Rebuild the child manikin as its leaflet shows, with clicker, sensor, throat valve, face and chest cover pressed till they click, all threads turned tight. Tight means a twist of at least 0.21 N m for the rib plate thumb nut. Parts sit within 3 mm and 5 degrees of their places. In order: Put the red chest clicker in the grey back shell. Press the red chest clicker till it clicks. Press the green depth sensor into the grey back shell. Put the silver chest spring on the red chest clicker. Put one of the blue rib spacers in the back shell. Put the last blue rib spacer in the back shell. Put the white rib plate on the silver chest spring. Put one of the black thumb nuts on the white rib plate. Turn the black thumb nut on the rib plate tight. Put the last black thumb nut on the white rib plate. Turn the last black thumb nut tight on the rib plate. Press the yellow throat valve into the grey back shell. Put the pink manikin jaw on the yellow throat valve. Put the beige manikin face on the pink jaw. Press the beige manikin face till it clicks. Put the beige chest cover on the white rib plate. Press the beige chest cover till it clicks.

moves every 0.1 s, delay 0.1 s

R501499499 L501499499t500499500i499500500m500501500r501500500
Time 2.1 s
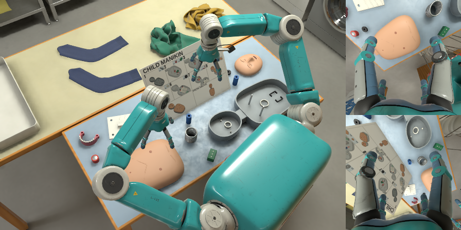C556 R530750475501600500430500429126t500427623i572500623m500572623r428500623e600708485 L482761407500600500570500571126t500573623i573500623m500427623r427500623e452720343

L498500500t500491500i491500500m500509500r509500500
L493503500t500488500i488500500m500512500r512500500
L489506501t500489500i489500500m500511500r511500500
L487507501t500492500i489500500m500511500r511500500
L484509502t500494500i489500500m500511500r511500500
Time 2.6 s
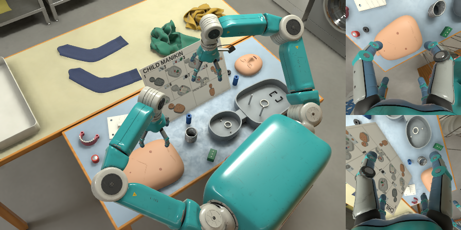C556 R530750475501600500430500429126t500427623i572500623m500572623r428500623e600708485 L478763407500600500570500571107t500560623i560500623m500440623r440500623e452721342

L481511502t500495500i489500500m500511500r511500500
L478513503t500495500i489500500m500511500r511500500
L476515503t500494500i489500500m500511500r511500500
L474515503t500492500i489500500m500511500r511500500
L472516503t500491500i488500500m500512500r512500500
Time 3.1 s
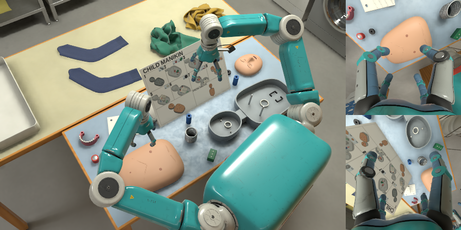C556 R530750475501600500430500429126t500427623i572500623m500572623r428500623e600708485 L467771409501600500570500571081t500551624i543500624m500457624r457500624e449727340

L472516503t500491500i495500500m500505500r505500500
L472517504t500491500i494500500m500506500r506500500
L472517504i498500499m500502499r502500499
L472517504t500489497i480500494m500520494r520500494
L472517503t500496500i498500500m500502500r502500500
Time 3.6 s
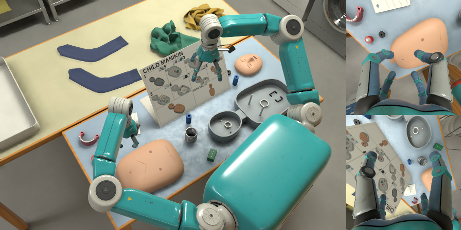C556 R530750475501600500430500429126t500427623i572500623m500572623r428500623e600708485 L451781411501600500570500571058t500538623i533500623m500467623r466500623e447733340

L472516503t500490498i488500497m500512497r512500497
L471516504t500500501i507500502m500493502r493500502
L472517504
L472517504i508500502m500492502r492500502
L472516503
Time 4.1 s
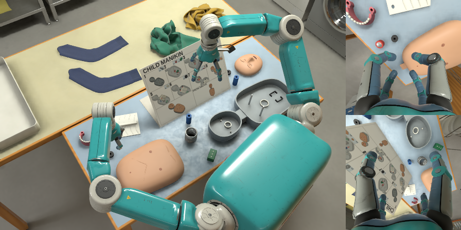C556 R530750475501600500430500429126t500427623i572500623m500572623r428500623e600708485 L435791413501600500570500571049t500532623i530500623m500470623r470500623e446739342

L472516503
L473517503
L475517503500500501500
L476516503
L478516503
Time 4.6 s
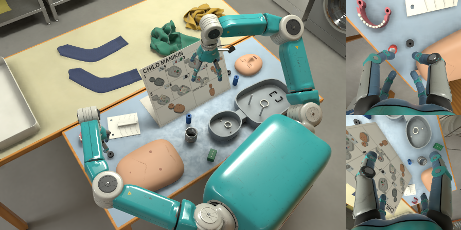C556 R530750475501600500430500429126t500427623i572500623m500572623r428500623e600708485 L420801415501600499570500571052t500533623i532500623m500468623r468500623e446746348

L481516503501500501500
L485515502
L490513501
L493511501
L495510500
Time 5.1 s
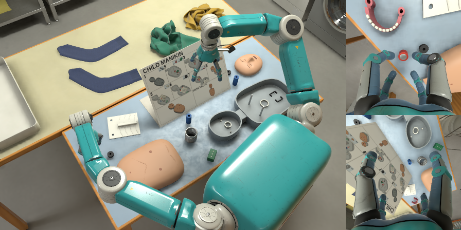C556 R530750475501600500430500429126t500427623i572500623m500572623r428500623e600708485 L412810417500600500570500571052t500533623i532500623m500468623r468500623e448751354

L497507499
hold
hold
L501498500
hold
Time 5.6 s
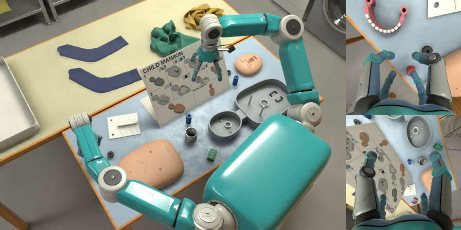C556 R530750475501600500430500429126t500427623i572500623m500572623r428500623e600708485 L410812417500600500570500571052t500533623i532500623m500468623r468500623e449754356

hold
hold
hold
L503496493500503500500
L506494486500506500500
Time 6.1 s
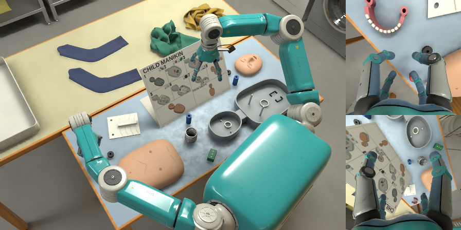C556 R530750475501600500430500429126t500427623i572500623m500572623r428500623e600708485 L411812417500600500570500571052t500533623i532500623m500468623r468500623e449754356

L508493478500509500500
L510492473500512500500
L511494472500513500500
L511498474500511499500
L508504481500508499500e496497481
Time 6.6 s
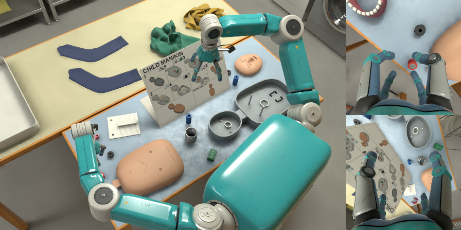C556 R530750475501600500430500429126t500427623i572500623m500572623r428500623e600708485 L415810404499600500583501556052t500533623i532500623m500468623r468500623e444750340

L504508489500505500500
L502505496500502500500
hold
hold
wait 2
L501498499
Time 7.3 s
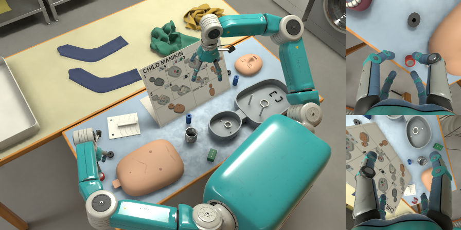C556 R530750475501600500430500429126t500427623i572500623m500572623r428500623e600708485 L417812400500600500586500551052t500533623i532500623m500468623r468500623e443750334

L501497499
hold
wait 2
L503493494500495500500
L505489489500489500500
R501498499 L507488485500485500500
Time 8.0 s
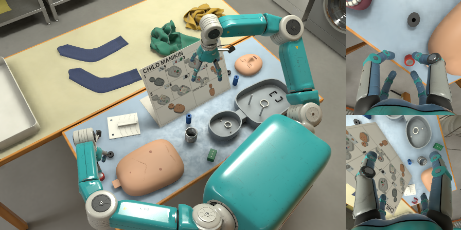C556 R530750475501600500430500429126t500427623i572500623m500572623r428500623e600708485 L417811399500600500585500553052t500533623i532500623m500468623r468500623e443749332

L508491484500484500500
L506499487500488500500
L503506492500493500500
L501506497
L501501499
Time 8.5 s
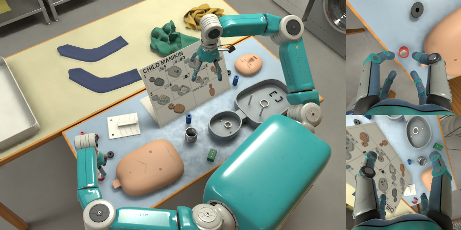C556 R530750475501600500430500429126t500427623i572500623m500572623r428500623e600708485 L420809393499600500570500571052t500533623i532500623m500468623r468500623e442747325

hold
hold
L501508500
L501517500
L501524500
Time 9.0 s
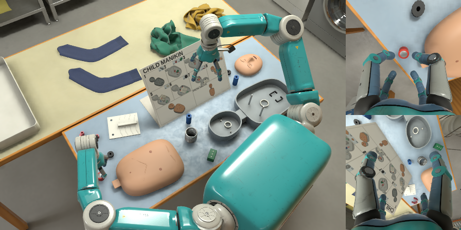C556 R530750475501600500430500429126t500427623i572500623m500572623r428500623e600708485 L420811393500600500570500571052t500533623i532500623m500468623r468500623e442748325

L500525500
L500523500
L501517500
L501509499
hold
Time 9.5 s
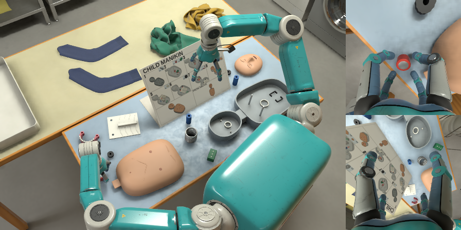C556 R530750475501600500430500429126t500427623i572500623m500572623r428500623e600708485 L420824393500600500570500571052t500533623i532500623m500468623r468500623e442754327

hold
hold
Lt500492500i491500500m500509500r509500500
Lt500488500i488500500m500512500r512500500
Lt500488500i487500500m500513500r513500500
Lt500495498i492500497m500508497r508500497
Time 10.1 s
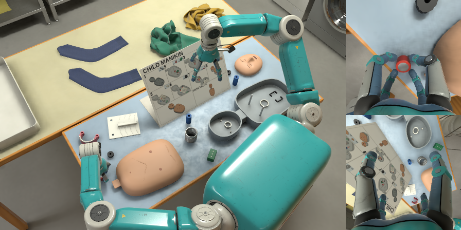C556 R530750475501600500430500429126t500427623i572500623m500572623r428500623e600708485 L420825393500600500570500571035t500524623i524500624m500476624r476500624e442754327

Lt500483491i475500486m500525486r525500486
Lt500474484i464500474m500536474r536500474
L500494499t500468477i458500463m500542463r542500463
L500485499t500467475i457500460m500543460r543500460
L501473500t500467474i457500459m500543459r543500459
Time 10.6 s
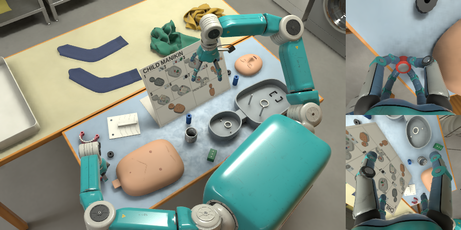C556 R530750475501600500430500429126t500427623i572500623m500572623r428500623e600708485 L420824393500600500570500571025t500519622i519500622m500481621r481500621e442754326

L501462500
L501454500
L501448500
L501447499
L500446499e504476501
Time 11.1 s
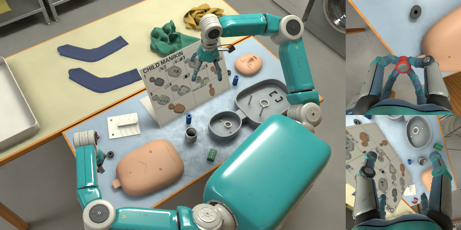C556 R530750475501600500430500429126t500427623i572500623m500572623r428500623e600708485 L420801393499600500570500571024t500519621i519500621m500481621r481500621e443745325

L500447499e505475502
L501447499
L501447500
L501446500
L501448500
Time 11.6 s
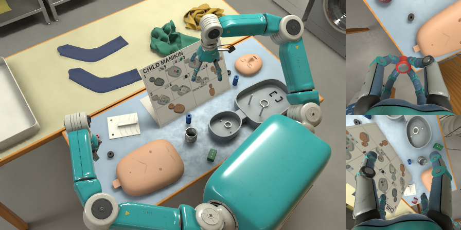C556 R530750475501600500430500429126t500427623i572500623m500572623r428500623e600708485 L420773393500600500570500571024t500519621i519500621m500481621r481500621e445733326

L501451499
L501458499
L501468500e508481508
L500480500e507484505
hold
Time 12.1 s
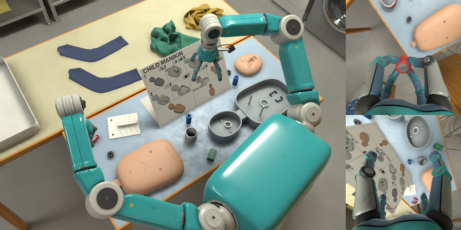C556 R530750475501600500430500429126t500427623i572500623m500572623r428500623e600708485 L420752393500600500570500571024t500519621i519500621m500481621r481500621e449723331

hold
L501499499
hold
L501498499 B500500498
B500500492
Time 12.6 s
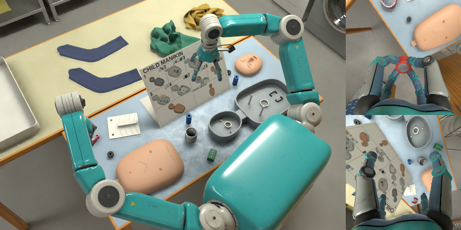C556 R530750475501600500430500429126t500427623i572500623m500572623r428500623e600708485 L420751393500600500570500571024t500519621i519500621m500481621r481500621e450721332

B500500482
B500500472
L502498500 B500499463
B500497456
R501499501 B500496448
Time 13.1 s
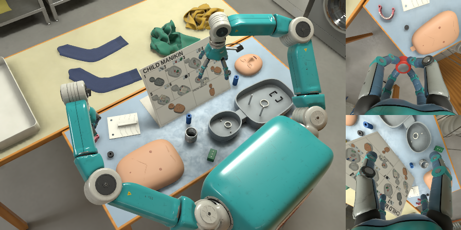C556 R539750478501600500424500435126t500427623i572500623m500572623r428500623e608708482 L423751406500600500576500564024t500519621i519500621m500481621r481500621e447721341

B500494442
L501498500 B500493437
L501498500 B500490433
L501499501 B500488428
R501499500 B500485425
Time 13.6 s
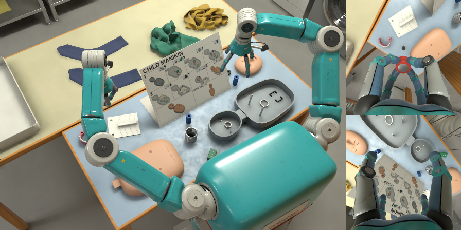C556 R565750483501600499411500455126t500427623i572500623m500572623r428500623e632708471 L434751441500600500589500545024t500519621i519500621m500481621r481500621e443721370

B500482424
B501479424
L500499500 B501476423
R501499500 B502474423
B503471423
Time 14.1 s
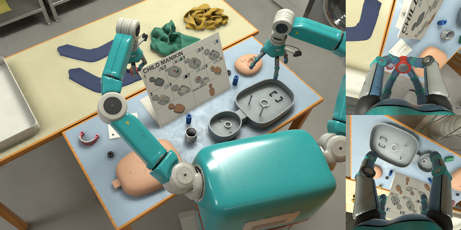C556 R596750481500600499402500483126t500427623i572500623m500572623r428500623e657708450 L460751477500600500599500517024t500519621i519500621m500481621r481500621e447721407

B504468427
B505466437
B506463446
B505460457
R500499500 B504458468
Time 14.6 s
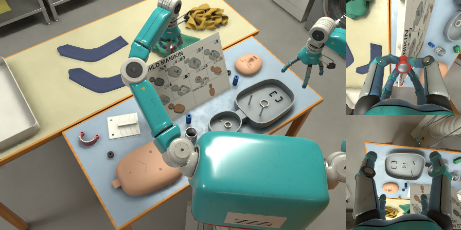C556 R627750470500600499401500513126t500427623i572500623m500572623r428500623e676708422 L496751508500600500599500487024t500519621i519500621m500481621r481500621e463721445

L498498498 B503456473
B503455477
B502453482
R500499500 L500499499 B502452492
B501451497
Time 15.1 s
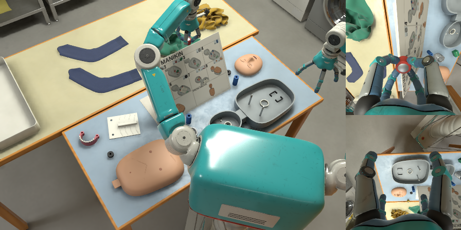C556 R638750465500600499403500524126t500427623i572500623m500572623r428500623e681708409 L512751518500600500597500476024t500519621i519500621m500481621r481500621e473721461

hold
hold
hold
hold
R508498498500501500500 L508502493500502500500 B500500500
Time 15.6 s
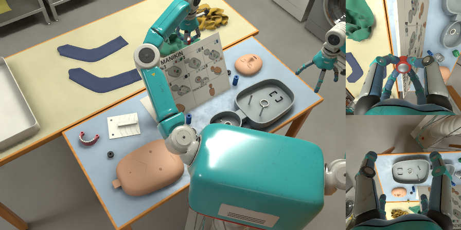C556 R638750465500600499403500524126t500427623i572500623m500572623r428500623e681708409 L511751518500600500597500475024t500519621i519500621m500481621r481500621e473721462

R516497496500503500500 L517505484500505500500
R525495495501504500500 L530509477500508500500
R529495494501504500500 L540512474500509500500
R526496495500504500500 L549515473500512500500
R519497496500504500500 L555517474500513500500
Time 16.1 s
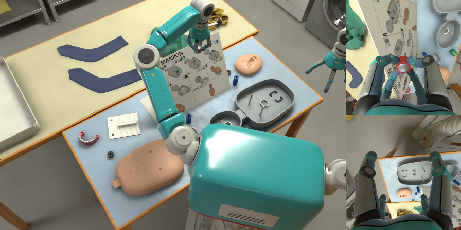C556 R648749464500600500404500530126t500427623i572500623m500572623r428500623e686709405 L525756508500600501593500464024t500519621i519500621m500481621r481500621e473722462

R510498497 L558517475499513500500
R503498498 L558516477499513499500e534502511
L557516479500513499500
L557517480501512500500
L558517482500512500500
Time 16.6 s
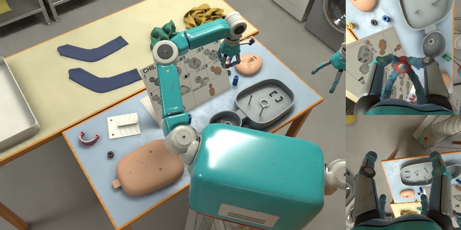C556 R652748463500600500405500532126t500427623i572500623m500572623r428500623e689710402 L557766496500600500581500442024t500519621i519500621m500481621r481500621e490724468

L559516483500512500500
R499498500 L559516484500513499500
L558517487500513499500
R499499499 L556517492500512500500
L553518496501511500500
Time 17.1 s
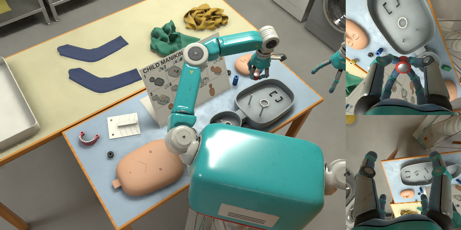C556 R652748463500600500405500533126t500427623i572500623m500572623r428500623e689710402 L589776489500600499566499425024t500519621i519500621m500481621r481500621e517729469

L543527498501509499500
L530537500501506499500
L517545501501504500500
L510547501
L504546500
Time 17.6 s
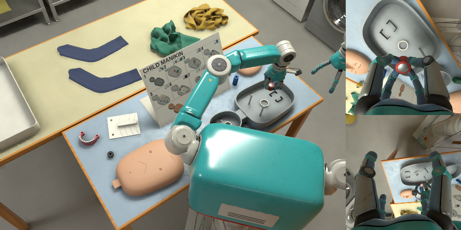C556 R652749463500600500405500533126t500427623i572500623m500572623r428500623e689710402 L607795489499600500555500417024t500519621i519500621m500481621r481500621e539740465

L500543499500500499500
L499535499
L500524499
L500512499
hold
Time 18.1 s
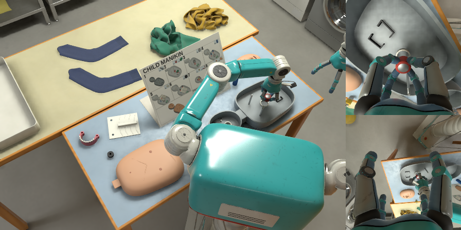C556 R652748463500600500405500533126t500427623i572500623m500572623r428500623e689710402 L608814489500600500555500417024t500519621i519500621m500481621r481500621e540752465

hold
hold
hold
hold
R499498499
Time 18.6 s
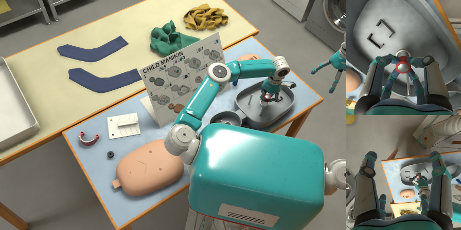C556 R652748463500600500405500533126t500427623i572500623m500572623r428500623e689710402 L607815489500600500556500417024t500519621i519500621m500481621r481500621e540752466

R499497498
hold
hold
hold
L499505500
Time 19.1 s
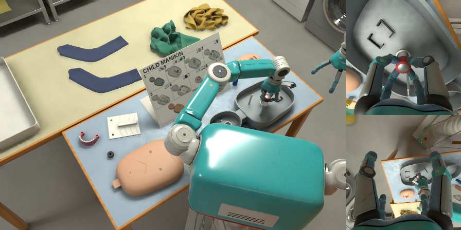C556 R652748463500600500405500533126t500427623i572500623m500572623r428500623e689710402 L607815489500600500556500417024t500519621i519500621m500481621r481500621e540752466

L499511500
L499513499
L499512499
L499509499
L499507500
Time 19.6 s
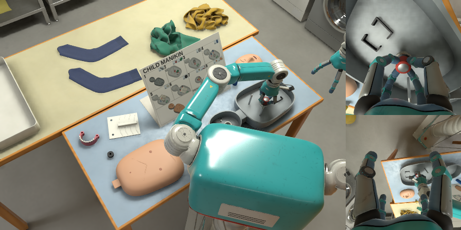C556 R652748463500600500405500533126t500427623i572500623m500572623r428500623e689710402 L607821489500600500556500417024t500519621i519500621m500481621r481500621e540755466

L500506499
L500505499
L500502499
hold
hold
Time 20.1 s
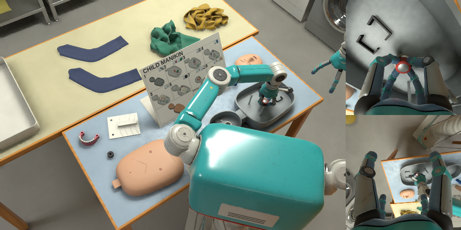C556 R652748463500600500405500533126t500427623i572500623m500572623r428500623e689710402 L607824489500600500556500417024t500519621i519500621m500481621r481500621e540757465

Lt500473482i463501472m500536473r536501473
Lt500490495i485500493m500515493r515500493
Lt500501500i501500500m500500501r500500501
Lt500502500i502500500m500498500r499500500
L500499499t500503500i502500500m500498500r498500500
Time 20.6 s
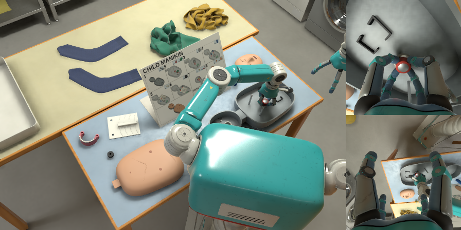C556 R652748463500600500405500533126t500427623i572500623m500572623r428500623e689710402 L607824489500600500556500417028t500521622i521500622m500479623r479500623e540757465

Lt500503500i503500500m500497499r497500499
Lt500505500i505500500m500494500r494500500
Lt500504501i505500501r494500501
Lt500503501m500496501
Lt500502501
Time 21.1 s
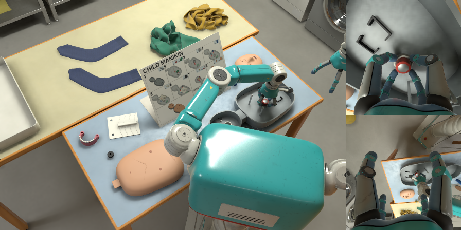C556 R652748463500600500405500533126t500427623i572500623m500572623r428500623e689710402 L607824489500600500556500417040t500527622i526500623m500473622r473500623e540757465

Li502500500
Li501500500
hold
L500494499
L500489499
L499487499
L499488499
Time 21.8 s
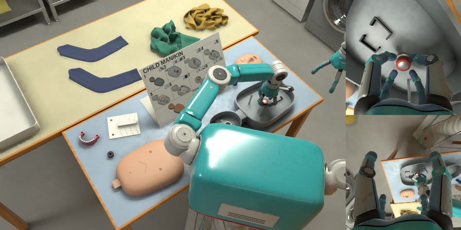C556 R652748463500600500405500533126t500427623i572500623m500572623r428500623e689710402 L607821489500600500556500417042t500528623i528500623m500472623r472500623e540756465

L500492500
hold
hold
hold
Lt500492500i492500500m500508500r508500500
Lt500488500i488500500m500512500r512500500
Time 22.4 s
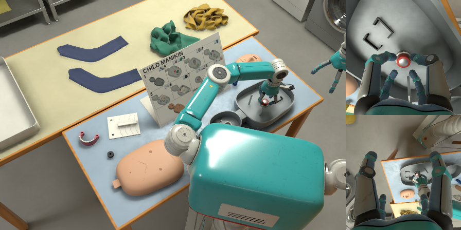C556 R652748463500600500405500533126t500427623i572500623m500572623r428500623e689710402 L607819489500600500556500417042t500528623i528500623m500472623r472500623e540754466

Lt500488500i488500500m500512500r512500500
Lt500495498i492500497m500508497r508500497
Lt500483491i475500486m500525486r525500486
Lt500495498i493500497m500507497r507500497
Lt500487493i482500489m500517489r518500489
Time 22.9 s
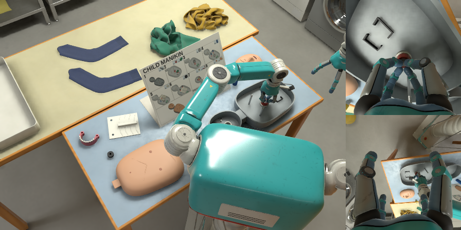C556 R652748463500600500405500533126t500427623i572500623m500572623r428500623e689710402 L607819489500600500556500417002t500509619i507500618m500493618r493500618e540754466

Lt500487491i481500486m500520486r519500486
Lt500506503i507500504m500494504r493500504
Lt500505503i505500503m500496503r495500503
L500500499t500506503i507500504m500494503r493500504
L500503499t500498499i497500499m500504498r504500499
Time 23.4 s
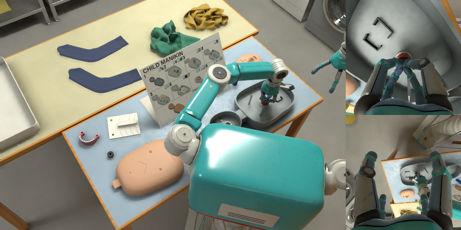C556 R652748463500600500405500533126t500427623i572500623m500572623r428500623e689710402 L607819489500600500556500417008t500512621i510500620m500490621r490500620e540754466

L499505499t500490495i486500492m500514492r514500492
L499505499t500487492i481500488m500518488r519500488
L500505499t500505503i507500504m500493504r493500504
L500506499t500507504r491500504
L500507500t500507504i508500504
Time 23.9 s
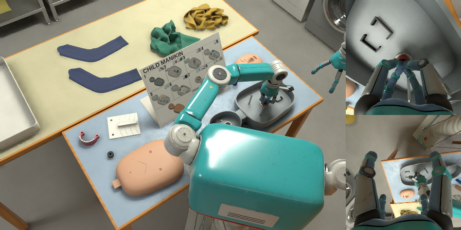C556 R652748463500600500405500533126t500427623i572500623m500572623r428500623e689710402 L607821489500600500556500417003t500508620i507500620m500492620r493500620e540756466

Lt500507504i508500503m500493503r492500503
Lt500508505i508500504m500493504r493500504
Lt500509505i509500504m500492504r492500504
Lt500510505i509500504m500491504r491500504
L500506499t500521505i519500504m500481504r481500504
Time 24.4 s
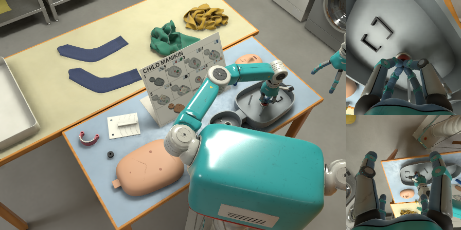C556 R652748462500600500405500533126t500427623i572500623m500572623r428500623e689710402 L607821489501600500556500417006t500509621i510500621m500490621r490500621e540756465

L500501499t500525505i522500504m500477504r477500504
L499496498t500525503i522500503m500478503r478500503
L499488499t500505500i506500500m500489501r481500503
L500475499t500493498i496500499m500502499r500500499
L500466499i493500499m500507499r508500499
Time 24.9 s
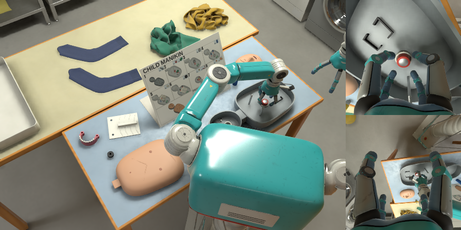C556 R652748463500600500405500533126t500427623i572500623m500572623r428500623e689710402 L607818489500600500556500417050t500532625i531500624m500468625r466500625e540754466

L500461499t500494499m500507499
L499460499i497500499r506500499
L500464499
L500472499
L500482499
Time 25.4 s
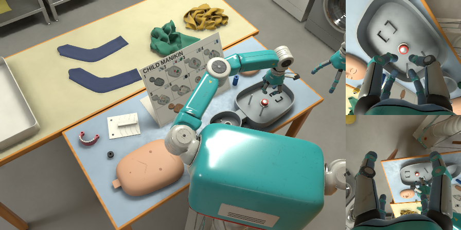C556 R652748463500600500405500533126t500427623i572500623m500572623r428500623e689710402 L607799489500600500555500417035t500524624i524500623m500476623r476500623e539744465

hold
hold
hold
hold
hold
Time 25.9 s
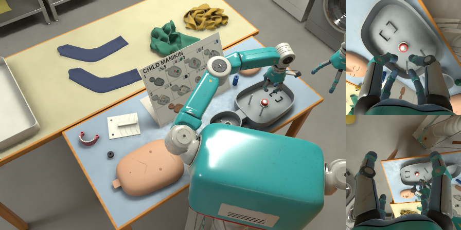C556 R652748463500600500405500533126t500427623i572500623m500572623r428500623e689710402 L607796489500600500555500417035t500524624i524500623m500476623r476500623e539742465

B500500506
B500500517
L499498499 B500500531
R499498500500499500500 L498498499 B500501543
B500503552
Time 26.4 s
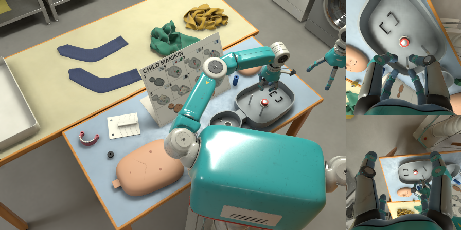C556 R647748468500600500404500526126t500427623i572500623m500572623r428500623e688710408 L600796491500600500561500420035t500524624i524500623m500476623r476500623e535742463

R499500501 B500504561
L499499500 B500506568
B500508572
B500511574
B500514571
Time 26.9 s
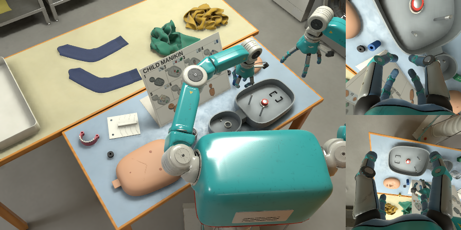C556 R622748485500600500400500501126t500427623i572500623m500572623r428500623e677710436 L571796496500600500578500438035t500524624i524500623m500476623r476500623e516742454

B500516567
R500498499 B499519563
B498522556
B498525551
L500499500 B498527544
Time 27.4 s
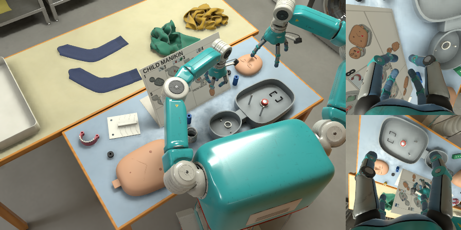C556 R594748497500600500403500476126t500427623i572500623m500572623r428500623e659710463 L542796494500600500591500459035t500524624i524500623m500476623r476500623e498742439

B497529532
R502499499 B497531518
L503497498 B496532511
hold
hold
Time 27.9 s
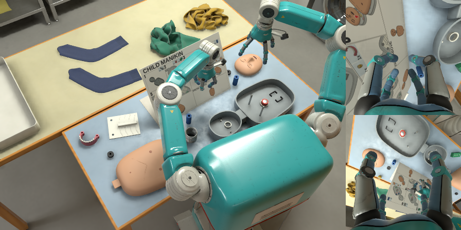C556 R583748500500600500405500468126t500427623i572500623m500572623r428500623e649710474 L532796493500600500594500467035t500524624i524500623m500476623r476500623e492742433

hold
hold
hold
L501499499
hold
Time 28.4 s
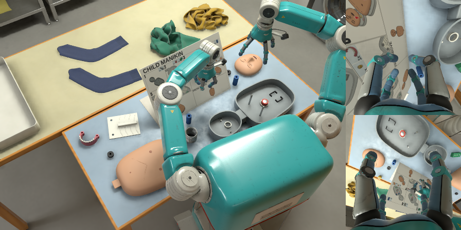C556 R584748500500600500405500468126t500427623i572500623m500572623r428500623e649710474 L532796493500600500595500467035t500524624i524500623m500476623r476500623e492742433

hold
R497503492500494500500t500503500i497500500m500497500r503500500 B500500500
R492508484500487500500t500512500i489500500m500489500r511500500
R488514478500480500500i489500500m500488500r512500500
R482518469500475500500t500510499i490500499m500490499r510500499 L498498497
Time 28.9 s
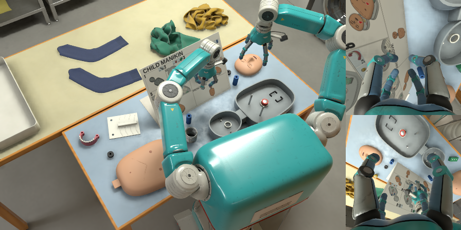C556 R581751497500600499410500456116t500435624i565500624m500565624r435500624e649710474 L532796495500600500594500467035t500524624i524500623m500476623r476500623e492742434

R480520463501471500500t500507499i490500499m500490499r510500499
R481523464501470500500t500505500i489500500m500489500r511500500
R481524464500469500500t500505500i488500500m500488500r512500500 L501500501
R480525462500468500500t500506500i488500500m500488500r512500500 L501499500
R481524461500468500500t500507500i495500500m500495500r505500500 L502498499
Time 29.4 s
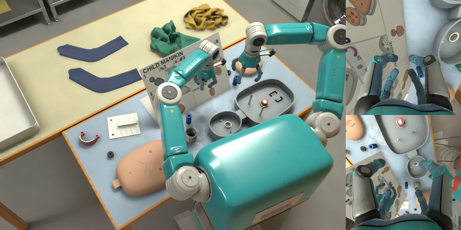C556 R571764477500600500447500415089t500446623i549500623m500548623r452500623e644713477 L532796493500600500595500467035t500524624i524500623m500476623r476500623e492742433

R481524462500468500500t500508500i495500500m500495500r505500500
R480524463500468500500t500509500
R479524462500468500500t500502500i491500499m500491499r509500499e468507504
R479524461500468500500t500516498i472500493m500472493r528500493e465507502
R480524461500468500500t500506499i493500499m500493499r507500499
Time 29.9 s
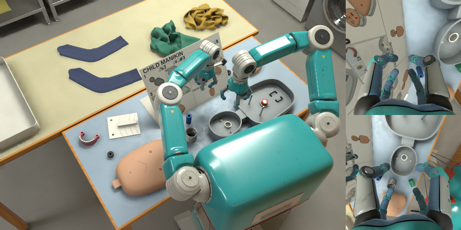C556 R560777456500600501505500400068t500456623i538500623m500538623r462500623e629717480 L532796493500600500595500467035t500524624i524500623m500476623r476500623e492742433

R480524461499468500500t500499500i508500501m500509501r491500501
R480524462500468500500t500494501
R480524462500468501500
R480524462500468501500
R480525462500469500500
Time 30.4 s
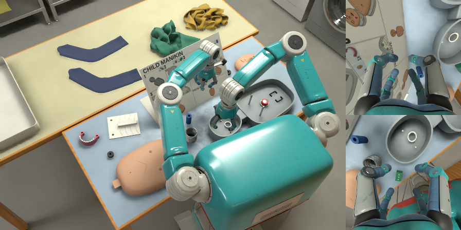C556 R548791436500600500562500421069t500459623i540500623m500541623r459500623e607724479 L532796493500600500595500467035t500524624i524500623m500476623r476500623e492742433

R480526464500470500500
R483527468500473500500
R486526473500478501500
R491523481500485501500
R495517489500492500500
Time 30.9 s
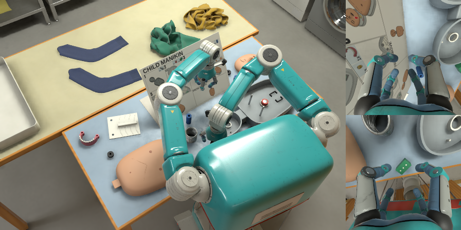C556 R539806419500600500592500460070t500459623i541500623m500542623r458500623e587734472 L532796493500600500595500467035t500524624i524500623m500476623r476500623e492742433

R498509496500497500500
hold
hold
hold
R502508500
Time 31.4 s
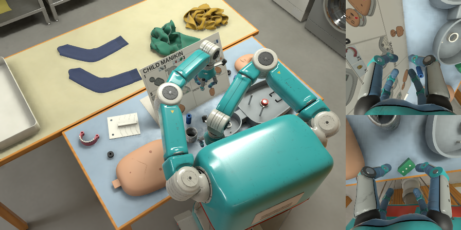C556 R538810418500600500593500464070t500459623i541500623m500542623r458500623e583738471 L532796493500600500595500467035t500524624i524500623m500476623r476500623e492742433

R504518501
R505525502
R505526502
R503523501
R502518501
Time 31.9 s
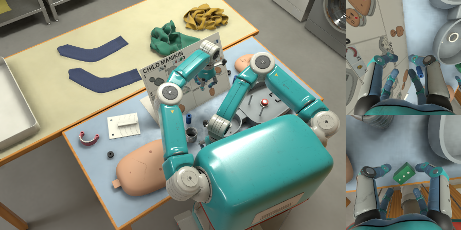C556 R540821419500600500593500464070t500459623i541500623m500542623r458500623e583743472 L532796493500600500595500467035t500524624i524500623m500476623r476500623e492742433

R501509500
R500502499
hold
hold
Rt500504500i496500500m500496500r504500500
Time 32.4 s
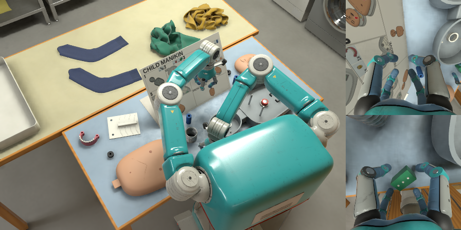C556 R540825419500600500593500464070t500459623i541500623m500542623r458500623e583746472 L532796493500600500595500467035t500524624i524500623m500476623r476500623e492742433

Rt500512500i488500500m500488500r512500500
Rt500512500
Rt500512500i488500500m500488500r512500500
Rt500512500i489500500m500489500r511500500
Rt500511500i497500500m500489500r499500500
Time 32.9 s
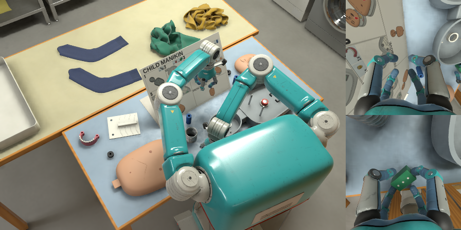C556 R540825419500600500593500464042t500473623i530500623m500529623r469500623e583746472 L532796493500600500595500467035t500524624i524500623m500476623r476500623e492742433

Rt500505500i501500500m500490500
Rt500501500m500495500
Rt500507497i488500496m500492496r512500497
Rt500523487i466500483m500472482r533500484
Rt500529481i459500474m500464473r541500476
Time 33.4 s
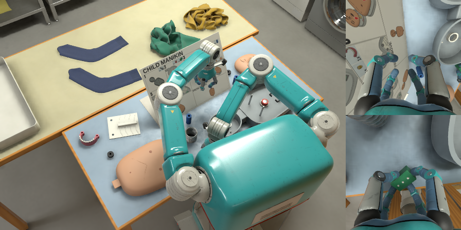C556 R540825419500600500593500464025t500480623i529500623m500519622r470500623e583746472 L532796493500600500595500467035t500524624i524500623m500476623r476500623e492742433

Rm500466475
R501497499i461500475r539500477
R501489499t500526483
R501478500
R503466502
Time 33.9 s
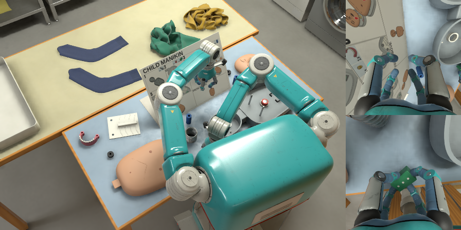C556 R541822419500600500593500464023t500482622i527500623m500519622r471500622e583746472 L532796493500600500595500467035t500524624i524500623m500476623r476500623e492742433

R506458505500498500500
R513458512500495500500
R522462520501493500500
R532472530501490500500
R538484536500487500500t500528481i459500473m500465473r541500474e554491522
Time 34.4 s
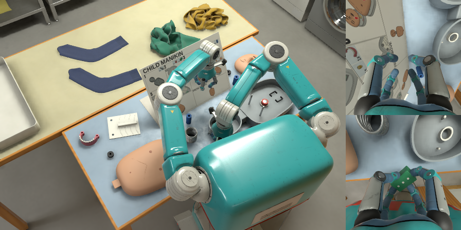C556 R548802426500600500596501472023t500482622i527500623m500519622r471500622e593734476 L532796493500600500595500467035t500524624i524500623m500476623r476500623e492742433

R541493540500486500500t500526483i461500476m500467476r539500477
R542497541500486499500
R543499541501486499500
R543499541501486499500
R543499542501486500500
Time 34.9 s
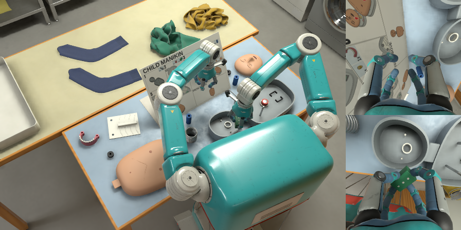C556 R570800448500600500600500497023t500482622i527500623m500519622r471500622e626733486 L532796493500600500595500467035t500524624i524500623m500476623r476500623e492742433

R544499542500485500500e568504491
R544498541501485499500e563500485
R543498541501486499500e558502481
R543499541500486499500e554501477
R543499541500485499500
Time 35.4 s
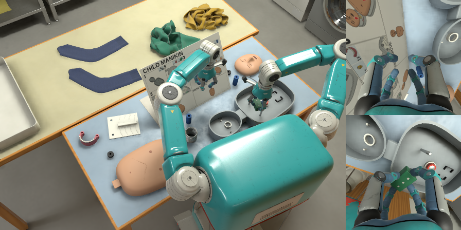C556 R594800471500600500597500523023t500482622i527500623m500519622r471500622e662735481 L532796493500600500595500467035t500524624i524500623m500476623r476500623e492742433

R543498541501485500500
R542499540501486500500
R541506538500486499500
R537513535500487499500
R528522527501490500500
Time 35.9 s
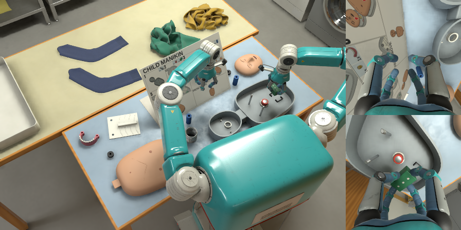C556 R616802492500600499588500548023t500482622i527500623m500519622r471500622e682736468 L532796493500600500595500467035t500524624i524500623m500476623r476500623e492742433

R519528519501493500500
R510526509t500528481i459500473m500465474r541500474
R504520503t500526483i461500475m500467476r539500476
R501511500
hold
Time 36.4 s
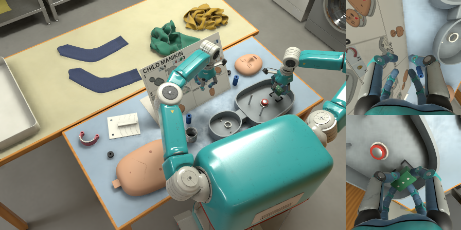C556 R624815499500600500584500555023t500482622i527500623m500519622r471500622e685741467 L532796493500600500595500467035t500524624i524500623m500476623r476500623e492742433

R500499499500499500500
hold
hold
R501505498
R502512497e498502502
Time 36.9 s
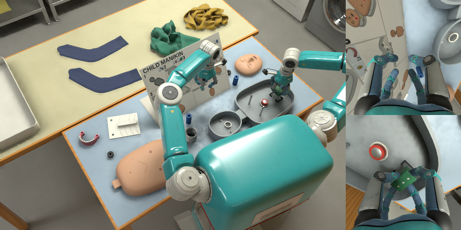C556 R624816499500600500583500556023t500482622i527500623m500519622r471500622e685741467 L532796493500600500595500467035t500524624i524500623m500476623r476500623e492742433

R502513497499500500500
R501510498
R501508499
R501506500
hold
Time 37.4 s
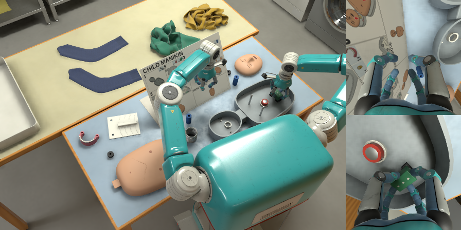C556 R624822499500600499583501556023t500482622i527500623m500519622r471500622e685743468 L532796493500600500595500467035t500524624i524500623m500476623r476500623e492742433

R500500499
hold
hold
R500501499
R500503499
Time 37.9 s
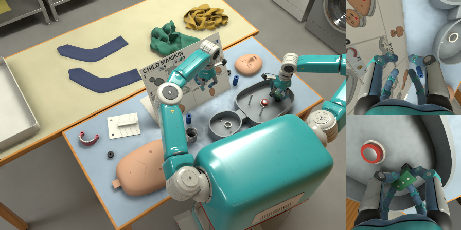C556 R624823499500600499583501556023t500482622i527500623m500519622r471500622e684744468 L532796493500600500595500467035t500524624i524500623m500476623r476500623e492742433

R501505499
R501506499t500529480i458500470m500463472r543500471
R501508499t500532476i455500465m500460466r546500466
R501510500t500534472i452500459m500458461r548500460
R500510499i452500460
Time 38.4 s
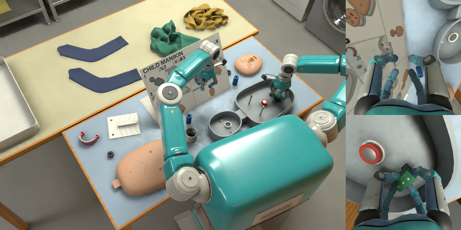C556 R624824499500600499583501555023t500482622i527500622m500519621r471500622e684744468 L532796493500600500595500467035t500524624i524500623m500476623r476500623e492742433

Rm500458459r548500462
hold
hold
R500504499t500519489i470500485m500473484r530500486 L493493496
R500499499t500501500i499500500m500499500r501500500 L485487490
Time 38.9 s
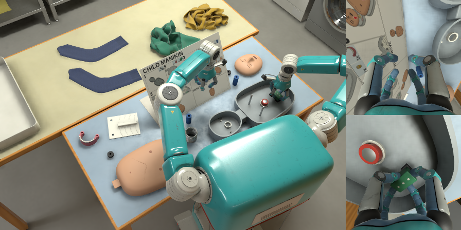C556 R624824499500600499583501555022t500483622i527500622m500519621r471500622e684744468 L532796492500600500594500467035t500524624i524500623m500476623r476500623e492742433

R500499499t500499500i501500500m500501500r499500500 L475479483
R500499499t500498500i502500500m500502500r498500500 L469473477
Rt500497500i502500500m500502500r498500500 L463468473
Rt500489500i507500500m500510500r493500500 L459466471
Rt500480500i516500500m500521500r484500500 L457464470
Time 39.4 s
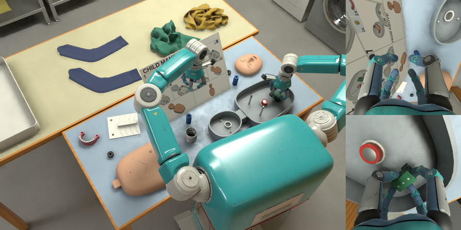C556 R624824499500600499583501556031t500478622i531500623m500522622r467500622e684744468 L516783482500600501594500467035t500524624i524500623m500476623r476500623e474735426

R500498499t500479501i517500500m500522501r483500501 L458464469499500500500
Ri510500500r489500500 L458464469
R500498500t500493500i503500500m500510500r498500500 L458464470
Rm500509500r502500500 L458464470
R502496501m500510500 L459465470
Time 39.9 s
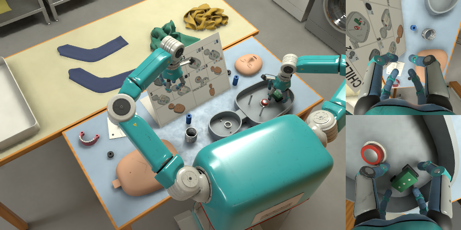C556 R624824498500600499583501556071t500455623i546500623m500540623r452500623e684744468 L492764465500600501594500467035t500524624i524500623m500476623r476500623e454726409

R502488501m500510500 L462468473e481487467
R502478501m500511499 L467472476e487482468
R502469500m500511499 L475478482e493485477
R500465499m500505499 L483484487e495493485
R492470495m500498500 L491492493e497498493
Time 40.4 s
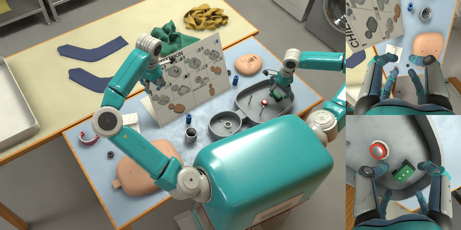C556 R624814499500600499583501555082t500455623i546500623m500550623r454500623e685741467 L475750453500600500594500467035t500524624i524500623m500476623r476500623e445718392

R483476490m500495500
R471483483m500496501
R460488478
R451492474e468500525
R448495471m500499500e460500527
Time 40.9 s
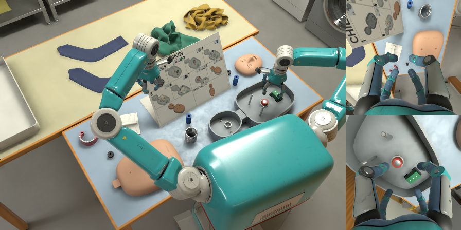C556 R609805491500600499583500556078t500455623i546500623m500547623r454500623e680739471 L473749452500600500594500467035t500524624i524500623m500476623r476500623e444718390

R447497470e455502527
R447497471e451503525
R448497471e447502521
R447497471e444501517
R447497470500500501500e441500512
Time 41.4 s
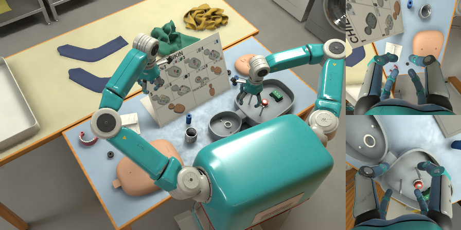C556 R581803476501600499583500556078t500455623i546500623m500546623r454500623e654739484 L473749452500600500594500467035t500524624i524500623m500476623r476500623e444718390

R447496470
R448497470
R448497470
R448497470
R448497470
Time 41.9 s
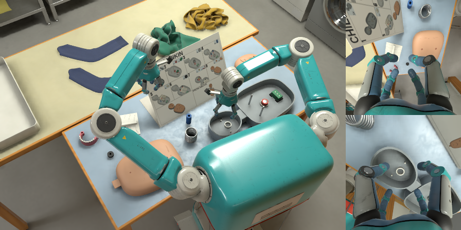C556 R552803460500600499583500556078t500455623i546500623m500546623r454500623e622739487 L473749452500600500594500467035t500524624i524500623m500476623r476500623e444718390

R448497471
R449498471
R454502473
R462506478
R474511485
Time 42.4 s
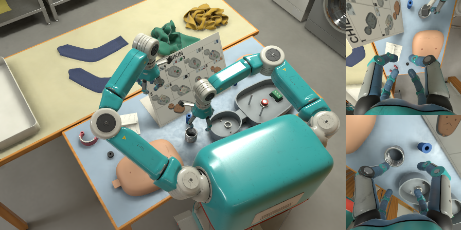C556 R525803446500600500583500556078t500455623i546500623m500546623r454500623e592741477 L473749452500600500594500467035t500524624i524500623m500476623r476500623e444718390

R485513491
R494508496
R499502499
hold
hold
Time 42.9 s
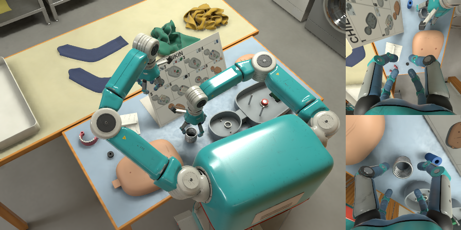C556 R519808443500600500583500556078t500455623i546500623m500546623r454500623e584744473 L473749452500600500594500467035t500524624i524500623m500476623r476500623e444718390

R499506499
R496514499
R496519499
R497520499
R499518499
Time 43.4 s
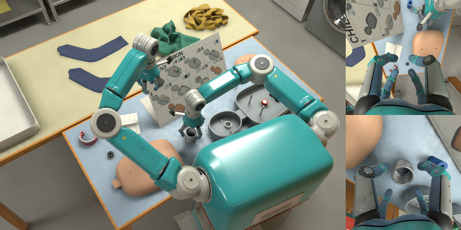C556 R518814443500600500583500556078t500455623i546500623m500546623r454500623e583747472 L473749452500600500594500467035t500524624i524500623m500476623r476500623e444718390

R500514499
R500507500
hold
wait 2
Rt500508500i492500500m500492500r508500500
Rt500512500i488500500m500488500r512500500
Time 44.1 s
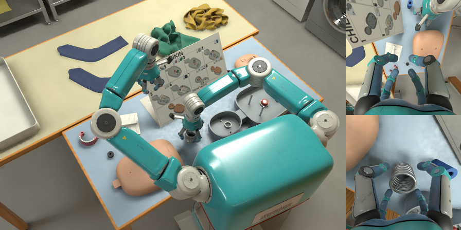C556 R517820443500600500583500556078t500455623i546500623m500546623r454500623e582751472 L473749452500600500594500467035t500524624i524500623m500476623r476500623e444718390

Rt500512500i488500500m500488500r512500500
Rt500504499i494500499m500494499r506500499
Rt500517495i475500492m500475492r525500492
Rt500529486i460500478m500459478r541500478
Rt500537478i453500466m500452465r548500465
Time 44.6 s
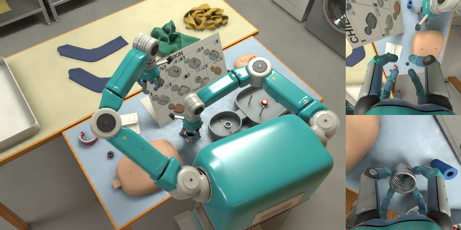C556 R517820443500600500583500556051t500468622i532500622m500533623r467500622e582751472 L473749452500600500594500467035t500524624i524500623m500476623r476500623e444718390

Rt500534481i456500470m500455469r545500469
R500493499t500530484i460500475m500458474r542500474
R500483499t500528486i462500478m500460477r540500477
R501471499t500526488i464500480m500462479r538500480
R501460499i465500481m500463480r537500481
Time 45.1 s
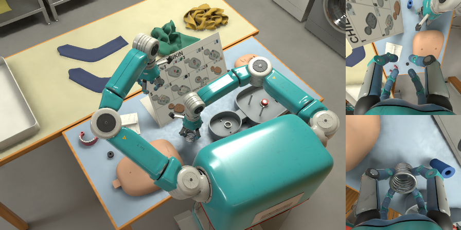C556 R517817443500600500583500556049t500469622i530500622m500531622r468500622e582749472 L473749452500600500594500467035t500524624i524500623m500476623r476500623e444718390

R504453501t500525489i466500482m500464481r536500482
R510451504m500465481r535500482
R520455509t500524489i467500483m500465482
R531464514
R541475520
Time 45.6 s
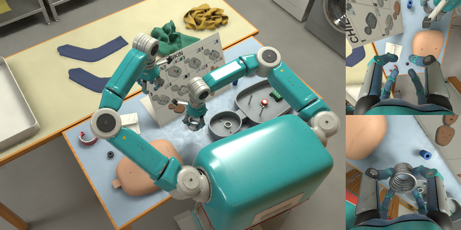C556 R522794445500600500583500556049t500469622i530500622m500532622r468500622e588737474 L473749452500600500594500467035t500524624i524500623m500476623r476500623e444718390

R548486524
R552494526e553495520
R554497526
R554498526
R554498527
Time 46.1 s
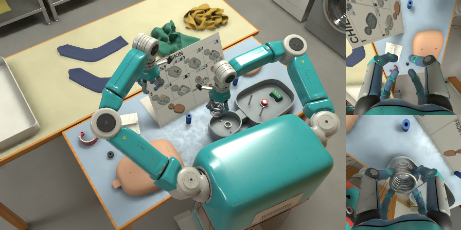C556 R547788457499600500583501555049t500469622i530500622m500532622r468500622e614733484 L473749452500600500594500467035t500524624i524500623m500476623r476500623e444718390

R554499527501501499500
R554499526
R553498526
R553498526e559501487
R553499526e558498481
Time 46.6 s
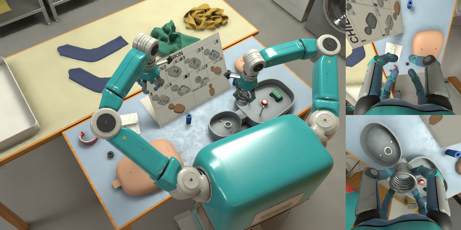C556 R576788472500600500584500555049t500469622i530500622m500532622r468500622e648735485 L473749452500600500594500467035t500524624i524500623m500476623r476500623e444718390

R552502525
R548510523
R541520520
R531530515
R519536509
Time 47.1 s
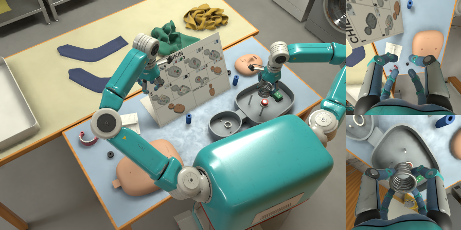C556 R603793485500600500584501555049t500469622i530500622m500532622r468500622e674737474 L473749452500600500594500467035t500524624i524500623m500476623r476500623e444718390

R510534505
R504526502
R500515500
R500506499
hold
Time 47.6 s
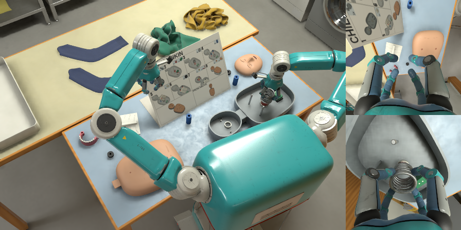C556 R608809488500600500584500555049t500469622i530500622m500532622r468500622e678743473 L473749452500600500594500467035t500524624i524500623m500476623r476500623e444718390

hold
hold
R499502500500500501500
R499506500
R500508500
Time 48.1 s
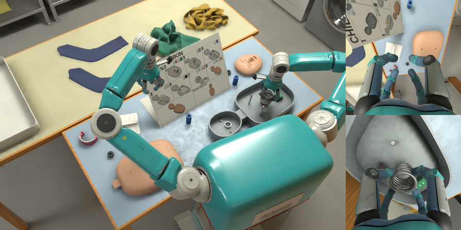C556 R608811488499600500584501555049t500469622i530500622m500532622r468500622e678744473 L473749452500600500594500467035t500524624i524500623m500476623r476500623e444718390

R500508499
R500508499
R500509499e500501501
R500509499
R500506500
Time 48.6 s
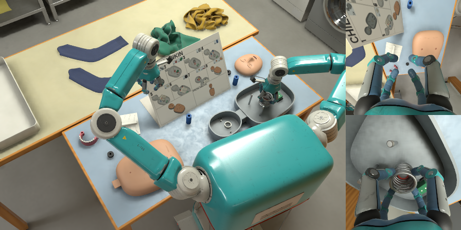C556 R608816488499600499584501555049t500469622i530500622m500532622r468500622e678746474 L473749452500600500594500467035t500524624i524500623m500476623r476500623e444718390

R501503499
R501500499
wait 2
R500498499t500513496i482500494m500481494r519500494
Rt500501500i499500500m500499500r501500500
R500497499t500499500i501500500m500501500r499500500
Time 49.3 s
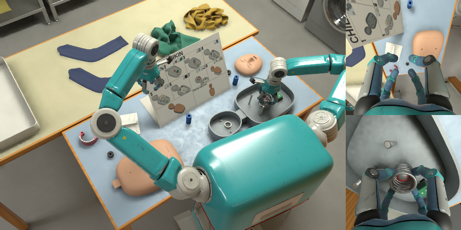C556 R608818488499600500584501555049t500469622i531500622m500532622r468500622e677746474 L473749452500600500594500467035t500524624i524500623m500476623r476500623e444718390

Rt500498500i502500500m500502500r498500500
Rt500497500i503500500m500503500r497500500
R500496499t500495500i505500500m500504500r496500500
R500488499i505500500m500504500
R500478499
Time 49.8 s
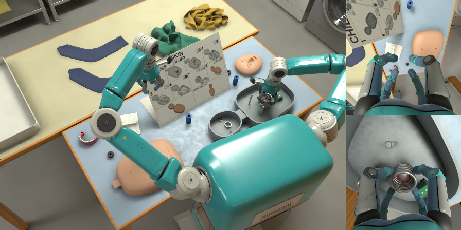C556 R608817488499600500584501555058t500464622i535500623m500536623r464500623e677746474 L473749452500600500594500467035t500524624i524500623m500476623r476500623e444718390

R500470500
R499467499
R491472496t500499501
R480479493
R465486490
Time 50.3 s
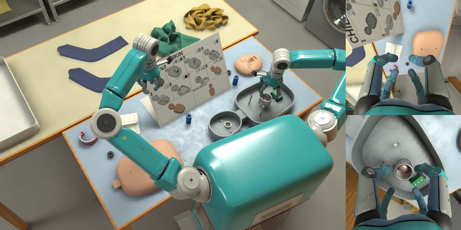C556 R606804488499600500584501555063t500462623i538500623m500539623r462500623e677741474 L473749452500600500594500467035t500524624i524500623m500476623r476500623e444718390

R452491487e457501525
R444495484e448500525
R441498483
R440499482
R440498483
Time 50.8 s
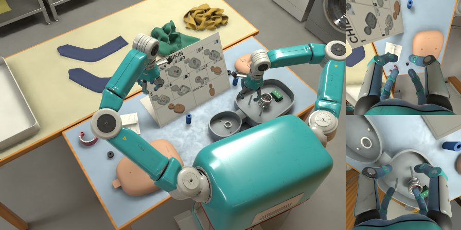C556 R581800481500600500584500555064t500461623i538500623m500539623r462500623e653741485 L473749452500600500594500467035t500524624i524500623m500476623r476500623e444718391

R440498482
R440498482
R440499482i501500501
R440499482
R441499483r499500500
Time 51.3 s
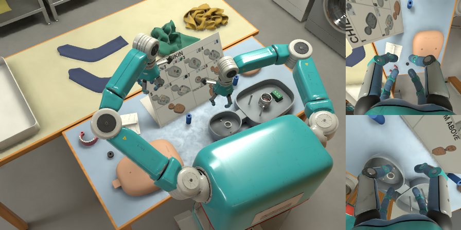C556 R548800472500600500584500555064t500461623i539500623m500539623r462500623e618743487 L473749452500600500594500467035t500524624i524500623m500476623r476500623e444718390

R442501483500500500500
R448506485
R457512487
R471515491
R486516495
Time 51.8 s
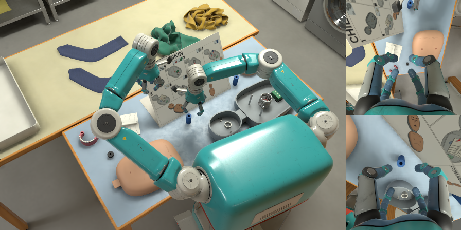C556 R518803464501600500584499555064t500461623i539500624m500539623r461500623e589746476 L473749452500600500594500467035t500524624i524500623m500476623r476500623e444718390

R495510498
hold
R500499499
hold
R501500500
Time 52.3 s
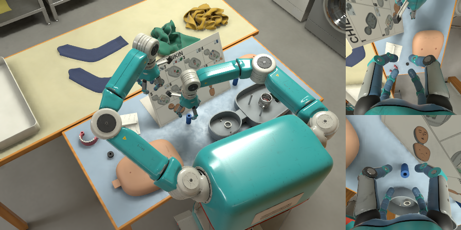C556 R514808463500600500584500555064t500461623i539500624m500539623r461500623e585749474 L473749452500600500594500467035t500524624i524500623m500476623r476500623e444718390

R503506501
R504513501
R504518501
R503520501
R502518500
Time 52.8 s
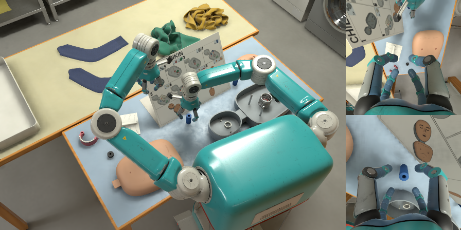C556 R515813464500600500584500555064t500461623i539500624m500539623r461500623e586752475 L473749452500600500594500467035t500524624i524500623m500476623r476500623e444718390

R501514499
R500506500
R500501500
hold
hold
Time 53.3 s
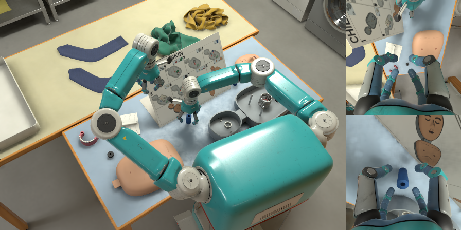C556 R516820464500600500584500555064t500461623i539500624m500539623r461500623e586755475 L473749452500600500594500467035t500524624i524500623m500476623r476500623e444718390

Rt500504500i495500500m500496501r504500501
Rt500512500i488500500m500488501r511500501
Rt500512500i487500500m500488500r512500500
Rt500513500i487500500m500487500r513500500
Rt500513500i487500500m500486500r513500500
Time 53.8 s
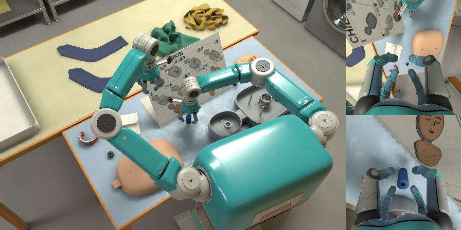C556 R516820464500600500584500555046t500471623i530500624m500530624r469500624e586755475 L473749452500600500594500467035t500524624i524500623m500476623r476500623e444718390

Rt500511500i488500500m500488500r512500500
Rt500506498i491500497m500491497r509500497
Rt500518491i474500485m500474485r526500486
R500497499t500524485i468500477m500467476r532500478
R500491499i470500479m500469478
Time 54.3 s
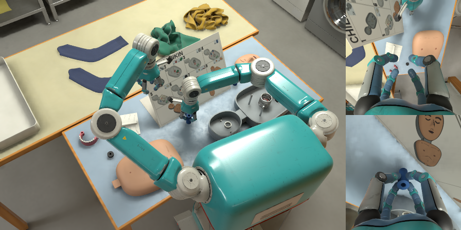C556 R516820464500600500584500555018t500484622i515500622m500516623r483500622e586755475 L473749452500600500594500467035t500524624i524500623m500476623r476500623e444718390

R501483499t500519488i474500483m500473482r526500483
R501473499t500518489i475500484m500473483r525500484
R500466499m500474483
R500463499
R501464499
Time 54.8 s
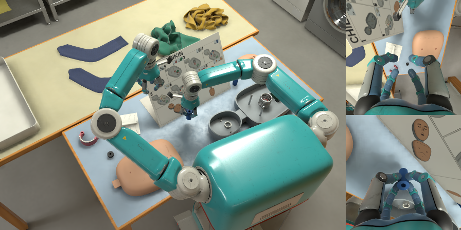C556 R516809464500600500584500555017t500485622i515500622m500516622r484500622e587750475 L473749452500600500594500467035t500524624i524500623m500476623r476500623e444718390

R501471499
R501479499
R500488499
R500495499
Ri476500485
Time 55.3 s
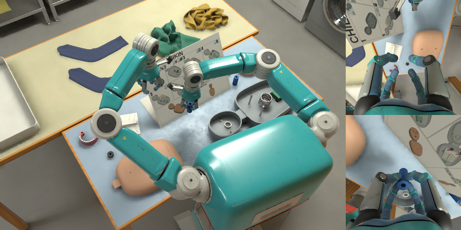C556 R516796464500600500584500555017t500485622i515500622m500516622r484500622e587743475 L473749452500600500594500467035t500524624i524500623m500476623r476500623e444718390

hold
B500500499
B500500494
B500500483
B500500469
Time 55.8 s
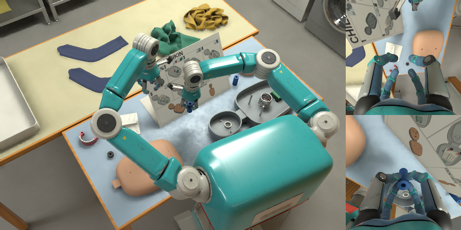C556 R516796464500600500584500554017t500485622i515500622m500516622r484500622e587743475 L473749452500600500594500467035t500524624i524500623m500476623r476500623e444718391

R502498500 L502498500 B500499457
B500498448
B500496440
B500494432
R501499500 L501499500 B501492428
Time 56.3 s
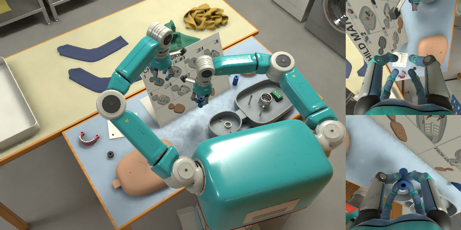C556 R530796472500600500592500540017t500485622i515500622m500516622r484500622e603743470 L486749467500600500588500452035t500524624i524500623m500476623r476500623e448718412

B501489426
B501487427
B500484430
B501481432
B502479436
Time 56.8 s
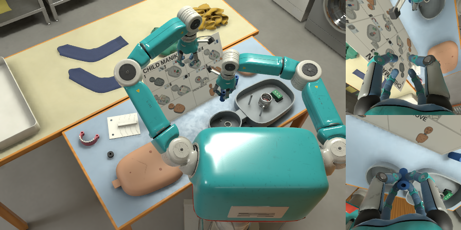C556 R556796480500600500599500514017t500485622i515500622m500516622r484500622e625743459 L512749487500600500571500430035t500524624i524500623m500476623r476500623e460718444

B502477445
B502475458
B502472471
B502471483
R499498499 L499498498 B501470492
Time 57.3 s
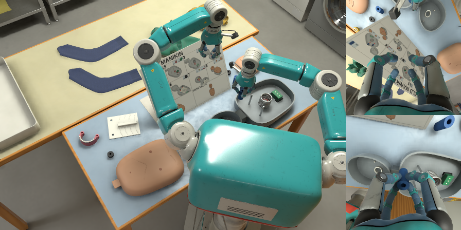C556 R576797482500600500600500494017t500485622i515500622m500516622r484500622e639743447 L534749498500600500556500417035t500524624i524500623m500476623r476500623e474718466

hold
hold
hold
hold
L499499499
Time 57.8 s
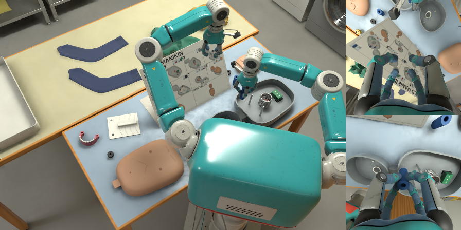C556 R577796482500600500600500493017t500485622i515500622m500516622r484500622e640743447 L536749498500600500555500416035t500524624i524500623m500476623r476500623e475718467

hold
hold
hold
R508496496500501500500 B500500500
R518493491500503500500
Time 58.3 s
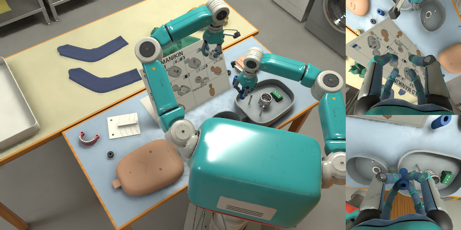C556 R577796482500600500600500493017t500485622i515500622m500516622r484500622e640743447 L536749498500600500555500416035t500524624i524500623m500476623r476500623e475718467

R530490487500505500500
R536490483500505500500
R538492482500506500500
R537497483500506500500
R526504488500504500500t500520487i475500484m500473482r526500483
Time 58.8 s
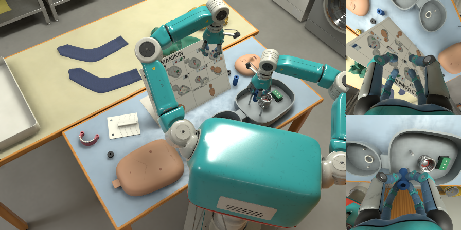C556 R592793475500600501599500484017t500485622i515500622m500516622r484500622e657740443 L535749498500600500555500416035t500524624i524500623m500476623r476500623e475718467

R515508493499502500500t500519488i476500485m500474484r525500485
R506506497
hold
hold
hold
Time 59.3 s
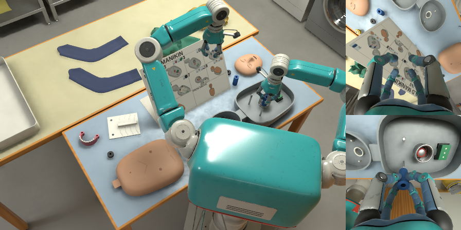C556 R600796472500600500598500480017t500485622i515500622m500516622r484500622e666741441 L535749498500600500555500416035t500524624i524500623m500476623r476500623e475718467

R500504499
R501509499
R501510499
R500508499
R499509499
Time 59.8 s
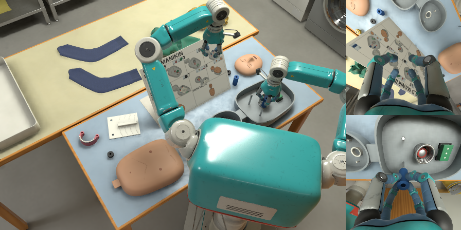C556 R601799472500600500598500480017t500485622i515500622m500516622r484500622e666743441 L535749498500600500555500416035t500524624i524500623m500476623r476500623e475718467

R500513499
R500518499
R500522499
R500525499
R500524499
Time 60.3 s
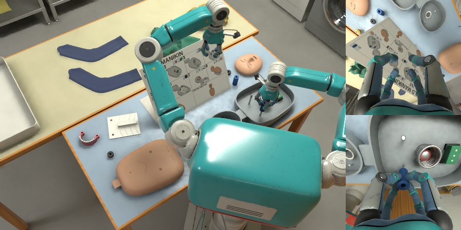C556 R601808472500600499598500480017t500485622i515500622m500516622r484500622e666748442 L535749498500600500555500416035t500524624i524500623m500476623r476500623e475718467

R500520499
R499513500
R500509499
R500506499
R500503499
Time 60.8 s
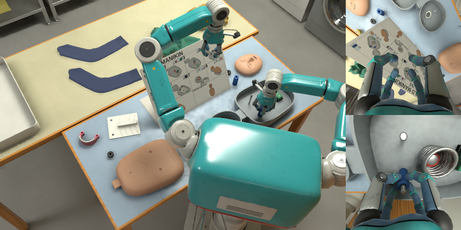C556 R601818472500600499598500481017t500485622i515500622m500516622r484500622e666754442 L535749498500600500555500416035t500524624i524500623m500476623r476500623e475718467

hold
Rt500521486i473500482m500471480r528500481
Rt500524484i470500479m500468476r531500478
Rt500519488i475500484m500473482r526500483 L501500500t500504500i504500500m500496500r496500500
R500499499t500507497i491500496m500490496r510500496 L505505502500499500500t500505500i505500500m500495500r495500500
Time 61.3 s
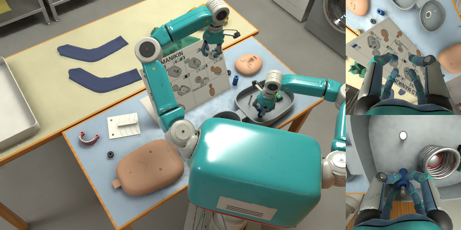C556 R601819472500600500598500481017t500486622i514500622m500516622r484500622e666754442 L535749498500600500555500416035t500524624i524500623m500476623r476500623e475718467

Rt500499500i501500500m500501500r499500500 L511512505500498500500
R499499499t500498500i502500500m500502500r498500500 L517521509500497500500
Rt500497500i503500500m500503500r497500500 L523528512500496500500
R500498499t500496500i504500500m500504500r496500500 L528534515500495500500
R500496499t500495500i505500500m500505500r495500500 L532538517501494500500
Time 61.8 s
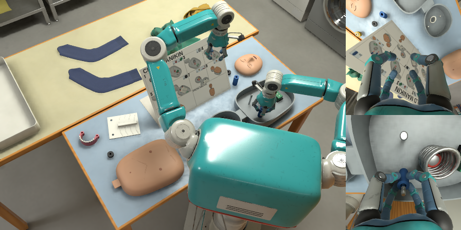C556 R600819471500600500598500481022t500483622i517500622m500519623r481500622e666754442 L543758502500600500559500419044t500529624i529500623m500471623r471500623e481722471

R500488499r497500500 L533540517501494500500
R500480499t500497501i503500501r498500501 L532540517500494500500
R500474499i502500501 L532540517500494499500
R501473499 L533540517501494499500
R506477499 L532540517501494500500
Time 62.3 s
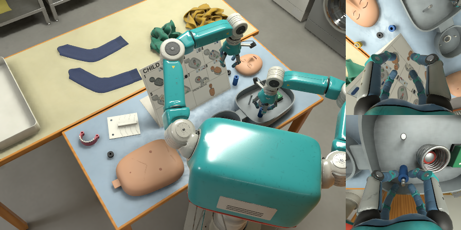C556 R601812471500600500598500480033t500477623i522500623m500523623r477500623e666750442 L560780512500600499567500426044t500529624i529500623m500471623r471500623e498733478

R514482498 L530540516501495500500
R527484498 L525537513501496500500
R538482497 L520533510501497500500
R548481496 L513526506501498499500
R554481495 L507519503
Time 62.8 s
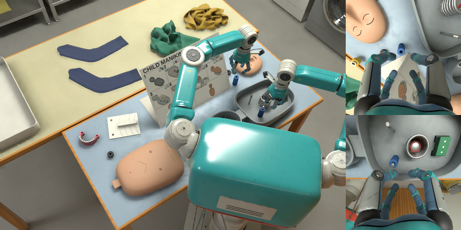C556 R612802471500600500598500480033t500477623i523500623m500523623r477500623e675745437 L575802520499600499574500432044t500529624i529500623m500471623r471500623e516745480

R557481495 L501509501
R556481496e533488467 L500501499
R551482496500500499500 L500498499500499500500
R543484496
R533488497 L500499499
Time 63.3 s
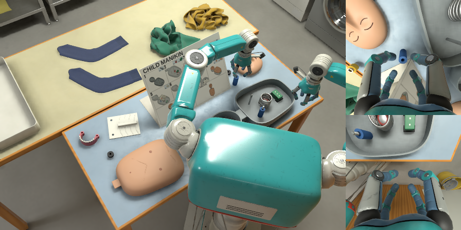C556 R641792469500600500598500480033t500477623i523500623m500523623r477500623e694740420 L577807521500600500575500433044t500529624i529500623m500471623r471500623e518748480

R523492498
R512495498
hold
hold
R499499500501500500500
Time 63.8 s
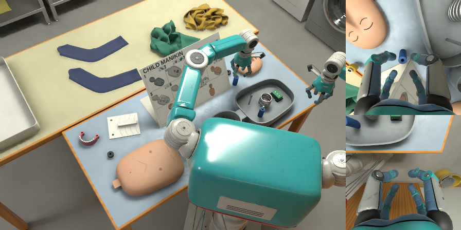C556 R652789468500600500598500480033t500477623i523500623m500523623r477500623e699739413 L577807521500600500575500434044t500529624i529500623m500471623r471500623e518748480

hold
hold
L497506499
L495513500
L494518500
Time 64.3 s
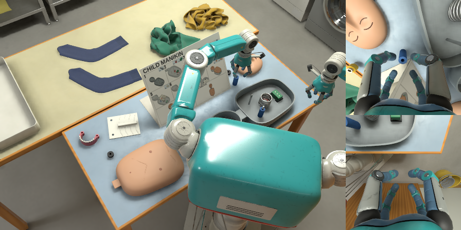C556 R652789468500600500598500480033t500477623i523500623m500523623r477500623e699739413 L577808521500600500575500434044t500529624i529500623m500471623r471500623e518749480

L496519500
L498517499
L499513499
L500506499
hold
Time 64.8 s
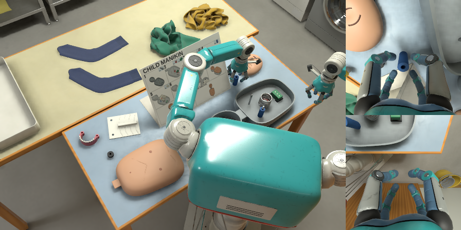C556 R652789468500600500598500480033t500477623i523500623m500523623r477500623e699739413 L575818521500600500575500434044t500529624i529500623m500471623r471500623e517754480

L500499499
hold
Lt500495500i496500500m500505500r504500500
Lt500487500i488500500m500513500r512500500
Lt500487500i488500500m500513500r512500500
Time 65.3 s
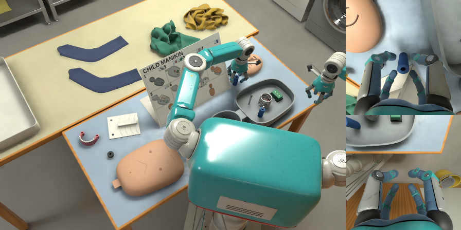C556 R652789468500600500598500480033t500477623i523500623m500523623r477500623e699739413 L575819521500600500575500434043t500528624i528500623m500472623r472500623e517754480

Lt500494500i492500500m500506500r508500500
Lt500496499i494500499m500505499r506500499
Lt500489494i486500493m500516492r514500493
Lt500480488i474500483m500528482r526500483
Lt500478486i471500480m500531478r529500480
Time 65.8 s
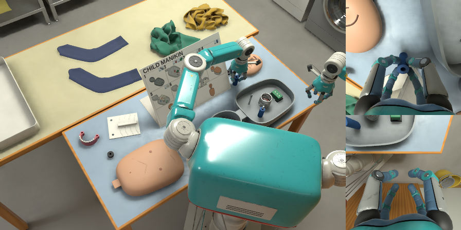C556 R652789468500600500598500480033t500477623i523500623m500523623r477500623e699739413 L575819521500600500575500434019t500516623i516500623m500483623r483500623e517754480

L500497499i473500481m500530479r527500481
L500488499t500478486i471500480m500531478r529500480
L500476499i470500479m500532477r530500479
L501463496t500477485i470500478m500533476r530500478
L503455491
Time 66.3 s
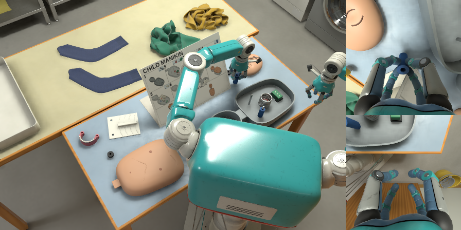C556 R652789468500600500598500480033t500477623i523500623m500523623r477500623e699739413 L575814521500600500575500434017t500514622i515500622m500484622r485500622e516752480

L508453480e497471497
L514457468e499472496
L519469457e502478496
R500498499 L522481449
L522491449
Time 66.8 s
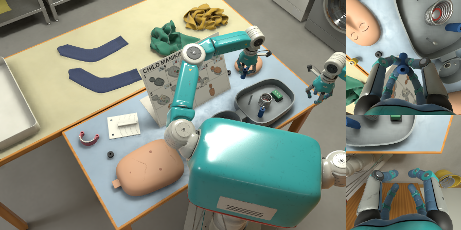C556 R652789468500600500598500480033t500477623i523500623m500523623r477500623e699739413 L581793508500600500575500434017t500514622i515500622m500484622r485500622e515738479

L520498454
L514507468
L507511482
L502509492
hold
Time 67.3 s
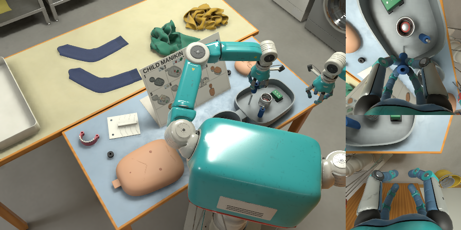C556 R652789468500600500598500480033t500477623i523500623m500523623r477500623e699739413 L590793489500600500575500434017t500514622i515500622m500484622r485500622e519736477

hold
hold
L498503500t500478485i471500479m500532476r529500479
L497508501501500501500
L497508501
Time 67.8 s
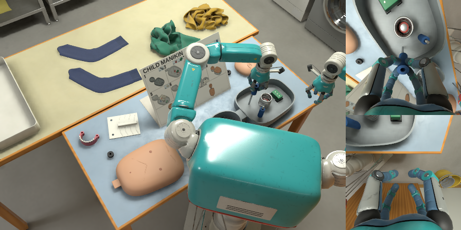C556 R652789468500600500598500480033t500477623i523500623m500523623r477500623e699739413 L590795488500600500575500434017t500514622i515500622m500484622r485500622e519737478

L499507499
L500509499t500477485i470500478m500533475r530500478
L500513499i469500477r531500477
L500519499m500534474
L500523499
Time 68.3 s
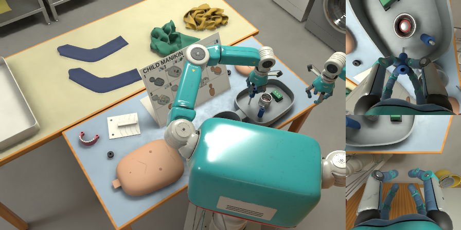C556 R652789468500600500598500480033t500477623i523500623m500523623r477500623e699739413 L589801489499600501575501434017t500514622i515500622m500484622r485500622e519740478

L500524499
L500523499
L500519499i470500478m500533475r530500478
L500513499
L500508499
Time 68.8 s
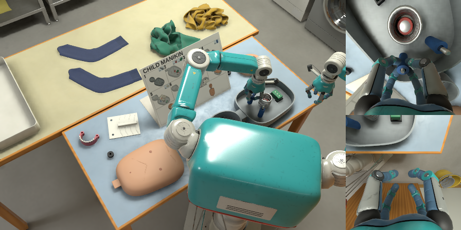C556 R652789468500600500598500480033t500477623i523500623m500523623r477500623e699739413 L589814489499600501575501434017t500514622i515500622m500484622r485500622e520747479

L500506499
L500503499
hold
hold
Lt500488494i483500491m500519490r517500491
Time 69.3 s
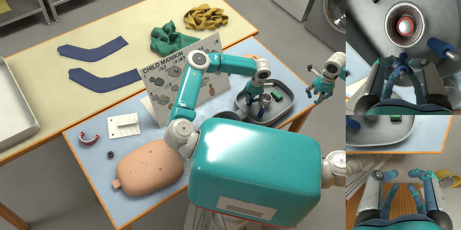C556 R652789468500600500598500480033t500477623i523500623m500523623r477500623e699739413 L589817489499600501575501434017t500514622i515500622m500484622r485500622e520749479

L500498500t500500499i499500500m500501500r501500500
Lt500501500i501500500m500499500r499500500
Lt500502500i502500500m500498500r498500500
Lt500503499i503500499m500497499r497500499
Lt500508500i508500500m500492500r492500500
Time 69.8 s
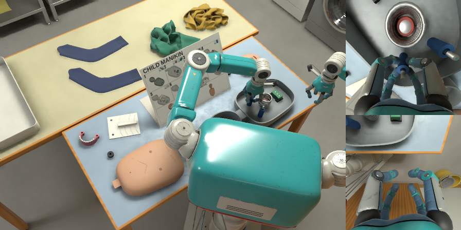C556 R652789468500600500598500480033t500477623i523500623m500523623r477500623e699739413 L589817489499600501575501434022t500517623i517500622m500482623r482500622e520749479

Lt500514501i513500501m500487500r486500501
Lr489500501
hold
Li504500500
hold
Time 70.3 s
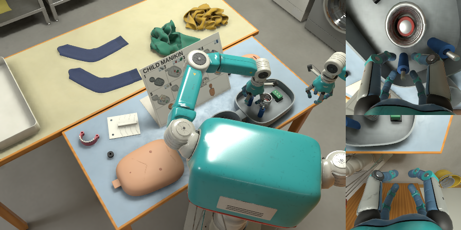C556 R652789468500600500598500480033t500477623i523500623m500523623r477500623e699739413 L589817489499600501575501434048t500531623i530500623m500469623r470500623e520749479

hold
hold
L500498499
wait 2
L500492499
L500482499
L499470499
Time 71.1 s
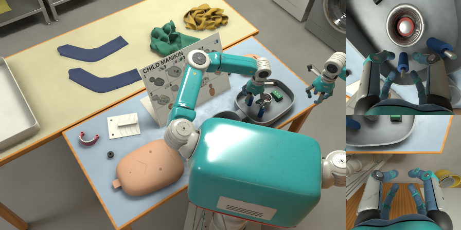C556 R652789468500600500598500480033t500477623i523500623m500523623r477500623e699739413 L589815489499600501575501434050t500531623i532500623m500468623r469500623e520748479

L499460499
L498452498500499500500
L494449497500498500500
L484451493500495500500
L472457487500490500500e472470496
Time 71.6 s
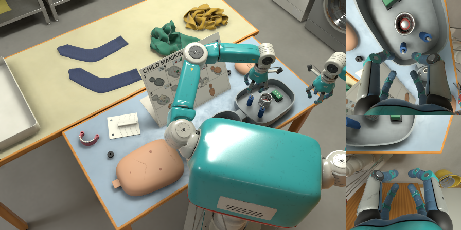C556 R652789468500600500598500480033t500477623i523500623m500523623r477500623e699739413 L587792488499600501576501435050t500531623i532500623m500468623r469500623e517737478

L459469482500486500500e459477497
L449482478500482500500e448484496
L443493476499480500500e444489493
L442497475499480500500
L441499474499480500500
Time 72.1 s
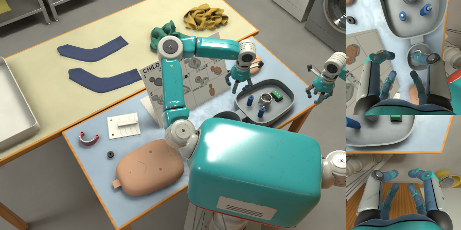C556 R652789468500600500598500480033t500477623i523500623m500523623r477500623e699739413 L562781478500600501592501461050t500531623i532500623m500468623r469500623e494726476

L440499474499479500500
L441499476499479500500
L440499478500480500500
L440499481500480500500
L438499483499479500500e443503450
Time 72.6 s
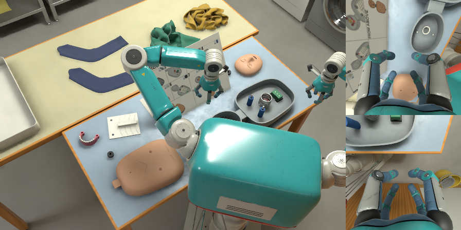C556 R652789468500600500598500480033t500477623i523500623m500523623r477500623e699739413 L530781465500600501600500498050t500531623i532500623m500468623r469500623e462724463

L438498486499479500500e446505442
L438498489500480500500
L437499492500480500500
L436499495499479500500
L436499498499479500500
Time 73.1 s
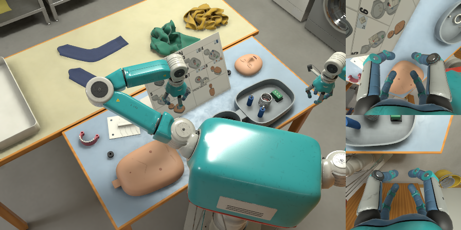C556 R652789468500600500598500480033t500477623i523500623m500523623r477500623e699739413 L496781459500600501593499536050t500531623i532500623m500468623r469500623e433728430

L436499499500480501500e486514438
L437499499500480501500
L437499500500480500500
L438503500500481500500
L441510500500481501500e502505471
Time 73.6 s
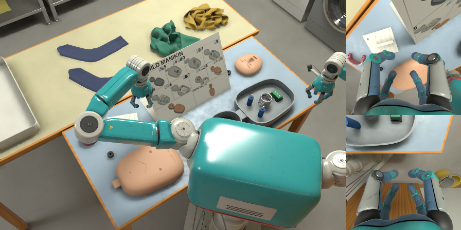C556 R652789468500600500598500480033t500477623i523500623m500523623r477500623e699739413 L462781458501600500573499569050t500531623i532500623m500468623r469500623e427735398

L450521500500484501500e502505481
L463534500500488501500e502501489
L477542499500493501500e501500495
L489544499e500499502
L496539500501499500500e499500505
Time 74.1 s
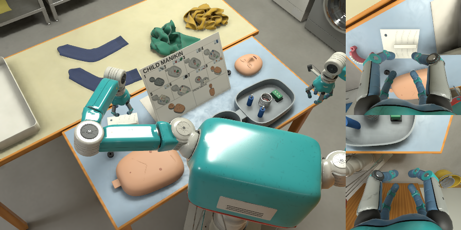C556 R652789468500600500598500480033t500477623i523500623m500523623r477500623e699739413 L441798458500600499556500583050t500531623i532500623m500468623r469500623e428736388

L500530500e499500506
L501518499e499501504
L501507499
hold
hold
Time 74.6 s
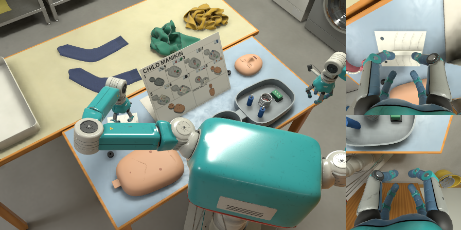C556 R652789468500600500598500480033t500477623i523500623m500523623r477500623e699739413 L441810458500600500555500583050t500531623i532500623m500468623r469500623e427736390

hold
L498509499
L497519499
L496526500
L496529500500501501500
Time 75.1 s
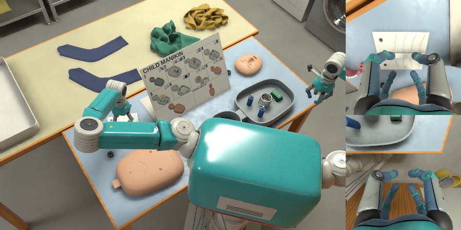C556 R652789468500600500598500480033t500477623i523500623m500523623r477500623e699739413 L440815458500600500555500583050t500531623i532500623m500468623r469500623e427736392

L497525499
L499518499500500500500e499502510
L500509499e499503505
L500502500
hold
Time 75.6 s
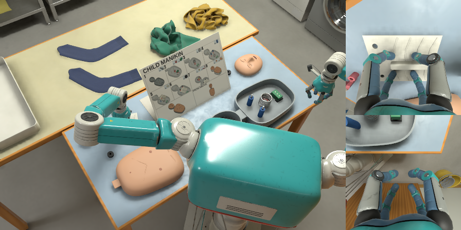C556 R652789468500600500598500480033t500477623i523500623m500523623r477500623e699739413 L439826458500600500556500583050t500531623i532500623m500468623r469500623e426736397

L500499499
Lt500495500i496500500m500504500r504500500
Lt500488500i488500500m500512500r512500500
Lt500488500
Lt500494500i489500500m500511500r511500500
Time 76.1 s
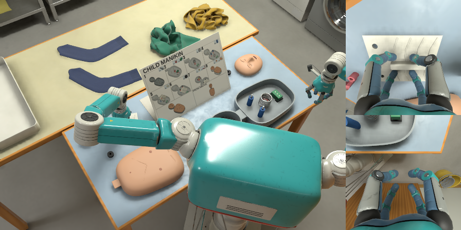C556 R652789468500600500598500480033t500477623i523500623m500523623r477500623e699739413 L439826458500600500556500583036t500524623i525500623m500474623r475500623e426736397

Lt500495500i495500500m500505500r505500500
Lt500498499i499500499m500501499r502500499
Lt500488494i484500491m500516491r516500491
Lt500479488i472500482m500528482r528500482
L500497500t500483490i476500486m500524486r524500485
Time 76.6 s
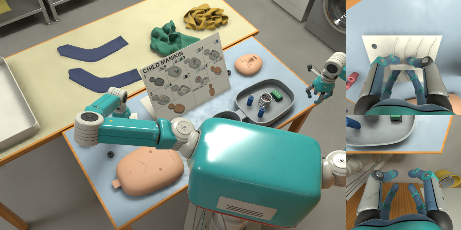C556 R652789468500600500598500480033t500477623i523500623m500523623r477500623e699739413 L439826458500600500556500583021t500517622i517500622m500483622r483500622e426736397

L500488500t500482489i475500484m500525484r526500483
L500477499
L500463500t500482489i474500484m500526484r527500483
L500454500t500480487i472500481m500528481r529500480e502502482
L500449500t500477485i469500477m500532477r533500476e502503483
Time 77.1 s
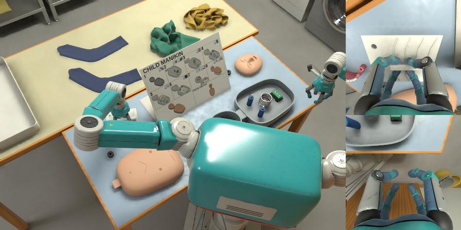C556 R652789468500600500598500480033t500477623i523500623m500523623r477500623e699739413 L439814458500600500556500583020t500516622i517500621m500483621r483500622e427735393

L500448500t500475483i466500474m500535473r535500472e502502488
L500447500t500474482i464500472m500536471r537500470e501501492
L500446500e501499498
L503447500i465500472r536500470e500498503
L509449501t500475482m500535472r535500471e499497509
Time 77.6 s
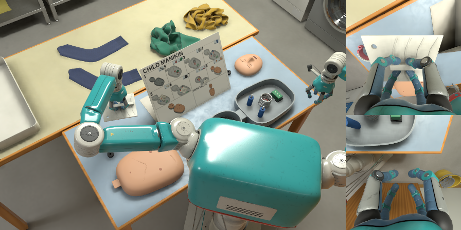C556 R652789468500600500598500480033t500477623i523500623m500523623r477500623e699739413 L439786458500600500556500583019t500516622i517500621m500483622r483500622e428736387

L521453504500499500500t500476483i466499473m500535473r535499472e498496516
L533460506500498500500
L546474508499497500500
L556486510499496500500
L561494510500496499500
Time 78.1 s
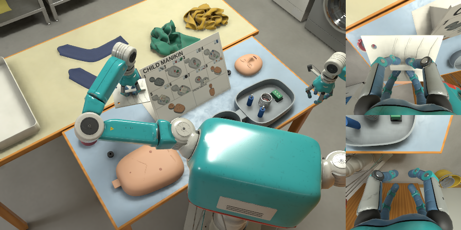C556 R652789468500600500598500480033t500477623i523500623m500523623r477500623e699739413 L456767461499600500553501585019t500515621i517500621m500483622r483500622e427733397

L563497510500496499500
L563499510500495500500
L562499510500495500500
L562499510500496499500
L562498510500496499500e529491560
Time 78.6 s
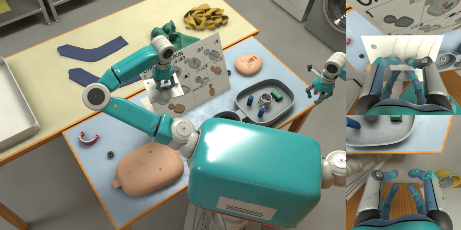C556 R652789468500600500598500480033t500477623i523500623m500523623r477500623e699739413 L490766467499600500546500589019t500515621i517500621m500483622r483500622e431729424

L562498510500495500500e536489558
L562498510500495500500e542490554
L562499510500496500500i466499473m500535472r535499472e547492550
L562499510501496500500i466499473r535499472
L561499509501496500500i466499473r535499472
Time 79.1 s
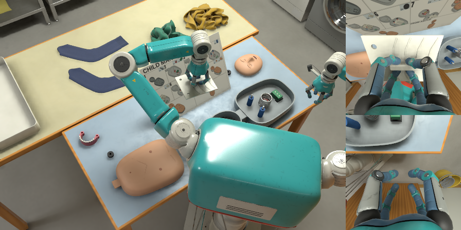C556 R652789468500600500598500480033t500477623i523500623m500523623r477500623e699739413 L524766474499600499539501592019t500515621i517500621m500483622r483500622e452724455

L562499509500496499500i466499473r535499472
L562498510500496499500i466499473r535499472
L562498510501496500500i466498473r535498472
L561499510501496500500i466498474r535498472e560494513
L562499510501496499500i466498474r535498472
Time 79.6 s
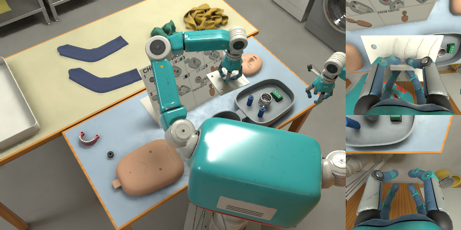C556 R652789468500600500598500480033t500477623i523500623m500523623r477500623e699739413 L558766480499600499532501595019t500515621i517500621m500483622r483500622e484722472

L561498510501495499500i466498474r535498472
L561499510501496500500i466498474r535498472
L561502510501496500500i466498474r535498472
L558507509501496499500i466498474r535498472
L548519508501497499500i466498474r535498472
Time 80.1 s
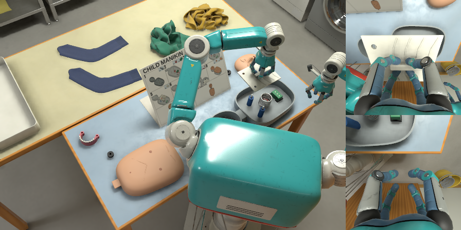C556 R652789468500600500598500480033t500477623i523500623m500523623r477500623e699739413 L591767485499600500524501597019t500515621i517500621m500483622r483500622e518722473

L537531507501498499500i466498474r535498472
L522540505500499499500i466498474r535498472
L510544503i466498474r535498472
L503545501i466498474r535498472
L500543499i466498474r535498472
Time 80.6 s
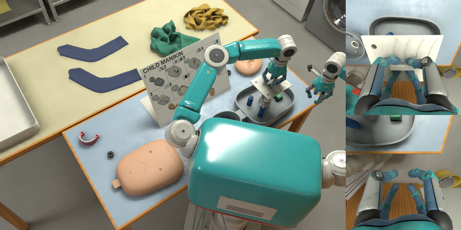C556 R652789468500600500598500480033t500477623i523500623m500523623r477500623e699739413 L606787488500600500521501598019t500515621i517500621m500483622r483500622e536733471

L500534498i466498474r535498472
L499523499i466498474r535498472
L499511499i466498474r535498472
Li466497474r535498472
Li466497474r535498472
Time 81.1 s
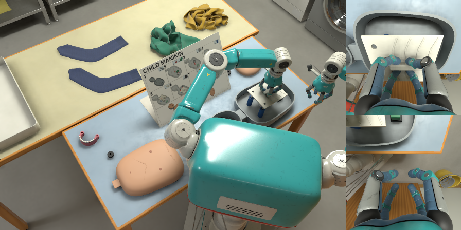C556 R652789468500600500598500480033t500477623i523500623m500523623r477500623e699739413 L606802488500600500521500598019t500515621i517500621m500483622r483500622e536741473

Lt500476484i466497474r535497472
L500499500i466497474r535497472
L499504500498500500500i466497474r535497472
L499509499496500499500i466497474r535497472
L499509499i466497474r535497472
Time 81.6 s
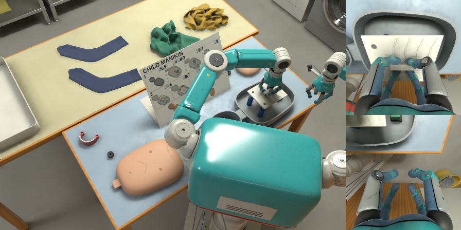C556 R652789468500600500598500480033t500477623i523500623m500523623r477500623e699739413 L605803488500600498521502598019t500515621i517500621m500483622r483500622e536742473

L500506499i466497474r535497472
L500506499i466497474m499535472r535497472
L500507499i466497474m499535472r535497472
L499508499t500477484i467497474m499535472r535497472
L500507499i467497474m499535472r535497472
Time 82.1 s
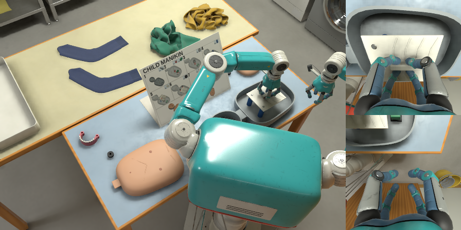C556 R652789468500600500598500480033t500477623i523500623m500523623r477500623e699739413 L605808488501600496521504598019t500516621i517500621m500483622r483500622e536745473

L500506499i466497474m499535471r535497472
L500505499t500476484i466497474r535497472
Li466497473r535497471
Li466497474r535497472
Li466497474m499535471r535497472
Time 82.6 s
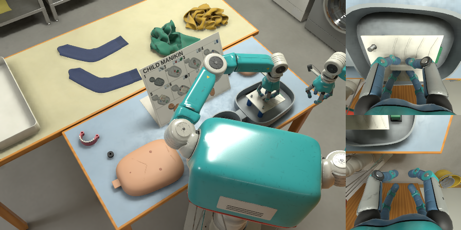C556 R652789468500600500598500480033t500477623i523500623m500523623r477500623e699739413 L606811488501600496521504598019t500515621i517500621m500483622r483500622e536747474

Li466497474m499535471r535497472
Lt500482489i473498482m499529480r529498480
Lt500493497i490499495m500511495r511499495
Lt500501500i501500500m500499500r499500500
L499498500t500502500i502500500m500498500r498500500
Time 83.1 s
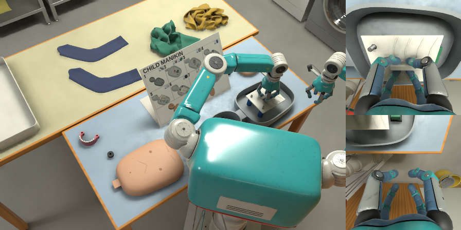C556 R652789468500600500598500480033t500477623i523500623m500523623r477500623e699739413 L606811488501600496521504598021t500516622i517500622m500482622r483500622e536747474

Lt500503500i503500500m500497500r497500500
Lt500503500i504500500m500496500r497500500
L500497499t500506500i506500500m500495500r495500500
L500491499t500506501i505500501m500495501r495500501
L500483499m500497501
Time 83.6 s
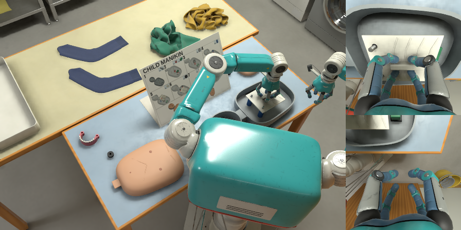C556 R652789468500600500598500480033t500477623i523500623m500523623r477500623e699739413 L605811488501600496521504598032t500523622i523500622m500477622r477500622e536747474

L500474499i502500501
L500470499
L500473499
L500479499
L499487499
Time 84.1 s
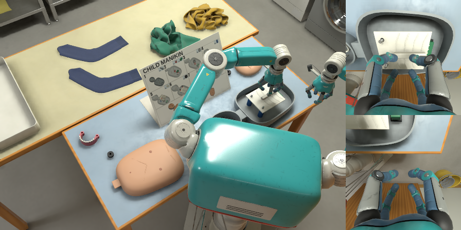C556 R652789468500600500598500480033t500477623i523500623m500523623r477500623e699739413 L606798488501600496521503598037t500525623i525500623m500475623r475500623e535741473

hold
hold
hold
hold
L500499499 B500500501
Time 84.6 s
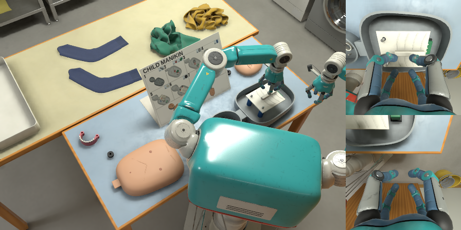C556 R652789468500600500598500480033t500477623i523500623m500523623r477500623e699739413 L605796488501600496521504598037t500525623i525500623m500475623r475500623e535739473

B500500511
B500500528
R498498499 B500501542
L498498500 B500502543
B500504533
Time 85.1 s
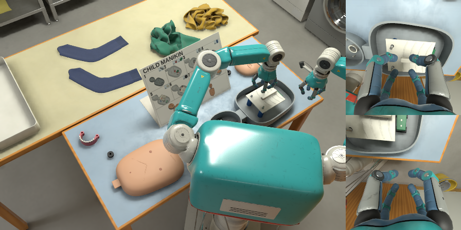C556 R644789475500600500599500489033t500477623i523500623m500523623r477500623e697739423 L596796491501600496512503599037t500525623i525500623m500475623r475500623e529739470

B500505517
R501499498 L502499498
hold
hold
hold
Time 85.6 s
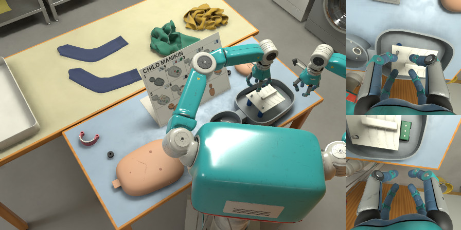C556 R640789478500600500600500493033t500477623i523500623m500523623r477500623e694739430 L592796492501600496508504600037t500525623i525500623m500475623r475500623e524739468

hold
hold
B500500501
B500500507
B499500520
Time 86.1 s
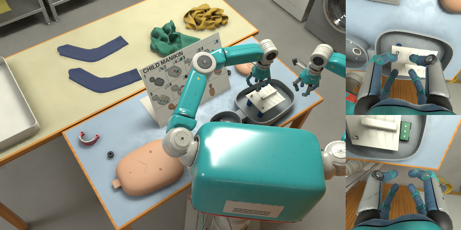C556 R640789479500600500600500494033t500477623i523500623m500523623r477500623e694739431 L592796493501600496507504600037t500525623i525500623m500475623r475500623e524739468

L499498499 B499500534
R499498499 B499501547
R498499501 B499503557
L499500501 B499505565
B499507568
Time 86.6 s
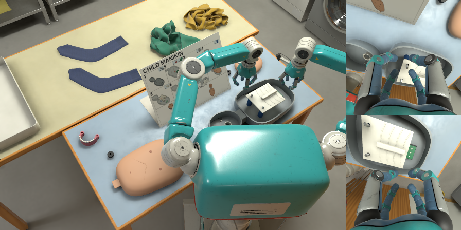C556 R623789489500600500599500510033t500477623i523500623m500523623r477500623e687739448 L574796495502600497491504600037t500525623i525500623m500475623r475500623e513739461

L499499499 B499510568
B499512568
B498515565
B497518556
B497521547
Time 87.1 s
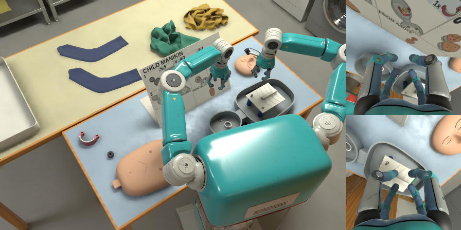C556 R595789501500600500594500535033t500477623i523500623m500523623r477500623e666739478 L545796494503600497466504594037t500525623i525500623m500475623r475500623e495739445

B497523537
B497525523
B497526511
R502498498 L502497498
hold
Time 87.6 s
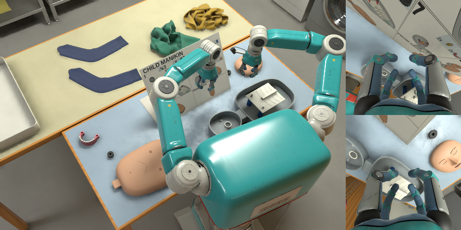C556 R583789505500600500590500544033t500477623i523500623m500523623r477500623e654739490 L534796492503600497457504590037t500525623i525500623m500475623r475500623e488739437

hold
hold
R498501507499505500500t500497500i504500500m500503500r497500500 B500500500
R495503516498511501500
R492508528497518502500r497500500
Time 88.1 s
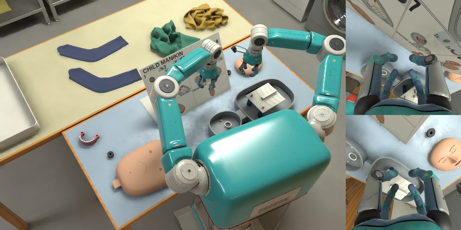C556 R584789507500600499593501538036t500475623i524500623m500525623r476500623e654739490 L536796494503600498458503591037t500525623i525500623m500475623r475500623e489739439

R487509533497522502500 L498498497500499500500
R485509539496526502500
R485513546495530501500
R486518547495531501500
R487521541495529500500 L501499499500501500500
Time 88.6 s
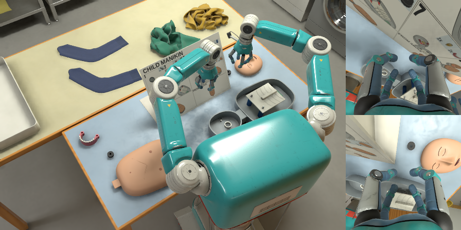C556 R575796528495600492600504493039t500474623i527500623m500526623r473500623e642744494 L534796492503600497456504590037t500526623i525500623m500475623r475500623e488739437

R490525532496523500500 L502498499
R493527523497517500500 L502498500
R495524513499510500500
R497518504500505500500
R499509500
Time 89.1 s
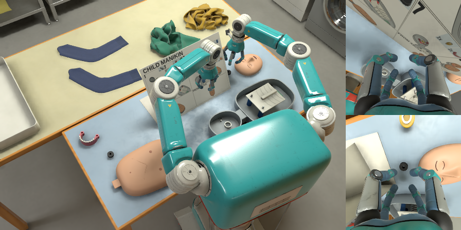C556 R571810541492599488592503461039t500474623i527500623m500526623r473500623e626753495 L534796492503600497457504590037t500526623i525500623m500475623r475500623e489739437

L501499499
hold
hold
R500509497
R500520495
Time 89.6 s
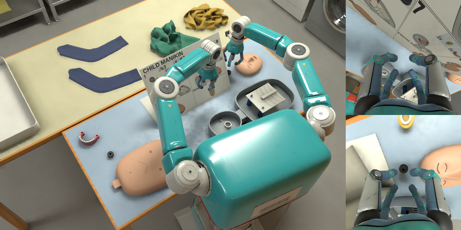C556 R570812541492599489592503460039t500474623i527500623m500526623r473500623e625754495 L535796492503600497457504590037t500526623i525500623m500475623r475500623e489739437

R499527494
R499528495
R499526495
R499520496
R499510498
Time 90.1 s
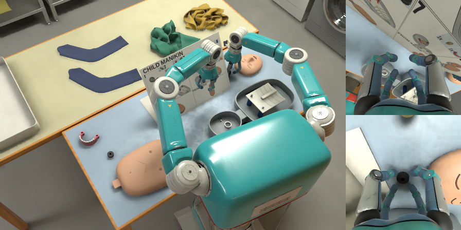C556 R570826539492599489592503460039t500474623i527500623m500526623r473500623e626761495 L535796492503600497457504590037t500526623i525500623m500475623r475500623e489739437

hold
hold
Rt500505500i497500501m500496501r505500500
Rt500506500i491500501m500490501r506500500
Rt500506500i494500501m500495500
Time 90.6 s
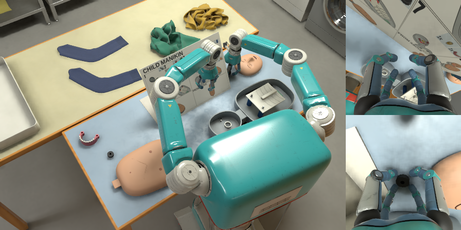C556 R570828539492599489592503460035t500476624i525500623m500525624r475500623e625763495 L535796492503600497457504590037t500526623i525500623m500475623r475500623e489739437

Rt500506499i495500500m500494499r506500499
Rt500505498i495500498m500493497r506500498
Rt500514493i481500490m500479489r520500490
Rt500522486i469500479m500467478r531500479
Rt500523486i469500479m500467477r531500478
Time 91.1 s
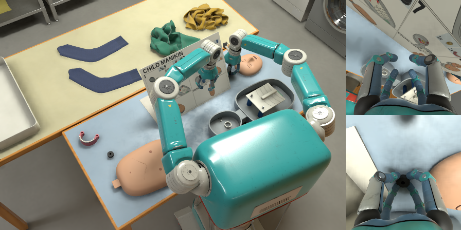C556 R570828539492599489592503460022t500482622i517500622m500518622r482500622e625763495 L535796492503600497457504590037t500526623i525500623m500475623r475500623e489739437

R500497499t500517490i476500485m500473484r525500485
R501489501t500518490i475500485m500473483r525500485
R503480502i474500484m500472483r526500485
R507475500t500519489m500472482r526500484
R511474496
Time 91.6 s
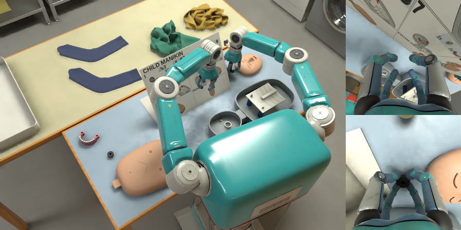C556 R571823539492599489592503460021t500483622i517500622m500517622r482500622e626761495 L535796492503600497457504590037t500526623i525500623m500475623r475500623e489739437

R515481488
R519490480
R519498474501501499500
R515503471502502498500
R509508473502502498500
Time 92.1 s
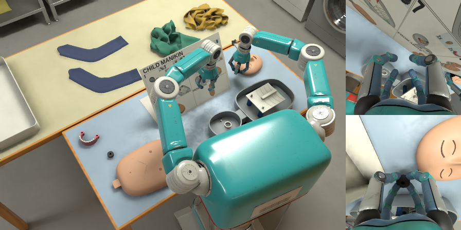C556 R579818530493599490591503459021t500483622i517500622m500517622r482500622e641756495 L535796492503600497457504590037t500526623i525500623m500475623r475500623e489739437

R505513477502502498500
R502516485
R500516491e500503500
R500514496e499504500
R499510498501500500500
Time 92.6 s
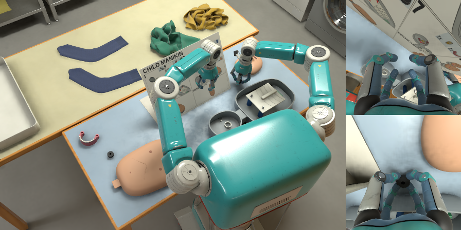C556 R581826521495600493590501457021t500483622i517500622m500517622r482500622e647757494 L535796492503600497457504590037t500526623i525500623m500475623r475500623e489739437

R500506499
hold
hold
hold
Rt500510495i486500493m500485492r514500493
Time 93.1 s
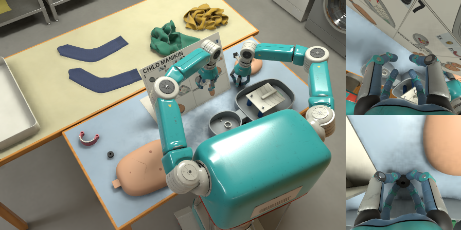C556 R581828521495600493590502457021t500483622i517500622m500517622r482500622e647758494 L535796492503600497457504590037t500526623i525500623m500475623r475500623e489739437

Rt500499500i499500500m500499500r501500500
Rt500499500i501500500m500501500r499500500
Rt500498500i502500500m500502500r498500500
Rt500497500i503500500m500503500r497500500
Rt500494500i506500500m500507500r494500500
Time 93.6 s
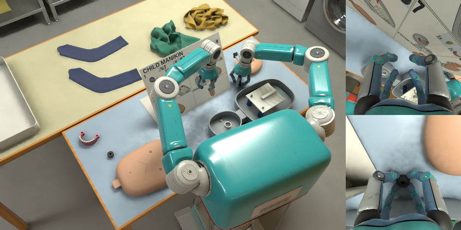C556 R581828521495600493590502457026t500480622i519500623m500520623r479500622e647758494 L535796492503600497457504590037t500526623i525500623m500475623r475500623e489739437

Ri506500500
Rt500496500i505500500
hold
hold
Rt500499501
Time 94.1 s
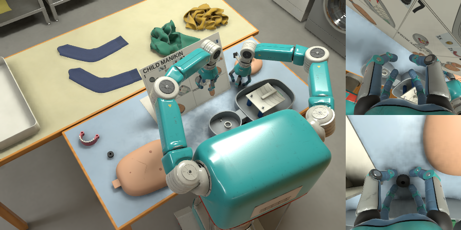C556 R581828521495600493590502457039t500474623i526500623m500526623r474500623e647758494 L535796492503600497457504590037t500526623i525500623m500475623r475500623e489739437

hold
hold
Rr499500501
hold
R500498499
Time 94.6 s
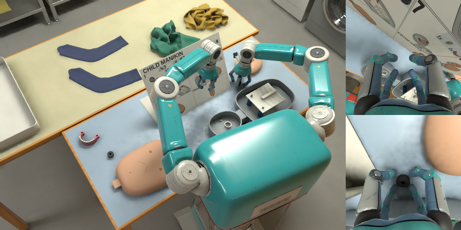C556 R581828521495600493590502457040t500473623i526500623m500526623r473500623e647758494 L535796492503600497457504590037t500526623i525500623m500475623r475500623e489739437

R500498499502500498500
R500497498506500496500
R499497498506500496500
hold
R500499499501500499500
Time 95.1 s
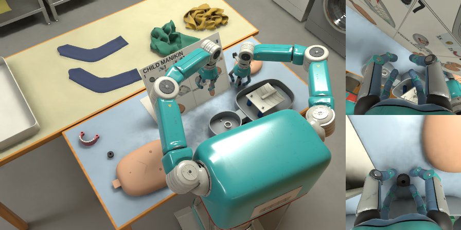C556 R581828521500600499591500457040t500473623i526500623m500526623r473500624e646757494 L535796492503600497457504590037t500526623i525500623m500475623r475500623e489739437

hold
hold
Rt500506500i493500501m500495500r506500500
Ri491500501
Rt500506500i495500500m500495500r506500500
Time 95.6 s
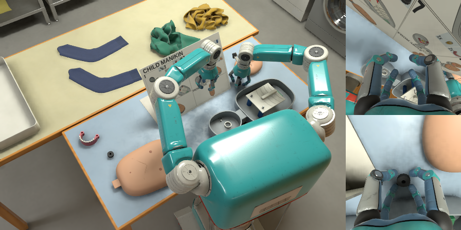C556 R581828521500600500591500457035t500476624i523500623m500525623r475500624e646757494 L535796492503600497457504590037t500526623i525500623m500475623r475500623e489739437

Rt500506500i495500500m500495500r506500500
Rm500495500r505500500
Rt500504498i494500497m500495498r506500497
Rt500510494i484500491m500485492r516500491
Rt500515491i477500487m500479488r523500487
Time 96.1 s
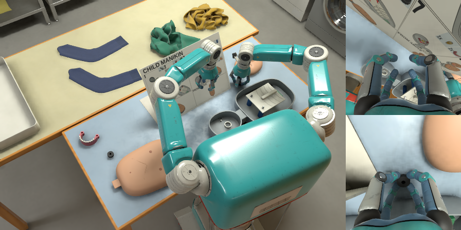C556 R581828521500600500591500457024t500482623i518500623m500519623r481500623e646757494 L535796492503600497457504590037t500526623i525500623m500475623r475500623e489739437

R501493499t500516492i477500487m500478488r523500487
R501483499t500520488i470500480m500472482r530500481
R500470498500499500500t500522486i469500478m500470479r532500478
R501459496500496500500m500470480
R502455493500487500500t500521487i469500479r531500479
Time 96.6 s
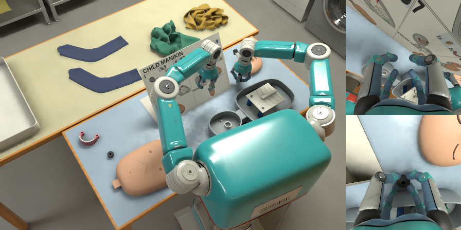C556 R581819521500600500591500459021t500484622i516500622m500518622r482500622e646754494 L535796492503600497457504590037t500526623i525500623m500475623r475500623e489739437

R504459488500476500500
R505467484500469500500
R505476482500466499500
R505484482500465499500
R505489482500464500500
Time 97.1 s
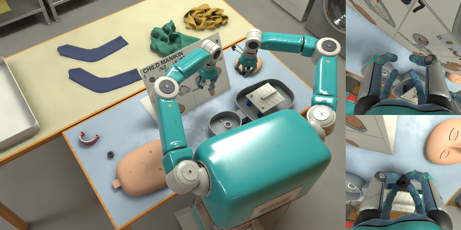C556 R583802514500600500600500508021t500484622i516500622m500518622r482500622e651745492 L535796492503600497457504590037t500526623i525500623m500475623r475500623e489739437

R505492482500464500500
R505494482500465500500e507495497
R505496482500465500500
R505497482500464500500
R505498482500464500500
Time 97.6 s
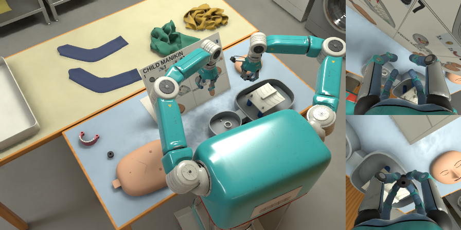C556 R585799504500600500573500568021t500484622i516500622m500518622r482500622e656742490 L535796492503600497457504590037t500526623i525500623m500475623r475500623e489739437

R505498482500464500500
R505499482500465499500
R505500482500465499500
R505502482500465500500
R505504482500464500500e505501498
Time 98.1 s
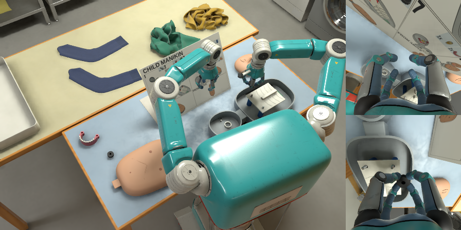C556 R588799495500600500515500599021t500484622i516500622m500518622r482500622e659743489 L535796492503600497457504590037t500526623i525500623m500475623r475500623e489739437

R505507484500468500500e506501498
R504511487500475500500
R502510492500483500500
R501504496
hold
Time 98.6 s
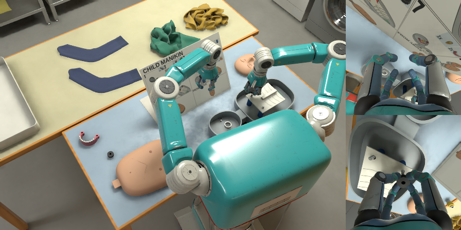C556 R590804488500600500469500595021t500484622i516500622m500518622r482500622e662745489 L535796492503600497457504590037t500526623i525500623m500475623r475500623e489739437

hold
hold
R500504498
R499508497499500500500
R500508497
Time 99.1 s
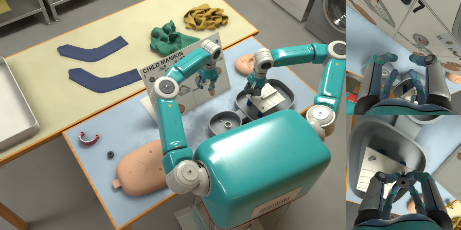C556 R590805488500600499469501595021t500484622i516500622m500518622r482500622e662746489 L535796492503600497457504590037t500526623i525500623m500475623r475500623e489739437

R500506499
R500506499
R500506499
R500506499
R500505499500504500500
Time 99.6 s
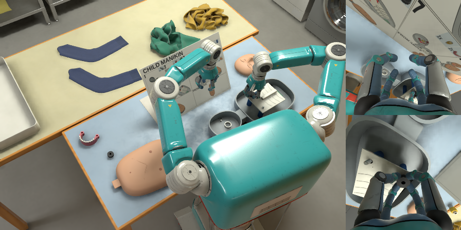C556 R589810488500600499469501595021t500484622i516500622m500518622r482500622e661748489 L535796492503600497457504590037t500526623i525500623m500475623r475500623e489739437

R500502499500523500500
R500500499500544500500
R500499499500554500500
R500499498500556499500e500496500
R500499498500556499500
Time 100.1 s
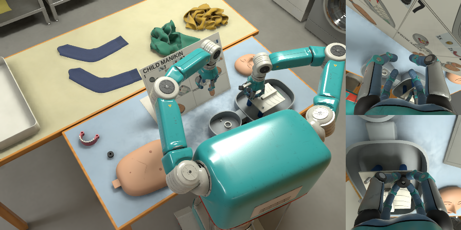C556 R590811488500600499533501594021t500484622i516500622m500518622r482500622e661749489 L535796492503600497457504590037t500526623i525500623m500475623r475500623e489739437

R500499498500556500500
R500499498500556500500
R500499498500556500500
R500499498500556500500
R500499497500556500500e500497500
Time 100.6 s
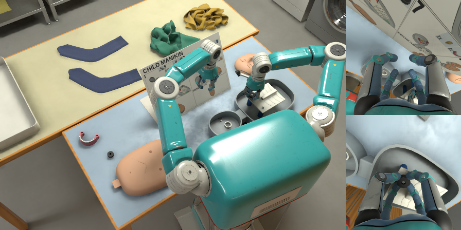C556 R590811488501600499598499519021t500484622i516500622m500518622r482500622e661748489 L535796492503600497457504590037t500526623i525500623m500475623r475500623e489739437

R500499497499557500500
R500499497499556500500
R500499497500556500500t500520488m500471481r530500480
R499499497500556500500
R499499497500556500500e500496500
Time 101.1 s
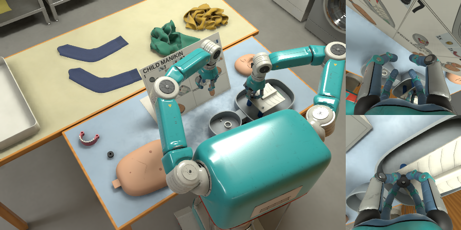C556 R590811488501600499565499424021t500484622i517500622m500518622r483500622e661748489 L535796492503600497457504590037t500526623i525500623m500475623r475500623e489739437

R499499497499556500500
R499499497499556500500
R499499497500556500500
R499499497500556500500
R498499497500556500500
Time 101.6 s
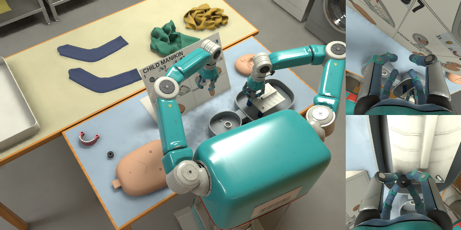C556 R590811488501600499468500405021t500483622i517500622m500518622r483500622e661747489 L535796492503600497457504590037t500526623i525500623m500475623r475500623e489739437

R498499498499557500500e500496500
R498498498500553501500t500520488i470500479m500472482r529500481
R498498498500532501500
R498499498500512500500
hold
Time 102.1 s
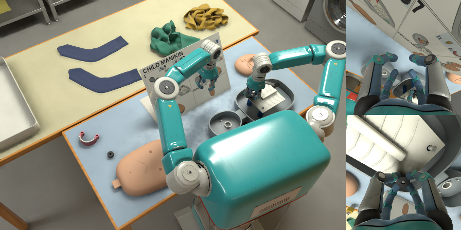C556 R590811488501600499409500459021t500483622i516500622m500517622r482500622e661745489 L535796492503600497457504590037t500526623i525500623m500475623r475500623e489740437

hold
R499498499t500516491i476499485m500478487r523499486
R500498499t500506497i491500496m500492496r509500496
R500498499500499501500t500499500i501500500m500501500r499500500
Rt500498500i502500500m500502500r498500500
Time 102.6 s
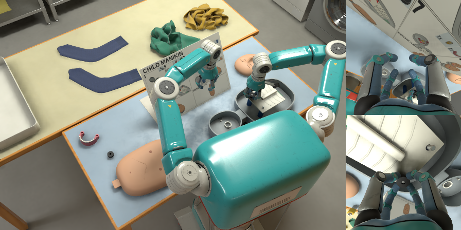C556 R590811488501600499408500460022t500482622i517500623m500518622r481500623e661745489 L535796492503600497457504590037t500526623i525500623m500475623r475500623e489740437

R500497499t500497500i503500500m500503500r498500500
R500496499t500496500i503500500m500503500r497500500
R500496500t500494500i507500500m500506500r494500500
R501497500500496500500
R501498499500478500500m500504500
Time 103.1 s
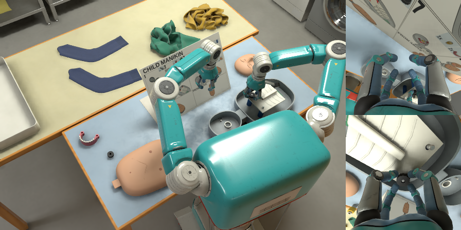C556 R590810488500600499409500459034t500476623i523500623m500524622r476500623e661745489 L535796492503600497457504590037t500526623i525500623m500475623r475500623e489740437

R500499499500459500500t500498500m500502501
R500499499500450500500
R500498499500448500500
R501499499500447500500i501500500e500500500
R501499499500447500500
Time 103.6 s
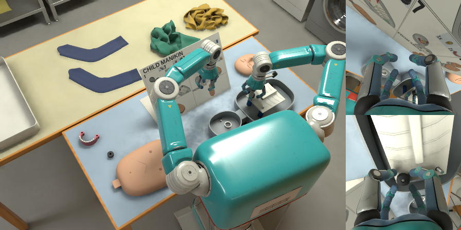C556 R590810488501600498466499406040t500473623i526500623m500527623r474500623e661746489 L535796492503600497457504590037t500526623i525500623m500475623r475500623e489740437

R500498499501447501500
R500499499500447501500
R501499500500447500500
R500498500500447500500
R500498499501447500500e501499500
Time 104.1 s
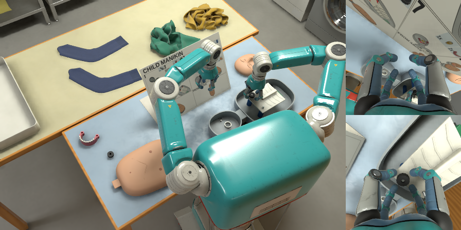C556 R590810488501600499560498420040t500473623i527500623m500527623r473500623e661747489 L535796492503600497457504590037t500526623i525500623m500475623r475500623e489740437

R501499499500447501500
R501499499500447501500
R500499499500447500500
R500499499501447500500
R500498500501447500500e500499500
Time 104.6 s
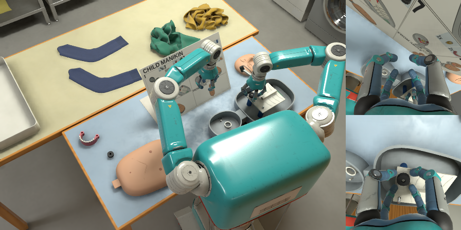C556 R590810488501600499600499506040t500473623i527500623m500527623r473500623e661748489 L535796492503600497457504590037t500526623i525500623m500475623r475500623e489740437

R501498499500447500500
R500498499500448500500
R500499499500447500500
R500499499500447500500
R500499499500447501500e500501500
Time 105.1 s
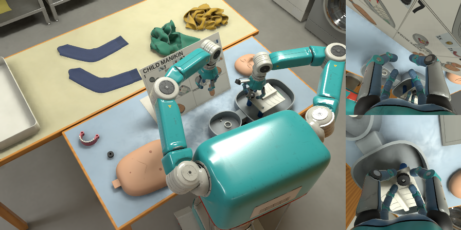C556 R590810488501600499550500586040t500473623i527500623m500527623r473500623e661749489 L535796492503600497457504590037t500526623i525500623m500475623r475500623e489740437

R500499499500447501500
R501499499500447500500
R501499499500447500500
R500498500500447500500
R500499499500447500500e500500501
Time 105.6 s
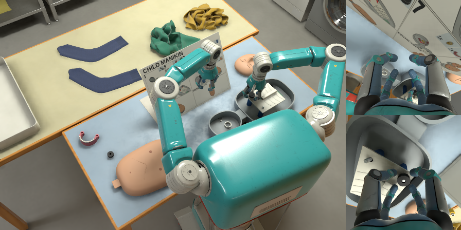C556 R590810488500600499455501589040t500473623i527500623m500527623r473500623e662750489 L535796492503600497457504590037t500526623i525500623m500475623r475500623e489739437

R500499499500448500500
R500498499500451500500
R500500499500469500500
R501502499500488500500
hold
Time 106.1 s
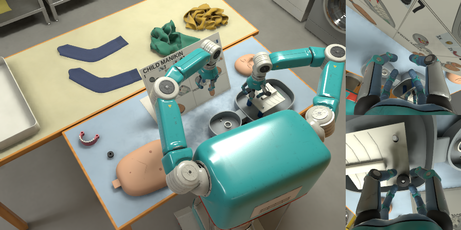C556 R590810488501600498406501534040t500473623i527500623m500527623r473500623e661751489 L535796492503600497457504590037t500526623i525500623m500475623r475500623e489739437

hold
R500499499
hold
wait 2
Rt500507500i492500500m500495500r508500500
Rt500510500i490500500r510500500
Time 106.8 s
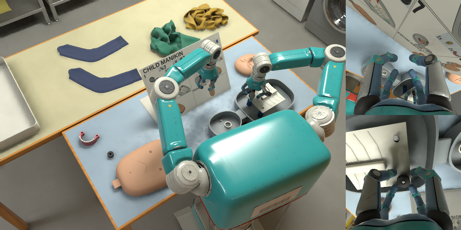C556 R590811488501600498406501533040t500473623i527500623m500527623r473500623e662751489 L535796492503600497457504590037t500526623i525500623m500475623r475500623e489739437

Rt500505500i496500500m500495500r505500500
Rt500504500i495500500m500495500r505500500
Rt500499500m500495500r500500499
Rt500505498i492500497m500492497r509500496
Rt500515492i479500488m500479488r523500487
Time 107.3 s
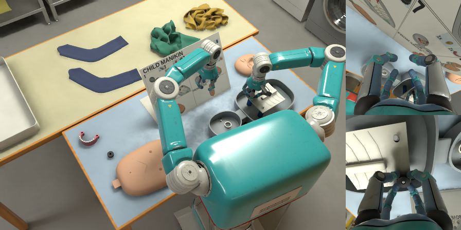C556 R590811488501600498406501533026t500480623i519500623m500520624r480500623e662751489 L535796492503600497457504590037t500526623i525500623m500475623r475500623e489739437

Rt500523486i469500478m500469478r533500478
R500498500501512500500t500521488i471500480m500471481
R500498500501533500500t500519488i472500481r530500480
R500498499500548500500e501497500
R500498499500553500500m500473482r529500481
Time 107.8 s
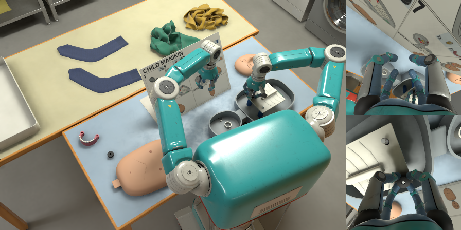C556 R590811488501600499421501561021t500483622i517500622m500518622r482500622e661751489 L535796492503600497457504590037t500526623i525500623m500475623r475500623e489739437

R501498499500554500500
R501497499500554500500t500520488i471500480m500471481r530500480
R501497500500553500500e500496500 Le500501500
R501498499500553500500t500523485i467500475m500468476r534500475
R501497499500554500500t500525483i464500471m500465472r537500471
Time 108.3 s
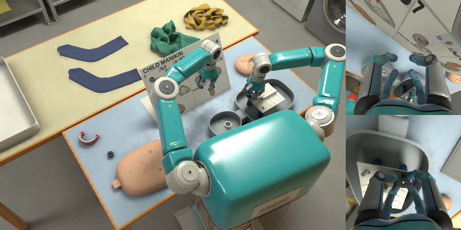C556 R590811488500600499509501600021t500483622i517500622m500518622r482500622e661750489 L535796492503600497457504590037t500526623i525500623m500475623r475500623e489740437

R501497499500553500500t500528480i462500467m500462468r539500466
R501497499500554500500r539500467
R501497499500554500500t500527480m500463469e500495499
R501497499500554499500
R501497499500553499500
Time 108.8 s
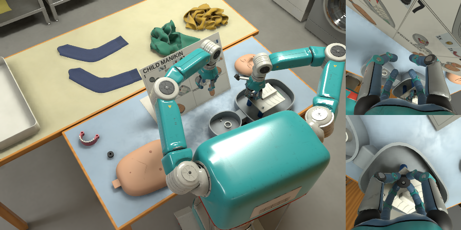C556 R590811488500600499588500547020t500484621i517500622m500517622r483500622e662749489 L535796492503600497457504590037t500526623i525500623m500475623r475500623e489740437

R501497499500554500500
R501497499500554500500
R501497499500554500500
R501497499500554500500
R501497498500554500500e500495500
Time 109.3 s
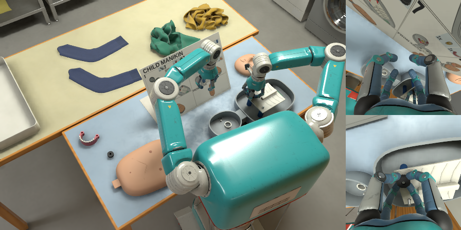C556 R590811488500600499587499451020t500484621i517500622m500517622r483500622e661749489 L535796492503600497457504590037t500526623i525500623m500475623r475500623e489740437

R501497498500554500500
R501497498500553500500
R500497498500554499500
R500497498499554499500
R500497498500553500500t500526482i464500470m500465472r537500470e500496499
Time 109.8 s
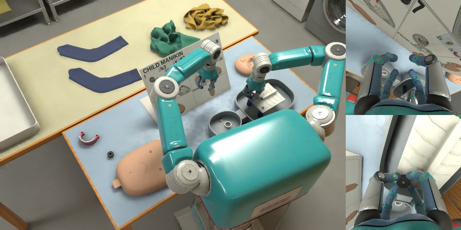C556 R590811488501600499506499400020t500484621i517500622m500517622r483500622e661748489 L535796492503600497457504590037t500526623i525500623m500475623r475500623e489739437

R500497498500553500500t500521487i469499478m500470479r532499478
R500496498500554500500t500520488i470499479m500471481r531499479
R500496498500554500500t500523485i467499475m500468477r534499475
R500497498500554500500t500525482i464499470m500465472r537499470
R500497499499541500500t500523485i468499476m500468477r534499475
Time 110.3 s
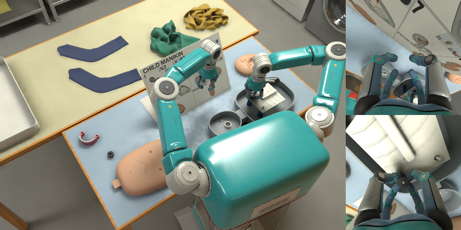C556 R590811488501600499420500441021t500483622i517500622m500518622r482500622e661747489 L535796492503600497457504590037t500526623i525500623m500475623r475500623e489740437

R500497499500520500500t500525483i465499472m500466473r536499471
Rt500524484i466499473m500466474r535499472
R500497499500501500500t500519489i471499481m500472482r530499480
Ri471499481r530499480
Ri471499480r530499480
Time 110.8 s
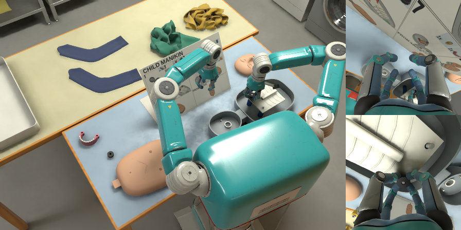C556 R590811488501600499406500465021t500483622i517500622m500518622r483500622e661747489 L535796492503600497457504590037t500526623i525500623m500475623r475500623e489740437

Ri471499480r530499480
R500497499
R499496498i472499481m500473483r529499481
hold
Rt500520487i470499479m500472481r531499479
Rt500523485i467499475m500469477r534499475
Rt500525482i465499471m500466473r536499471
Rt500521487i470499479m500471481r531499479
R500496499t500507497i489500495m500489495r512500495
Rt500499500i501500500m500501500r499500500
Rt500498500i502500500m500502500r498500500
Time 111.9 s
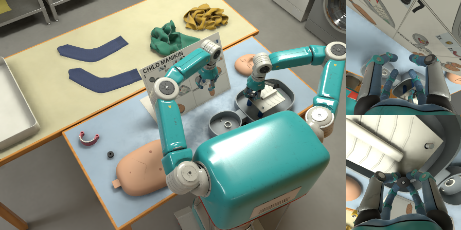C556 R590811488501600499406500465022t500482622i518500622m500518622r482500623e661747489 L535796492503600497457504590037t500526623i525500623m500475623r475500623e489740437

Rt500497500i503500500m500503500r497500500
R500496499t500497500i503500500m500504500r497500500
R500495499t500494500i506500500m500505500r494500500
R500496499m500505500
R501497499500496500500
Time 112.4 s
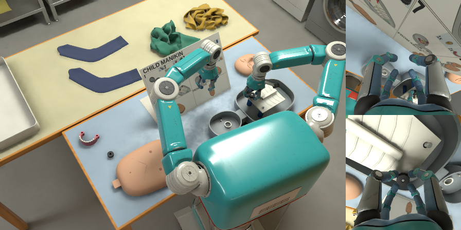C556 R590810488500600499406500465034t500476622i523500623m500524622r476500623e661747489 L535796492503600497457504590037t500526623i525500623m500475623r475500623e489740437

R501498499500477500500
R500499499500456500500t500499501m500501501
R500499499500446500500i501500501
R500499499500444501500
R501499499500444501500i501500500e501499499
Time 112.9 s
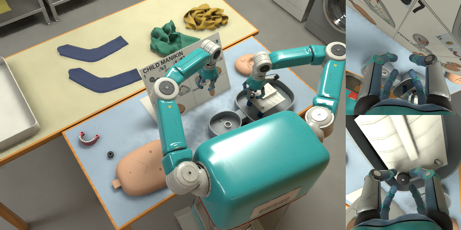C556 R590809488501600499446499416040t500473623i526500623m500527623r474500623e661748489 L535796492503600497457504590037t500526623i525500623m500475623r475500623e489740437

R501499499501444500500
R500498499501444500500
R500498499500444500500
R501499499500444500500
R500499499500444501500
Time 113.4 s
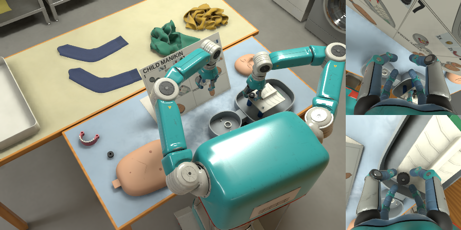C556 R590809488501600499546498411040t500473623i527500623m500527623r474500623e661749489 L535796492503600497457504590037t500526623i525500623m500475623r475500623e489741437

R500498499500444501500e499501500
R500498500500444500500
R500499500501444500500
R501500499500444500500
R501498499500444500500
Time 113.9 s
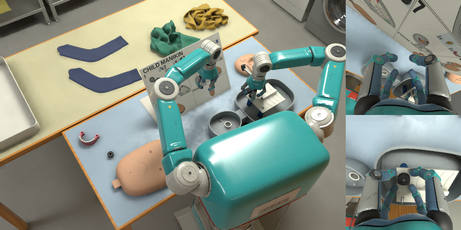C556 R590810488501600499600499495040t500473623i527500623m500527623r474500623e661750489 L535796492503600497457504590037t500526623i525500623m500475623r475500623e489740437

R500498499500443501500e500500500
R500499499500444501500
R500499499500444500500
R501499499500444500500
R500498499500444500500
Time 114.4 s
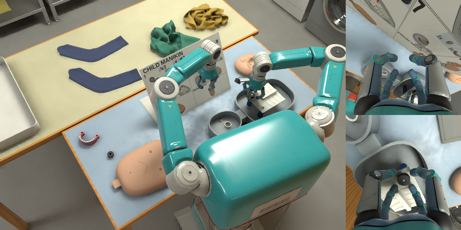C556 R590809488501600499554501584040t500473623i527500623m500527623r474500623e661751489 L535796492503600497457504590037t500526623i525500623m500475623r475500623e489740437

R501499499500444500500
R500499499500444501500e501500500
R500498500500444501500
R500498499501444500500
R500499499501444500500
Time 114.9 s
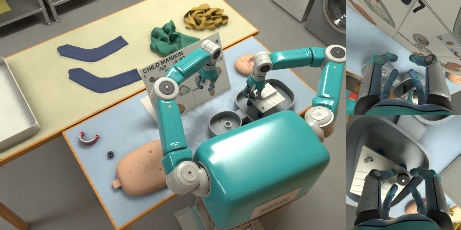C556 R590809488500600499455501589040t500473623i527500623m500527623r474500623e662752489 L535796492503600497457504590037t500526623i525500623m500475623r475500623e489740437

R501499499500448500500
R501501499500467500500
R500503499500488500500
R500502499
hold
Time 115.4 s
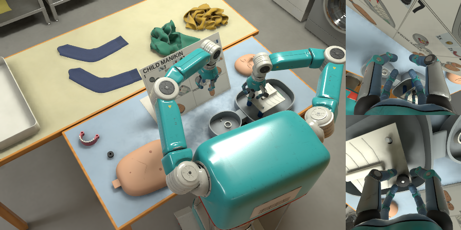C556 R590811488500600499412501547040t500473623i527500623m500527623r474500623e662754490 L535796492503600497457504590037t500526623i525500623m500475623r475500623e489740437

hold
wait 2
R501499500
R501500500
hold
R500499499
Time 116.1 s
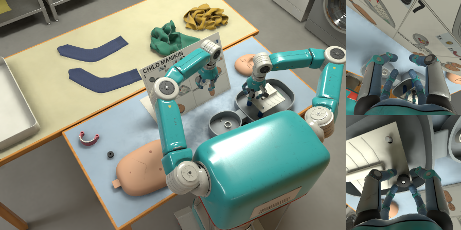C556 R590811488500600499412501547040t500473623i527500623m500527623r474500623e662754489 L535796492503600497457504590037t500526623i525500623m500475623r475500623e489740437

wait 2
Rt500505500i492500500m500494500r505500500
Ri490500500
Rt500506500i495500500m500494500r505500500
Rt500505500i495500500m500494500r505500500
Rt500505500r505500500
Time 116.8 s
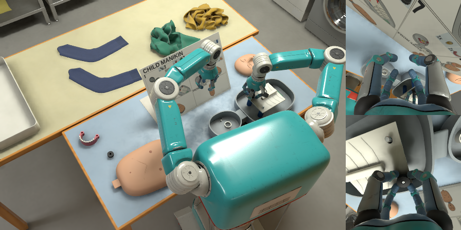C556 R590811488500600499412501547028t500479623i520500623m500521624r479500623e662754489 L535796492503600497457504590037t500526623i525500623m500475623r475500623e489740437

Rt500504498i493500498m500493497r506500498
Rt500511494i482500491m500482491r516500492
Rt500515491i477500486m500477486r522500487
R500498499500512500500t500513493i479500488m500479488r519500489e501496500
R500498499500534500500t500514493i479500488m500479488r520500489
R501498499500550500500t500515492i477500486m500476486r522500487
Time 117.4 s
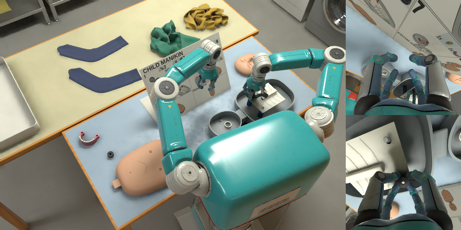C556 R590811488500600499415501553021t500483622i517500622m500517623r482500622e662753490 L535796492503600497457504590037t500526623i525500623m500475623r475500623e489740437

R501498499500554500500t500516491i476500485m500476485r523500486
R500498499500555500500
R500498499500556500500t500518489i473500482m500473482r526500484e499495501
R501498499500556500500t500517490i474500483m500474483r524500485
R501497499500555500500t500517491i475500485m500475485r524500486
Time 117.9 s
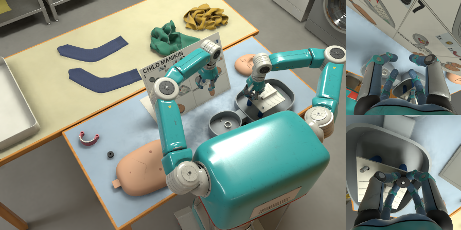C556 R590811488500600499497501600021t500483622i517500622m500517622r482500622e662752489 L535796492503600497457504590037t500526623i525500623m500475623r475500623e489740437

R501497499500555500500i474500484m500474484r524500485
R501498499500556500500t500518489i472500482m500472482r526500483
R500498499500555500500t500521487i470500478m500470479r529500480
R500497499500556500500t500523485i467500475m500467476r532500477
R500497499500556500500t500520488i470500479m500470479r529500481e499496499
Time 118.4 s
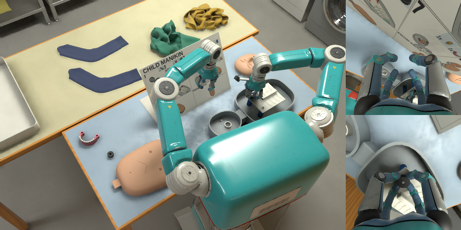C556 R590811488500600499584500554021t500483622i517500622m500517622r483500622e662752489 L535796492503600497457504590037t500526623i525500623m500475623r475500623e489740437

R500497499500556500500t500517490i474500484m500474484r524500485
R500497498500556500500
R500497499500555500500
R500497499500555500500i474500483m500474483r525500485
R500497499500556500500e499497500
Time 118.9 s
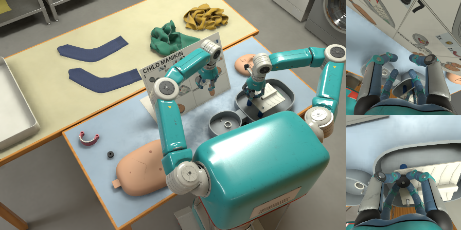C556 R590811488501600499589499455021t500483622i517500622m500517622r482500622e662751489 L535796492503600497457504590037t500526623i525500623m500475623r475500623e489740437

R500497499500556500500
R500497499500556500500
R500497499500555500500e500496500 Le500502500
R500497499500555500500
R500497499500556500500t500518489i472500481m500472482r527500483
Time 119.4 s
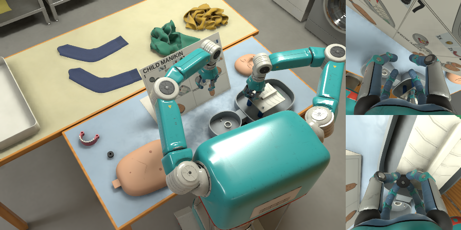C556 R590811488501600499507499400021t500483622i517500622m500517622r482500622e661750489 L535796492503600497457504590037t500526623i525500623m500475623r475500623e489740437

R500497499500556500500t500520488i470500479m500471480r528500481
R500497499500556500500t500517491i474500483m500474484r525500485
R500497499500555500500e498497500
R500497499500543500500
R500497499500521500500
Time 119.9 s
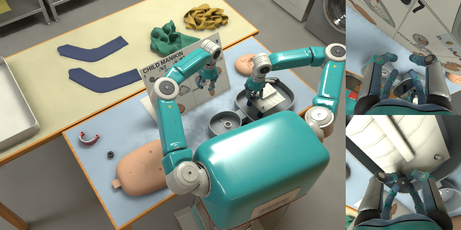C556 R590811488500600499418500443021t500483622i517500622m500517622r482500622e661749489 L535796492503600497457504590037t500526623i525500623m500475623r475500623e489740437

R500497499500506500500
Ri475500484m500475485r524500486
hold
Rt500509496i486500493m500486493r513500494 L500498499
R500498500t500500499i499500500m500499500r501500500
Rt500499500i501500500m500501500r499500500
Rt500498500i502500500m500502500r497500500
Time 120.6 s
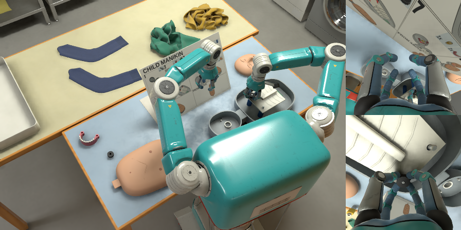C556 R590811488500600499409500459024t500481622i519500623m500518623r481500623e661749489 L535796492503600497457504590037t500526623i525500623m500475623r475500623e489740437

R500497499t500497499i503500499m500503499r497500499
R500494499t500494500i506500500m500507500r494500500
R501494498i506500500
R501496499t500496501r496500501
R501498499500488500500
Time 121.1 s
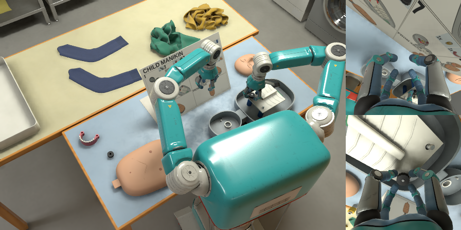C556 R590810488500600499409500459037t500475622i525500623m500525623r475500623e661748489 L535796492503600497457504590037t500526623i525500623m500475623r475500623e489740437

R500499499500466500500r498500500
R500499499500451500500r499500500
R501499499500446500500
R501499499500445500500
R500498499500445500500e501498500
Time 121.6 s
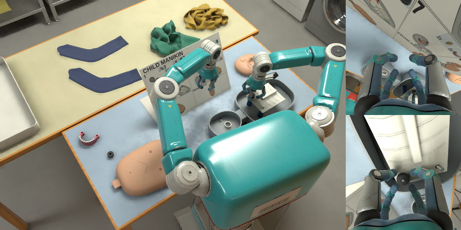C556 R590810488501600498459499409039t500474623i526500623m500526623r474500623e662750489 L535796492503600497457504590037t500526623i525500623m500475623r475500623e489740437

R500498499500445501500
R500498499501445501500
R501499499501445500500
R500499499500445500500
R500499500500445500500
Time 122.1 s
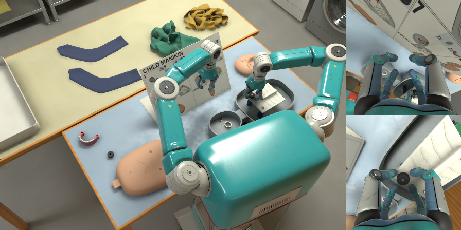C556 R590810488501600499557499418039t500474623i526500623m500526623r474500623e662750489 L535796492503600497457504590037t500526623i525500623m500475623r475500623e489740437

R501499500500446500500
R501498499500445500500e500500501
R500498499500445501500
R500499499500445501500
R500499499500446500500
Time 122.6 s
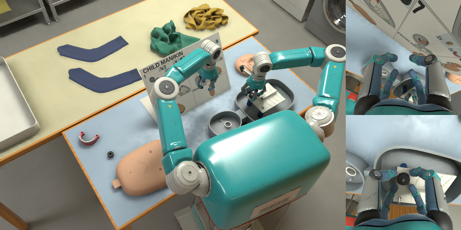C556 R590810488500600499600500506039t500474623i526500623m500526623r474500623e662751489 L535796492503600497457504590037t500526623i525500623m500475623r475500623e489740437

R500499499500445500500e500498501
R500498499500445501500
R501498499500445501500
R501499499501445500500
R500499499501446500500
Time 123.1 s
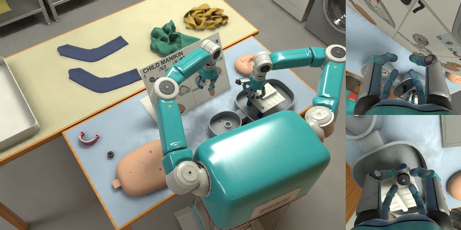C556 R590810488500600499547501588039t500474623i526500623m500526623r474500623e662751489 L535796492503600497457504590037t500526623i525500623m500475623r475500623e489740437

R500499499500445500500
R500498500500445500500
R500498500500446500500e501498500
R501499499500446500500
R501499499500445500500
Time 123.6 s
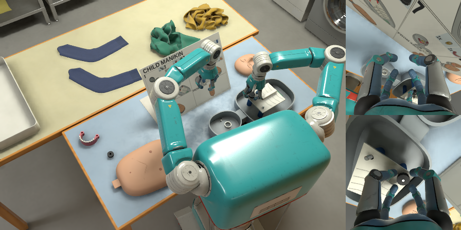C556 R590810488501600499450501586039t500474623i526500623m500526623r474500623e662752489 L535796492503600497457504590037t500526623i525500623m500475623r475500623e489739437

R500499499500445500500
R500498500500445501500
R500500499500457501500
R501503499501479500500
R500504499
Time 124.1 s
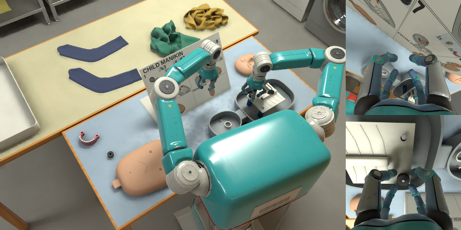C556 R590810488500600498401500515039t500474623i526500623m500526623r474500623e662754489 L535796492503600497457504590037t500526623i525500623m500475623r475500623e489739437

hold
R501499499500500500500
hold
hold
R500499499t500505500i492500500m500495500r508500500
Ri490500500r509500500
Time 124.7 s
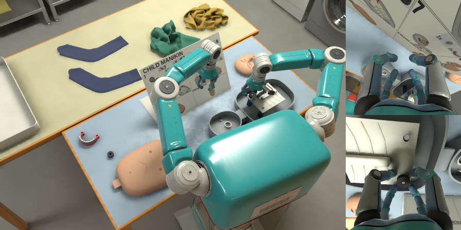C556 R590811488500600499401501514039t500474623i526500623m500526623r474500623e662754489 L535796492503600497457504590037t500526623i525500623m500475623r475500623e489739437

Rt500505500i495500500m500495500r505500500
Rt500505500i496500500m500495500r505500500
Rt500505500m500495500r501500500
Rt500508496i486500494m500487494r514500494
Rt500515490i474500484m500476485r526500484
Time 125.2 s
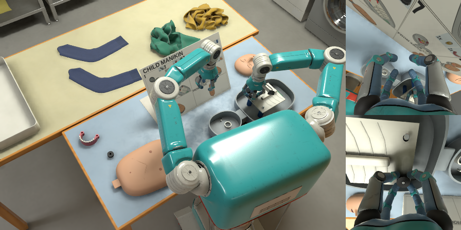C556 R590811488500600499401501514024t500481623i519500624m500519624r481500623e662754489 L535796492503600497457504590037t500526623i525500623m500475623r475500623e489739437

Rt500515490
R500498499500511500500t500514492i477500486m500479487r524500486
R500497499500532500500t500517490i472500481m500474483r528500481
R500497499500546500500t500520488i469500478m500471480r531500478e501495500
R500497499500550500500r532500478
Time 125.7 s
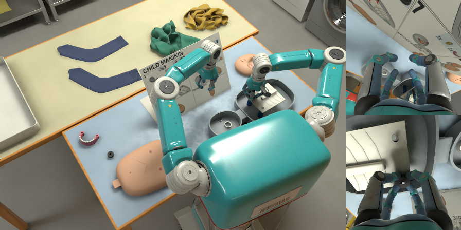C556 R590812488500600499410501543021t500483621i517500622m500517622r482500622e662755489 L535796492503600497457504590037t500526623i525500623m500475623r475500623e489739437

R500497499500551500500
R500497499500551500500
R500497499500551500500
R500497499500552500500
R501497499500551500500
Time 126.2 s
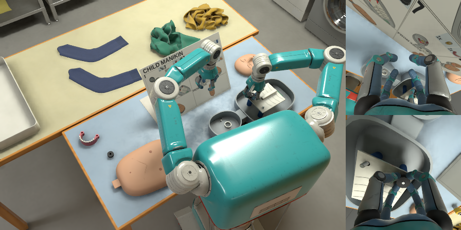C556 R590812488501600499482501598021t500483621i517500622m500517622r483500622e662754490 L535796492503600497457504590037t500526623i525500623m500475623r475500623e489740437

R501497499500551500500e499495500
R501497499500551500500
R501497499500551500500
R500497499500551500500
R500497499500551500500t500521487i467500475m500470478r532500476
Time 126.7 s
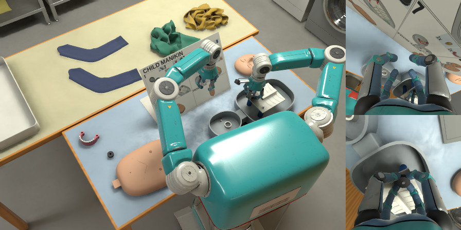C556 R590812488500600499570501571021t500483621i517500622m500517622r483500622e662753489 L535796492503600497457504590037t500526623i525500623m500475623r475500623e489740437

R500497499500551500500t500520488i468500477m500471480r532500478
R501497499500551500500t500519489i469500478m500472481r531500479
R500497499500551500500
R500497499500551500500
R500497499500551500500e498495500
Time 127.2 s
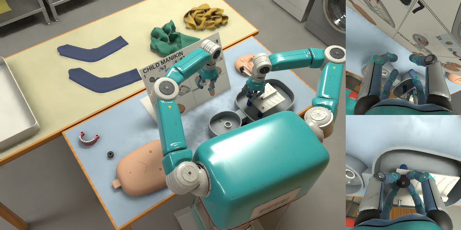C556 R590812488500600499599499485021t500483621i517500622m500517622r483500622e662753489 L535796492503600497457504590037t500526623i525500623m500475623r475500623e489740437

R500497499500551500500
R500497499500547500500
R500497499500541500500
R500497499500536500500
R500497499500534500500t500520488i468499476m500470479r532499477
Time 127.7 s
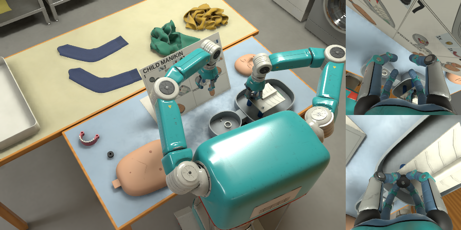C556 R590812488500600499554499416021t500483621i517500622m500517622r483500622e662752489 L535796492503600497457504590037t500526623i525500623m500475623r475500623e489740437

R500497499500533500500t500523485i465499471m500467475r535499472
R500497499500533500500t500525483i462499467m500464471r538499468
R500497499500533500500t500526481i461500465m500463468r539499465
R500496499500533500500
R500496499500534500500
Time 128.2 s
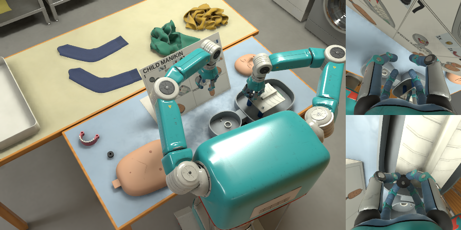C556 R590812488500600499496499400020t500483621i517500622m500517622r483500622e662752489 L535796492503600497457504590037t500526623i525500623m500475623r475500623e489740437

R500496499500534500500t500527481i460499464m500462468e499495500
R500496499500534500500i460499463m500462467r540499464
R500497499500534500500t500527480r540499463
R500496499500527500500
R500496499500514500500r540499464
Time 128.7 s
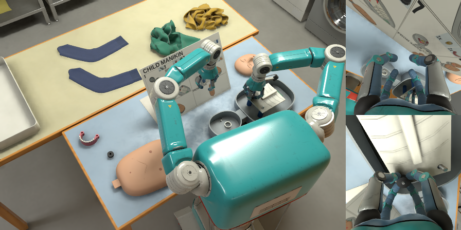C556 R590812488500600499440499420020t500483621i517500622m500517622r483500622e662751489 L535796492503600497457504590037t500526623i525500623m500475623r475500623e489740437

hold
hold
R500498499t500521486i466499474m500468477r534499475 L497489496501503500500t500501500i502500500m500498500r499500500
Rt500508496i487500493m500488494r513500493 L491480492501509500500
R500498499t500499500i501500500m500501500r499500500 L479478485500519500500i501500500m500499500r499500500
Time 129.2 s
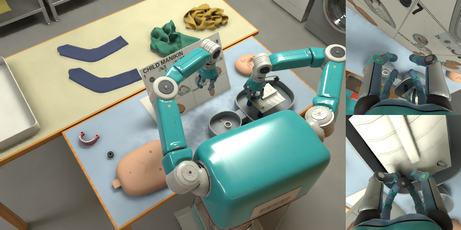C556 R590812488500600499436499423021t500483621i517500622m500517622r483500622e662751489 L534793492503600498460503592039t500526623i526500623m500474623r474500623e488739437

Rt500498500i502500500m500502500r498500500 L469483478500529499500
Rt500497500i502500500m500502500r498500500 L462489473501534499500
R500498499t500497500i503500500m500503500r497500500 L461494472501536500500
R500491499t500495501i506500500m500505500r495500500 L461497472501537500500
R501482499r495500500 L461498472500537500500
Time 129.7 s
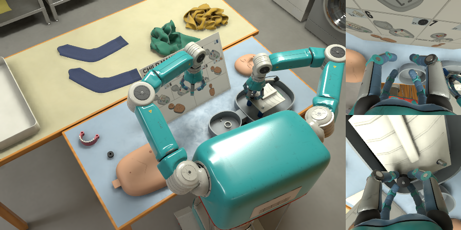C556 R590811488500600499435499424029t500479622i521500623m500521622r479500622e662751489 L516788479502600499516501599040t500526623i527500623m500473623r474500623e468735428

R502472498t500497501 L460499472500536500500
R504465497501501500500t500498501m500502501r498500501 L461499472500537500500
R505464497 L462498472501537499500
R505466496 L461498472501537499500
R504472497 L460499472500537500500
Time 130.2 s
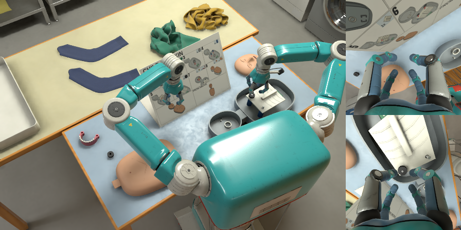C556 R591796487500600500434500425038t500474623i526500623m500526623r474500623e663744488 L494787464502600499575499566040t500526623i527500623m500473623r474500623e448738413

R503479498 L461499472500537500500
R502489499 L461498472500537500500
L460498472501537500500e480500459
L461499473501537500500
R500499499 L461499473500537500500
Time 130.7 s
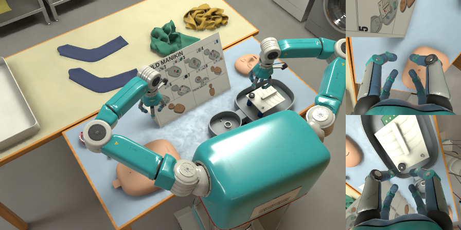C556 R592789487500600500434500425038t500474623i526500623m500526623r474500623e664740486 L472787449501600500600499503040t500526623i527500623m500473623r474500623e434740392

L461499472500537500500
L460498472501537500500
L461499472501537500500
L461499472500537501500
L460500473500537501500
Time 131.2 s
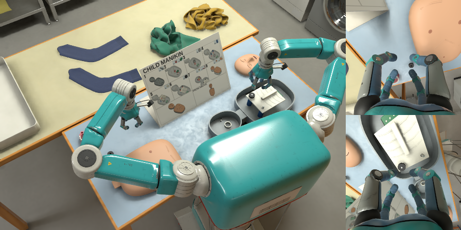C556 R592789487500600499434500425038t500474623i526500623m500526623r474500623e664740487 L451788434501600500579499439040t500526623i527500623m500473623r474500623e428740369

L461504473501537500500
L462514474501536500500
L466524476500532501500
L475535482500524501500
L485540489500515500500
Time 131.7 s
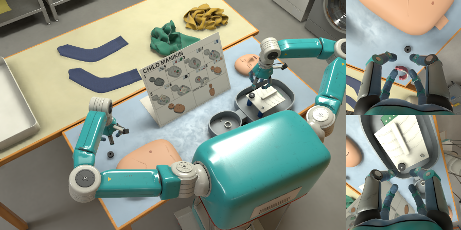C556 R592789487500600499434500425038t500474623i526500623m500526623r474500623e664740487 L431796421500600500528500404040t500526623i527500623m500473623r474500623e429739350

L494534495500507500500
L498525498
L501513499
hold
hold
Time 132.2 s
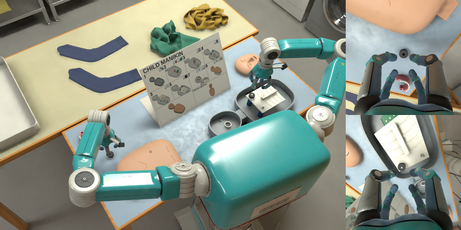C556 R592789487500600499434500425038t500474623i526500623m500526623r474500623e664740487 L429810419500600500519500402040t500526623i527500623m500473623r474500623e429742349

hold
L499508500e500499502
L499519500
L499527501
L498530500
L499526500
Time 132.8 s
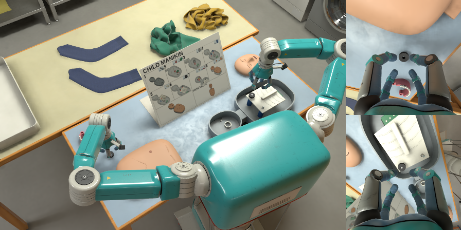C556 R592789487500600500434500425038t500474623i526500623m500526623r474500623e664740487 L428817419500600500519500402040t500526623i527500623m500473623r474500623e428744350

L500519500
L500510499
hold
hold
hold
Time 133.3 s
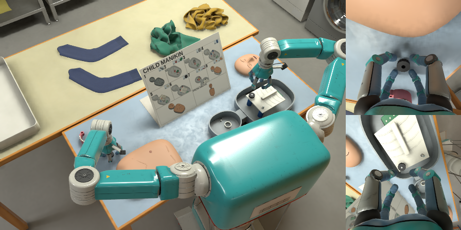C556 R592789487500600500434500425038t500474623i526500623m500526623r474500623e664740487 L428826419500600500519500402040t500526623i527500623m500473623r474500623e427748352

Lt500496500i497500500m500504500r504500500
Lt500490500i490500500m500505500r505500500
Lt500495500m500505500r505500500
Lt500495500i495500500m500505500r505500500
Lt500497500i497500500m500505500r505500500
Lt500499499m500501499r502500499
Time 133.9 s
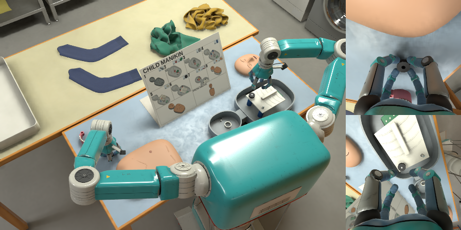C556 R592789487500600500434500425038t500474623i526500623m500526623r474500623e664740487 L428826419500600500519500402027t500519623i519500623m500479623r479500623e427747352

Lt500489494i482500491m500517491r517500491
Lt500480487i470500479m500530480r530500480
L501497500t500476484i466500473m500534475r535500474
L501489500t500478486i468500476m500532477r533500476
L500479500t500481488i471500480m500530480r532500478
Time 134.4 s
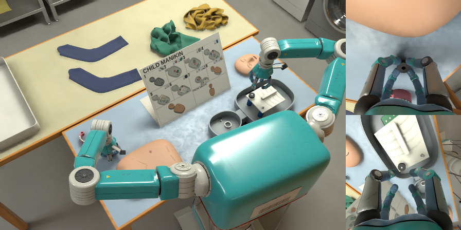C556 R592789487500600500434500425038t500474623i526500623m500526623r474500623e664740487 L428826419500600500519500402021t500516621i515500621m500481622r481500622e427747352

L500467499t500481488i471500479m500532478r533500476
L500457499r534500476
L500451499
L500447500
L500446500
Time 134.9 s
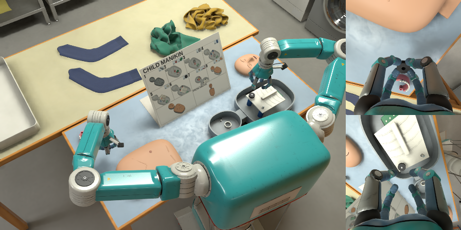C556 R592789487500600500434500425038t500474623i526500623m500526623r474500623e664740487 L428808419500600500519500402021t500515621i515500621m500481622r481500622e429741349

L500446500t500478485i467500475m499536473r537500471
L500446499t500475482i464500470m499539468r540500466
L500446499t500476483i465500471m499538469r539500467
L500447500m499539468r540499466
L501447500t500473480i463499466m499541463r542499461e501490511
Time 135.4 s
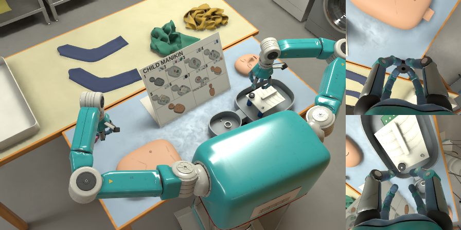C556 R592789487500600500434500425038t500474623i526500623m500526623r474500623e664740487 L428779419500600500519500402020t500514621i514500621m500481622r481500622e430736348

L501449500500501501500m499541463
L501453500t500478485i467499474m499537471r538499469
L500463499t500481488i471499479m499534476r535499474
L500474499t500482489i472499480m499533477r535499475e502491507
L500486499i472499481m498532478r534499476
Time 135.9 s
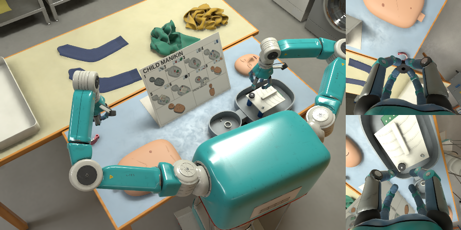C556 R592789487500600500434500425038t500474623i526500623m500526623r474500623e664740487 L428754420500600500518500402020t500514621i514500621m500481622r481500622e431732355

Li472499481m498532478r533499476
Lt500482489i472499481m498532478r533499476
L500499500t500483490i473498481m498531479r533499477
Li473498482m498531480r532498478 B499500500
Li473498482m498531480r532498478 B492500500
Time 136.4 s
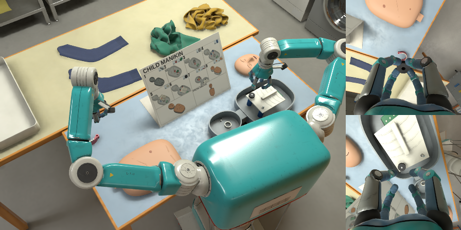C556 R592789487500600499434500425038t500474623i526500623m500526623r474500623e664740487 L428751420500600500518500402020t500515621i515500621m500481622r481500622e431730356

Li474498482m498530480r532498478 B481500500
Li474498482m498530480r532498478 B477500503
Lt499484491i474498483m497530481r531498479 B484499506
Lt499484491i474498483m497530481r531498479 B494499502
Lt499484491i474498483m497530481r531498479 B499499490
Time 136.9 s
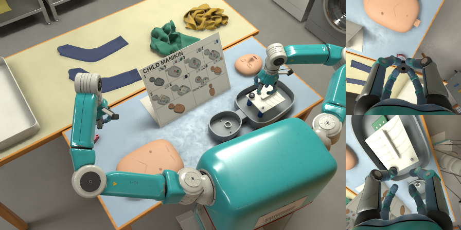C556 R596788478500600500433500425038t500474623i526500623m500526623r474500623e668740479 L432750412500600501517501402021t500515621i515500621m500481622r481500622e434730349

R500500502 Lt499484491i475498483m497530481r531498479 B500499473
R503497497 Lt499484491i475498484m497529481r531498479 B500499455
L502497498t499484491i475498484m497529481r531498479 B500497444
R501500501 Lt499485491i475498484m497529481r531498479 B500496435
R501500501500501500500 Lt499485491i476498484m497529481r530498479 B500495427
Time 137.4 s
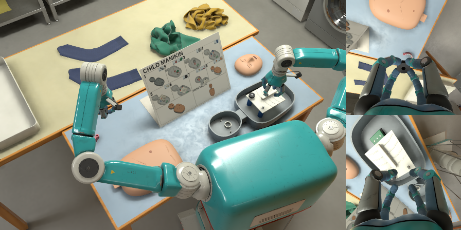C556 R606788476500600500426500433038t500474623i526500623m500526623r474500623e677740468 L435751427500600500507500400021t500515621i515500621m500481622r481500622e432730364

Li476498485m497529482r530498480 B501493425
Lt499485491i476497484m497529481r530498479 B501490428
L501499501t499485491i476497484m497529481r531498479 B500488432
Lt499485491i476497484m497529481r531498479 B501486437
Lt499485491i476497484m497529481r531498479 B502484444
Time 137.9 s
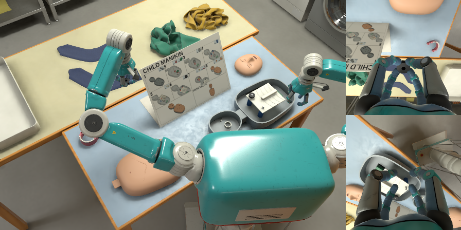C556 R630789464500600500410500455038t500474623i526500623m500526623r474500623e697740437 L453751463500600500481500402021t500515621i515500621m500481622r481500622e432730402

Lt499485492i476497485m497529481r531498479 B502482455
Lt499485492i476497485m497530481r531497479 B502480469
L498499498t499485492i476497485m497530481r531497479 B502479483
Lt499485492i476497485m497529481r531497479
R499499499 Li477497485m496529481r531497479
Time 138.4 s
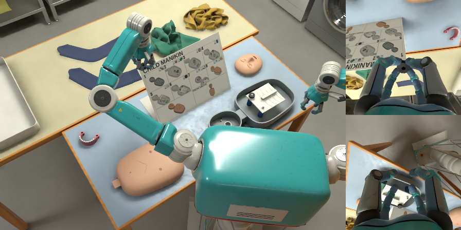C556 R642789456500600500405500469038t500474623i526500623m500526623r474500623e704740419 L467751480500600500466500406021t500515622i515500622m500481622r481500622e437730423

Lt499486492i477497486m496528482r530497480
R500499500500499500500 L499499499t499486492i478497486m496528482r530497480
Lt499487493i478497487m496528483r529497481
Lt499487493i478497487m496528483r529497481
Lt499487493i478497487m496527483r529497481
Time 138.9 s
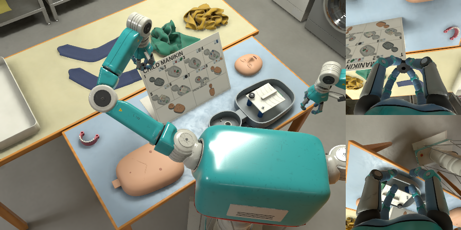C556 R642789456500600500405500469038t500474623i526500623m500526623r474500623e704740419 L466751480500600500466500406021t500515622i515500622m500481622r481500622e437730423

Lt499487493i478497487m496527483r529497481
Lt499487493i479497487m496527483r529497481
Lt499487493i479497487m496527483r529497481
L505500499500496500500t499487493i479497487m496527483r529497481 B500500500
L514503498500488500500t499487493i479497487m496527483r529497481
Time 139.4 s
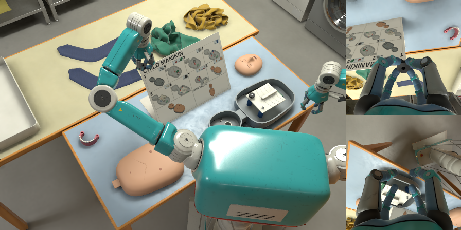C556 R642789456500600500405500469038t500474623i526500623m500526623r474500623e704740419 L466751480500600500466500406021t500515622i515500622m500481622r481500622e437730423

L526507496500480500500t499487493i479497487m496527483r529497481
L536511496500471500500t499487493i479497487m496527483r529497481
L542513496500466500500t499486492i477497486m496529482r530497479
L545514496500463499500t499484490i474497483m496531478r533497476
L545514495500463499500t499481489i471497480m496534475r536497473
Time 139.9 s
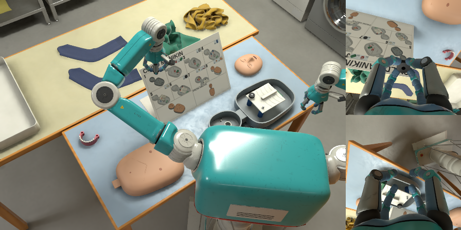C556 R642789456500600500405500469038t500474623i526500623m500526623r474500623e704740419 L481756479499600500507500400021t500515622i515500622m500481622r481500622e439730428

L545514495500462500500t499480487i470497478m496535473r537497470e514497520
L545514495500462500500t499480487i470497478m496536473r537497470e517495521
L545513495500462499500t499481488i470497478m496536473r535497473
L545514495500462499500t499481488i470497478m496536472r536497472
L545514496500462500500t499480487i470497477m496536471r537497470
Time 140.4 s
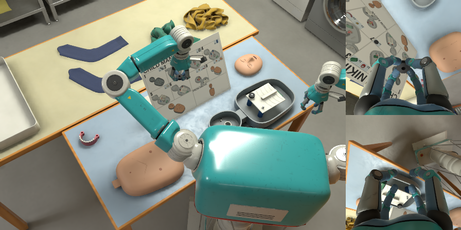C556 R642789456500600500405500469038t500474623i526500623m500526623r474500623e704740419 L506764477500600500569500428020t500515621i515500622m500481622r481500622e448729439

L545514496500463500500t499480487i470497477m496536471r537497470
L545514495501463500500t499480487i470497477m496537471r537497471
L544514495501462500500t499480487i469497477m496537471r537497470e531493520
L544514495500462499500t499480487i469497477m496537471r537497470
L544513496500463499500t499480487i469497477m496537471r537497470
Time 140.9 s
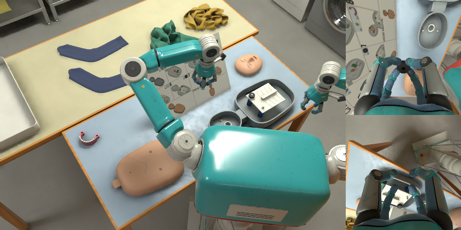C556 R642789456500600500405500469038t500474623i526500623m500526623r474500623e704740419 L531773475499600500599501490020t500515621i515500621m500481622r481500622e464727452

L545514496501462500500t499480487i469497477m496537471r537497470
L545514496501462500500t499480487i469497477m496537471r537497470
L544513496501463499500t499480487i469497477m496537471r537497470
L544514495500463499500t499480487i470497477m496537471r537497470
L544514495500463500500t499480487i470497477m496537471r537497470e544498508
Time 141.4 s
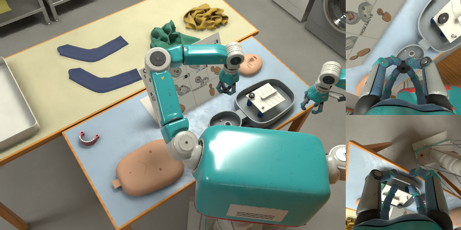C556 R642789456500600500405500469038t500474623i526500623m500526623r474500623e704740419 L555781474500600500583500556020t500515621i515500621m500481622r481500622e485726462

L545514496501462500500t499480487i470497477m496537471r537497470e547497505
L545514496501462499500t499480487i470497478m496537471r537497470e545498502
L544514495501463499500t499480487i470496478m496537471r538497470
L544514495501463500500t499482489i472496480m496535474r536497472
L544516496501464500500t499481488i471496479m496535473r536497471
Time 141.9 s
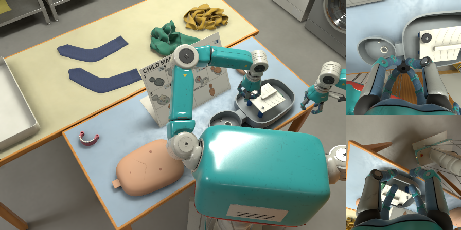C556 R642789456500600500405500469038t500474623i526500623m500526623r474500623e704740419 L580789472500600500527500596020t500515621i515500621m500481622r481500622e509725464

L543520496501465499500t499486492i477496486m495531479r532496478
L535521496500470499500t499488494i480496488m495530481r530496480
L522520497500481499500t499485491i476496484m495533477r535497473
L511516499501490499500t499485492i476496485m495532478r535496474
L504508499t499487493i479496488m495529481r532496477
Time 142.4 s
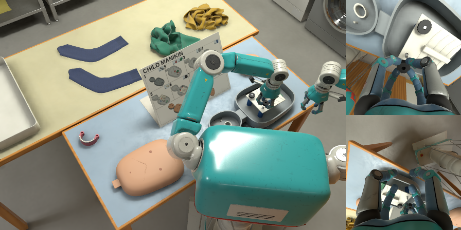C556 R642789456500600500405500469038t500474623i526500623m500526623r474500623e704740419 L599800470500600500472500596021t500516622i515500622m500481622r481500622e530730461

Lt499488493i480496488m495529481r531496479
L500498499500500500500t499488493i480496488m495529481r531496478
Lt499488493i480495488m495529481r531496478
Lt499487493i479496487m495529481r532496477
L498500501t499486493i478496487m495529481r532496477
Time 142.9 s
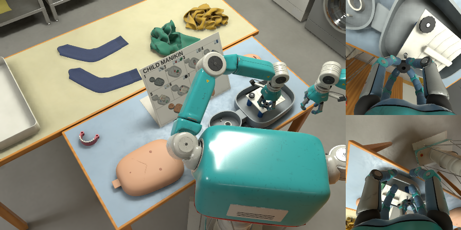C556 R642789456500600500405500469038t500474623i526500623m500526623r474500623e704740419 L601803470500600500468500595021t500516622i516500622m500481622r481500622e532731461

L495503505499500500500t499486492i478496486m495530480r533496476
L495506507t499486492i478496486m495530480r533496476
L497507504t499487493i478496487m495530481r532496477
L499506500t499487493i478496487m495530480r532496477
L500506499t499487493i478496487m495530480r532496477
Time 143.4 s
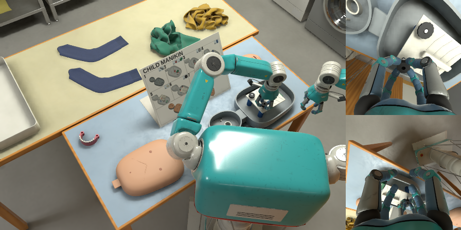C556 R642789456500600500405500469038t500474623i526500623m500526623r474500623e704740419 L599805472500600499468501595021t500516622i516500622m500481622r481500622e530733462

L500506499t499487493i478495487m495530481r532496477
L500506499t499487493i479495487m495530481r532496477
L500504499500510500500t499487493i479495487m495530481r532496477
L500502499500531501500t499487493i479495487m494530481r532496477
L500499499500547500500t499487493i479495488m494530481r532496477
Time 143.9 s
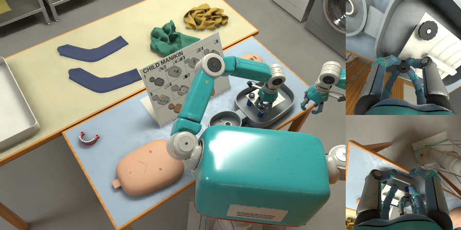C556 R642789456500600500405500469038t500474623i526500623m500526623r474500623e704740419 L599809472500600499474501597021t500516622i516500622m500481622r481500622e531736463

L499499499499552500500t499485492i477496486m495531479r534496475
L499499498499553500500t499483490i473496482m495534475r536497471
L499499498500553500500t499480488i470496479m495536472r538497469
L499499498500553500500t499479486i469496477m495537470r538497468
L499498498499553500500t499479487i470496478m495537471r537497471
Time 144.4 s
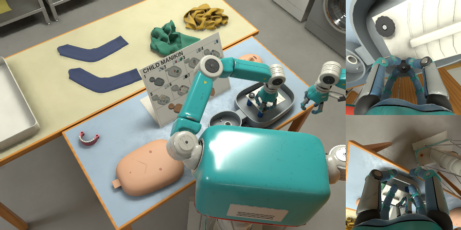C556 R642789456500600500405500469038t500474623i526500623m500526623r474500623e704740419 L599809473500600499562501578021t500516622i515500622m500482622r481500622e530740464

L498498497499553500500t499479487i470496478m495535472r537497471
L498499497500553500500t499479487i470496478m495535472r537497471
L498499497500553501500t499479487i470496478m495535472r537497471
L498498497500553501500t499479487i470496478m495535472r537497471
L497498498499554501500t499479487i470496479m495535473r536497471
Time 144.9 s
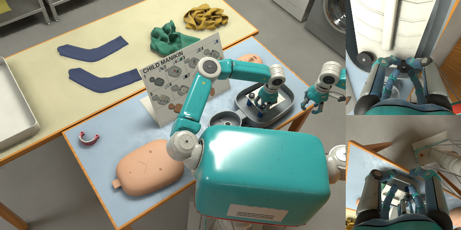C556 R642789456500600500405500469038t500474623i526500623m500526623r474500623e704740419 L600809473500600500600500492021t500516622i515500622m500482621r481500622e529744465

L497498498499554500500t499479487i470496478m495534473r536497471
L497498498500553500500t499479487i470496479m495535473r536497472
L497498499500553501500t499479487i470496479m495534474r537497471
L497498499500553501500t499479487i470496478m495534474r537497470
L497498500500553500500t499479487i470496479m495534475r536497471
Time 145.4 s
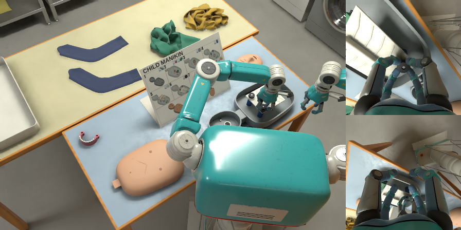C556 R643789456500600500405500469038t500474623i526500623m500526623r474500623e704740419 L600809472500600499548499412021t500516622i515500622m500482622r481500622e529747466

L497498500500553500500t499480487i470496479m495534475r536497472
L497498501500553501500t499480487i470496479m495534475r536497471
L498498501500553501500t499480487i470496479m495534474r537497470
L498498502500552500500t499479487i470496478m495535473r538497468
L498498502500552500500t499479487i470496478m495536472r538497469
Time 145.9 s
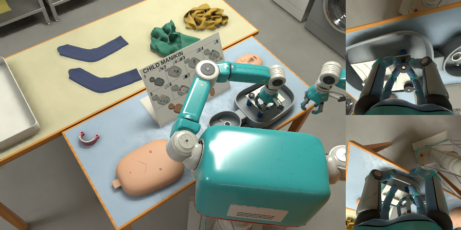C556 R642789456500600500405500469038t500474623i526500623m500526623r474500623e704740419 L599809471500600499452499412021t500516622i515500622m500482622r481500622e528749466

L499498502500553500500t499479486i469496477m495536472r537497469
L499498502500543500500t499479487i469496478m495535474r537497470
L500498502500523500500t499479487i470496478m494535474r537497471
L500498502t499479487i470496478m494535474r537497470
Lt499479487i470496478m494535474r537497470
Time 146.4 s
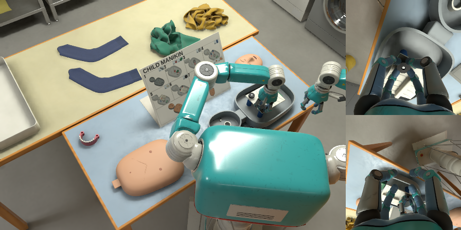C556 R642789456500600500405500469038t500474623i526500623m500526623r474500623e704740419 L599810471499600498404499472021t500516622i515500622m500482622r481500622e528751466

Lt499479487i470496478m494535474r537497470
Lt499488493i482498489m498522488r524498486
L500498500t500499499i498500499m500503499r503500499
L499498499t500501500i501500500m500499500r499500500
Lt500502500i502500500m500498500r498500500
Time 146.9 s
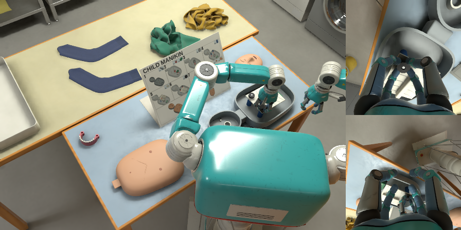C556 R642789456500600500405500469038t500474623i526500623m500526623r474500623e704740419 L599809471499600499404499472022t500516622i516500622m500481622r480500622e528751466

L500497499t500503500i503500500m500498500r497500500
L500496499t500507500i507500500m500495500r495500500
L500496499t500507501i508500500m500494500r495500500
Li506500501m500496501r497500501
L500498499500490500500t500503501
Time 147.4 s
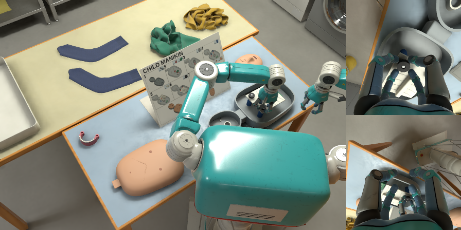C556 R642789456500600500405500469038t500474623i526500623m500526623r474500623e704740419 L599809471499600499404499472035t500523622i523500622m500475623r475500623e528750466

L500498499501470500500
L500498500501454500500i501500500e501492499
L500498500501448500500
L500498499501447500500
L499500498500448500500
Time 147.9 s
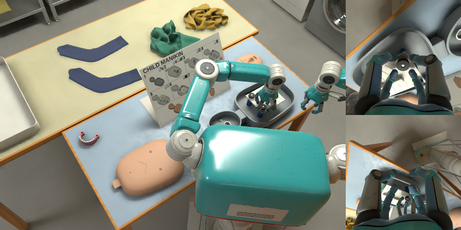C556 R642789456500600500405500469038t500474623i526500623m500526623r474500623e704740419 L599808472500600499436499423040t500526623i526500623m500473623r473500623e528747466

L500499499500448500500
L500498500500447500500
L500498499501447500500
L499499499501448500500
L499499499501448500500
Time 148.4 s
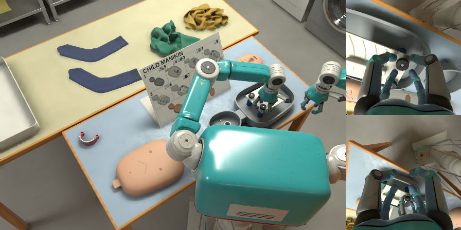C556 R642789456500600500405500469038t500474623i526500623m500526623r474500623e704740419 L599808471499600499528499404040t500526623i526500623m500473623r473500623e528746466

L500498500501448500500
L500498500500448500500
L500499499500448500500
L500499499501447500500
L500498499501447500500
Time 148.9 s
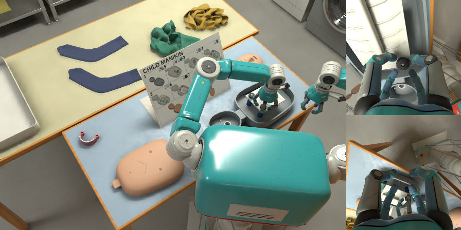C556 R642789456500600500405500469038t500474623i526500623m500526623r474500623e704740419 L599808472500600499595500468040t500526623i526500623m500473623r473500623e528744466

L500498499501448500500e501492498
L499499499500448500500
L500499499500447500500
L500498500501447500500
L500498500501447500500
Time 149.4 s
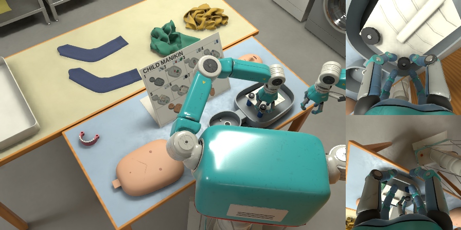C556 R642789456500600500405500469038t500474623i526500623m500526623r474500623e704740419 L599808471500600499579501561040t500526623i526500623m500473623r473500623e529740465

L500498499500448500500e503491497
L500499499500447500500
L499499500501447501500
L499499499501448500500
L500498499500448500500
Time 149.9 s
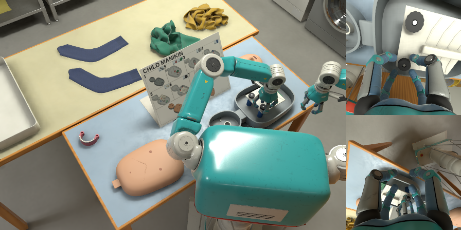C556 R642789456500600500405500469038t500474623i526500623m500526623r474500623e704740419 L599808472499600499493501600040t500526623i526500623m500473623r473500623e530736463

L500498500500448500500
L500498500501448500500
L500500499501457500500
L500502499500478500500
L500502499
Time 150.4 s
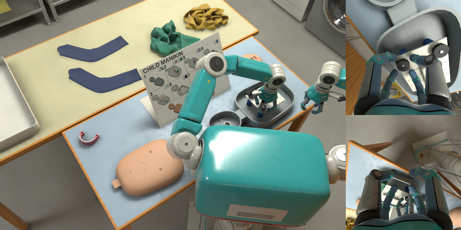C556 R642789456500600500405500469038t500474623i526500623m500526623r474500623e704740419 L599808472499600499416500555040t500526623i526500623m500473623r473500623e532731461

hold
L499499499500500500500
hold
hold
Lt500495500i495500500m500506500r506500500
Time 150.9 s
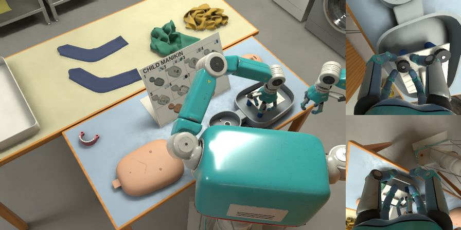C556 R642789456500600500405500469038t500474623i526500623m500526623r474500623e704740419 L599809471500600499413500550040t500526623i526500623m500473623r473500623e532731461

hold
Lt500495500i495500500m500506500r506500500
Lt500495500i495500500m500506499r506500499
Lt500495500i495500500r503500499
Lt500498499i496500499m500506498r506500498
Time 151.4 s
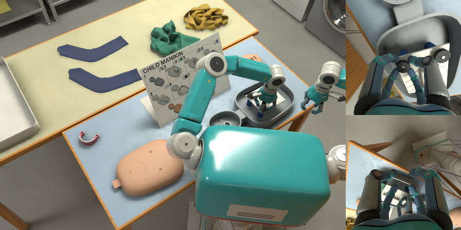C556 R642789456500600500405500469038t500474623i526500623m500526623r474500623e704740419 L599809472500600499413500550028t500520623i521500623m500479624r479500624e532731461

Lt500490495i485500492m500518491r519500491
Lt500486491i479500487m500525486r525500486
L500498499500510500500t500484491i478500486m500527484r527500483
L500498499500530500500i479500487
L500498498500546500500t500485491i477500486m500527483r528500483
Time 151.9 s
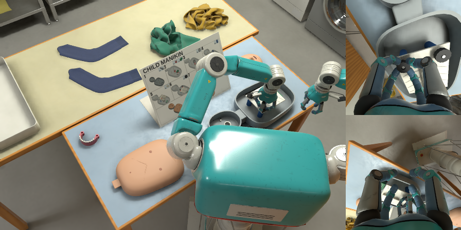C556 R642789456500600500405500469038t500474623i526500623m500526623r474500623e704740419 L599810472500600499416500555021t500516622i516500621m500481623r481500623e532732461

L500498498500552500500t500483490i475500484m500529481r530500481
L500498498499553500500t500482489r530500480
L500498498499554500500t500480487i472500480m500532477r533500476
L500498497500553500500t500477484i469500476m500535473r536500472
L499497497500553500500t500476483i467500474m500537470r537500470
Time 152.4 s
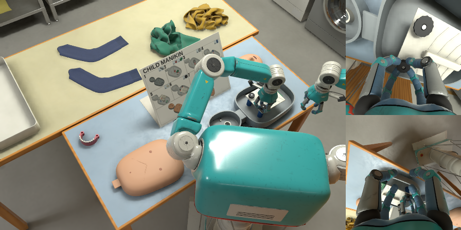C556 R642789456500600500405500469038t500474623i526500623m500526623r474500623e704740419 L599810472500600499493501600021t500516622i516500621m500482622r482500622e530737463

L499497497499553500500r538500470
L499497497499553500500t500475482i467500473m500537469r538500468
L499497497500553500500
L499497497500553500500
L499497497499553500500
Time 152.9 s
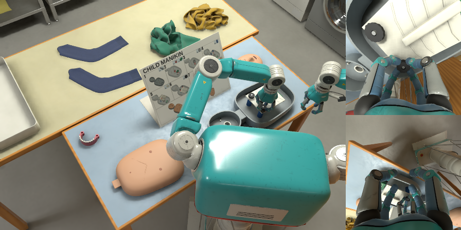C556 R642789456500600500405500469038t500474623i526500623m500526623r474500623e704740419 L599810472500600499579501561020t500516621i516500621m500482622r482500622e529741465

L499497497499553500500i466500472m500538468r539500468
L499497497500553500500
L499497497500553500500
L499497498500553500500
L498497498499553500500
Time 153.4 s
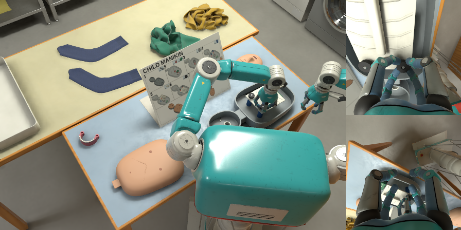C556 R643789456500600500405500469038t500474623i526500623m500526623r474500623e704740419 L599810472500600499595500468020t500516621i516500621m500482622r482500622e529745466

L498497498499553500500
L499497498500553500500
L499497498500554500500
L499497499500553500500
L499497499500553500500
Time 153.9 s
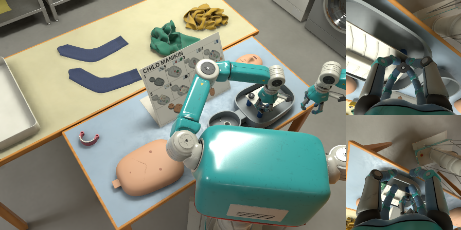C556 R642789456500600500405500469038t500474623i526500623m500526623r474500623e704740419 L599810471500600499525499403020t500516621i516500621m500482622r482500622e528748466

L499496499500553500500
L499496499499553500500
L499497499499553500500
L500497499500552500500t500479487i470501479m500534475r534501475
L500496499500553500500t500483490i475501484m500530480r530501480
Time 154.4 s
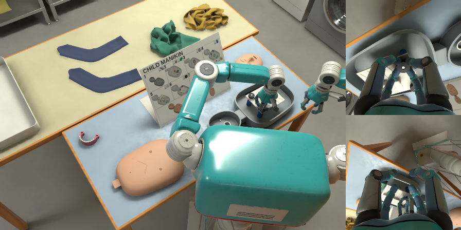C556 R642789456500600500405500469038t500474623i526500623m500526623r474500623e704740419 L599810471500600499433499426020t500516621i516500621m500482622r482500622e528750466

L500496499500543500500i475501484r530501480
L500497499500522500500i475501484r530501480
hold
Lm500529481r529501481
L500497499500500500500t500483490i476501485r529501481
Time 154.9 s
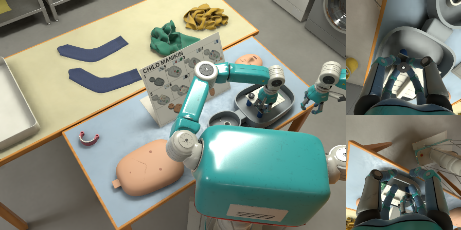C556 R642789456500600500405500469038t500474623i526500623m500526623r474500623e704740419 L599810471499600499403499476021t500516622i516500621m500482622r482500622e528751467

hold
Lt500490495i486501493m500517491r518501491
Lt500499500i498500500m500502500r502500500
L499498499t500501500i501500500m500499500r499500500
Lt500502500i502500500m500498500r498500500
L500498499t500503499i503500499m500497499r497500499
L501495499t500506500i506500500m500495499r495500499
L501494499t500506501i506500501m500495500r495500500
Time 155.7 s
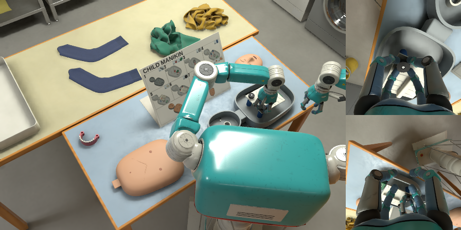C556 R642789456500600500405500469038t500474623i526500623m500526623r474500623e704740419 L599809471499600499403499476027t500519622i519500622m500479623r479500623e528751467

Lt500505501i505500501
L499499499500490500500i504500501
L499499499500468500500e499496500
L500499499500451500500r499500500
L500498500501445500500t500501500m500499500
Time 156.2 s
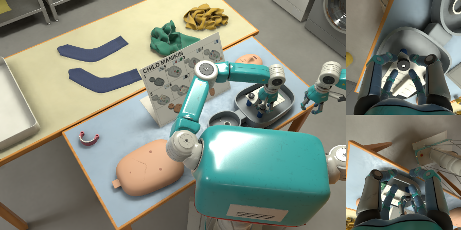C556 R642789456500600500405500469038t500474623i526500623m500526623r474500623e704740419 L599808471499600499410499456038t500526623i526500623m500474623r474500623e528749466

L500498500501444500500
L500499499501444500500
L500499499500444500500
L500498499500444500500
L499498500501444500500
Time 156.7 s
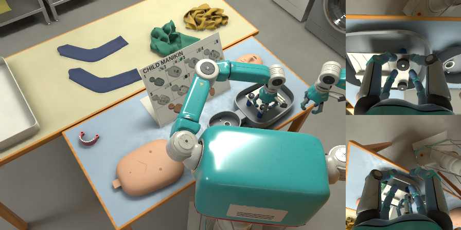C556 R642789456500600500405500469038t500474623i526500623m500526623r474500623e704741419 L599808471500600499492499400040t500527623i526500623m500473623r474500623e528747466

L499499499501444500500
L500499499500444500500
L500498500500444500500
L500498499501445500500e501490498
L500498499501444500500
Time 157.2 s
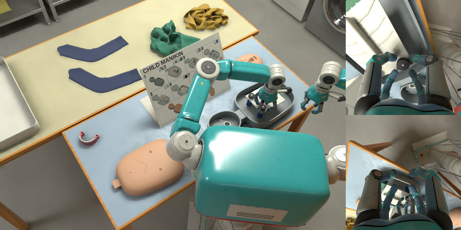C556 R642789456500600500405500469038t500474623i526500623m500526623r474500623e704741419 L599808471500600499582500442040t500527623i526500623m500473623r474500623e528745466

L500498499501444500500
L499500500500444500500
L500499500500445500500
L500498499501444500500
L500498499501444501500
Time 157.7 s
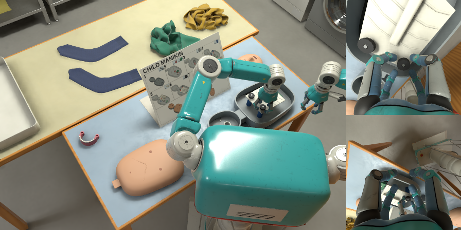C556 R642789456500600500405500469038t500474623i526500623m500526623r474500623e704740419 L599808472500600499591501541040t500527623i526500623m500473623r474500623e529741465

L499499499500444500500
L500499499500445500500
L499498500501445500500
L500498499501444500500
L500499499501445500500
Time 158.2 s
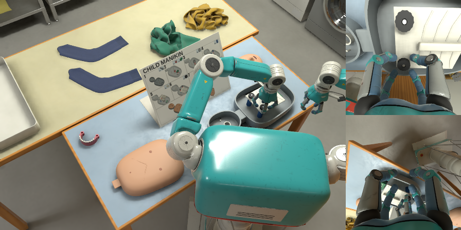C556 R642789456500600500405500469038t500474623i526500623m500526623r474500623e704740419 L599808472500600499510501599040t500527623i526500623m500473623r474500623e530737463

L500499499500444500500
L500498500500444500500e504487494
L500499500500455500500
L500502499501477500500
L500503499
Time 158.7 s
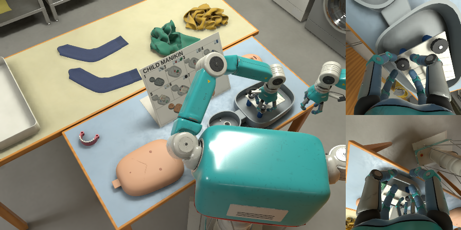C556 R642789456500600500405500469038t500474623i526500623m500526623r474500623e704740419 L599808472500600499423501564040t500527623i526500623m500473623r474500623e532731461

hold
hold
hold
Lt500493500i495500500m500507500r505500500
Lt500490500m500510500
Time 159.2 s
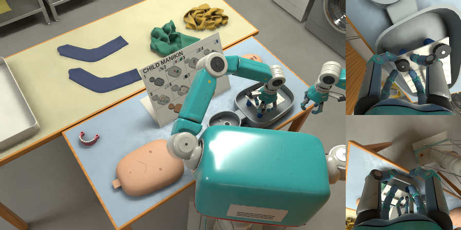C556 R642789456500600500405500469038t500474623i526500623m500526623r474500623e704740419 L599809471500600499420500560040t500527623i526500623m500473623r474500623e532731461

Lt500496500i495500500m500504500r505500500
Lt500496500i495500500m500505500r505500500
Li495500500m500501500r505500500
Lt500495498i492500497m500508497r508500497
Lt500481489i474500484m500528483r526500484
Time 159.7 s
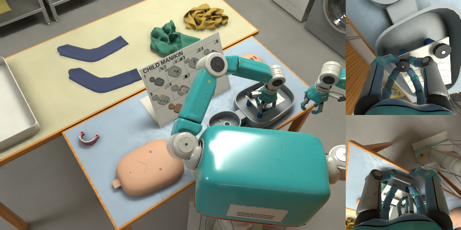C556 R642789456500600500405500469038t500474623i526500623m500526623r474500623e704740419 L599809471500600499420500560026t500519623i520500623m500480624r480500623e532731461

Lt500472479i462500468m500540467r538500468
L499498499500510500500t500474481i464500471m500537469r536500471
L500498499499532500500t500475483i466500473m500536471r534500473
L500498499499549500500t500474481i464500470m500538468r536500470
L500497499500554500500t500473480i463500468m500539466r537500468
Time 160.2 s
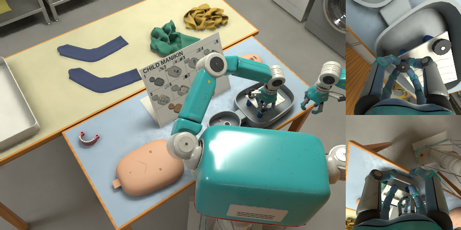C556 R642789456500600500405500469038t500474623i526500623m500526623r474500623e704740419 L599810472500600499434501575020t500516621i517500621m500482622r483500621e532733462

L500497498500555500500
L500498498500556500500
L499497498500556500500
L499497498499555500500
L499497498499555500500
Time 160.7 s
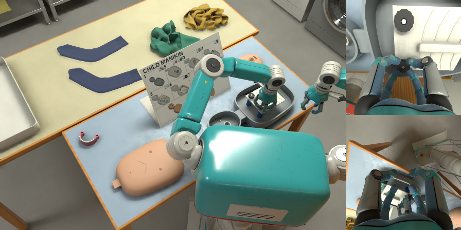C556 R642789456500600500405500469038t500474623i526500623m500526623r474500623e704740419 L599810472500600499530501595020t500516621i517500621m500483622r483500621e530738464

L499497498500556500500
L499497498500555500500
L499497498499555500500
L499497498499556500500
L499497498500556500500
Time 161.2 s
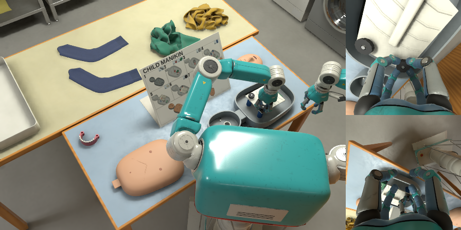C556 R642789456500600500405500469038t500474623i526500623m500526623r474500623e704740419 L599810472500600499597501523020t500516621i517500621m500483622r483500621e529743465

L499497498500555500500
L499497499499555500500
L499497499499556500500
L499497499500555500500
L499497499500555500500
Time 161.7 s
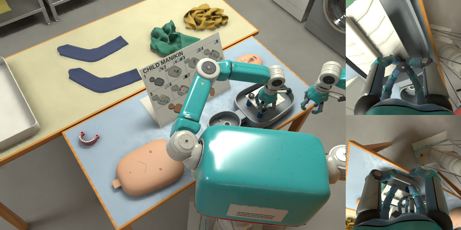C556 R642789456500600500405500469038t500474623i526500623m500526623r474500623e704740419 L599810472500600499569500428020t500516621i517500621m500483622r483500621e528746466

L500497499499556500500
L500497499499556500500
L500497499500556500500
L500497499500555500500
L500497499499556500500
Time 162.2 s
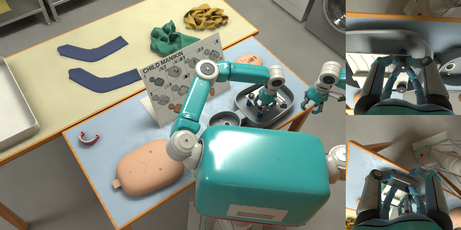C556 R642789456500600500405500469038t500474623i526500623m500526623r474500623e704740419 L599810472499600499474499403020t500516621i517500621m500483622r483500621e528749466

L500497499499556500500
L500497499500556500500
L500497498500545500500
L500496498500523500500
hold
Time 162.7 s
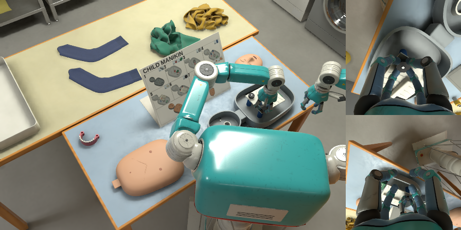C556 R642789456500600500405500469038t500474623i526500623m500526623r474500623e704740419 L599810472499600499405499467020t500516621i517500621m500483622r483500621e528751466

hold
L500497499t500477485i468500477m500534474r532500477
L500498499t500490495i486500493m500515492r514500493
Lt500501500i501500500m500499500r499500500
L500497499t500502500i502500500m500498500r498500500
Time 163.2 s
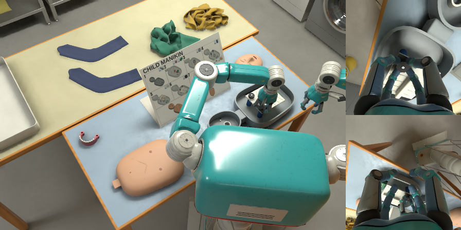C556 R642789456500600500405500469038t500474623i526500623m500526623r474500623e704740419 L599810472499600499404499473021t500517622i517500622m500482622r483500622e528751466

L500495499t500503500i502500500m500498500r498500500
L500493498t500503500i503500500m500497500r497500500
Lt500506500i505500500m500495500r495500500
L500497499500497500500t500505501i506500501m500495501r495500501
L500499500500477500500t500504501
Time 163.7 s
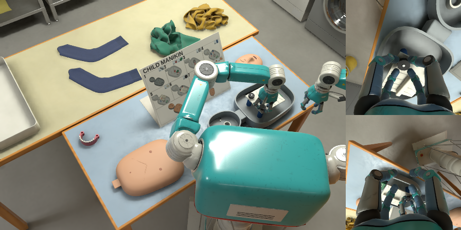C556 R642789456500600500405500469038t500474623i526500623m500526623r474500623e704740419 L599808471499600499404499473031t500522622i522500622m500478622r478500622e528750466

L500499500500456500500e502493499
L500499499500447500500m500498500r498500500
L500498499501445500500t500501500i501500500
L499499499501444500500
L499498500501444500500
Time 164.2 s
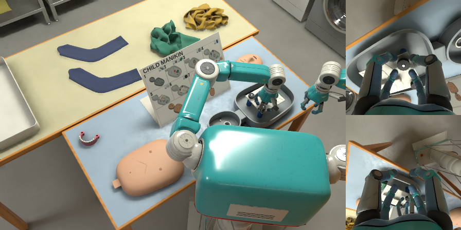C556 R642789456500600500405500469038t500474623i526500623m500526623r474500623e704740419 L599808471499600499447499415039t500526623i526500623m500474623r474500623e528747466

L500499499500445500500
L500499499500445500500
L500498499501445500500
L500498499501444500500
L500499499500445500500
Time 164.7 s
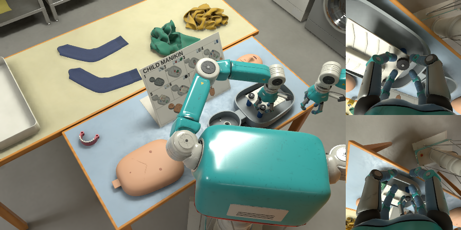C556 R642789456500600500405500469038t500474623i526500623m500526623r474500623e704740419 L599808471500600499546499411040t500527623i526500623m500473623r473500623e528745466

L499499500500445500500
L499498500501445500500
L500498499501444500500
L500499499501444500500
L500499499500445500500e503490497
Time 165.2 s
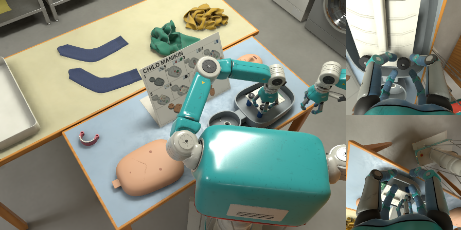C556 R642789456500600500405500469038t500474623i526500623m500526623r474500623e704740419 L599808471500600499600500494040t500527623i526500623m500473623r473500623e529742465

L500498499500444500500
L499498500501444500500
L499498500501445500500
L500499499500445500500
L501499499500444500500
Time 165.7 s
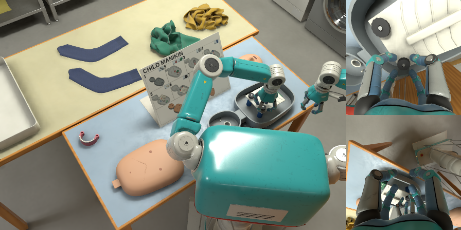C556 R642789456500600500405500469038t500474623i526500623m500526623r474500623e704740419 L599808472500600499556501583040t500527623i526500623m500473623r473500623e530738464

L500499499500445501500
L499498499501445500500
L499498499501445500500
L500498500501445500500
L500499500500444500500
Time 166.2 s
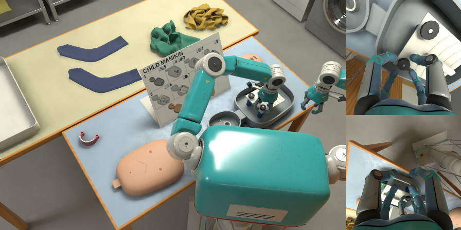C556 R642789456500600500405500469038t500474623i526500623m500526623r474500623e704740419 L599808471500600499457500590040t500527623i526500623m500473623r473500623e531733462

L500499500500444500500
L500499499500448500500
L500501499501468500500
L499504499500488500500
L500503499500498500500
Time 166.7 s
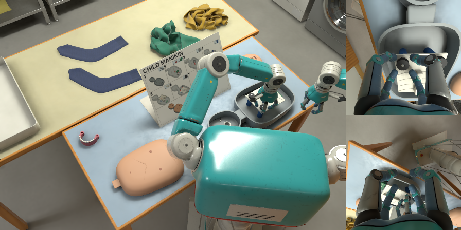C556 R642789456500600500405500469038t500474623i526500623m500526623r474500623e704740419 L599809471500600499403500523040t500527623i526500623m500473623r473500623e533728459

hold
hold
hold
Lt500496500i496500500m500504500r504500500
Lt500492500i492500500m500508500r508500500
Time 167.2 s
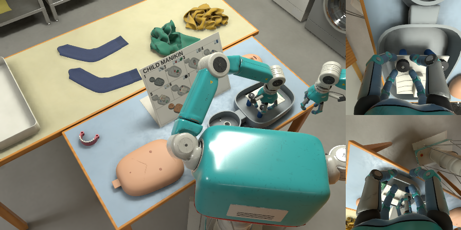C556 R642789456500600500405500469038t500474623i526500623m500526623r474500623e704740419 L599810471500600499402500522040t500527623i526500623m500473623r473500623e534729459

Lt500490496i486500494m500515494r514500494
Lt500498500i498500500m500503500r502500500
Lt500497501r500500501
Lt500488495i481500491m500520491r518500492
Lt500474483i463500473m500537472r536500473
Lt500472478i461500466m500541464r539500466
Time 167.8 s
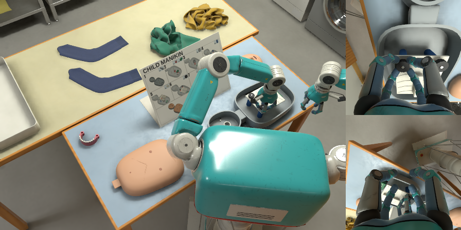C556 R642789456500600500405500469038t500474623i526500623m500526623r474500623e704740419 L599810471500600499402500522023t500517623i519500622m500481623r482500622e534729459

L500498499500504500500t500475482i464500471m500537470r535500472
L500497499500523500500t500476483i465500473m500536472r534500474
L500497499500544500500i465500472m500536471r534500473
L500497499500553500500m500537470
L500497499499555500500
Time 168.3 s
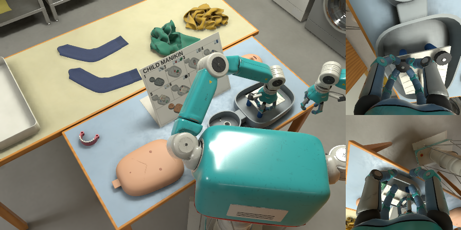C556 R642789456500600500405500469038t500474623i526500623m500526623r474500623e704740419 L599810472500600499415500553020t500516621i517500621m500482622r483500621e533731461

L500497498499556500500
L500498498500556500500t500475481i463500469m500538468r536500470
L499497498500555500500
L499497498500555500500t500472478i461500464m500541462r539500465
L499497498499556500500t500471477i460500463m500541461r539500463
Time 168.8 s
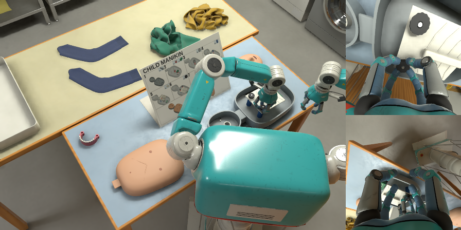C556 R642789456500600500405500469038t500474623i526500623m500526623r474500623e704740419 L599810472499600499501501600020t500516621i517500621m500482622r483500621e531737463

L499497498499556500500i460500462
L499497498500556500500r540500463
L499497498500556500500
L499497498499555500500
L499497498499555500500
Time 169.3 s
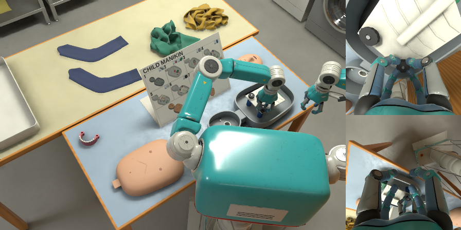C556 R642789456500600500405500469038t500474623i526500623m500526623r474500623e704740419 L599810472499600499587501549020t500516621i517500621m500483622r483500621e529741465

L499497498500556500500
L499497499500556500500
L499497499499556500500
L499497499499554500500
L499497499500546500500
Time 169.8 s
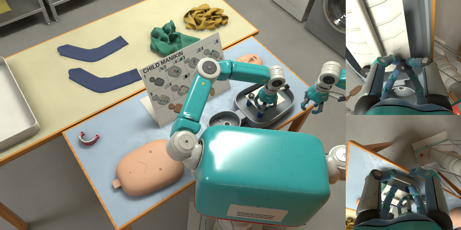C556 R642789456500600500405500469038t500474623i526500623m500526623r474500623e704740419 L599810472499600499587500450020t500516621i517500621m500483622r483500621e529745466

L499497499500538500500
L499497499500534500500e500499500
L499497499499533500500
L500497499499533500500
L500497499500533500500
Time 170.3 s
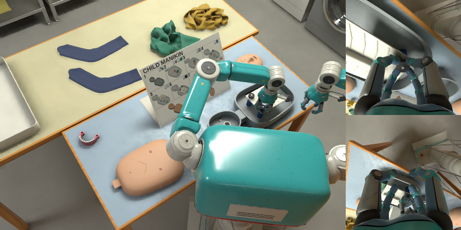C556 R642789456500600500405500469038t500474623i526500623m500526623r474500623e704740419 L599810471499600499531499405020t500516621i517500621m500483622r483500621e528747466

L500496499500534500500
L500496499500533500500
L500497499500533500500
L500497499500534500500
L500496499499534500500
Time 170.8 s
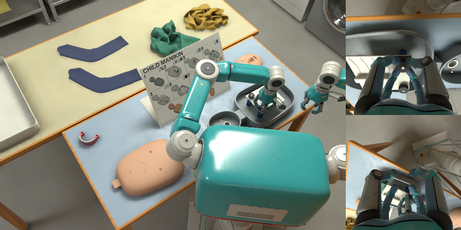C556 R642789456500600500405500469038t500474623i526500623m500526623r474500623e704740419 L599810472499600499471499404020t500516621i517500621m500483622r483500621e528748466

L500496499499532500500
L500497499500521500500
hold
hold
hold
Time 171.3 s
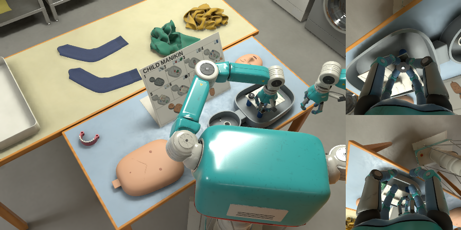C556 R642789456500600500405500469038t500474623i526500623m500526623r474500623e704740419 L599810472499600499435499424020t500516621i517500621m500483622r483500621e528749466

hold
L500496498
L501495498
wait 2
L500496498t500484491i476500485m500526484r524500485
L500496499t500501500i499500500m500501500r501500500
Lt500501500i501500500m500499500r499500500
Lt500502500i502500500m500498500r498500500
Lt500502499i503500499m500497499r498500499
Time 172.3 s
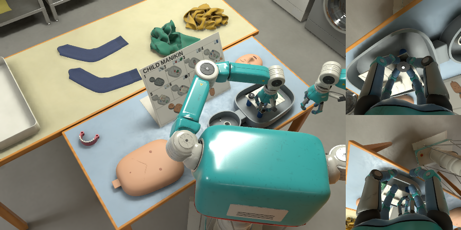C556 R642789456500600500405500469038t500474623i526500623m500526623r474500623e704740419 L599810472499600499435499424024t500518622i519500622m500481623r481500622e528749466

L499497499t500503499m500497499r498500499
L499492499
L499484499t500502500i502500500m500497500r498500500
L500477499t500503501i503500501m500497501r497500501
L500473499t500504502i504500502r496500502
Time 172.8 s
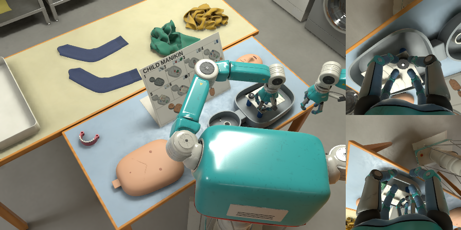C556 R642789456500600500405500469038t500474623i526500623m500526623r474500623e704740419 L599806471499600499434499425031t500522621i522500621m500477622r478500621e528747466

L500474499m500498501
L499479499t500502501
L500488500i502500500r498500500
hold
L500499499t500501500i501500500m500499500r499500500
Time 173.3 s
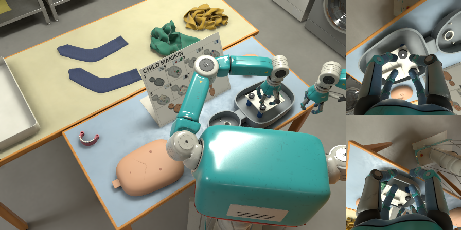C556 R642789456500600500405500469038t500474623i526500623m500526623r474500623e704740419 L599796472499600499434499425038t500526623i525500623m500475623r474500623e528741465

hold
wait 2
L500500499
hold
L500500499
hold
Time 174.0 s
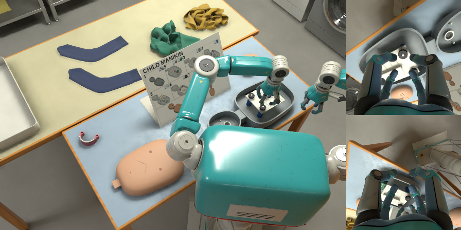C556 R642789456500600500405500469038t500474623i526500623m500526623r474500623e704740419 L599796472499600499434499425039t500526623i526500623m500474623r474500623e528741465

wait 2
B500500502
B500500509
B500500520
L499498499 B500500531
R499498499 B500501539
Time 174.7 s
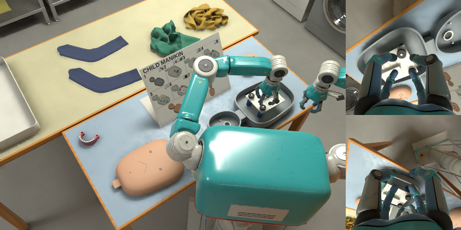C556 R641789457500600500406500466038t500474623i526500623m500526623r474500623e704740422 L597796472499600499436499423039t500526623i526500623m500474623r474500623e526742464

R499499500 L499499500 B500503547
B500504555
B500506563
R499499500 L499499499 B500508568
B500510571
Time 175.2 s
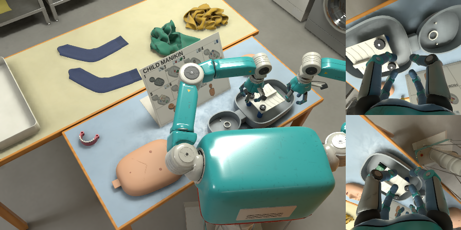C556 R625789469500600500414500449038t500474623i526500623m500526623r474500623e694740446 L579796475499600499451499413039t500526623i526500623m500474623r474500623e511742454

B499513573
B498515574
R500498499 L500498499 B498518573
B498521574
B497524573
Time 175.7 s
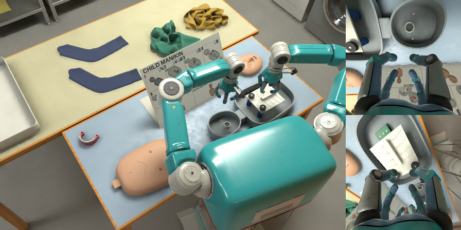C556 R598789482500600500432500427038t500474623i526500623m500526623r474500623e670740480 L552796475500600499478499402039t500526623i526500623m500474623r474500623e492742436

B497527567
B497530565
B497533560
B497535554
B497537548
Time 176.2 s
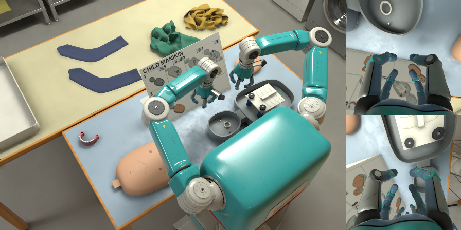C556 R570789487500600500453500412038t500474623i526500623m500526623r474500623e640740504 L527796468500600499504499400039t500526623i526500623m500474623r474500623e480742415

B498539544
B499541541
B501542532
R501499500 B502543521
hold
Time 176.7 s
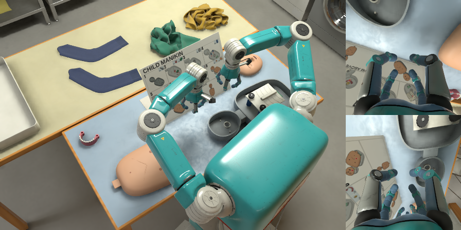C556 R556789486500600500466500406038t500474623i526500623m500526623r474500623e624740512 L517796462500600499518499402039t500526623i526500623m500474623r474500623e478742402

L503498499
hold
hold
hold
hold
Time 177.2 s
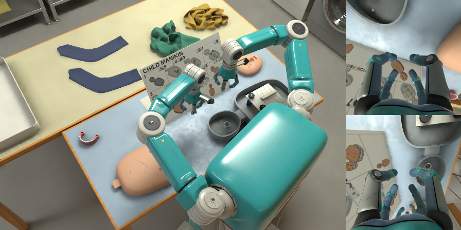C556 R555789486500600500467500405038t500474623i526500623m500526623r474500623e622740513 L516796461500600499520499402039t500526623i526500623m500474623r474500623e478742401

hold
R507500508t500498500i502500501m500502500r498500500 B500500500
R515501518t500495500i505500501m500505500r495500500
R523502526t500495500i505500500m500505500r495500500
R531504540500501500500 L504499502500501500500
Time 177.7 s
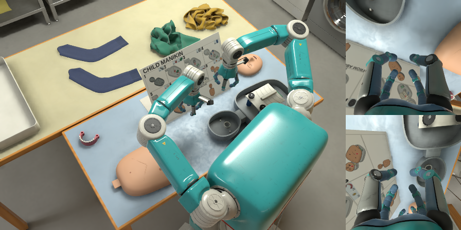C556 R557789488500600500469500405042t500472623i528500623m500528623r473500623e624740513 L515796459500600499522499402040t500526623i526500623m500474623r474500623e478742398

R538506547500501500500 L504500503
R539504547 L503497499
R532505550 L499497497
R524507555 L497499499
R516507559
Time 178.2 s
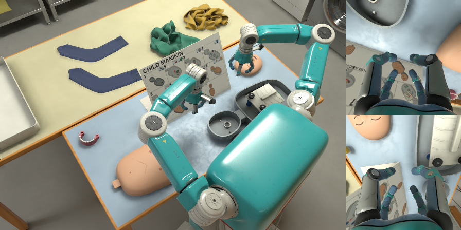C556 R576792514500600499467499406049t500469623i531500623m500531623r469500623e648740507 L517796461500600499519499402040t500526623i526500623m500474623r474500623e478741401

R507506560501499500500 L500499499
R493507558e474509512
R480508557
R469508552
R464511546 L500499499500499500500
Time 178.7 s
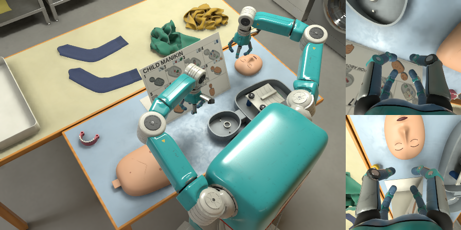C556 R577797546500600499467499405049t500469623i531500623m500531623r469500623e640745511 L516796461500600499519499402040t500526623i526500623m500474623r474500623e478741401

R466517539
R472523530501500500500
R482524518
R491520507
R497512501
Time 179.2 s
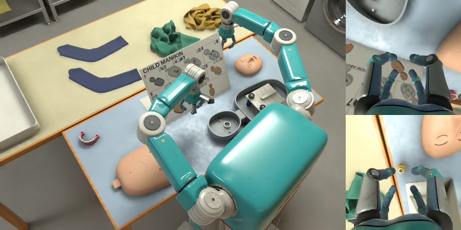C556 R562808566500600500467500405049t500469623i531500623m500531623r469500624e614754515 L516796461500600499520499402040t500526623i526500623m500474623r474500623e478741401

hold
R499499499500500500500
hold
hold
hold
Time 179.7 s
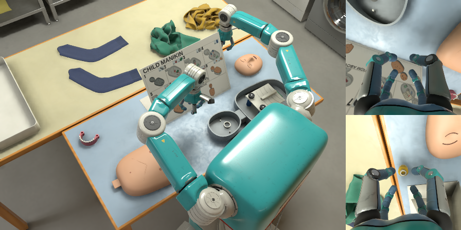C556 R561811566500600500467500405049t500469623i531500623m500531623r469500624e612755515 L516796461500600499520499402040t500526623i526500623m500474623r474500623e478741401

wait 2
R500498499
hold
R500498500
R500498500
hold
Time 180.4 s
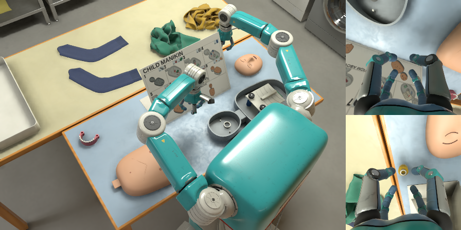C556 R561811566500600500467500405049t500469623i531500623m500531623r469500624e612755515 L516796461500600499520499402040t500526623i526500623m500474623r474500623e478741401

R500502499
R500510499
R500518499
R501522499
R501520499
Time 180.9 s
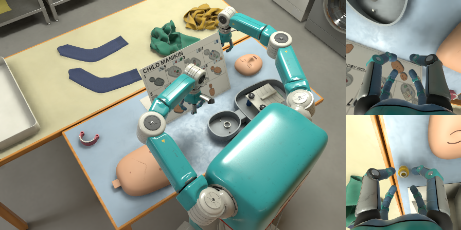C556 R561815566500600500467500405049t500469623i531500623m500531623r469500624e612758515 L516796461500600499520499402040t500526623i526500623m500474623r474500623e478741401

R501516499
R500510499
hold
hold
hold
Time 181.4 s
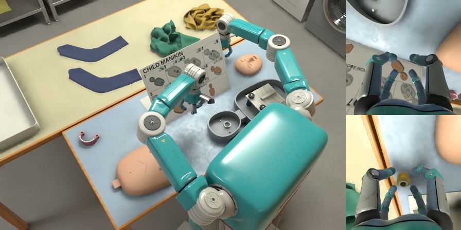C556 R561823566500600500468500405049t500469623i531500623m500531623r469500624e611761515 L516796461500600499520499402040t500526623i526500623m500474623r474500623e478741401

Rt500509500i492500500m500491500r509500500
Rt500512500i488500500m500488500r513500500
Rt500512500i488500500m500488500r512500500
Rt500505498i493500498m500492497r508500497
Rt500517491i476500487m500475486r525500486
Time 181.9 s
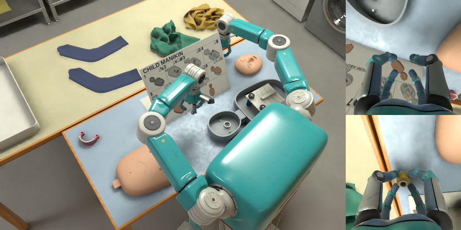C556 R561823566500600500468500405028t500480623i522500623m500521624r479500624e611761515 L516796461500600499520499402040t500526623i526500623m500474623r474500623e478741401

Rt500523486i469500479m500468478r532500478
R501494500t500527482i464500473m500463472r536500472
R501486500t500530478i460500466m500459465r540500465
R500474499r539500466
R500464499r538500467
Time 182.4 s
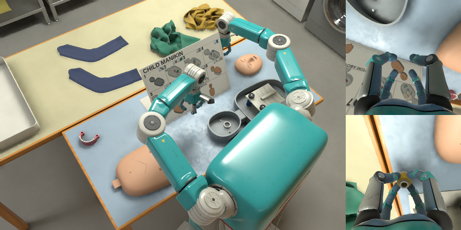C556 R561821566500600500468500405022t500483621i519500622m500519622r484500622e612760515 L516796461500600499520499402040t500526623i526500623m500474623r474500623e478741401

R500458499t500528479
R501456499
R501461499
R501470499
R501481499
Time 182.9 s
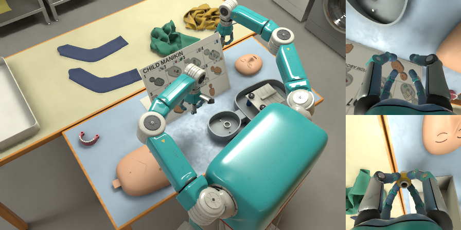C556 R561801566500600500467500405021t500484621i519500622m500519622r484500622e612751515 L516796461500600499520499402040t500526623i526500623m500474623r474500623e478741401

hold
R501497499
hold
hold
R500498500
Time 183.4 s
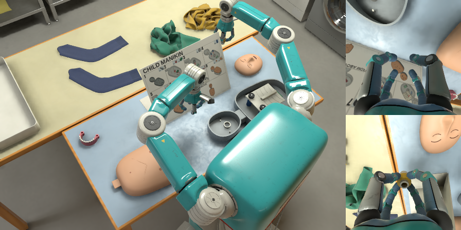C556 R561796566500600500467500405021t500484621i519500622m500519622r484500622e611749514 L516796461500600499520499402040t500526623i526500623m500474623r474500623e478742401

B500500499
B500500492
B500500477
R502498499 L502498499 B500500459
R504498499 B500499446
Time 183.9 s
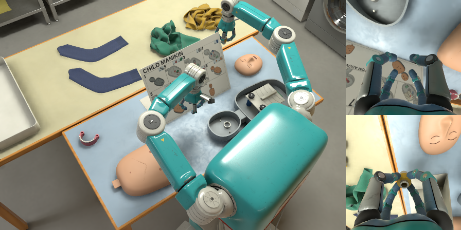C556 R565796566500600500465500406021t500484621i519500622m500519622r484500622e614749513 L517796462500600499517499402040t500526623i526500623m500474623r474500623e478741403

L502499500500501500500 B500497437
R501500500 B500495432
B501492432
B501490437
Rt500528480i460501466m501459465r538501468 B501487448
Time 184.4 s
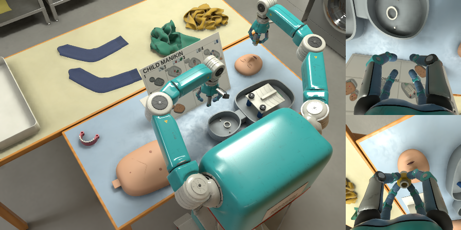C556 R608796562500600500444500417021t500484621i519500622m500519622r484500622e643749500 L537796473500600499493499400040t500526623i526500623m500474623r474500623e485742424

R498499500i460501466m501459465r538501468 B500484461
R499498500i460501466m501459465r538501468 B500483473
Ri460501466m501460465r538501468 L500498499 B500481485
Ri460501466m501460465r538501468
R499498499i460501466m501460465r538501468
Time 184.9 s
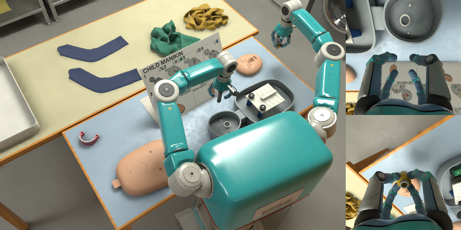C556 R629796557500600500434500425021t500484621i519500622m500519622r484500622e656749490 L548796477500600499480499402040t500526623i526500623m500474623r474500623e490742436

Ri460501466m502459465r538501468
Ri460501466m502459465r538501468
Ri460501466m502459465r538501468
Ri460501465m502460465r538501468
Ri460501465m502460465r538501468
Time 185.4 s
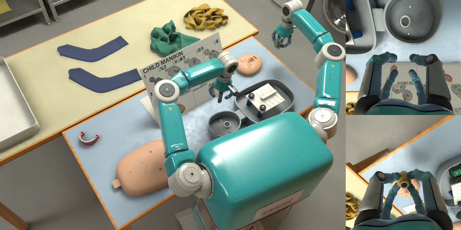C556 R630796556500600500434500425021t500484621i519500622m500519622r484500622e657749489 L549796476500600499480499402040t500526623i526500623m500474623r474500623e490741435

Ri460501465m502459465r538501468
Ri460501465m502459465r538501468
R500498498i460501465m502459465r538501468 L499498499 B500500500
R495498491500497500500i460501465m502459465r538501468 L493497497500499500500
R490498481501494500500i460501465m502459465r538501468 L485496493500498500500
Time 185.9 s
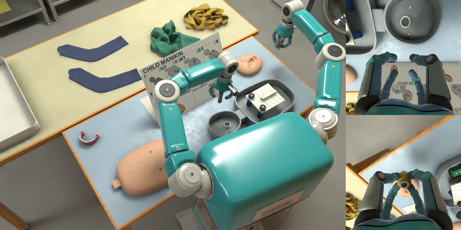C556 R630796556500600500434500425021t500484621i519500622m500519622r484500622e657749488 L549796476500600499480499402040t500526623i526500623m500474623r474500623e490741435

R477500473500489500500i460501465m502459465r538501468 L470495494500495500500
R469501464500485500500i460501465m502459465r537501469 L459494493500494500500
R466499454500482500500i460501465m502459465r537501469 L453491488501493500500
R466498448500481500500i460501465m502459465r537501469 L449490485501493500500
R465500446500480500500i460501465m502459465r537501469 L446490487500493500500
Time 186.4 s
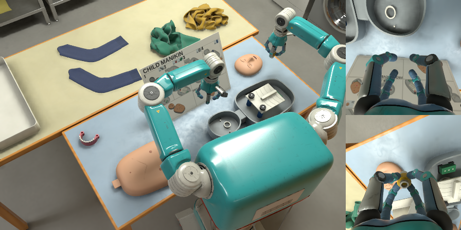C556 R618797540500600501452501412021t500484621i519500622m500519622r484500622e666748485 L532794472500600500488500401040t500526623i526500623m500474623r474500623e474740430

R465501447500480500500i460501465m502459465r537501469 L447490489499493500500
R465501447499481500500i460501465m502459465r537501469 L453491490500493500500
R464500447499481500500i460501465m502459465r537501469 L459492490500494500500
R464500448500480500500i460501464m502459464r537501469 L469494492500496500500
R464501448500480501500i460501464m502459464r537501469 L479496495500497500500
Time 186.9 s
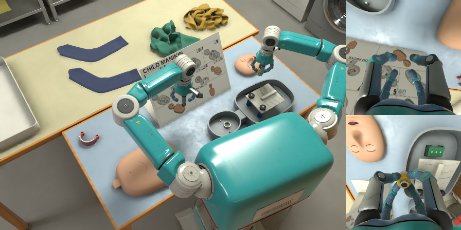C556 R598798511501600500486500401021t500484621i519500622m500519622r484500622e666748486 L505789466500600500501500400040t500526623i526500623m500474623r474500623e454739416

R464501448499481501500i460501464m502459464r537501469 L489497497
R464501447499481500500t501528480i460501464m502459464r537501469e468501510
R464501447500480500500t501528480i460501464m502459464r537501469e461499510
R464501448500480500500t501528480i460501464m502459464r537502469
R464504448499481500500t501528480i460501464m502459464r537502469
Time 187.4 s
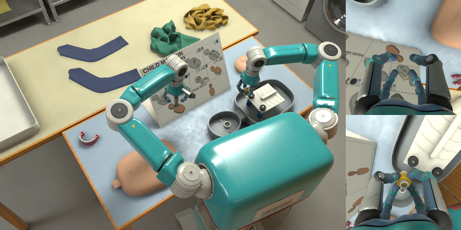C556 R578799483500600500524500403021t500484621i519500621m500519622r484500622e650749491 L499788465500600500504500400040t500526623i526500623m500474623r474500623e451738412

R466508451500482500500t501528480i460501464m502459464r537502469
R472517459500484501500t501528480i460501463m502459463r537502469
R479526469500489501500t501528480i460501463m502459463r537502469
R487527481499493500500t501528480i460501463m502459463r537502469
R494522491t501528480i459501463m502459463r537502469
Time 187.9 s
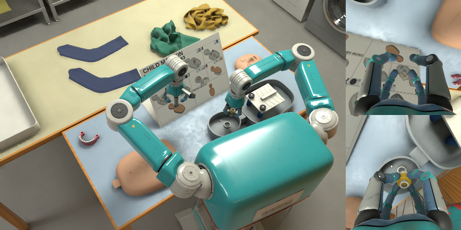C556 R562807460500600500552500414021t500484621i519500621m500519622r484500622e626754493 L499789465500600500504500400040t500526623i526500623m500474623r474500623e451738412

R499513497500499501500t501528480i459501463m502459463r537502469
Rt501528480i459501463m502459463r537502469
Rt501528480i459501463m502459463r537502469
Rt501528480i459501463m502459463r537502469
Rt501528480i459502463m502459463r537502469
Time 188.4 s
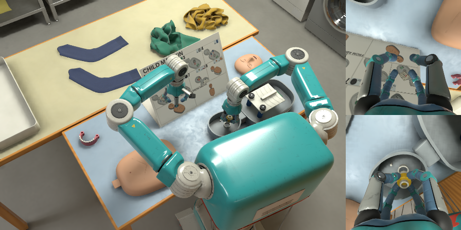C556 R561813458500600500554500416021t500484621i519500621m500519622r484500622e624758492 L499789465500600500504500400040t500526623i526500623m500474623r474500623e451738412

Rt501528480i459502463m503459463r537502469
Rt501528480i459502463m503459463r537502469
R501499499i459502463m503459463r537502470
Rt501527481i459502463m503459463r537502470
Rt501527481i459502463m503459463r537502470
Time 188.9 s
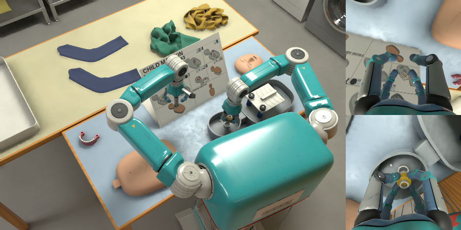C556 R561813458500600500554500416021t500484621i519500621m500519622r484500622e624758492 L499789465500600500504500400040t500526623i526500623m500474623r474500623e451738412

Rt501527481i459502463m503459463r537502470
Rt501527481i459502463m503459463r537502470
R500502499t501527481i459502463m503459463r537502470
R499508499500500499500t501527481i459502463m503459463r537502470
R498512499t501527481i459502463m503459463r537502470
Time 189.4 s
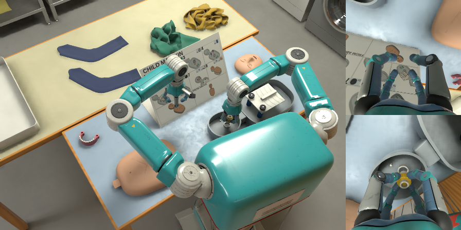C556 R561814458500600500554500416021t500484621i519500621m500519622r484500622e624758492 L499789465500600500504500400040t500526623i526500623m500474623r474500623e451738412

R498511499t501527481i459502463m503459463r537502470
R499508499i459502462m503459462r537502470
R500507499i459502462m503459462r537502470
R501505499i459502462m503459462r537502470
R501502499i459502462m503459462r537502470
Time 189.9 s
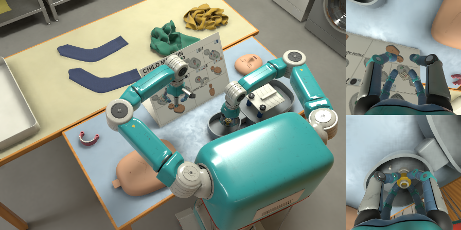C556 R560820458500600500555500416021t500483621i519500621m500519622r484500622e623762492 L499789465500600500504500400040t500526623i526500623m500474623r474500623e451738412

Rt501527481i459502462m503459462r537502470
Rt501527481i459502462m503459462r537502470
Rt501527481i459502462m503458462r537502470
R500500499t501527481i459502462m503458462r537502470
R500503499t501527481i459502462m503458462r537502470
R500505500t501527481i459502462m503458462r537502471
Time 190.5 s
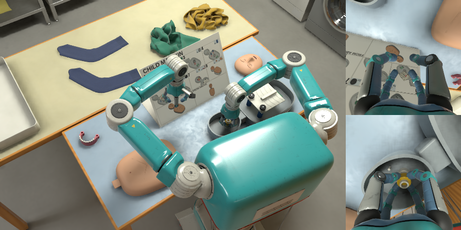C556 R560821457500600500554500416021t500483621i519500621m500518622r484500622e623763492 L499789465500600500504500400040t500526623i526500623m500474623r474500623e451738412

R500506500t501527481i459502462m503458462r537502471
R501507500t501527481i459502462m503459463r537502471
R501510500t501527481i460502464m503459464r537502471
R501511500t500529478i461500467m500459465r539500465
R501511500i460500466m500459464r540500464
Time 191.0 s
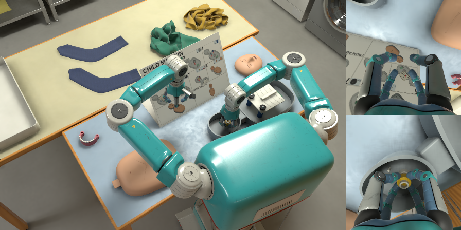C556 R560823457500600500555500416021t500484621i518500621m500519621r484500621e623764492 L499788465500600500504500400040t500526623i526500623m500474623r474500623e451738412

hold
Rt500530477i459500464m500458462r540500462
Rt500530476i458500463m500457461r541500461
R501507500t500519489i472500483m500471482r527500482 L498495500500496500500t500508500i508500500m500492500r492500500
R501502500t500502499i496500499m500496499r503500499 L493487499500489500500t500512500i512500500m500488500r488500500
R501499500t500499500i501500500m500501500r499500500 L488482498500479500500
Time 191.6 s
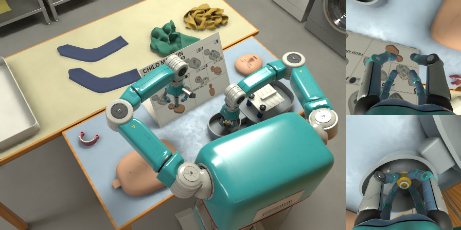C556 R560823457500600500555500416022t500484621i519500621m500519622r483500621e623764492 L498787465500600500508500400047t500531623i530500623m500470623r470500623e451738412

Rt500498500i502500500m500502500r498500500 L483485496500470500500e494488488
R501500499500500500500t500497500i502500500m500502500r498500500 L481489495500465500500e492490486
R500499499t500497500i503500500m500502500r498500500 L480493494500463500500e492492486
R500494499t500497500m500502500r498500500 L479494494500463500500
R501484499i501500500r496500500 L479496494500463501500
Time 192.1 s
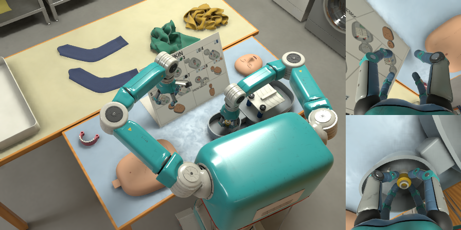C556 R560823457501600499554499416030t500479622i523500622m500523622r480500622e623764492 L489782463500600500563500422063t500538623i538500623m500462623r462500623e447733405

R503476503t500497501i502500501m500502501r496500501 L479497495500463501500
R506474509t500497501i502500501m500503501r496500501 L480498495500463500500
R511474519t500497501i503500501r497500501 L480499494500463500500
R519475531t500497501 L479499494500463500500
R524474540r498500500 L480499494501463500500
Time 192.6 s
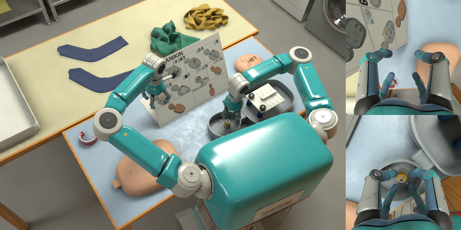C556 R563810464500600500554499416037t500475623i525500623m500526623r475500623e628757493 L477781460500600500598500481063t500538623i538500623m500462623r462500623e443732398

R527473545m500501500 L480499494501463500500e494496486
R529472547r499500500 L479499494500462500500e496494488
R529472547 L479498495500462500500
R527474545 L480498495500463500500
R524476541501500500500 L479499494500463500500
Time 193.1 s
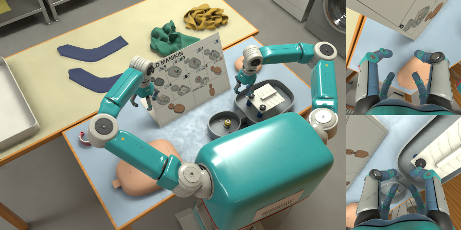C556 R578797488500600499554499416040t500473623i526500623m500527623r473500623e648749491 L466781457500600500587500548063t500538623i538500623m500462623r462500623e440730391

R520479533 L479499494500463500500
R515484524 L479498494500463500500
R510490515 L480498494500463501500
R504495506 L479499494500463501500
L479499495500463500500e498497491
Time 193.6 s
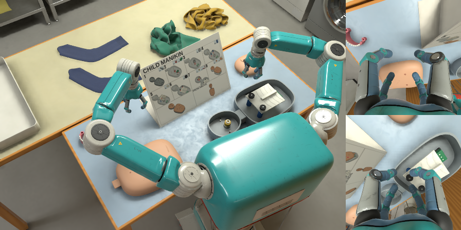C556 R586789503500600500554500416040t500473623i526500623m500527623r473500623e656745489 L455781454500600500536500593063t500538623i538500623m500462623r462500623e437730385

L479499494500463500500e498497490
L480498494500464500500e498498492
L480498495500463500500e498499492
L480498495501462500500e498500493
L480499494500463500500e499499493
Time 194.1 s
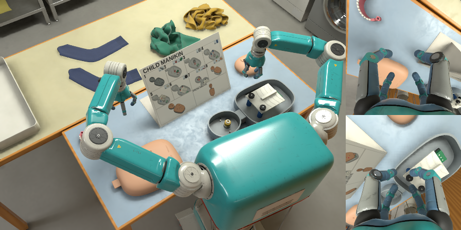C556 R586789503500600500554500416040t500473623i526500623m500527623r473500623e656745489 L443781452500600500467500595063t500538623i538500623m500462623r462500623e436728381

Re502497499 L479498494500463500500
L479498495500463501500
L480498495500463501500
L480499494500463500500
L479499494500463500500
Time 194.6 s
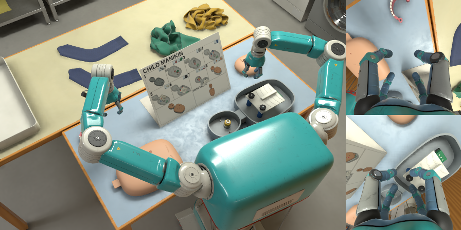C556 R586789503500600500554500416040t500473623i526500623m500527623r473500623e656744489 L432781449500600500414500552063t500538623i538500623m500462623r462500623e436728378

L479499494500463500500
L480499494500464500500
L480499494500463500500
L479499494500463501500
L479499495500463501500
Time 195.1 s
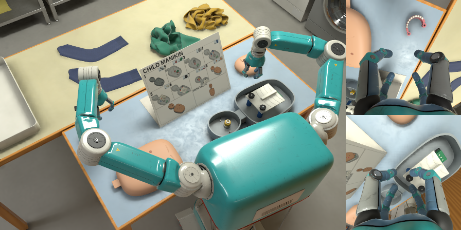C556 R586789503500600500554500416040t500473623i526500623m500527623r473500623e656744489 L420781446501600500401500484063t500538623i538500623m500462623r462500623e435729376

L480501495501463500500
L480503494501463500500
L479506494500463500500e500501502
L480509495500463500500e500502503
L480516495500464500500e499505503
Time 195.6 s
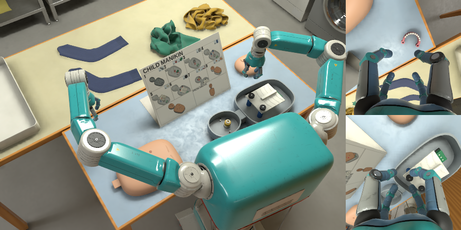C556 R586788503500600500554500416040t500473623i526500623m500527623r473500623e656744489 L409784444500600500434500425063t500538623i538500623m500462623r462500623e435730376

L480527494500465500500
L484536495500472500500
L491542497500483501500
L497539499501493501500
L500531499501498500500
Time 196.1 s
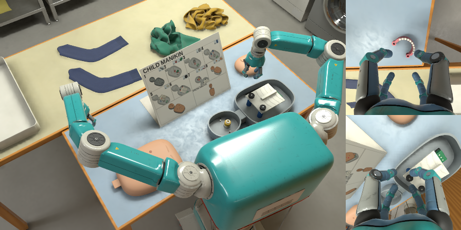C556 R586789503500600500554500416040t500473623i526500623m500527623r473500623e657744489 L401802442500600500478500403063t500538623i538500623m500462623r462500623e433736378

L500520499
L501508499
hold
L500498499
hold
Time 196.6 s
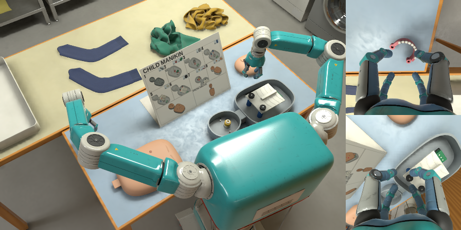C556 R586789503500600500554500416040t500473623i526500623m500527623r473500623e657744489 L401809442500600500478500402063t500538623i538500623m500462623r462500623e432739379

Lt500485500i518500500m500510500r482500500
Lt500484504i516500501r484500501
Lt500478500i513500501r486500501
Lt500475495i509500501r491500501
Lt500473490i508500501r492500501
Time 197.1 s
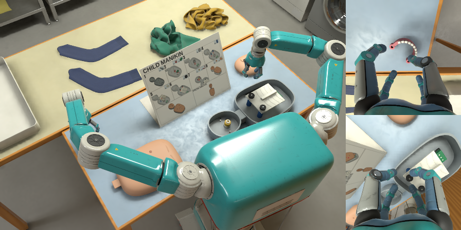C556 R586789503500600500554500416040t500473623i526500623m500527623r473500623e657744489 L401809442500600500478500402034t500518625i554500624m500471623r446500624e432739379

Li508500500r492500500
Lt500491495i508500499r492500499
Li508500499r492500499
Li507500499r492500499
Li507500499r493500499
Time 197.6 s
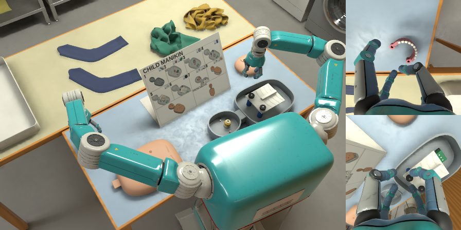C556 R586789503500600500554500416040t500473623i526500623m500527623r473500623e657744489 L401809442500600500478500402010t500495615i567500624m500472623r433500624e432739379

hold
hold
L501506498
L501515497
L500521496
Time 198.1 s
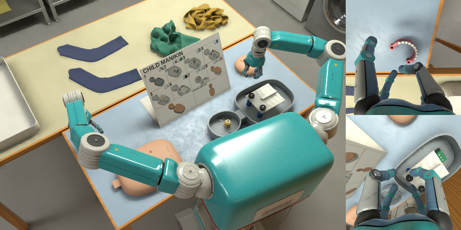C556 R586789503500600500554500416040t500473623i526500623m500527623r473500623e657744489 L401812442500600500478500402010t500495615i573500623m500472623r427500623e432740379

L500523497
L501520498
L501514499
L500507499
hold
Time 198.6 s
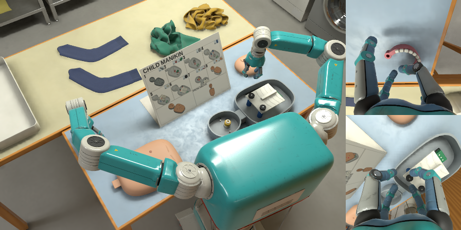C556 R586789503500600500554500416040t500473623i526500623m500527623r473500623e657744489 L401822441500600500478500402010t500495615i573500623m500472623r427500623e432744379

hold
hold
Lt500499500i497500501m500501501r503500501
Lt500494500i486500505m500504502r515500506
Lt500487498i468500509m500506505r534500509
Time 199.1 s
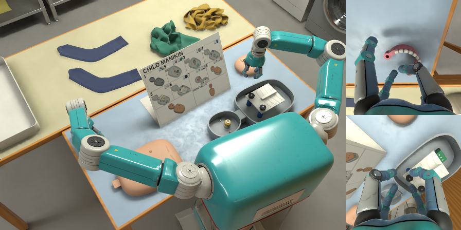C556 R586789503500600500554500416040t500473623i526500623m500527623r473500623e657744489 L401822441500600500478500402009t500495615i571500624m500472623r429500624e432745380

Lt500484496i457500507m500509506r544500507
Lt500487495i461500503m500508505r541500502
hold
Lt500497498i476500499r523500499
Lt500496497i472500498m500506499r528500498
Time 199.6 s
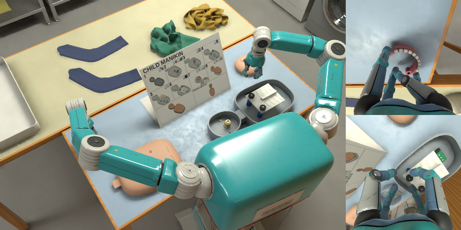C556 R586789503500600500554500416040t500473623i526500623m500527623r473500623e657744489 L401822441500600500478500402000t500481614i545500632m500475632r457500632e431745380

Lt500494495i471500498m500507499r531500497
L500493499i467500497r534500496
L501483499t500496496r535500495
L504470500500503500500i462500496m500507498r537500494
L510459500500508500500i459500494m500506498r540500492
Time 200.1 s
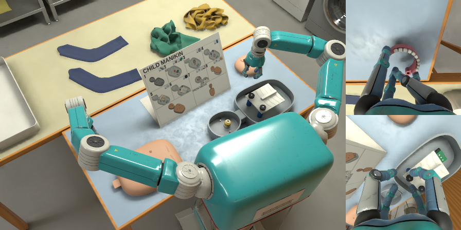C556 R586789503500600500554500416040t500473623i526500623m500527623r473500623e657744489 L401818441500600500478500402000t500480614i546500632m500475632r459500633e432743379

L522457501500515500500t500498498i456500493m500503499r542500491
L535463503500524500500t500498498i453500492r545500490
L545475504500531500500i451500490m500503499r548500488e503483492
L550487504500535500500i449500488m500503499r550500487
L552495504499536500500i446500487r553500485
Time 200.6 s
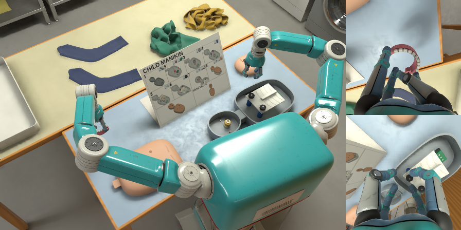C556 R586789503500600500554500416040t500473623i526500623m500527623r473500623e656744489 L418800443500600500440500420000t500481613i544500632m500476631r458500632e433734373

L552498505499536500500i444500485m500503499r555500484
L552498505500536499500i442500483r557500482
L552498505500536499500i441500482r559500480
L552499504500537500500i440500482r561500478
L553499504500537500500m500503500e506495517
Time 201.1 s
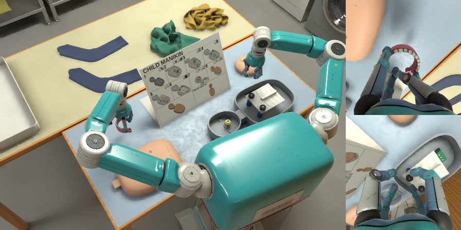C556 R586789503500600500554500416040t500473623i526500623m500527623r473500623e656744489 L446800445500600500403500476000t500480613i544500632m500476630r458500632e434731375

L552499505500536500500
L552498505500536500500
L552498504500536499500
L551499504500536499500
L552499505500537500500
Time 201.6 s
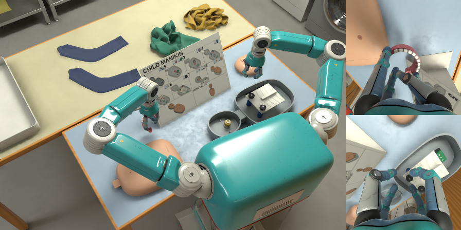C556 R586789503500600500554500416040t500473623i526500623m500527623r473500623e656744489 L474800448500600500410500543000t500480613i544500632m500476631r458500632e438730387

L553499505500537500500e518497533
L552499504500536500500
L552499504500536500500
L552498505500536500500
L551498505500536500500
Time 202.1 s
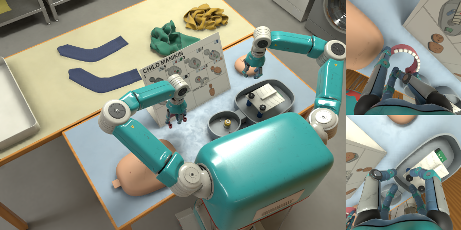C556 R586789503500600500554500416040t500473623i526500623m500527623r473500623e656744489 L502800451500600500458500591000t500480613i544500632m500476631r458500632e448729405

L552499504500536500500
L552499504500536500500e534502531
L552499504500536500500e537502529
L552499504500537499500e539505527
L551499504500537499500
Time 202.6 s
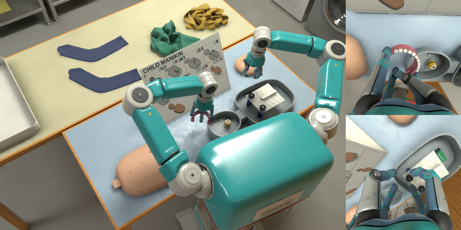C556 R586789503500600500554500416040t500473623i526500623m500527623r473500623e656744489 L531800454499600500525500597000t500480613i544500632m500476631r458500632e466731422

L552500505500537500500
L550504505500535500500
L547510504500533500500
L537515502500526500500
L522518501501515500500t500497498
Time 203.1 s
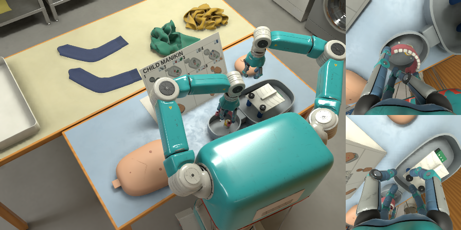C556 R586789503500600500554500416040t500473623i526500623m500527623r473500623e656744489 L557803457499600499579501562000t500480613i544500632m500476631r458500632e489736434

L509514500501507499500
L503506500
Lt500498498
L500499499t500498498
hold
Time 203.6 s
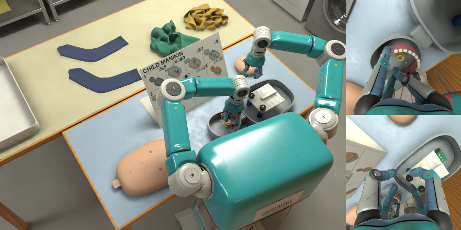C556 R586789503500600500554500416040t500473623i526500623m500527623r473500623e656744489 L561809458500600500584500554000t500480613i544500632m500476631r458500632e494741436

Lt500496496
hold
Lt500496497
L500502499
L499508499m500503499
L498513499501499499500t500498498
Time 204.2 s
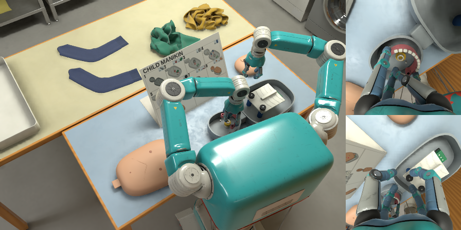C556 R586789503500600500554500416040t500473623i526500623m500527623r473500623e657744489 L561809458500600500584500554000t500479613i544500632m500475631r458500632e494741436

L497515500t500499499
L498513500
L500510499
L500508499
L500507499
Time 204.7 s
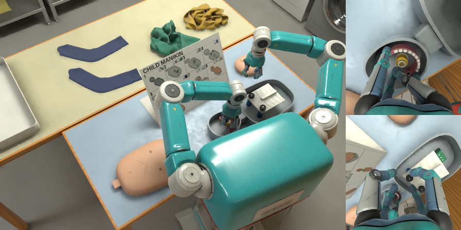C556 R586789503500600500554500416040t500473623i526500623m500527623r473500623e656744489 L560817458501600501584499555000t500480613i544500632m500475631r458500632e493745437

L500507499
L500506499m500504499
L500504499
hold
hold
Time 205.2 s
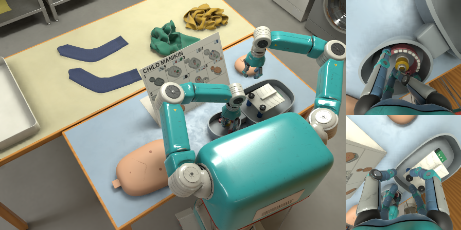C556 R586789503500600500554500416040t500473623i526500623m500527623r473500623e656744489 L560820458501600501584499555000t500480613i544500632m500476630r458500632e493747437

Li490500500r513500500
Li518500496m500504500r480500496
L500501499501500500500t500498498i521500495r479500496
Li524500493r478500495
L501500499t500498498i525500493m500506500r475500493
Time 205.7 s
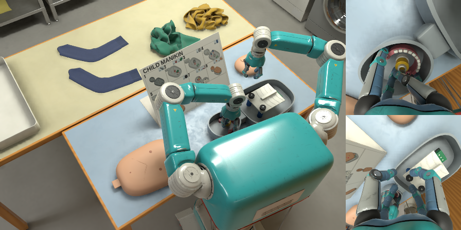C556 R586789503500600500554500416040t500473623i526500623m500527623r473500623e656744489 L560820458501600501584498555000t500479613i549500631m500475631r453500632e493747437

L501500499500500500500
Lm500506499
hold
Lr476500493
hold
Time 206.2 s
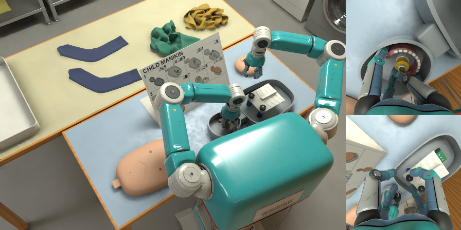C556 R586789503500600500554500416040t500473623i526500623m500527623r473500623e656744489 L560820458502600501584498555000t500479613i549500631m500474632r453500632e493747437

hold
R503501509500495500500t500491500i509500500m500509500r491500500 L500499499
R506504520500490500500t500483500i517500500m500517500r483500500 L499497499
R508507531500484500500t500477500i524500500m500524500r476500500 L499489499
R509509540500479500500t500475500i527500500m500527500r473500500 L499479499
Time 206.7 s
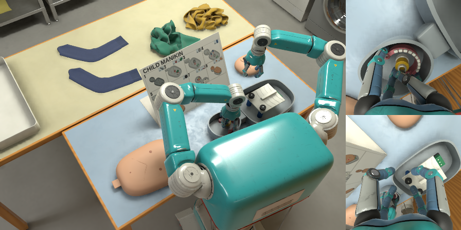C556 R587790507500600500560500420055t500465623i534500623m500534623r466500623e657745489 L560820458502600501584498555000t500479613i550500631m500475631r453500632e493747437

R512511548500475500500t500474500i528500500m500528500r472500500 L500470500
R514513553501472500500t500479499i523500499m500523499r477500499 L497464499
R514514555501472500500i514500499r486500499 L488468496
R512515553501472500500t500494499 L476476494
R511517548501475500500t500498500i502500500 L463485492499500500500i512500495r490500497
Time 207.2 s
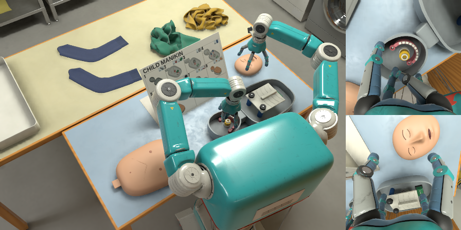C556 R594797534500600499589499455126t500429623i571500623m500571623r429500623e651750491 L557807457502600502584498555000t500480613i565500627m500475631r441500629e489739435

R509519540501479500500 L454485490i507500496r490500496
R506518527501485501500 L450482488i505500497r491500496
R503516514501492501500 L449479488499500501500i506500496r491500495e456486472
R502509505501497500500 L448479489i509500495r492500495
L448480489r495500497
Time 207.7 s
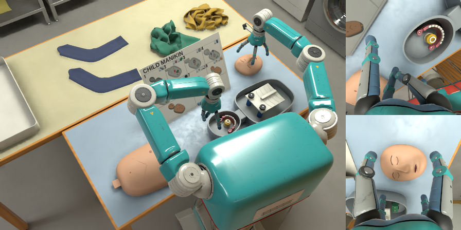C556 R598807552500600499599500487126t500427623i573500623m500573623r427500623e639755493 L533798452501600501584498555000t500480613i575500623m500475631r427500624e467734424

L453482489r497500498
L461484491499500501500i502500498
R501499500 L471487493
L480491495i498500501
L490495497i496500502
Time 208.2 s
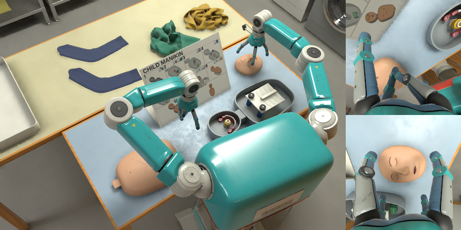C556 R598808553500600500599500487126t500427623i573500623m500573623r427500623e639756493 L509790447500600500584500555000t500480613i582500619m500475631r422500621e450730408

hold
R500498499
hold
Li499500500
hold
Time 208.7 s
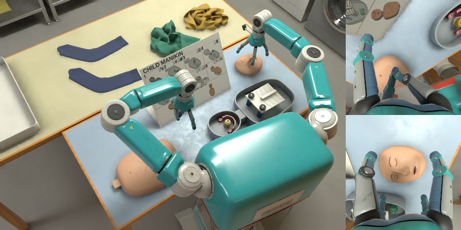C556 R598808553500600500599500487126t500427623i573500623m500573623r427500623e639756493 L507789447500600500584500555000t500480613i579500621m500475631r422500621e448730406

Rt500498499i502500499m500502499r498500499
Rt500489495i511500495m500511495r489500495
Rt500478486i523500486m500522486r477500486
Rt500473479i527500479m500527479r473500479
Rt500479482i522500481m500522481r479500481
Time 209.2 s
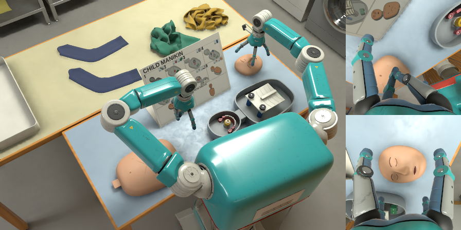C556 R598808553500600500599500487126t500416617i584500618m500583618r416500618e639756493 L507789447500600500584500555000t500480613i578500621m500475631r422500621e448730406

hold
Rr493500492
hold
hold
R500506498t500505504i495500505m500495505r506500505
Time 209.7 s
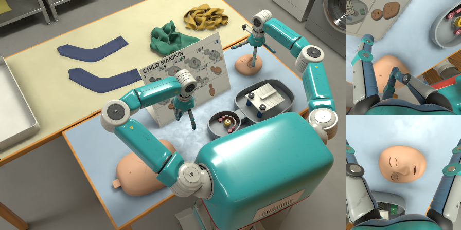C556 R598808553500600500599500487126t500396600i604500600m500604600r397500602e639756493 L507789447500600500584500555000t500480613i578500621m500475631r422500621e448730406

R499515497t500510508r508500507
R499520498i497500503m500497503r507500506
R499520499t500500498i499500500m500499500r498500498
R500520499t500493494i497500503m500497503r499500500
R500519499t500488488i506500494m500506494r491500491
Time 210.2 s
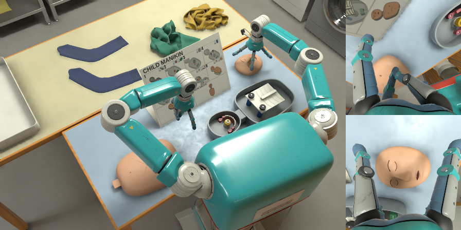C556 R598816552500600500599500487126t500410614i597500608m500596608r407500611e639760493 L507789447500600500584500555000t500480613i578500621m500475631r422500621e448730406

R501519499t500499498i499500500m500499500r496500496
R501519499t500502500i503500497m500503497r500500499
R500516499t500504502i499500500m500499500r503500502
R500513499t500504503i493500505m500494505r507500506
R500507499t500518511i471500517m500471517r528500516
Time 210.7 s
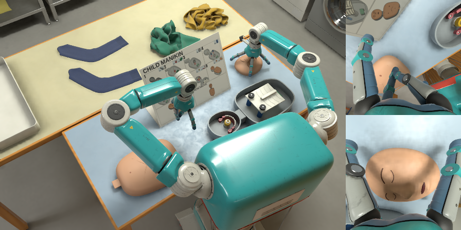C556 R598827552500600500599500487126t500405607i597500607m500597607r404500608e638765492 L507789447500600500584500555000t500480613i578500621m500475631r422500621e448730406

Rt500503503i496500504m500495504r506500505
Rt500496497i507500495m500506495r494500495
hold
R501498500
Rt500505504i501500498m500499500r501500500
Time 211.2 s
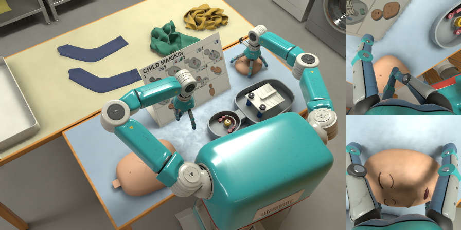C556 R598829552500600500599500488126t500408610i592500612m500591612r409500612e638766492 L507789447500600500584500555000t500480613i578500621m500475631r422500621e448730406

Rt500511509i491500506m500489507r511500508
Rt500512509i490500507r512500508
Rt500513508i490500506m500490506
Rt500513506i491500505m500487507r511500506
Rt500511504i486500507m500489506r513500506
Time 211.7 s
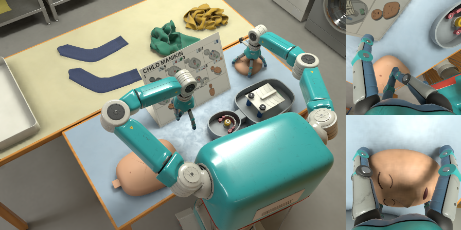C556 R598829552500600500599500488126t500420619i585500616m500583617r417500617e638766492 L507789447500600500584500555000t500480613i578500621m500475631r422500621e448730406

Rt500498499m500490505r512500505
Rt500493497i490500504m500503499r498500499
Rt500503502i493500503m500491504r509500504
Rt500523506i465500506m500462506r539500507
Rt500542506i439500498m500435499r565500500
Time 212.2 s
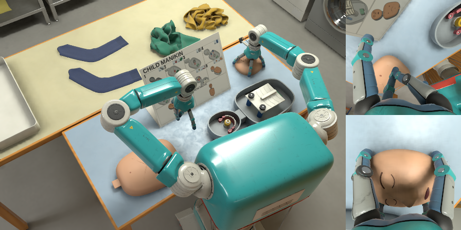C556 R598829552500600500599500488126t500422620i573500622m500576621r423500620e638766492 L507789447500600500584500555000t500480613i578500621m500475631r422500621e448730406

Rt500545503i432500493m500430494r571500495
R500498499i432500493 L500499500
R500489499t500540503i437500496m500435496r566500497
R500476499t500534504i446500500m500443500r558500501
R500460499t500529505i453500503m500451503r550500504
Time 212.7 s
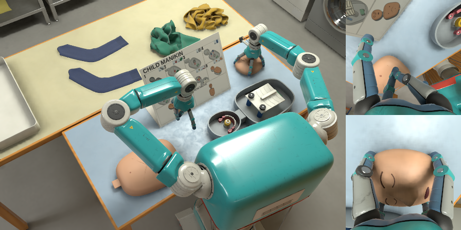C556 R598826552500600500599500487126t500427622i571500622m500573622r426500621e638766492 L507789447500600500584500555000t500480613i578500621m500475631r422500621e448730406

R500451499t500523505i461500504m500459504r542500505
R500446498t500519504i469500505m500466505r535500506 L500498499
R498446495t500515504i474500505m500471505r530500506
R495448486t500513504i477500505m500475506r526500507
R491453475t500511504i480500505m500478506r523500506
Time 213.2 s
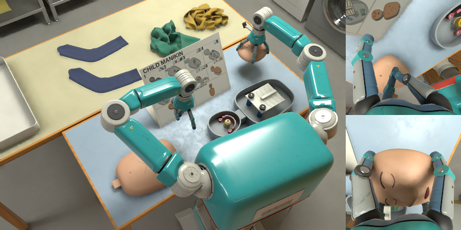C556 R597800551500600500599500487126t500426621i572500622m500573622r425500621e640753493 L507789447500600500584500555000t500480613i578500621m500475631r422500621e448730406

R487465461500501500500i481500505m500480505r522500506
R482477450t500512503i478500505m501477505r525500506
R479488443500502500500t500517505i471500506m501470506r531500507
R478495441t500519505i468500506m501467506r534500507
R477499439500502500500m501467506
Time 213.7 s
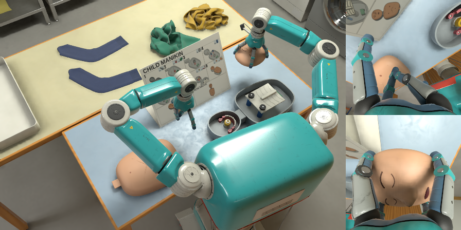C556 R588787526500600501599500485126t500426622i572500622m500573622r425500621e649746491 L507789447500600500584500555000t500480613i578500621m500475631r422500621e448730406

R477499439i468500505m501467506
R476499438499501500500
R476498438499502500500m501466506r535500507
R477499439m501466506
R477499439499501500500m501467506
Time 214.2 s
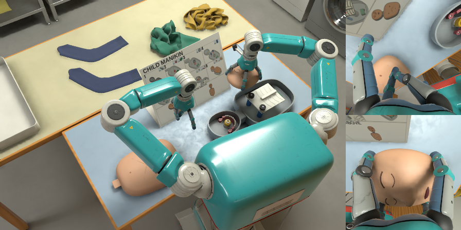C556 R575787494500600501598500482126t500426622i572500622m500573622r425500621e648745491 L507789447500600500584500555000t500480613i578500621m500475631r422500621e448730406

R477499439499502501500m501467505e471494502
R477499439e467493501
R478503441500502500500m501466505e462495500
R479510445m501467505r534500506
R483520456499501500500m501467505
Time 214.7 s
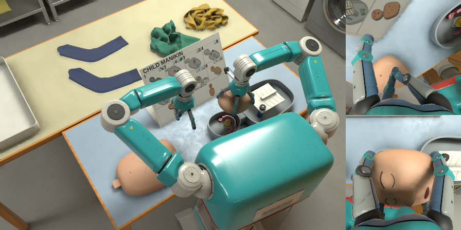C556 R563789462500600501598500479126t500426622i572500622m500573622r425500621e631742492 L507789447500600500584500555000t500480613i578500621m500475631r422500621e448730406

R488529468m501467505
R494529482m501467505
R498522492m501467505
R500511498m501467505
R500503499m501467505r533500506
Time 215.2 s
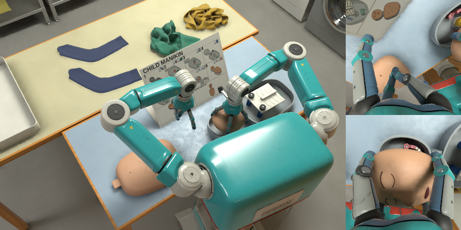C556 R559802450500600500598500479126t500426622i572500622m500573622r425500621e618749491 L507789447500600500584500555000t500480613i578500621m500475631r422500621e448730406

Rm502468505
Rm502468505
R500499501m502468505
R498505505m502468506
R496512508m502468506
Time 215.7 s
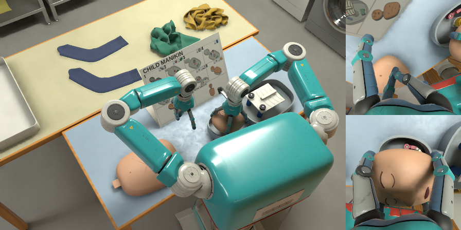C556 R558803450500600500598500479126t500426622i572500622m500573622r425500621e618750491 L507789447500600500584500555000t500480613i578500621m500475631r422500621e448730406

R494517510m502468506
R494519510m502468506
R496518507m502467506
R499516502m502467506
R500511500m502467505
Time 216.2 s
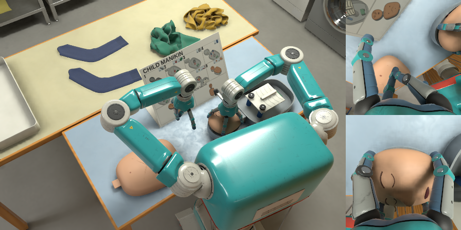C556 R556813455500600500598500479126t500426622i572500622m500573622r425500621e618756491 L507789447500600500584500555000t500480613i578500621m500475631r422500621e448730406

R500508499m502467505
R500506499t501518505m502467506
R500506499t501518505m502467506
Rm502468505
Rt501518504m502467506
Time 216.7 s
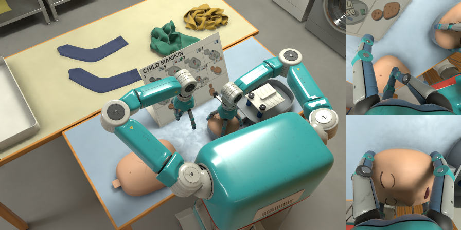C556 R556817455500600500598500479126t500426622i572500622m500573622r425500621e618759491 L507789447500600500584500555000t500480613i578500621m500475631r422500621e448730406

Rm502467506
Rt501518505m502467506
R501502499t501513504i476500505m502475506r525500506
Rt500504502i492500503m501492503r508500503
Rt500499500i501500500m500501500r499500500
Rt500498500i502500500m500502500r498500500
Rt500498499i503500499m500502499r498500499
Rt500497499i503500499m500503499r497500499
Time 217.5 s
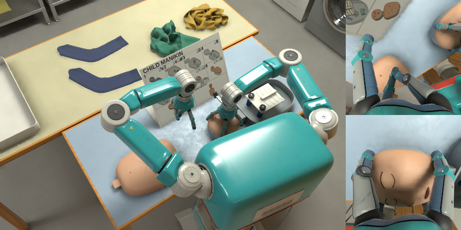C556 R556818455500600500598500479126t500423621i575500622m500576621r422500620e618759491 L507789447500600500584500555000t500480613i578500621m500475631r422500621e448730406

Rt500491493i510500493m500509494r491500494
Rt500484488i517500489m500517489r484500489
Rt500480485i522500485m500521485r481500486
Rt500486489
Rt500494495
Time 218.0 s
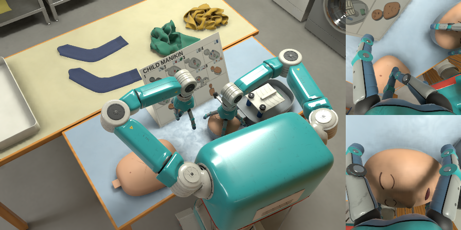C556 R556818455500600500598500479126t500407610i592500612m500593611r407500611e618759491 L507789447500600500584500555000t500480613i578500621m500475631r422500621e448730406

Rm500502498
Rt500499499i501500499
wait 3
R500499500
R500504500
R500509499
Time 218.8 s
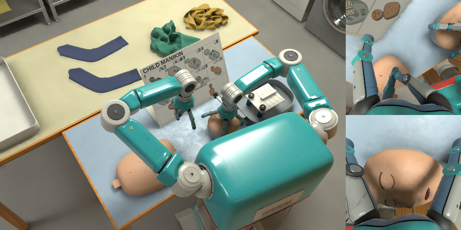C556 R556818455500600500598500479126t500401605i599500605m500600605r400500604e618759491 L507789447500600500584500555000t500480613i578500621m500475631r422500621e448730406

R500511499
R500510499
R500508499
R500507500
R501506500
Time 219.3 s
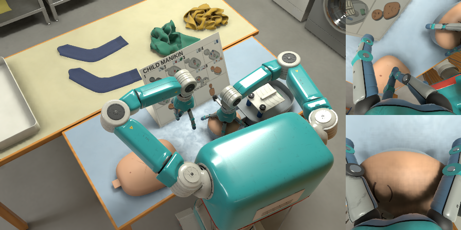C556 R556824455500600500598500479126t500401605i599500605m500600605r400500604e618763491 L507789447500600500584500555000t500480613i578500621m500475631r422500621e448730406

R501507500m500499501r501500501
R501510500
R501511500m500498502r502500502
R501511500m500497502r503500502
Ri501500499
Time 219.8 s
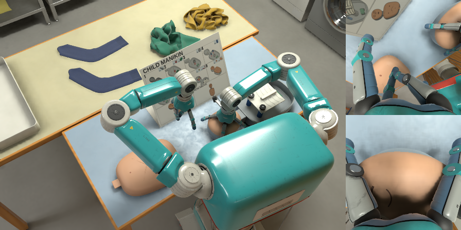C556 R556825455500600499598500479126t500401605i599500605m500602603r399500603e618764491 L507789447500600500584500555000t500480613i578500621m500475631r422500621e448730406

Rm500499501r501500501
Rm500502498r498500498
R501509500i501500499m500503497r497500497
R501504500m500503498r497500498
R500498500m500504496r496500496
R500490500
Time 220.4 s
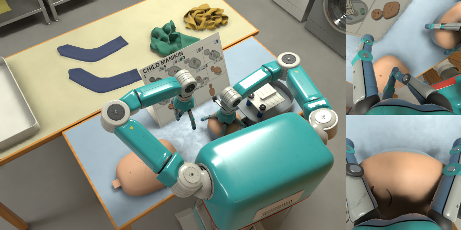C556 R556825455500600499598500479126t500401605i600500605m500599605r401500605e618764491 L507789447500600500584500555000t500480613i578500621m500475631r422500621e448730406

R500480499m500502498r498500498
R501467499m500502498r498500498
R501457499
R501454499
R501455499m500501499r499500499
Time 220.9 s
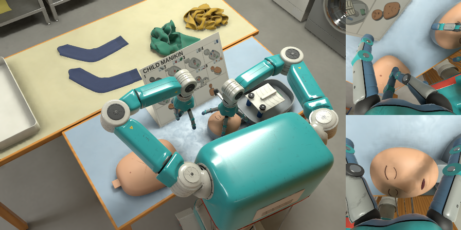C556 R556810455500600500598500479126t500401605i600500605m500599605r401500605e618756491 L507789447500600500584500555000t500480613i578500621m500475631r422500621e448730406

R501463499
R500474499
R500486499
hold
hold
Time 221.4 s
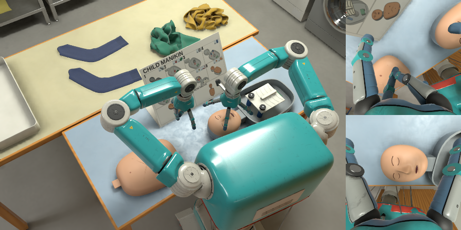C556 R556796455500600500598500479126t500401605i600500604m500600605r400500605e618747491 L507789447500600500584500555000t500480613i578500621m500475631r422500621e448730406

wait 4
R500499499
hold
R500499499
hold
B499500500
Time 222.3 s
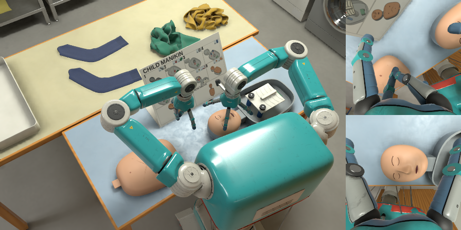C556 R556796455500600500598500479126t500401605i600500604m500600605r400500605e618747491 L507789447500600500584500555000t500480613i578500621m500475631r422500621e448730406

B490500500
B476500500
B465500500
B462500500
B471500500
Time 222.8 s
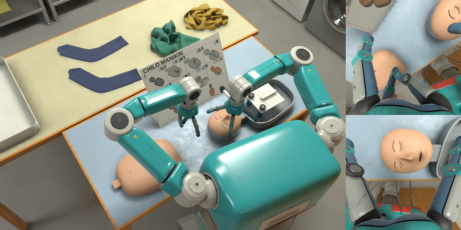C556 R560796444500600500598500479126t500401605i600500604m500600605r400500605e622747482 L511788436500600500584500555000t500480613i578500621m500475631r422500621e452730397

B486500501
B495500508
B498500520
B500500535
R500498497 B500501547
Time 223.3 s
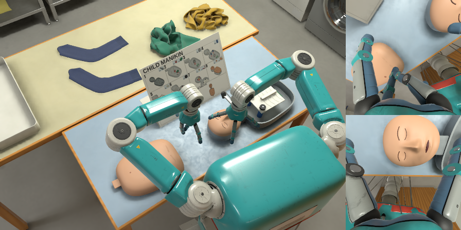C556 R560796439500600500598500482126t500401605i600500604m500600605r400500605e622747476 L511789429500600500582500558000t500480613i578500621m500475631r422500621e455730387

L499499500 B500503558
B501504567
L500499498 B501506570
R500499499 B501509570
B500511569
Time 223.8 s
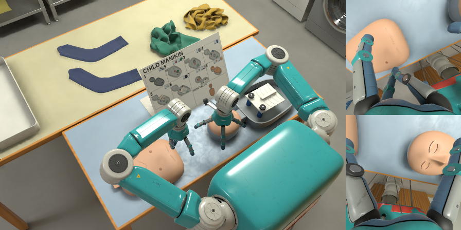C556 R544796433500600500600500506126t500401605i600500604m500600605r400500605e598747484 L499789412500600500566500575000t500480613i578500621m500475631r422500621e454730360

L499499500 B500514565
B500516560
B501519551
B501521540
B502522526
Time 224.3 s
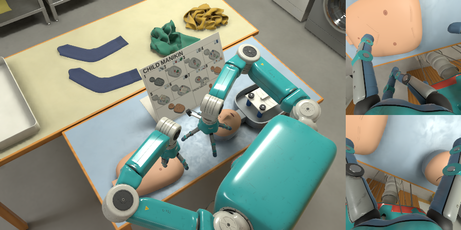C556 R531796424500600500596500528126t500401605i600500604m500600605r400500605e570747486 L491789394500600500548500588000t500480613i578500621m500475631r422500621e459730332

B502523516
L502498499
hold
hold
hold
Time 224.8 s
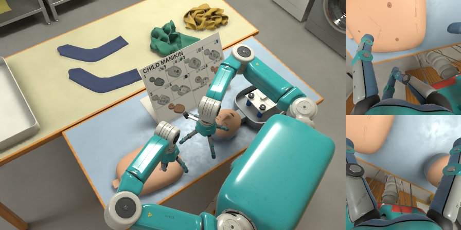C556 R529796423500600500595500531126t500401605i600500604m500600605r400500605e565747485 L491789391500600500545500589000t500480613i578500621m500475631r422500621e461730326

B500500500
Lt500506504m500499500
Lt500532516i498500501m500484500r502500501
R501499501 L500499501t500560518i496500502m500465497r504500502
R500500502500501500500 L500500503t500579505i495500502m500457492r505500502
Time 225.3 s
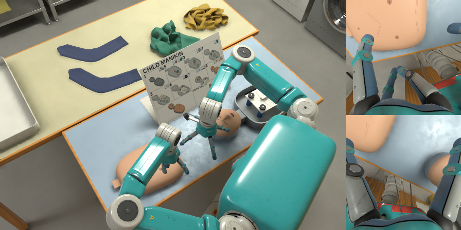C556 R529796422500600500595500532126t500401605i600500604m500600605r400500605e564747485 L491789390500600500544500590018t500499624i577500621m500467632r423500621e462730325

L502498500500501500500t500558497i496500502m500466492
Lt500535491
Lt500514495
R500499500500499500500 L500500499500499500500m500497498
R500499499
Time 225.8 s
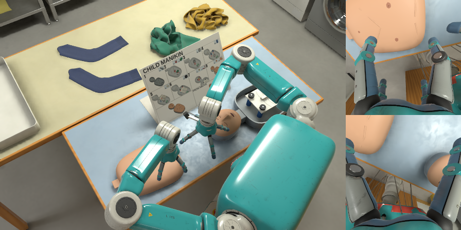C556 R529796423500600500595500530126t500401605i600500604m500600605r400500605e565747485 L491789391500600500545500589126t500571624i573500623m500428624r427500623e461730326

Rt500502502i497500502m500498502r502500502 L501498498
Rt500510509i490500509m500490509r510500509
Rt500519515i481500514m500481515r519500515
Rt500523515i478500515m500477515r524500515
Rt500517510i482500511m500481511r519500511
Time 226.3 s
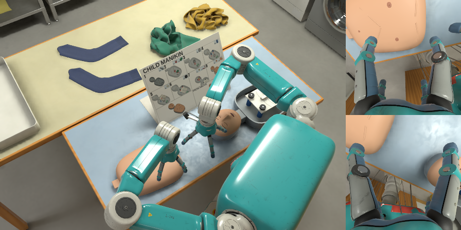C556 R529796423500600500595500531126t500414616i587500615m500588615r412500615e565747485 L491789391500600500545500589126t500573623i573500623m500427623r427500623e461730326

hold
hold
hold
L493502505500498500500
Ri499500500 L485506511500496500500
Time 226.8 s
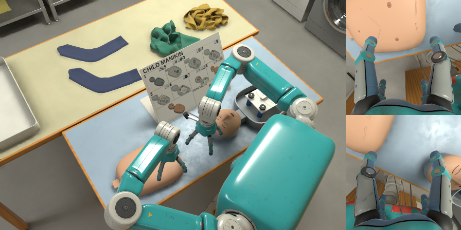C556 R529796423500600500595500531126t500427623i574500623m500573623r427500623e565747485 L491789391500600500545500590126t500573623i573500623m500427623r427500623e461730326

L476511518500494500500
L470516522500493501500
L470520523501493501500
L473521521501493500500
L481520514501495500500
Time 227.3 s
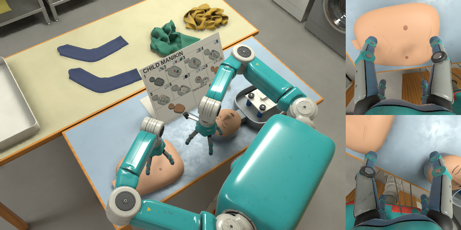C556 R529796423500600500595500531126t500427623i573500623m500573623r427500623e565747485 L477797402500600500534500594126t500573623i573500623m500427623r427500623e460736332

L490517507
L496509502500499501500
hold
hold
L501498500
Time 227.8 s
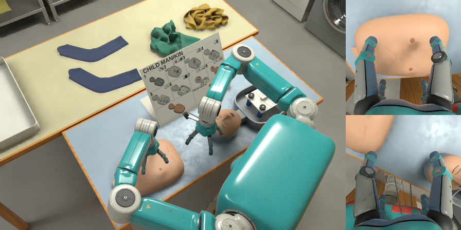C556 R529796423500600500595500531126t500427623i573500623m500573623r427500623e565747485 L472804405500600500530500595126t500573623i573500623m500427623r427500623e460741335

L501500500
L501506499
L501513497
L501517496
L501517496
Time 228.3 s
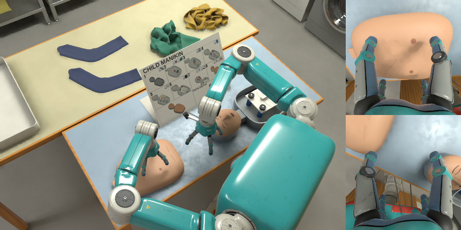C556 R529796423500600500595500531126t500427623i573500623m500573623r427500623e565747485 L472808404500600500530500595126t500573623i573500623m500427623r427500623e460743335

L500514498
L500509499
L501506499
L501505499
L501504499
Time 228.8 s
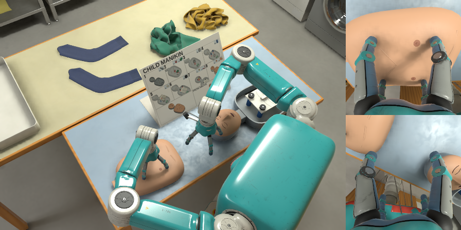C556 R529796423500600500595500531126t500427623i573500623m500573623r427500623e565747485 L472814404500600500530500595126t500573623i573500623m500427623r427500623e459746335

hold
hold
L501503492r501500501e499498494
L502503483e498496488
L503503474
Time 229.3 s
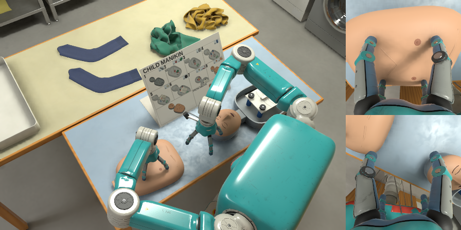C556 R529796423500600500595500531126t500427623i573500623m500573623r427500623e565747485 L472814402500600501530499595126t500574623i573500623m500427623r426500623e459746334

R500498499 L503503469t500497501r502500501
L502503468
L502503470499501500500m500501501
L502503476t500496501r503500501
L502503482
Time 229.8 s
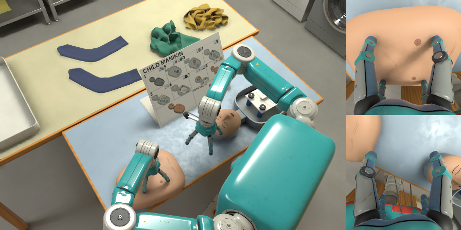C556 R529796423500600500595500531126t500427623i573500623m500573623r427500623e565747485 L473814388500600501531499595126t500574623i573500623m500427623r426500623e457744321

L501503489i499500500
hold
hold
Lt500497502i498500501
R499499499 L501502497
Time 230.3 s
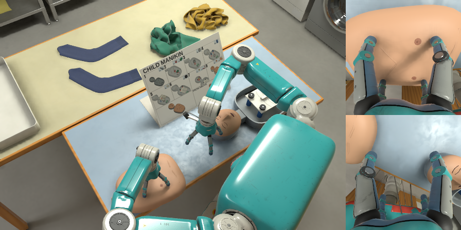C556 R529796423500600500595500531126t500427623i573500623m500573623r427500623e565747485 L474814385500600500531500595126t500573622i574500623m500427623r427500623e457744317

R491501501501496500500 L501499498t500496502
R480504503502492500500 L501495500r503500501
R467507504503487501500 L500487500
R456509505504483501500 L500479500500499500500r500500501
R447511507505480501500 L500479497500494500500t500502499i501500500m500499500r498500500
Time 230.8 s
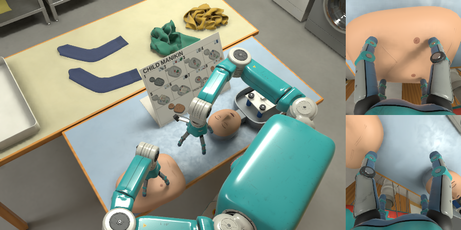C556 R518799424499600503589499545126t500427623i573500623m500573623r427500623e561748482 L474811385500600500531500595126t500570624i572500623m500428624r429500624e457743317

R443513507506477500500 L500484493499488500500
R442514507506477500500 L500491488498478500500
R442515508506477500500 L499495483498469500500
R448516508506479500500 L499497481498465500500t500501500e503492486
R455517507505482500500 L499497481498464501500
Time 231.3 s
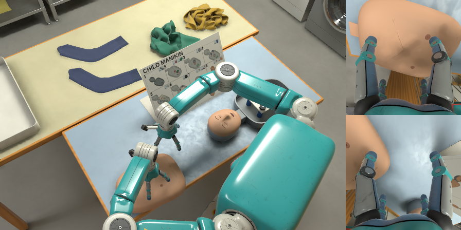C556 R487807429498599513564492577126t500427623i573500623m500573623r427500623e549751466 L473805379501600498493502600126t500572623i573500623m500427624r427500624e458739313

R469517505504488500500 L499497481498464501500
R482515504502493501500 L499498481497464501500
R492508502501497501500 L499498481497464501500
R498502501 L499498482497464502500
L499499481497465502500
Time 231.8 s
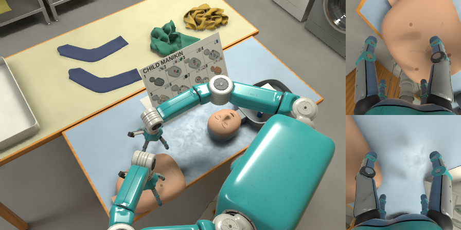C556 R475814432496598517551488585126t500427623i573500623m500573623r427500623e543756453 L472805370502600494432506573126t500573623i573500623m500427624r427500624e460736304

L499499481497465502500
L499499481497464503500
L499499481497464503500e505494486
L499499481497465503500
L499499481497465503500
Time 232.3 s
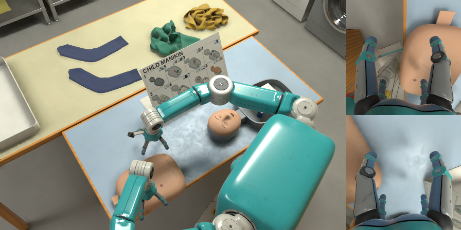C556 R475814432496598517551488585126t500427623i573500623m500573623r427500623e543756453 L471805359502599490401504515126t500573623i573500623m500427624r427500624e462734296

L499501481497465504500
L498501481497464504500
L499502481497465504500
L499504480497465505500
L499507480496465505500
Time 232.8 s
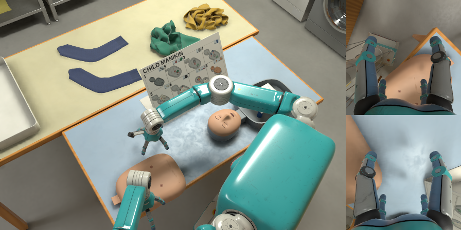C556 R475814432496598517551488585126t500427623i573500623m500573623r427500623e543756453 L470806349503599486413496451126t500573623i573500623m500427624r427500624e465733288

L499510480497466504500
L500513484498474504500e504501491
L501515488498484503500
L501509494499492501500
hold
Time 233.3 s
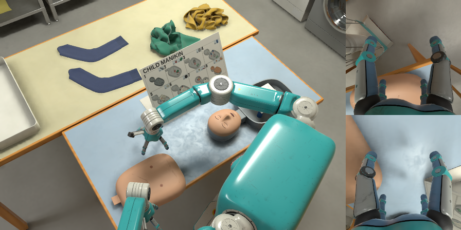C556 R475814432496598517551488585126t500427623i573500623m500573623r427500623e543756453 L470813340504598483446488417126t500573623i573500623m500427624r427500624e467735282

hold
hold
hold
R501508500 L503508502
R502517500500499500500 L504517504
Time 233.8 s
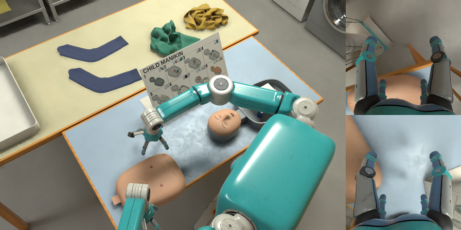C556 R475815432495598517551488585126t500427623i573500623m500573623r427500623e543756453 L470814340504598483446488416126t500573623i573500623m500427624r427500624e467735282

R502521500 L504521504
R501520499 L502520503
R501516499 L502516501
R500510499 L501510501
R500507499 L501507500
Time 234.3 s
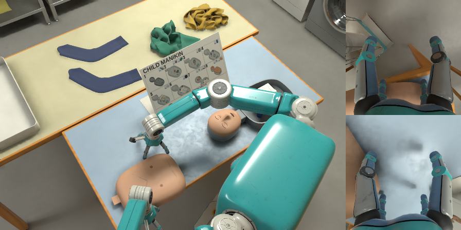C556 R475825432496598517550488586126t500427623i573500623m500573623r427500623e543761453 L471824342504598483446488417126t500573623i573500623m500427624r427500624e464740287

R501506499 L500506500
hold
R501502499
Lr500500499
hold
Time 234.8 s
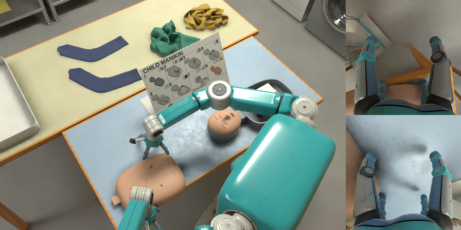C556 R475827431496599516550488586126t500427623i573500623m500573623r428500623e543763452 L471826342503599483447488416126t500573623i573500623m500427624r427500624e463741287

hold
R500499498 L501498501
R500496496 L501495503
R500496494 L501495505
R500496494 L502497505
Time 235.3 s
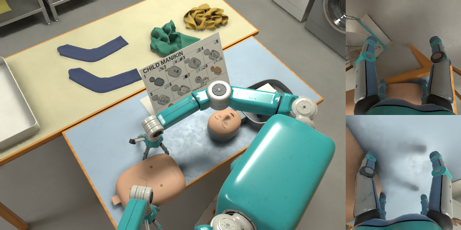C556 R475826430496599516550488586126t500427623i573500623m500573623r427500623e543762451 L471825343504598483446488416126t500573623i573500623m500427624r427500623e463741288

R500498493 L502498505
R499498493 L501499506
Lm500499499
L500499503
Rt500497499 Lm500497498r500500501
Rt500496498 Lm500496498
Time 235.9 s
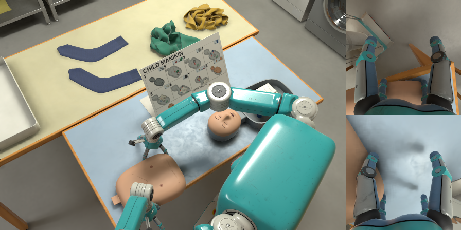C556 R475826429495598517550487585126t500430624i573500623m500573623r428500623e542762450 L472825345504598482447488416126t500573623i573500623m500430625r427500623e462741290

R502499496 L500498503m500495498
R508495498499503500500t500495498r499500499 L500495506500503501500m500495497
R516490501499506500500t500494498 L500490510501506501500m500494497
R525485505500508500500t500494497 L501485515501509500500m500493497
R533481507500511500500t500494497 L501481518501511500500m500491496r499500499e498489516
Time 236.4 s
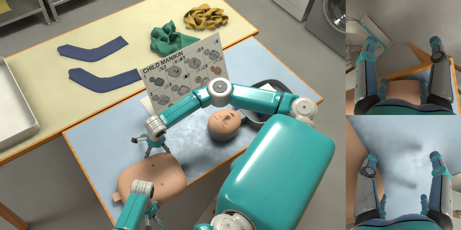C556 R479824431496598518556487582126t500429624i573500623m500573623r428500623e543761454 L472823347503598482442487420126t500573623i573500623m500432624r429500624e462740292

R540478509499514500500 L501478523501514500500e497489519
R545476510498516500500t500493497 L501475527501517500500m500490496r498500499
R548474510499517500500 L502474530501518500500m500489496
R548474508499517500500t500493497r498500499 L503474532501518500500m500488495r497500498
R547473507499518500500t500493497 L504473534501518500500r496500498
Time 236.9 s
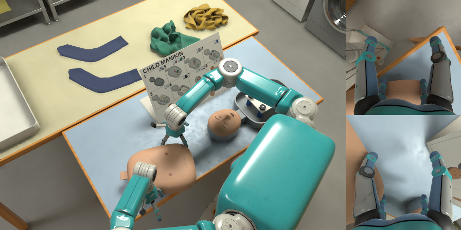C556 R502813437501598519576487563126t500429623i573500623m500573623r428500623e554754474 L472812359498598481422487439126t500573623i573500623m500430624r429500624e460736301

R546474505499518500500 L505473535502518500500m500488494
R544474504499517500500t500492497 L506474536502517500500
R541475502499516500500r497500500 L506475535502517500500m500487494r495500498
R535478501499514500500 L507478533501515500500
R528482499499512500500 L507481528501512500500m500486493r495500498
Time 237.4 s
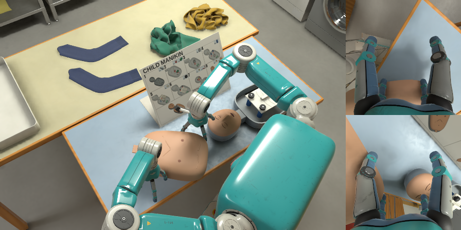C556 R526801441507598517592487537126t500428624i573500623m500573623r427500623e567746487 L473800377492598483407487467126t500573623i573500623m500430624r429500624e460731316

R521485498499509500500r498500499 L506485522502509500500m500486493r495500498e504492518
R514488497499506501500t500491496 L506489516502507500500m500485493
R506492497 L505493509r495500498
R501496497 Lm500485492
R499497496498500500500r498500498 L503497503m500485492
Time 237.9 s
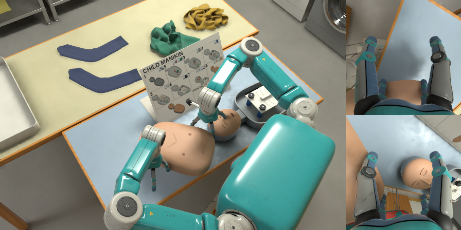C556 R534796442509598517596487525126t500429624i573500623m500573623r427500624e573743491 L474795384490598484403486478126t500573623i573500623m500429624r427500623e462728324

Rt500490495
Lr496500498
Rr496500498 Lm500484492
R498493496 L503493503
R498489496e501488498 L503489503
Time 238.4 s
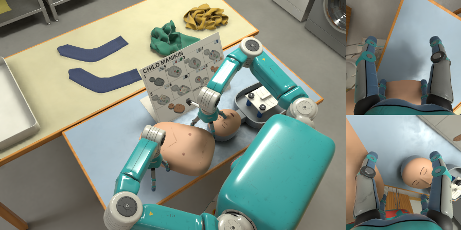C556 R534796442510598516596486524126t500428624i573500623m500573623r429500623e573743491 L474795384490598484403486479126t500573623i573500623m500428624r427500623e462728325

R499488496t500489495e502485498 L504488503
R499490496r495500499e501487497 L504489502m500484491
R498493497 L503492503502500499500
Lm500483491
Rt500490495
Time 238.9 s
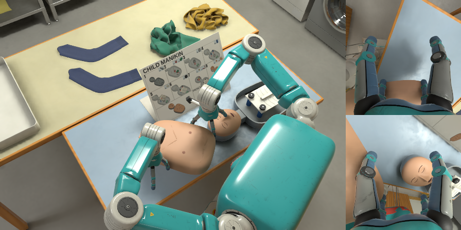C556 R534792442510598516596486524126t500427623i573500623m500573623r427500623e574737490 L474791384490598484403487479126t500573623i573500623m500428623r427500623e462727324

Rr497500498 Lm500483491
hold
B500500499
Lr496500498 B500500496
B500500493
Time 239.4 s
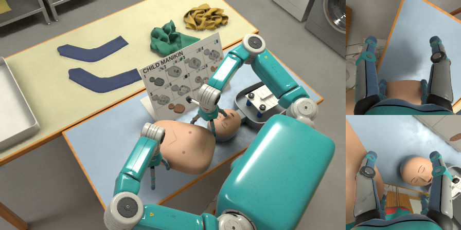C556 R534792442510598516596486524126t500427623i573500623m500573623r427500623e574737490 L474791384490598484403487479126t500573623i573500623m500428624r427500623e462727324

Lm500483490 B500500489
L505496502 B500500487
B500499485
R498497496 B500498484
Lm500482491 B500498483
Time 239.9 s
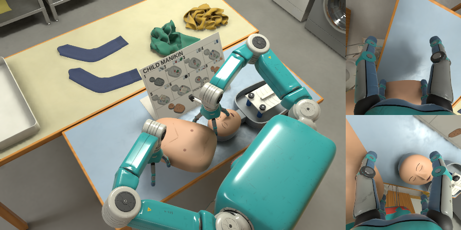C556 R537792444511598515597486520126t500427623i573500623m500573623r427500623e578737490 L474791388489598485402487483126t500573623i573500623m500428623r427500623e461727328

B500497483
Lm500482490 B500496483
B500496483
B500495484
B500494485
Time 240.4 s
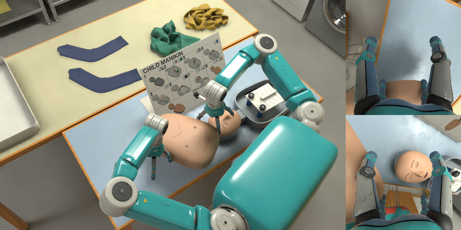C556 R542792446512598515598486514126t500427623i573500623m500573623r427500623e585737490 L475791395488598485401487490126t500573623i573500623m500428623r427500623e458727335

B500493487
B499493489
B499492491
B499492492
Lm500482490
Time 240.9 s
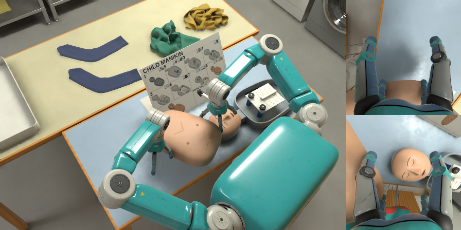C556 R545792448512598514599486509126t500427623i573500623m500573623r427500623e591737489 L476791399488598486401487494126t500573623i573500623m500428623r427500623e456727341

B498491499
Rt500491495 B498491498
Lr496500499 B498491496
B498491495
B498490493
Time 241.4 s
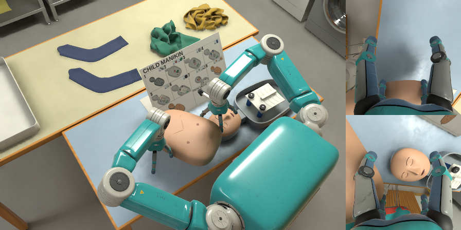C556 R545792448513598514599486509126t500427623i573500623m500573623r427500623e592737489 L476791400487598486401487495126t500573623i573500623m500428623r427500623e456727342

B499490490
B499490488
Lr498500498 B498489488
B498489487
Rt500491496 Lm500482490 B498488484
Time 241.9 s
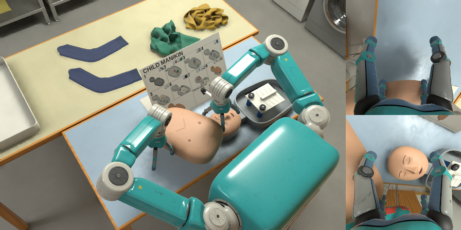C556 R548792449513598514599486505126t500427622i573500623m500573623r427500623e596737489 L477791404487598486401487499126t500573623i573500623m500427623r427500623e454727347

B498488484
B498487482
Rr497500499 B498486482
Rt500492497 B498485483
B499484483
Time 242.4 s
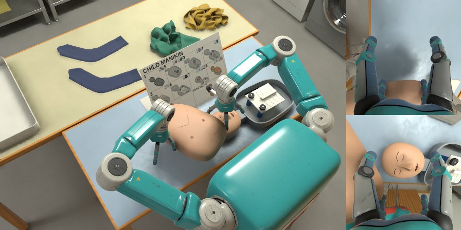C556 R553792451514598513599486498126t500427623i573500623m500573623r427500623e603737487 L480791410486598487401487505126t500573623i573500623m500427623r428500623e453727354

B499484483
B498483486
R498497496 L505497502 B498482485
B499482483
B499481486
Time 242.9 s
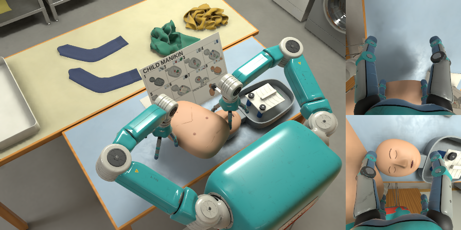C556 R558792452515598512599486492126t500427623i573500623m500573623r427500623e610737485 L482791416485598488402487512126t500573623i573500623m500427623r427500623e452727362

Rr498500499 Lr497500499 B499480489
Rt500493496 B499480490
B499479492
B499479493
B499478494
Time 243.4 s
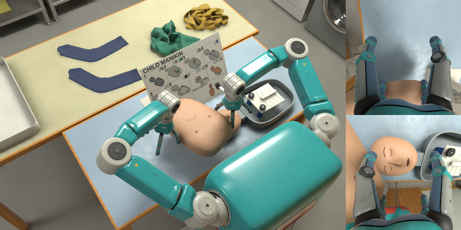C556 R561792453515598511598486489126t500427623i573500623m500573623r427500623e614737484 L484791420485598489402487515126t500573623i573500623m500427623r427500623e452727367

R497497497 Lm500482489
Rr499500499 Lr497500500 B500478495
B500478490
B500477483
Lm500481490r499500499 B500477473
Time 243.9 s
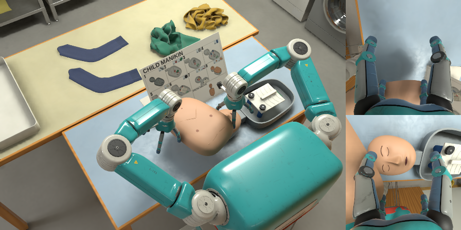C556 R563792453515598511598486486126t500427623i573500623m500573623r427500623e617737483 L485791422485598489402487517126t500573623i573500623m500428623r425500624e451727370

L505497502r500500499 B501476465
R497498498 B501475457
Rr499500500 Lr499500498 B501473454
Lr499500498 B501472447
Rt500493497 L505497501m500482489 B502470439
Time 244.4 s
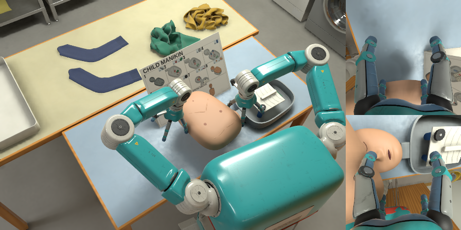C556 R576792454517598508595486471126t500427623i573500623m500573623r427500623e632737476 L494791436483598492407487533126t500573623i573500623m500427623r428500623e452727388

B503468433
R497498499 L506497502 B504466429
L505497501 B505464428
R497497499 Lr497500500 B506461431
B506458437
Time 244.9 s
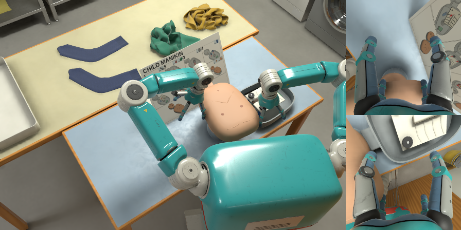C556 R600792452519598503582486444126t500427623i573500623m500573623r427500623e659737457 L516791459481598497420487559126t500573623i573500623m500428623r428500622e462727424

Rt500493497 B506455439
B506453441
B506450444
B505447446
Rt500493498 B505445448
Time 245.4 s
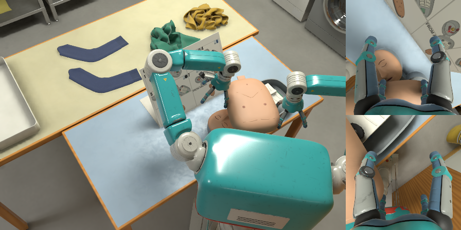C556 R623792445519598497562486422126t500427623i573500623m500573623r427500623e681737432 L545791477481598503442487580126t500573623i573500623m500427623r427500623e483727460

B505442454
Rt500494497 B504440460
B503438466
Lr499500500 B502435472
Rr501500500 L503497497 B502433480
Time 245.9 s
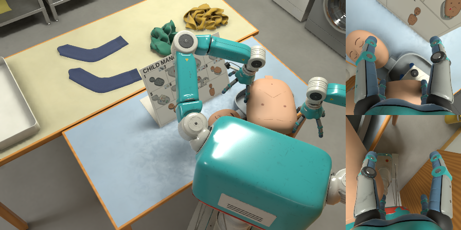C556 R639792436518598493542486410126t500428624i573500623m500573623r427500623e693737408 L571791485483598507462487592126t500573623i573500623m500427623r427500623e507727484

Rr501500500 B501432487
Lr500500499 B501430495
R495497501 B500429502
B499428511
Rt500493497r499500500
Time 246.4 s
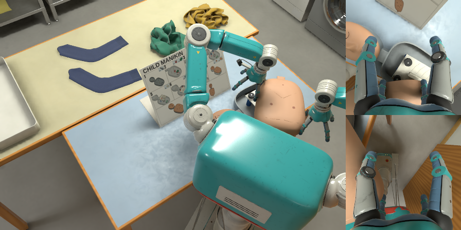C556 R644792434517598492535486407126t500427623i573500623m500573623r428500623e696737398 L580791488483598508469487594126t500573623i573500623m500427623r428500623e520727493

hold
hold
hold
Rt500494496
hold
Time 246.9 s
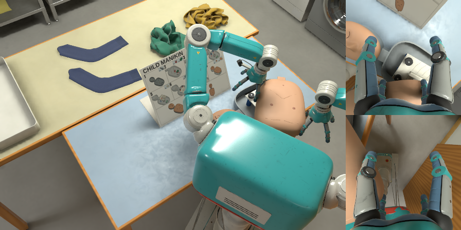C556 R645792432517598491532486406126t500427623i573500623m500573623r428500623e696737398 L582791487483598509472486595126t500573623i573500623m500427623r428500623e520727493

L501497497
Rt500493497 Lr498500500
hold
L507497497 B500500500
L505498498
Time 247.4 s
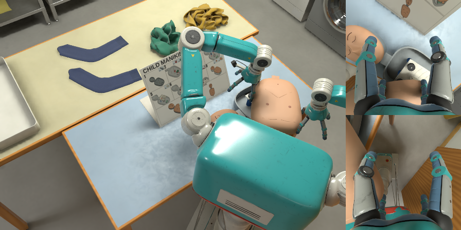C556 R642792434517598492537486408126t500428623i573500623m500573623r428500623e695737403 L577791486483598508466486593126t500573623i573500623m500427623r427500623e514727489

R492497504501498501500 L498497498499498498500
R497498502502499501500 L504498498499499499500
R498497497502500501500
Rt500492497 Lr499500499
L503498498m500482490
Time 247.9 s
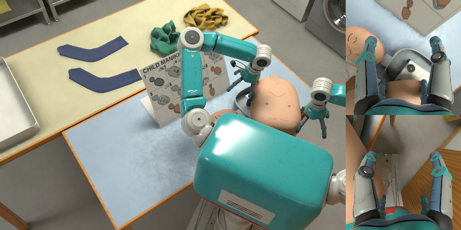C556 R641792436517598493539487409126t500428623i573500623m500573623r427500623e695737405 L574791487482598508465486592126t500573623i573500623m500427623r427500623e513727489

Rt500493497
R497497501 L504497496499498498500
Rr498500499
hold
hold
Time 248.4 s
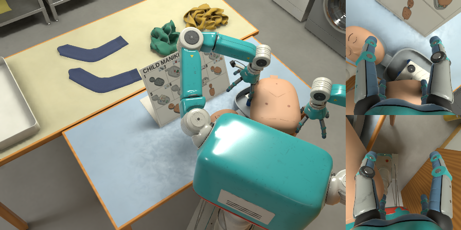C556 R641792437518598493539486409126t500428623i573500623m500573623r428500623e695737405 L574791487483598508464487592126t500573623i573500623m500427623r427500623e513727489

hold
hold
R491499500501503501500 L506498505499503498500
R486501499501508501500 L510499514499507499500
R482502500501512502500 L514501522499510499500
R480502502501514502500t500493497 L517503527500513498500
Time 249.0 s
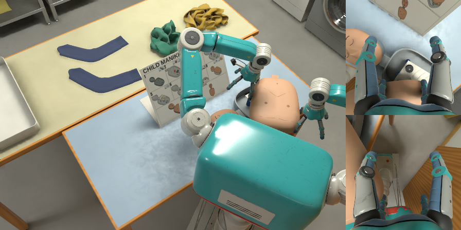C556 R639793436518598492534486407126t500428623i573500623m500573623r427500623e694738406 L575792490483598508470487594126t500573623i573500623m500427624r427500623e514728489

R478502504501516501500 L520503529500515498500
R476503505502517501500 L522503530499516498500
R475503507502517502500t500494498 L523503529499516498500
R474503509501517502500 L524503527500516498500
R473503510501517501500 L524503526500517499500m500481488
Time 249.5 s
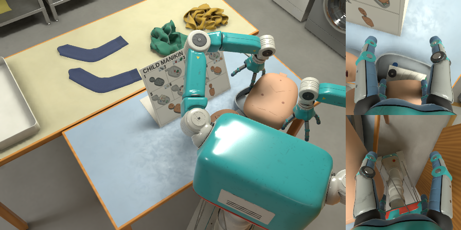C556 R630796437514598487504487401126t500428624i573500623m500573623r427500623e687738413 L584795507486598512498487599126t500573623i573500623m500428624r427500623e521733491

R473503511502517501500t500493497 L525503524499517499500m500480488r500500501
R473503513502517501500 L526503522499516499500m500479488
R473503515502517501500t500492496 L525503521499516499500m500479488r501500501
R474503516502516501500 L524504518499515499500
R476505515502514501500r499500500 L522506514499514499500m500478488r501500500
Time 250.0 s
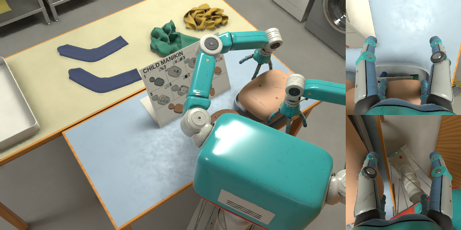C556 R617799442510598483473487405126t500429624i573500623m500573623r427500623e676740420 L596798523491598516530487594126t500573623i573500623m500429623r426500623e533739491

R482511512502510501500t500492496 L518512508499510499500
R488516509502506501500t500491496 L512517502499505499500m500479488
R494516507502503501500t500491495 L507517498499501499500m500480487
R497512505t500490495r501500500 L504513495
R498506503 L503507494499499499500
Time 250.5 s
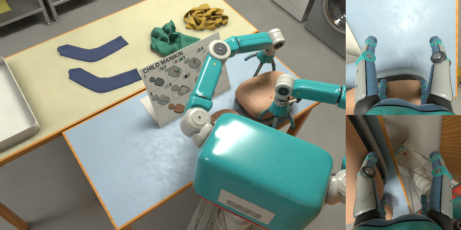C556 R609807447507598482457487411126t500429624i573500623m500573623r426500623e670744424 L602806530494598518546487588126t500573623i573500623m500428624r427500623e541745490

hold
hold
R499497503r499500500
Lm500479488
R501499503501498500500 L502501493498497499500
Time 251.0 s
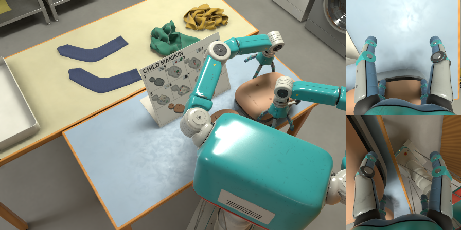C556 R609809446507598482456487411126t500428623i573500623m500573623r428500623e670745425 L603808530494598518547487587126t500573623i573500623m500427623r427500623e541746490

R503502503501497499500t500491496 L502504492498496498500
R503503503502497499500r499500499 L502505492
R501503503 L503504493498497498500
R500503503502498500500t500492497 L503504493
R499503503 L502505493
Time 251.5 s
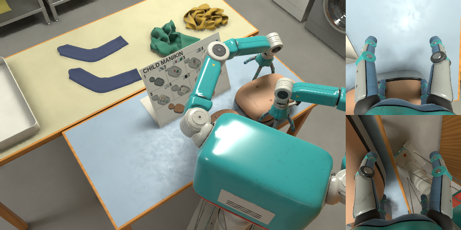C556 R611811446508598482458487410126t500428623i573500623m500573623r428500623e670746424 L602810529496598518545486588126t500573623i573500623m500427623r427500623e540748490

R498503503 L502505493
R498503504 L503504494
L503501494
Rt500491496
hold
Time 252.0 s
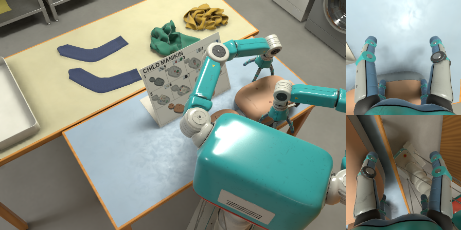C556 R611814446509598482458487410126t500429624i573500623m500573623r427500623e670748425 L602813529496598518544486588126t500573623i573500623m500427623r427500623e540749490

Rt500491495
R499497503t500490495 L503498494m500481489
R500497498r499500500 L503498500
R501496493 L503496505
R501492491 L503492506
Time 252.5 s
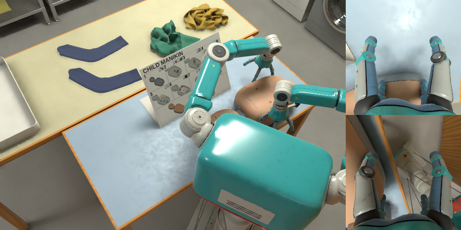C556 R611814446509598483458488410126t500427623i573500623m500573623r427500623e671748424 L603813530496598517544486589126t500573623i573500623m500423622r427500623e540750490

R500486493t500499499r501500500 L502486503m500490494
R499480496t500506503 L501481500m500496497
R499475499t500507504 L500477499m500501500
R500471503500499500500 L499471500m500508505
R499472510501498501500t500503501 L499466500499499500500m500513507
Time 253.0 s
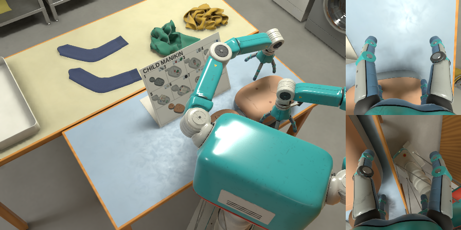C556 R611806443508598484459489409126t500424622i573500623m500573623r427500623e672743423 L604807532496599516543487589126t500573623i573500623m500412615r427500623e542747489

R497481523502497502500 L499462499497500499500m500512507
R496492536503495502500 L499459500495500499500m500509504
R495499546505494503500 L499459501492500499500
R494501551506493504500 L500462500491500498500
R494502552506493504500 L500470499493500498500
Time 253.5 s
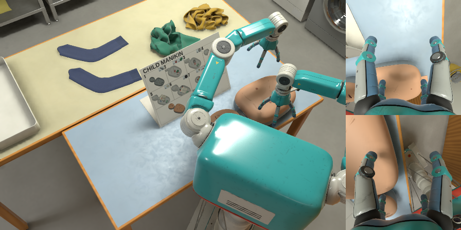C556 R610799459506599489466491406126t500427623i573500623m500573623r427500623e667741425 L603787532498600508543493590126t500573624i573500623m500427623r427500623e545739487

R494502552506493503500 L499479499495500499500
R495503545505494502500 L499489499
R496504536505495502500
R497507522504497502500 L500498499500500500500
R498511510
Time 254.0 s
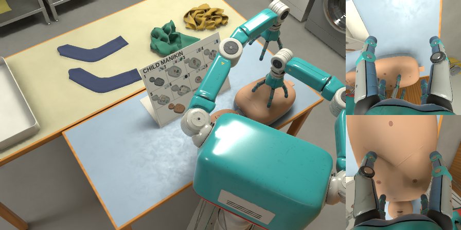C556 R607801485501600498478498403126t500427623i573500623m500573623r427500623e652745430 L603778532500600500543500590126t500573624i573500623m500427623r427500623e551736483

R499512503501499500500
R499510500
R499510499m500499500
R500513499
R500513499m500498501r501500501
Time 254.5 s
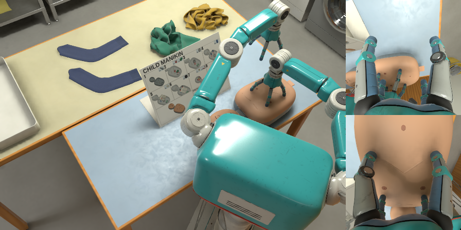C556 R607804488500600500479500402126t500427623i574500623m500574623r427500623e650748430 L603777532500600500543500590126t500573624i573500623m500427623r427500623e552736483

R500512499i498500501m500497501
Rt500501501
Rm500496502
Ri497500501
Rr502500501
Rm500495502 L500499502
Ri497500502 L500499503
L501499502
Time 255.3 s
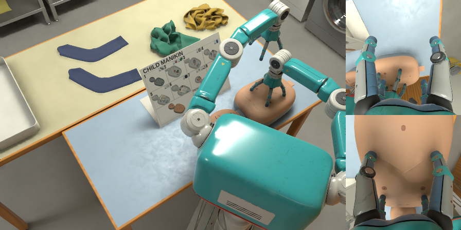C556 R607805488500600500479500402126t500427623i574500622m500574622r426500623e650748430 L603778532500600500543500590126t500573624i573500623m500427623r427500623e552736483

Rm500495503r503500502
Ri496500502m500494503
hold
R500510499r503500501
R501504499
R502496499m500493503r503500501
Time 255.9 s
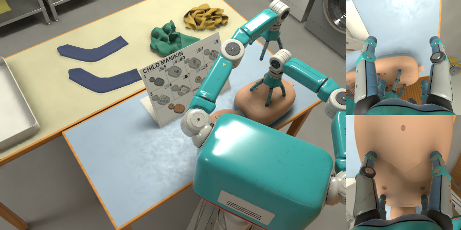C556 R607804488500600500479500402126t500427623i573500623m500574623r427500623e650748430 L604778532500600500543500590126t500573624i573500623m500427623r427500623e553737483

R501489499i496500501m500494502
R500479498
R499469498i501500499m500502499r499500499
R500463499i503500499m500505498
R500461499i503500499
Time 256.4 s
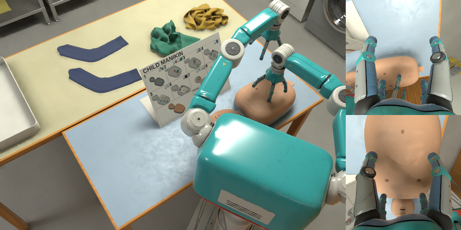C556 R607795487500600500480500402126t500428624i570500624m500569625r429500624e650744430 L604778533500600500543500590126t500573624i573500623m500427623r427500623e553736482

R500463499
R499465498
R499471499
R499478499
R499486499
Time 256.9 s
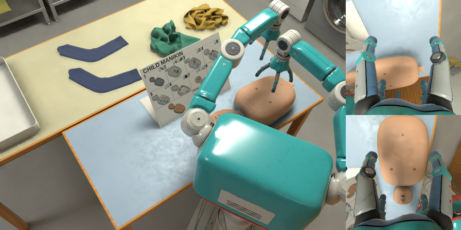C556 R607777488500600500479500402126t500428624i572500623m500572623r428500623e647734428 L604778533500600500543500590126t500573624i573500623m500427623r427500623e553736483

hold
hold
hold
hold
hold
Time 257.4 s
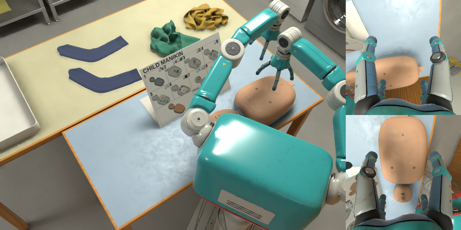C556 R607775487500600500479500402126t500428624i572500623m500572623r428500623e646732428 L604778533500600500543500590126t500573624i573500623m500427623r427500623e553736483

hold
hold
hold
hold
hold
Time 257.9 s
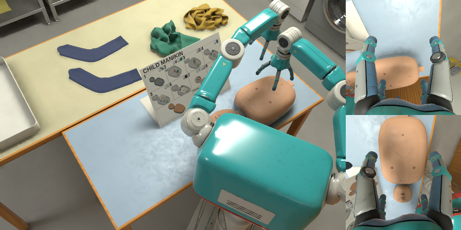C556 R607775487500600500479500402126t500428624i572500623m500572623r428500623e646732428 L604778533500600500543500590126t500573624i573500623m500427623r427500623e553736483

hold
hold
hold
hold
hold
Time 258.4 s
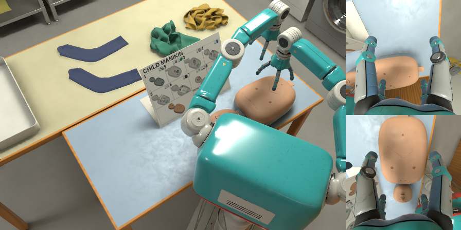C556 R607775487500600500479500402126t500428624i572500623m500572623r428500623e646732428 L604778533500600500543500590126t500573624i573500623m500427623r427500623e553736483

hold
hold
hold
hold
hold
hold
hold
hold
hold
hold
hold
hold
hold
hold
hold
hold
hold
hold
hold
hold
hold
hold
hold
hold
hold
hold
hold
hold
hold
hold
hold
hold
hold
hold
hold
hold
hold
L499498499
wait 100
done
